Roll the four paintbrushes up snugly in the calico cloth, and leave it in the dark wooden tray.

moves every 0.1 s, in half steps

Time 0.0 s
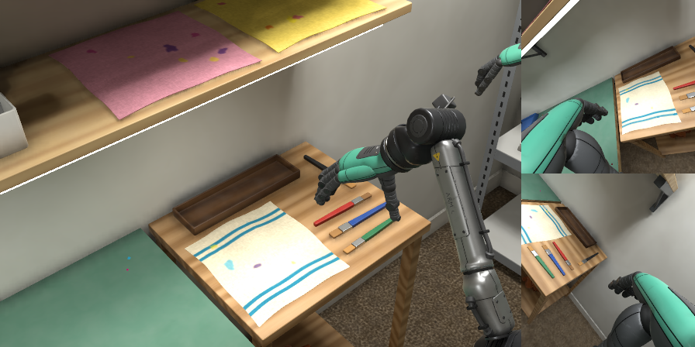C539 R620675526500600500415500553096t515488623i521606624m504606625r487607622l472604602e702670558 L533671442499600500585501447096t515512623i521394624m504394625r487393622l472396602e577675362

R503502500 L503502497
hold
Ri501500500r500489501l500498501
R503500497i502500500m501500500r500458494l502476507
Rm502500500r502437467l506446496 L503500500
Rm502500500r503449447l507439468
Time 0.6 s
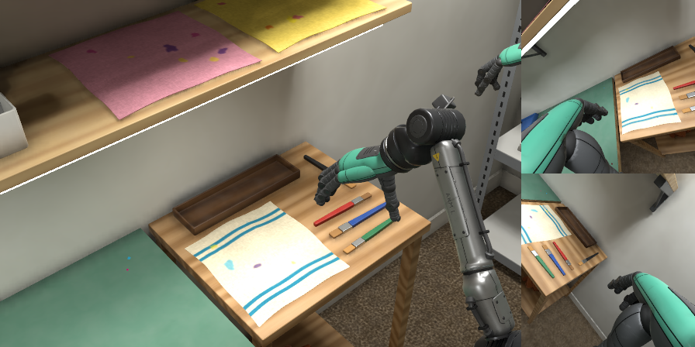C539 R620675526500600500415500553096t515488623i523605624m505606625r488563614l474578609e702670558 L533671442499600500585501447096t515512623i521394624m504394625r487393622l472396602e577675362

Ri501500500r502476456l505461455
Rr501496479l501489465
Rl500501483
Rr500500498
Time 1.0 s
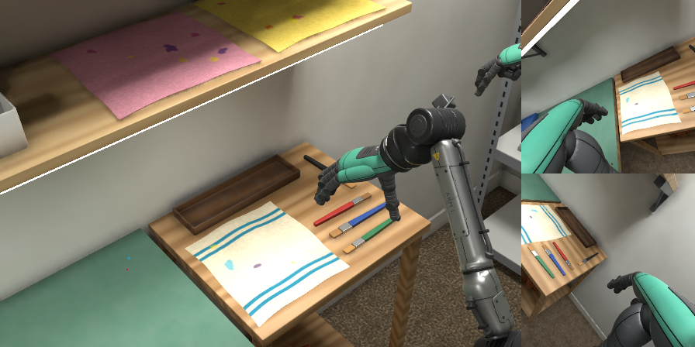C539 R620675526500600500415500553096t515488623i524605624m506606625r490539570l478539563e702669558 L533671442499600500585501447096t515512623i521394624m504394625r487393622l472396602e577675363

Rr500501496l501500497 Lm500502500
Li498500500m500519499r500511501l500502501
Rr500500498 Li496500500m500544485r500542494l502524507
Rr500500499 Li495500500m501555462r502564467l506554496
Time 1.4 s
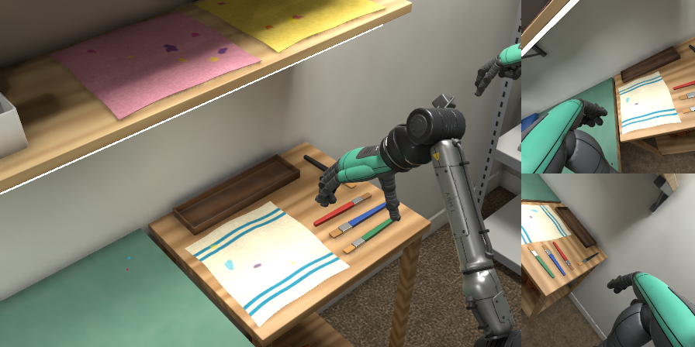C539 R620675526500600500415500553096t515488623i524605624m506606625r490540567l479539560e702669558 L533671442499600500585501447096t515512623i520394624m504406625r487400622l472398603e577675363

Lm502542456r503551448l507561468
Li498500500m502518468r502524456l504538454
Lm501504487r501504479l502512463
Lm501501494l500500483
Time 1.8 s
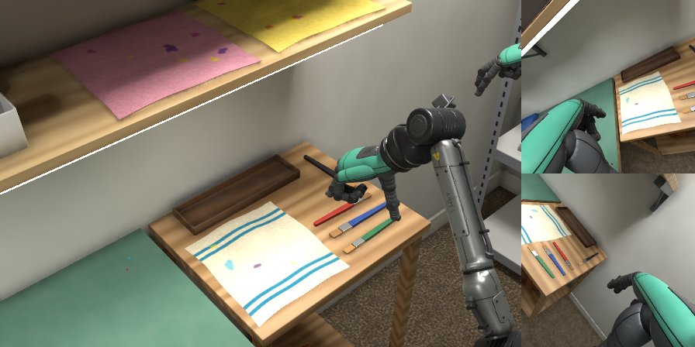C539 R620675526500600500415500553096t515488623i524605624m506606625r490540566l479539560e702669558 L533671442499600500585501447072t515512623i516395624m506456579r490460571l478461565e577675363

Lm500500496r500499495l501500494
hold
R501502496497500500500 Lr500500498
R501504490492502503500 Lr500500499
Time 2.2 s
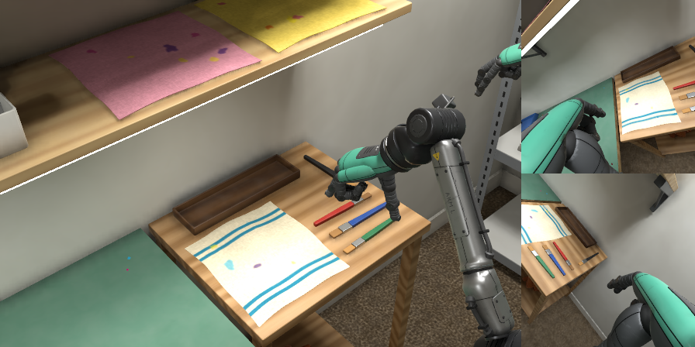C539 R620675526500600499415500553096t515488623i524605624m506606625r490540566l479539560e702670558 L533671442499600500585501447072t515512623i516394624m506456575r490460567l479461559e577675363

R498508485486504504500
R499510480480506504500
R499510475475508504500
R497510468468510506500
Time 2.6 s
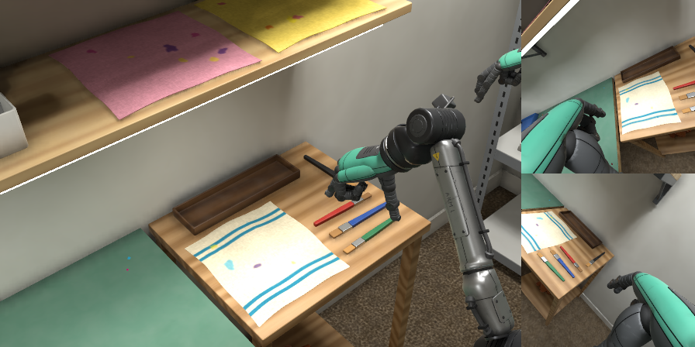C539 R619677522497599486417505556096t515488623i524605624m506606625r490540566l479539560e703671558 L533671442499600500585501447072t515512623i516394624m506456575r490460567l479461559e577675363

R495510463463512505500
R496508459458514505500
R497506455451518504500
R500504452445522502500
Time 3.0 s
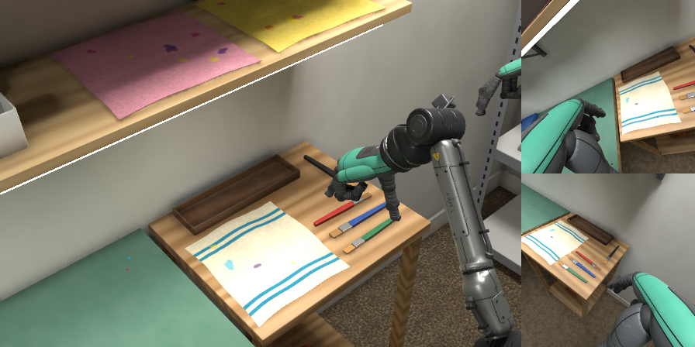C539 R618678513490590458423520561096t515488623i524605624m506606625r490540566l479539560e704674559 L533671442499600500585501447072t515512623i516394624m506456575r490460567l479461559e577675363

R500498449439524499500
R501494448435526495500
R501488448429528490500
R503482449423532485500
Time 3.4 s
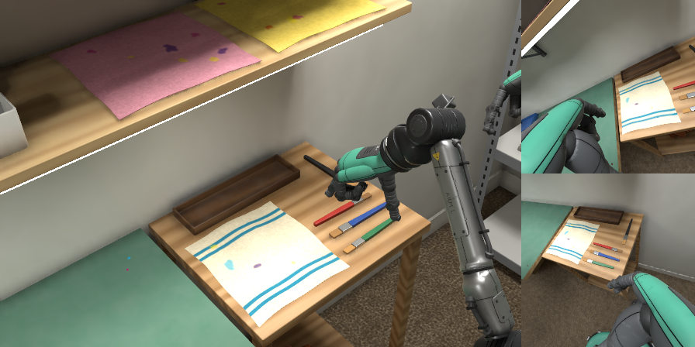C539 R617676501482562424436551557096t515488623i524605624m506606625r490540566l479539560e706678561 L533671442499600500585501447072t515512623i516394624m506456575r490460567l479461559e577675363

R504474453419534479500
R506468457415536472500
R505462464410536465500
R506458473406536459500
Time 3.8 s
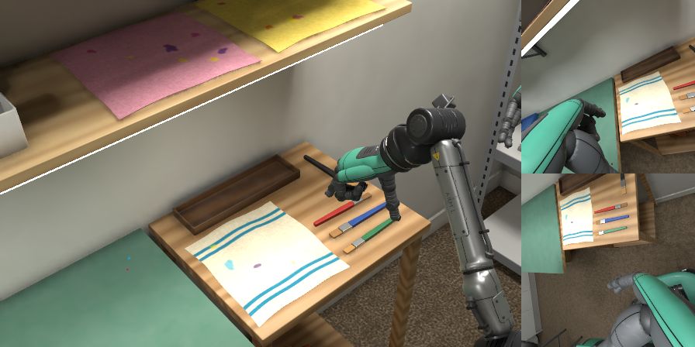C539 R617667491466514407462588527096t515488623i524605624m506606625r490540566l479539560e709683561 L533671442499600500585501447072t515512623i516394624m506456575r490460567l479461559e577675363

R505456480404536452500
R504456490402534445500
R503456500400530438500
R500458508397526429500
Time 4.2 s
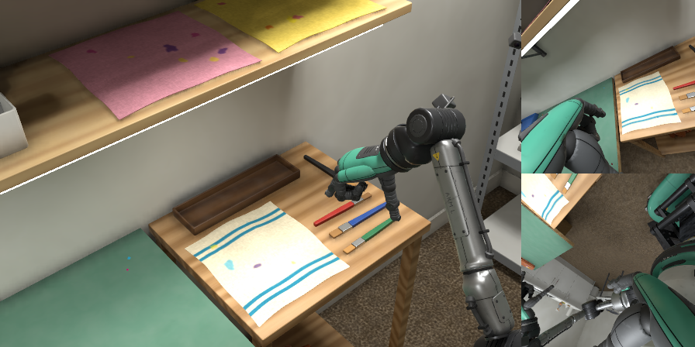C539 R616656489440471425499593464096t515488623i524605624m506606625r490540566l479539560e714689561 L533671442499600500585501447072t515512623i516394624m506456575r490460567l479461559e577675363

R499460516395524425500e506524503
R497466521394518421500
R495470530391514418500
R491474537386510417500
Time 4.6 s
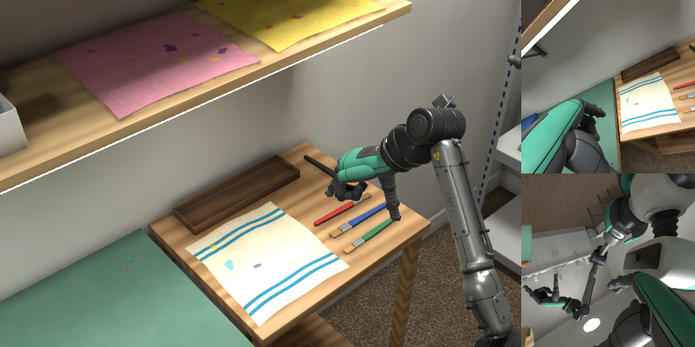C539 R614649496413470462529531409096t515488623i524605624m506606625r490540566l479539560e719693560 L533671442499600500585501447072t515512623i516394624m506456575r490460567l479461559e577674363

R484478542382506416500
R473482551376504416500
R458488562369506418500
R440502573372512424500
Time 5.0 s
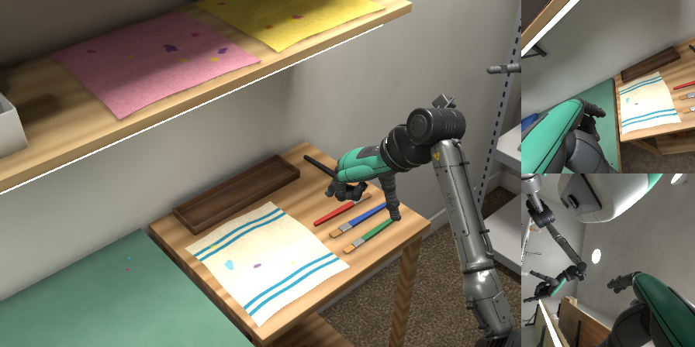C539 R607646507402504479514435426096t515488623i524605624m506606625r490540566l479539560e723696559 L533671442499600500585501447072t515512623i516394624m506456575r490460567l479461559e577674363

R426520574389518436500
R419538570409526446500
R420554563429530450500
R424568553446534452500
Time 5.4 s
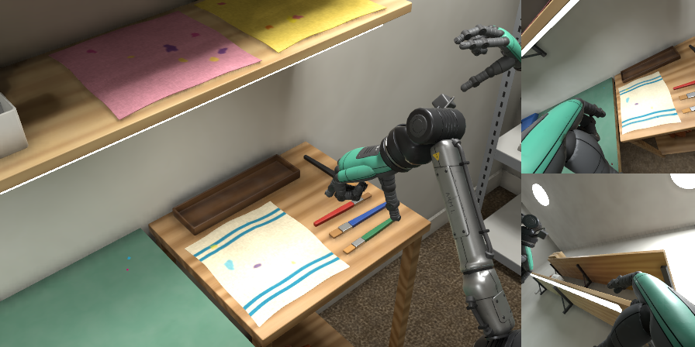C539 R591654522407531482471405487096t515488623i524605624m506606625r490540566l479539560e717696562 L533671442499600500585501447072t515512623i516394624m506456575r490460567l479461559e577674363

R430582542460534451500
R441594533469534451500
R453600522476532452500
R465602515480528450500
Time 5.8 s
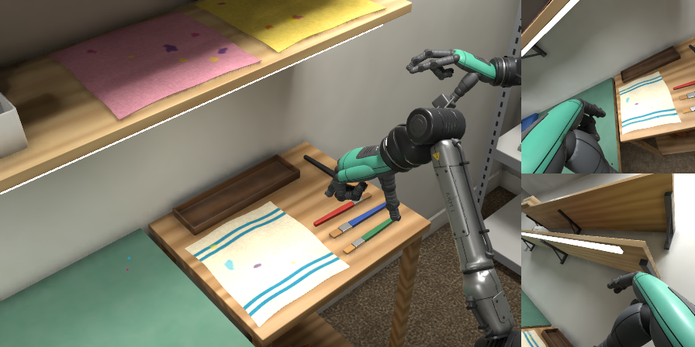C539 R578674530420559490441422520096t515488623i524605624m506606625r490540566l479539560e705696564 L533671442499600500585501447072t515512623i516394624m506456575r490460567l479461559e577674363

R479602508486526450500
R492598503489524450500
R501592499492522452500
R510586495496520453500
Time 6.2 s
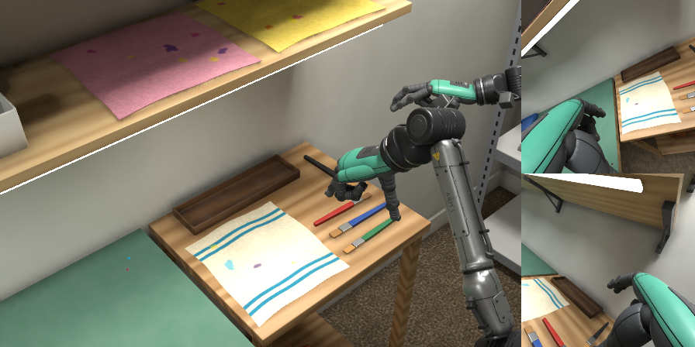C539 R576696532444583495423450539096t515488623i524605624m506606625r490540566l479539560e694695565 L533671442499600500585501447072t515512623i516394624m506456575r490460567l479461559e577674363

R517578493497516455500
R521570492499514459500
R525562490501514463500e452508497
R525552490501512466500e454510497
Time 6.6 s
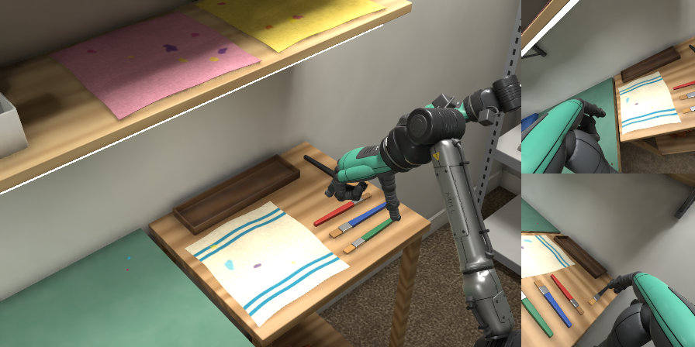C539 R580711530471596498416475549096t515488623i524605624m506606625r490540566l479539560e686695565 L533671442499600500585501447072t515512623i516394624m506456575r490460567l479461559e577675363

R526542491501510469500e459508495
R525534493503508473500
R524528492502506477500
R519522493502504483500
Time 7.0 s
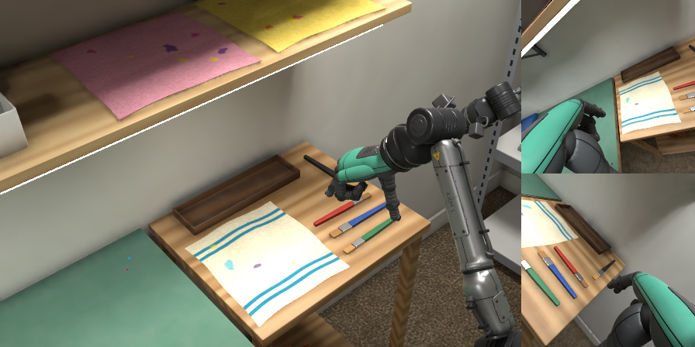C539 R585719529489599500416490553096t515488623i524605624m506606625r490540566l479539560e680695564 L533671442499600500585501447072t515512623i516394624m506456575r490460567l479461559e577674363

R515518495502504486500
R511512497501502490500
hold
R504502498501500499500
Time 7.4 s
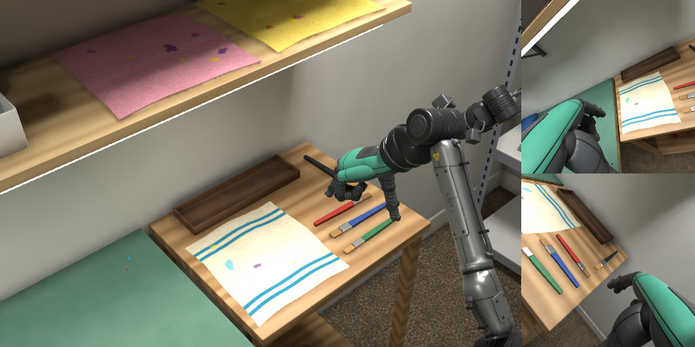C539 R588722529498600501417497555096t515488623i524605624m506606625r490540566l479539560e679695564 L533671442499600500585500447072t515512623i516394624m506456575r490460567l479461559e577675363

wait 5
R504500498
hold
R503500497
hold
hold
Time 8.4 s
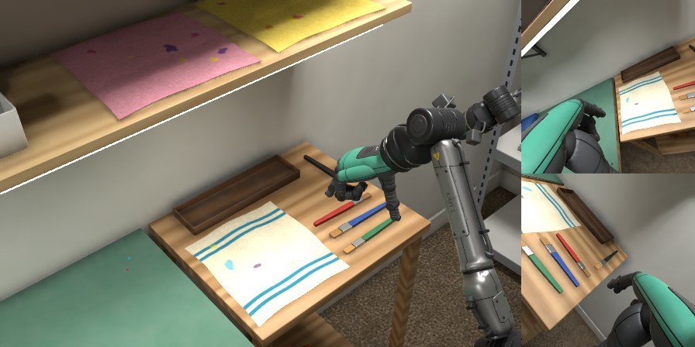C539 R589722528498600502417497555096t515488623i524605624m506606625r490540566l479539560e679695564 L533671442499600500585501447072t515512623i516394624m506456575r490460567l479461559e577675363

R504506498t500504501i500493501m500496500 L500524497500512500500t500496501i500503501
R504510498t500509501i500492501m500491500 L497548495501526501500t500491501i500509501
R501514499t500511501i500493501m500489500 L493568493501536501500t500489501i500511501
R500514497t500506500i500495500m500495500 L491576492503540500500t500487500i500512500
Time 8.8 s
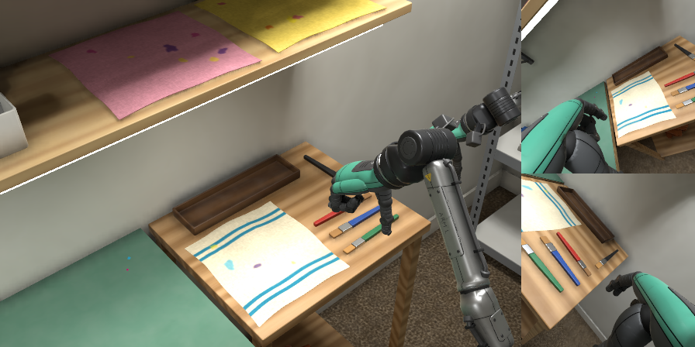C539 R589724528498600502417497555087t515496624i524598625m506598625r490540566l479539560e679696564 L532679441499600500575501434059t515504624i516403625m506456575r490460566l479461559e577680358

R503516497t500501500i500499500 L487588494501544499500t500488500i500512500
R504518498t500509501i500494500m500496500r500500498l500500498 L484596497501548499500t500487500i500513500
R501518499t500501500i500499500m500498500r500500499l500500499 L480600498503552500500t500486500i500513500
R501518499 L476598500503554500500t500495500i500504500m500500499
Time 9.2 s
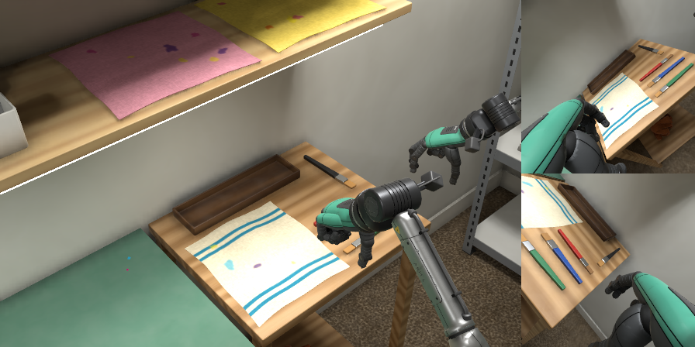C539 R589727528498600502417497555076t515503625i524593626m506594625r490540565l479539559e679697564 L528699441500600501548501412036t515488624i516419625m506456575r490460566l479461559e579690353

R503520497r500500501l500500501 L470592503501554501500t501483498i501516498m500500497r500500498l500499499e483518517
R504522498 L466586508501554501500t500499500i500504500m500501500r500500499l500499500e472510534
R503520500 L464576513501554501500t499498500i499503500m500500501e465506549
R503520500 L461572516501554501500t500493499i500507499m500500501e456506565
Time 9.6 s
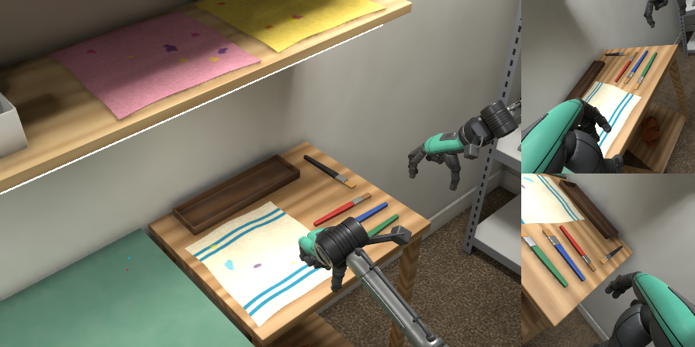C539 R589731528498600502417497555080t515499624i524594626m506594625r490540566l479539560e680698564 L521717443500600502511502401024t515481624i516427625m506457574r490460565l479460559e576693356

R501518499 L459562519501552501500t501478495i502522495m500500497r500500497l500500498e451506579
R501520499 L459554519501546501500t500498500i500502500m500500499r500500501l500501500e452508586
R501512499 L474530514501530501500t500508502i499490502m500500501r500500501
Lt499514503
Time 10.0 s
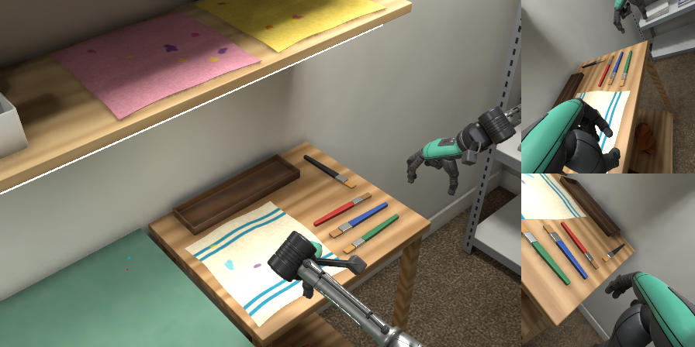C539 R588735528498600502417497555080t515499624i524594626m506594625r490540566l479539560e680700564 L513727447501600503480503402014t515474623i516433624m506457573r490460566l479461559e569694367

hold
hold
hold
hold
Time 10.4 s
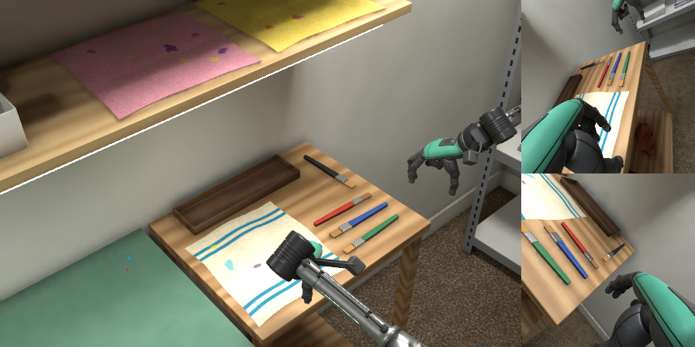C539 R589734528498600502417497555080t515499624i524594626m506594625r490540566l479539560e680700564 L513727447500600503479503402025t515481625i515426625m506456574r490460566l478461559e569694367

R501502501 L504502498
hold
hold
L504502498
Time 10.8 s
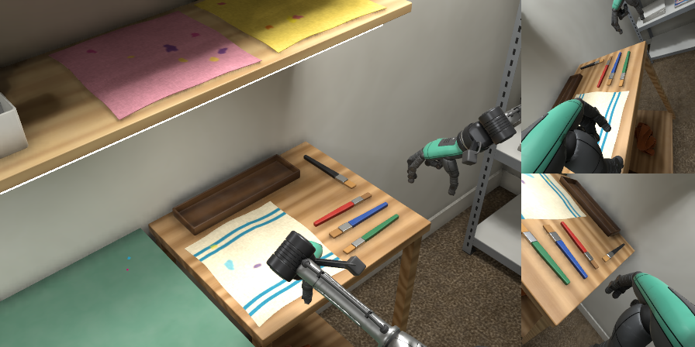C539 R589735528498600502417497555080t515499624i524594626m506594625r490540566l479539560e680700564 L513727447500600503479503402025t515481625i515426625m506456574r490460566l478461559e569694367

hold
hold
B501502499
B504508495
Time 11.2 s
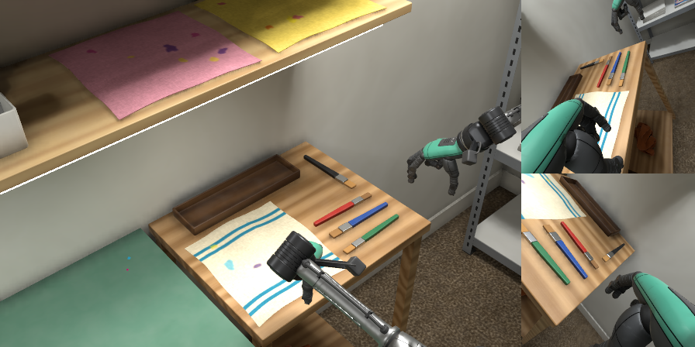C539 R589735529498600502417497555080t515499624i524594626m506594625r490540566l479539560e680700564 L513727447500600503479503402025t515481625i515426625m506456574r490460566l478461559e569694367

B508518489
B513528483
B518536478
B522543474
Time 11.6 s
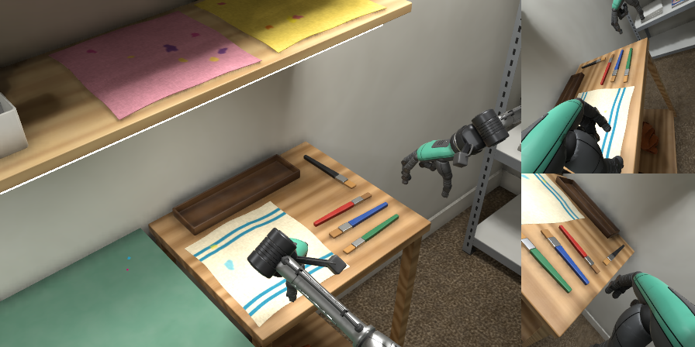C539 R583734527498600502419497559080t515499624i524594626m506594625r490540566l479539560e676700558 L504727448500600503475503403025t515481625i515426625m506456574r490460566l478461559e556694366

R499502499 B525550470
B527555466
B530559463
B531561462
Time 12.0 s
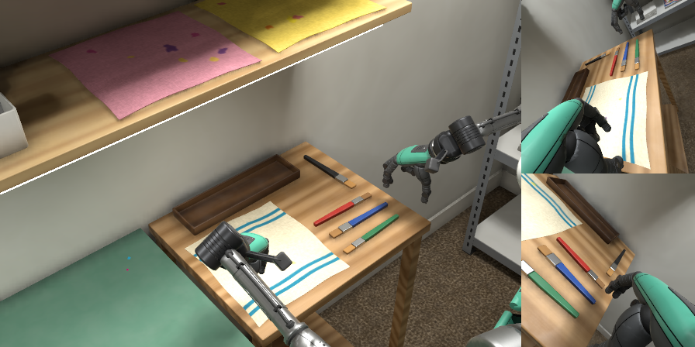C539 R571734523498600502425497566080t515499624i524594626m506594625r490540566l479539560e667700546 L485727453501600503465503406025t515481625i515426625m506456574r490460566l478461559e529694366

B532562461
B532562461
B531561462
B529557465
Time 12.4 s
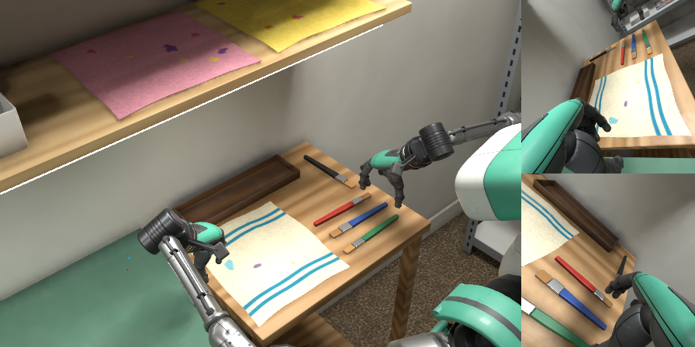C539 R558735521498600502432497574080t515499624i524594626m506594625r490540566l479539560e654700533 L465727460501600503456503410025t515481625i515426625m506456574r490460566l478461559e497694370

B525552468
B521546472
B518539476
B516531481
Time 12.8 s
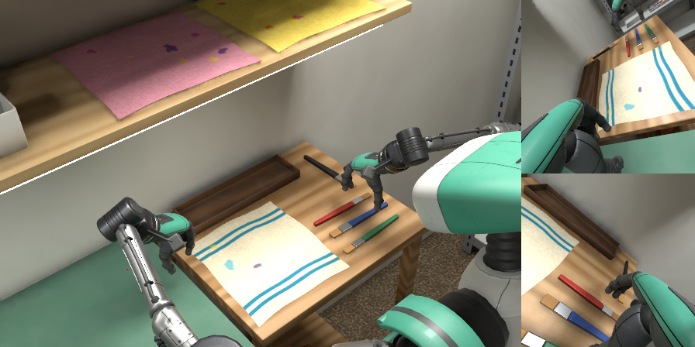C539 R546734519499600503440497580080t515499624i524594626m506594625r490540566l479539560e643700524 L447727467501600503448503415025t515481625i515426625m506456574r490460566l478461559e473695378

B512523486
B507513492
hold
hold
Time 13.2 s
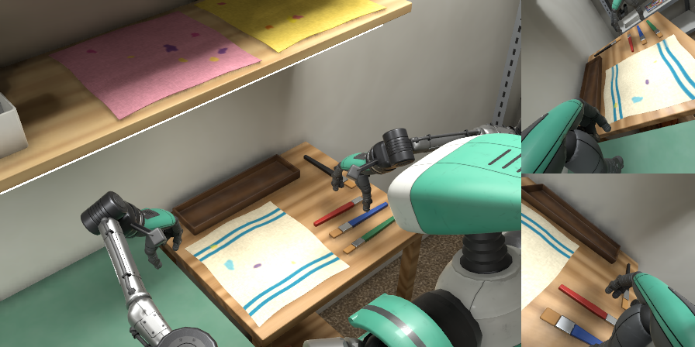C539 R541735520499600502442498582080t515499624i524594626m506594625r490540566l479539560e639700521 L441728471502600502445503416025t515481625i515426625m506456574r490460566l478461559e465695380

hold
hold
hold
hold
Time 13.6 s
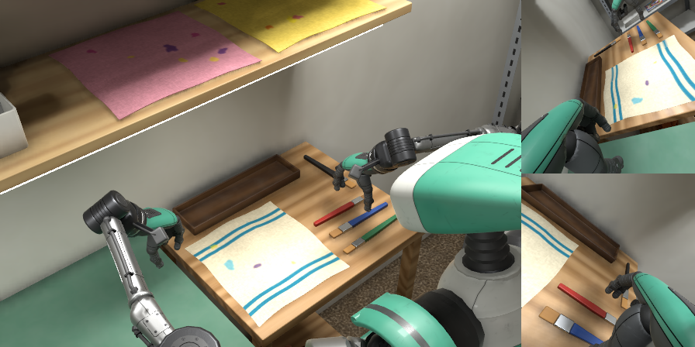C539 R542735520499600502442497581080t515499624i524594626m506594625r490540566l479539560e639700521 L442728471501600502445503416025t515481625i515426625m506456574r490460566l478461559e465695380

hold
hold
hold
hold
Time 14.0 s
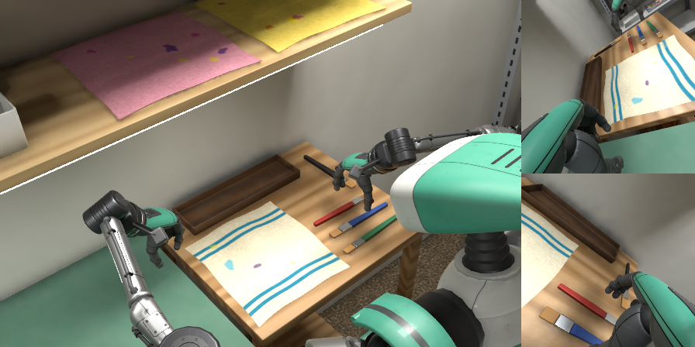C539 R542735520499600502442497581080t515499624i524594626m506594625r490540566l479539560e639700521 L442728471501600502445503416025t515481625i515426625m506456574r490460566l478461559e465695380

R500512503t500502500m500499500
R500526506t500507501i500498500m500497500r500500499l500500499
R500536506500498500500t500501500i500499500m500498500r500501500l501500500
R499534504r500501500
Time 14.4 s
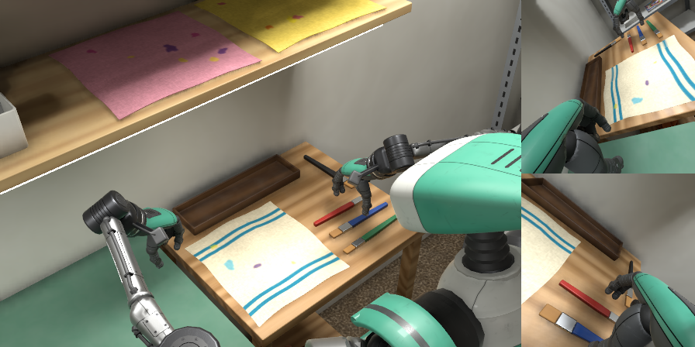C539 R542740521499600502441497581075t515503625i524593626m506592625r490540566l479539559e640702521 L442728471501600502445503416025t515481625i515426625m506456574r490460566l478461559e465695380

R500520503r500500501
R501506501
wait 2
Rr500500499
hold
R500498500
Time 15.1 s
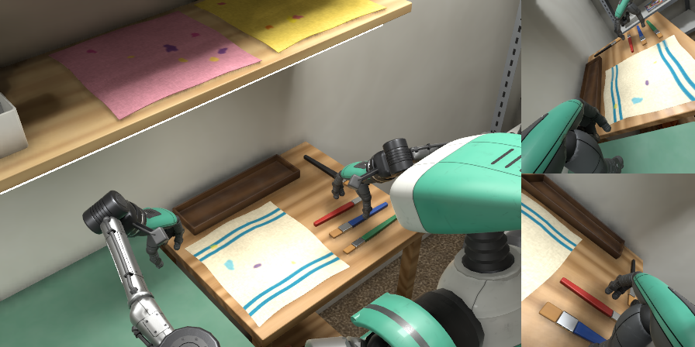C539 R542742522499600502441497581077t515501624i524593626m506592625r490540566l479539560e640704521 L442728471501600502445503416025t515481625i515426625m506456574r490460566l478461559e465695380

R500496500
hold
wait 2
R500502500
R500506500500502500500
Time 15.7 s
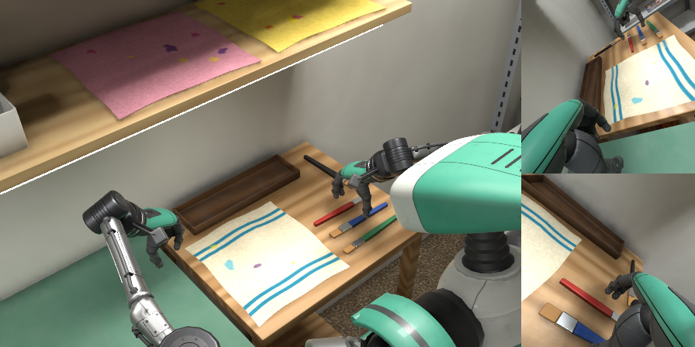C539 R542742522499600502441497581077t515501624i524593626m506592625r490540566l479539560e640704521 L442728471501600502445503416025t515481625i515426625m506456574r490460566l478461559e465695380

R499510499
R499512499
R501512499500502500500
R501512499
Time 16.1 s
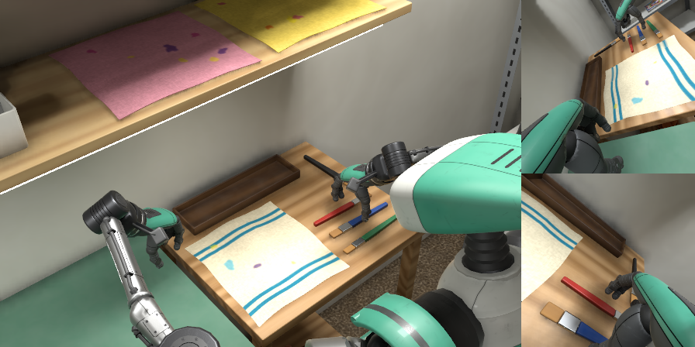C539 R542744522499600502442497582077t515501624i524593626m506592625r490540566l479539560e640705521 L442728471501600502445503416025t515481625i515426625m506456574r490460566l478461559e465695380

R500510500
R500510500
R500510500
R501512499
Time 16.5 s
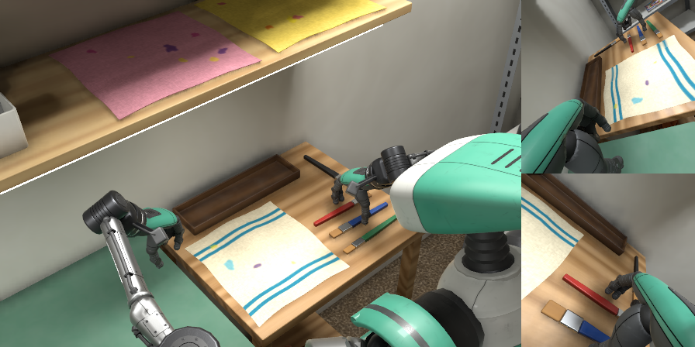C539 R542747522499600502443497582077t515501624i524593626m506592625r490540566l479539560e640706521 L442728471501600502445503416025t515481625i515426625m506456574r490460566l478461559e465695380

R501510499
R500510500
R500510500
R500510500
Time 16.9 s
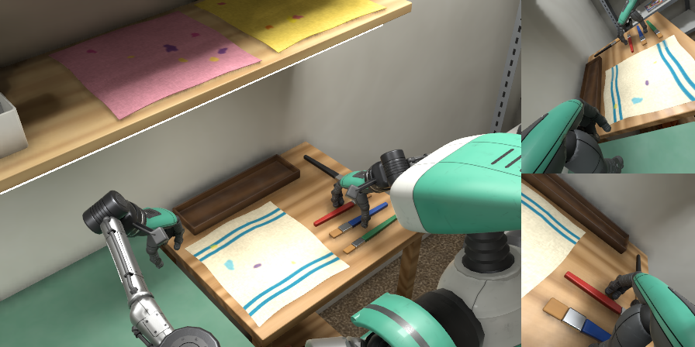C539 R542749522499600502443497582077t515501624i524593626m506592625r490540566l479539560e640707521 L442728471501600503445503416025t515481625i515426625m506456574r490460566l478461559e465695380

R501512499
R501500499
hold
hold
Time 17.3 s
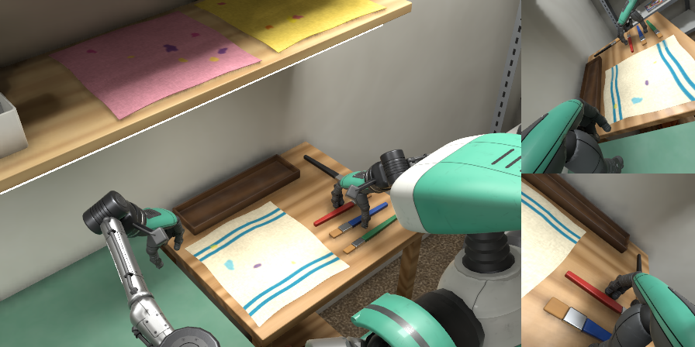C539 R542749522499600502443498582077t515501624i524593626m506592625r490540566l479539560e640707521 L442728471501600502445503416025t515481625i515426625m506456574r490460566l478461559e465695380

R500498500
Rt500501500
hold
Rt500506500i500496500m500495500
Rt500506500
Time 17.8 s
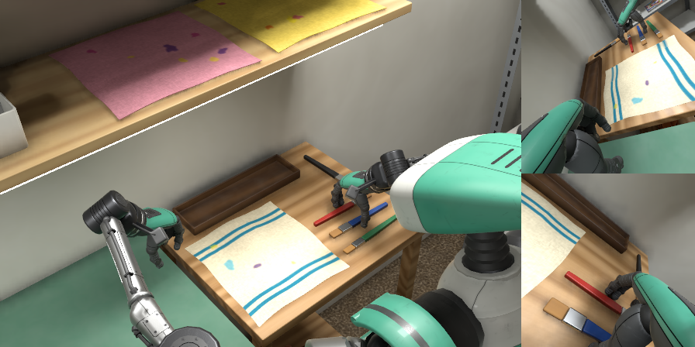C539 R541749522499600502443497582072t515503624i524591626m506590625r490540566l479539560e640707521 L442728471501600503445503416025t515481625i515426625m506456574r490460566l478461559e465695380

R501498499500500503500t500506500i500496500m500495500
Rt500506500i500496500m500495500
Rt500505500i500496500m500495500
Rt500505500i500496500m500495500
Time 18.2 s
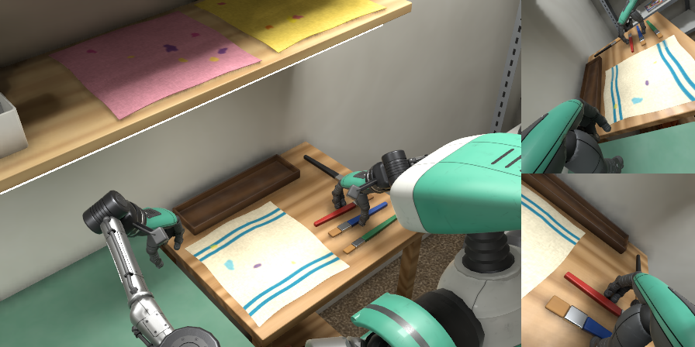C539 R542749522498600502443497582060t515510624i524586626m506584625r490540566l479539560e640707521 L442728471501600503445503416025t515481625i515426625m506456574r490460566l478461559e465695380

Rt500505500i500496500m500495500
Ri500495500m500495500
Rt500504500i500495500m500495500
Rt500504500i500495500m500495500
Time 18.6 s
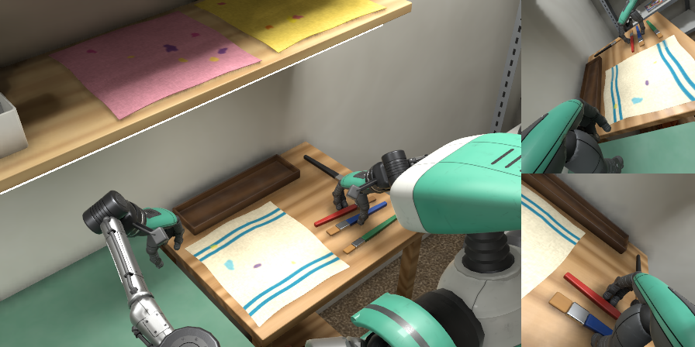C539 R542749521498600502443497582050t515514624i523580626m506578625r490540566l479539560e640707521 L442728471501600502445503416025t515481625i515426625m506456574r490460566l478461559e465695380

Rt500504500i500495500m500495500
Rt500504500i500495500m500495500
Rt500504500i500495500m500495500
Rt500504500i500495500m500495500
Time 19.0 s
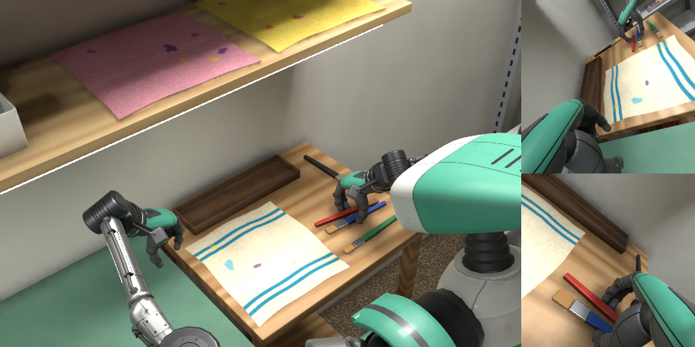C539 R542749521498600502443497582040t515518624i523574626m506572625r490540566l479539560e640707521 L442728471501600502445503416025t515481625i515426625m506456574r490460566l478461559e465695380

Rt500504500i500495500m500495500
Rt500504500i500494500m500495500
Rt500504500i500494500m501495500
Rt500504500i500494500m501495500
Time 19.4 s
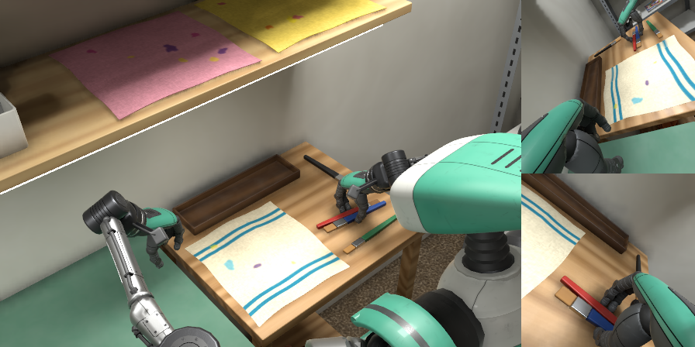C539 R542749521498600502443497582030t515522624i524567626m506566626r490540566l479539560e640707521 L442728471501600503445503416025t515481625i515426625m506456574r490460566l478461559e465695380

Rt500504500i500494500m500495500
Rt500503499i500498499m500499499
Rt500510498i499496498m499496498r500500499l500500499
Rt501518496i499493498m500493497r500500497l500500497
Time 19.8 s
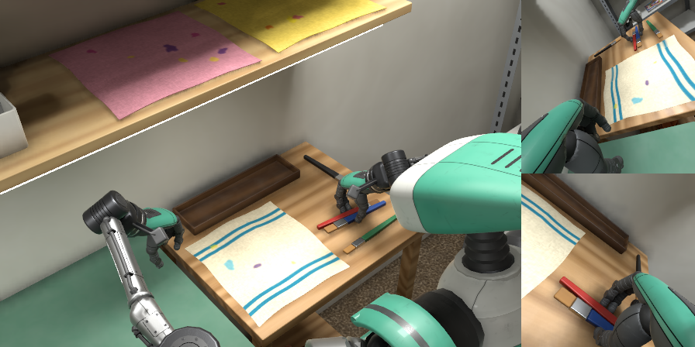C539 R542749522498600502443497582028t515522624i524566625m506565625r490540566l479539559e640707521 L442728471501600502445503416025t515481625i515426625m506456574r490460566l478461559e465695380

Rt502522494i499490497m499490496
Rr500500497l501500497
Rt502522494i499488497m499489496r500500497l501500498
Rr500500497l500500498
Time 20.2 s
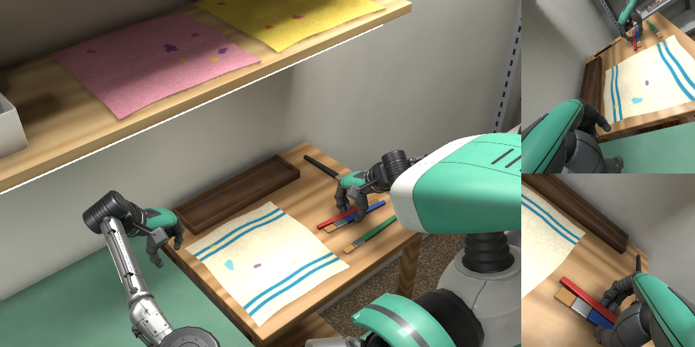C539 R542749521498600502443497582026t515524624i524566625m506564625r490540562l479539556e640707521 L442728471501600502445503416025t515481625i515426625m506456574r490460566l478461559e465695380

Ri498488497r500500497l500500498
Rr500500497l500500498
Rl500501498
Rr500501498l500501498
Rl500501498
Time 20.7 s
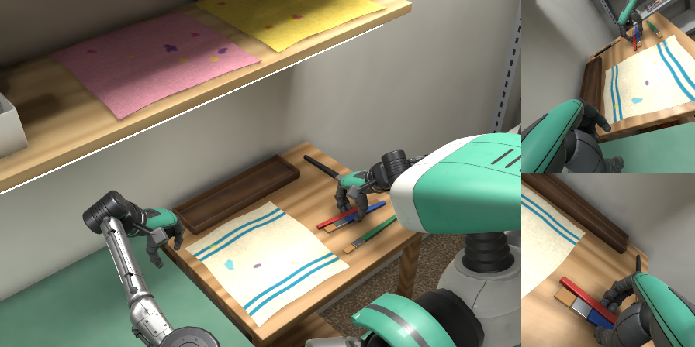C539 R542749521498600502443497582026t515524624i523565626m506564625r491540558l479540552e640707521 L442728471501600502445503416025t515481625i515426625m506456574r490460566l478461559e465695380

Rr499501498
R500486500r499501499l500501499
R500466500
R483460492r500502499
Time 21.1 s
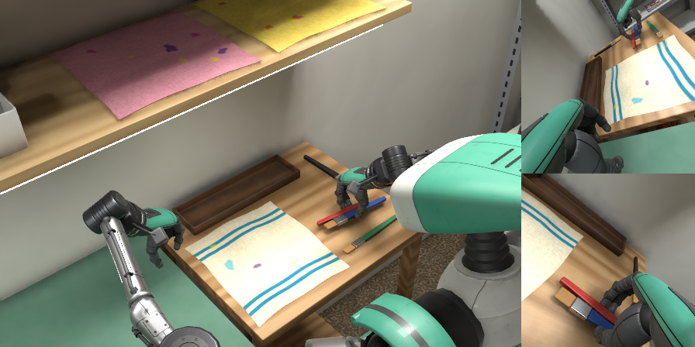C539 R541745522498600502443497582026t515524624i523565626m506564625r490541557l478541551e640706521 L442728471501600502445503416025t515481625i515426625m506456574r490460566l478461559e465695380

R456470480
R426484466500498500500
R405494456e393494503
R392498449501498499500e379492494
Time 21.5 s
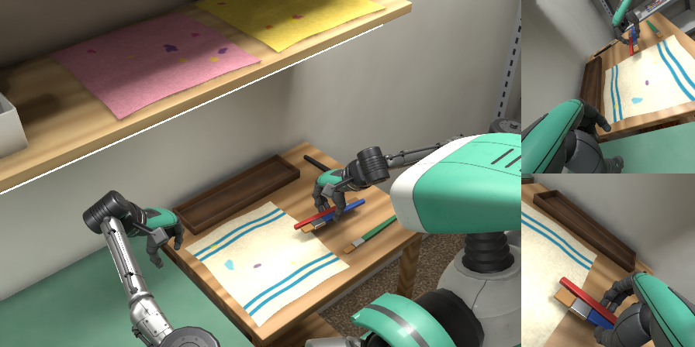C539 R525742514498600502442497581026t515524624i523565626m506564625r490543556l478541551e624705522 L442728471501600502445503416025t515481625i515426625m506456574r490460566l478461559e465695380

R385498446500496500500e371494482
R384498444e376496470
R386500447501498501500e384496461
R395498452501498501500e401494457
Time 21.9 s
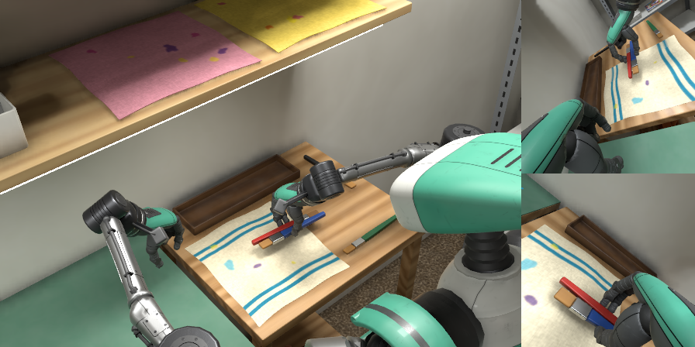C539 R504742504499600502441498580026t515524624i523565626m506564625r490543556l478541551e598703516 L442727471501600503445503416025t515481625i515426625m506456574r490460566l478461559e465695380

R410500457501496501500e415496457
R429506466e437500463
R448518477
R469526486
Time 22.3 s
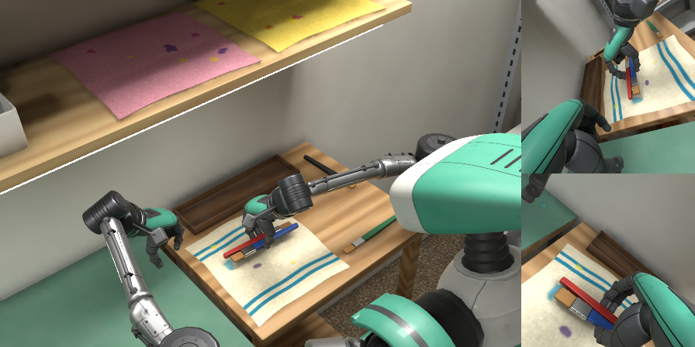C539 R487744496499600502439498579026t515524624i523565626m506564625r490543556l478541551e583703508 L442728471501600502445503416025t515481625i515426625m506456574r490460566l478461559e465695380

R488530495
R499524499
hold
hold
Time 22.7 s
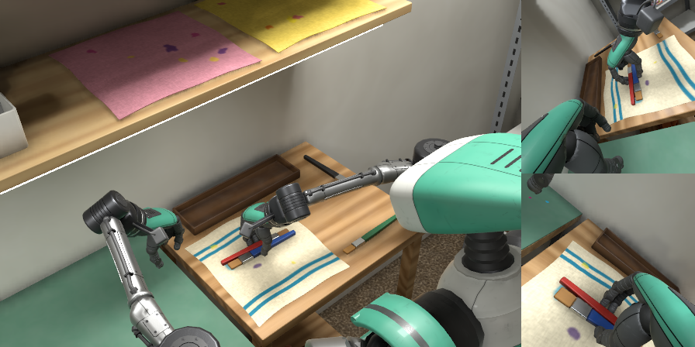C539 R486748496498600502439497579026t515524624i523565626m506564625r490543556l478541551e582706507 L442728471501600503445503416025t515481625i515426625m506456574r490460566l478461559e465695380

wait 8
Rt501513497i499493498m500494498
R500496500t500502500i500499500m500499500
R500494500t500499500i500501500m500501500
R500490500t500499500i500502500m500502500
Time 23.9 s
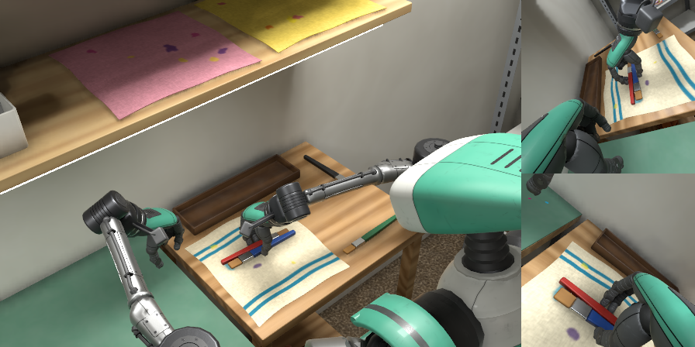C539 R486748496498600502439497579029t515522625i524566626m506565626r490543556l478541551e582705507 L442728471501600502445503416025t515481625i515426625m506456574r490460566l478461559e465695380

R500482500t500499500i500502500m500502500
R501472499t500498500i500503500m500502500
R503458500i500505500m500506500r500498502l500499502
R500446500t501500500r500498506l501497503
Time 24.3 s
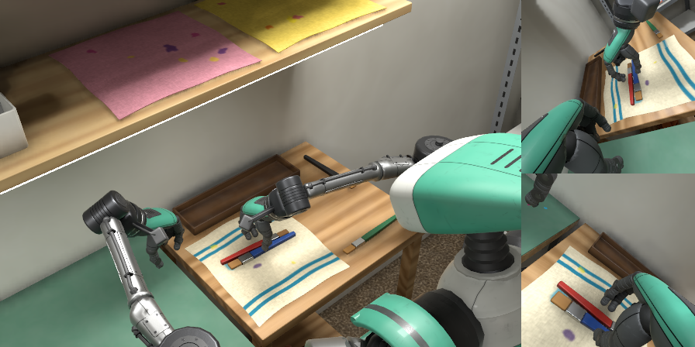C539 R486742496498600502439497579034t515520624i524570626m506568626r490542556l478541551e582703507 L442728471501600502445503416025t515481625i515426625m506456574r490460566l478461559e465695380

R500460500t500501500r500500505l500498505
Rr500499503
Rt500501500r500500502l500500502
Rr500500502l501500502
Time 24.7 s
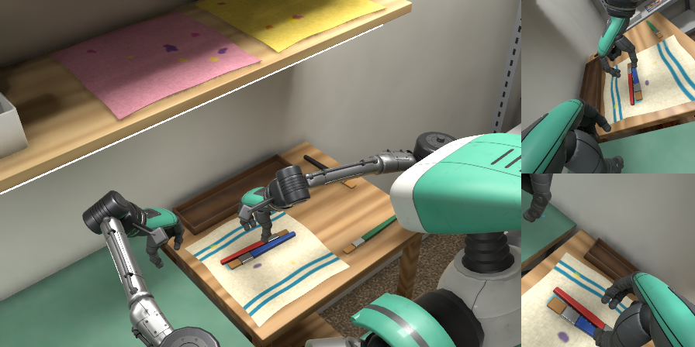C539 R486737496498600502439497579036t515521624i524572626m506572626r490541562l478539556e582701507 L442728471501600502445503416025t515481625i515426625m506456574r490460566l478461559e465695380

Rr500500502
Rr500500502 B504495501
Rr500500502l500500502 B510488502
R502500504r500500502 B513484503
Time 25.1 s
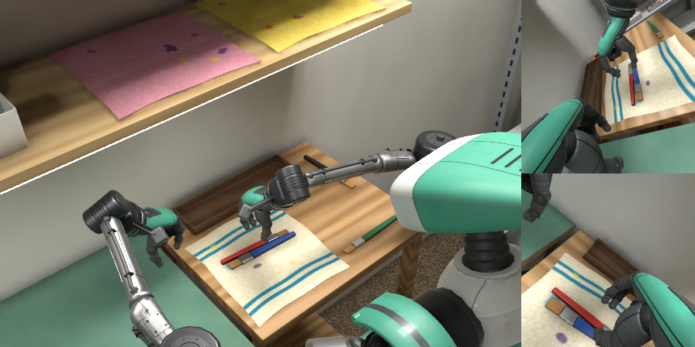C539 R486737497498600503439497579036t515521624i524572626m506572626r490541564l479539558e582701509 L442727472501600503446503416025t515481625i515426625m506456574r490460566l478461559e466695382

B510488502
Rr500499501
hold
hold
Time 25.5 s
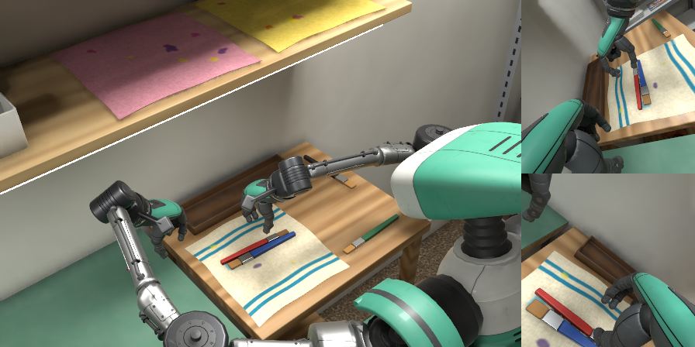C539 R487738502498600502439497579036t515521624i524572626m506572626r490540566l479539559e583701514 L443728477501600502446503416025t515481625i515426625m506456574r490460566l478461559e467695386

hold
hold
hold
hold
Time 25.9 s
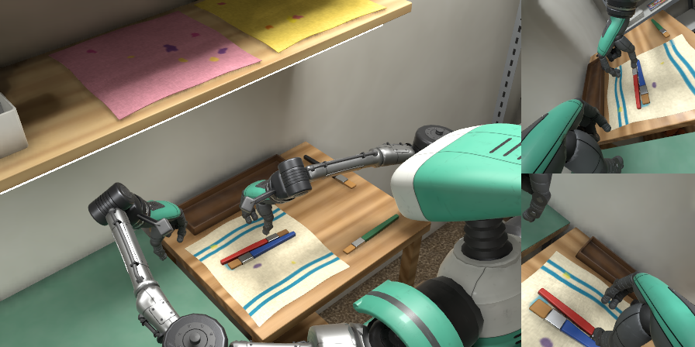C539 R487738502498600502439497579036t515521624i524572626m506572626r490540566l479539559e583701513 L443728477501600502446503416025t515481625i515426625m506456574r490460566l478461559e467695386

hold
hold
hold
R514500518500486500500t500501500i500499500m500499500
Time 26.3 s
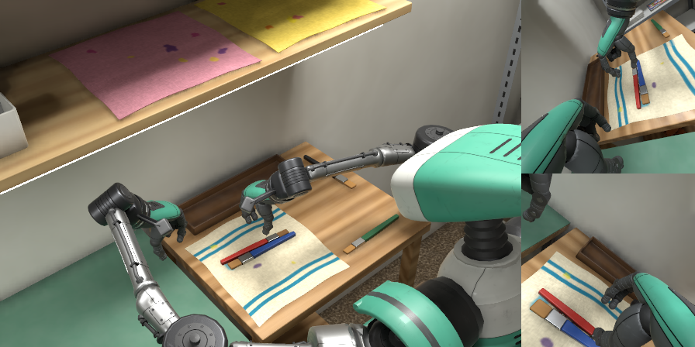C539 R487737502498600502439497579036t515521624i524572626m506572626r490540566l479539559e582701513 L443728477501600503446503416025t515481625i515426625m506456574r490460566l478461559e467695386

R528502535500472500500
R540504552500462500500
R545506561500454500500
R549506568499448499500
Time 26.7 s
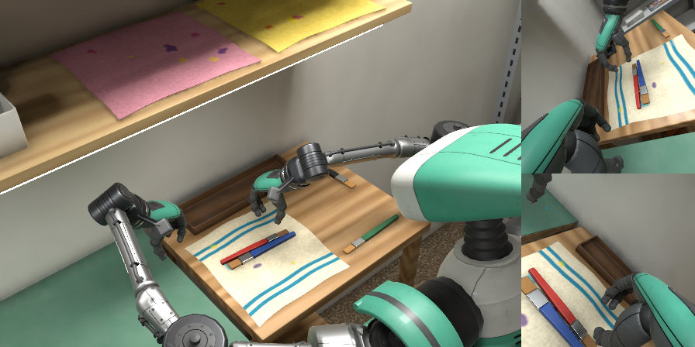C539 R493738510498600502423497564034t515522624i523572626m506571626r490540566l479539559e596704522 L443728477501600503446503416025t515481625i515426625m506456574r490460566l478461559e467695386

R554506572499446499500e593512534
R555506573499444499500
R554504575499444501500
R554506575499444501500
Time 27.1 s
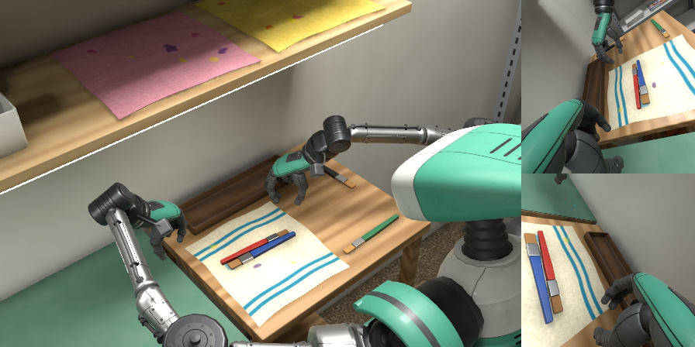C539 R505740527497600501403497525034t515522624i523571626m506571626r490540566l479539559e614707527 L443728476501600503446503416025t515481625i515426625m506456574r490460566l478461559e467695386

R554506575500444500500
R554506575501442499500
R552504574500442500500
R552504574500442500500
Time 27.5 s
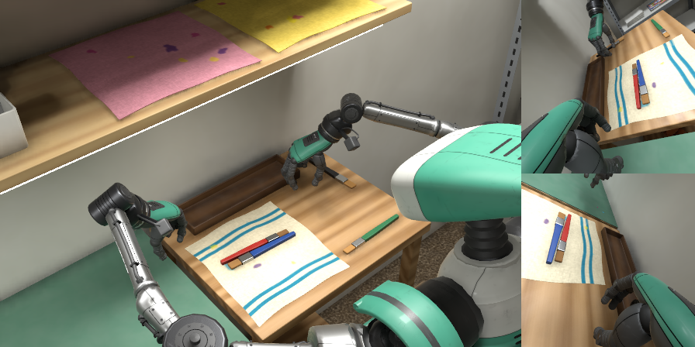C539 R517741542497600499401497484034t515522624i523571626m506571626r490540566l479539559e620711528 L443728477501600503446503416025t515481625i515426625m506456574r490460566l478461559e467695386

R552504574500444500500
R551506572501446499500
R546506568501448499500
R540502557501454499500
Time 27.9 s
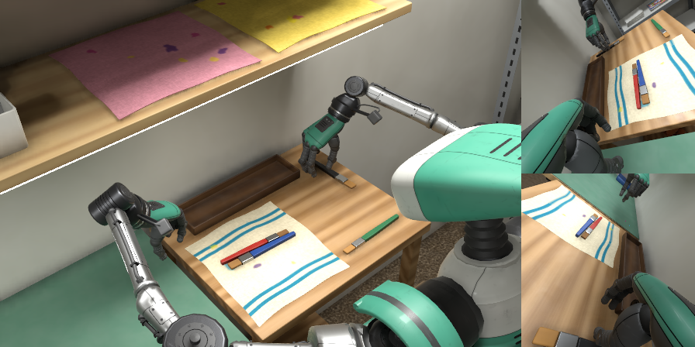C539 R527742558497600498415497448034t515522624i523571626m506571626r490540566l479539559e614710527 L443728477501600503446503416025t515481625i515426625m506456574r490460566l478461559e467695386

R534502546501462499500
R521500527501478499500
hold
hold
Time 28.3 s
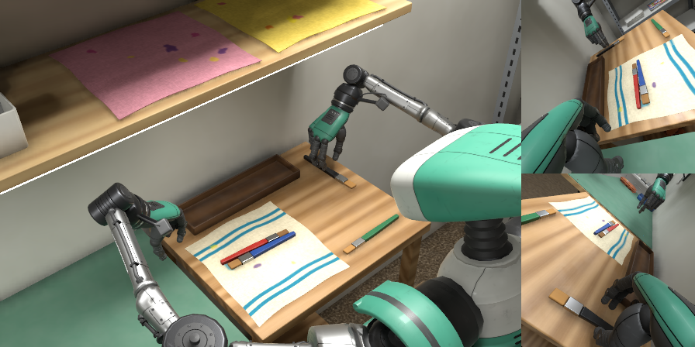C539 R532743564498600498425497434034t515522624i523571626m506571626r490540566l479539559e606706525 L443728477501600503446503416025t515481625i515426625m506456574r490460566l478461559e467695386

hold
R500504500
R503514500500502500500
R506522500
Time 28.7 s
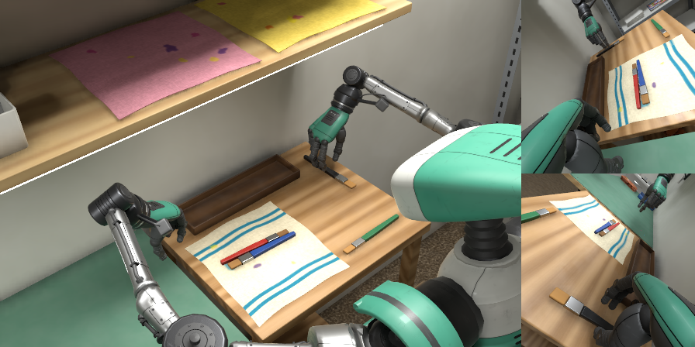C539 R532743564498600498425497434034t515522624i523571626m506571626r490540566l479539559e606707525 L443728477501600503446503416025t515481625i515426625m506456574r490460566l478461559e467695386

R506524500500502500500
R503522500
R501520499
R501514499t500505500i500494500m500494500
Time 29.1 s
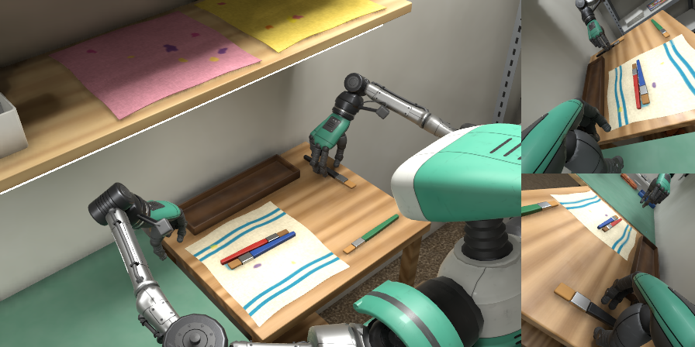C539 R533749564498600498424497435034t515522624i523571626m506571626r490540566l479539559e608710526 L443728477501600502446503416025t515481625i515426625m506456574r490460566l478461559e467695386

R500506500
R500504500t500505500i500493500m500494500
R500502500t500506500i500493500m500494500
Ri500493500m500494500
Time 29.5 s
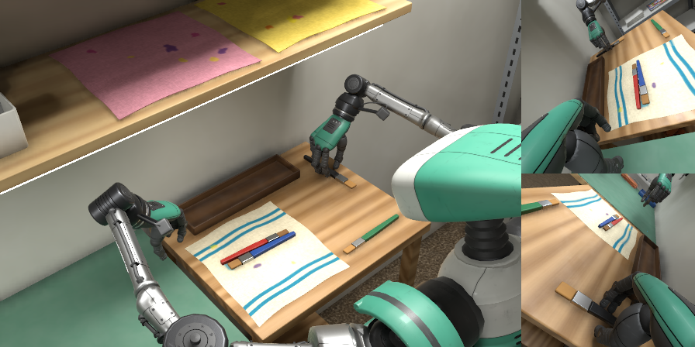C539 R533749564498600498424498435024t515525625i524564626m506564626r490540566l479539559e608710526 L443727476501600503446503416025t515481625i515426625m506456574r490460566l478461559e467695386

Rt500506500i500493500m500494500
R499500499t500507499i500493499m500494499
Rt500507499i500493499m500494499
Rt500502499i500498499m500497499
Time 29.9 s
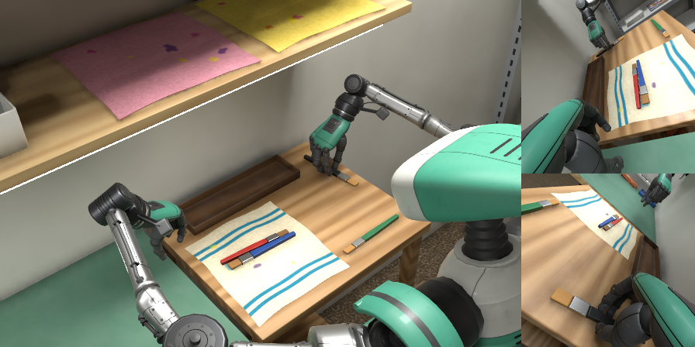C539 R533749564498600498424498435013t515529625i524556626m506557626r490540566l479539559e608710526 L443728477501600502446503416025t515481625i515426625m506456574r490460566l478461559e467695386

Rt501510497i499496498m500497498r500500499
Rt501519494i498493497m500494496r500500497l501500498
Rt502525492i498489496m500491495
Rt502523493r500500497l501500497
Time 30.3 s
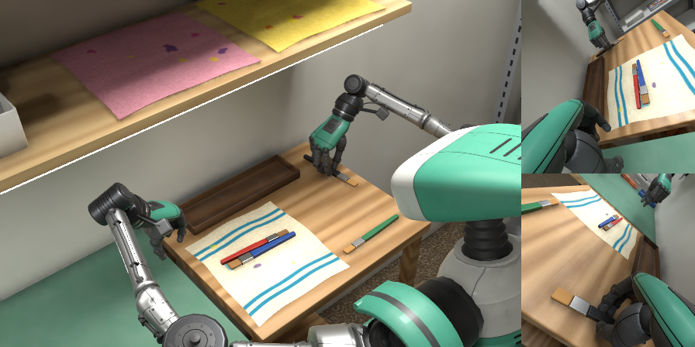C539 R533749564498600498424497435011t515531624i524556625m507557625r490540564l479539558e608710526 L443728477501600502446503416025t515481625i515426625m506456574r490460566l478461559e467695386

R501488499r500500497
R501470499r500500497l501500497
R501452496500504500500r500500497
R502442489500510500500
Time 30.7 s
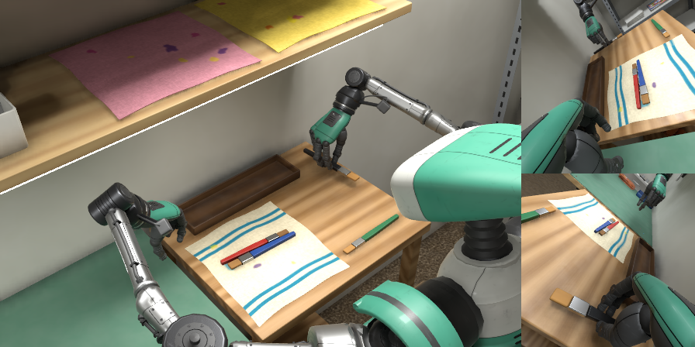C539 R533743563498600498423497436011t515531624i525556626m507557625r491540560l480539554e609708526 L443728477501600503446503416025t515481625i515426625m506456574r490460566l478461559e467695386

R506452476500522500500r500501497l500500498
R512476460500536500500
R517496445500548500500
R518500435500554500500r499501499l500501499e608516502
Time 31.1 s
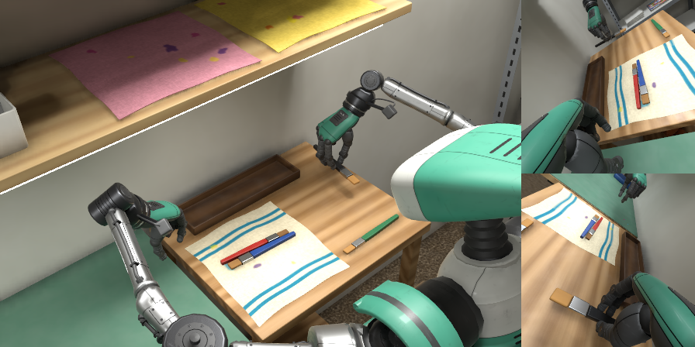C539 R535738555498600499408498460011t515531624i525556626m507557625r491540558l479539553e624711528 L443728477501600502446503416025t515481625i515426625m506456574r490460566l478461559e467695386

R517500430499558501500
R517500427499560501500
R517500427499560501500t503522492r500501499l500501499
R517498427499560501500
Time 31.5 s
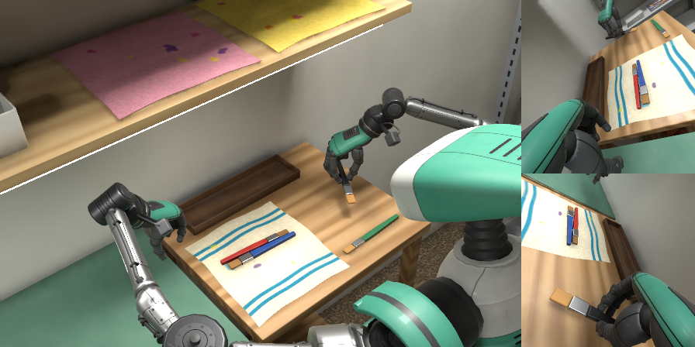C539 R538738542498600501400498497011t515531624i525556626m507557625r490541557l479540552e643711527 L443727477501600503446503416025t515481625i515426625m506456574r490460566l478461559e467695386

R516498428497560500500
R516498428499560499500i497488495r500501499l500501499
R514500430500562500500
R516500431500562500500
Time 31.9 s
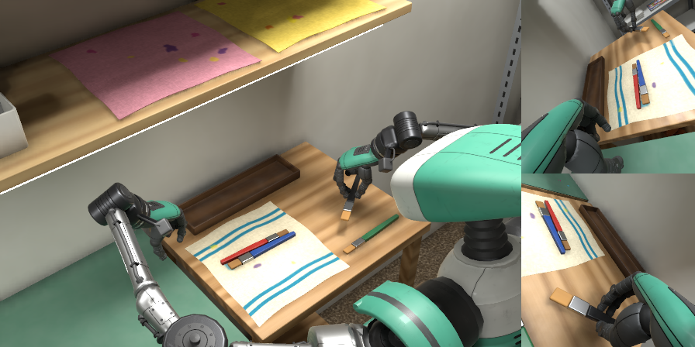C539 R542738525498600502411497545011t515531624i525556625m507557625r490542556l478542551e648710526 L443728476501600502446503416025t515481625i515426625m506456574r490460566l478461559e467695386

R517500432499560499500
R516502434499558499500e455494511
R512510444500552500500
R507518466500532500500
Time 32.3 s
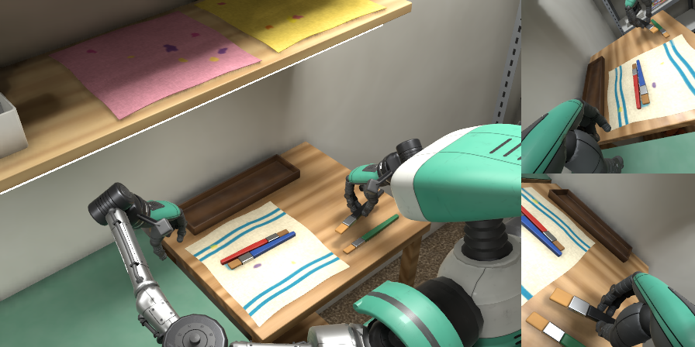C539 R545739513498600502434497575011t515531624i525556625m507557625r490542556l478542551e641710527 L443728476501600503446503416025t515481625i515426625m506456574r490460566l478461559e467695386

R503524484499512499500
R503518497
hold
hold
R500502500
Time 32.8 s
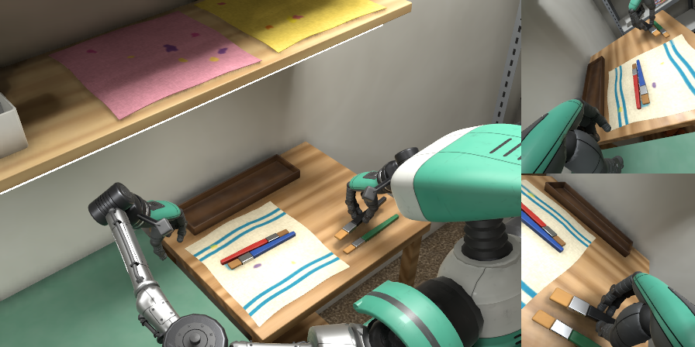C539 R546742512498600502436498577011t515531624i525556625m507557625r490542556l478542551e639711527 L443728477501600502446503416025t515481625i515426625m506456574r490460566l478461559e467695386

R501514501t504522492
R503528503
R501530501
R500526500
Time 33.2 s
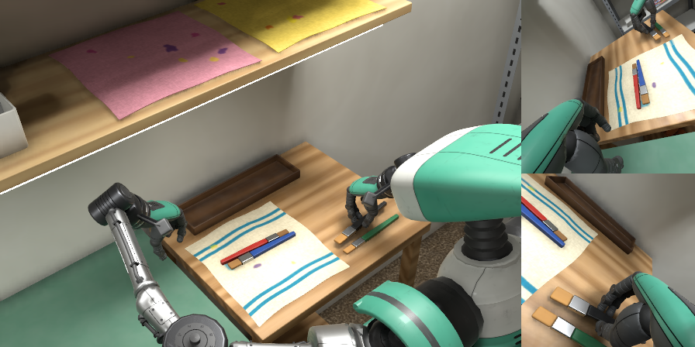C539 R546747512499600501436498577011t516531624i525556625m507557625r490542556l478542551e640713527 L443728477501600502446503416025t515481625i515426625m506456574r490460566l478461559e467695386

R500514500
hold
hold
hold
Rt502511497i498494498m499495498
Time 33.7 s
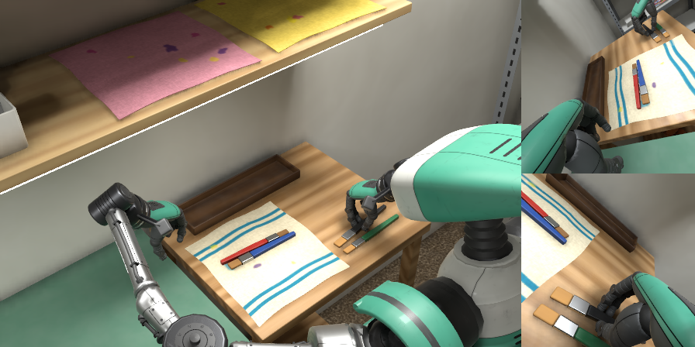C539 R546749512498600501436498577011t516531624i525556625m507557625r490542556l478542551e641714527 L443728477501600503446503416025t515481625i515426625m506456574r490460566l478461559e467695386

R500496500t501500500i500499500m500499500
R500494500t500499500i500501500m500501500
R500490500t500499500i500502500m500502500
R500482500t500499500i500502500m500503500
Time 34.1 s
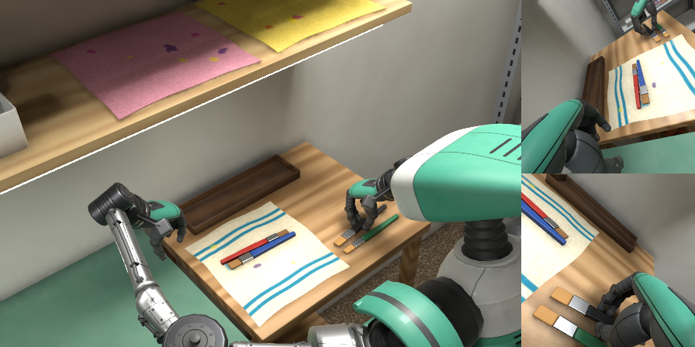C539 R546748513498600502436498577015t516528625i525558626m507558625r490542556l478542551e640714527 L443728477501600502446503416025t515481625i515426625m506456574r490460566l478461559e467695386

R501476499t500501500i500500499m500500499
R503478494503502500500t500496500i500506500m500506500r500499502l500499501
R505484491t499491500i500513500m500512500r500497503
R508490491500500500500t499486500i499518500m500517501r500498506l500499504
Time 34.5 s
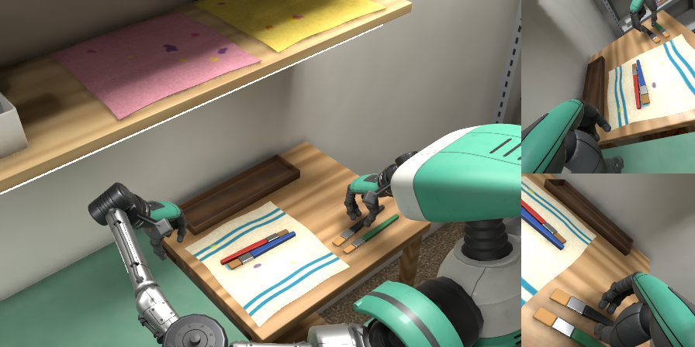C539 R546744512498600503436497577024t516525625i525564626m507565625r490541557l478541551e639712527 L443728477501600503446503416025t515481625i515426625m506456574r490460566l478461559e467695386

R509496490t499483500i499519500m499518501r500499504l501499503
R509500490t499485500i499516500m499516500r500500503l501499506
R509500490t500492500r500501504e506492500
R508498491l500499504
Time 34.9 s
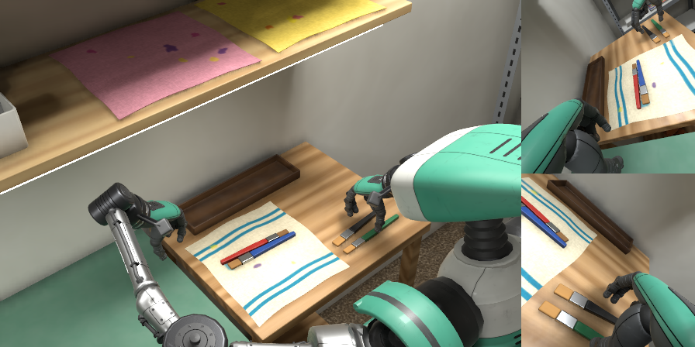C539 R548744510498600502436497577060t515508625i524584626m506584626r490540562l479540556e641712527 L443728477501600502446503416025t515481625i515426625m506456574r490460566l478461559e467695386

R508498491r500500503l500500502
R505500494
Rr500500501
hold
hold
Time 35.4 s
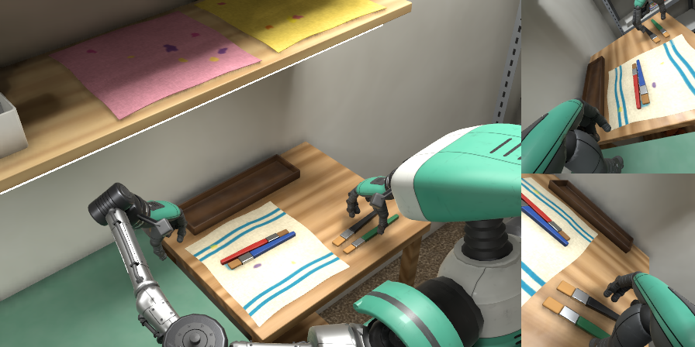C539 R549743508498600502436497577064t515507625i524586626m506586625r490540566l478539559e641711527 L443728477501600502446503416025t515481625i515426625m506456574r490460566l478461559e467695386

R500504500t500499500i500501500m500501500
R497512500500496500500
R497518500
R499522501500496500500
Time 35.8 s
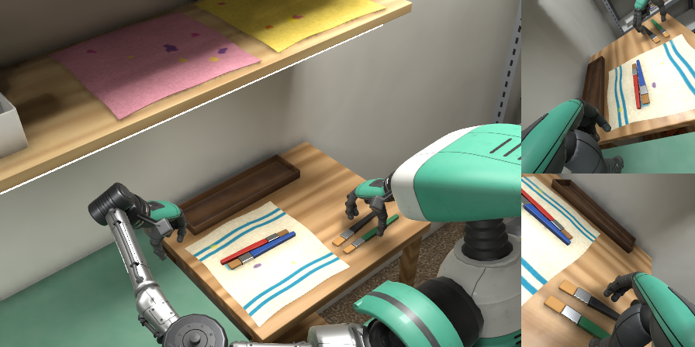C539 R549746509498600502435497576065t515507625i524587626m506587625r490541566l478539559e641712527 L443728477501600503446503416025t515481625i515426625m506456574r490460566l478461559e467695386

R499520501
R500516500
R501512499t500503500i500496500m500495500
R501508499
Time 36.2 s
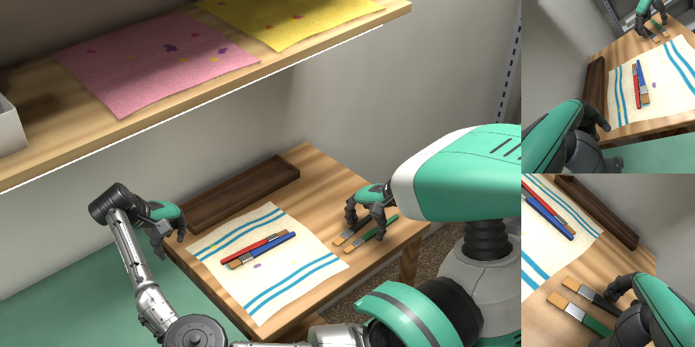C539 R548749509498600502434497575065t515507625i524586626m506586625r490541566l478539559e642713526 L443728477501600503446503416025t515481625i515426625m506456574r490460566l478461559e467695386

Ri500496500m500495500
R500504500t500504500i500496500m500495500
R500502503i500495500m500495500
Ri500495500m500495500
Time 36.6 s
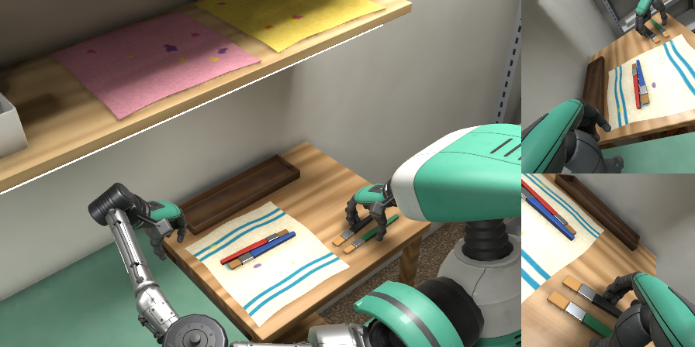C539 R548749509499600502434498575057t515507625i524580626m506580625r490541566l478539559e642713526 L443728476501600503446503416025t515481625i515426625m506456574r490460566l478461559e467695386

R500500500t500504500i500495500m500495500
R500500500t500504500i500494500m500495500
Rt500505500i500494500m500495500
Rt500505500i500494500m500495500
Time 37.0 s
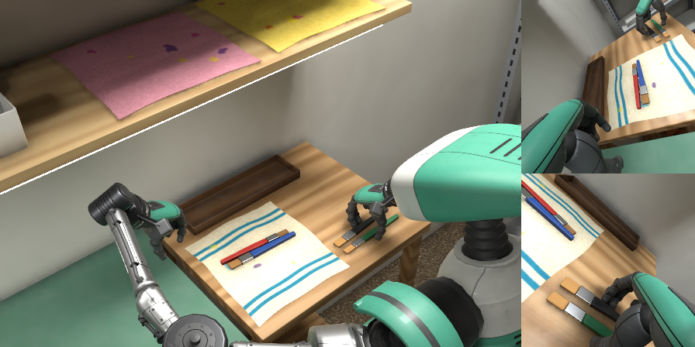C539 R548749509499600502434498575050t515509625i524574626m506574625r490541566l478539559e642714526 L443728477501600503446503416025t515481625i515426625m506456574r490460566l478461559e467695386

Rt500505500i500494500m500495500
Rt500506500i500494500m500495500
Rt500506500i500494500m500495500
Rt500506500i500494500m500495500
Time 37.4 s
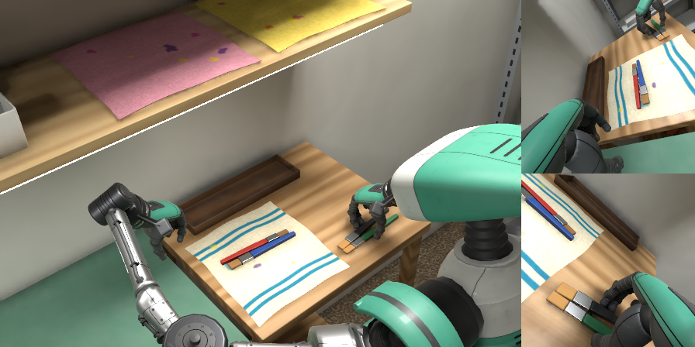C539 R548749509499600502434498575037t515514625i524566626m506567625r490541566l478539559e642713527 L443728476501600503446503416025t515481625i515426625m506456574r490460566l478461559e467695386

Rt500507500i500494500m500495500
Rt500507500i500493500m500495500
Rt500507500i500493500m500495500
Rt500502499i499499499m500495500
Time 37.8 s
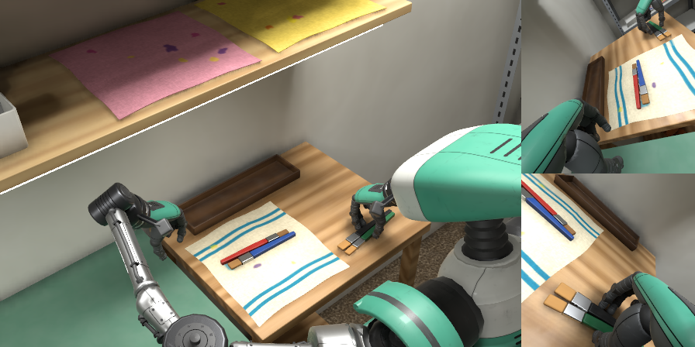C539 R548749509499600502434498575029t515517625i525561627m506561626r490541566l478539559e642713527 L443728476501600503446503416025t515481625i515426625m506456574r490460566l478461559e467695386

Rt500505499i499496498m500499499
Rt501512498i499493497m500498498
Rt501520496i499490497m500495497r500500497l500500498
Rt502527494i498487496m500491496l501500497
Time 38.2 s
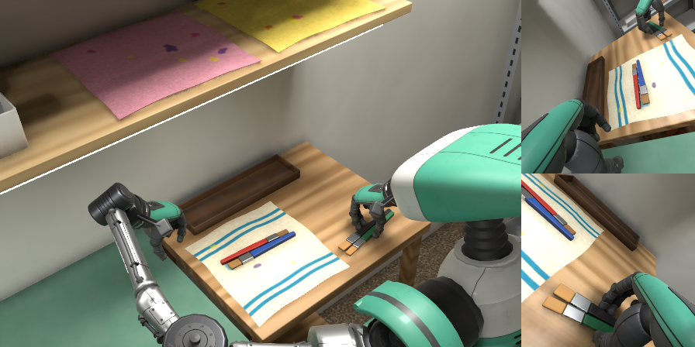C539 R548749509499600502434498575027t515518624i525560626m506561625r490541565l478539559e642714527 L443728476501600503446503416025t515481625i515426625m506456574r490460566l478461559e467695386

Ri497487496r500500497
Ri497486496m499490496r500500497l501501498
Rt503525494l500500498
Ri497486495r500500497l500500498
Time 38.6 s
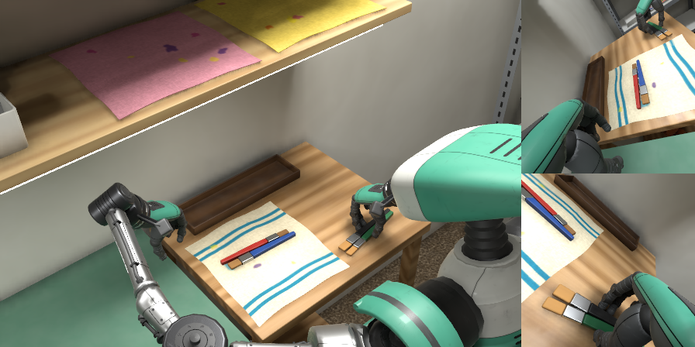C539 R548749509498600502434497575026t514519624i525559626m506560625r490541561l479540555e642714526 L443728476501600503446503416025t515481625i515426625m506456574r490460566l478461559e467695386

Rr500500497l500500498
R500490500l500501498
R500470500t504526494i497487495r500501497l500501498
R487458496l500501498
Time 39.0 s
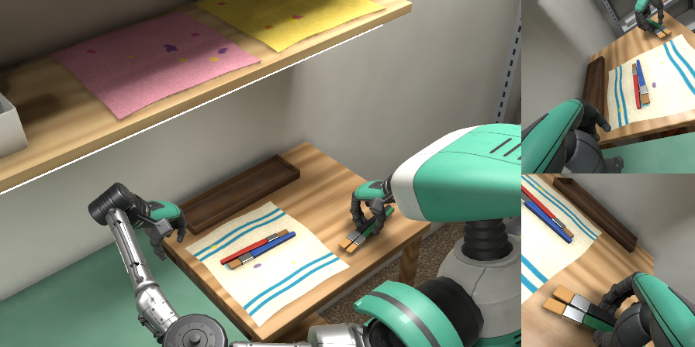C539 R548745509498600502434497575026t514519625i524560626m506560625r491541558l479541553e642713527 L443728477501600502446503416025t515481625i515426625m506456574r490460566l478461559e467695386

R476464494r499501498l500501498
R480484495r499501499
R493496499500502500500i498486495r499501499
Rr500502499
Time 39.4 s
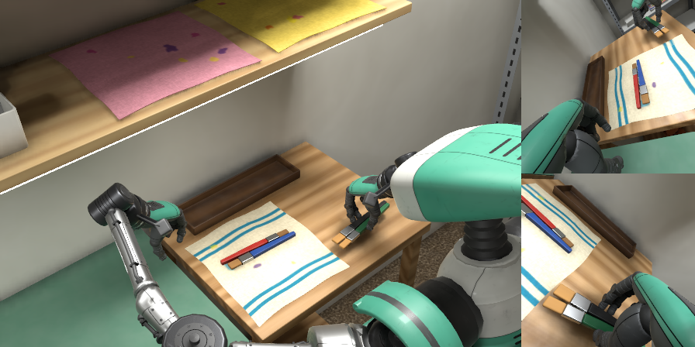C539 R545742508499600502435498576026t515519625i524560626m506560625r490542556l478542551e637712528 L443728477501600502446503416025t515481625i515426625m506456574r490460566l478461559e467695386

hold
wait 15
Rm500491496
hold
hold
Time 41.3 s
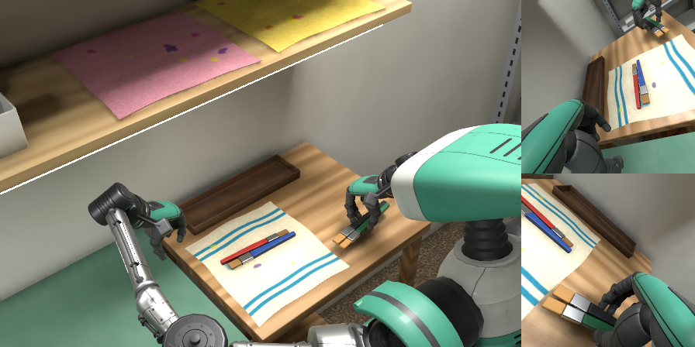C539 R545742508498600502435497576026t515519625i525560626m506560625r490543556l478542551e637712528 L443728477501600502446503416025t515481625i515426625m506456574r490460566l478461559e467695386

hold
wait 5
Rt504526494
hold
hold
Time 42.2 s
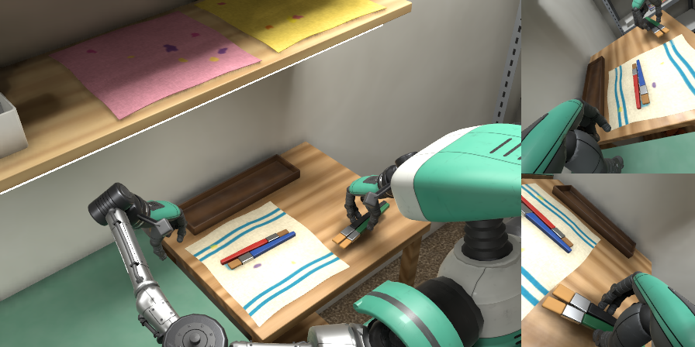C539 R545742508498600502435497576026t515519625i525560626m507560625r490543556l478542551e637712528 L443728477501600503446503416025t515481625i515426625m506456574r490460566l478461559e467695386

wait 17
Rt504526494
hold
hold
hold
hold
hold
hold
hold
hold
hold
hold
hold
hold
hold
hold
hold
hold
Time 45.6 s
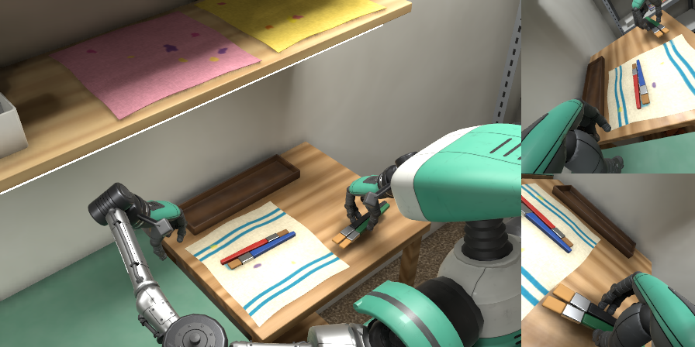C539 R545742508498600502435497576026t515519625i525560626m507560625r490543556l478542551e637712528 L443728477501600502446503416025t515481625i515426625m506456574r490460566l478461559e467695386

R483498495500502500500
R464498492
R446498489500504500500
R434498490500506500500
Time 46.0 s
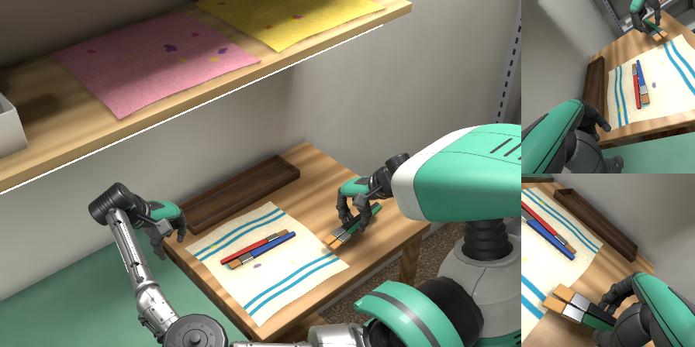C539 R539742507499600502436498577026t515519625i525560626m507560625r490543556l478542551e628712528 L443728477501600502446503416025t515481625i515426625m506456574r490460566l478461559e467695386

R421498486500506500500
R410498484501508501500e402494487
R397498480501508501500e391490478
R388496478501508501500e388488467
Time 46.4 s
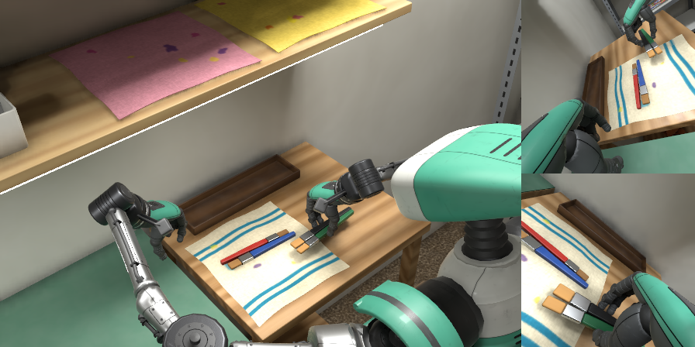C539 R520742504499600502440498580026t515519625i525560626m507560625r490543556l478542551e608712525 L443728477501600502446503416025t515481625i515426625m506456574r490460566l478461559e467695386

R387496477501510501500e391490459
R391496478501510501500e401488452
R401498482500508503500e415488451
R414496485500506503500
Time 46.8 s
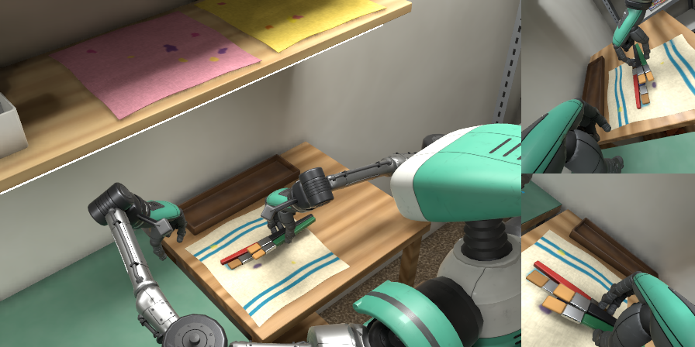C539 R497741499500600502446498584026t515519625i525560626m507560625r490543556l478542551e586709516 L443727477501600503446503416025t515481625i515426625m506456574r490460566l478461559e467695386

R431504487500506503500
R447508490
R469518496501502501500
R487522499
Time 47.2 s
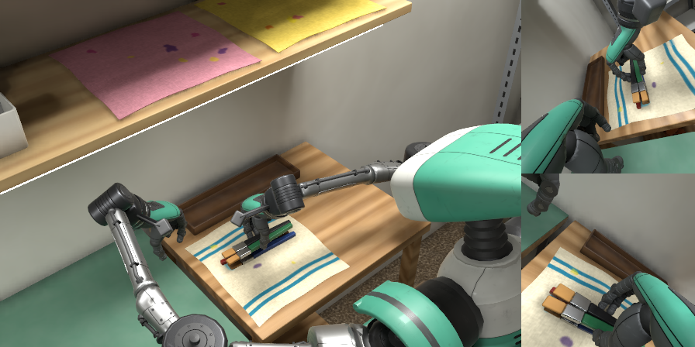C539 R486743497499600502448498585026t515519625i525560626m507560625r490543556l478542551e577709508 L443728476501600502446503416025t515481625i515426625m506456574r490460566l478461559e467695386

R499516499
hold
hold
hold
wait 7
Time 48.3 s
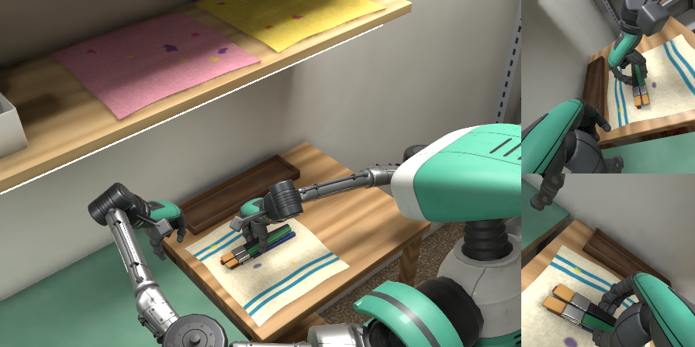C539 R485746497499600502448497585026t515519625i525560626m507560625r490543556l478542551e577710508 L443728477501600503446503416025t515481625i515426625m506456574r490460566l478461559e467695386

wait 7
R500498500t502519496i497489496m499494497
R500496500t501507499i499496499m500498499
R500494500t500499500i500501500m500501500
R500490500t500499500m500501500
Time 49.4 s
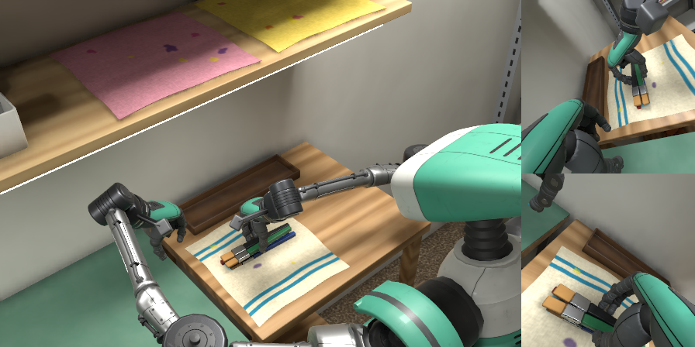C539 R485745497499600502448497585029t515517625i525561627m507561625r490543556l478542551e577709508 L443728477501600503446503416025t515481625i515426625m506456574r490460566l478461559e467695386

R500482500t500498500i500502500m500502500
R501476501t500498500i500502500m500502500
R503474508t500497500i500503500m500503500
R505474515t500501500i500506499m500506500r500498504l500499503
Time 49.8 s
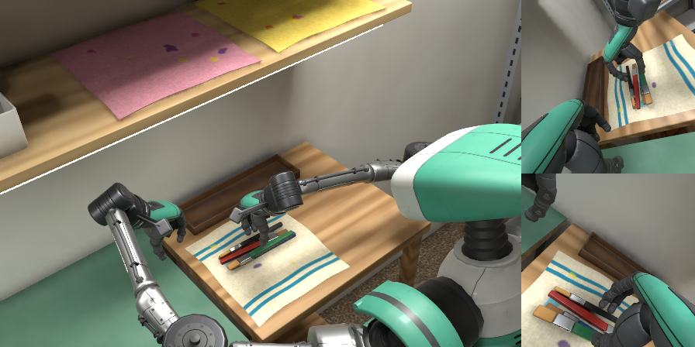C539 R486740498499600502448497585034t515515625i525564626m506564625r490543556l478542551e577708508 L443728476501600503446503416025t515481625i515426625m506456574r490460566l478461559e467695386

R505474521t500505500i499507499
R505474521t500507500i499505499r500498507l501498506
R504482514t500507500i499502500r500500504
Rt500505500r500500504l500500503
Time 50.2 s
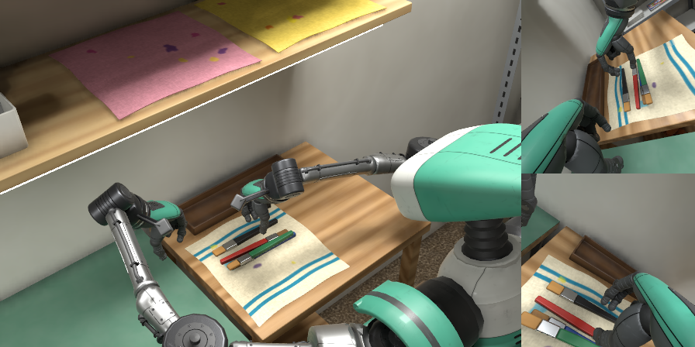C539 R486736502499600502448498585032t515522625i524570626m507569625r490541562l479539557e578706510 L443728477501600503446503416025t515481625i515426625m506456574r490460566l478461559e467695386

Rr500500502l500500502
Rt500502500r500500502l500500502
Rr500500502
Rt500497500i500505501m499497498
Rt499485501i497517502m499484486r500499501
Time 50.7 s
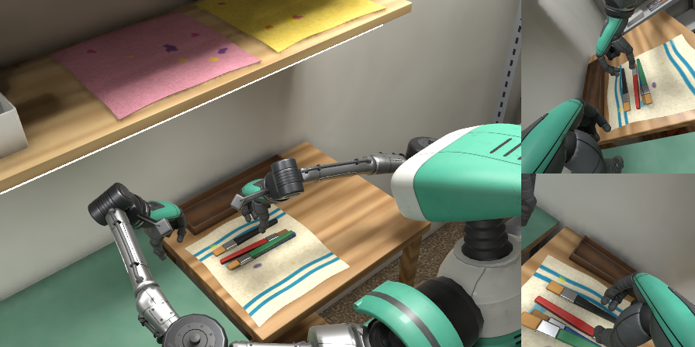C539 R486736502499600502448497585032t515523625i524572626m506567624r490541565l478539559e578706510 L443728477501600503446503416025t515481625i515426625m506456574r490460566l478461559e467695386

Rt499473500i496528500m499476469
Rt500469498i493528497m500481458
Rt501477497i494520496m501492468
Rm501499481
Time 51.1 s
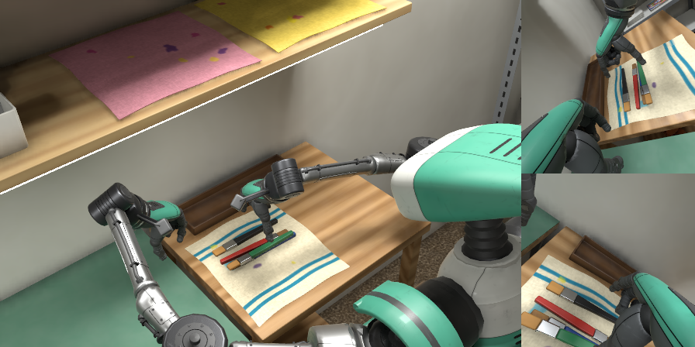C539 R486736501499600502448497585069t515490624i516605624m506544580r490540566l478539559e578706510 L443728477501600503446503416025t515481625i515426625m506456574r490460566l478461559e467695386

Rt500495499m500500492
Rm500499496
hold
B504500502
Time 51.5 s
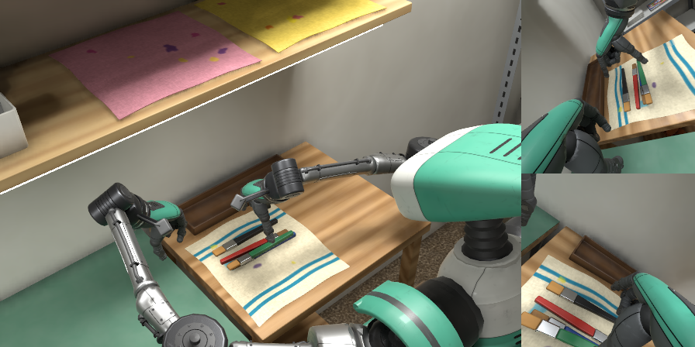C539 R486736501499600502448497585072t515487623i515606624m506543574r490540566l478539559e578706510 L443728477501600503446503416025t515481625i515426625m506456574r490460566l478461559e467695386

B508500504
B510499505
B507499503
hold
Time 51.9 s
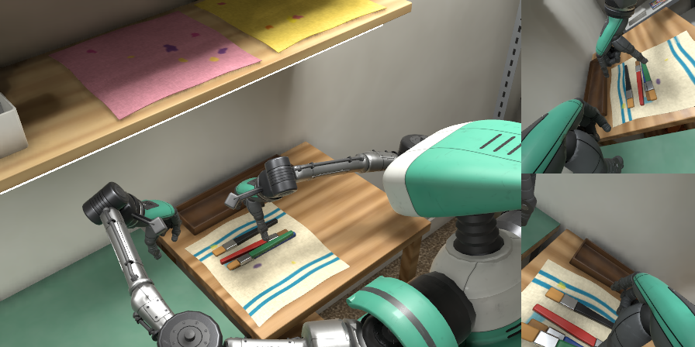C539 R483737504499600502447498585072t515487623i515606624m506543574r490540566l478539559e575706512 L440728478502600502447503415025t515481625i515426625m506456574r490460566l478461559e465695387

hold
hold
hold
hold
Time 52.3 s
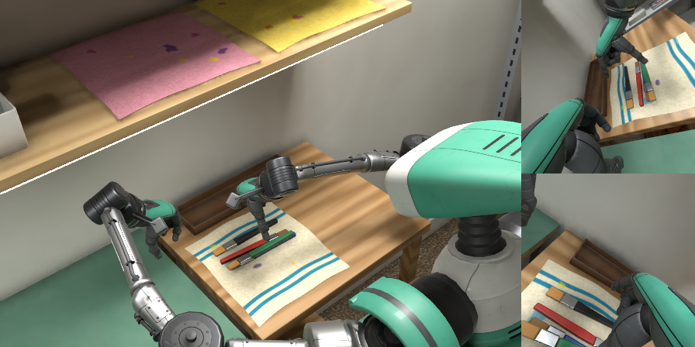C539 R484736503499600502447497585072t515487623i515606624m506543574r490540566l478539559e576706512 L441728477501600503447503415025t515481625i515426625m506456574r490460566l478461559e465695387

hold
hold
hold
R503502511500478500500t500505502i500495502 L506504508500504500500
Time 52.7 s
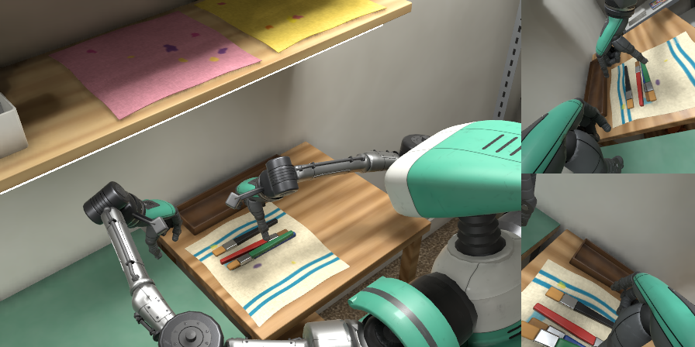C539 R483736503499600502446497584072t515488623i515606624m506543574r490540566l478539559e576706512 L441728478501600503447503415025t515481625i515426625m506456574r490460566l478461559e465695387

R506504524499454499500t500510502i500490502 L511510518500506500500
R508506534499444499500t500511501i500489501 L516514527499508501500
R507504531499444499500t500512500i500488500 L519512530499510501500
R506502529500444500500t500510500i500489500 L519514530499512501500
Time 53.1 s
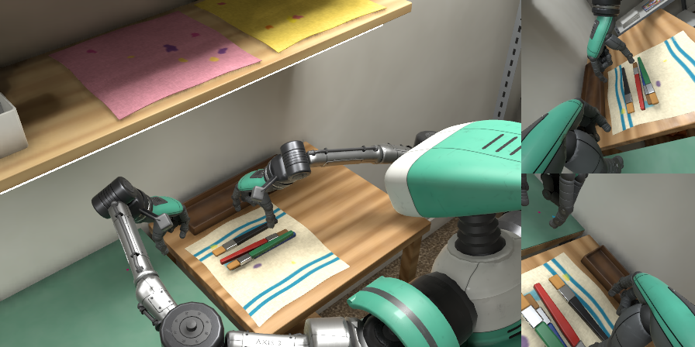C539 R485737509499600502418498557051t515502624i515591625m506543574r490540566l478539559e584708519 L444730483501600502441502419025t515481625i515426625m506456574r490460566l478461559e465695392

R506504529500444500500t500511500i500487500 L520518531500512500500
R507504531499444499500t500513500i500488500e535506521 L523520537500514500500
R507504531499444499500t500511500i500489500 L525520541499514501500
R506502532499444499500t500509500i500495500 L526522542499514501500
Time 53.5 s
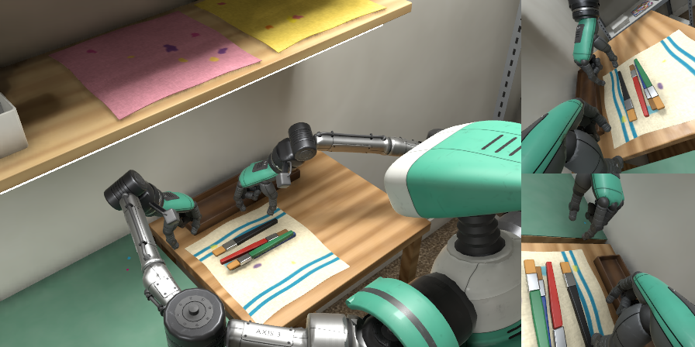C539 R486738516499600501402499519030t515515625i515577625m506543574r490540566l478539559e591710523 L449735491501600501433501425025t515481625i515426625m506456574r490460566l478461559e466697400

R507504531499444499500t500502500i500496500 L525522541499514501500
R506504529500444500500t500502500 L524520540499514501500e510500546
R506504529500444500500i500497500 L523520537499514501500e511498545
R506502529500444500500t500508499i500491499m500500498r500500499l501500499 L520518534500512500500
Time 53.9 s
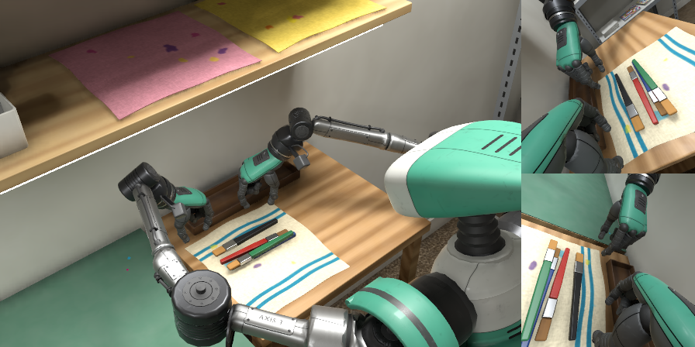C539 R487739522500600500402500479025t515518625i516574625m506543574r490540566l478539559e592712523 L454740499500600499426500433025t515481625i515426625m506456574r490460566l478461559e467697410

R506504529501444499500t500503500i500498500m500501500r500500501l500500501 L514520529500510500500
R504508528500442497500t500501500i499502500r500500501 L508522524501508501500
R503510527500446497500t500497500m500500501r500500501 L504522517
R498518523500466500500t500498500 L498520511
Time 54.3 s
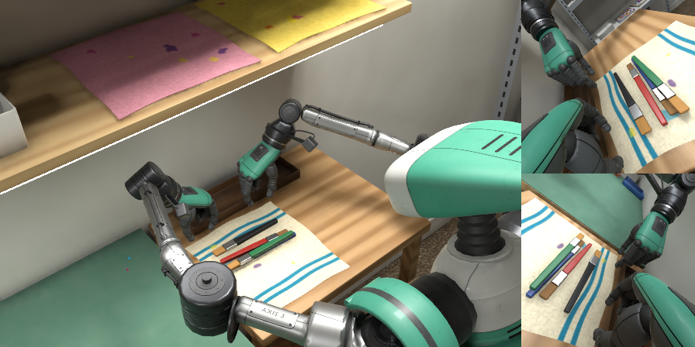C539 R488741528501600500417500444024t515520624i515574625m506544574r490540566l478539560e584710518 L455744504500600500423500436025t515481625i515426625m506456574r490460566l478461559e469699416

R495526520i500501500 L496516507500500500500
R496522513 L497510503
hold
hold
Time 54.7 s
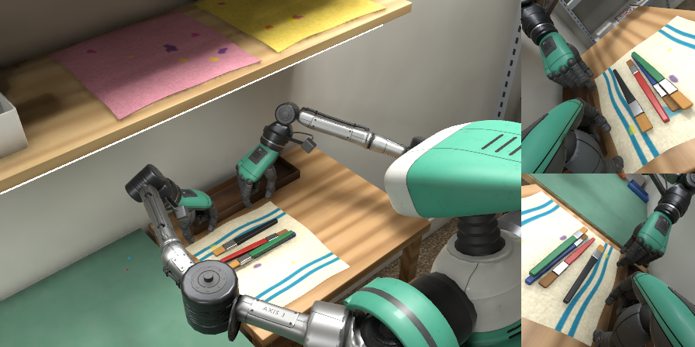C539 R487745530500600500419500442025t515519624i515574625m506543574r490540566l478539560e581710516 L455746505500600500423500436025t515481625i515426625m506456574r490460566l478461559e470700418

hold
hold
hold
L499496501
hold
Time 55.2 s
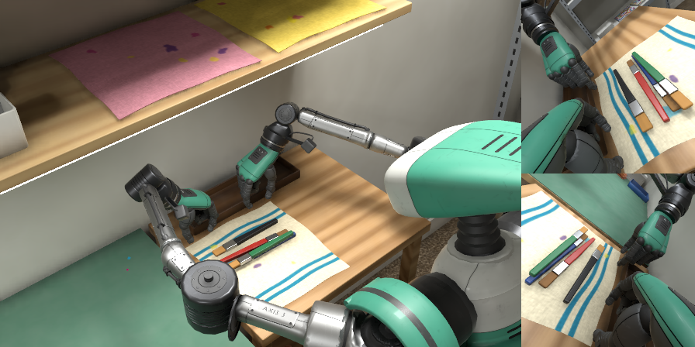C539 R487745530500600500418500442025t515519624i515574625m506543574r490540566l478539560e581710516 L454746505500600500423500436025t515481625i515426625m506456574r490460566l478461559e470700418

hold
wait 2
Rt500497501i500505501m500500504
Rt500487502i500515502m499502520
Rt500477500i503524500m498522542
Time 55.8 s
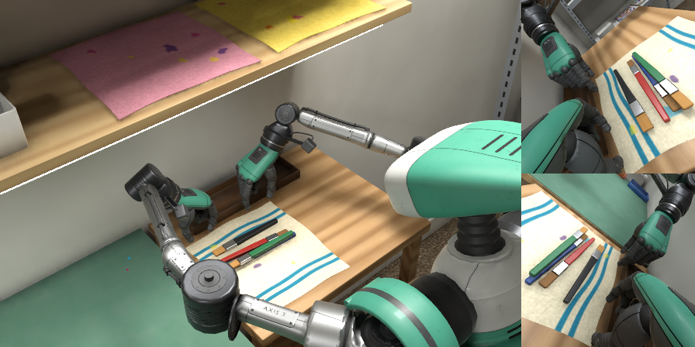C539 R487745530500600500418500442038t515511626i515585627m506543587r490540566l478539560e581710516 L454746505500600500423500436025t515481625i515426625m506456574r490460566l478461559e470700418

Rt500474498i507524498m498555545
Rt500481497i506515498m499553530
Ri506508498m502537509
Rm502518500
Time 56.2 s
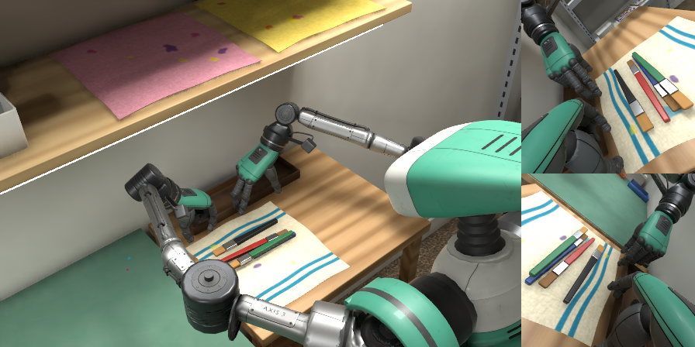C539 R487745530500600500418500442096t515489623i523603625m505599626r490540566l478539560e581710516 L454746505500600500423500436025t515481625i515426625m506456574r490460566l478461559e470700418

hold
hold
R501492490501516501500t500504501i500501500m501500500 L497498497
R500484482501536501500t500510501i500495500m500493500 L494496495
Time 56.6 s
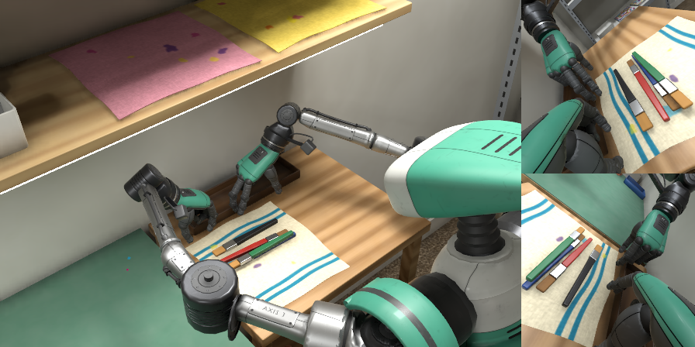C539 R487744529500600501414500449096t515491624i524603625m506605626r490540566l478539560e582710517 L454746505500600500423500436025t515481625i515426625m506456574r490460566l478461559e470700418

R502480477500544503500t500515501i500489500m500489500e548510530 L494494492
R500482476500544503500t500512500i500488500m500489500e542502524 L494494492
R499486475500544503500t500511500i500489500m500489500 L491494492
R497488473500546503500t500512500i500488500m500488500 L488496492
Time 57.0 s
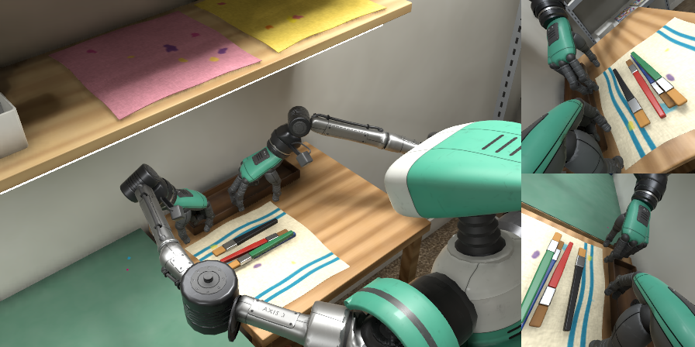C539 R487740524499600501402499479068t515506624i524588626m506591626r490540566l478539560e591712523 L452745503500600500423500436025t515481625i515426625m506456574r490460566l478461559e470700417

R496488475500546503500t500514500i500489500m500488500 L488494492
R494492476500544503500t500512500i500489500m500488500 L490494491
R493494475499542501500t500510500i500488500m500488500 L490494491
R491498474499542501500t500508500i500489500m500488500 L488496489
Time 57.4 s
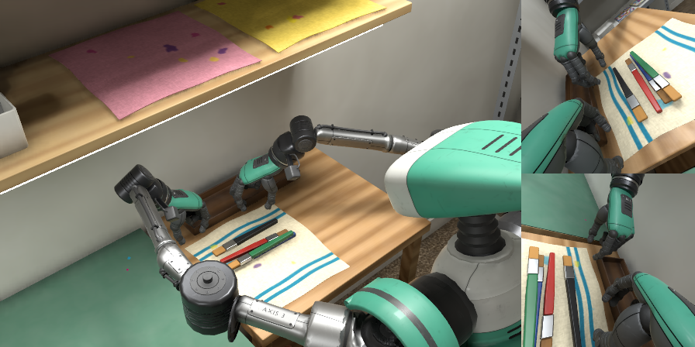C539 R485739519498600502401497511038t515521625i524573626m506575626r490540566l478539560e593711524 L450744501500600500423500436025t515481625i515426625m506456574r490460566l478461559e470700417

R491498474500542503500t500501499i500498499m500498499r500500499l501500499 L488494489
R491498474501542501500t501509498i500495499m500495498r500500497l501500498 L488494489
R491498474501542501500t500502500i500498500m500497500r499500500l501500500e478486488 L488494489
R490498475500542503500t500504500i500496500m500496500r499500500l500499500e475486486 L488494489
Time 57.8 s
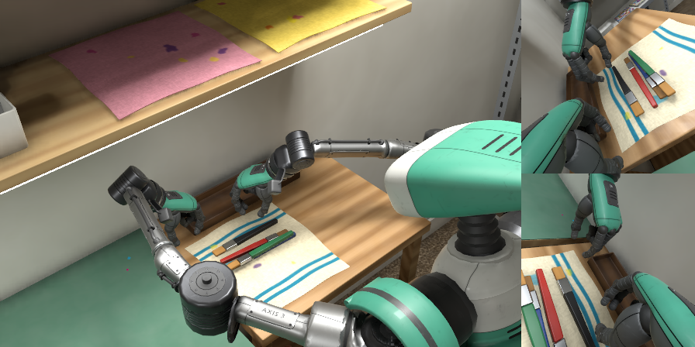C539 R483739514497600503408496540027t515527624i524568625m506569625r490540565l479539559e590710522 L447743499500600500423500436025t515481625i515426625m506456574r490460566l478461559e470699416

R490498475500540503500t500497501i500500501m500500501r500500501e471490485 L490494491
R491500474500540503500t500503500i500498500m500499500e466492481 L491494492
R490500475501542501500t500499500i500501500 L488494492
R490496475501542501500t500499500 L488492492
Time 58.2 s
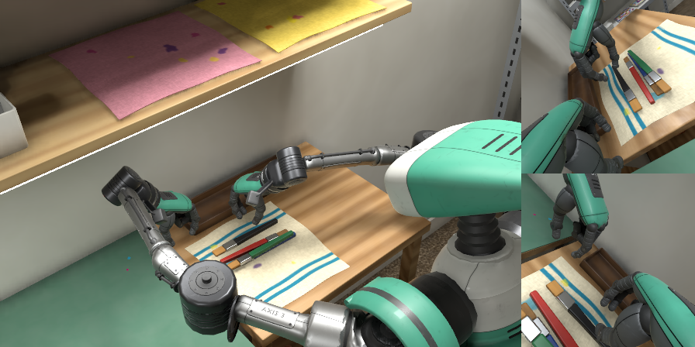C539 R481739509496600504424494565026t515527624i524567625m506568625r490540566l479539559e583708518 L445741498500600500423500436025t515481625i515426625m506456574r490460566l478461559e470699416

R493502475501542501500 L492496491
R492506479500540503500 L493496493
R495516485500524500500 L493496493
R497522492500508500500 L494496495
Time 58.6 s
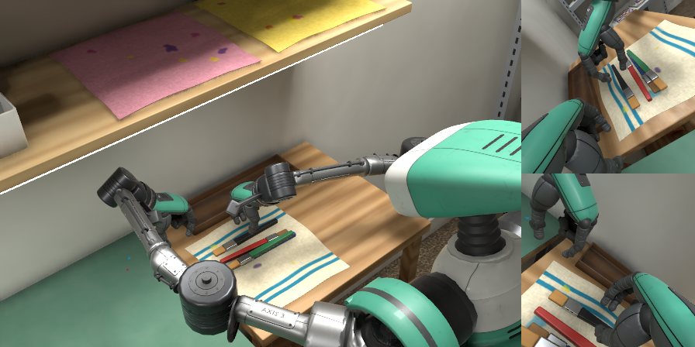C539 R480741505497600505441494580028t515525624i524568625m506568625r490540566l479539559e576708512 L443741496500600500423500436025t515481625i515426625m506456574r490460566l478461559e470698416

R500516497
hold
L500498500
hold
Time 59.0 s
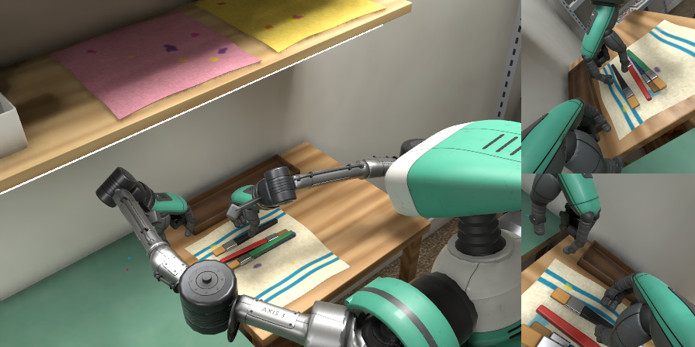C539 R480743504496600505441494580028t515525624i524568625m506568625r490540566l479539559e576709512 L443741496500600500423500436025t515481625i515426625m506456574r490460566l478461559e470698416

hold
R500500500
R500504500
R499508499
R499510499500502500500
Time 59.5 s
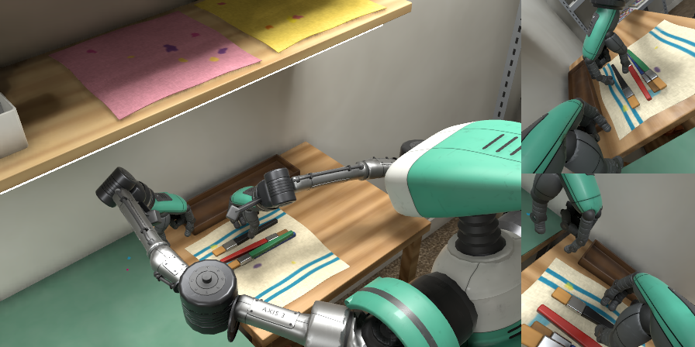C539 R480744504496600505441494580028t515525624i524568625m506568625r490540566l479539559e576709512 L442741496500600500423500436025t515481625i515426625m506456574r490460566l478461559e470698416

R497510500
R499512501
R500510500
R500510500
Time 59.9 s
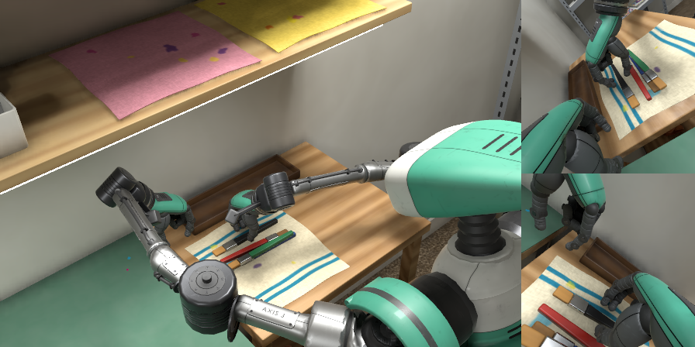C539 R479746505497600505441494581028t515525624i524568625m506568625r490540566l479539559e576710512 L442741496500600500423500436025t515481625i515426625m506456574r490460566l478461559e470698416

R499508499
R499508499
R500508500
R501510499
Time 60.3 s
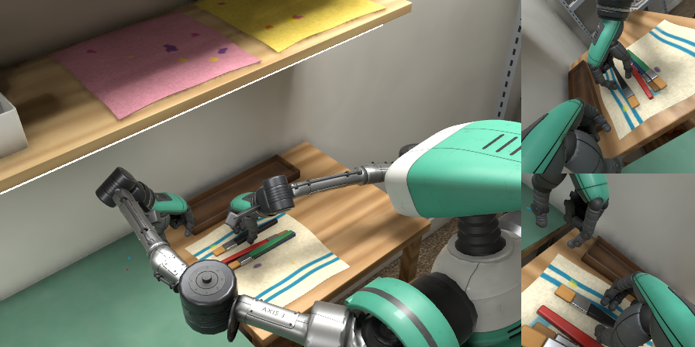C539 R479748505496600505441494581028t515525624i524568625m506568625r490540566l479539559e576711511 L442741496500600500423500436025t515481625i515426625m506456574r490460566l478461559e470698416

R501510499
R500508500
R500500500
hold
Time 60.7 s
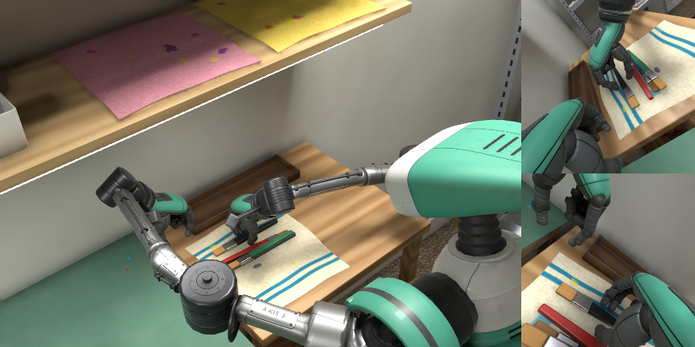C539 R479749504496600505441494581028t515525624i524568625m506568625r490540566l479539559e576712511 L443741496500600500423500436025t515481625i515426625m506456574r490460566l478461559e470698416

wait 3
Rt500500501
Ri500499500m500499500
R501498501t500504500i500495500m500496500
Rt500506500m500496500
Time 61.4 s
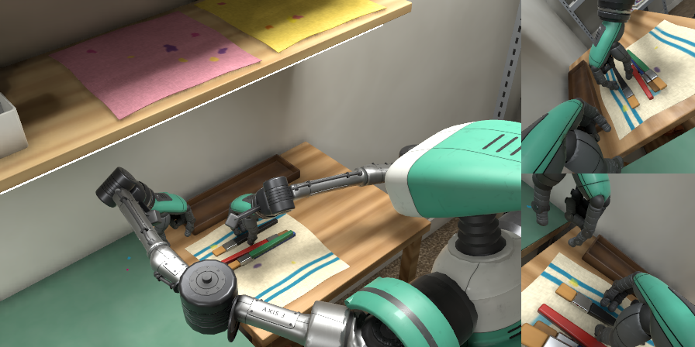C539 R479749505496600505441494581024t515527625i524566625m506566625r490540566l479539559e576712511 L442741496500600500423500436025t515481625i515426625m506456574r490460566l478461559e470698416

Rt500506500i500495500m500496500
Rt500505500i500495500m500495500
Rt500505500i500495500
Rt500505500i500495500m500495500
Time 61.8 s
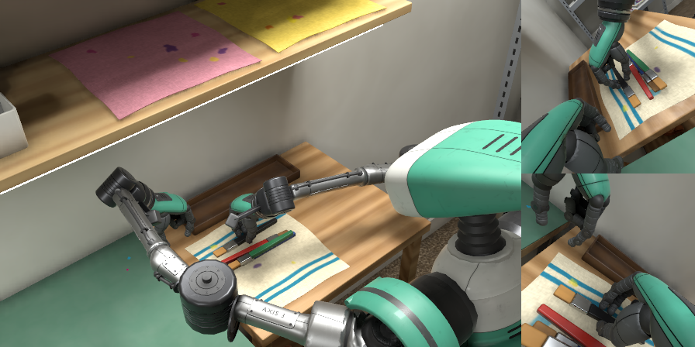C539 R479749505496600505441494581014t515532625i524561626m506561625r490540566l479539559e576712512 L442741496500600500423500436025t515481625i515426625m506456574r490460566l478461559e470698416

Rt500502500i500499500m501500500
Rt501508498i499496499m500496499l500501500
Rt501514496i499493498m500493498r500500497l500501498
Rt502518494i498490497m499491497l501500497
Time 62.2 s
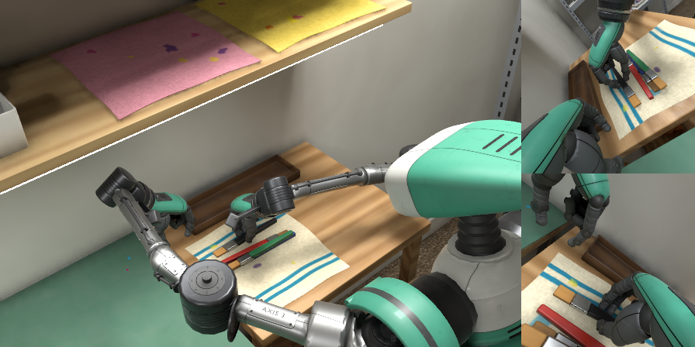C539 R479749505496600505441494581012t515533625i524560626m507560626r490540564l478539558e576712512 L442741496500600500423500436025t515481625i515426625m506456574r490460566l478461559e470698416

Rr500500497l501501497
Rr500500497l501501498
R501498499r500500497l501501498
R501490499l500500498
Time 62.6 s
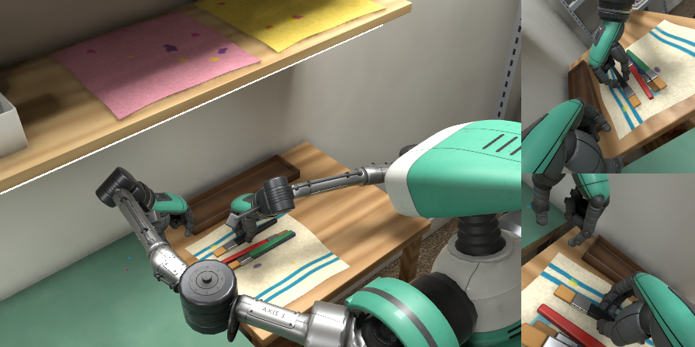C539 R479749505496600505441494581011t515534625i524560626m506560626r490540561l479540555e576712512 L442741496500600500423500436025t515481625i515426625m506456574r490460566l478461559e470698416

R500482500r500500497l500500498
R500474500
R501472499r500501497l500501498
R500478497
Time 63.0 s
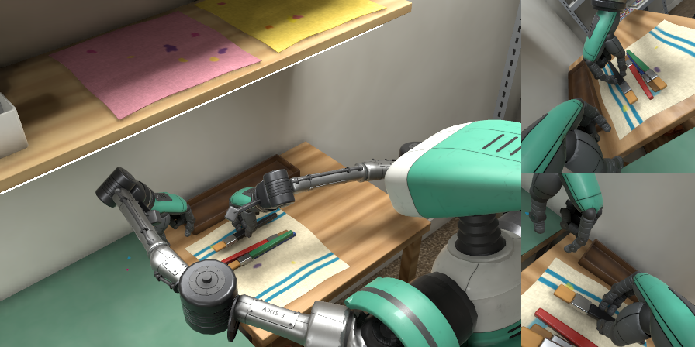C539 R479744505496600505441494581011t515534625i524560626m506560626r490540558l479541553e576710512 L442741496500600500423500436025t515481625i515426625m506456574r490460566l478461559e470698416

hold
R500498500r499501499l500501499
hold
hold
R504498496493502493500t501516495r500502499
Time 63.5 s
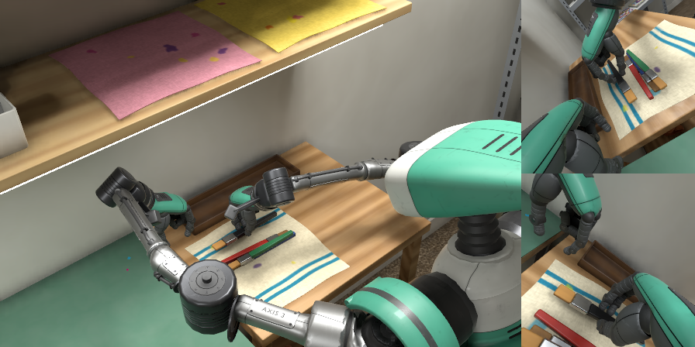C539 R479743504497600505442494581011t515534625i524560626m506560626r490542556l478542551e575709511 L442741496500600500423500436025t515481625i515426625m506456574r490460566l478461559e470698416

R509498490481504486500
R512496484473504482500e488486489
R515498484472506480500e488474492
R515496484472506480500e488470492
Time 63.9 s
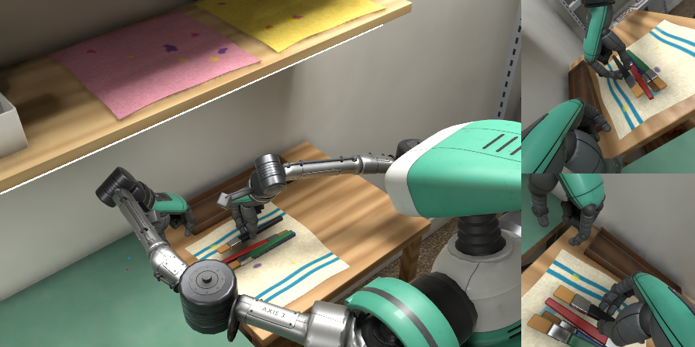C539 R482743500510599486445517582011t514534625i524560626m506560626r490543556l478542551e573707510 L443741496500600500423500436025t515481625i515426625m506456574r490460566l478461559e470698416

R513498485472506480500e488474489
R511500488479504484500e491480492
R508504491487502491500e496486496
R505508494e497492500
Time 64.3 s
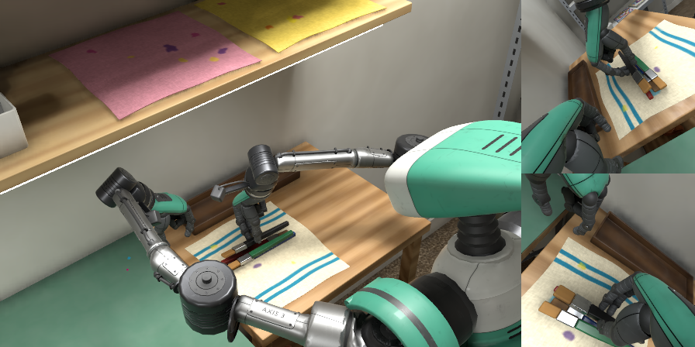C539 R485743498519594472450533580011t514534625i524560626m506560626r490543556l478542551e571703508 L442741496500600500423500436025t515481625i515426625m506456574r490460566l478461559e470699416

R503506497e503492503
R503510497500500500500e503494503
R503508497e503494503
R501506499e501496501
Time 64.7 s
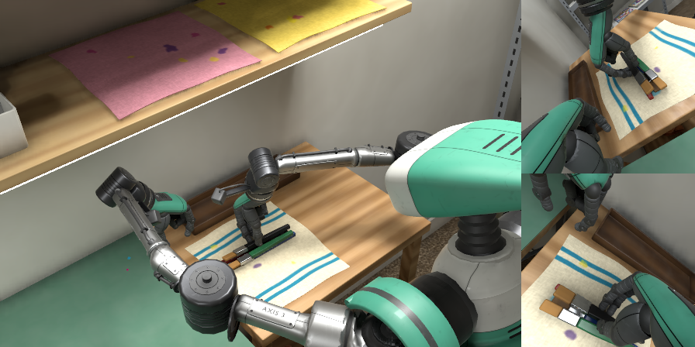C539 R485745497519594472450533580011t514534625i524560626m506560626r490543556l478542551e572701509 L442741496500600500423500436025t515481625i515426625m506456574r490460566l478461559e470698416

R501502499
hold
hold
Rt501514496i499493498m500493497
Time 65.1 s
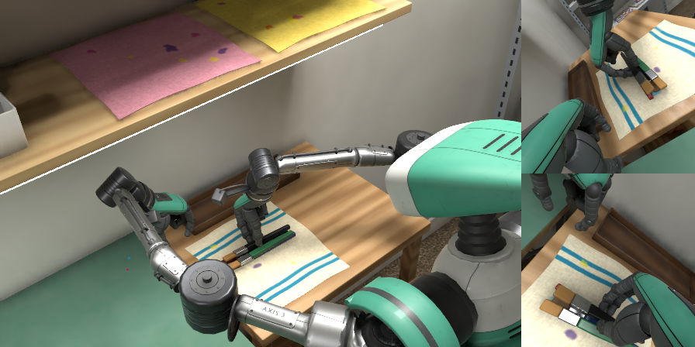C539 R485745497519594472450533580011t514534625i524560626m506560626r490543556l478542551e572701509 L442741496500600500423500436025t515481625i515426625m506456574r490460566l478461559e470698416

Rt501506498i500497499m500497499
R500498500t500499500i500501500m500501500e500490500
Rt500499500e500488500
Rt500499500i500502500m500502500
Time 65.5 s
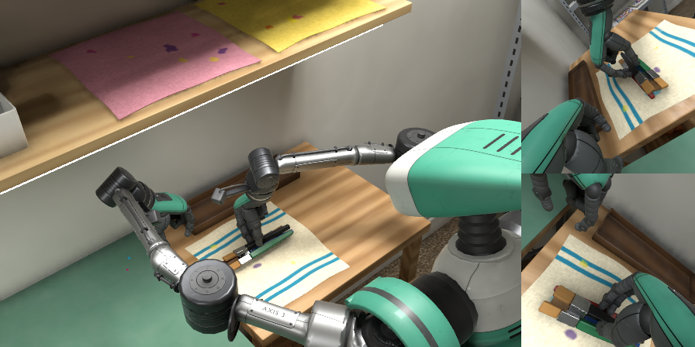C539 R485745497519594472450533580015t514531625i524561626m506561626r490543556l478542551e572699509 L442741496500600500423500436025t515481625i515426625m506456574r490460566l478461559e470698416

Rt500498500i500502500m500502500
Rt500498500i500503500m500503500
Rm500502500
hold
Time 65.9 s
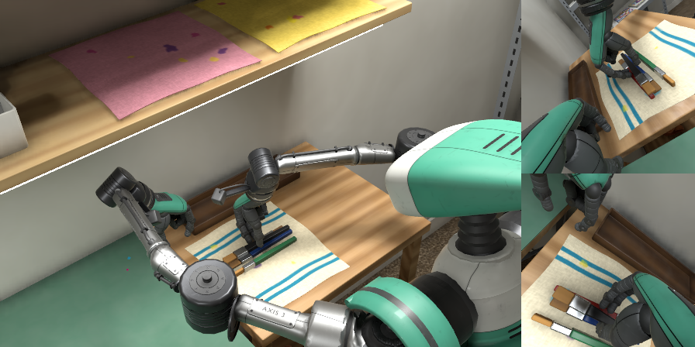C539 R485745497519594472450533580019t514530625i524563626m506564626r490543556l478542551e572699509 L442741496500600500423500436025t515481625i515426625m506456574r490460566l478461559e470698416

Ri500502500
hold
Rm500499500
R500498500i500499500r500499502l500500502e500490500
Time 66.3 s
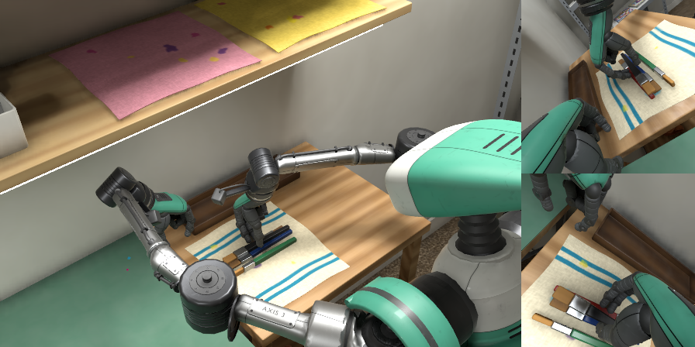C539 R485745497519594472450533580020t514529625i524565626m506564626r490543556l478542551e572699509 L442741496500600500423500436025t515481625i515426625m506456574r490460566l478461559e470698416

R500496500t501501500r500498506l501498505e500484500
R500492503t501501499m500499499r500499504l500499503e500484500
R500488503i500499499r500497504l501498505e500486500
R500480503i500499500r500498504
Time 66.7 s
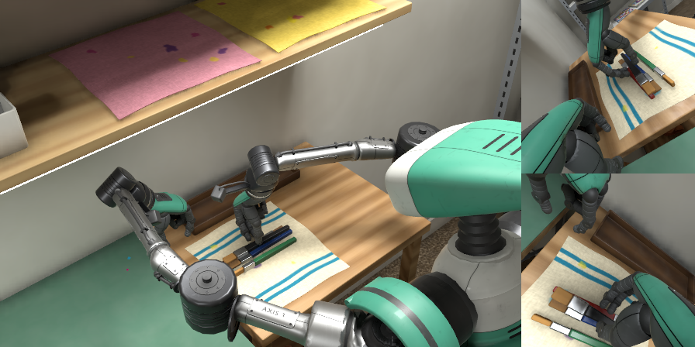C539 R485743497519594472450533580017t515531624i524563625m506562625r490540561l478540556e572696509 L442741496500600500423500436025t515481625i515426625m506456574r490460566l478461559e470698416

R502476507507494507500i500499500
R504472514516484515500l500500502
R505472518522478520500r500500502
R507474519522478520500r500501501
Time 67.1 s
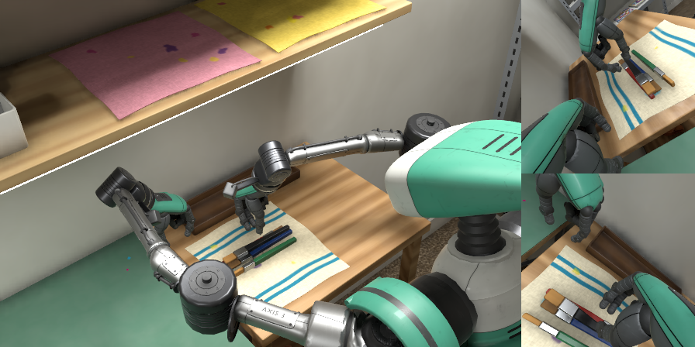C539 R485738501511598486438518576017t515531624i524562626m506562625r490539565l478539559e577694513 L442741496500600500423500436025t515481625i515426625m506456574r490460566l478461559e470698416

R504482514515484513500r500501501
Rr500501501
R500498500501500501500
hold
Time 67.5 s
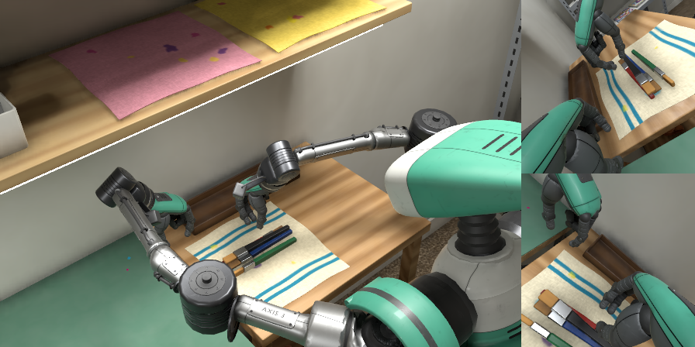C539 R485736502507599491434511574017t515531624i524562626m506562625r490540566l478540559e580693515 L442741496500600500423500436025t515481625i515426625m506456574r490460566l478461559e470698416

hold
R501502496501500501500t500498500i500502500m500502500
R501506490503502503500t500493500i500508500m500508500
R501508487503502503500t500487500i500513500m500513500
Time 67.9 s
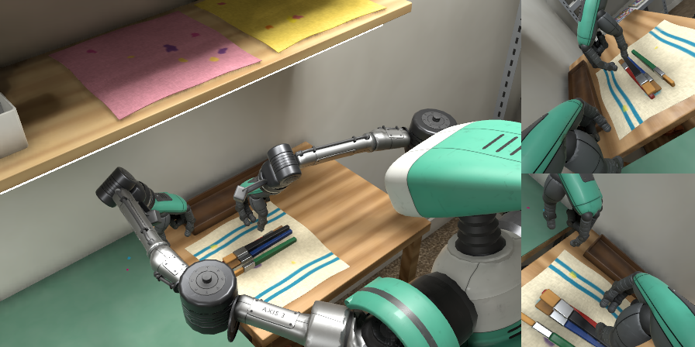C539 R485737501506600492435510575025t515527624i524567626m506567625r490540566l478540559e580693515 L442741496500600500423500436025t515481625i515426625m506456574r490460566l478461559e470698416

R501506487503502503500t500483500i500517500m500517500
R502506489503502503500t500482500i500518500m500518500
R502506489503502503500t500485500i500514500m500514500
R501506487504502501500t500491500
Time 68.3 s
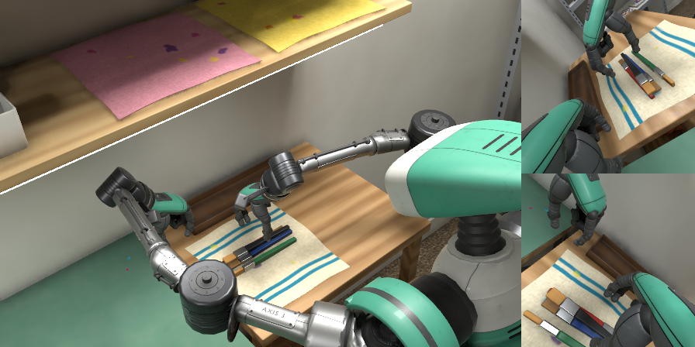C539 R485739499504600494435507576066t515507624i524587626m506587625r490540566l478540559e580693515 L442741496500600500423500436025t515481625i515426625m506456574r490460566l478461559e470698416

R501506487506502503500
R501506487504502504500
R504506487503502503500
R504506487503502503500
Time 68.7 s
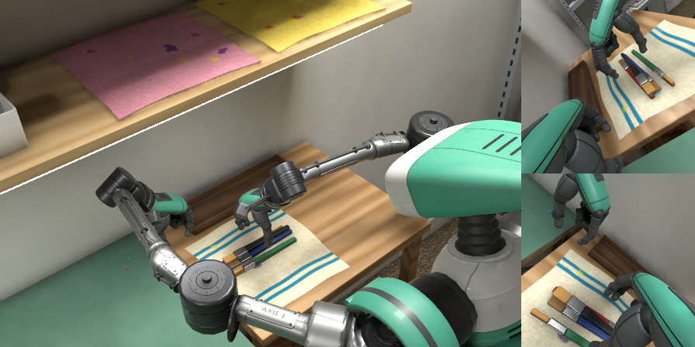C539 R485740497502600498436503577070t515504624i524589626m506589625r490540566l478540559e579694515 L442741496500600500423500436025t515481625i515426625m506456574r490460566l478461559e470698416

R501506487503502503500
R501508487503502503500
R501508487504502501500
R502508489506504503500
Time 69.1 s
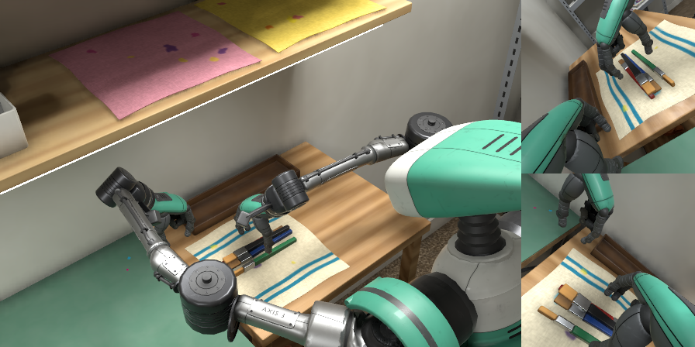C539 R485742494500600500438500578070t515504624i524589626m506589625r490540566l478540559e578694514 L442741496500600500423500436025t515481625i515426625m506456574r490460566l478461559e470698416

R501508490
R501512493503502503500e499498499
R501516493
R501518496
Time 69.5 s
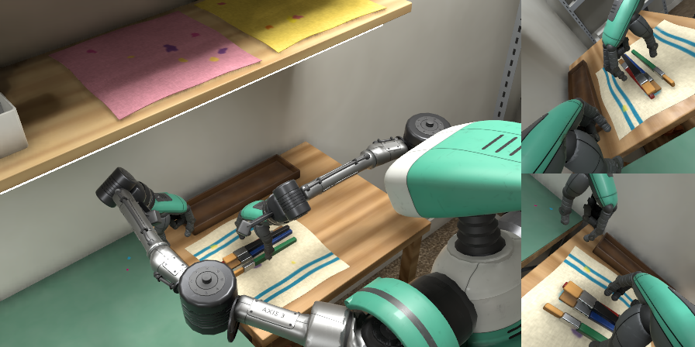C539 R486745493499600502439497579070t515504624i524589626m506589625r490540566l478540559e577694513 L442741496500600500423500436025t515481625i515426625m506456574r490460566l478461559e470699416

R501518499
R501518499
R500516500t500503500i500499500m500498500
R501510501t500504500i500500499
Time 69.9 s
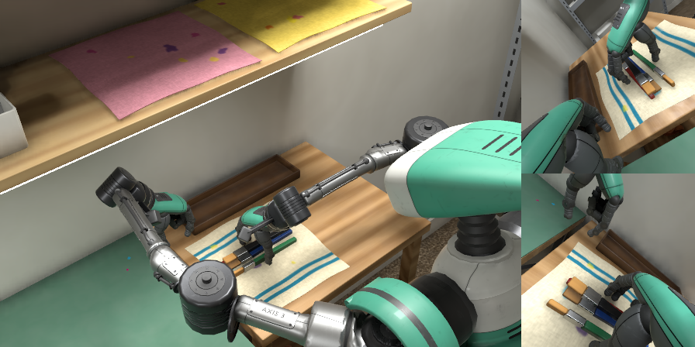C539 R486748492499600502439497579069t515505624i524589626m506589625r490540566l478540559e577696513 L442741496500600500423500436025t515481625i515426625m506456574r490460566l478461559e470698416

R503504503t500506500i500499500m500498500r500500498l501500498
R503500503t500504500i500497500m500496500r500499500l501500500
R502498504i500498500m500498500r500500501
R503498505t500504500i500497500m500498500r500500499l500500499
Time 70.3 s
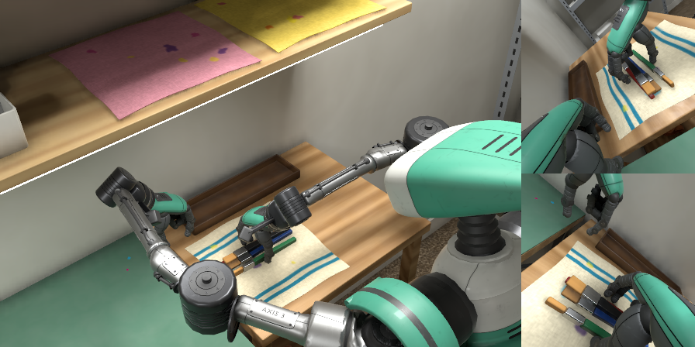C539 R486749493499600502439497579061t515510624i524586625m506585625r490540566l479539559e577696514 L442741496500600500423500436025t515481625i515426625m506456574r490460566l478461559e470698416

Rt500504500i500496500m500496500r500501500l500500501
R503500503t500504500i500495500m500495500
R503500503t500504500i500495500m500495500r500500501
R503500503t500504500i500495500m500495500
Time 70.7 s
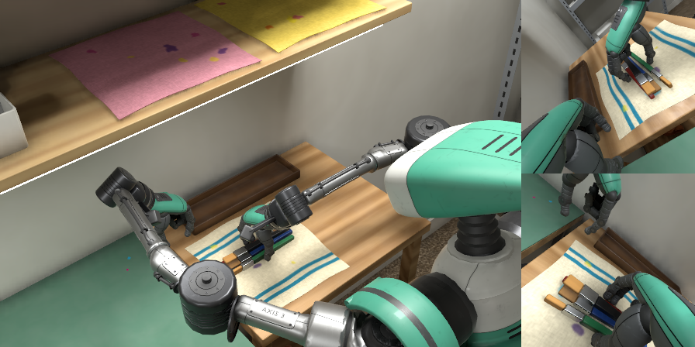C539 R487749494499600502439497579051t515515624i524581625m506580625r490540566l479539560e578696514 L442741496500600500423500436025t515481625i515426625m506456574r490460566l478461559e470698416

R503498503t500504500i500495500m500495500
R501498501t500501500i500499500m500499500
Rt500504500i500498500m500498500r500500498l500500498
Ri500495500m500496500r499500500l500499500
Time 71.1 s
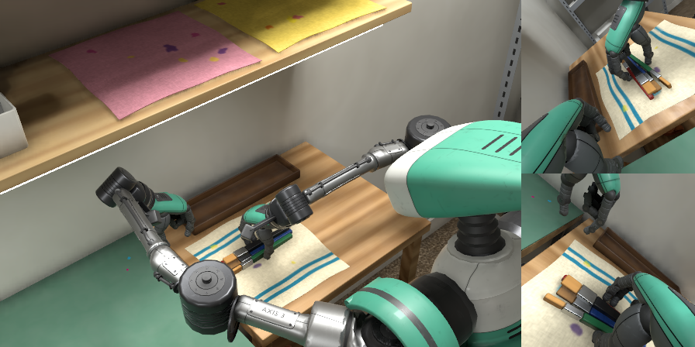C539 R487749495499600502439497579044t515518624i524577625m506577625r490540565l479539559e578696515 L442741496500600500423500436025t515481625i515426625m506456574r490460566l478461559e470698416

Rt500502500i500498500m500498500
Rt500503500i500498500m500498500r500500498l500500499
Rt500505499i500498499m500498499l501500498
Rr500500497l501500497
Ri500498500m500497500r500501498l501501498
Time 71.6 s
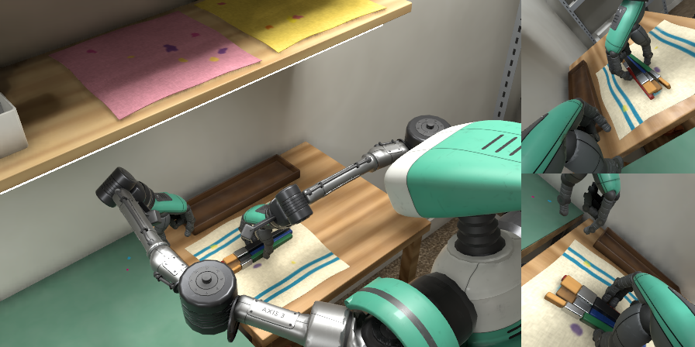C539 R487749494499600502439497579040t515519624i524575625m506575625r490540563l479539557e578696515 L442741496500600500423500436025t515481625i515426625m506456574r490460566l478461559e470699416

Ri500498500r500501498l500501498
Rr500501498
hold
Rm500498499l500500499
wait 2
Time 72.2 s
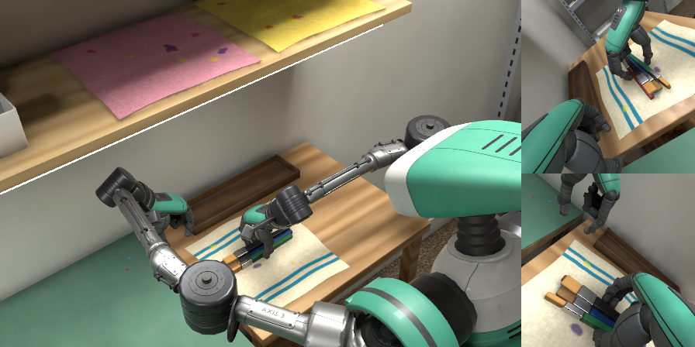C539 R487749494499600502439497579040t515519624i524575625m506575625r490541561l478540555e578696515 L442741496500600500423500436025t515481625i515426625m506456574r490460566l478461559e470698416

hold
Rt500502500i500499500m500499500
Rt500499500i500500501m500500501
Ri500501500m500501500
Rt500498500i500502500m500502500
Rt500498500i500503499m500503499
Rt500497500i500503500m500503500
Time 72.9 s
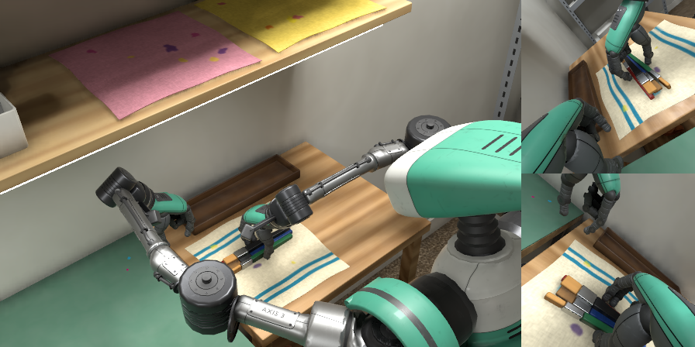C539 R487749494499600502439497579044t515518624i524577626m506576626r490541561l478540555e578696515 L442741496500600500423500436025t515481625i515426625m506456574r490460566l478461559e470698416

Rt500495500i500504500m500505500r500500502l500500502
Rr500499503l500499502
Rl500499504
Rr500500502
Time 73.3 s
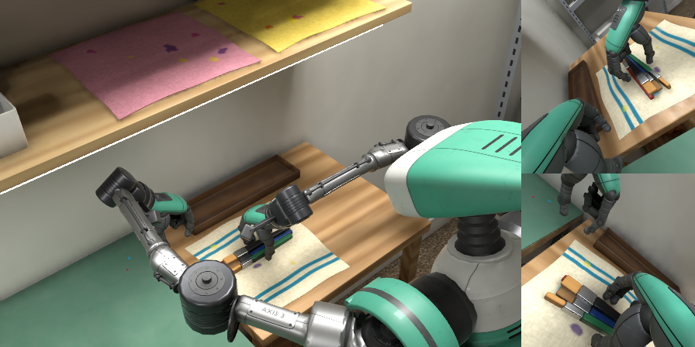C539 R487749494499600502439497579053t515513624i524581625m506581625r490540563l478539557e578696515 L442741496500600500423500436025t515481625i515426625m506456574r490460566l478461559e470698416

Rr500500502
R500498500r500500502l501500501
R500496500
R501492499
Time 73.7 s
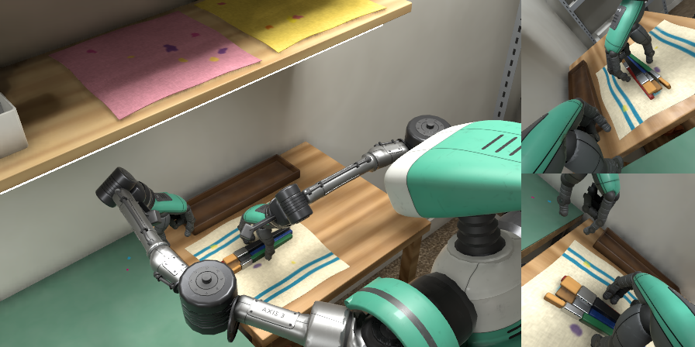C539 R487748495499600502439497579054t515512624i524581625m506582625r490540565l479539559e578696515 L442741496500600500423500436025t515481625i515426625m506456574r490460566l478461559e470698416

R501486499
R500478500
R502474504
R503472511
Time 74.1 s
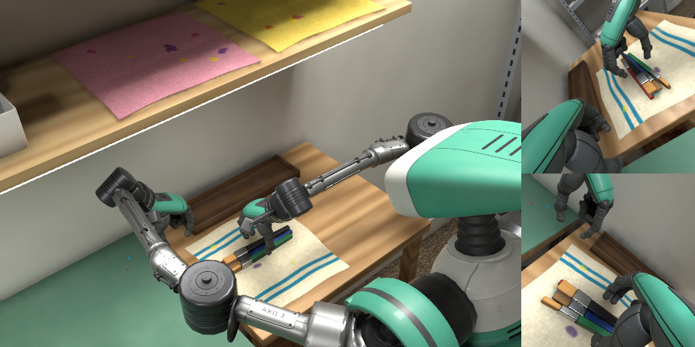C539 R487744495499600502439497579054t515512624i524581625m506582625r490540566l479539559e579695515 L442741496500600500423500436025t515481625i515426625m506456574r490460566l478461559e470698416

R505472518e515482508
R506470524
R505476518
R503490508
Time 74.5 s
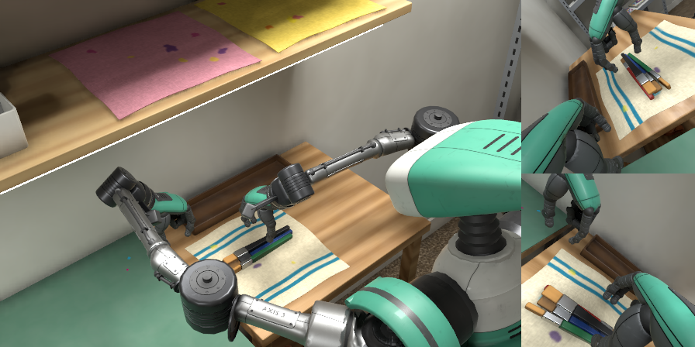C539 R488739499499600502439497579054t515512624i524581625m506582625r490540566l479539559e581692516 L443741496500600500423500436025t515481625i515426625m506456574r490460566l478461559e470698416

R500496503
hold
hold
Rt500499500i499502500m500499500
Rt500494501i498508501m499488495
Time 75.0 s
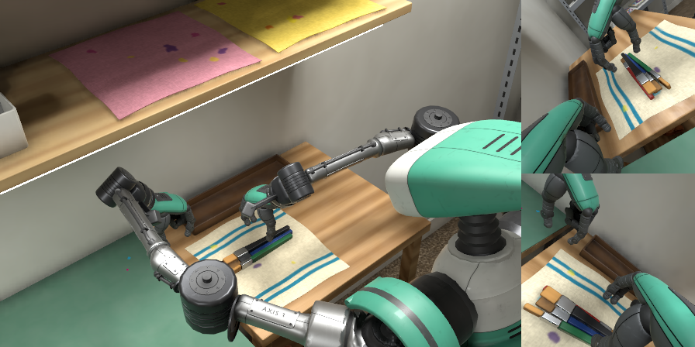C539 R488739499499600502439497579054t515512624i524581625m506581625r490540566l479539559e581692516 L442741496500600500423500436025t515481625i515426625m506456574r490460566l478461559e470698416

Rt500485501i495516501m499470479
Rt500480499i494518499m500466461
Rt500482498i493516497m500477458
Rm501491471
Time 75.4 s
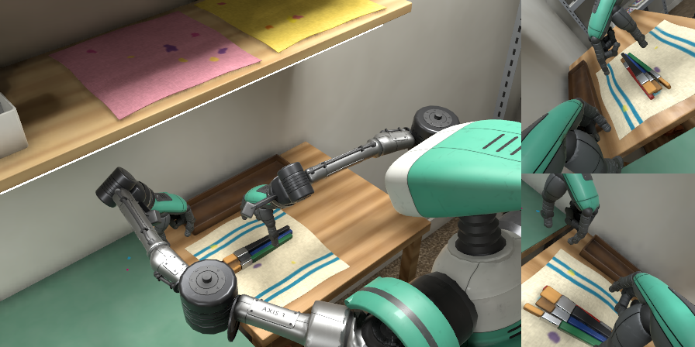C539 R488739499499600502439497579069t515490624i516604624m506545582r490540566l479539559e581692516 L442741496500600500423500436025t515481625i515426625m506456574r490460566l478461559e470698416

hold
Rm500499495
Rm500500498
R502500507500488500500t500505502i500495502 L504500501
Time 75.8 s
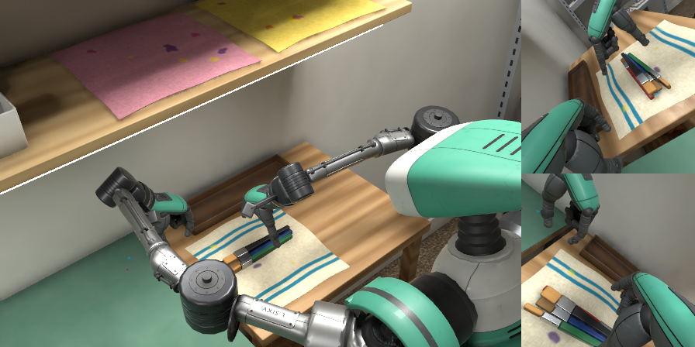C539 R488739499499600502438497579072t515488623i515606624m506544574r490540566l479539559e581692516 L442741496500600500423500436025t515481625i515426625m506456574r490460566l478461559e470698416

R503500521499464499500t500511501i500489502 L510500504
R505502534499446499500t500512501i500489501 L517500508
R506502538499440499500t500512500i500488500 L522500509
R505502537499440499500i500489500e550512528 L522500509
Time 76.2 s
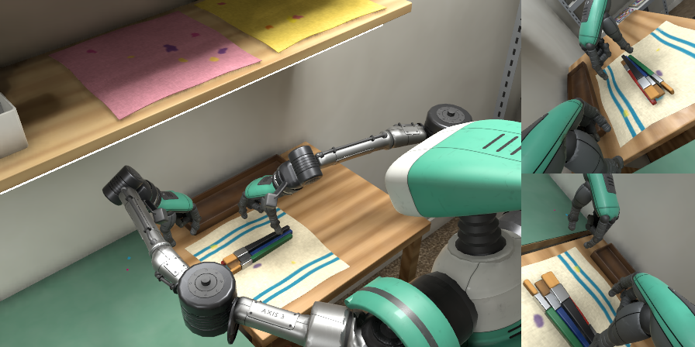C539 R489739506499600501413499550049t515503627i515591625m506544574r490540566l479539559e590694522 L446741497500600500423500436025t515481625i515426625m506456574r490460566l478461559e469699415

R503500535499442499500i500488500 L523500507
R505500537500440500500t500502498i500488500 L525500509
R505502537500440500500t500507500i500489500 L526502510
R504502538499440499500t500512500i500495500 L528502511
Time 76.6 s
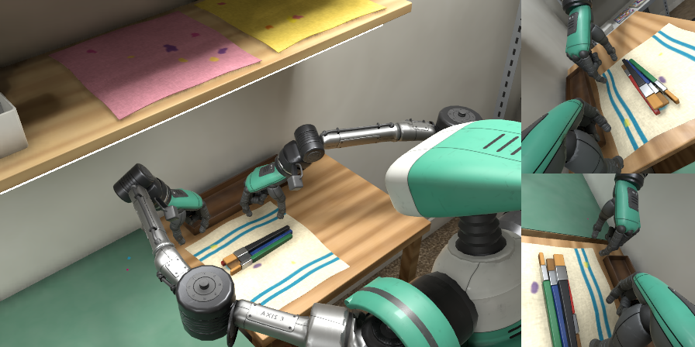C539 R489740513499600501400499509037t515508624i515576625m506544574r490540566l479539559e597698526 L451741499500600500423500436025t515481625i515426625m506456574r490460566l478461559e469699414

R504500538499440499500t500512500i500497500 L525502511
R505500537500440500500t500499500i500498500 L522504512
R505502537500440500500t501500500i500494499m500500498r500500499l500500499 L518508510
R503502535501440499500t500501500i500499500m500500501r500500501l500501500 L512512511
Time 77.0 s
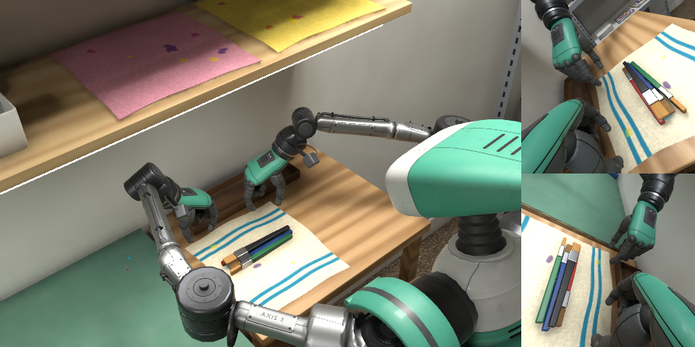C539 R490740522500600500406500467030t515513625i515573625m506544573r490540565l479539559e596703525 L455743502500600500423500436025t515481625i515426625m506456574r490460566l478461559e469700414

R500504533501440499500t500505500m500500501l500500501 L506514508
R499514528500452500500t500505500r500500501l500500501 L500514506
R496526526500472500500i500496500m500500499r500500499l500500499 L496514504
R497524519t500502500i500499500m501500500r499500500l500500499 L497508503
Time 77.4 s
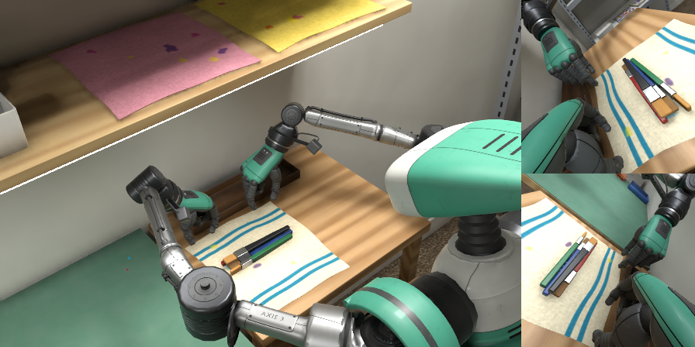C539 R490744527500600500419500442024t515519625i515573625m506543574r490540566l479539559e587706521 L455746503500600500423500436025t515481625i515426625m506456574r490460566l478461559e469701415

R498512509501498499500i500501500m500500501r499500500
Ri500502500m500500501r500500501l500500501
hold
L500500500
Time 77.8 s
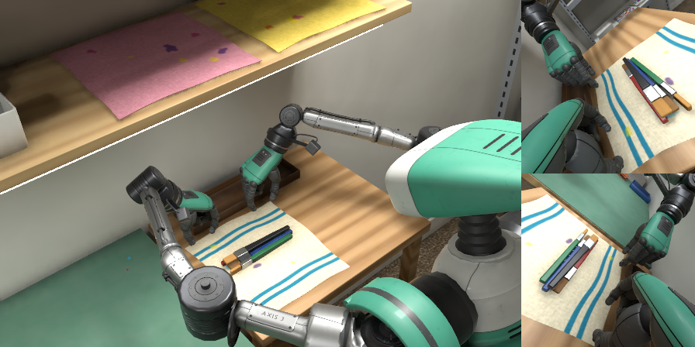C539 R489745528501600500419501442025t515519625i515574625m506543575r490540566l478539560e586706520 L455746503500600500423500436025t515481625i515426625m506456574r490460566l478461559e469701415

R499506501 L499506501
R497514503 L500514503
R497520503 L500520503
R499520501 L499520501
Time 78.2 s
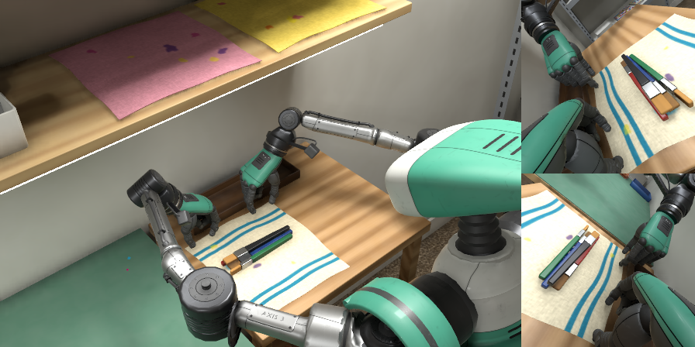C539 R489748529501600500419501442025t515519625i515574625m506543575r490540567l478539560e585707519 L455749504500600500423500436025t515481625i515426625m506456574r490460566l478461559e470702416

R500516500 L500518500
R500514500 L499518499
R497514500 L499516499t500499500
R499514501 L499514499i500498500
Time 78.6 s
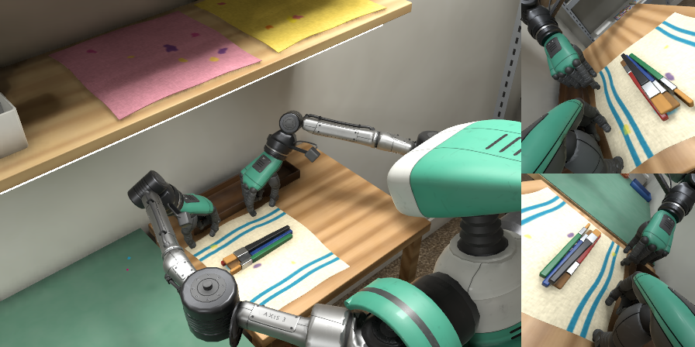C539 R489749528500600500419500442025t515519625i515573625m506543575r490540567l478539560e585708519 L455749504500600501423500436025t514482625i515427625m506456574r490460566l478461559e470703416

L499512499
Lt501498500
hold
Ri499502501
Lt502498500
R499514501t500504500i500499500r500500499 Lt501498500
R496512502t500511498i501491498m500500498r500500498l501500498 L500512503497500500500t501492499i500506500m500500499r500500499
R494512500501500499500t501517497i502485497m500500497r500500497 L504512504t502485497i501512498m500500497r500500497l501499498
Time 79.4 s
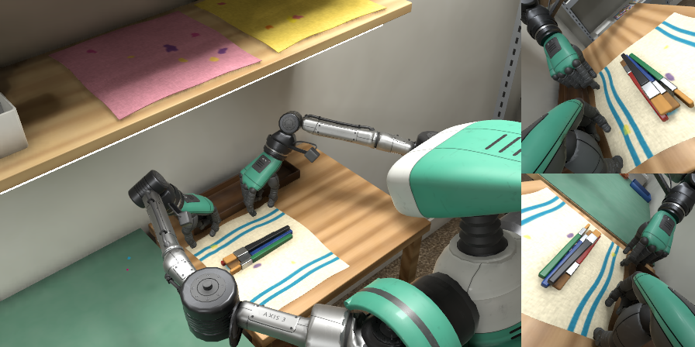C539 R489749528500600500419500442018t515524624i515570625m506543573r490540565l479539559e585709519 L456749504499600500423500436020t515478624i515429625m506456574r490460565l479461559e470703416

R494512497t501518496i502484496m500500497r500500497l501500497 L504512504t502481496i502516497
R494510497t501513497i501486497m500500497r500500497 L501512501t501485497i502515497m500500497r500500497l501499497
R496510499t500508498i501488497m500500497r500500497l501500497 L501510501i502513497m500500497r500500497
R497508500i501490498m500500497r500500497 L500510500t500494499i501512497m500500497l500500498
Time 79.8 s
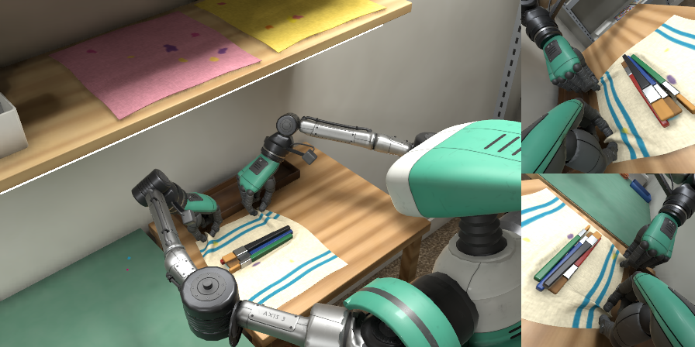C539 R487750527499600500419500442000t516540620i516560623m506543569r490540562l479539556e584709518 L457750505500600500423500436000t516461621i516438623m506457569r490460562l479460556e470703417

R497510500t500504500i501490498m500500497r500500497l500500498 L500510500t500495499i501511497m500500497r500500497l500500498
R497510500t500503500m500500497r500500497l500500498 L500512500i501511497m500500497l500500498
R497510500t500504499i501491498m500500497l500500498 L499512501t500497500m500500497r500499497l500499498
R497512500t500505499i501491498m500500497r500501498l500501498 L500512503t500497500i501509498m500500497l500499498
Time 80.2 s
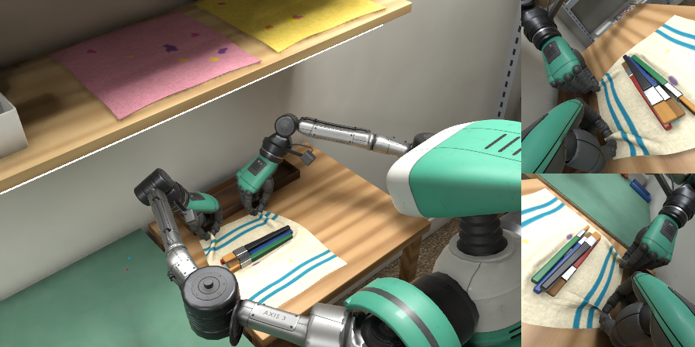C539 R486750526499600500419500442000t516541621i516556623m507543565r490540559l479539553e583708517 L458750506500600500423500436000t516458621i516443622m507457565r490460559l479460553e470703417

R496512499i501491497m500501498 L501512501t500496499i501509498r500499498l500499498
R494512497t501507498i502491497m500501498r500501499l500501499 L501512501t500495498i501509498m500499498r500499498l500499498
R493512496t501508498i502490497m500501499r499501499l500501499 L503514503t500493498i501509498
Rm500501499 Lr499499499
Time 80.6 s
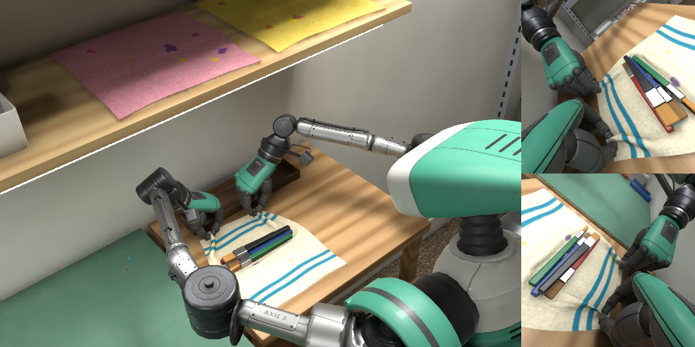C539 R485750526500600501419500442000t516540622i517554623m507544563r490541557l478541552e582708517 L459750507499600500423500436000t516460622i517446623m507456563r490458556l478458551e470703418

Rt500509497r500501499l500501499 L501514501t500491497i501509497m500499499r499499499
Rt500510497i501490496r500501499 Lt501490497r499498499
R497512500 L500512500
Rr500502499
Rt501511496i502489496 Li502509497
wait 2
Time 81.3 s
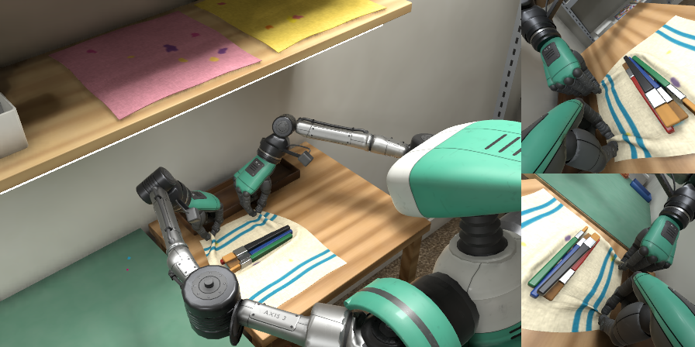C539 R485750525500600501419500442000t516540622i517554624m507545563r490543556l478542551e581708516 L459749507499600500423500436000t517460622i517446623m507455562r489457556l478458551e470703418

R505502494 L505502494t500489496i501510496
R510492485 L512492484
R518478476500500500500 L518478473501500501500
R525464469503500503500 L525462466504500504500
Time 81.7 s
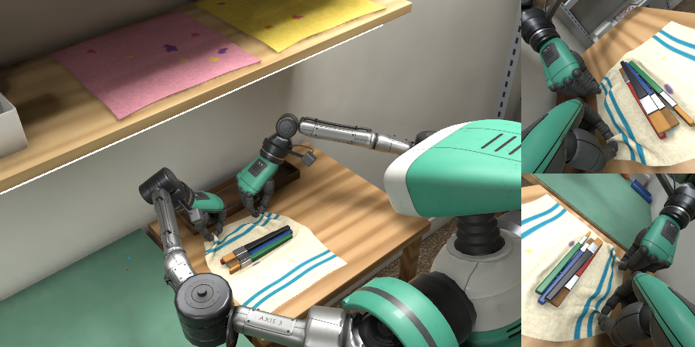C539 R487748523500600501419501442000t516540622i517554624m507545563r490543556l478542551e585709519 L461748504499600500423499436000t516460622i517446624m507455562r489457556l478458551e468703413

R532458461507500507500 L533458454507500507500
R537462455512500511500 L538462448513500509500
R545476449519500514500 L542474441518500513500i502511496
R548488443524500518500e574496531 L543486437522500517500
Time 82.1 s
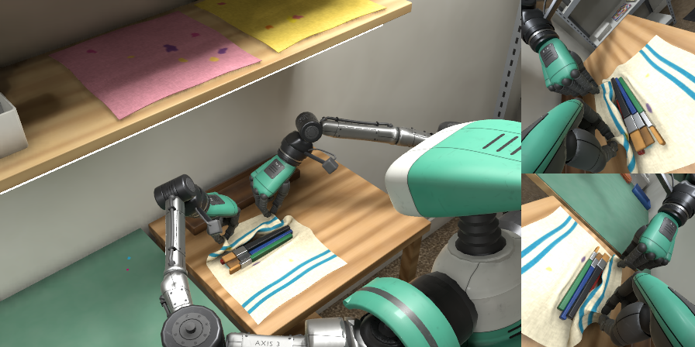C539 R495740513491599513418500442000t516540622i517554624m507545563r490543556l478542551e598708526 L469740492489599511423499436000t516460622i517446624m507455562r489457556l478458551e465701395

R548502443522498517500e567496525 L545502438524502518500e502498392
R542512449521498516500i502488495 L541512445521502516500t501488496
R536518460516498512500 L531518456515502510500
R527518470509498508500 L525520466510500506500
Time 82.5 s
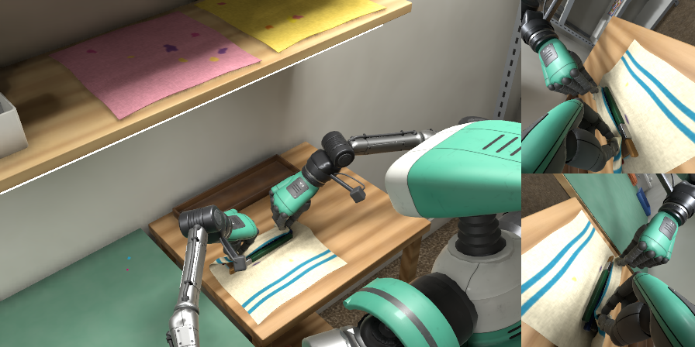C539 R503742504480594526419499441000t516540622i517554624m507545563r490543556l478542551e610708530 L476742482479595525423500436000t516459623i517446624m507455562r489457556l478458551e467701375

R515512484504500504500 L514514481506500503500i502512495
hold
hold
hold
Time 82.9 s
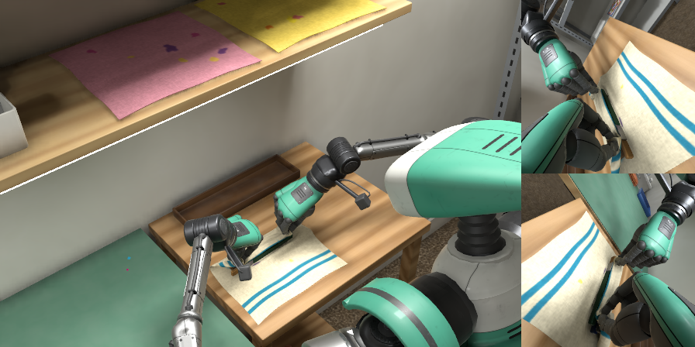C539 R504743503479594528419499442000t516540622i517554624m507545563r490543556l478542551e612708530 L478743481478594527423500436000t516459623i517446624m507455562r489457556l478458551e467702372

hold
hold
L499500499
hold
L499502499
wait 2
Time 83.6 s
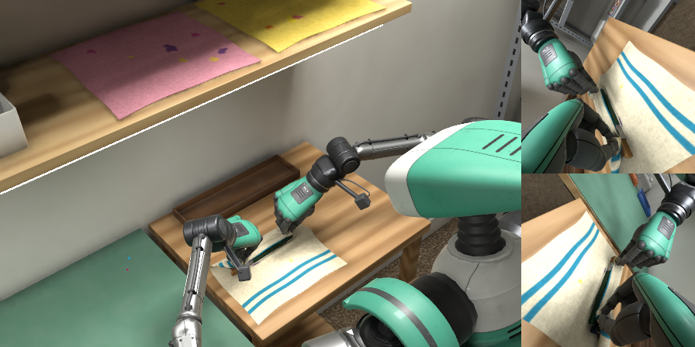C539 R504743503479594527419499442000t516540622i517554624m507545563r490543556l478542551e612708530 L477743481479594526423500436000t516459623i517446624m507455562r489457556l478458551e467702372

hold
R504500501t501510497i502490496m500500501r500499501 L497498497t501490496i502511496m500500501r500500501
R509498502t500502500i500497499m500501503r500497503l501498502 L495498493t500498499i501503499m500502504r501502503l501502502
R510498504t499493502i499506501m500499508r500497508l500499504 L494496492t499507501i499494501m500503507r501503508l500501504
R513496504499500499500t499491502i499506501m500499509r500499505l500498505 L494494489t499508502i499494501m500501510r500502505l501502505
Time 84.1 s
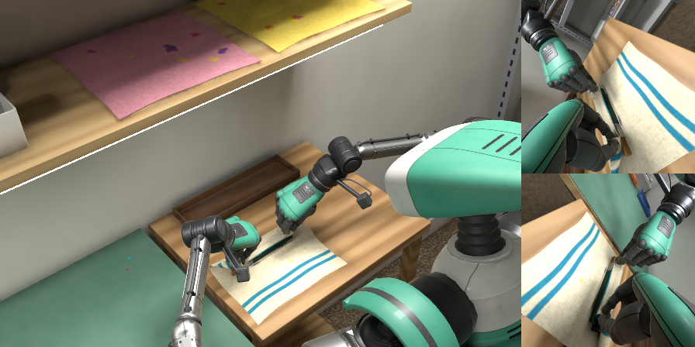C539 R505743503479594527419499442000t516540623i516556624m507545566r490541559l478540553e613708530 L477743480479594526423500436000t516460623i517444624m507457566r490459559l478460553e468702371

R519482493494502495500t499487501i498511501r500500504l500499504 L500484482494498495500t499514502i498488501l500501504
R527472481488502492500t500495501i499504501m499499504r500500502l500500502 L511474472487498491500t500506501i499496501r500500502l500500502
R535478467484504488500t500493500i499506500m499500502r500499503l501500502 L521476462484496488500t500508500i499493500m500500502r500500502l500500502
R540492455482504487500t500490500i500510500r500500502 L530490454484496485500t500510500i500491500m499500501r500500502
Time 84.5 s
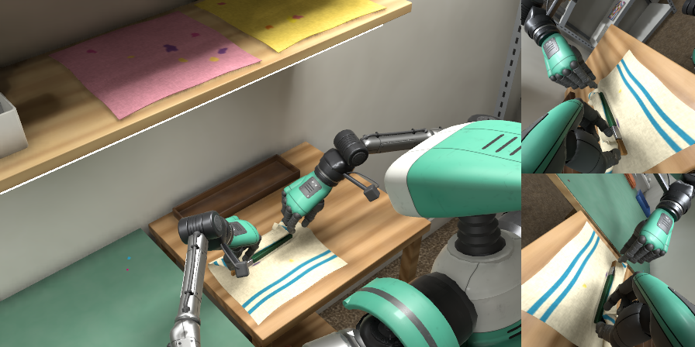C539 R510739501483596522418499443009t515530624i515564626m506543573r490540563l478540557e615707531 L478739475482596521424500435010t515471624i515435626m507457573r490460563l478460557e468701368

R545500444479506484500t500490500m500500501r500500502l500500502e514496502 L538502445481494483500r500500502l500500502
R550506438478506483500l500500502e514498502 L542508441478494483500i500494500r500500502
R549510439478506483500e514504502 L542510444478496483500l501500501
R545516446479504484500e513510501 L537516450481496483500l501500501
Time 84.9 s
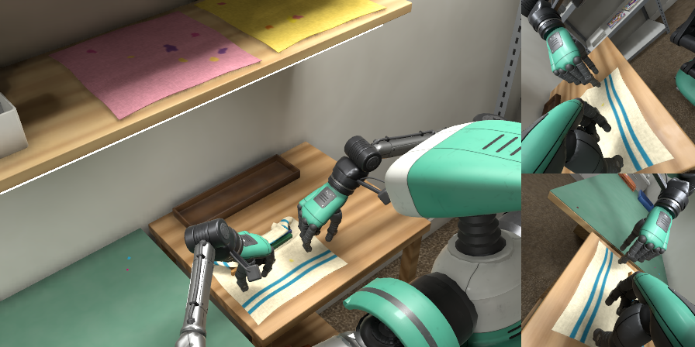C539 R521740487496600506415500447024t515520625i515574625m506543574r490540566l479539559e618707531 L487740462495600505427499432024t515480625i515426626m506457574r490460566l478461559e471701363

R532522461487502491500 L526522465
R521528473 L517528478496498496500
R511520488 L509520490
R503508497
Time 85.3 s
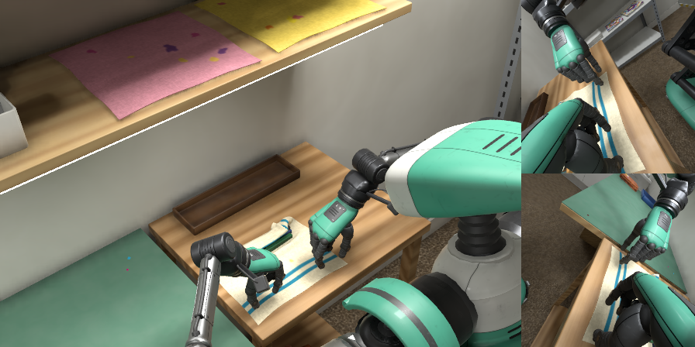C539 R526745481500600500415500447024t515519625i515574625m506543574r490540566l479539560e620710531 L491745456499600499428499431024t515481625i515426626m506457574r490460566l479461559e472701359

hold
hold
L501500499
R499508499 L505506491
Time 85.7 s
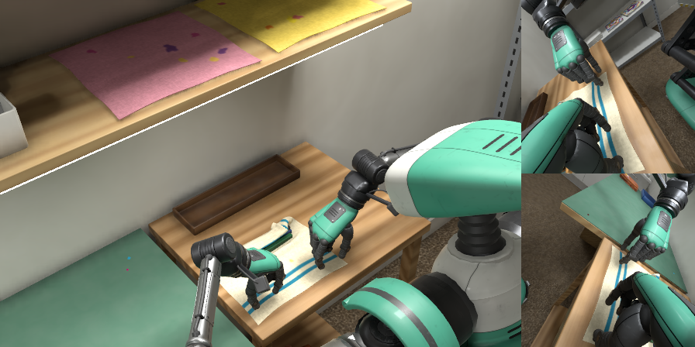C539 R526745481500600500415500447024t515519625i515574625m506543574r490540566l479539560e620710531 L491745456499600499428499431024t515481625i515426626m506457574r490460566l479461559e472701359

R496516499 L508514485
R497520497 L508518488
R499518499 L504516496
R500516500 L501514499
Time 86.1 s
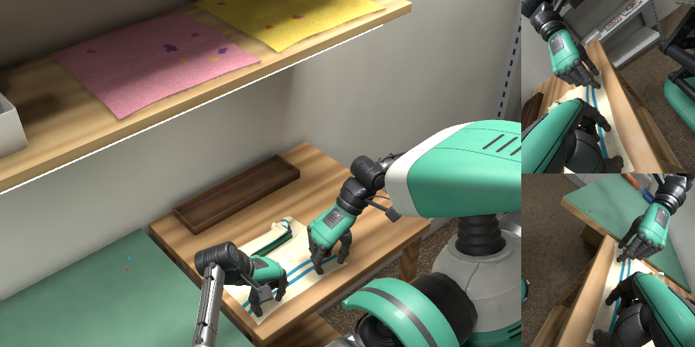C539 R525749480500600500415500447024t515519625i515574625m506543574r490540566l479539560e620711531 L493749454499600499428499431024t515481625i515426626m506457574r490460566l479461559e473702357

R500514500 L500514500
L500512500
R501510501i500501500
Li500498500
hold
R499510501t501500500 L499510499
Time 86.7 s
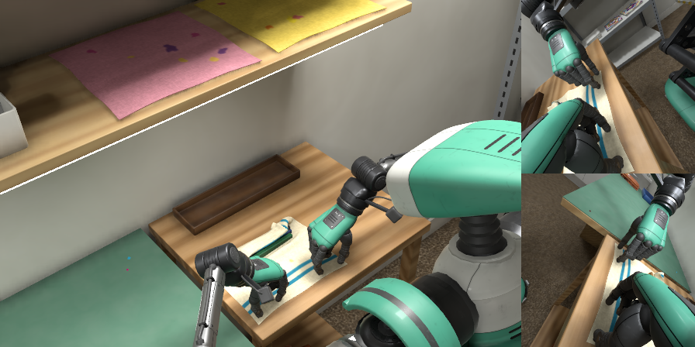C539 R525749480500600500415500447025t515519624i515574625m506543574r490540566l479539560e620712531 L493749454499600500428500431024t515481624i515426625m506457574r490460566l479461559e473702356

hold
Rt501503500i500499501 Lt500497500i500500501
R497508500500500497500t500504500i500498500 L500510500t500496499i500502500
R496508499t501511499i501491499m500500497r500500498l500500498 L502508504t501489498i501509499m500500498r500500498l500500498
R494508497t501517497i502484497r500500497 L503508505t502483497i502515497m501500497r500500497
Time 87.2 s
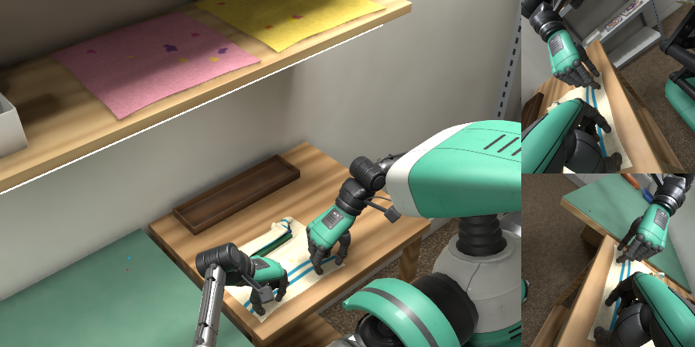C539 R525749480500600500415500447017t515525624i515571625m506543573r490540565l478539559e619712531 L493749455500600500428500431016t515474623i515430625m506457573r490460565l479460558e473702357

R494508497t501517496i502484496m500500497l501500497 L504508504t501484497i502515497m501500497l501500497
R496508496t501513497i502486497m500500497r500500497 L503508503t500488497i501513497m500500497r500500497
R497508497t500508498i501488497m500500497r500500497l501501498 L503506503t500493498i501511498m500500497r500500497l501499498
R497506497t500504499m500500497l501500498 L503506503t500495499i501509498m500500497l500500498
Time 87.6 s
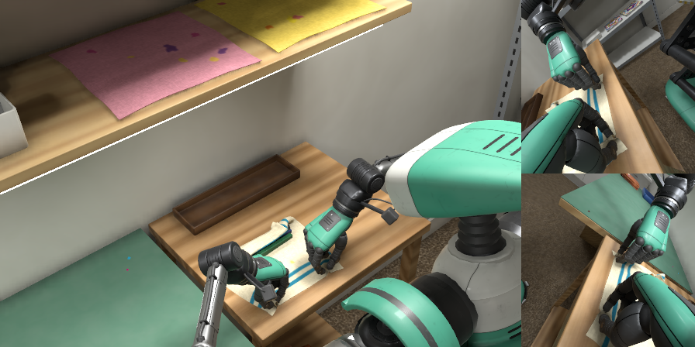C539 R523750479500600500415500447000t516541620i517560623m506543569r491540561l479540556e617712531 L494750456500600500428500431000t516459620i516441623m506457569r490460561l479460556e473702358

R496508499t500504499i501490497m500500497r500500497l500500498 L503506503i501508498m500500497r500500497l500500498
R496508499i501491498m500500497l500500498 L503508503t500496500i501508498m500500497l500500498
R496510499t500503500i501491498m500500497r499500497l500500498 L503508503t500496499i501508498m500500497r500499497l500499498
R497510497t500504499m500500497r499501498l500501498 L504508504t501494498i501508498l500499498
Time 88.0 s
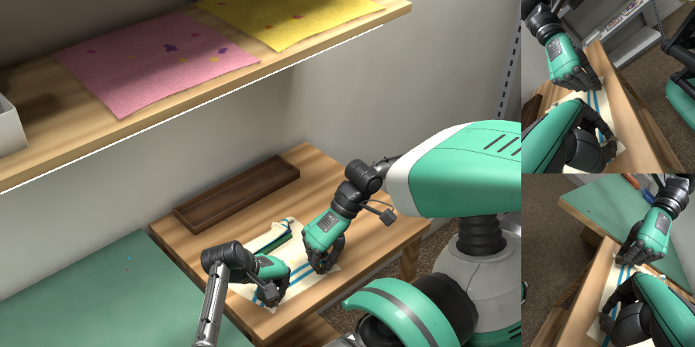C539 R522750478500600500415500447000t516541621i517555622m506543565r490540558l479540553e616712530 L495750457499600500428500431000t516459621i517445622m507457565r490459558l479460553e472702359

R494510497t500506499i501492498m500501498l500501498 L504508504t501493498m500499498r500499498l500499498
R494510497t500508498i501492498r500501499 L504508504i501507498
R494510497t501508498m500502499r500501499l500501499 L506510505t501492498i501507498m500499499r499499499l500499499
Rt501510497i502491497r500501499l500501499 L503508505i501508498m500499499r499499499
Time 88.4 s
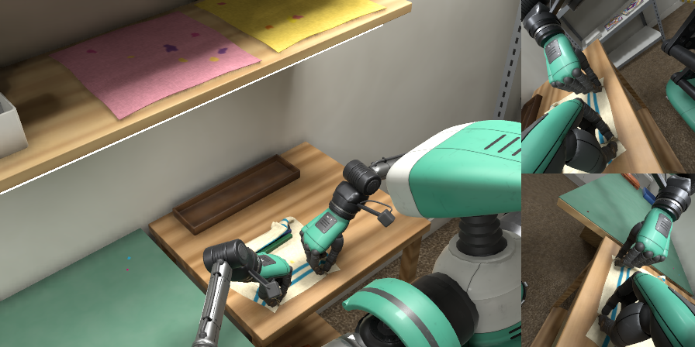C539 R521750478500600501415501447000t516539622i517554623m506545563r490541557l478541551e615712530 L496750457499600500428499431000t516461622i517446623m507456563r490458557l478458551e472702360

R497510500r500501499 Lt501491497
R499508499r500502499 Lt501490497i501508497r500499499
R499508499 L499508501t501489497
Ri501491496 Li501508497
hold
Rt501511496
Lt501489496i502509496
R499506501 L500506503
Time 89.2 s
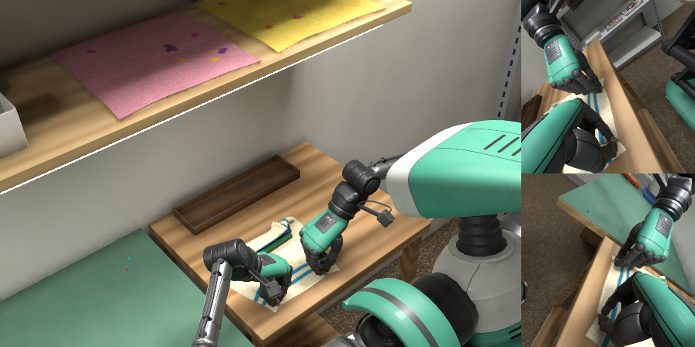C539 R521750478501600501415501447000t516540622i517554623m506545563r490543556l478542551e614712530 L496750457499600500428499431000t516460622i517446623m507455563r490457556l478458551e472702360

R493500507 L494498510
R487488518 L487488518
R480474525 L479474527i501510496
R475462531 L475462531
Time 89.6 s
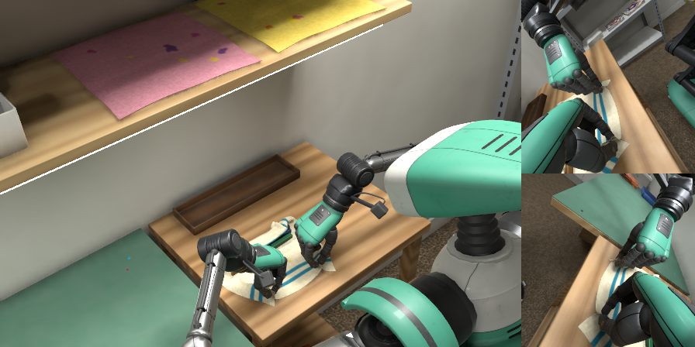C539 R518746482501600500415501447000t516540622i517554623m506545563r490543556l478542551e613711530 L493746462499600499428499431000t516460622i517445623m507455563r490457556l478458551e470702363

R471458538 L470458537
R469458544 L464456543
R461460553 L458460553
R454466561 L451466561
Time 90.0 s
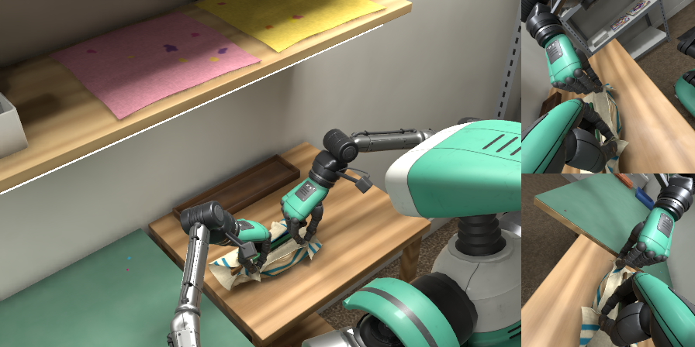C539 R511737492501600500415501447000t516540622i517554623m506545563r490543556l478542551e609708530 L485737471500600499428499431000t515460622i516445623m507455563r490457556l478458551e467701373

R451476567e467484492 L447478565e487492572
R450488568e465486491 L446488567499500501500e491490573
R449502569499500499500 L446502567497500500500
R450516568494502495500 L447516565493500496500
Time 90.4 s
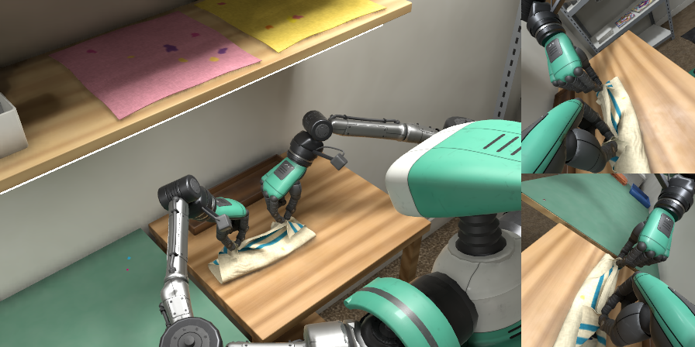C539 R500736506502600499415501447000t516540622i517554623m506545563r490543556l478542551e601706527 L474736485501600497428499431000t515460622i516445623m507455563r490457556l478458551e465700389

R454526564493502493500 L450528560491500495500
R462532555493500493500 L456534552493500493500
R470536543493500493500 L466538542493500493500
R476538533491500495500 L474540533491500495500
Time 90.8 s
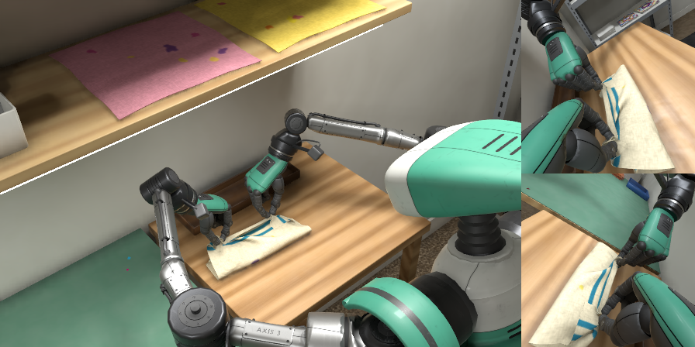C539 R493743516508599492415502447000t516540622i517554623m506545563r490543556l478542551e590708522 L465743495506599491427498431000t515460622i516445623m507455563r490457556l478458551e466703405

R484538524494500495500 L480536525494500497500
R488532516 L485532516496500499500
R493516507 L493518507
R499504501
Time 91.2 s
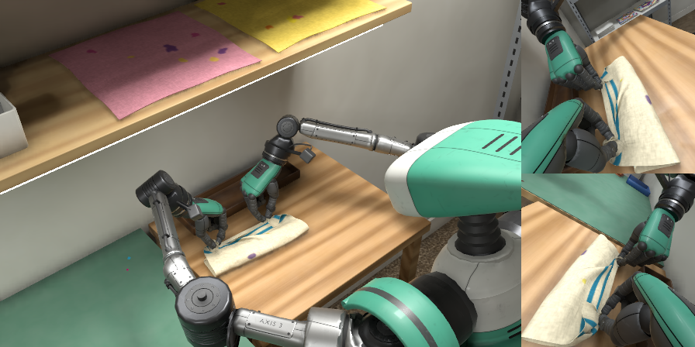C539 R491748519510599490415503447000t516540622i517554623m506545563r490543556l478542551e585709519 L463748499508599488427497431000t515460622i516445623m507455563r490457556l478458551e469705413

hold
hold
hold
hold
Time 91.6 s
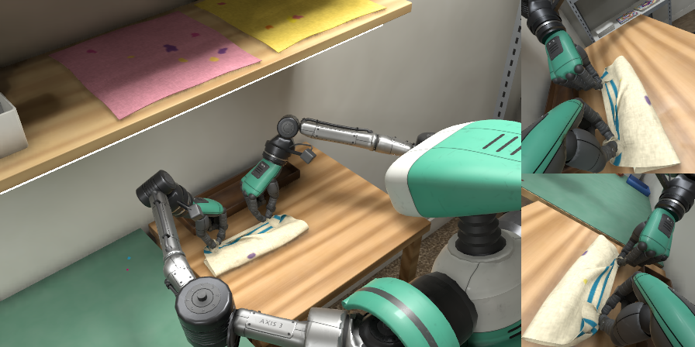C539 R491748519510599490415503447000t516540622i517554623m506545563r490543556l478542551e585709519 L463748499507599488427497431000t515460622i516445623m507455563r490457556l478458551e469705413

hold
hold
hold
hold
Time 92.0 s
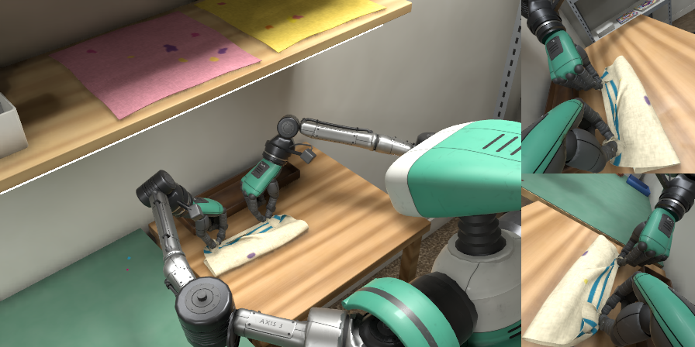C539 R491748519509599490415503447000t516540622i517554623m506545563r490543556l478542551e585709519 L463748499507599488427497431000t515460622i516445623m507455563r490457556l478458551e468705413

R504500504 L496500496
R510500506t500507498i500493498m500500502r500499501l500499501 L491500492t501493498i501507498m500500502r500500501l501501501e498494493
R515498510t499499500i499500500m500498506r500500504l501499504 L485498487t500501500i500500501m500503504r500501504l501502503e497492492
R518494513t499493502i499506502m500499507r500499506l500499505 L482494487t500508502i499494502m500501509r500502508l501503506
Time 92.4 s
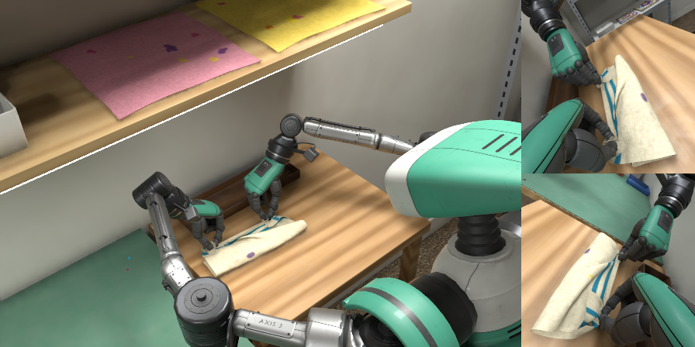C539 R493748521509599490415503447000t516541622i517554623m507544566r490542558l478541553e587710520 L460748497507599488427497431000t515460622i516444624m507457565r490458559l479460553e468704412

R518488513t499490502i498509502m500499508r500498508l501498507 L482488487t500510502i499493501m499500509r500501505l501502507
R516482512499502501500t500491502i499508502 L487482488503500500500t500509502i499493501l500501505
R515474508504506504500t500490501i499509501m500499504e526486515 L489474488507494504500t499510501i499492501m500500502r500500502
R512466505510510509500t500492500i500507500m500500502r500500502l500500501e537482522 L494466489512490508500t500508500i500493500m500500502
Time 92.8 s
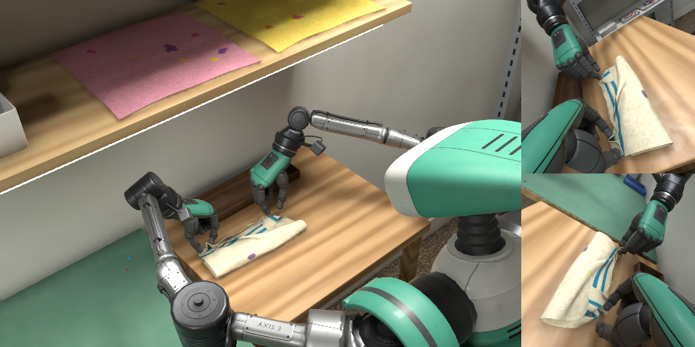C539 R496745523508599491414502449008t515530624i515564626m507543573r490540565l479539559e591709523 L458745495507599490428498430009t515470624i515436626m506456573r490459563l479461559e467703409

R510460501513514512500t500494500 L495460490515486510500r500500502
R510464501513514512500 L497462492515486510500i500497500r500500502
R506476503510508506500 L497476495510490506500
L499490499r500501501
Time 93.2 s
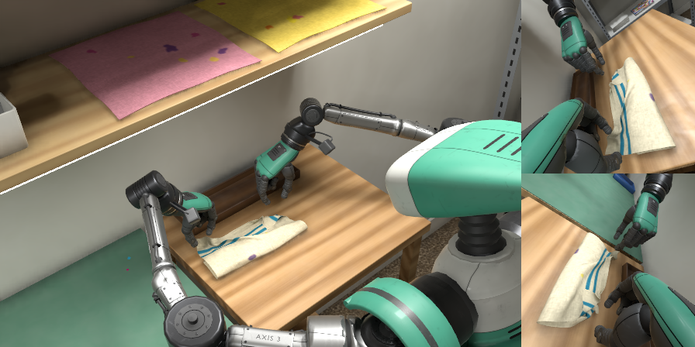C539 R497738524500600500410500456017t515524624i515569625m507543574r490541566l479539559e599706527 L457738493500600500435500424017t515476624i515431626m506456574r490459566l479461559e466701400

R500500500500500500500
R500500500
hold
hold
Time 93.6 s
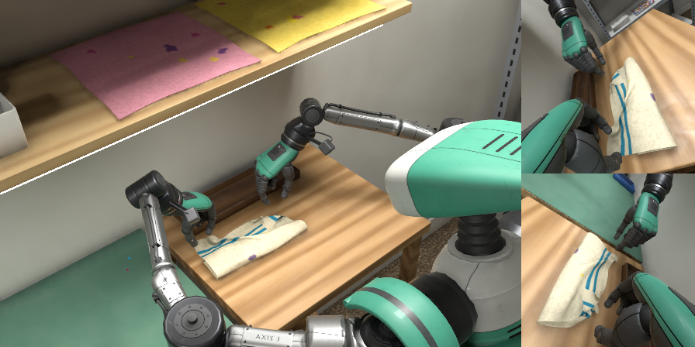C539 R497738524500600500410500456017t515524624i515569625m507543574r490541566l479539559e599706527 L456738494500600500435500424017t515476624i515431626m506456574r490460566l479461559e465701400

hold
R492504491500498500500t500502500i499499500 L502504510499504501500t500502500i500498499
R482508481500494500500t500504499i500497499 L505510521499506501500t500505500i500495499
R474512475500490500500t501509498i501492498m500500498r500500498l500500498 L509514529499510501500i500495500
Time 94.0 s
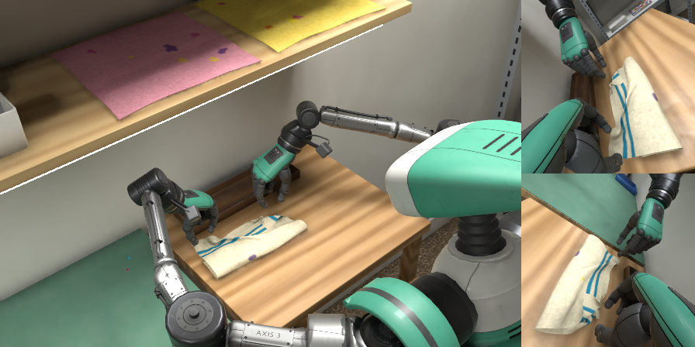C539 R495739521500600500411500454013t515527624i515567625m507543574r490541566l479539559e597706526 L457739496500600500433500426021t515479624i516428625m506456574r490460566l479461559e466701402

R470514473500490500500t500502500i500498500m499500500r499500500l501500500 L508514534499510501500
R471512472501490499500t501506499i501494499m500500499r500500498l500500499 L509514532500510500500
R477510477501492499500t501511497i502490497m500500497r500500497l501500498 L509512529500510500500
R488504487500494500500t499496501i499503501m500500501r500500501l500500501
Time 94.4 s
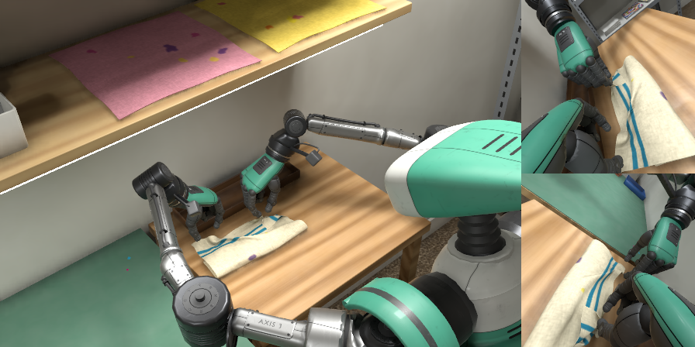C539 R489742516501600500415501448000t516536622i517558623m506543571r490540563l479539557e590707522 L459742503500600499428499431025t515481624i516425625m506456574r490460566l479461559e468702411

Rt499492502 L503500505
R500498500m500500502r500500502l500500502
Rm500500501r500500501
R500500500t501500500 L499500499t500497500i499503500
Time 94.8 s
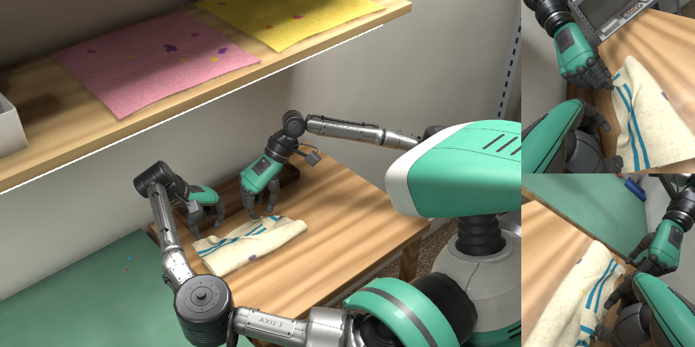C539 R489742516501600500415501448014t515526624i515567626m506543574r490540566l479539559e589707522 L459742503499600499428499431024t515481624i516425625m506456574r490460566l479461559e468702412

R500506500t500501500 L498508496i500503500
R500514500 L500514492t500492499i500508499m500500498r500499499l500499499
R499516499 L500516492t500499500i500502500m500500499r500499500l500500501
R499516499501500501500 L501516493t500494499i500507499m500500499r500500499l501500500
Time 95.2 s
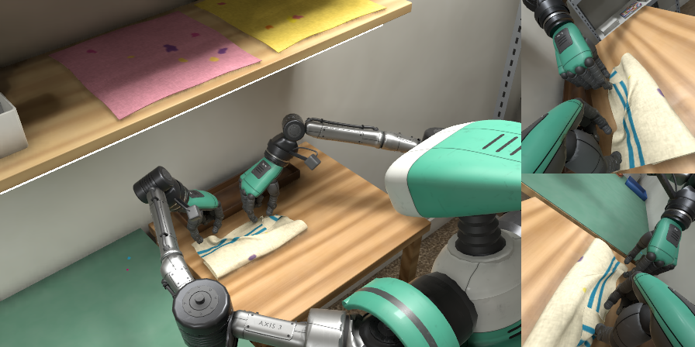C539 R489744516501600500415501448013t515527624i515567626m506543574r490540566l479539559e589708522 L459745502499600499428499431017t515475624i515431625m506457573r490459565l478461559e468703411

R500516500 L501518496t500502501i500499501m500500501r500500501l501500501
R503518500 L500518497i500499500
R501514499 L499516499e500500497
R500512500 L499512499t500501500
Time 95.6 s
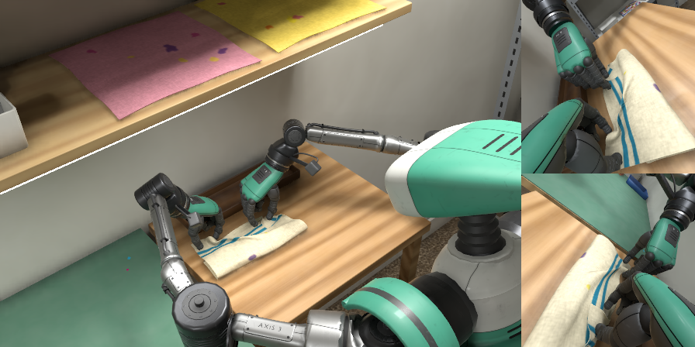C539 R489748516500600501415501448013t515527624i515567626m506543574r490540566l479539559e590710522 L458749501499600499428499431018t515477625i515430625m506457574r490459566l479461560e468705410

L500506500
hold
hold
Rt500503500i500497500 Lt500497500i499501500
Rt500505500i500494500 Lt500495500i499504500
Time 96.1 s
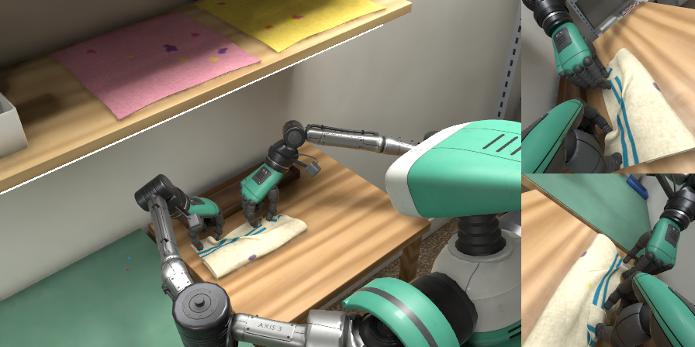C539 R489748516500600501415501448011t515529624i515565626m506543574r490540566l479539559e590711522 L459749501499600499428499431017t515476624i515431625m506456574r490459566l479461560e468705410

Rt500505500
Rt500505500i501494500 Lt500496500i500504500
Rt500505500i501494500 Lt500496500i501505500
Rt500505500i501494500 Lt500496500
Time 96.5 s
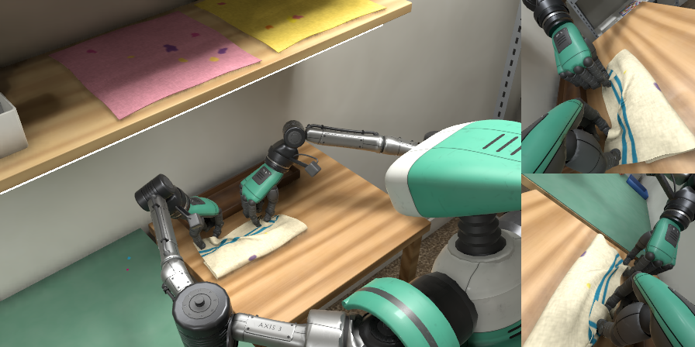C539 R489748516500600500415501448002t515534625i516559626m506543574r490540566l479539559e590711522 L459749501499600499428499431010t515471624i515434625m506457574r490459566l479461560e468705410

Rt500505500i501494500 Lt500496500i501505500
Rt500505500i501494500 Lt500496500i500505500
Rt500505500i501494499 Lt500496500i500505500
Rt500506500i501494499 Lt500496500i500505500
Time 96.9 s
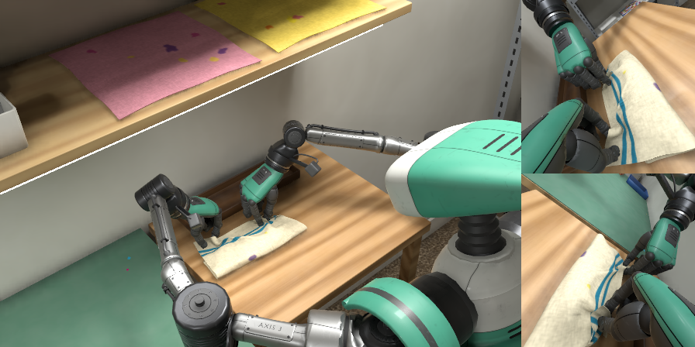C539 R489748516500600501415501448000t515538625i517553626m506543574r490540566l479539559e590711522 L459749501499600499428499431002t515465624i516440626m506457574r490459566l479461560e468705410

Rt500507499i501494498 Lt500496500i501506500
Rt500508499 Lt500496500i501506500
Rt500508497i500494498 Lt500496500i501507500
Rt501517495i501487495m500500498r500500498l500500498 Lt500496500i501507499
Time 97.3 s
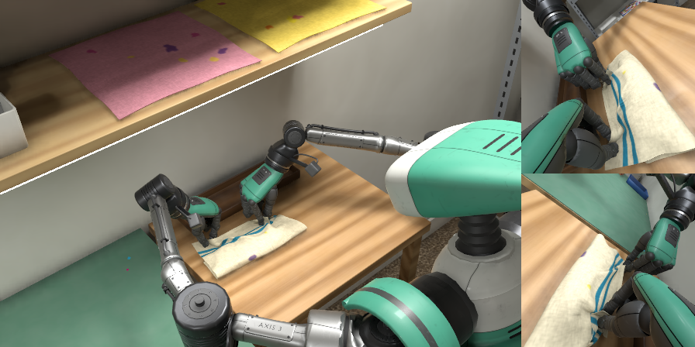C539 R489748516500600501415501448000t514538626i517551625m506543574r490540566l479539559e590711522 L459749501499600499428499431000t516461624i516446626m506457574r490459566l479461560e468705410

Rt502524492i503481492m500500497r500500497l501500497 Lt500496500i501507498
Rt503525491i504480491m500500497 Lt500494500i501507498
Rt503525491m500500497r500500497l501501497 Lt500493499
Rm500500497r500500497 Lt500494498i501506498
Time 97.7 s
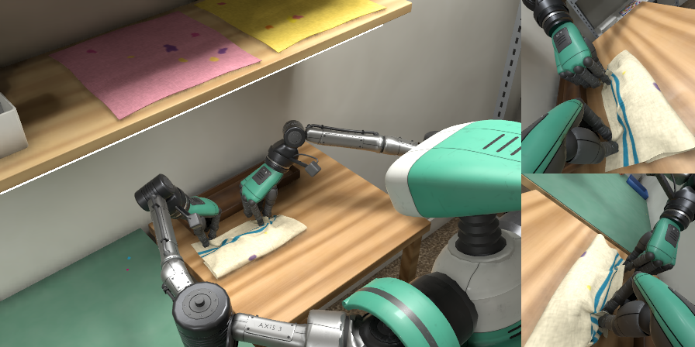C539 R489748516500600501415501448000t514539626i516552626m506543570r490540562l479540556e590711522 L459749501499600499428499431000t515460626i516446626m506457574r490459566l479461560e468705410

Rm500500497l500500498 Lt501488495i502514495m500500498r500500498l500500498
Rm500500497r500500497l500500498 Lt501481492i503520492m500500497r500500497
Rm500500497l500500498 Lt502479492i504521491m500500497l500500497
Rm500500497r500501497l500501498 Lm500500497r500500497
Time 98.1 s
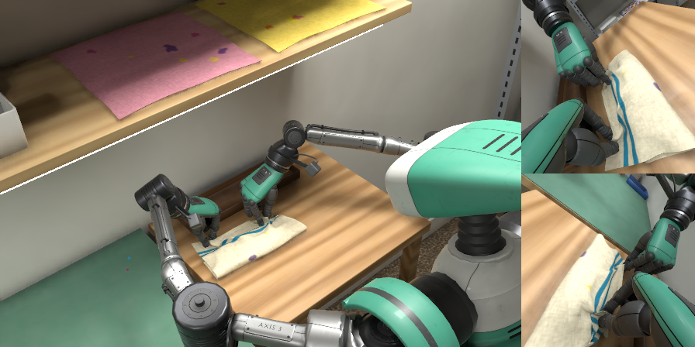C539 R489748516500600500415501448000t514539626i516552626m506543566r490540559l479540553e590711522 L458749501499600499428499431000t516460625i517447626m506456571r490459563l479461557e468705410

Rm500500497l500501498 Lm500500497r500500497l501499497
R500502500r500501498 L500502500m500500497r500500497
Rm500501498l500501499 Lt502480492m500500497r500500497l501499498
Rr499501499l500501499 Lm500500497r500500497l500500498
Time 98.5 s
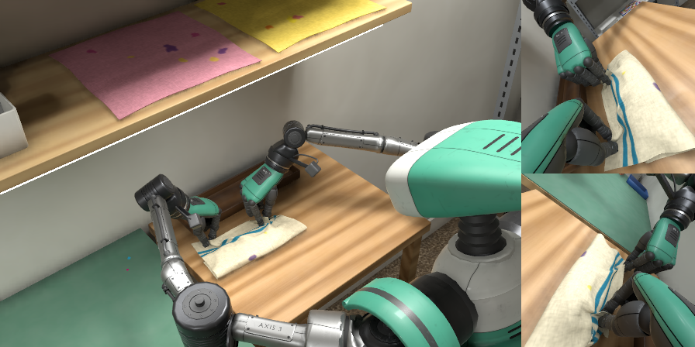C539 R489748516500600501415501448000t514539626i516552626m506544563r490541557l478541551e590711522 L459749501499600499428499431000t515460625i516447626m506456567r490459560l479460554e468705410

Rm500501499 Lm500500497l500500498
Rr500501499 Lm500500497r500499497l500500498
Rr500501499 Ll500499498
Lm500499498
R500502500 L500504500r499499499
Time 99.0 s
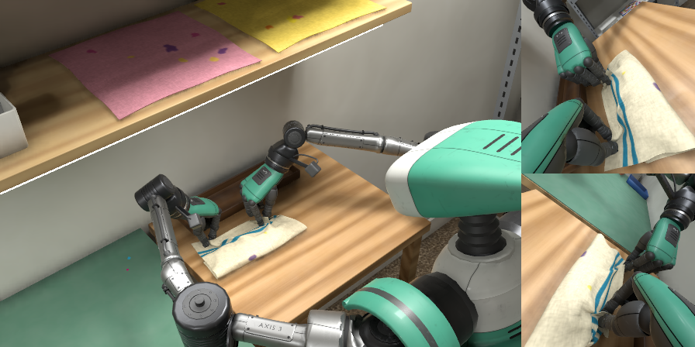C539 R489748516500600501415501448000t514539626i516552626m506545563r490542556l478542551e590711522 L459749501499600499428499431000t515460625i516447626m506456563r491459557l479459551e468705410

Ll500499499
Lr499499499
Lr500499499
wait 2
R501492499 L503494497
R503482497e503486505 L504484496
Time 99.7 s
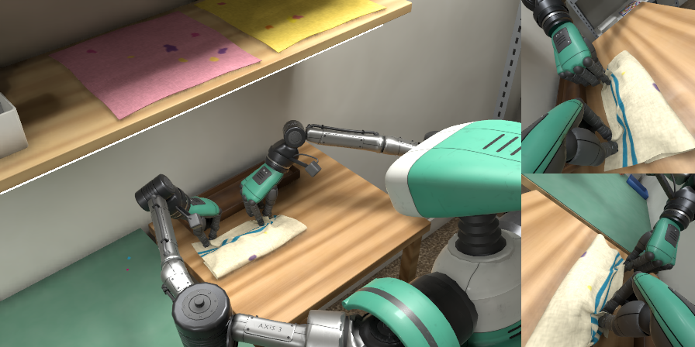C539 R489748516500600501415501448000t514539626i516552626m506545563r490543556l478542551e590711522 L459749501499600499428499431000t515460625i516447626m506455563r490457556l478458551e467705409

R505476497e503484505 L505472494
R507472495e504484504 L507470493
R507472495500500500500 L507470493
R505476497 L504474493
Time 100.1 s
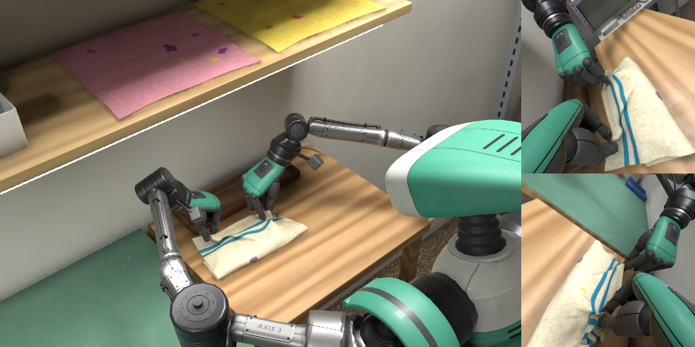C539 R490742515500600501415501448000t514539626i516552626m506545563r490543556l478542551e591707523 L460742500499600499428499431000t515460625i516447626m506455563r490457556l478458551e467703408

R501484499 L501484496
L501494499
hold
hold
R507488493 L509490490
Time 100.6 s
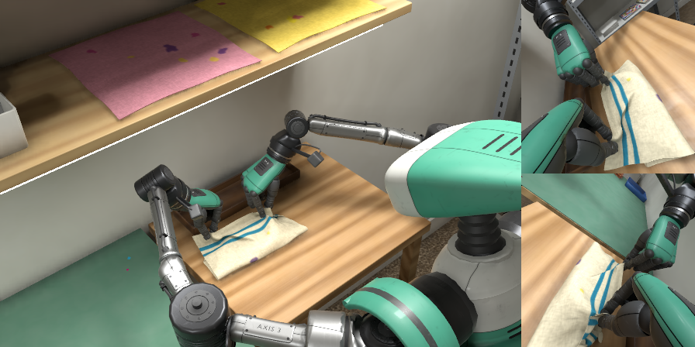C539 R490741515501600500415501448000t514539626i516552626m506545563r490543556l478542551e591707523 L460741499499600499428499431000t515460625i516447626m506455563r490457556l478458551e467702407

R515474484 L518478476
R523462475 L526468465
R531460466 L530464457
R539462457 L537464450500500500500e494484444
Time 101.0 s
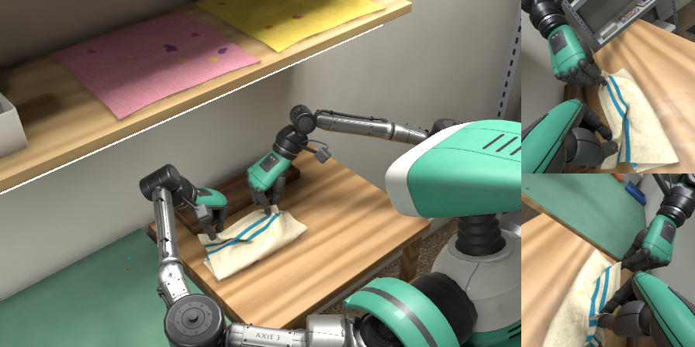C539 R494734510500600501415501448000t514539626i516552626m506545563r490543556l478542551e595705525 L465736493499600499428499431000t515460625i516447626m506455563r490457556l478458551e465701399

R544468448 L542466444
R549480439 L546474436
R552494436e539496513 L549484433
R553510437e539500513 L550500432
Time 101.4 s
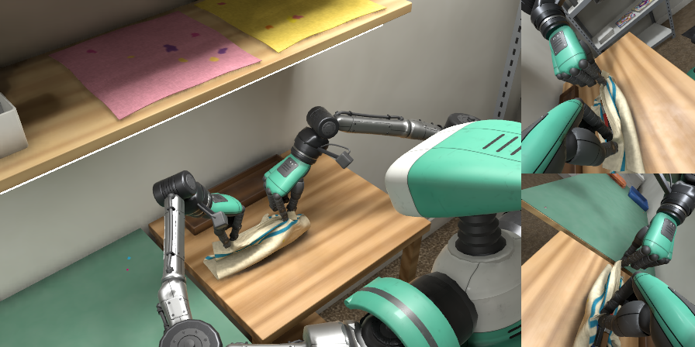C539 R504730498500600501415501448000t514539626i516552626m506545563r490543556l478542551e603704528 L474730480498600500428499431000t515460625i516447626m506455563r490457556l478458551e465699385

R552520439e536506511 L550514432
R548534443 L547530435
R542538449 L543538439
R539544457 L537546447
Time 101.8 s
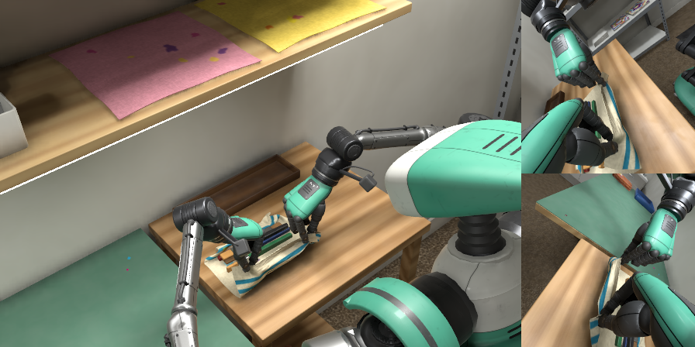C539 R514736487500600501415501448000t514539626i516552626m506545563r490543556l478542551e610706530 L484736466498600500428499431000t515460625i516447626m506455563r490457556l478458551e468701370

R532542461 L530546454
R527540470 L525542463
R523536475 L521536470
R517528481 L516530476
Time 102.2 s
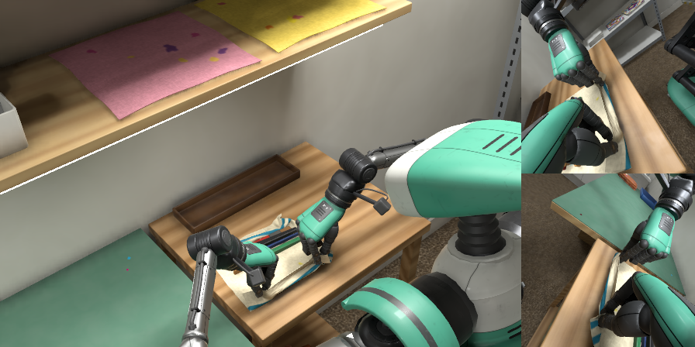C539 R520745480500600501415501448000t514539626i516552626m506545563r490543556l478542551e614710530 L490745458499600499428499431000t515460625i516447626m506455563r490457556l478458551e471702361

R513522482 L512524484
R506512490 L506514490
R503504497
hold
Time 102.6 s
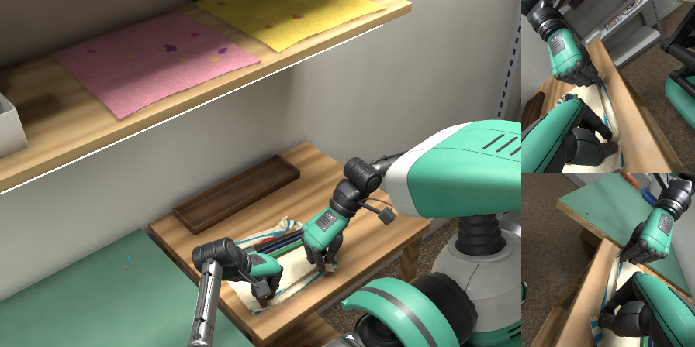C539 R522748477500600501415501448000t514539626i516552626m506545563r490543556l478542551e615711530 L491748456499600499428499431000t515460625i516447626m506455563r490457556l478458551e472702358

hold
R503498503t503521492i504481492m500500501l500500501 L499498499t502483493i504518493m500500501r500500501l500500501
R504498504t502509496i501493497m500499505r500499502l501498502 L496498496t501493497i502508497m500501505r500502503l501501503
R507498507t501496498i499506499m500501507r500498505l500499504 L491498495t500505499i499495499m500499507r500502506l501502507
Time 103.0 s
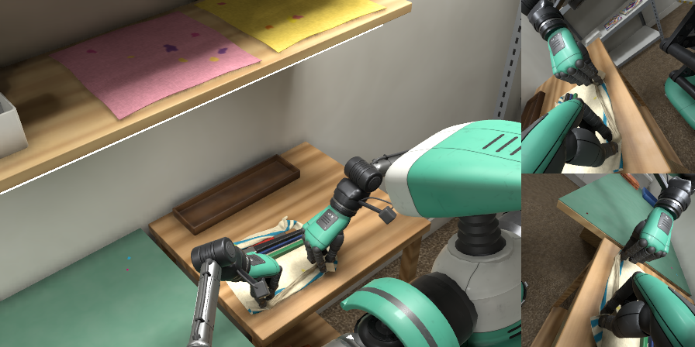C539 R522748478501600501415501448000t514539625i517552626m506544566r490542557l478541552e615711530 L491748455499600499428499431000t515460625i516447626m506456566r490459558l478459552e473702358

R510496506t501491499i499511500m500499509r500498509l500498505e511492502 L490496494t500509499i499490499m500501509r500502509l501503506
R510490506t501491499i498512500m500499507l500499504 L491488492t500510500i499489499m500502505l500501505
R509482505t500497500i499504500m500500502 L493480493t500503500i500496500m500501504l500501503
R507470507499500499500t500496500i499504500m500500502r500500502l501500502 L494470495499500499500t500504500i499496500
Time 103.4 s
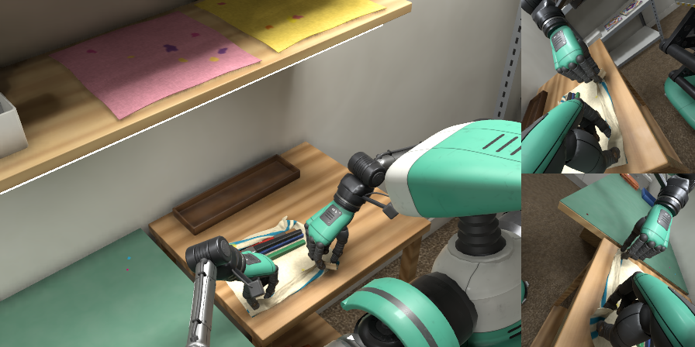C539 R524745479501600501415501448006t515532624i515562625m506544573r490540565l478539557e617710531 L489745454499600499428499431006t515468624i516438625m506457573r490460566l479461559e473702357

R503462508497500497500m500500501 L493464499497500497500t500504500i499496500
R491466516496498496500t500491500i499509500l501500502 L487466515496502496500t500510500i499491500
R479476527494498495500t500492500i500508500 L481476534496502496500
R463488542494498495500 L473488554493502496500e473498567
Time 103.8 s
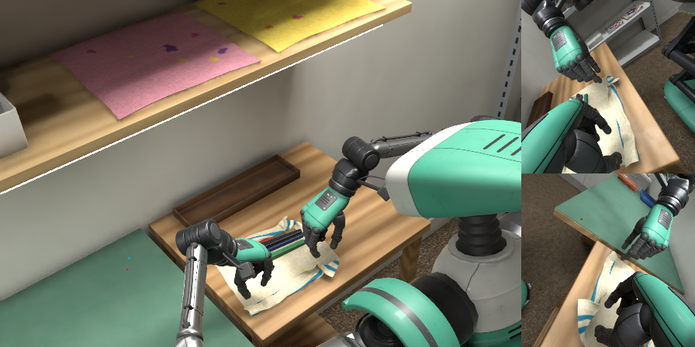C539 R522739484504600497415501447018t515524624i515570625m506544575r490540566l479539559e616708531 L486739458502600496427499432019t515477624i515430625m506456574r490460566l479461559e471701362

R450494550494498495500l500500501 L468494568493502496500e472496582
R441496560491498495500 L462496581493502493500
R434496567491498495500 L460498590493502493500
R433498569493498493500e440494484 L458498592491502495500
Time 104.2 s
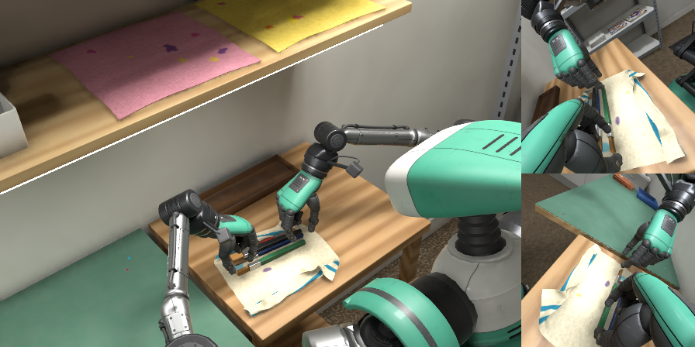C539 R509738496508599491416502445020t515523624i515571625m506544575r490540566l479539560e606709529 L478738476507599490426498433020t515478624i515429625m506456574r490460566l479461559e465701382

R434496567493498493500e435488480 L458498589493502496500
R443500561491500495500e438490477 L462502579494502495500
R451506552491500495500 L466506569494500495500
R461510543493500493500 L470510551491500495500
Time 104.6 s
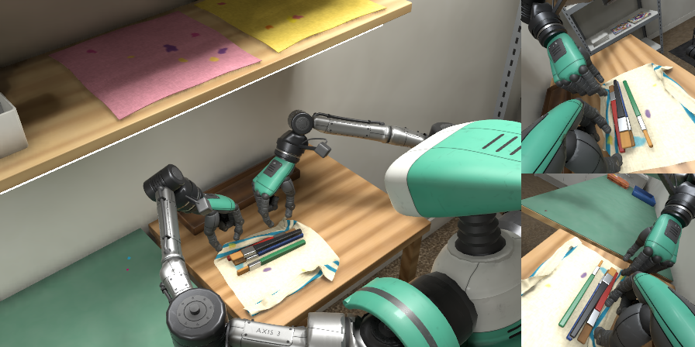C539 R498739508513598484417502444020t515523624i515571625m506544575r490540566l479539560e593707524 L470739491511598484425498434020t515478624i515429625m506456574r490460566l479461559e466701404

R472514534493500493500 L475516537490500494500
R486510519496502496500 L486512519
hold
hold
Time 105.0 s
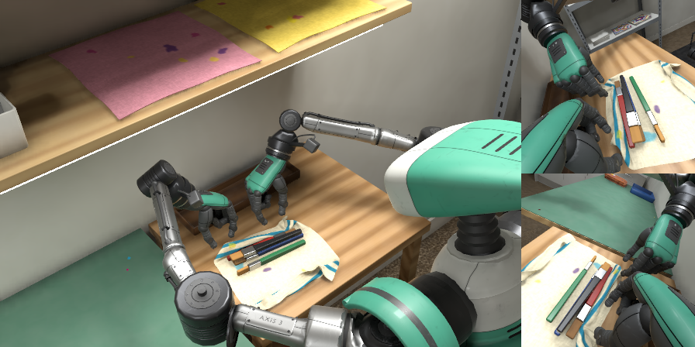C539 R495741511516597481417503444020t515523624i515571625m506544575r490540566l479539560e587707521 L468741495514597480425497434020t515478624i515429625m506456574r490460566l479461559e468702413

L501498499500500500500
hold
hold
R505504507496502496500t501503500i500498500 L505504507496500499500t500498500i500502500
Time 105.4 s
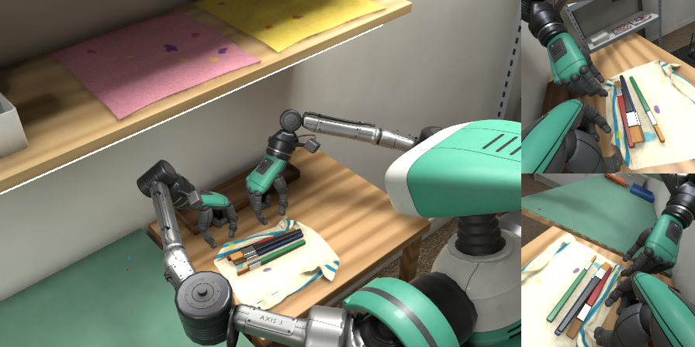C539 R495741512516597481417503445020t515523624i515571625m506544575r490540566l479539560e587707521 L468741495514597480425497434020t515478624i515429625m506456574r490460566l479461559e469702413

R511508512493506493500t501504500i500497500m500500499 L509508514493500496500t500497500
R512512516492508491500t501509498i501492498m500500498r500500498l500500498 L510512519491500492500t501491499i501507499m500500498r500499498l500499499
R511514515492508491500t500501500i500499500m499500500r500501500l501500500 L510514519491500492500t500499500i500501500m500500501r500500501l500499500
R508516509494506492500t500505499i500495499m500500499r500500499l500500499 L506514514491500495500t500494499i501506499m500500499r500500499l500500499
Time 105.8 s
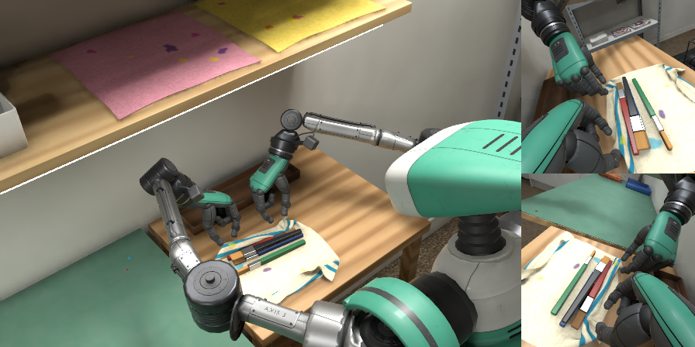C539 R498744514521594474414505449012t516528624i516567625m506544573r490540565l479539559e587708520 L470744498519595474425497434013t516473624i515433625m506457574r490460565l478460559e471703420

R506516505t499496501i499503501m500500501r500500501l500500501 L506514508t499504501i499497501m500500501r500500501l500500501
R504518501499502499500 L504516501499500499500
R504518498 L504520498t500504501
R503516497500500500500 L503518497i500499500
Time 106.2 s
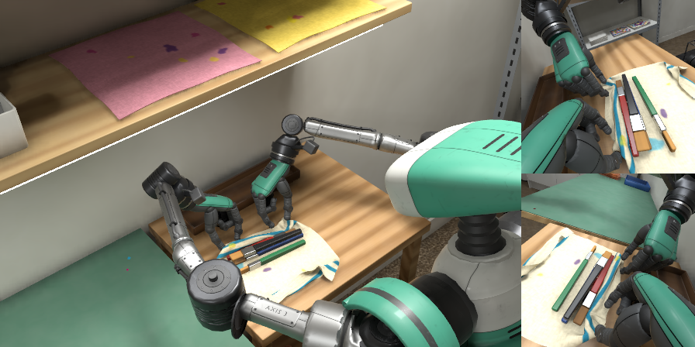C539 R499747515522594473414505450015t515526624i515568625m506544574r490540566l479539559e587710521 L471747499520594472425496434017t515475624i515431626m506457574r490460566l478461560e472705422

R501512499 L501514499
hold
R501502499
hold
hold
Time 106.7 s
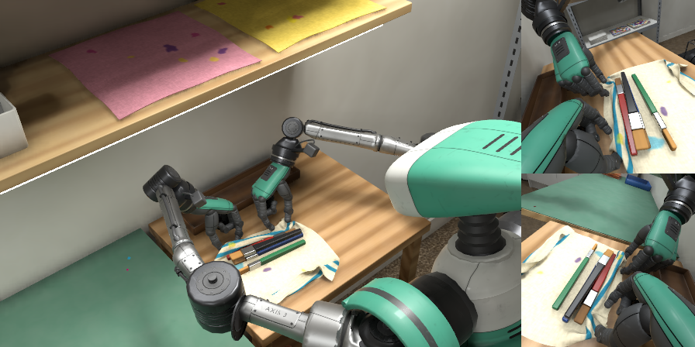C539 R499749514522594473414506450016t515525624i515569625m506544574r490540566l479539559e588711521 L471749499520594472425496434017t515476625i515431625m506456574r490460566l478461560e472706422

hold
hold
L501498499
hold
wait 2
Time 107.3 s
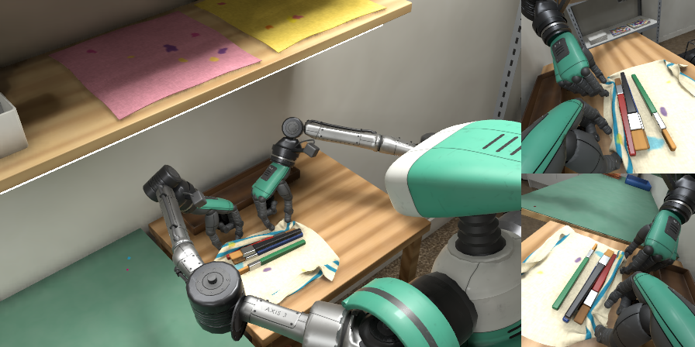C539 R499749514522594473414506450016t515525624i515569625m506544574r490540566l479539559e588711521 L471749499520594472425496434017t515476625i515431625m506456574r490460566l478461560e472706422

R501500499 L503500497
R501502499t500503500i500498500 L504502496t500496500i500503500e497494495
Rt500505500i500496500 L503502497t500494500i500505500
R501502499t500505500i500496500 L501502499t500494500
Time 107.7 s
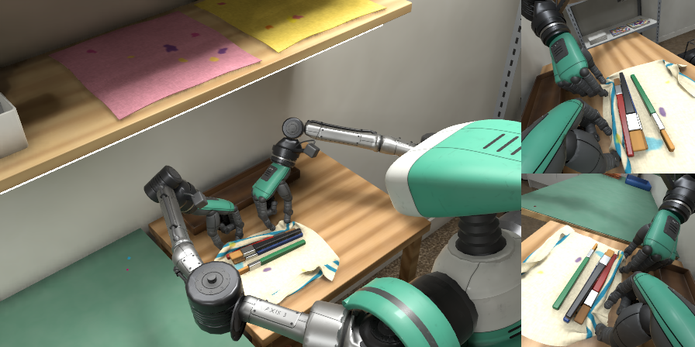C539 R499749514522594473414505450012t515528624i515566625m506544574r490540566l479539559e588711521 L471749498520594472425496434011t515472625i515434625m506457574r490460566l478461560e472705421

Rt500505500i500495500 Lt500495500i500505500
Rt500504500i500496500 Lt500495500i500505500
Rt500504500i500495500 Lt500495500i501505500
Rt500504500i500495500 L499502499t500495500i501506500
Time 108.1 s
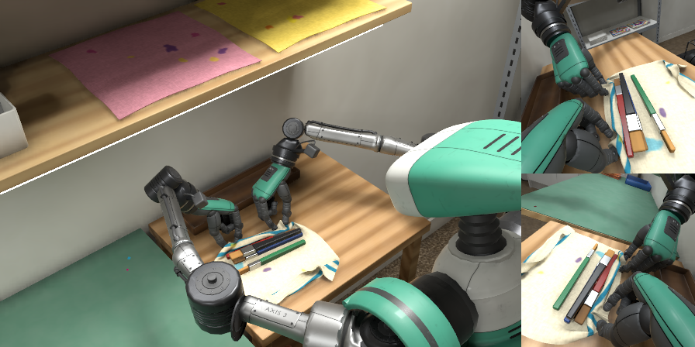C539 R499749514521594473414505450005t515533624i515562626m506544574r490540566l479539559e588711521 L472749498520594472425497434004t515466625i516438626m506456574r490460566l478461560e472705421

Rt500504500i500495500 Lt500495500i501507500
Rt500504500i501494500 Lt500495500i501507500
Rt500504500i501493500 Lt500495500i501509499
Rt500504500i501493499 Lt500495500i501509499
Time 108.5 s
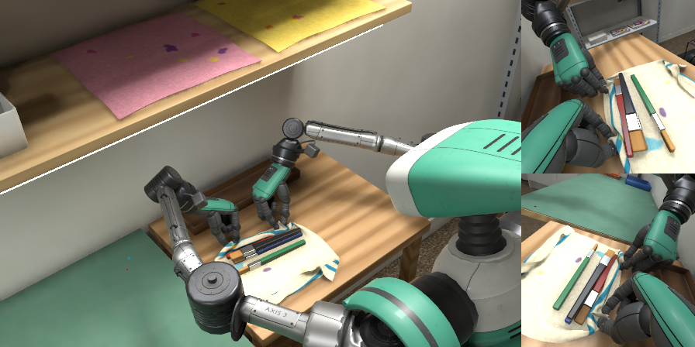C539 R499749514521594473414505450000t515537624i516557626m506544574r490540566l479539559e588711521 L471749498520594472425497434000t515461625i517443626m506456574r490460566l478461560e472705421

Rt500504500i501493499 Lt500494500i501508499
Rt500504500i501493499 Lt500494499i501508498
Rt500505500 Lt500496499i500506499
Rt500507499i501493498 Lt500489496i501513496m500500499r500500499l501500499
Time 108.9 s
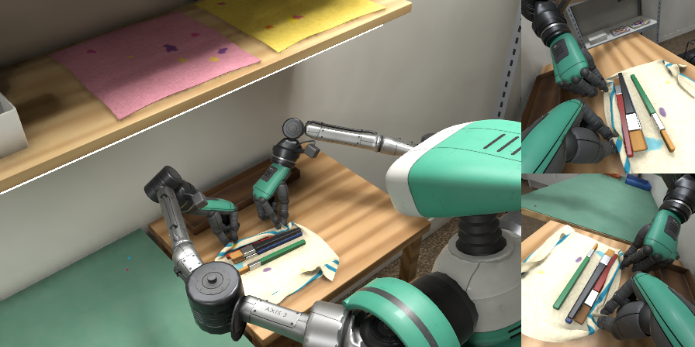C539 R499749514522594473414505450000t515539626i517553626m506544574r490540566l479539559e588711521 L471749498520594472425497434000t515460626i516445626m506457574r490460566l478461560e472705421

Rt500506498 Lt501483493i503519493m500500497r500500497l501500497
Rt501513496i502487496m500500498r500500498l500500499 Lt502479491i504522491
Rt501519493i503481493m500500497r500500497l501500497 Lm500500497r500500497
Rt502521492i504480492m500500497 Lt500479492m500500497r500500497l500500498
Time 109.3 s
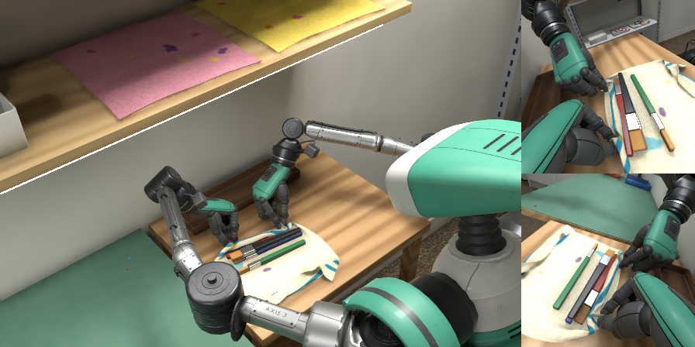C539 R499749514522594473414506450000t516539625i517553626m506544572r490540564l479539558e588711521 L471749498520594472425496434000t516460625i517446626m506456570r490460563l479460557e472705421

Rm500500497r500500497l501501497 Lm500500497l500500498
Rm500500497r500500497l501500498 Lm500500497r500500497l501499498
Rm500500497l500500498 Lm500500497r500500497l501499498
R499502501m500500497r500500497l500500498 L500502500m500500497l500499498
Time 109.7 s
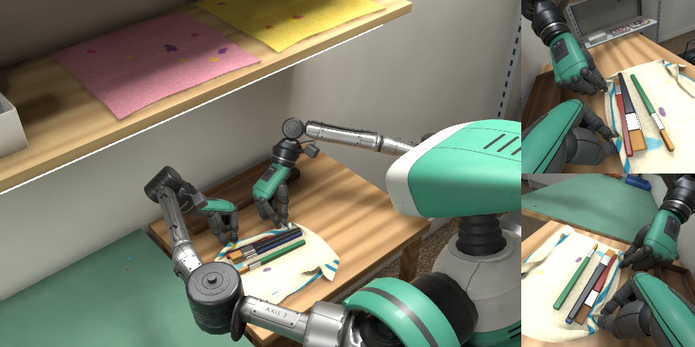C539 R499749514522594473414506450000t515539625i516552626m506544568r490540561l479540555e588711521 L471749498520594472425496434000t515460625i517446626m506456567r490460559l479460554e472705421

Rm500500497l500500498 Lm500500497r500499497l500500498
R500502500m500500497r500501497l500501498 Lm500500497l500500498
Rm500500497l500501498 Lm500499498l500499498
Rr500501498 L500504500r499499499
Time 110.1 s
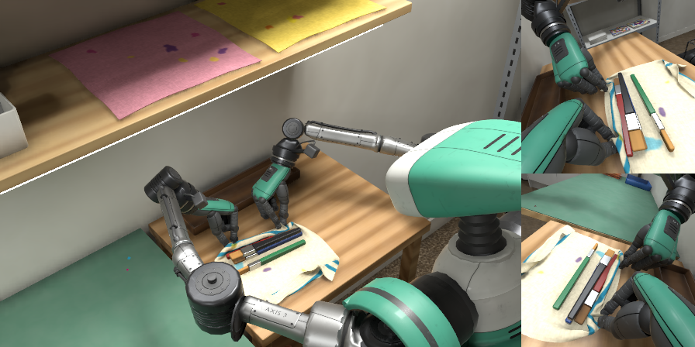C539 R499749514522594473414506450000t515539625i516552626m506544564r490541558l479541552e588711521 L471749498520594472425496434000t515460625i517446626m506456563r490459557l478459551e472705421

Rm500501498l500501499 Lm500499499
Rr499501499l500501499 Lr499498499
hold
Rr500501499
Rr500501499
hold
Rr500501499 L499502501
R499496504501498501500 L497496503501500501500
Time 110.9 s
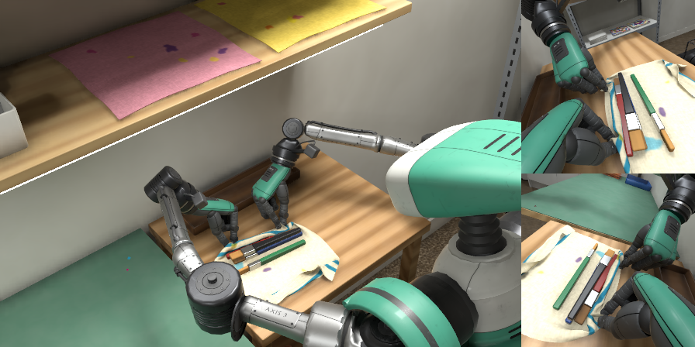C539 R499749514522594473414505449000t515539625i516552626m506545563r490543556l478542551e588711521 L471749498520594472425496434000t515460625i517446626m506455563r490457556l478458551e472705421

R496488507504498504500 L495488506504500504500
R495480509506498505500 L493478505506498505500t501482493i503519492
R499476507507496507500 L495474503507498507500t501487495i502514495
R503472503507496507500 L497472497507498507500t500489496i501512496
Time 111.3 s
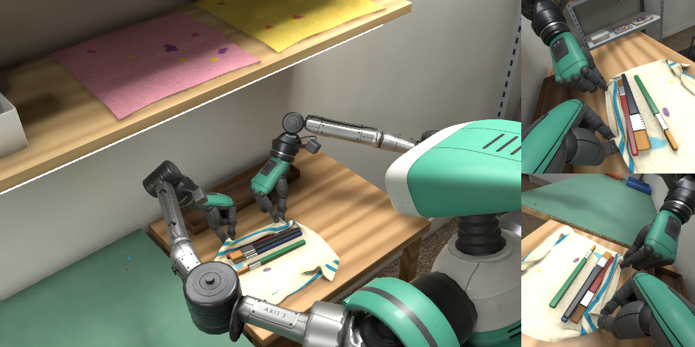C539 R498745516518596478415504448000t515539625i516552626m506545563r490543556l478542551e588709521 L470745499516596477426496433000t515460625i517446626m506455563r490457556l478458551e471703420

R506470500507496507500 L500470494507500507500m500500501
R508470500507496507500e521482513 L500470492510500506500
R510472498507496507500e521484513 L501472493509498505500r500500501
R507482498504498504500 L501482493504498504500t501486496i502514495
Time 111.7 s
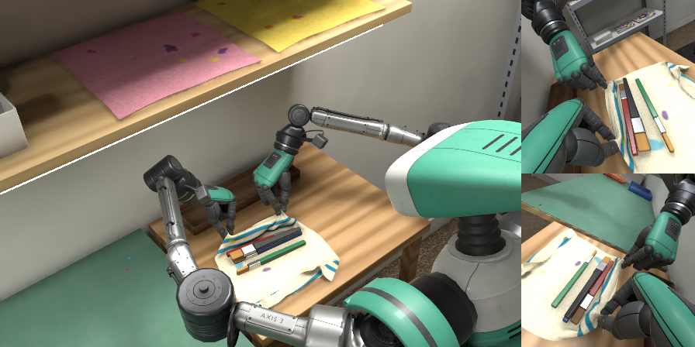C539 R499739516514598484416503446000t515539625i516553626m506545563r490543556l478542551e591706523 L470739498512598483426497432000t515460625i516445626m506455563r490457556l478458551e469701415

Lt502485495i503516494
R503500500500500500500 Lt502483494i503518493m500500499r500500499
Lt502482493i504520492
Lt502481493i504522492
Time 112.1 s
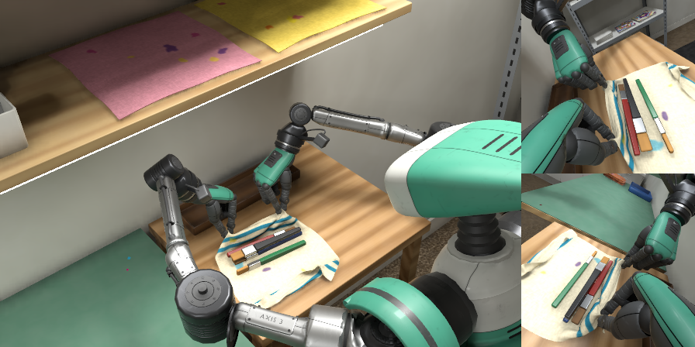C539 R499739516513598484416503446000t515539625i516553626m506545563r490543556l478542551e592706524 L470739498512598483426497432000t514459625i516445627m506455563r490457556l478458551e469701414

Lt502480492i504523491
L499500499
hold
hold
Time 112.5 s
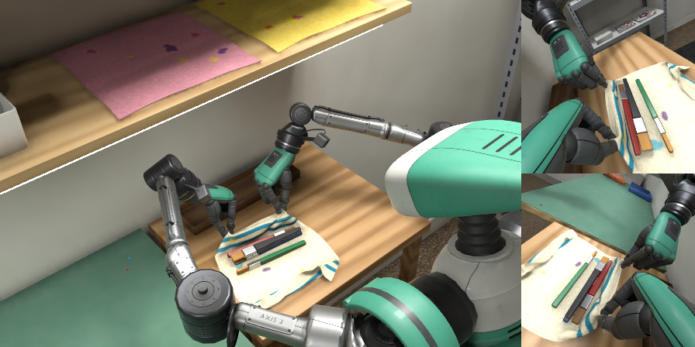C539 R499739516513598484416503446000t515539625i516552626m506545563r490543556l478542551e592706524 L470739498512598483426497432000t514459625i518445627m506455563r490457556l478458551e469701414

hold
hold
hold
R504492493507500507500 L505492494507500507500
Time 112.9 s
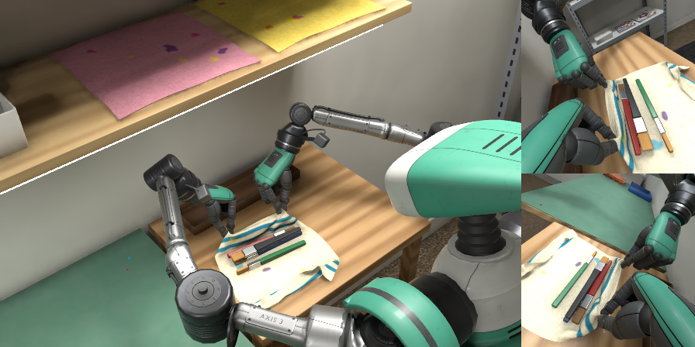C539 R499739516513598485416503446000t515539625i516552626m506545563r490543556l478542551e592706524 L470739498511598483426497432000t514459625i518445627m506455563r490457556l478458551e469701414

R510484485516500512500 L511484488516500512500
R516478479521500516500 L514476481521500516500e485488441
R516476476521500516500 L517474481522500517500
R514476478522500517500 L517476481522500517500
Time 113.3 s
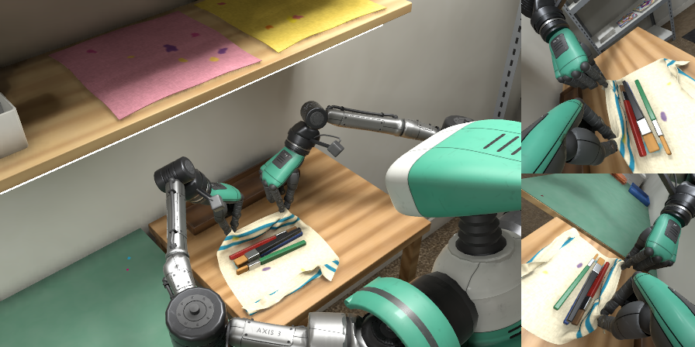C539 R501735513503600498416502446000t515539625i516552626m506545563r490543556l478542551e600705527 L472735496501600496427498432000t514459625i518445627m506455563r490457556l478458551e466699403

R516480479522500517500 L517480481524500518500
R514480481524500518500 L514480481524500518500t502483494i502520492
R514482481524500518500 L514480481524500518500t502485494i502518493
R514484481524498518500 L514482481524500518500t502490497i501513496
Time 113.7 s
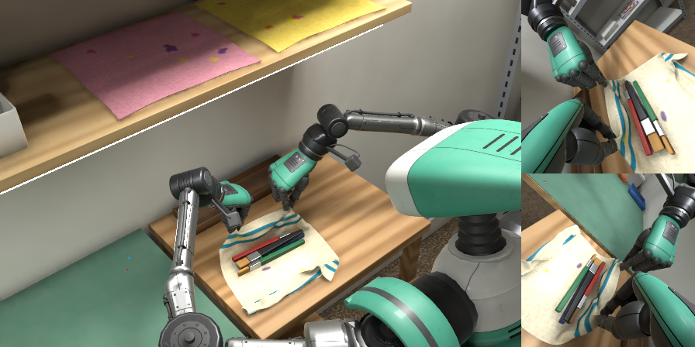C539 R504730509489598517416499446000t515539625i516552626m506545563r490543556l478542551e608703530 L475730492486598515427500432000t515458625i519445627m506455563r490457556l478458551e465699390

R513486482522498517500 L515486484522502517500
R508490488513500512500 L508492491513502509500m500500501
R504496496 L503498497506500503500
Ll500500501
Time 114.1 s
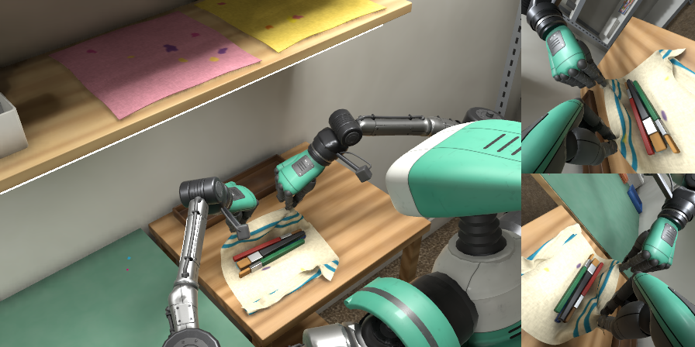C539 R505729507482595525416498446000t515539625i516552626m506545563r490543556l478542551e612702531 L476729491480595524427502432000t514459625i517445626m506455563r490457556l478458551e465699383

L500500500r500500501
hold
hold
R509504490507500504500 L509504490506500505500
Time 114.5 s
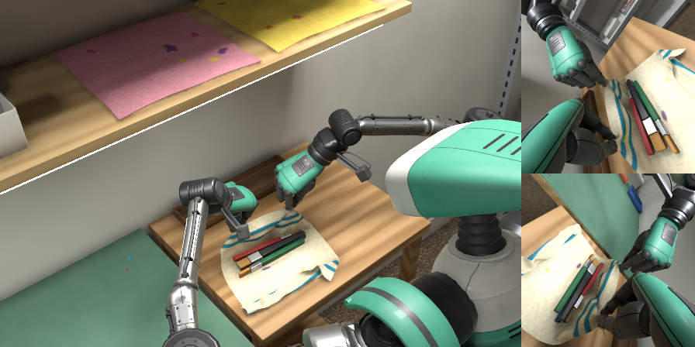C539 R505729507482595525416498446000t515539625i516552626m506545563r490543556l478542551e612703531 L476729491480595524427502432000t514459625i517445626m506455563r490457557l478458552e465699383

R516510479513500509500e523496504 L516510479512500511500
R524514470519500514500e530498505 L522514469519500514500
R528516466522500517500e533502505 L525516463522500517500
R529520464522500517500 L528520463522500517500
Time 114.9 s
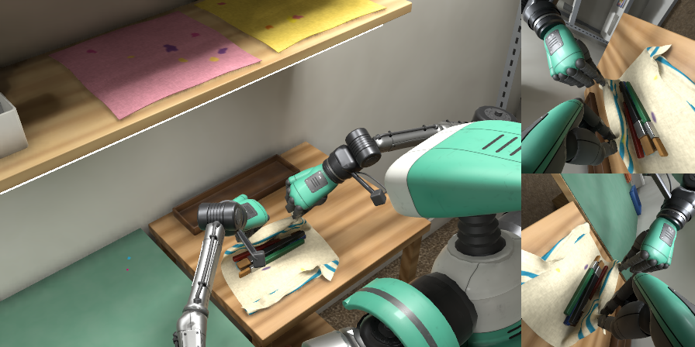C539 R510732502472588539416497446000t515539625i516552626m506545563r490543556l478542551e617703532 L481732484469588537426503432000t514459625i517446626m506455563r490457557l478458552e467701372

R529524464521500516500 L526524465521500516500
R525530466521498516500 L525530469521500516500
R521534470519498514500 L522534472519500514500
R517536478518500513500 L518538476516502512500
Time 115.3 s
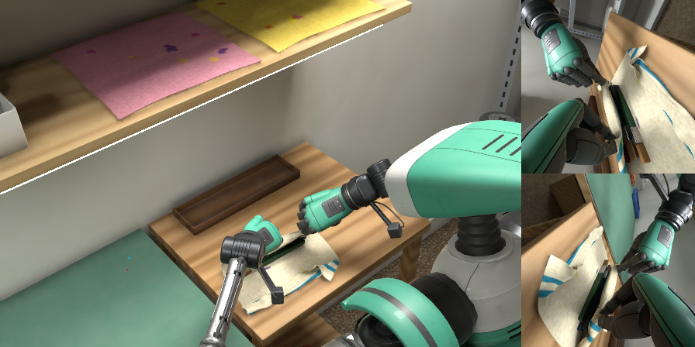C539 R514738495462578550417496445000t515539625i516552626m506545563r490543556l478542551e622706532 L485738479460577549426505433000t514459625i517446626m506455563r490457557l478458552e472702359

R515538484515500510500 L514538481515502510500
R511538488510500509500 L509538487510500509500
R505534491507500507500 L507534493507500507500
R504532496504500504500 L503532497
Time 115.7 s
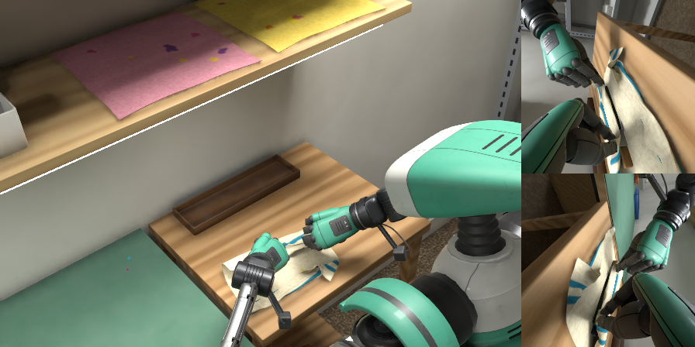C539 R516745493458571556417495444000t515539625i516552626m506545563r490543556l478542551e624713531 L487745477456571555425505434000t514460625i517446626m506455563r490457557l478458552e475703353

R501526499 L501526499501500501500
R500516500 L500522497t502488496i501513496
Lt502489496i501512496r500500499
hold
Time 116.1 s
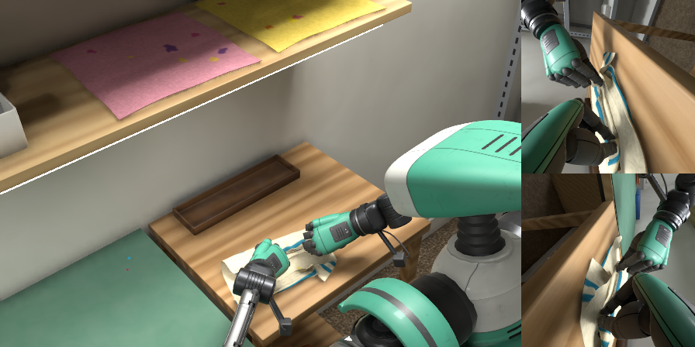C539 R516748493458571556417495444000t515539625i516552626m506545563r490543556l478542551e624715531 L487748476456571555425505434000t513460625i516446626m506455563r490457557l478458552e475703353

hold
hold
hold
L499500501
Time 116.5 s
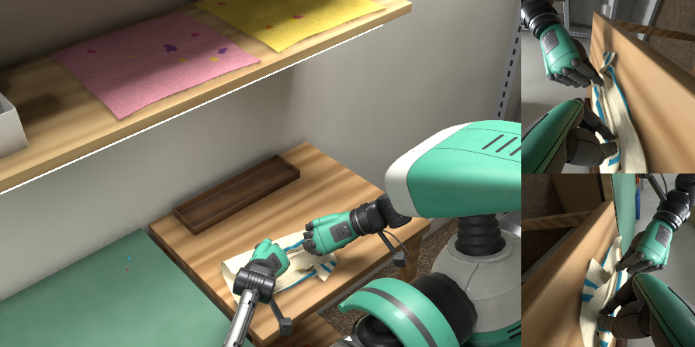C539 R516748493458571556417495444000t515539625i516552626m506545563r490543556l478542551e624715531 L487748476456571555425505434000t513460625i516446626m506455563r490457556l478458552e475703353

hold
L499500501
hold
hold
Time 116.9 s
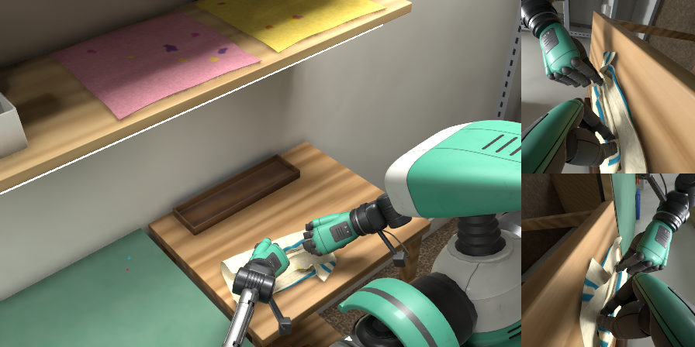C539 R516748493458571556417495444000t515539625i516552626m506545563r490543556l478542551e624715531 L487748477456571555425505434000t513460625i516446626m506455563r490457556l478458552e475703353

hold
R503500500t501518493i503482493m500500501r500500501 L499500499t503490497i502510497m500500501r500500501
R506500500t501508496i501493497m500499505r500499504l501498502 L497500495t502497499i500503499m500501505r500502503l500500501
R508498500t500497498i499505499m500500506r500498508l500499504 L497498492t502505499i500495499m500502508r500502506l500501505
R511496499t500492499i497510499m500498508r500498505l500498505 L499496489t502508499i499490500m500499507r500501504l501502504
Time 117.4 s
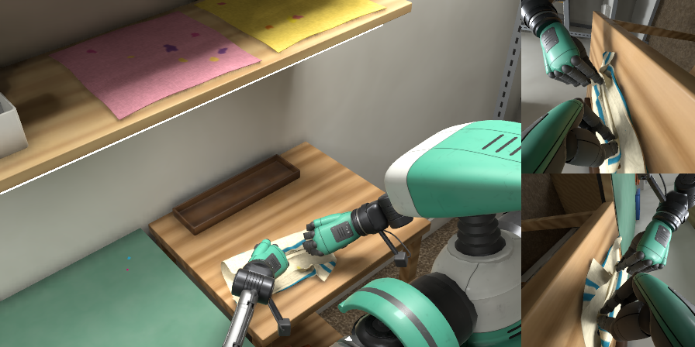C539 R517748493457571556417494444000t515540624i517554626m506544567r490541560l479540553e625715531 L487748476456571555425505434000t514461625i516445626m506456568r490459559l478459553e476703352

R515490498t500491500i498509499m500500507 L501490484t501509499i499491498m500500506r500500503
R517484493499500499500t500496501i499504500m500500502r500500502l500500502e509484502 L503484481499500499500t500501500i500498499m500500502r500500502l500500502
R519474488491500492500t500495500i499505500m500500502l500500502e504470504 L507472480491500492500t500503501i500497500m500500501r500500502l500500502
R517466483481502483500t500496500m500500501r500500502 L509464478481500486500t500504501i499496501m500500501r500500502
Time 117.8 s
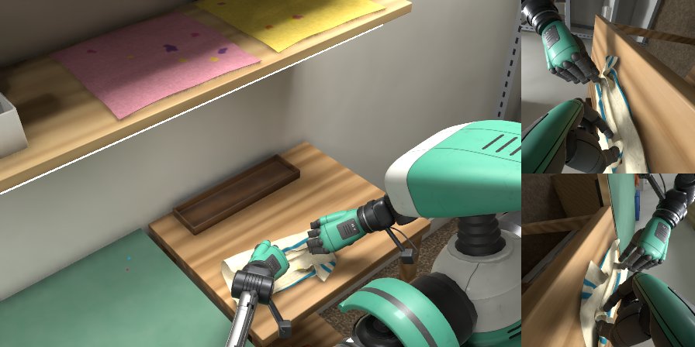C539 R520745492459573554417495444006t515532624i515562625m506544573r490541563l478540557e627712531 L487745472457573553426505433004t515467624i516439625m506456573r490459563l478460557e478702349

R512466481473502479500t500491500i499509500r500500502l501500502 L509466478473500479500t500510500i499491500r500500502l500500502
R503474479470500476500i500507500 L509474478470500476500r500500502
R499480477470500476500r500500502 L507482480470500476500i500495500l501500501
R494484476469500478500l500499501 L506486481469500478500
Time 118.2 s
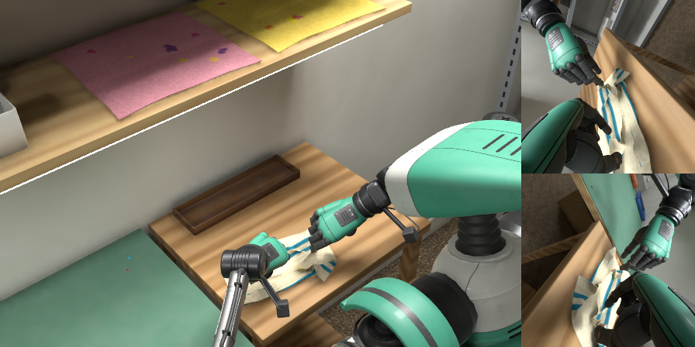C539 R522740487472588538416497446018t515524624i515570625m507544574r490541566l479540559e623706532 L489740467470588537426503432018t515476624i515431625m507456574r490459565l478460559e476701351

R493488475467500476500 L505488483467500476500l501501500
R491490474469500475500 L505488483469500475500l500501501
R491492474470500476500 L503490481469500475500
R492492476472500478500 L503492481472500478500
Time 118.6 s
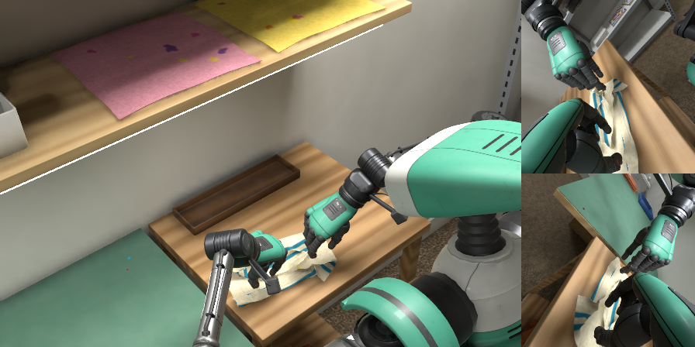C539 R521738481488598517416500446019t515523624i515570625m507544574r490540566l479539560e616705531 L491738462487598516426501432019t515477624i515430626m507456574r490459566l479461560e473701358

R496494486482500487500 L502494489482500487500e491494519
R500496494493500496500 L501498496493500496500
hold
hold
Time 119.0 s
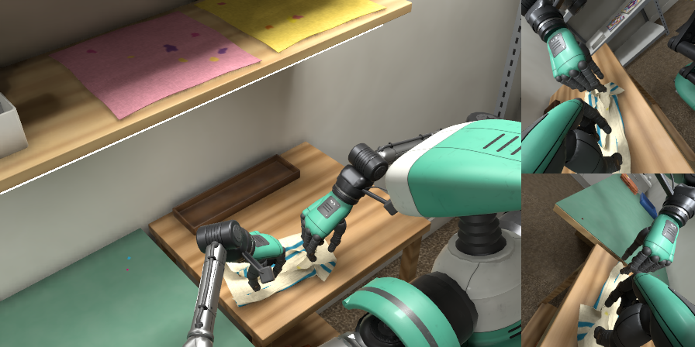C539 R521737478494599509416500446019t515523624i515570625m507544574r490540566l479539560e614706531 L492738460493599507426500432019t515477624i515430626m507456574r490459566l478461560e472700360

hold
hold
R492506500501504501500t500501500i500501500 L496506504501510501500
R486514501503508500500t500506499i500496499m500500499r500500499l500501499 L491514508501518501500
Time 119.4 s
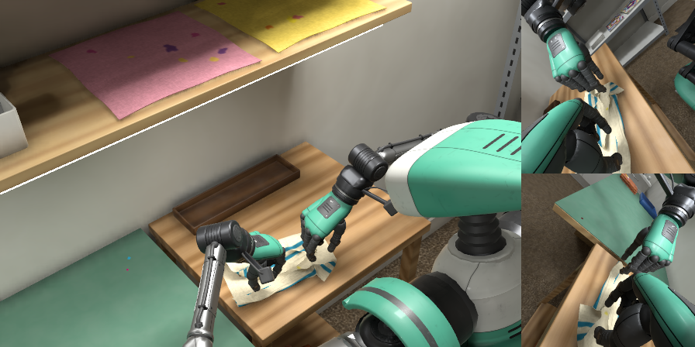C539 R521738478494599509416500446019t515523624i515570625m507544574r490540566l479539560e613706531 L491738460492599508426500433019t515477624i515430626m507456574r490459566l478461560e471701361

R480518501504508501500t500502500i500499500m499500500l500501500 L485520511503524503500
R480518501504508501500t500503500i500498500 L484520509503524503500
R484520499503508503500t501508499i501493499m500500498r500500498l501500499 L488520508503520503500
R490520499t501500500i500501500m500500501r500500501l501500500e494500500 L493520505501514501500
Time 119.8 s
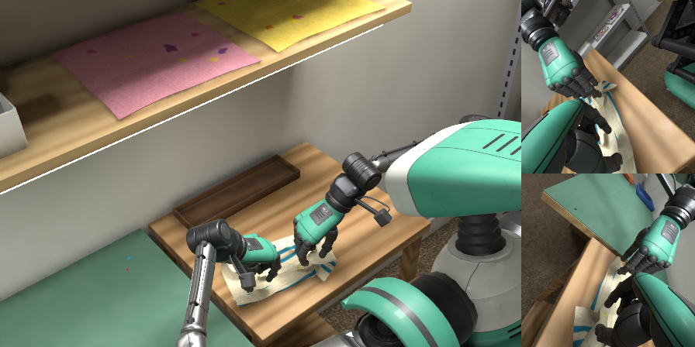C539 R516742479494599512412501452013t515528624i516568625m506544573r490540565l479540559e610707530 L488742463492599511415499447019t515477624i515430626m507456574r490459566l478461560e470702365

R496522502501502501500t500505499i500495499m501500500r499500500l500500499 L496522502
R499524501t499495501i499503501m500500502r500500501l500500501 L497524500
R500520500 L500522500
R501516499t500495501 L501516499
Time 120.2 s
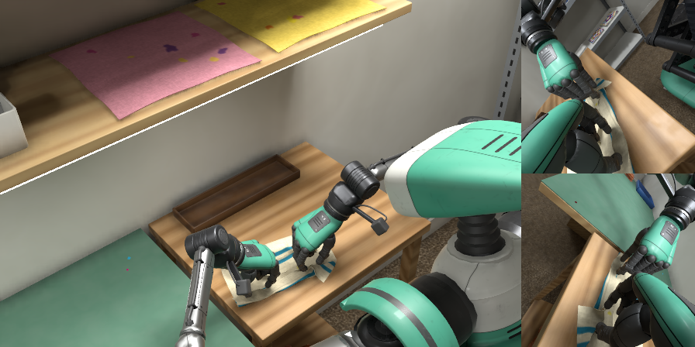C539 R516747479494599513412501453013t515528624i515568625m506543574r490540566l479539559e610708530 L488747463493599511414499450019t515477624i515430626m507456574r490459566l478461560e469703365

R500508500 L501508499
hold
R500500500 L500500500
hold
Rt500504500i500498500 Lt500498500i500503500
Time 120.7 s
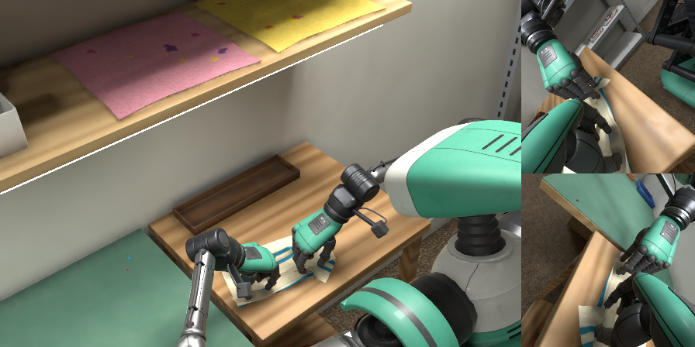C539 R516748479494599513412501453015t515525624i515568625m506543574r490540566l479539560e610709530 L488749463492599511414499449019t515477624i515430626m507456574r490459566l478461560e470704365

R501500499t500506500i500496500 L501500499t500495500i500505500
R504500496t500506500 Li500505500
R504500493t500505500i500495500 L501500499t500496500i500506500
R503500494t500505500i500495500 L501500499t500496500i500506500
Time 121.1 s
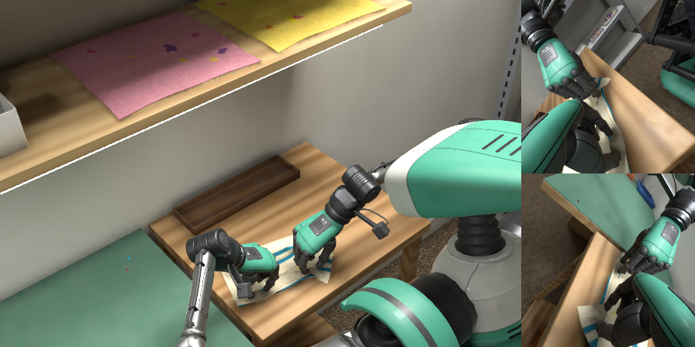C539 R516748478494599513412501453006t515532625i515564625m506543574r490540566l479539560e610709530 L488749463492599511414499449011t515472624i515436626m507456574r490459566l478461560e470704365

R503502497t500504500i500495500 L501502499i500506500
Rt500505500i501495500 Lt500496500i501506500
Rt500505500i501495500 Lt500496500i501506500
Rt500505500i501495500 Lt500496500i501507500
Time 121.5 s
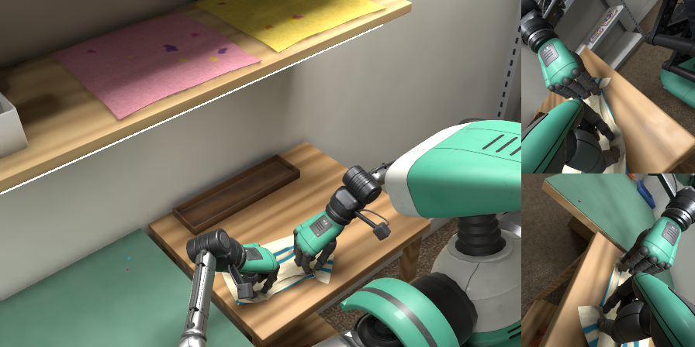C539 R516749478494599513412501453000t515538625i516558626m506544574r490540566l479539560e610709530 L488749463493599512414499449003t515467624i516442626m507456574r490459566l478461560e470704365

Rt499505500i500495500 Lt500496500i501507499
Rt499505500i500495500 Lt500496500i501508499
Rt500506500i501494500 Lt500496500i501507498
Rt500505500i501493499 Lt500496500
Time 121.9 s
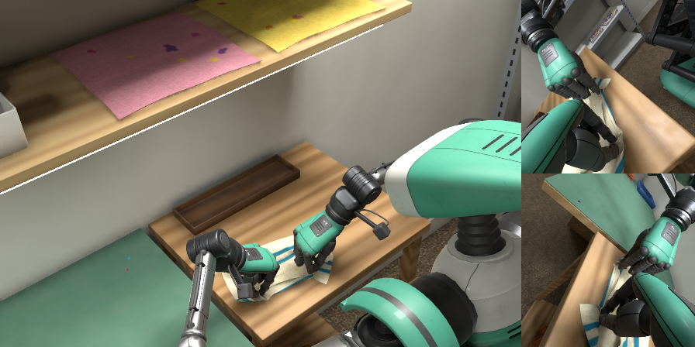C539 R516749478494599513412501453000t515543625i516554626m506544574r490540566l479539560e610709530 L488749463493599511414499449000t515464625i517449625m507456574r490459566l478461560e470704365

Rt500505499i501493498 Lt500495500i501505499
Rt501508497i501490496m500500499 Lt500494500
Rt502516494i503484494m500500497r500500497l500500497 Lt500493500
Rt503521492i504479491 Lt500494499i500502499
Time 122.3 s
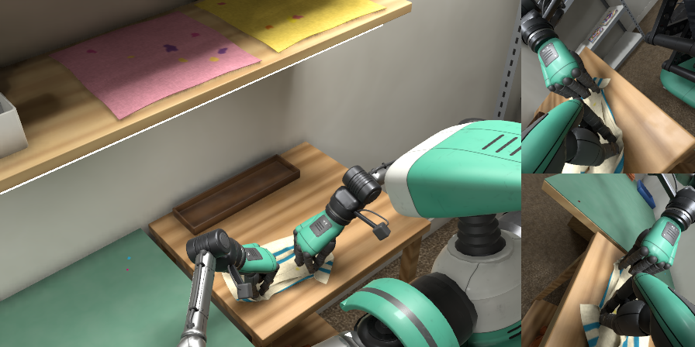C539 R516749478494599513412501453000t514543625i518552626m506544573r490540564l479539558e610709530 L488749463492599511414499449000t515462626i517447626m507456574r490459566l478461560e470704365

Rm500500497l501500497 Lt500489496i501510497m500500499r500500499l500500499
Rm500500497r500500497l501501498 Lt501483493i502517493m500500497r500500497l501500497
Rm500500497l501501498 Lt502482493i503518493
Rm500500497r500500497l500500498 Li503518493m500500497r500500497l501499497
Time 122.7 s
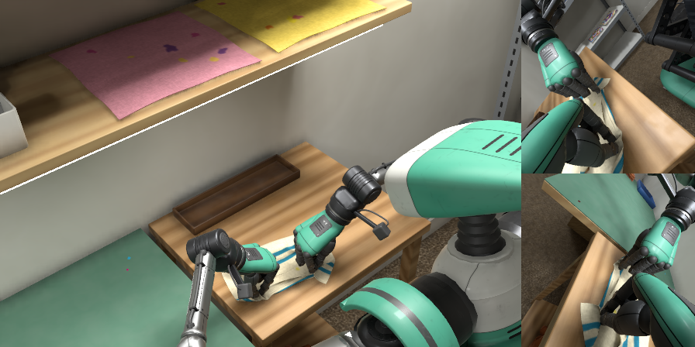C539 R516749478494599513412501453000t513543625i517551626m506544569r491540561l479540555e610709530 L488749463492599511414499449000t516461625i518448626m507456572r490459563l479461557e470704365

Rm500500497r499500497l500500498 L501500499t502481493m500500497r500500497l501499497
Rm500500497l500500498 Lt501480492i501519492m500500497
Rm500500497r500501497l500501498 Lt501479492i500519492m500500497r500500497l500500498
Rm500500497r500501498l500501498 Lm500500497l500500498
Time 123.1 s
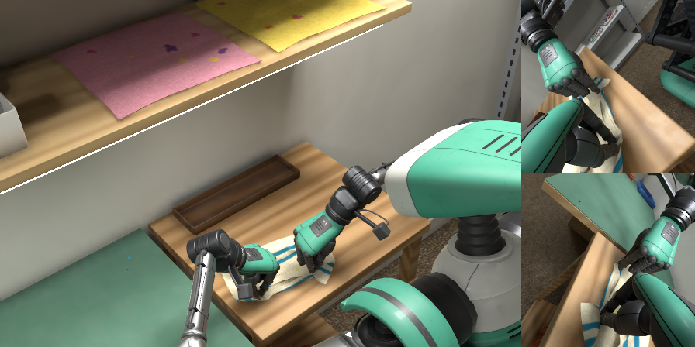C539 R516749478494599513412501453000t513543625i517551626m506544565r490541558l479541553e610709530 L488749463492599511414499449000t514462625i517449626m507456568r490459560l479460554e470704365

Lt503479492i504519492m500500497r500499497l500500498
Rm500501498r500501499l500501499 Lm500500497l500499498
Lm500500497r500499498
Rr500501499 Ll500499499
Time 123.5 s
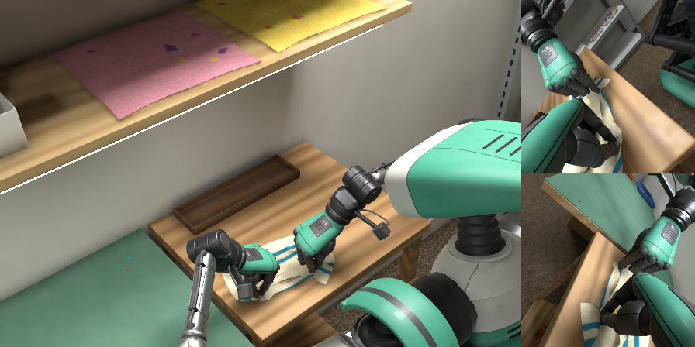C539 R516749478494599513412501453000t513543625i517551626m506545563r490542556l478542551e610709530 L488749463492599511414499449000t514461625i516448626m507456564r490458557l479459552e470704365

Rr499501499 Lt503479492m500499498r499499499l500499499
Lr499499499
hold
Rr500501500 Lr500499499
R500498500t504518494i503482493
R500492500t503505498i501495498m500499504r500498502l501498502 L500496500
R500488500t502488500i498511500m500498508r500498506l501497504 L500492500
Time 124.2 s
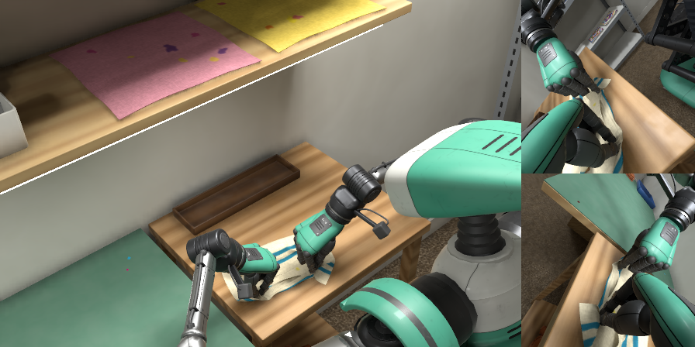C539 R516748478494599513412501453000t513542625i517552626m506544565r490541557l478541552e610709530 L488749463492599511414499449000t514461625i516448626m507455563r490457556l478458551e470704365

R500486500t502485499i497518500m500500507r500497507l501498507 L500490500
R501488499t501483500m500500506r500499507l500499506 L501490499
R501488499t500489500i499510500m500500502 L503490500
R501488499m500500502l500500502 L500490500
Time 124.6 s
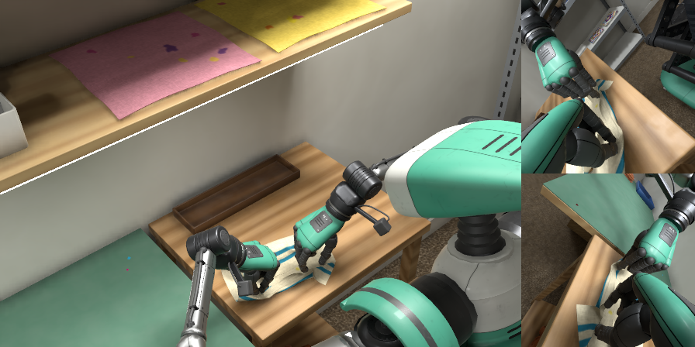C539 R516745478494599513412501453015t515526625i515568626m506543572r490540565l478539559e610708530 L488747463493599511414499449000t514461625i517449626m507455563r490457556l478458551e470703365

R500486497m500500502r500500501 L500490500
R501488496 L500490500
R503488494 L500490500e500490500
R504488496 L500490500
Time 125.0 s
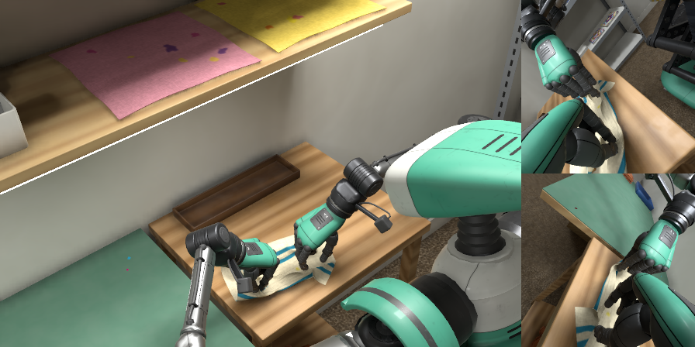C539 R517743477494599513412501453017t515524625i515569626m506543574r490540566l478539560e610706530 L488745463492599511414499449000t514461625i517449626m507455563r490457556l478458551e470702365

R503486497 L500490500
R503492497 L501494499
R501496499
hold
R500498500
hold
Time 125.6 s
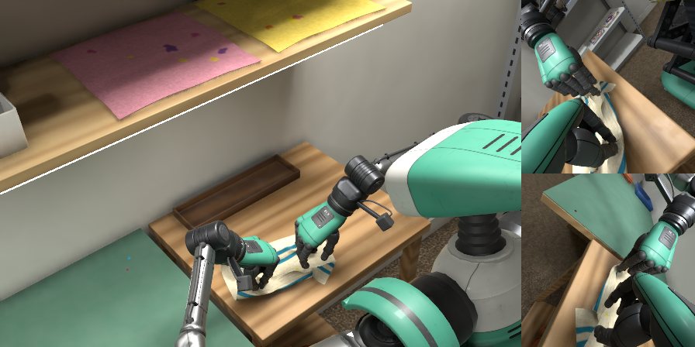C539 R517741476494599513412501453017t515524625i515569626m506543574r490540566l478539560e610706530 L488744463492599511414499449000t514461625i517449626m507455563r490457556l478458551e470702365

R504504498499498499500t500504499i500498499
R511512497497496497500t501509498i501492498m500500499r500501499l501500499
R518520495494494495500t500503500i500499500m500500501r500501500l501500500
R522522496491492495500t501506499i501494499m500500499r500500499l500500499
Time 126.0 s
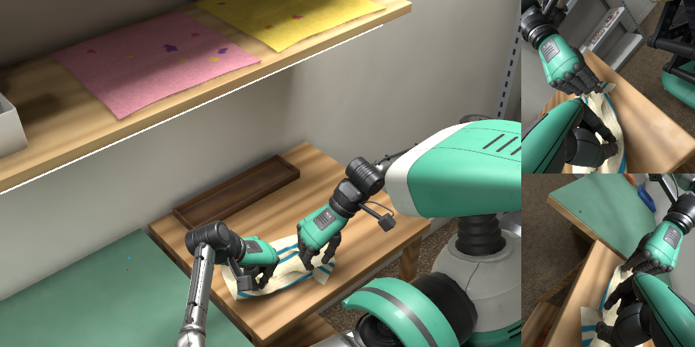C539 R519743476496599510413501451009t515530624i516565624m506543573r490540565l479539559e611707530 L488744463492599511414499449000t514461625i517449626m507455563r490457556l478458551e470702365

R521524495493492496500t501511497i502490497m500500497r500500497l500500497
R515524495t500498500i500501500m500500501r500500501l500500501
R508524497499498499500m500500502l500500501
R501522499i498507502r500500502
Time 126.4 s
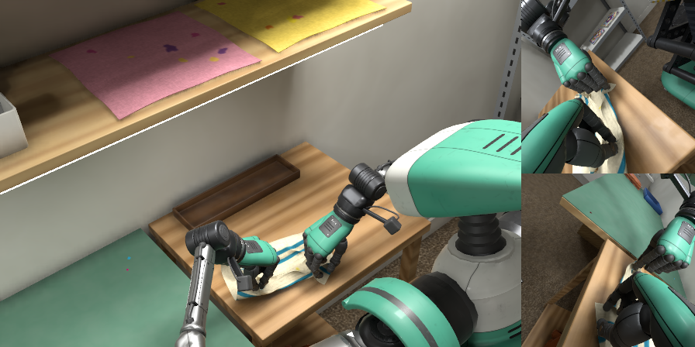C539 R522749475497600507415501447007t516532623i516564624m506543574r490540565l479539559e614710530 L488744463492599511414499449000t514461625i517449626m507455563r490457556l478458551e470702365

R500518500i499502501r500500501
R500514500
Rt500498501
R500512503500500497500i499503502
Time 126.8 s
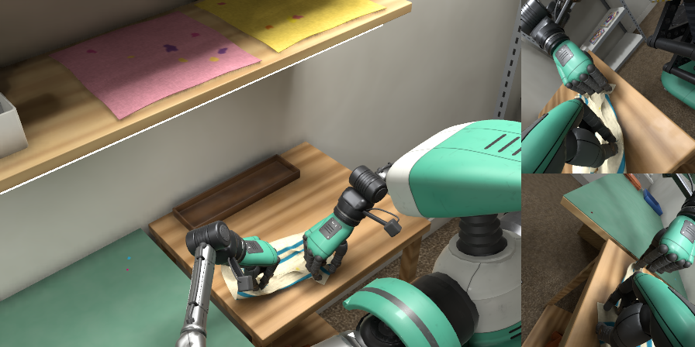C539 R522749475496600506415500447010t515529624i515563624m506543574r490540566l478539559e614711530 L488743462492599512414499449000t514461625i517449626m507455563r490457556l478458551e470702365

Ri499504502
Ri499505502
Ri499506501
Rt500498500i499507501
R500510503i499507501
R500508503t501503499i500499500
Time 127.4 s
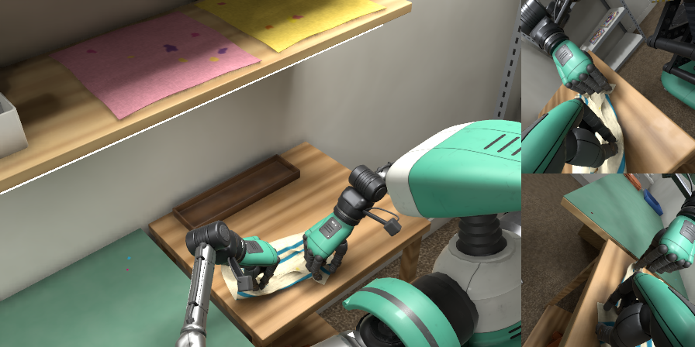C539 R522749475497600506415500447011t515528624i515563625m506543574r490540566l478539559e614711530 L488744462492599511414499449000t514461625i517449626m507455563r490457556l478458551e470702365

R499508501t501510498i501492498m500500498r500500498l501500499
R497506500t501517496i502486496m500500497r500500497l501500497
R497506500t501515495i502485495m500500497
R497506497500500500500t501510497m500500497r500500497l501500497
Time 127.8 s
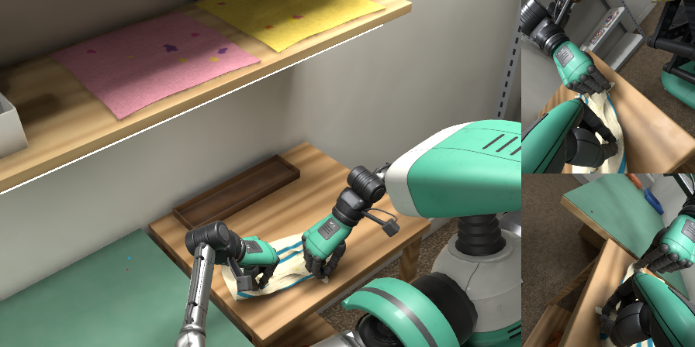C539 R522750475497600506415501447000t516540621i517554622m507544571r490540563l479539557e613711530 L488744463492599511414499449000t514461625i517449626m507455563r490457556l478458551e470702365

R497504497t501508498i501493498m500500497r500500497l501500498
R497506497m500500497l501500498
R496506496t501509497i501492497m500500497r500500497l500500498
R494508497t501510497i501491497m500500497l500500498
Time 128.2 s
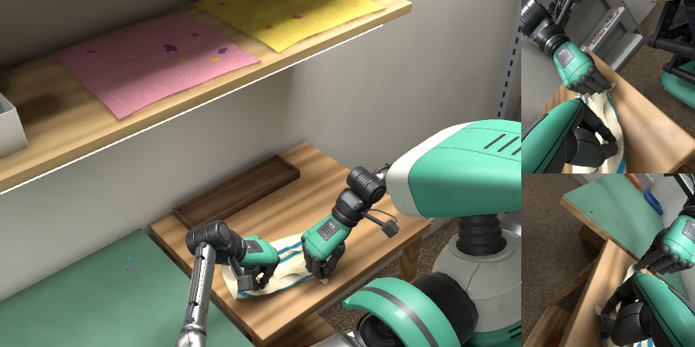C539 R521750474497600506415501447000t515541622i517551622m507544568r490540560l479539554e613711530 L488744463492599511414499449000t514461625i517449626m507455563r490457556l478458551e470702365

R494506497m500500497r500501497l500500498 L499500501
Rm500500497l500501498
Rt501510497i501492497m500500497
Rm500501498r499501498
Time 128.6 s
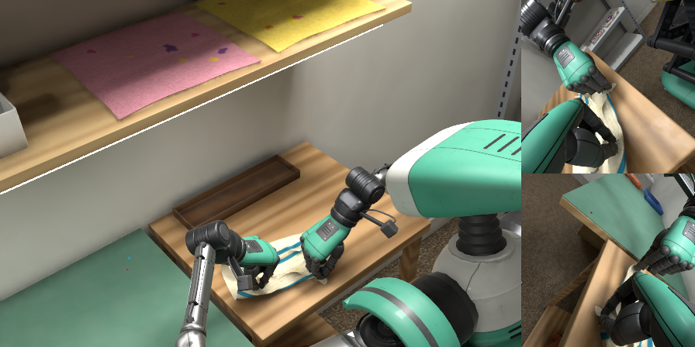C539 R521750474497600506415501447000t515541622i517551623m507544564r490541558l479540552e612711530 L488743463492599511414499449000t514461625i517449626m507455563r490457556l478458551e470702365

R497506500i501492497m500501498l500501499
Rt502511496r500501499
Rr500502499l500501499
Ri502491496
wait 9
L500500500
hold
hold
R499502499
R499496499t501507498i500495498m500500501r500500501l500500501
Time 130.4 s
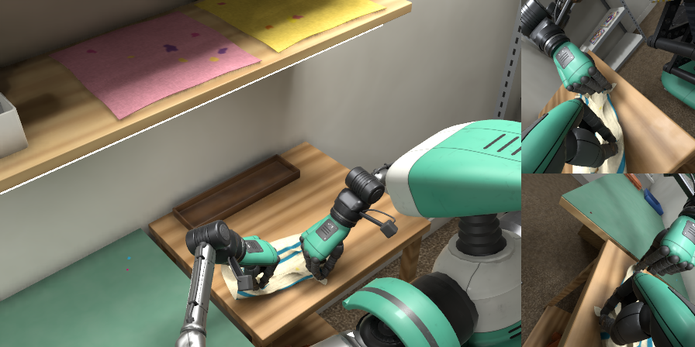C539 R521750474497600506415501447000t515541622i518551623m507545563r490543556l478541551e612711530 L488743463492599511414499449000t514461625i517449626m507455563r490457556l478458551e470702365

R499490499t500495501i498507501m500498504r500497503l501498503
R500486500t500484502i497518502m500497508r500498508l501498505
R500486500t500482502i498519502m500499506r500498508l501498507
R499488501t500486501m500500504r500500506
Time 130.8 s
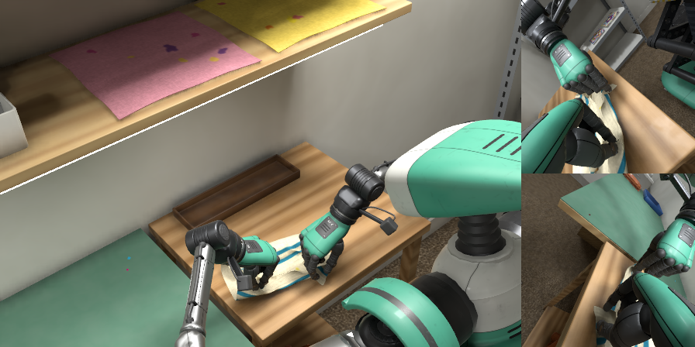C539 R520747474497600506415501447010t515529624i515565625m507542570r490540563l479539556e612710530 L488743463492599511414499449000t514461625i517449626m507455563r490457556l478458551e470702365

R497488503m500500502r500500502
R499488504m499500502r500500502l500500502
R499488504m499501504r500500501
R497490506m500500502
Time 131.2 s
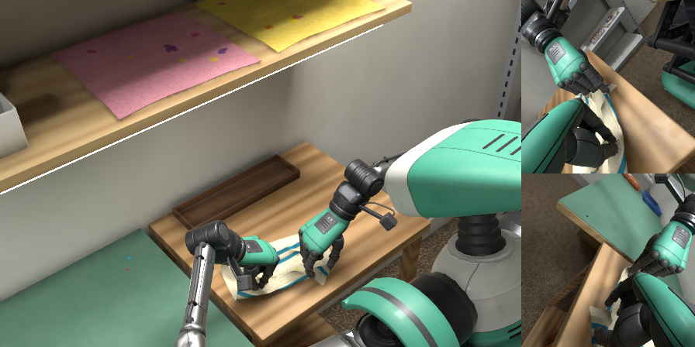C539 R520745474497600506415501447019t515523624i515571625m506543572r490540566l479539559e611709530 L488744463492599511414499449000t514461625i517449626m507455563r490457556l478458551e470702365

R496490504m500501502
R496488504
R499488504
R499490504
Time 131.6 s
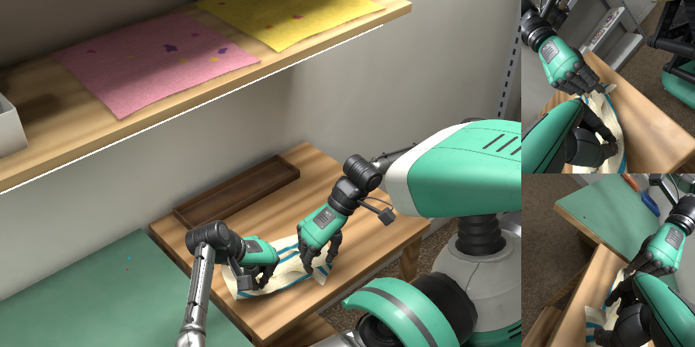C539 R519743475497600506415501447020t515522624i515571625m506543574r490540566l479539560e611708530 L488744463492599511414499449000t514461625i517449626m507455563r490457556l478458551e470702365

R500494503
hold
hold
hold
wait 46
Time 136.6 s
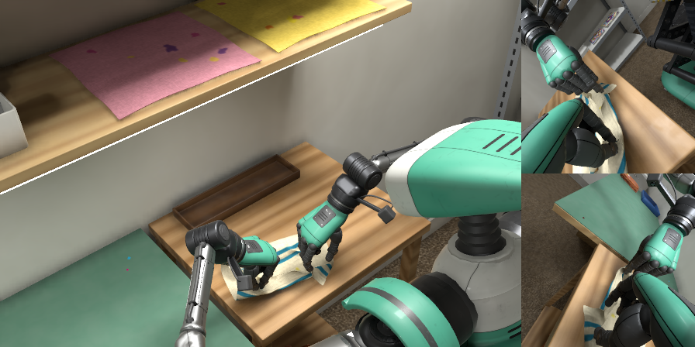C539 R519742476497600506415501447020t515522624i515571625m506543574r490540566l479539560e611708530 L488744463492599511414499449000t514461625i517449626m507455563r490457556l478458551e470702365

R498504496501492499500
R497508492501484499500t500505499i500495499m500500499r500500499l500500499
R497510492501480499500t500502500i500498500m500500501r499500500l501500500
R497510492501482499500t500504500i500497500m500501500r499500500
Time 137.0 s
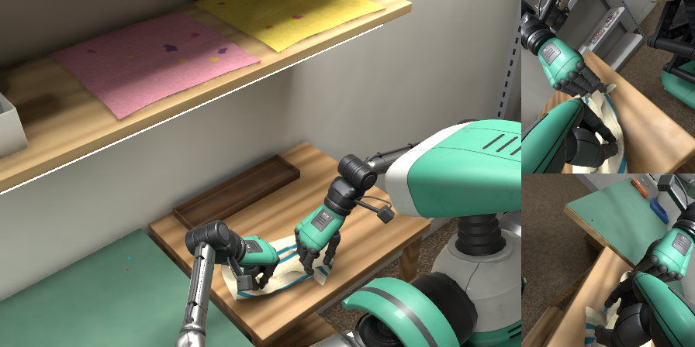C539 R519744475497600507422502438016t515525624i515569625m506543574r490540566l479539559e609709530 L488744463492599511414499449000t514461625i517449626m507455563r490457556l478458551e470702365

R498514493t501509498i501492498m500500498r500500498l500501498
R500516494500496500500t500501500i500498500m500501500r501500500l500501500
R501516499t500497501i500502501m500500501l500500501
R500516500l500500501
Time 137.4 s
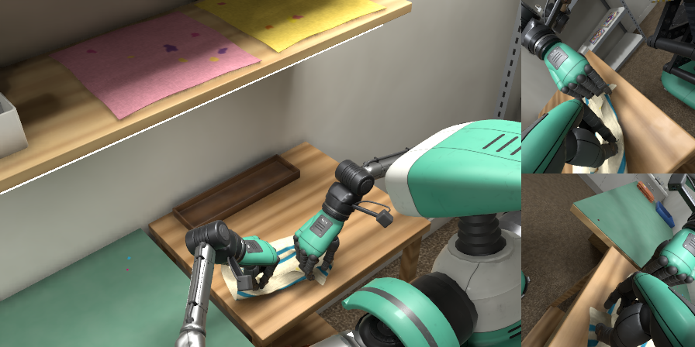C539 R518747474497600507424502435014t515526624i516568625m506544574r490540566l479539560e608711529 L488744463492599511414499449000t514461625i517449626m507455563r490457556l478458551e470702365

R500516500
R500512500t500499500
hold
Ri499500500
Rt500504500i499496500
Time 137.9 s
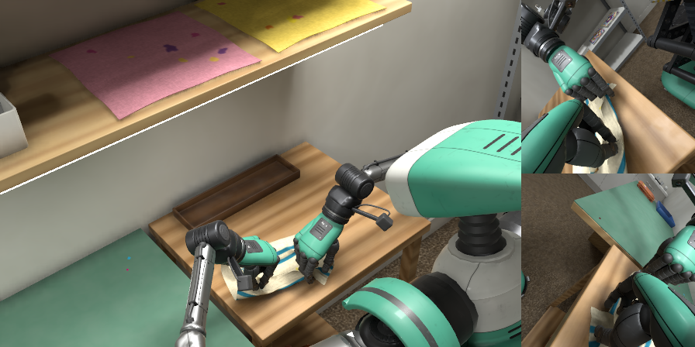C539 R518749474497600507424502435017t515525624i515569626m506544574r491540566l478539559e609712529 L488744463492599511414499449000t514461625i517449626m507455563r490457556l478458551e470702365

Rt500506500i500494500
Ri500494500
R501504501t500505500i501493500
Rt500504500i501492500
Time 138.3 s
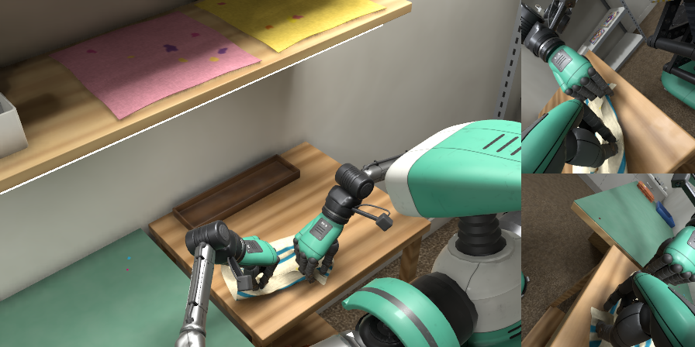C539 R518749474497600507424502435009t515531625i515565626m506544574r491540566l478539559e609712529 L488744463492599511414499449000t514461625i517449626m507455563r490457556l478458551e470702365

Rt500505500i501492499
Rt500505500i501490499
Rt500505500i501492499
Rt500505500i501493500
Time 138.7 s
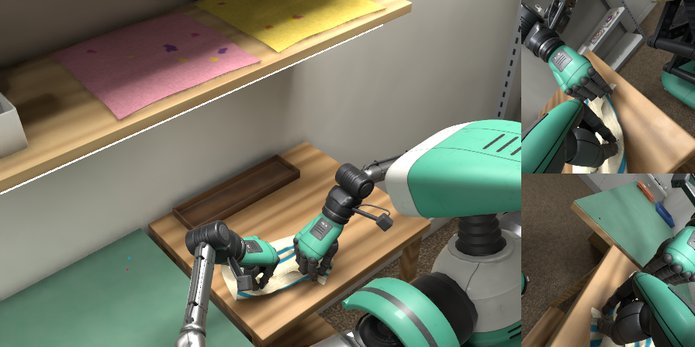C539 R518749474497600507424502435000t515536625i516556626m506544574r491540566l478539559e609712529 L488744463492599511414499449000t514461625i517449626m507455563r490457556l478458551e470702365

Rt500505500i501493499
Rt500505500i501493499
Rt500506500i501493498
Rt500507499
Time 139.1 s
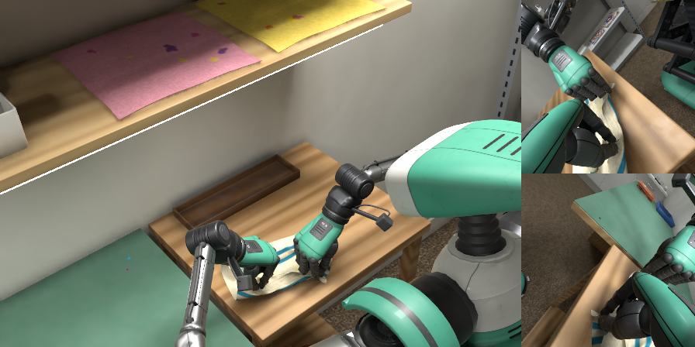C539 R518749474497600507424502436000t515540625i517552626m506544574r491540566l478539559e609712529 L488744463492599511414499449000t514461625i517449626m507455563r490457556l478458551e470702365

Rt500507499
Rt501508497i501494498m500500499
Rt501514494i502487495m500500497r500500497l501500498
Rt502520491i503481492
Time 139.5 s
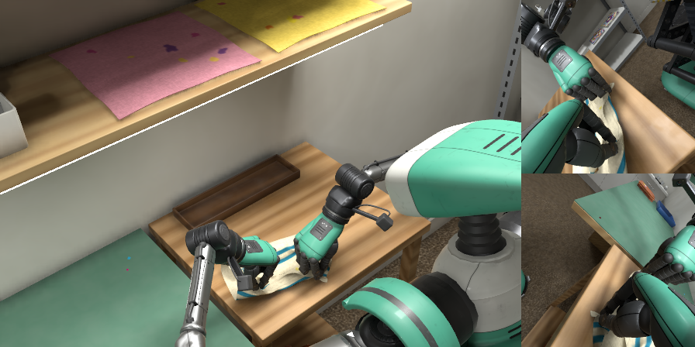C539 R518749474497600507424502436000t514542625i517551625m506544572r491540564l479540558e609712529 L488744463492599511414499449000t514461625i517449626m507455563r490457556l478458551e470702365

Rm500500497l501500497
Rm500500497r499500497
Ri502482492m500500497l500500498
Rt503518493m500500497r500500497l500500498
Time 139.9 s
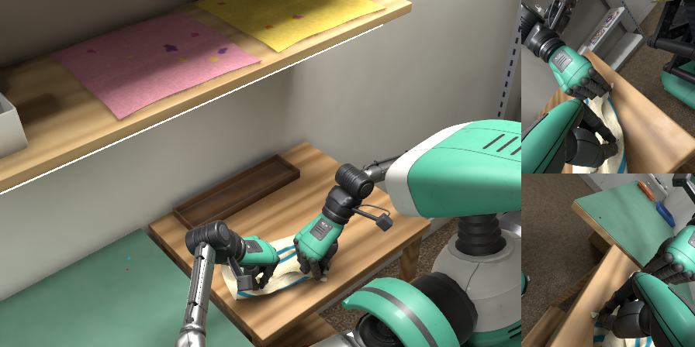C539 R518749474497600507424502436000t513543624i518550625m506544569r490540561l479540556e609712529 L488744463492599511414499449000t514461625i517449626m507455563r490457556l478458551e470702365

R500504500m500500497r500500497l500500498
Rm500500497l500501498
Rm500500497r500501497l500501498
Rm500500497l500501498
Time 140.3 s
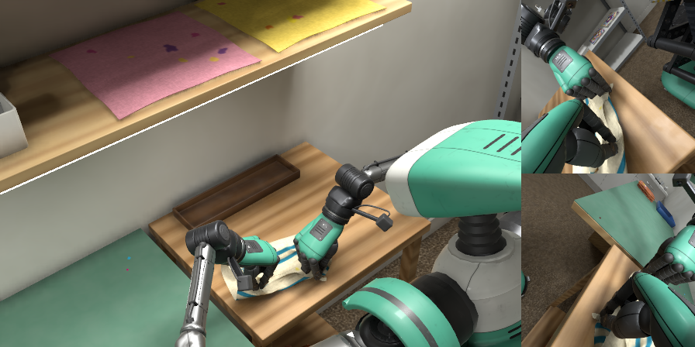C539 R518749474497600507424502435000t512542624i517550625m506544565r490541558l478541553e609712529 L488744463492599511414499449000t514461625i517449626m507455563r490457556l478458551e470702365

Rl500501498
Rm500501498r500501499
Rl500501499
R501504501r499501499
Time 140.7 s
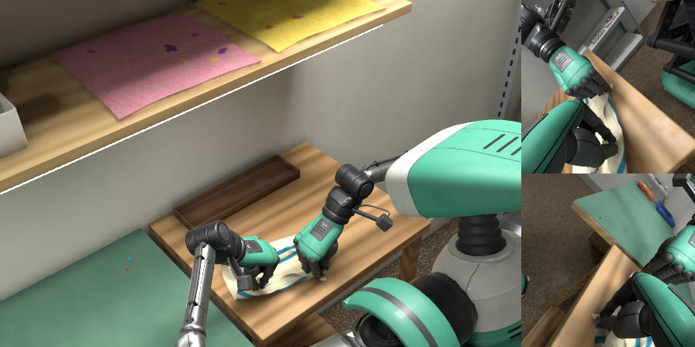C539 R518749474497600507424502435000t511543624i517550625m506545563r490542557l478542551e609712529 L488744463492599511414499449000t514461625i517449626m507455563r490457556l478458551e470702365

Rr499501499
Rr499502499
hold
Rr500501500
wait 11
R500496503
R500488503
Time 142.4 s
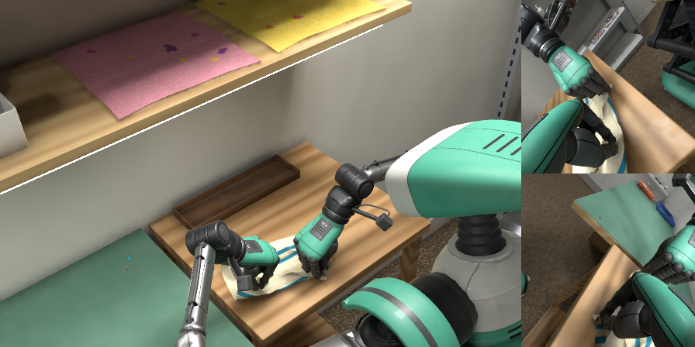C539 R518749474497600507424502436000t510543624i517549625m506545563r490543556l478542551e609712529 L488744463492599511414499449000t514462625i517449626m507455563r490457556l478458551e470702365

R499482501
R499480501
R497480503
R499480504e499484501
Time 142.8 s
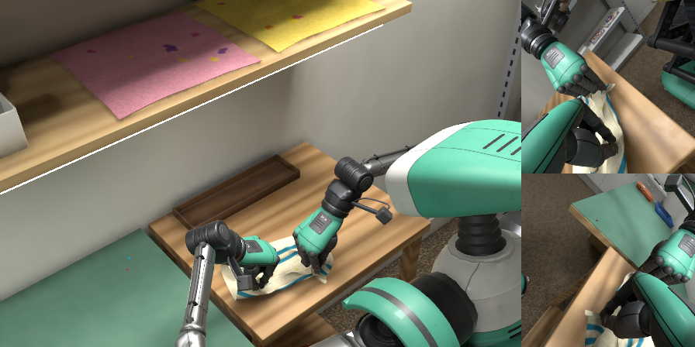C539 R518745475497600507424502436000t510543624i517549625m506545563r490543556l478542551e608711529 L488744463492599511414499449000t514462625i517449626m507455563r490457556l478458551e470702365

hold
R500496500t506514495i502488495
Rm500500501r500500501
Rr500499501l501499501
Rt506515495i503486495
Rt505507498i502494498m500501498r500501498l500501499
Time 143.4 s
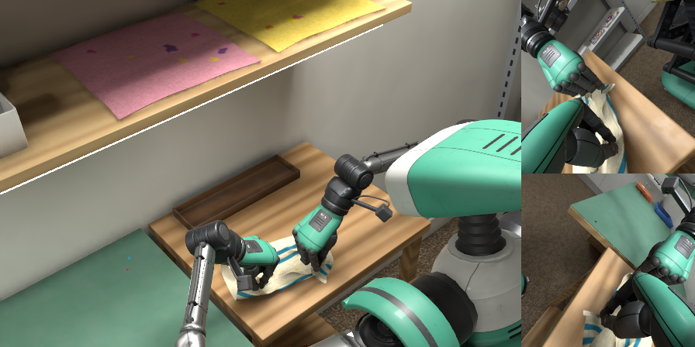C539 R518744475497600507424502436000t511543624i518550625m506545564r490542557l478541552e608709529 L488744463492599511414499449000t514462625i517449626m507455563r490457556l478458551e470702365

Rt504503499i500498499m500500501r500501500l501500500
Rt502501499m500499503r500499502l501499502
Rt502503499m500498505r500498504l501498504
Rt503504498
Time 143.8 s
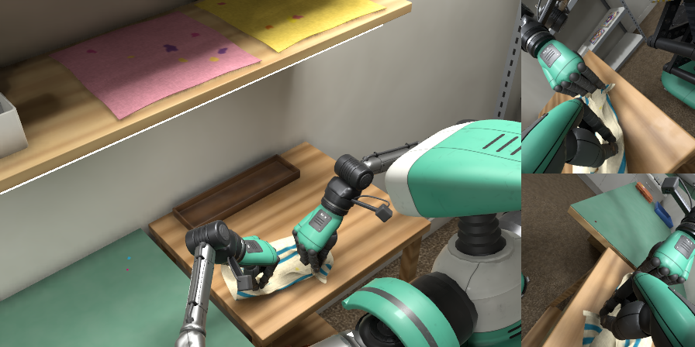C539 R518744475497600507424502436000t512542624i518551625m506544566r490542558l479540553e608709529 L488744463492599511414499449000t514462625i517449626m507455563r490457556l478458551e470702365

hold
Rm500500501r500500501
Rt502504499
hold
Rt502503499
hold
hold
Ri501498499
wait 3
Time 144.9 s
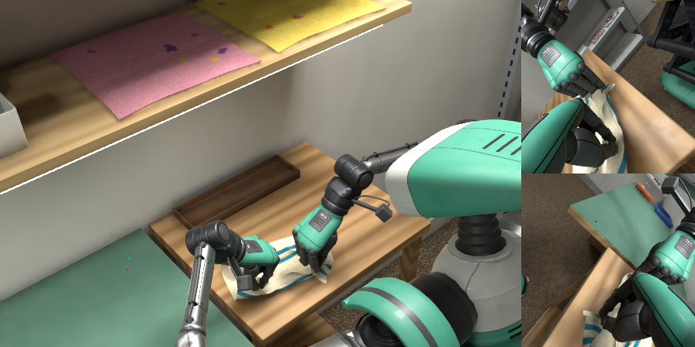C539 R518744475497600507424502436000t512542623i519551625m506544568r490541560l479540555e608709529 L488744463492599511414499449000t514462625i517449626m507455563r490457556l478458551e470702365

hold
hold
R501494501499520501500 L500496500
R502490504497538500500t502499499i500501500m500500501r500500501l500500501 L500492500
R503488503497546500500t502490501i499509502m500500503r500499503l500500502 L501490499
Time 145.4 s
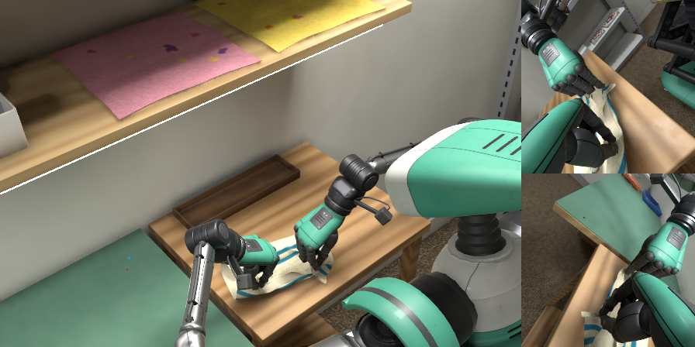C539 R518743475498600506414501450000t512541623i519552625m506544569r490541561l478540555e609708530 L488743463492599511414499449000t514462625i517449626m507455563r490457556l478458551e470702365

R503488503499546501500t502482501i499518502m500500506r500498504l501498503 L501488499
R503488503499546501500t501482501i498518501l501499503 L500488497
R502488504497546500500t501489500i498512499r500500502 L499486499
R503488503497548500500i498504499r500500502 L499486499
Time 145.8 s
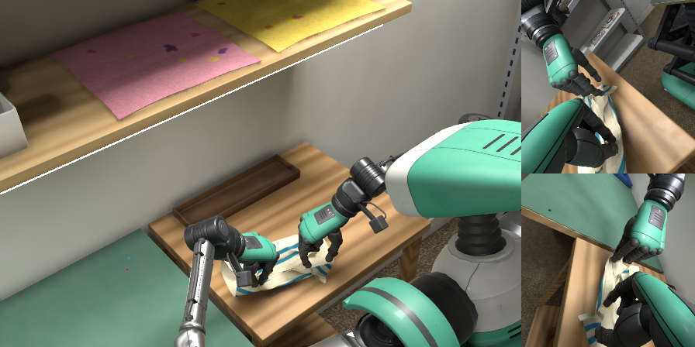C539 R519740476500600504402500481019t514523624i517570626m506544574r490540565l479539559e610706530 L488740462492599512414499449000t514462625i517449626m507455563r490457556l478458551e470701365

R503488503499548501500i498501499l500500501e487480499 L501484499
R500490503499546501500r500500501e483480498 L501484499
R499490504497546500500t500501500e478484494 L501482499
R499490504497546500500i499500500e475486491 L499482499
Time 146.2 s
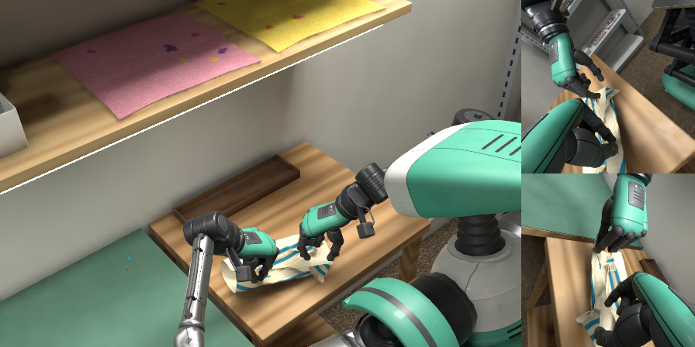C539 R519738477500600502401500515019t514523624i515571626m506544574r490540566l479539559e607702529 L488737462492599511414499449000t514462625i517449626m507455563r490457556l478458551e470701365

R497490503499546501500 L500484497
R496492504499548501500 L501488499
R493492505497548500500 L501488499
R492494506497546500500 L500488500
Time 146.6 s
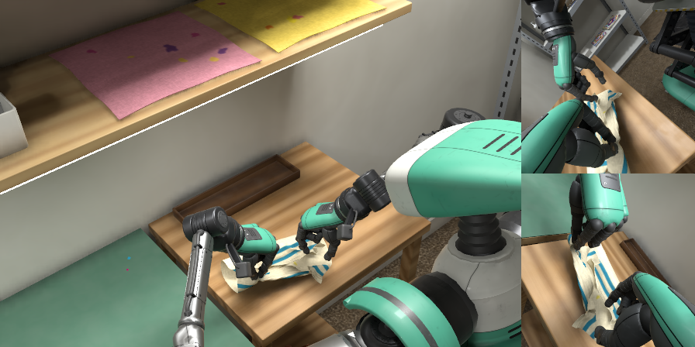C539 R518737478500600500412500548018t515524624i515571626m506544574r490540566l479539559e600700527 L488734462492599511414499449000t514462625i517449626m507455563r490457556l478458551e470700365

R493494505500542500500 L499490499
R495496503500528500500
L501498499
hold
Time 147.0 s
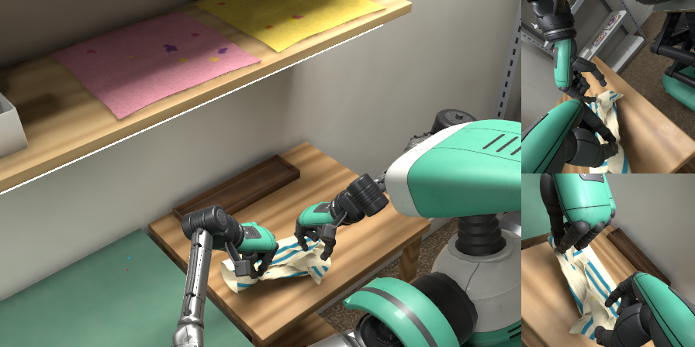C539 R517736478500600500421500562018t515524624i515571626m506544574r490540566l479539559e595699525 L488733462492599511414499449000t514462625i517449626m507455563r490457556l478458551e470700365

hold
hold
hold
hold
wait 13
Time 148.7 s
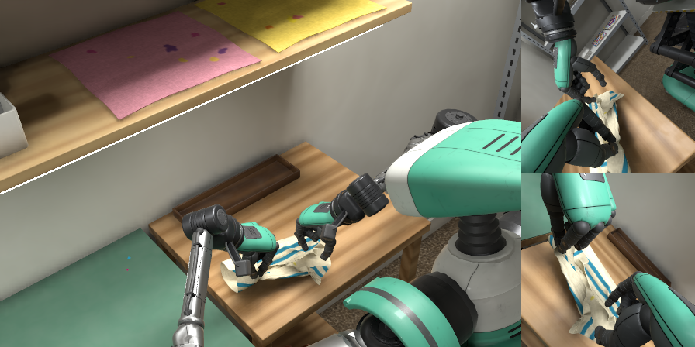C539 R517736478500600500421500561018t515524624i515571626m506544574r490540566l479539559e595699525 L488733462492599511414499449000t514462625i517449626m507455563r490457556l478458551e470700365

hold
hold
hold
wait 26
R493506496501510501500t500501501i500497500e484494494
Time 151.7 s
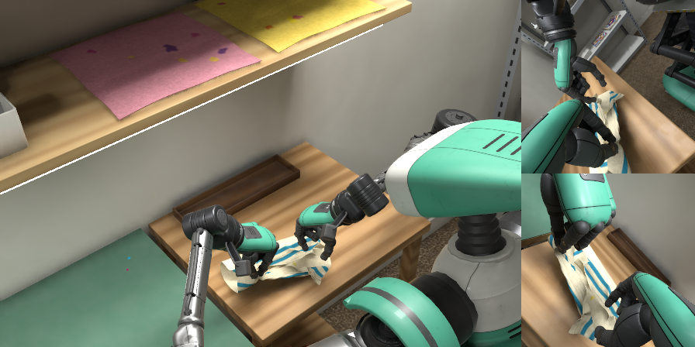C539 R517736478500600500421500561018t515524624i515571626m506544574r490540566l479539559e595699525 L488733462492599511414499449000t514462625i517449626m507455563r490457556l478458551e470700365

R484514494501520501500t500504501i500495500e468494485
R477520490501526501500i500495500e458498478
R475520489501526501500t500502500i500498500e459488474
R478520488501526501500t501507498i501493498m500500499r500500499l500500499e462478474
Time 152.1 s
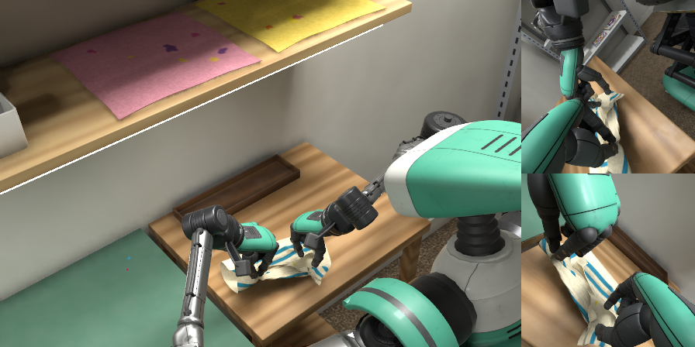C539 R512740476499600500432499574013t515527625i515566626m506544574r490540566l479539559e587698521 L488733462492599511414499449000t514462625i517449626m507455563r490457556l478458551e470700365

R483516492501524501500t500502500i500499500m500500501r500501500l500501500e467484476
R490512496501514501500t500501500
R496504499m500500501r500500501l500500501
hold
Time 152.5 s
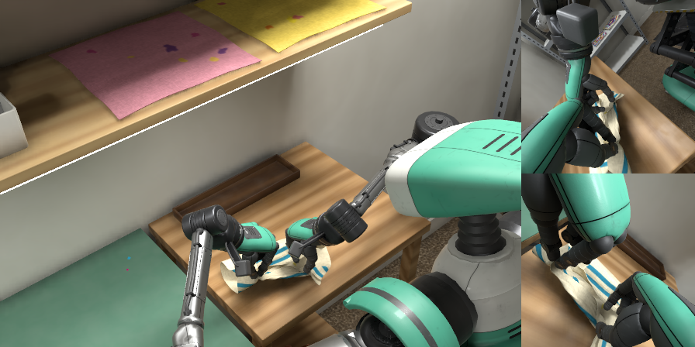C539 R510742475499600502441498581010t515530624i515565626m506544575r490541566l479539559e583696518 L488733462492599511414499449000t514462625i517449626m507455563r490457556l478458551e470700365

R501498499
hold
hold
hold
hold
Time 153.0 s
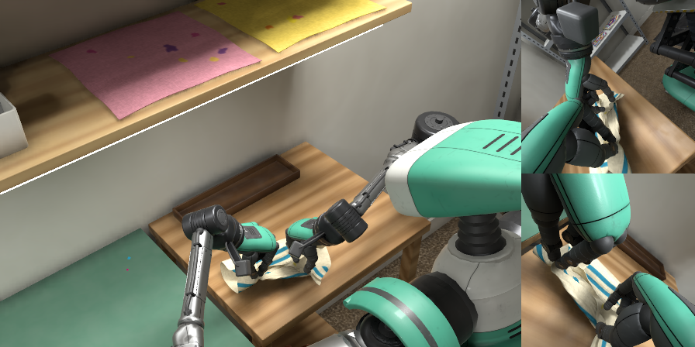C539 R510742475499600502441498580010t515529624i515565626m506544575r490540567l478539560e583696518 L488733462492599511414499449000t514461625i517449626m507455563r490457556l478458551e470700365

hold
hold
hold
hold
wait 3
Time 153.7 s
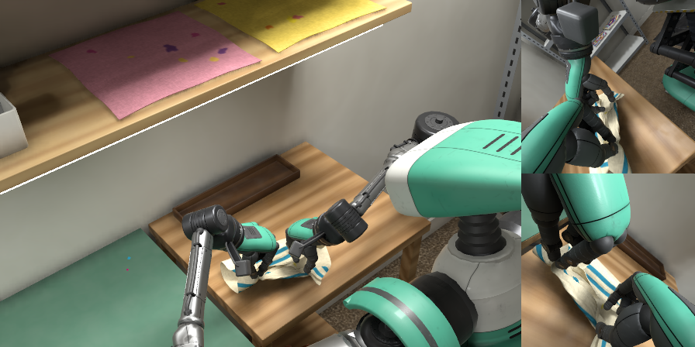C539 R510742475499600502441498580010t515529624i515565626m506544575r490540567l478539560e583696518 L488733462492599511414499449000t514461625i517449626m507455563r490457556l478458551e470700365

hold
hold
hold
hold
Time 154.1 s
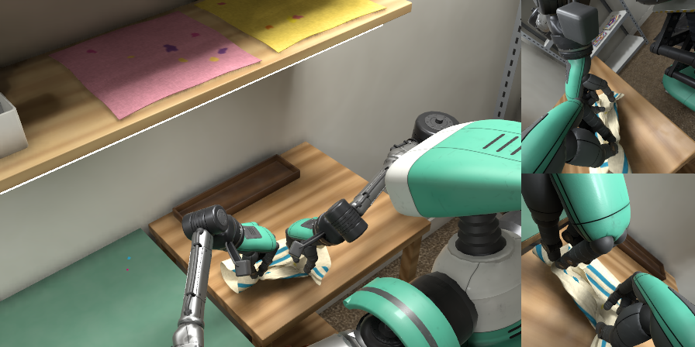C539 R510742475499600502441498580010t515529624i515565626m506544575r490540567l478539560e583696518 L488733462492599511414499449000t514461625i517448626m507455563r490457556l478458551e470700365

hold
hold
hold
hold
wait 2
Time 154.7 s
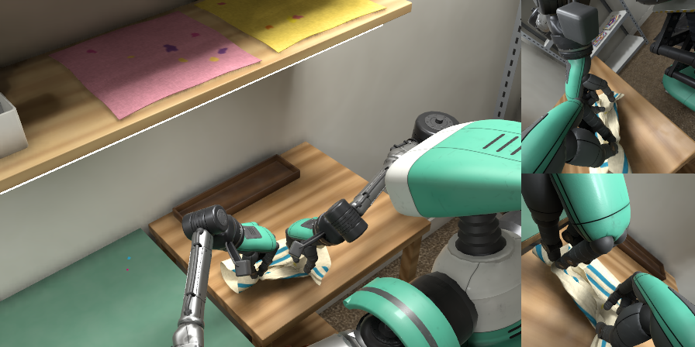C539 R510742475499600502441498580010t515529624i515565626m506544575r490540567l478539560e583696518 L488733462492599511414499449000t514461625i517448626m507455563r490457556l478458551e470700365

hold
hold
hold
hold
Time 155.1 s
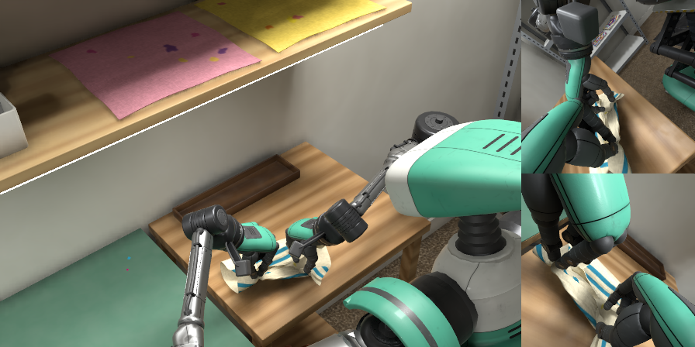C539 R510742475499600502441498580010t515529624i515565626m506544575r490540567l478539560e583696518 L488733462492599511414499449000t514461625i517448626m507455563r490457556l478458551e470700365

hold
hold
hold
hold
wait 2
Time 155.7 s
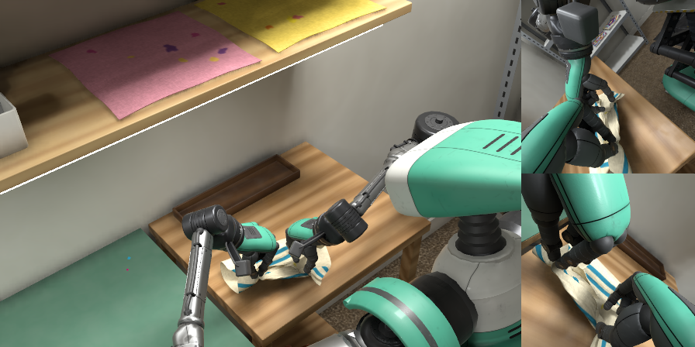C539 R510742475499600502441498580010t515529624i515565626m506544575r490540567l478539560e583696518 L488733462492599511414499449000t514461625i517448626m507455563r490457556l478458551e470700365

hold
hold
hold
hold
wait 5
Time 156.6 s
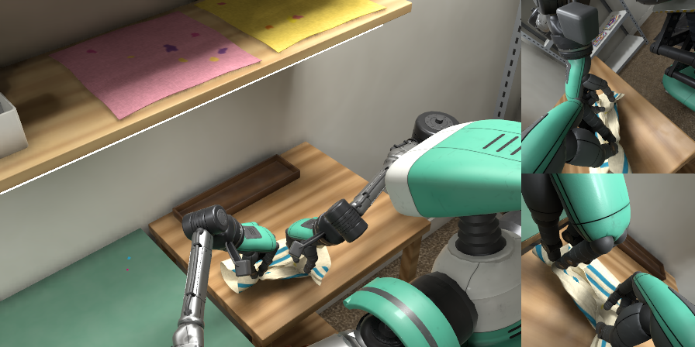C539 R510742475499600502441498580010t515529624i515565626m506544575r490540567l478539560e583696518 L488733462492599511414499449000t514461625i517448626m507455563r490457556l478458551e470700365

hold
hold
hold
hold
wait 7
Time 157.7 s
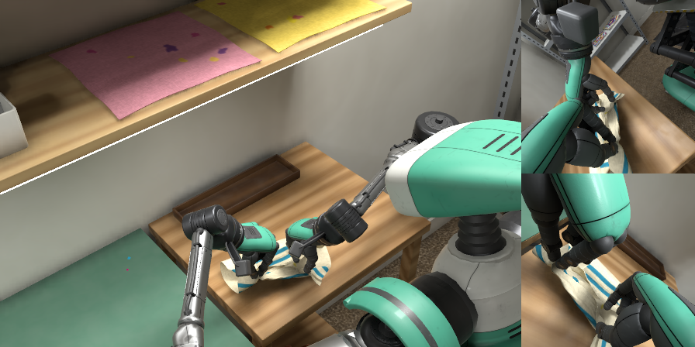C539 R510742475499600502441498580010t515529624i515565626m506544575r490540567l478539560e583696518 L488733462492599511414499449000t514461625i517448626m507455563r490457556l478458551e470700365

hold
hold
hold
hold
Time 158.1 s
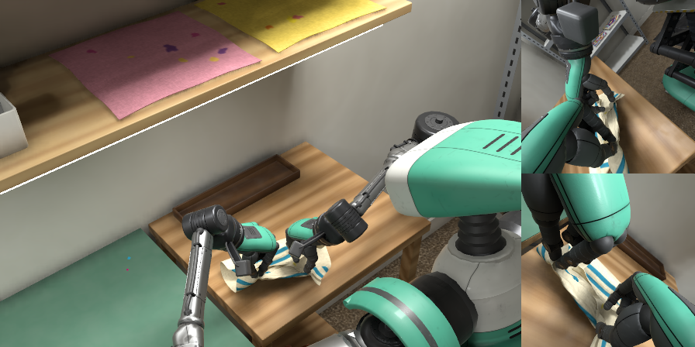C539 R510742475499600502441498580010t515529624i515565626m506544575r490540567l478539560e583696518 L488733462492599511414499449000t512460625i517449626m507455563r490457556l478458551e470700365

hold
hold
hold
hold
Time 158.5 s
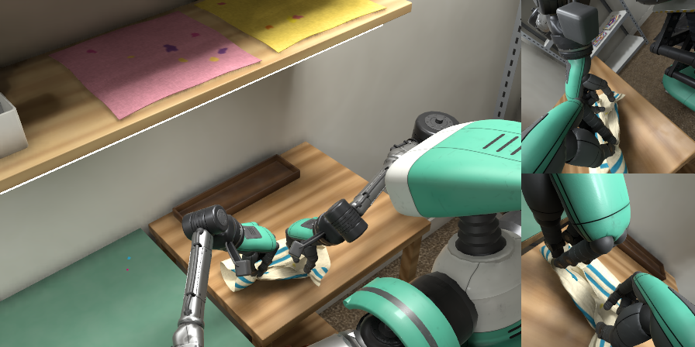C539 R510742475499600502441498580010t515529624i515565626m506544575r490540567l478539560e583696518 L488733462492599511414499449000t510460624i517451625m507455563r490457556l478458551e470700365

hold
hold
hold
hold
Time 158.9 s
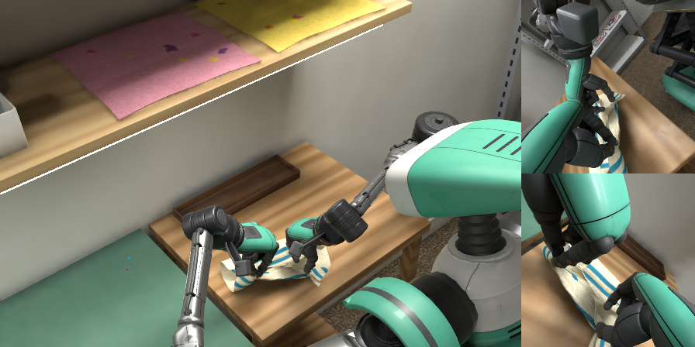C539 R510742475499600502441498580010t515529624i515565626m506544575r490540567l478539560e583696518 L488733462492599511414499449000t509460624i517451625m507455563r490457556l478458551e470700365

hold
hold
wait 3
R500506500
R500514500
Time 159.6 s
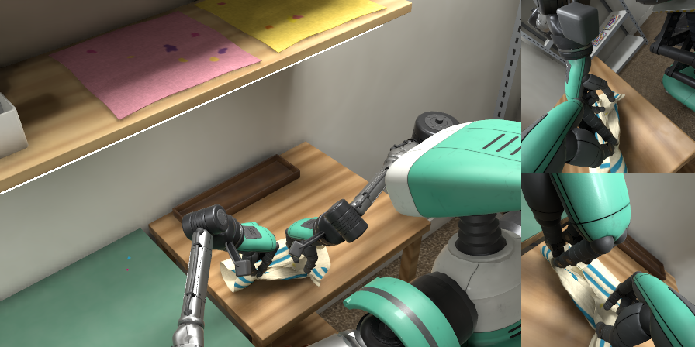C539 R510743475499600502441498580010t515529624i515565626m506544575r490540567l478539560e583696518 L488733462492599511414499449000t509459624i517451625m507455563r490457556l478458551e470700365

R501520499
R501520499
R501518499
R501514499
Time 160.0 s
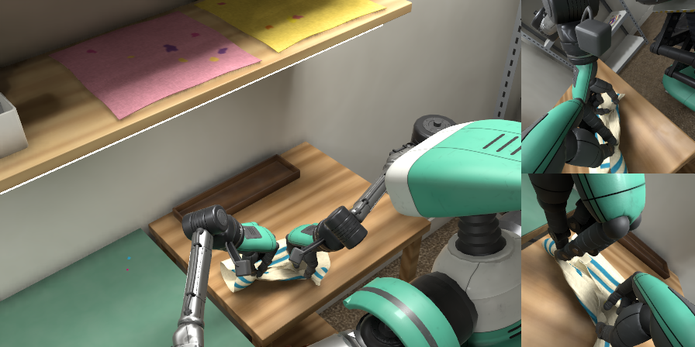C539 R510747475499600502441498580010t515529624i515565626m506544575r490540567l478539560e583698518 L488733462492599511414499449000t509459624i517451625m507455563r490457556l478458551e470700365

R500508500i500499500
hold
R500500500
Rt500503500i500496500
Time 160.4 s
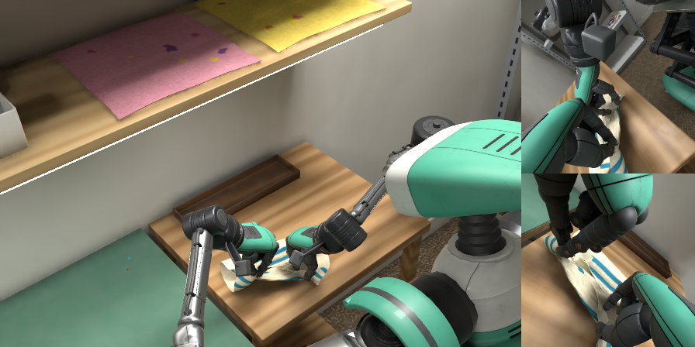C539 R510748475499600502441498580010t515529624i515564626m506544575r490540567l478539560e583699518 L488733462492599511414499449000t509459624i517451625m507455563r490457556l478458551e470700365

Rt500505500i500494500
Rt500505500i501493500
Rt500505500i501493500
Rt500505500i501493500
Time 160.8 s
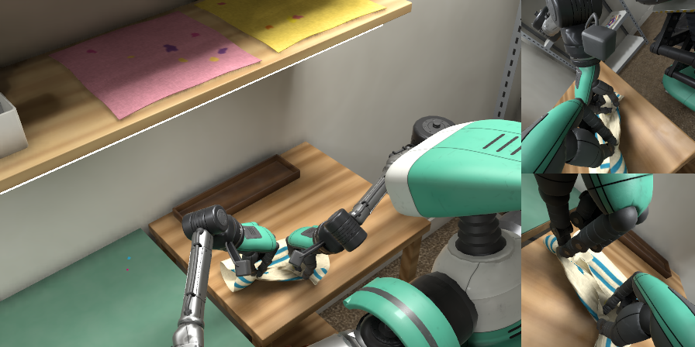C539 R510748475499600502441498580000t515535625i516557626m506544575r490540567l478539560e583699518 L488733462492599511414499449000t509459624i517451625m507455563r490457556l478458551e470700365

Rt500505500i501493499
Rt500505500i501493498
Rt500505500i501494498
Rt500506500
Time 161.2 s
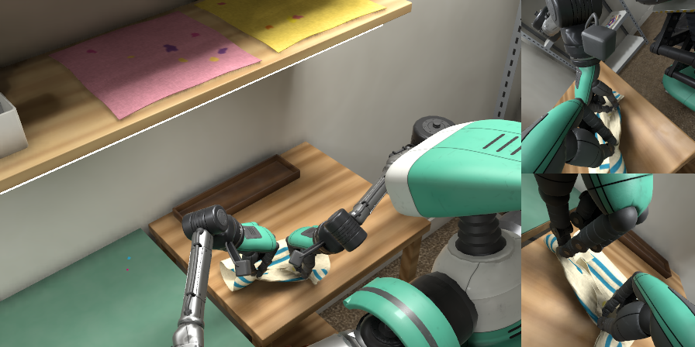C539 R510748475499600502441498580000t515538625i517553626m506544575r490540567l478539560e583699518 L488733462492599511414499449000t509459624i517451625m507455563r490457556l478458551e470700365

Rt500507500i500498500
Rt500510497i501493498m500500499r500500499l501500499
Rt501517494i502485495m500500497r500500497l501500497
Rt502523491i504477490
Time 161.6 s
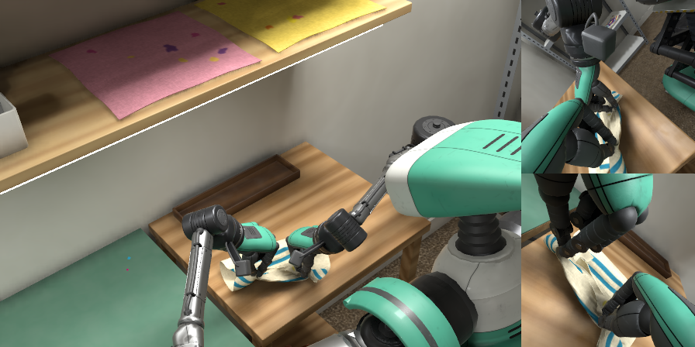C539 R510748475499600502441498580000t515539626i516553626m506544573r490540565l479539558e583699518 L488733462492599511414499449000t509459624i517451625m507455563r490457556l478458551e470700365

Rm500500497r500500497l501500497
Rm500500497r500500497l501500497
Rm500500497r500500497
Rm500500497r500500497l500500498
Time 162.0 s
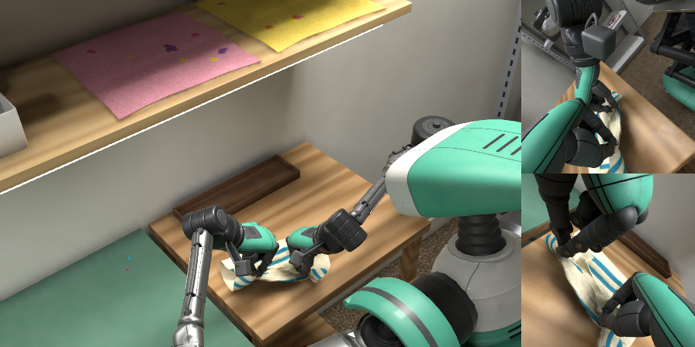C539 R510748475499600502441498580000t515540626i517554626m506544569r491540561l480539555e583699518 L488733462492599511414499449000t509459624i517451625m507455563r490457556l478458551e470700365

Rm500500497r500500497l500500498
Rm500500497l500500498
Rm500500497r500501497l500501498
Rm500500497
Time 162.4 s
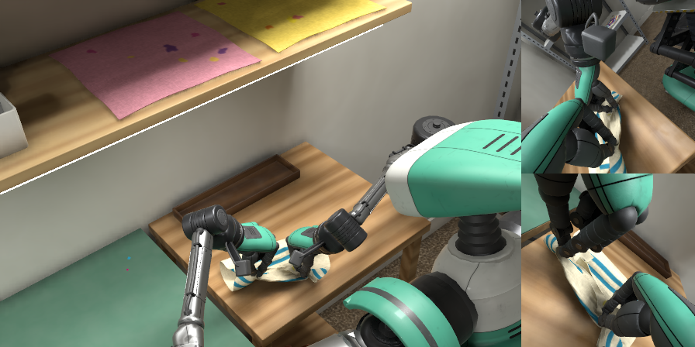C539 R510748475499600502441498580000t515540626i517554626m506544565r491540558l479540552e583699518 L488733462492599511414499449000t509459624i517451625m507455563r490457556l478458551e470700365

hold
Rm500501498r499501499l500501499
hold
Rr499501499l500501499
Rr500502499l500501499
hold
R501498499
R503490500500496500500
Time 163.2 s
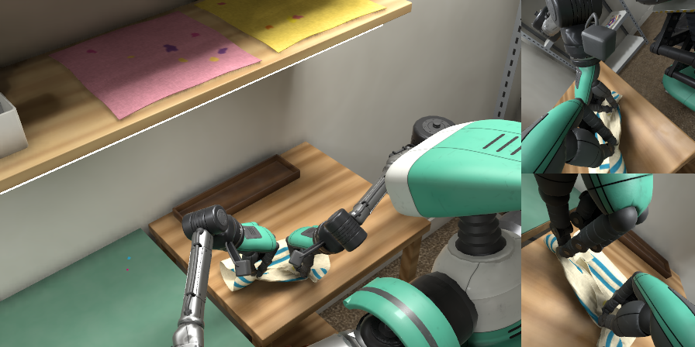C539 R510748475499600502441498580000t515540626i517554626m506545563r490543556l478542551e583699518 L488733462492599511414499449000t509459624i517451625m507455563r490457556l478458551e470700365

R506480503500490500500
R509474505499486499500
R512472505499484499500
R515470508500482500500
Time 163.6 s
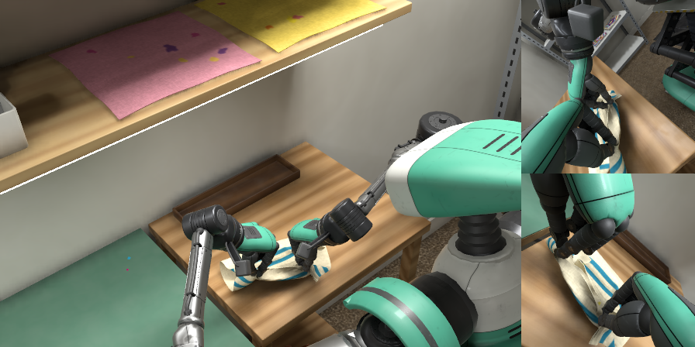C539 R512743476499600501434499575000t515540626i517554626m506545563r490543556l478542550e586697520 L488733462492599511414499449000t509459624i517451625m507455563r490457556l478458551e470700365

R516470512500482500500
R518470513500482500500e535482518
R516474512500482500500
R510482506
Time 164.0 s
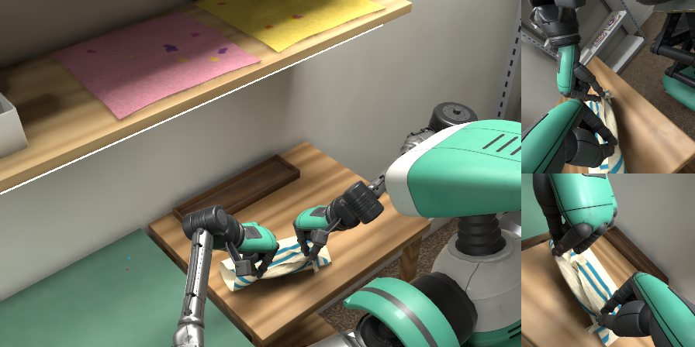C539 R514738478498600501425498567000t515541626i517554626m506545563r490543556l478542550e593694524 L488733462493599511414499449000t509459624i517451625m507455563r490457556l478458551e470700365

hold
Lt508481493
R501502501
hold
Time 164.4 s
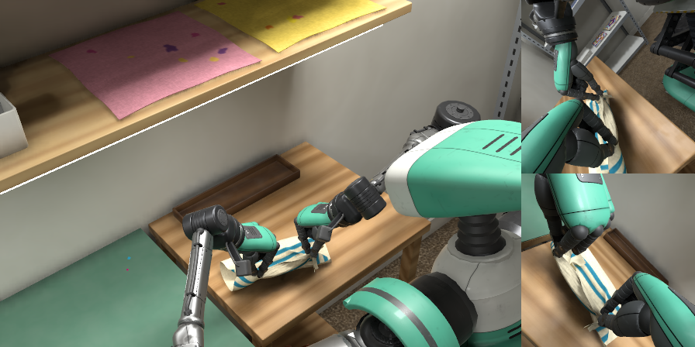C539 R515736479498600501423498564000t515541626i517554626m506545563r490543556l478542550e594694524 L488733462493599512414500449000t509459624i517450625m507455563r490457556l478458551e470700365

hold
hold
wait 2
R496492510497494497500 L494494513496500499500
R490484523496488496500 L490488529491500498500
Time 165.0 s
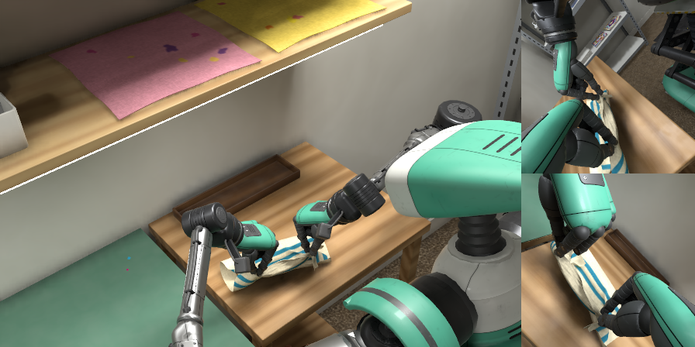C539 R514735480499600500421499562000t515541626i517554626m506545563r490543556l478542550e595694525 L488732463494599510414499449000t509459624i517450625m507455563r490457556l478458551e469700367

R484478536494484497500 L485482543488500495500
R481476542493480496500 L483482549487500494500
R479478548493478496500 L483484552485500492500
R479482548491478498500 L482486553485500492500e492488576
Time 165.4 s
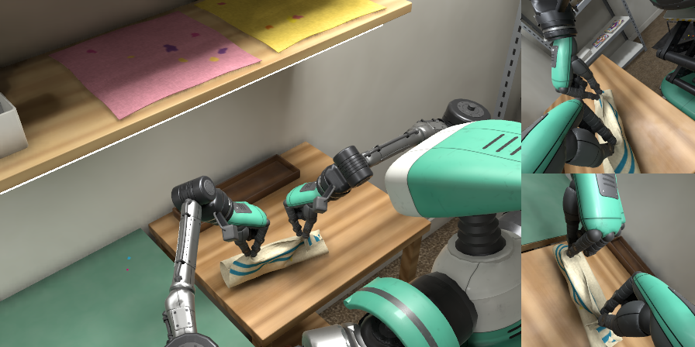C539 R510731489502600495413504550000t515541626i517554626m506545563r490543556l478542550e600695527 L485729473499600500414499450000t509459624i517451625m507455563r490457556l478458551e466700381

R480486546493480499500 L482490551487500494500
R484488539493482499500 L484492542490500496500
R491494525 L491496525494500497500
hold
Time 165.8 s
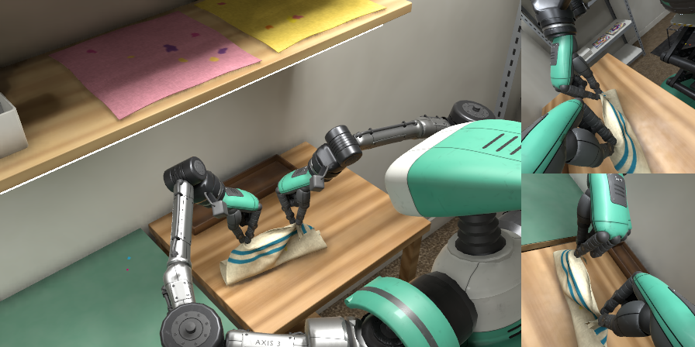C539 R508729495504600491409507540000t515541626i517554626m506545563r490543556l478542550e603696528 L482728481502600493413499450000t509458624i517451625m507455563r490457556l478458551e465698394

hold
hold
hold
hold
hold
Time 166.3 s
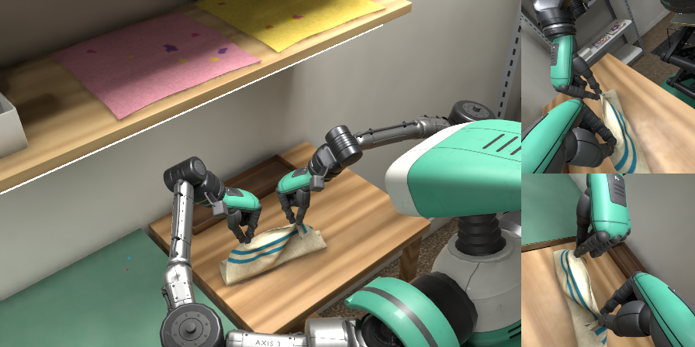C539 R508729495504600491409507541000t515541626i517554626m506545563r490543556l478542550e603696528 L482728480502600493413499450000t509458624i517451625m507455563r490457556l478458551e465698394

R492502512497496497500 L491502513494500497500
R485506526493494496500 L482508527490500494500
R478514539488494495500 L476516542485500492500
R474522544487496494500e491510498 L472524547484500491500
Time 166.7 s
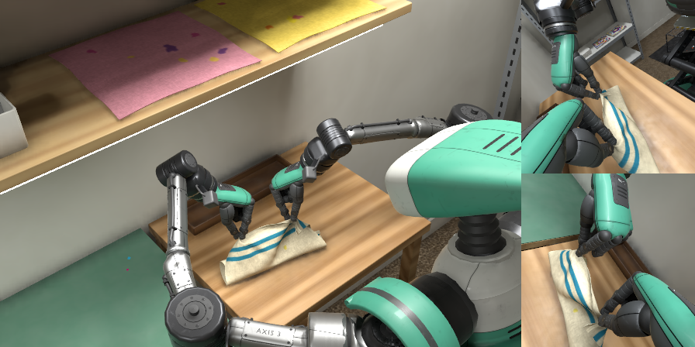C539 R504731501507599486408512537000t515541626i517554626m506545563r490543556l478542550e602698528 L478730487507599486413499450000t508458624i517452625m507455563r490457556l478458551e466698402

R476528542485498492500 L474530544484500491500
R477534538485500492500 L477536538485500492500
R482540532487500491500 L481542534487500494500
R487544526488500492500 L485548529487500494500
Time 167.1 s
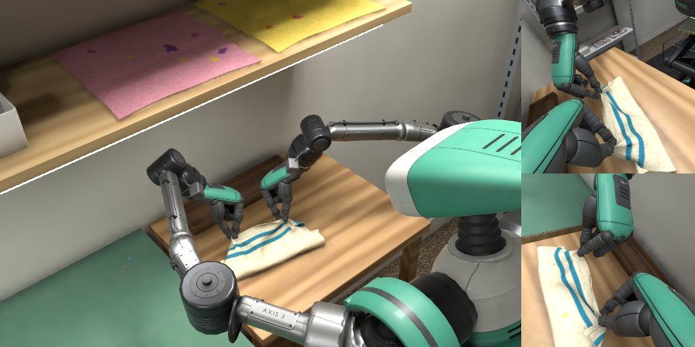C539 R500737508513596477409521535000t515541626i517554626m506545563r490543556l478542550e599702527 L474737493513596476413499450000t508458624i517452625m507455563r490457556l478458551e470700418

R490544520491500495500 L488548519488500495500
R492542512493500496500 L492544512493500496500
R496536504496500499500 L496538504496500499500e510508519
R500528500 L499530501
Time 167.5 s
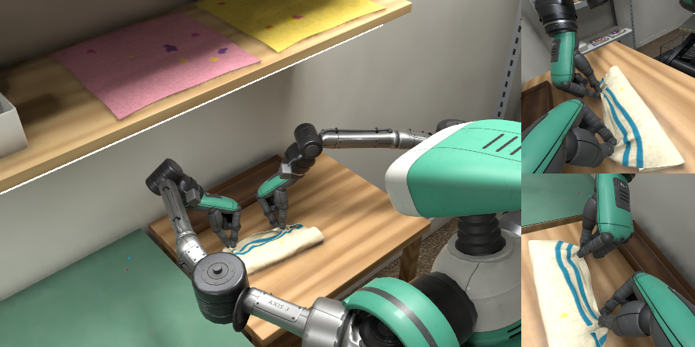C539 R499747511516594471409526533000t515541626i517554626m506545563r490543556l478542550e597706526 L472747496516594470413499450000t508458624i517452625m507455563r490457556l478458551e474704426

R503514500 L500514500
R503504500500500500500
L500500500
R500500500
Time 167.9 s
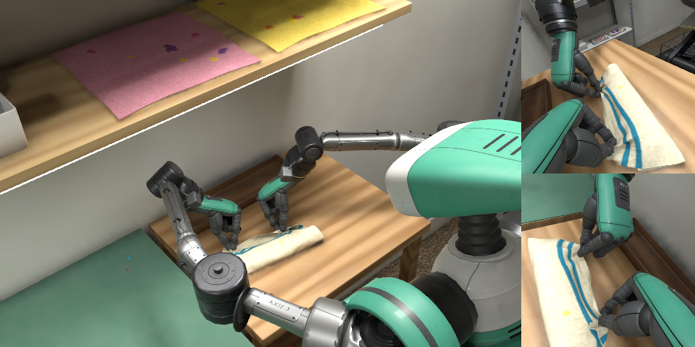C539 R499748511516594471409526533000t515541626i517554626m506545563r490543556l478542550e598707526 L472749496516594470413498450000t508458624i517452625m507455563r490457556l478458551e474704426

hold
hold
R502498504 L497498497
R503498505t502518494i503482493m500500501r500500501l500500501 L496498496t508485495i502512495m500500502r500500501l500500501
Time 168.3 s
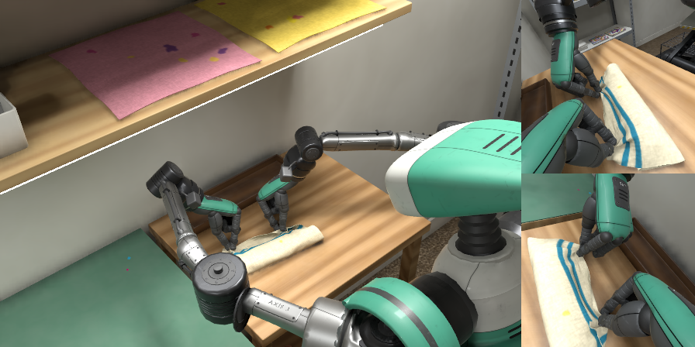C539 R499748511516594471409525533000t515541626i517554626m506545563r490543556l478542550e598707526 L472749496516594470413498450000t508458624i517452625m507455563r490457556l478458551e474704426

R505498510t501505497i500494497m500499505r500497503l501497503 L491500495t507497499i500500499m500501505r500503503l501501504
R508496512t500493499i498505499m500500506r500497506l501498505 L490500494t507508501i499489501m500502510r500503506l501502507
R515494519t500490499i497508499m500498508r500499505l501498507 L485498490t507510501i498486501m500501509r500501505l500501504
R520490523t500489499i498509499m500500507r500500504 L481494488t507511501i499487500r500500504
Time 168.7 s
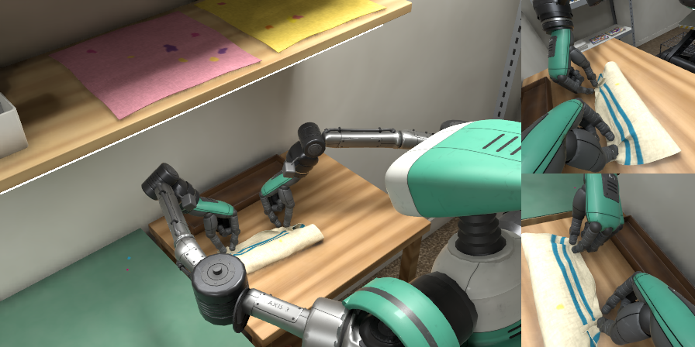C539 R501748514516594471409526534002t515535624i516559625m506543571r490541562l479539557e599707527 L469748495516594470413498450002t515466624i516441625m507457573r490460562l478460557e474704425

R520484526t500494500i499506500m500500502 L482488490t502506500i499493500r500500502l500500502
R518478524500502500500i499501500m500500502r500500502l500500502 L484482491500496500500t500501500i500499500m500500501r500500502
R517476517503508503500t500495500i500505500m500500501r500500502e522484509 L487476491500476503500t499504500i499496500r500500502
R513472509504516504500t500494500i500506500r500500502 L490470491502454504500t499506500i499494500r500500502
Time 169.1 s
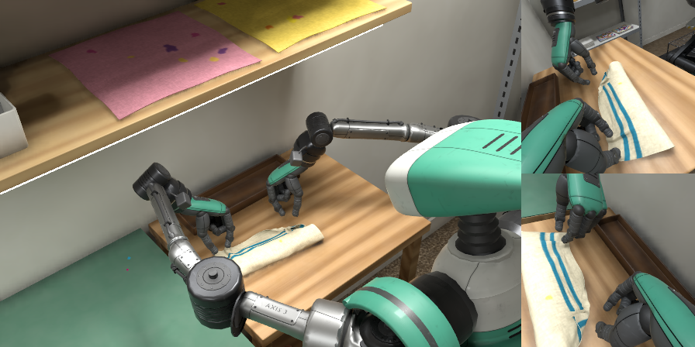C539 R505744519513595472410524537010t515529624i515565625m507543574r490541564l479539559e604706528 L466745493518594472420497441010t515471625i515435625m507456574r490460564l478460559e472703422

R511468502506524505500i500506500r500500502 L492468491503440505500r500500502
R511466499507526507500t500498500i500502500 L492470491503438505500t500501500i500499500l501501501e472484405
R517474493509528508500t500494500i500506500 L497476489503438505500t500505500i500496500
R520480486509530508500t500489500i500511500 L501480484502438507500t500510500i500490500
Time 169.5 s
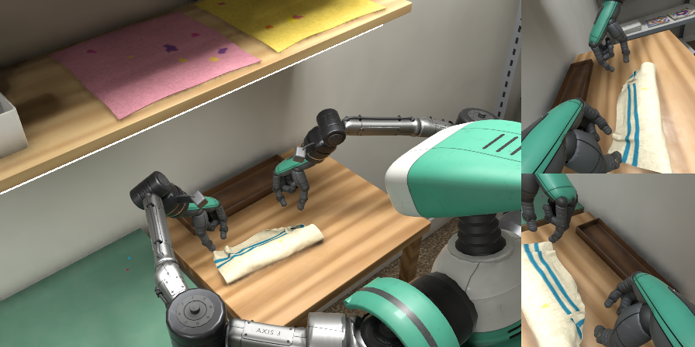C539 R507738518503597475419517555020t515523624i515571625m507544574r490540566l479539560e608702530 L465739491524596483454496412018t515476625i515430625m507456574r490460566l479461560e466700403

R523488477509530508500t500484500i500516500 L506486478502438507500t500516500i500485500
R524494470509528508500t500487500 L509490475503438505500t500514500i500486500
R526500467507530507500 L514494472503438505500
R526502465506530508500 L517496472503440505500
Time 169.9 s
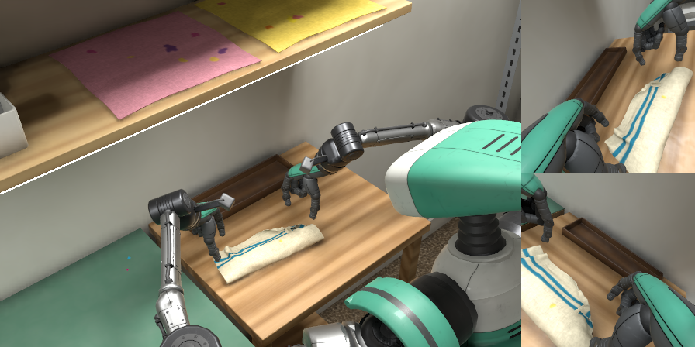C539 R512737512493598482432509573041t515508624i515585625m507544574r490540566l479539560e613701531 L467737487524597496497497400041t515491625i515415625m507456574r490460566l479461560e465699384

R525502466507528507500e504490501 L518498471502440507500
R525500469507526507500 L517500469502438507500
R522500472507524507500 L518498471503438505500
R518502476506522505500 L515498474502442504500
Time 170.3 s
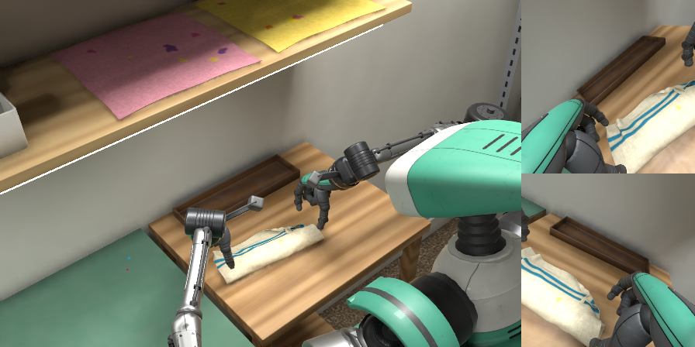C539 R516737506484598489446501584042t515507624i515585625m507544574r490540566l479539560e613700531 L470737481518598508540500408042t515492625i515414625m507456574r490460566l479461560e468698371

R510500485 L509498484500462503500
L503500494
hold
R500500500500500500500
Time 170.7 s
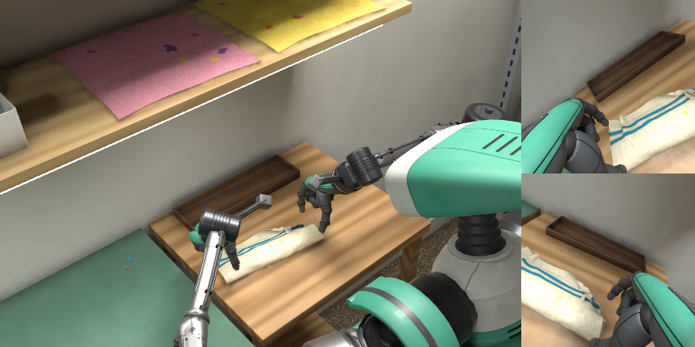C539 R517737505484598490449500586042t515507624i515585625m507544574r490540566l479539560e612700531 L471737480517598510550500414042t515492625i515414625m507456574r490460566l479461560e469698368

hold
hold
R500502500 L500500500
R499512501 L499512501
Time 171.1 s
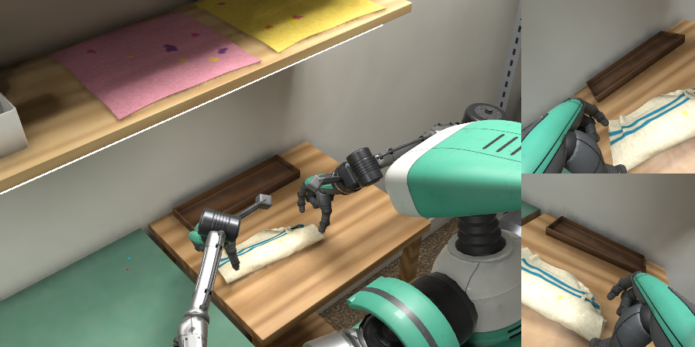C539 R517737505483598490449500586042t515507624i515585625m507544574r490540566l479539560e612700531 L471738480517598510550500413042t515492625i515414625m507456574r490460566l479461560e468698368

R499526501 L497526503
R499536501 L496536504
R499538501 L497538506
R500536500 L497538503
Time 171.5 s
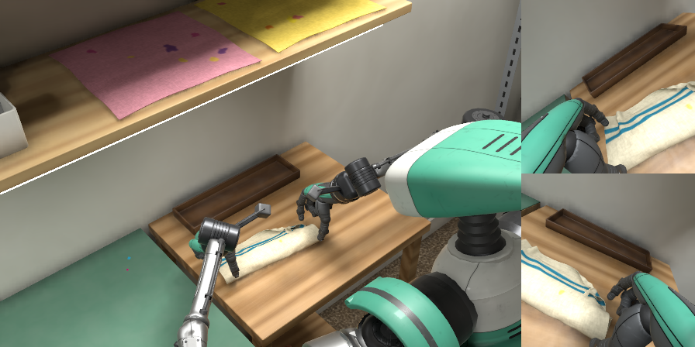C539 R517745506483598490449500586042t515507624i515585625m507544574r490540566l479539560e612703531 L470745481517598509550500413042t515492625i515414625m507456574r490460566l479461560e468700369

R500536500 L499536501
R500530500 L500532500
R500524500 L500526500
R501516499 L500520497
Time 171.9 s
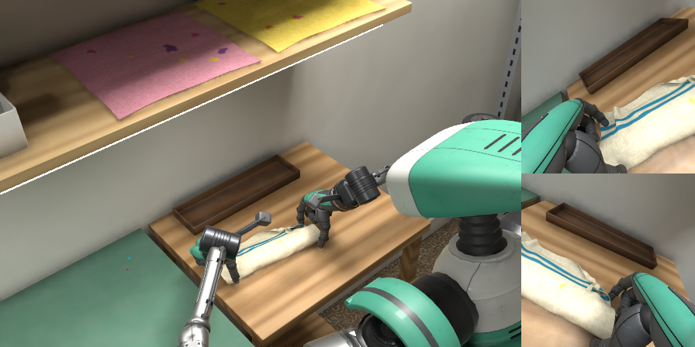C539 R517749506483598490449500586042t515507624i515585625m507544574r490540566l479539560e613706531 L470749481516598510550501413042t515492624i515415625m507456574r490460566l479461560e468701369

R500514500t500504500i500497500 L501516499t500497500i500503500
R500512500t500506500i500494500 L501514499t500495500i500505500
R500508500 L501510499t500495500
hold
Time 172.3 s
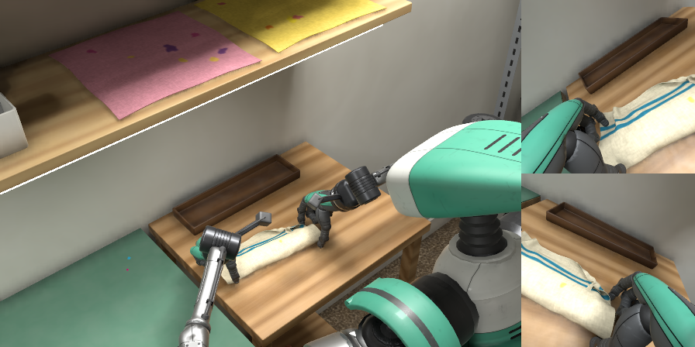C539 R517749505483598490449500586040t516509624i515583625m507544574r490540566l479539560e613706531 L470749481517598510550500413040t515491624i515415625m507456574r490460566l479461560e468701369

R499506501i500495500 L500508500i500505500
Ri500495500 L500506500i500505500
R499504501i500495500 Li500505500
Rt499500500i500495500 Lt501500500i500505500
Ri500495500 Li500505500
Ri500495500 Lt500501500i500505500
Ri500495500 L500504497i500505500
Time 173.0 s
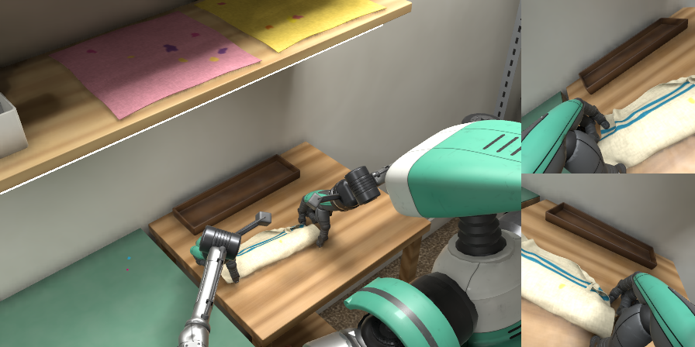C539 R517749506483598490450500586035t516510624i515577625m507544574r490540566l479539560e613706531 L470749481516598510550500413037t515491624i515420625m507456574r490460566l479461560e468701369

Ri500495500 Li500505500
Ri500495500 L501506499i500505500
Ri500495500 Li500505500
Ri500495500 Li500505500
R501506499i500494500 Li500505500
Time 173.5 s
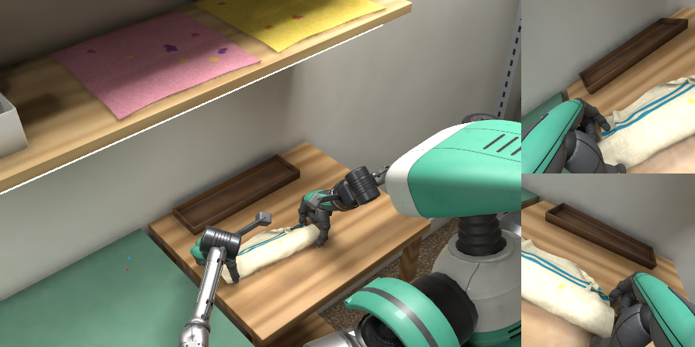C539 R517749506483598491450499586034t515510624i515573626m507544574r490540566l479539560e613706531 L470749481516598510550501413035t515491624i515425625m507456574r490460566l479461560e468701369

Li500505500
Ri500493499 Li500505500
Ri500493499 Li500506500
Ri500493499 Li500506500
Ri500496500 L500508497i500506500
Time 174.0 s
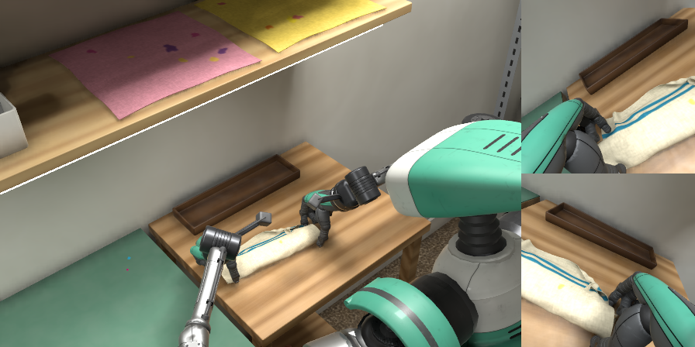C539 R517749506483598491449500586030t515510624i515567625m507544574r490540566l479539560e613706531 L470749481516598510550501413034t515491624i515429626m507456574r490460566l479461560e468701369

Ri500496500 Li500507500
Ri500496500 Li500507499
Ri501495500 L501508499i501508499
L501506499i501508499
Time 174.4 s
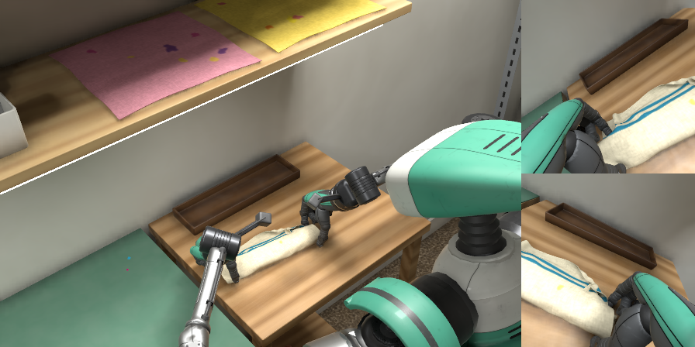C539 R517749506483598491450499586030t515510624i515565626m507544574r490540566l479539560e613706531 L470749481516598510550501413031t515491624i515434625m507456574r490460566l479461560e468701369

Ri501494500 L501506499
Ri500494499 Li500504500
R501506496i500493499 Li500504500
Ri500493499
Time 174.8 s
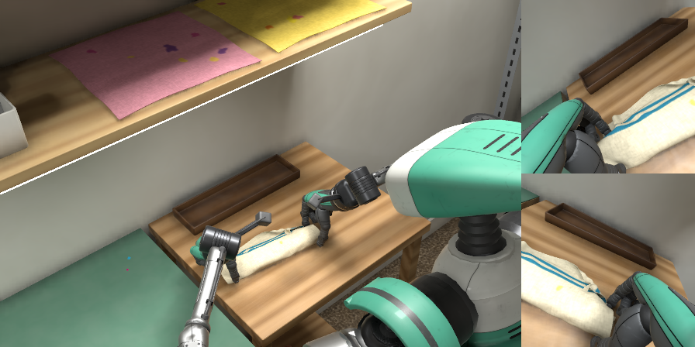C539 R517749506483598491450499586027t515510624i516560625m507544574r490540566l479539560e613706531 L470749481516598510550500413028t515491624i516440625m507456574r490460566l479461560e468701369

R500504497 Li501505500
Ri500496500
Ri500495500 Li500505500
R500506497i501495500 Li500505500
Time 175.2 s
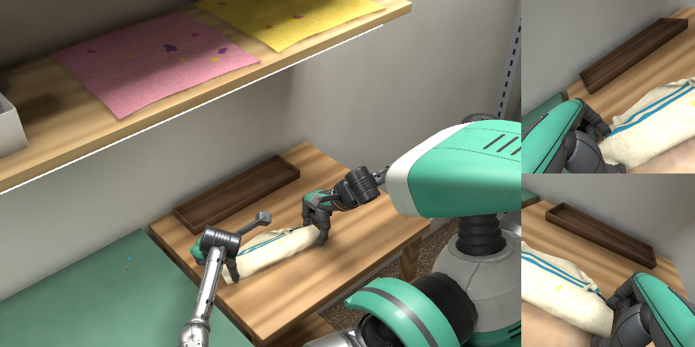C539 R517749506483598491450500586025t515510624i516556626m507544574r490540566l479539560e613706531 L470749481516598510550501413026t515491624i516444626m507456574r490460566l479461560e468701369

Ri501494499 L501508499i500505500
R500506497i501493498 Li501506499
Li501506498
L500506497t501489500i501507498r500500499
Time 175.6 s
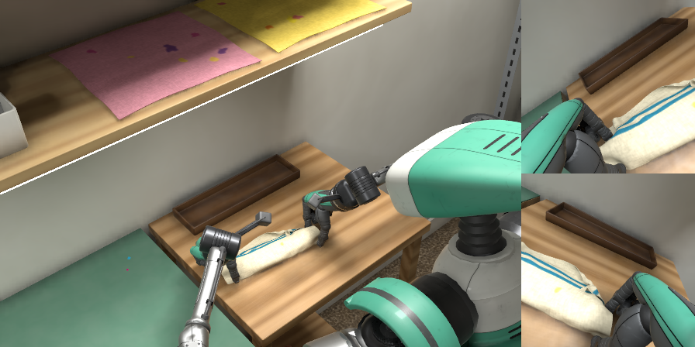C539 R517749506483598490449500586021t514511624i517549625m507544574r490540566l479539560e613706531 L470749481517598510550500413022t515491624i517451625m507456574r490460566l479461560e468701369

Lt501483499i502511496m500500497r500500497l500500498
Lt502477498i503514494
Lt501477497i503515493m500500497r500500497l501500497
Lt501482496i502509495m500500497r500500497
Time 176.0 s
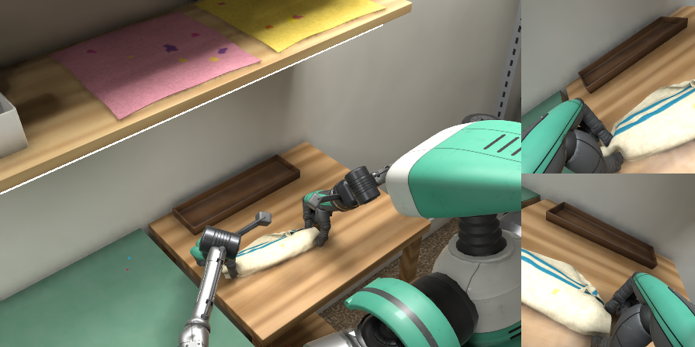C539 R517749506483598490449500586020t514511624i517548624m507544574r490540566l479539560e613706531 L470749480517598509550500413002t516477624i519462621m507456571r490460563l479461557e468701369

Rt501509500 Lm500500497r500500497l501499497
R500506500t501516499i501493497m500500498r500500498l500501498 Lt500485497m500500497r500500497
Rt502523497i503487494m500500497r500500497l501500497 Lt501485497m500500497r500500497l500500498
Rt502521497i503487494m500500497l501500497 L500506500t501484496m500500497l500500498
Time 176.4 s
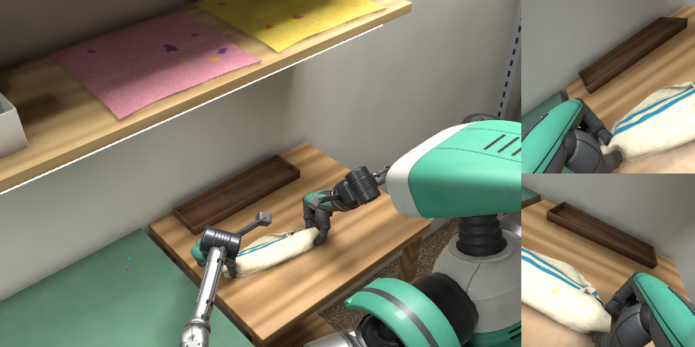C539 R517749505484598490449500586006t515522623i518542622m507544572r490541564l479539558e613706531 L470749480517598509550500413002t516475624i519460621m507456567r490460560l479460554e468701369

Rt501515497i502491496m500500497r500500497l501501497 Lt501483496m500500497r500499497l500500498
R500504500m500500497r500500497l501500498 L500508500m500500497l500499498
R500506500t500512497m500500497l500500498 Lm500499498
Rt501515497i502491495m500500497r500500497l500500498 Lm500499498r499499499l500499499
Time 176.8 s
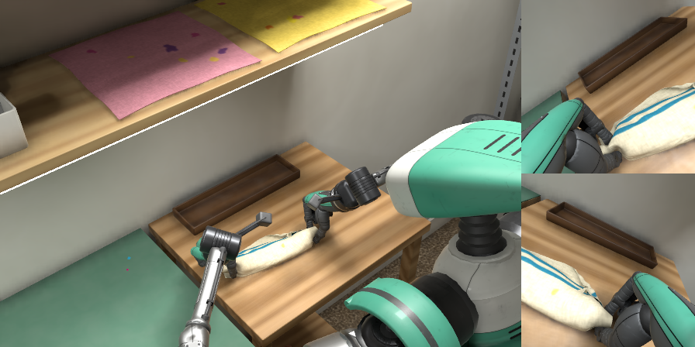C539 R517749505483598490449500586001t516526623i519540621m507544569r490540561l479540555e613707531 L470749480517598509550500413001t516474624i519460622m507456564r490459557l479460552e468701369

R500506500t501516497m500500497l500500498 L500506500l500499499
R499508499m500500497r500501497l500501498 Lr500499499
R499508499t501516496m500500497l500501498 L501508499r500498499
R500508500t501516496 Lt501484496
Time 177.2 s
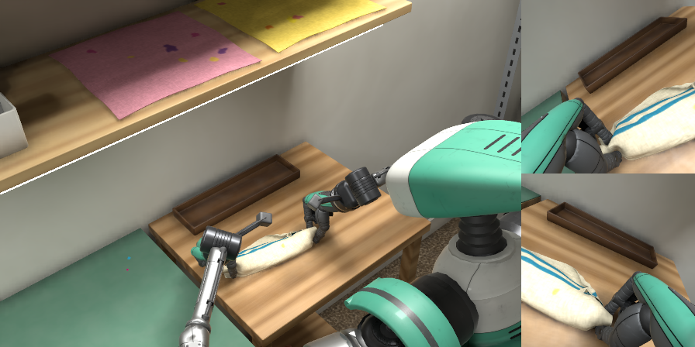C539 R517749505483598490449500586000t515527623i518541622m507544565r491541558l479540552e612707531 L471749480517598510550500413001t516474624i518459622m507455563r490458556l478459551e468701369

R500506500m500501498r499501498l500501499
Rl500501499 L501506499
R500506500r499501499
R501506499r500502499 L501508499
hold
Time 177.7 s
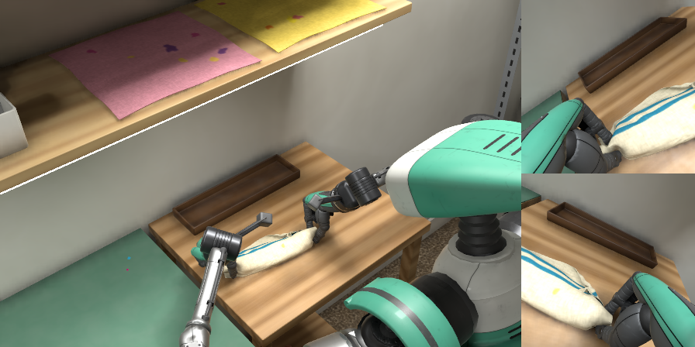C539 R517749505483598490449500586000t515528623i518542622m507545563r490543556l478542551e612707531 L471749480517598510550500413001t516474624i518459622m507455563r490457556l478459551e468701369

R500506497 L503506497
hold
L503508497
hold
R500506497
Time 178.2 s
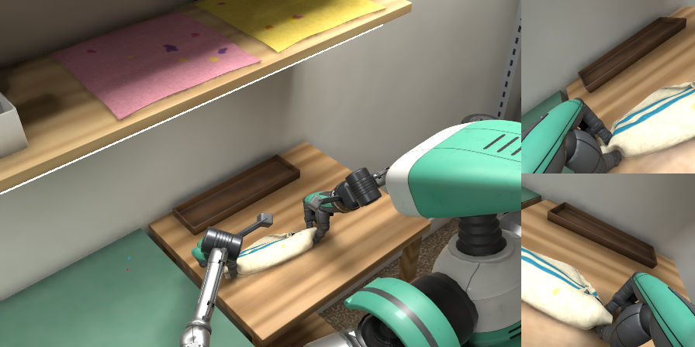C539 R517749505483598490449500586000t515529623i518542622m507545563r490543556l478542551e612707531 L471749480517598510550500413001t516473624i518459622m507455563r490457556l478459551e468701368

L501506499
R501508496 L503506497
hold
R501506496 L503508497
hold
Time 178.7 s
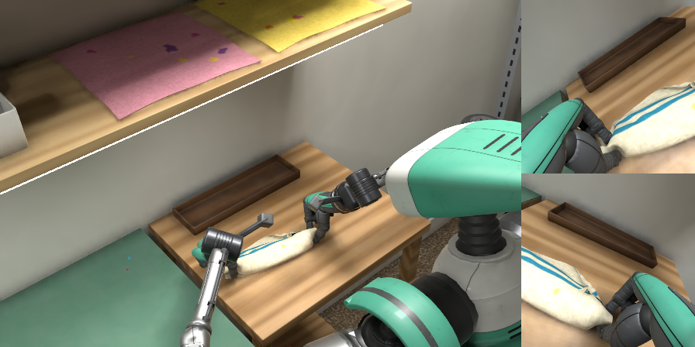C539 R517749504483598490449500586000t515529623i518543623m507545563r490543556l478542551e612707531 L471749480517598510550500413001t515473624i518459622m507455563r490457556l478459551e469701368

L501506499
hold
hold
R500506500
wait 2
R500494500 L500494500
R499482501 L500482500
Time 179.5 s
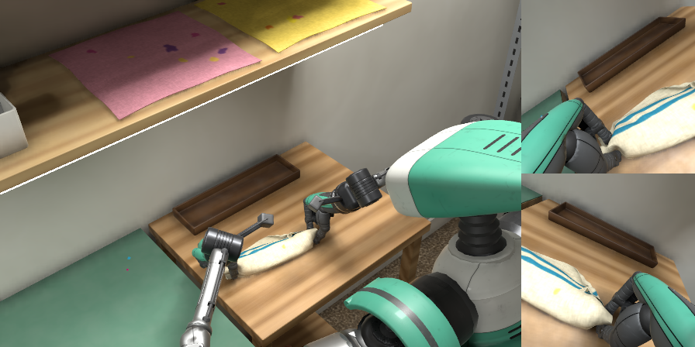C539 R517749504484598490449500586000t515529623i518543622m507545563r490543556l478542551e612707530 L471749479517598509550499414001t515473624i518459622m507455563r490457556l478459551e469701368

R497468503 L499468504
R497462503t501509498i501493497 L499464504t500490498i501506497
R497460506t501504500i501497499 L496460507t500495499i500502499
R495462509t501504499 L496462507
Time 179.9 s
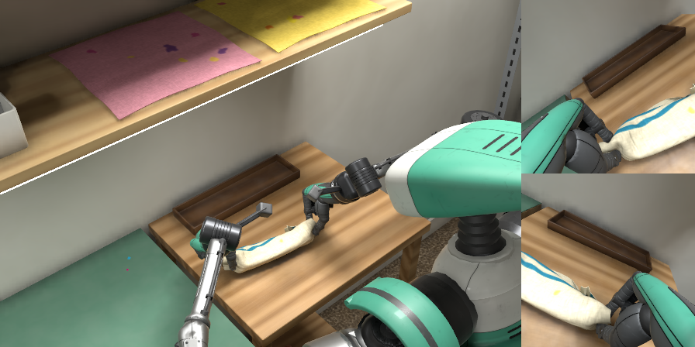C539 R517742505483598490449500586000t514529624i518543623m507545563r490543556l478542551e612704531 L471742480517598510550500413001t515473624i519459622m507455563r490457556l478459551e468700369

R497476506t501506499r500500501 L497476506
Lm500500501r500500501
R500500500l500500501
Rm500500501
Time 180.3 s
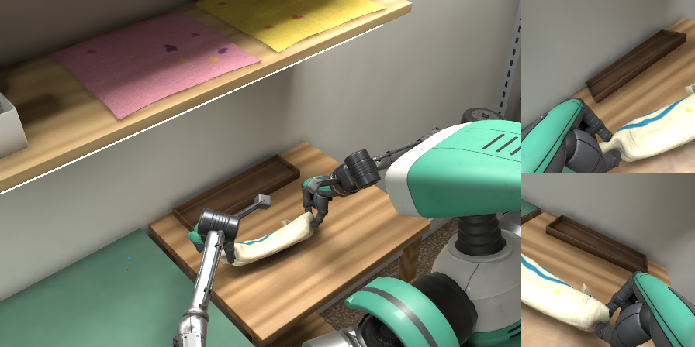C539 R516739506483598490449500586000t514529624i519543623m507545563r490543556l478542551e611703531 L470739481517598509550500413001t515473624i518458622m507455563r490457556l478459551e468700370

Ri500496498
hold
Rr500499500
R501502499
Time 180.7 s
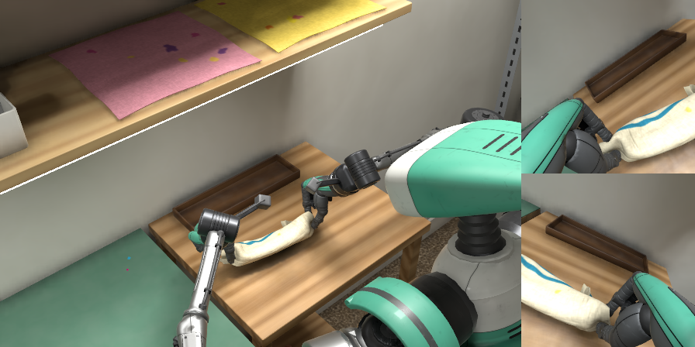C539 R516739506483598490449500586000t514529624i518544623m507545564r490543557l478542552e611703531 L470739481517598509550500413001t515473624i518458622m507455564r490457557l478459551e468700370

hold
hold
hold
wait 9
R494498516 L496496513501498501500
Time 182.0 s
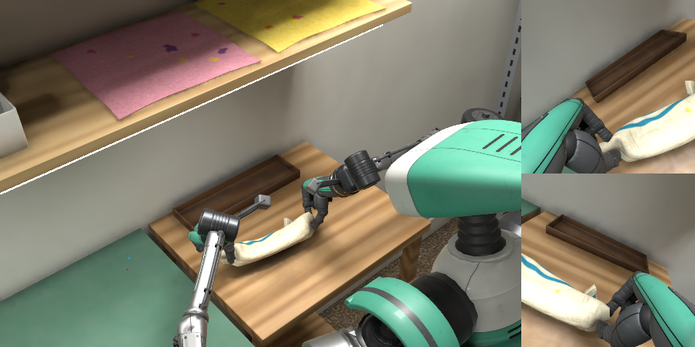C539 R516739506483598490449500586000t514529624i518544623m507545564r490543557l478542552e611703531 L470739481517598509550500413001t515473624i518458622m507455564r490457557l478459551e468700370

R488496535504498501500 L493496529503494503500
R483494552506494503500e514494502 L490494544504490504500
R480494565504492504500e519494503 L488494556506488505500
R475490579506492505500i501495498e519496503 L487490566507486507500
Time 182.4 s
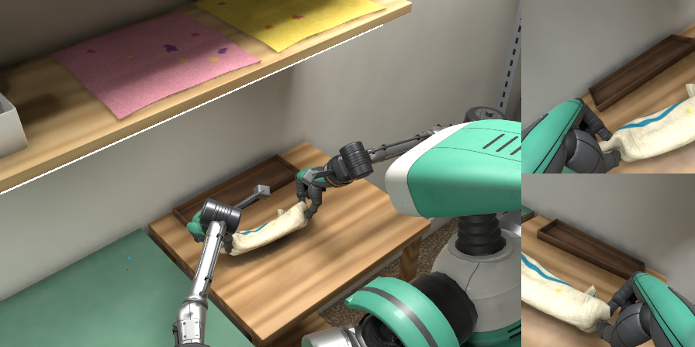C539 R513738516482598493446497584000t514529624i518544623m507545564r490543557l478542552e614702531 L468738490514598513555504417001t515473624i518458622m507455564r490457557l478459551e466699378

R471492587507490507500t501508498i501493497m500500499e514502502 L484492575510484506500t501494499
R469490595509490508500t502509497i502491496r500501499l500500499e510502501 L480490579512484508500t501492498i501505497r500500499
R467490597509490508500t502511497i502490495e504502501 L478492579510484506500t501491498i501507497m500500499
R465492590509490505500t502513496i502489494 L469494574506488505500t501489497i502509496
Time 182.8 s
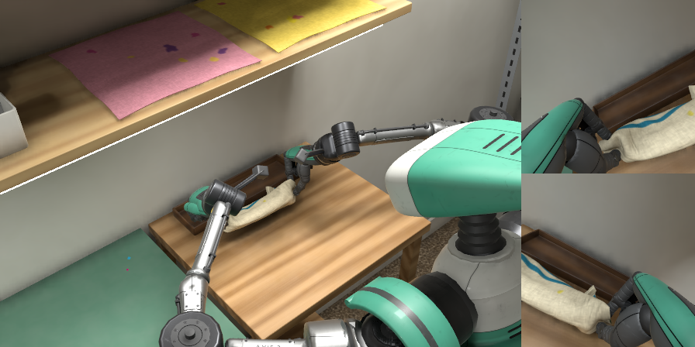C539 R506737535479598496441490580000t514529624i518543623m507545563r490543556l478542551e616702531 L464736506508597521564511424001t515472624i519457622m507455563r490457556l478459551e465699392

R461496580507492504500t502515496i502487494 L461498567t501488497i501511495e505496563
R453498571 L457500561503498503500t501486496i501512494e507494555
R450502565 L458502553
R454508555 L464512540
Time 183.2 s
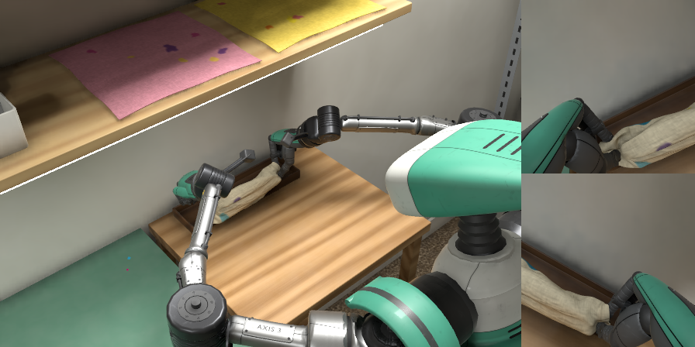C539 R497736551478597498438487577000t515529624i519542623m507545563r490543556l478542551e608703530 L456736520506597522566513426001t515472624i519458622m507455563r490457556l478459551e466698405

R461514543 L472522531
R477530525 L484534518t501488497i501509496
R488544511 L493542507t501494499i501504498
R496548504 L496542502t501496499i500503499
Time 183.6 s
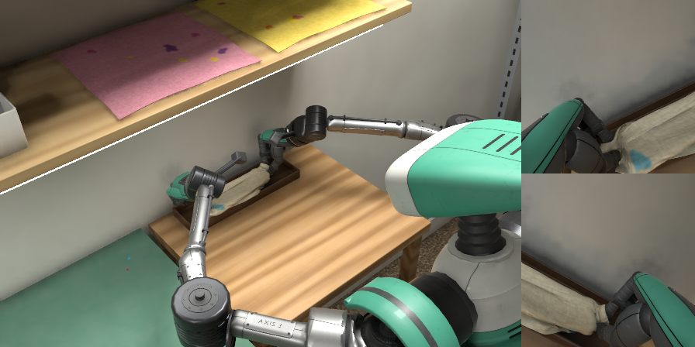C539 R492741557478597498438487578000t515529624i519543623m507545563r490543556l478542551e603705528 L452741524506597523566513426001t515472624i519458622m507455563r490457556l478459551e467701409

R497536503t502510497i501492496 L497534500t501494499i500505498
R499520499t501505499i500496498 L500518500t501493498i501507496
Rl501500500 Lt501495499i501506497
Rt501506498i501494497 Lt501493498i502507497
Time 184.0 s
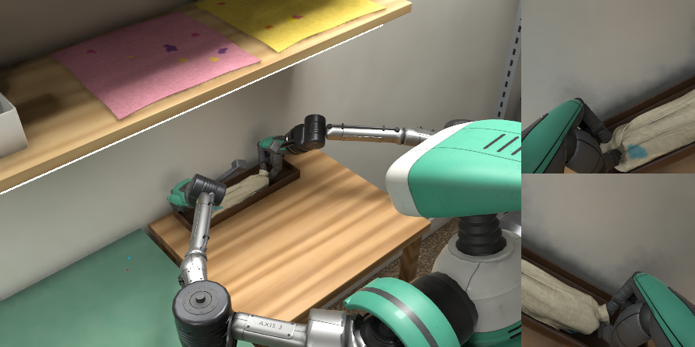C539 R491747558477597499438487578000t515530624i518544623m507545563r490543556l478542551e602708528 L451747524505597523566514426001t515472624i518457623m507455563r490457556l478459551e467703409

Rt501508498i502491496 Lt501491498i502508496
Rt501510497i502490495 Lt500490498i500511495
R500502500t501511497i502488494 Lt501488497i499511494
Rt502513497i503487494 Li502514493
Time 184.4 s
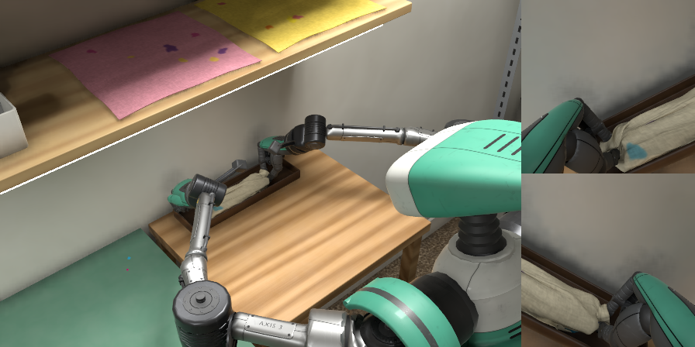C539 R491747558477597499438486578000t515530623i518544623m507545563r490543556l478542551e602708528 L451747525505597523566514426000t515471623i518456623m507455563r490457556l478459551e467703409

Rt502514496i503486493
hold
hold
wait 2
R500500500t501512497i502491496m500500501r499499501l500500501 Lt501490497i501509495m500500501r500500501l500500501
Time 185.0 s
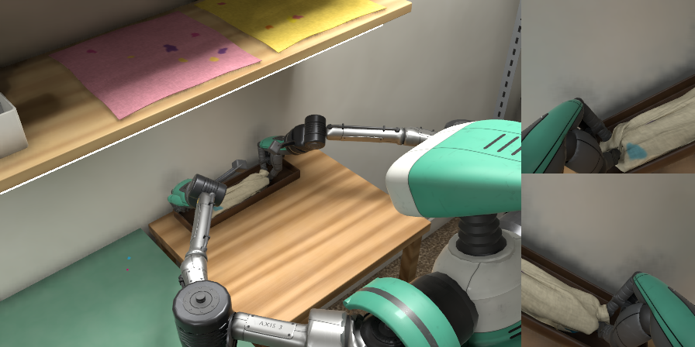C539 R491747558477597499438487578000t515530623i518544623m507545563r490543556l478542551e602708528 L451747525505597523566514426000t515470623i518456623m507455563r490457556l478459551e467703409

Rt500505499i499505500m500499505r499500503l501499503 L499500499t501495499i499495500m500501506r500503503l500500503
R500498500t500500501i497518502m500501507r500498508l501498507 Lt500500501i496482502m500502508r500503506l501502507
Rt500497501i497521502m500499509r500498505l500498505e501492501 L500498500t500502501i496479502m500500506r500501505l500502505
R500496500i498518501m500499507r500499503 L501496501t499505502i496482502m500500506r500500504l500501503
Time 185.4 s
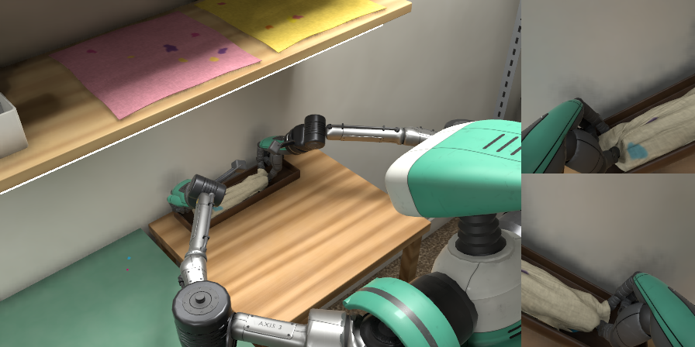C539 R491747558477597499438487578006t515531624i516558625m507545570r490541562l479540557e602707528 L451747524505597523566514426004t515469623i516442625m507457570r490460561l479460557e467703409

R501492499i499508500r500500502l500500502 L501492499i499492500r500500502l500500502
R501486499t500499500i500502500r500500502 L500486500t500505501i500498500r500500502
R506472503t500499500r500500502 L496472496r500500502e499482499
R512458505t500497500i500503500r500500502l501500501 L491458492i500498501r500500502l501500501
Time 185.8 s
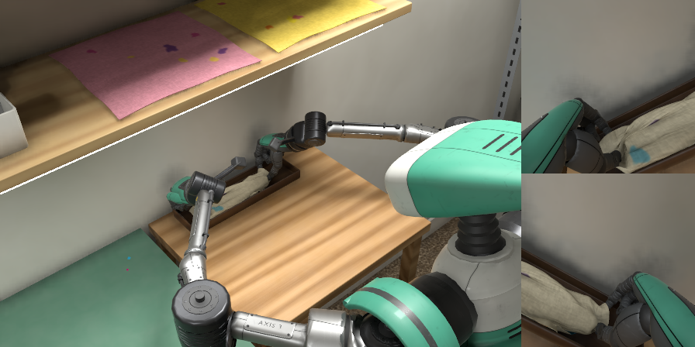C539 R491744558477597499438487578011t515528624i515566625m507543574r490541564l478540558e603706528 L451744524505597523566514426013t515474625i515434625m507457574r490460564l478460558e467702409

R523446499t500491500i500508500r500499501 L490446481t500506499i500493500r500500502
R532442488t500487500i500513500r500499501 L495442466t500511500i500488500
R546450466l500500501e546478512 L507448442i500489500
R558460444e559480512 L518458422
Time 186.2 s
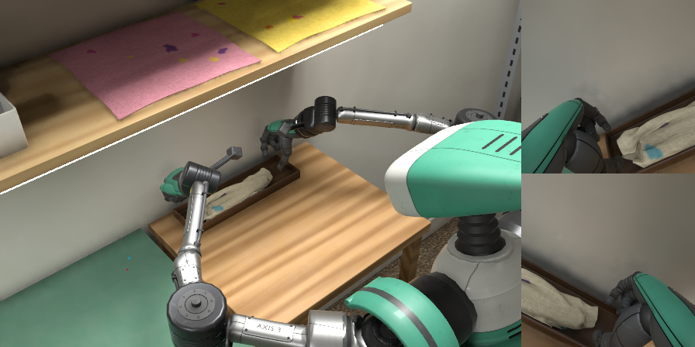C539 R498733556477597499438486578029t515517624i515578625m507543574r490540566l479539559e609702530 L450733517505597523566514426028t515483625i515423626m507457574r490460566l479460559e466698402

R564466434e563486511 L526464414
R561468434e556488507 L528468415
R553474443e547490504 L523474426
R543478455e536490502 L518478441
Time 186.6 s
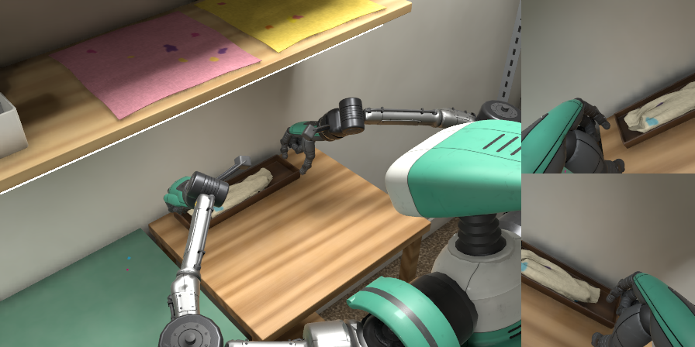C539 R510726542476597500439485578032t515515624i515579625m507543574r490540566l479539560e621699532 L455726500504597524566515426031t515485625i515421626m507457574r490460566l479460559e465696386

R524488473 L511488464
hold
hold
L499502501499500499500
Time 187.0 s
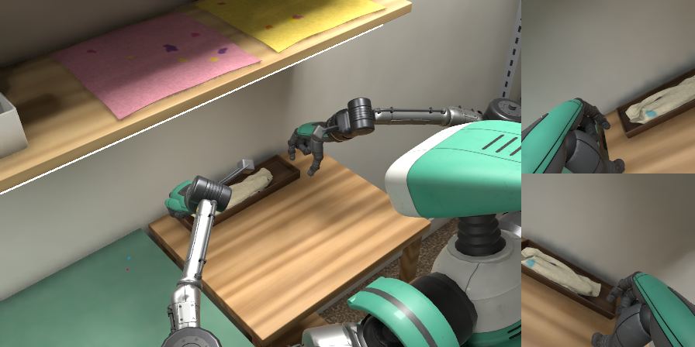C539 R513725539477597499438486578032t515515624i515579625m507543574r490540566l479539560e624698532 L456725496505597523566514426031t515485625i515421626m507457574r490460566l479460559e466696381

hold
hold
hold
hold
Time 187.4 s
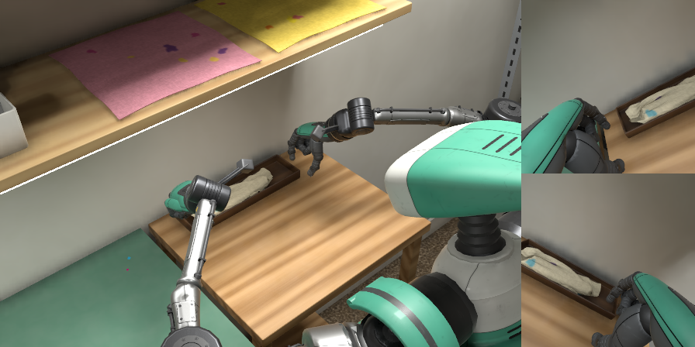C539 R513725539477597499438486578032t515515624i515579625m507543574r490540566l479539560e623698532 L456725496505597523566514426031t515485625i515421626m507457574r490460566l479460559e466696382

hold
hold
hold
hold
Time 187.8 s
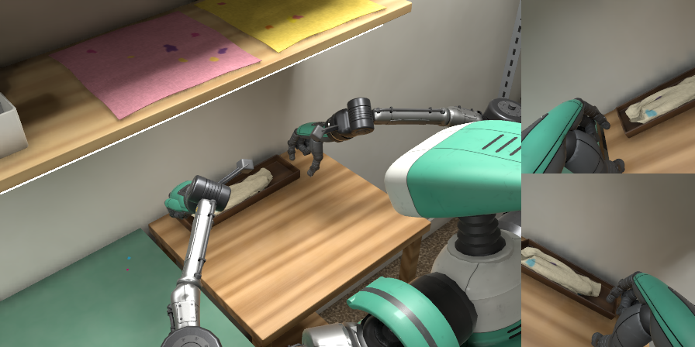C539 R513725539477597499438486578032t515515624i515579625m507543574r490540566l479539560e623698532 L456725496505597523566514426031t515485625i515421626m507457574r490460566l479460559e466696382

done
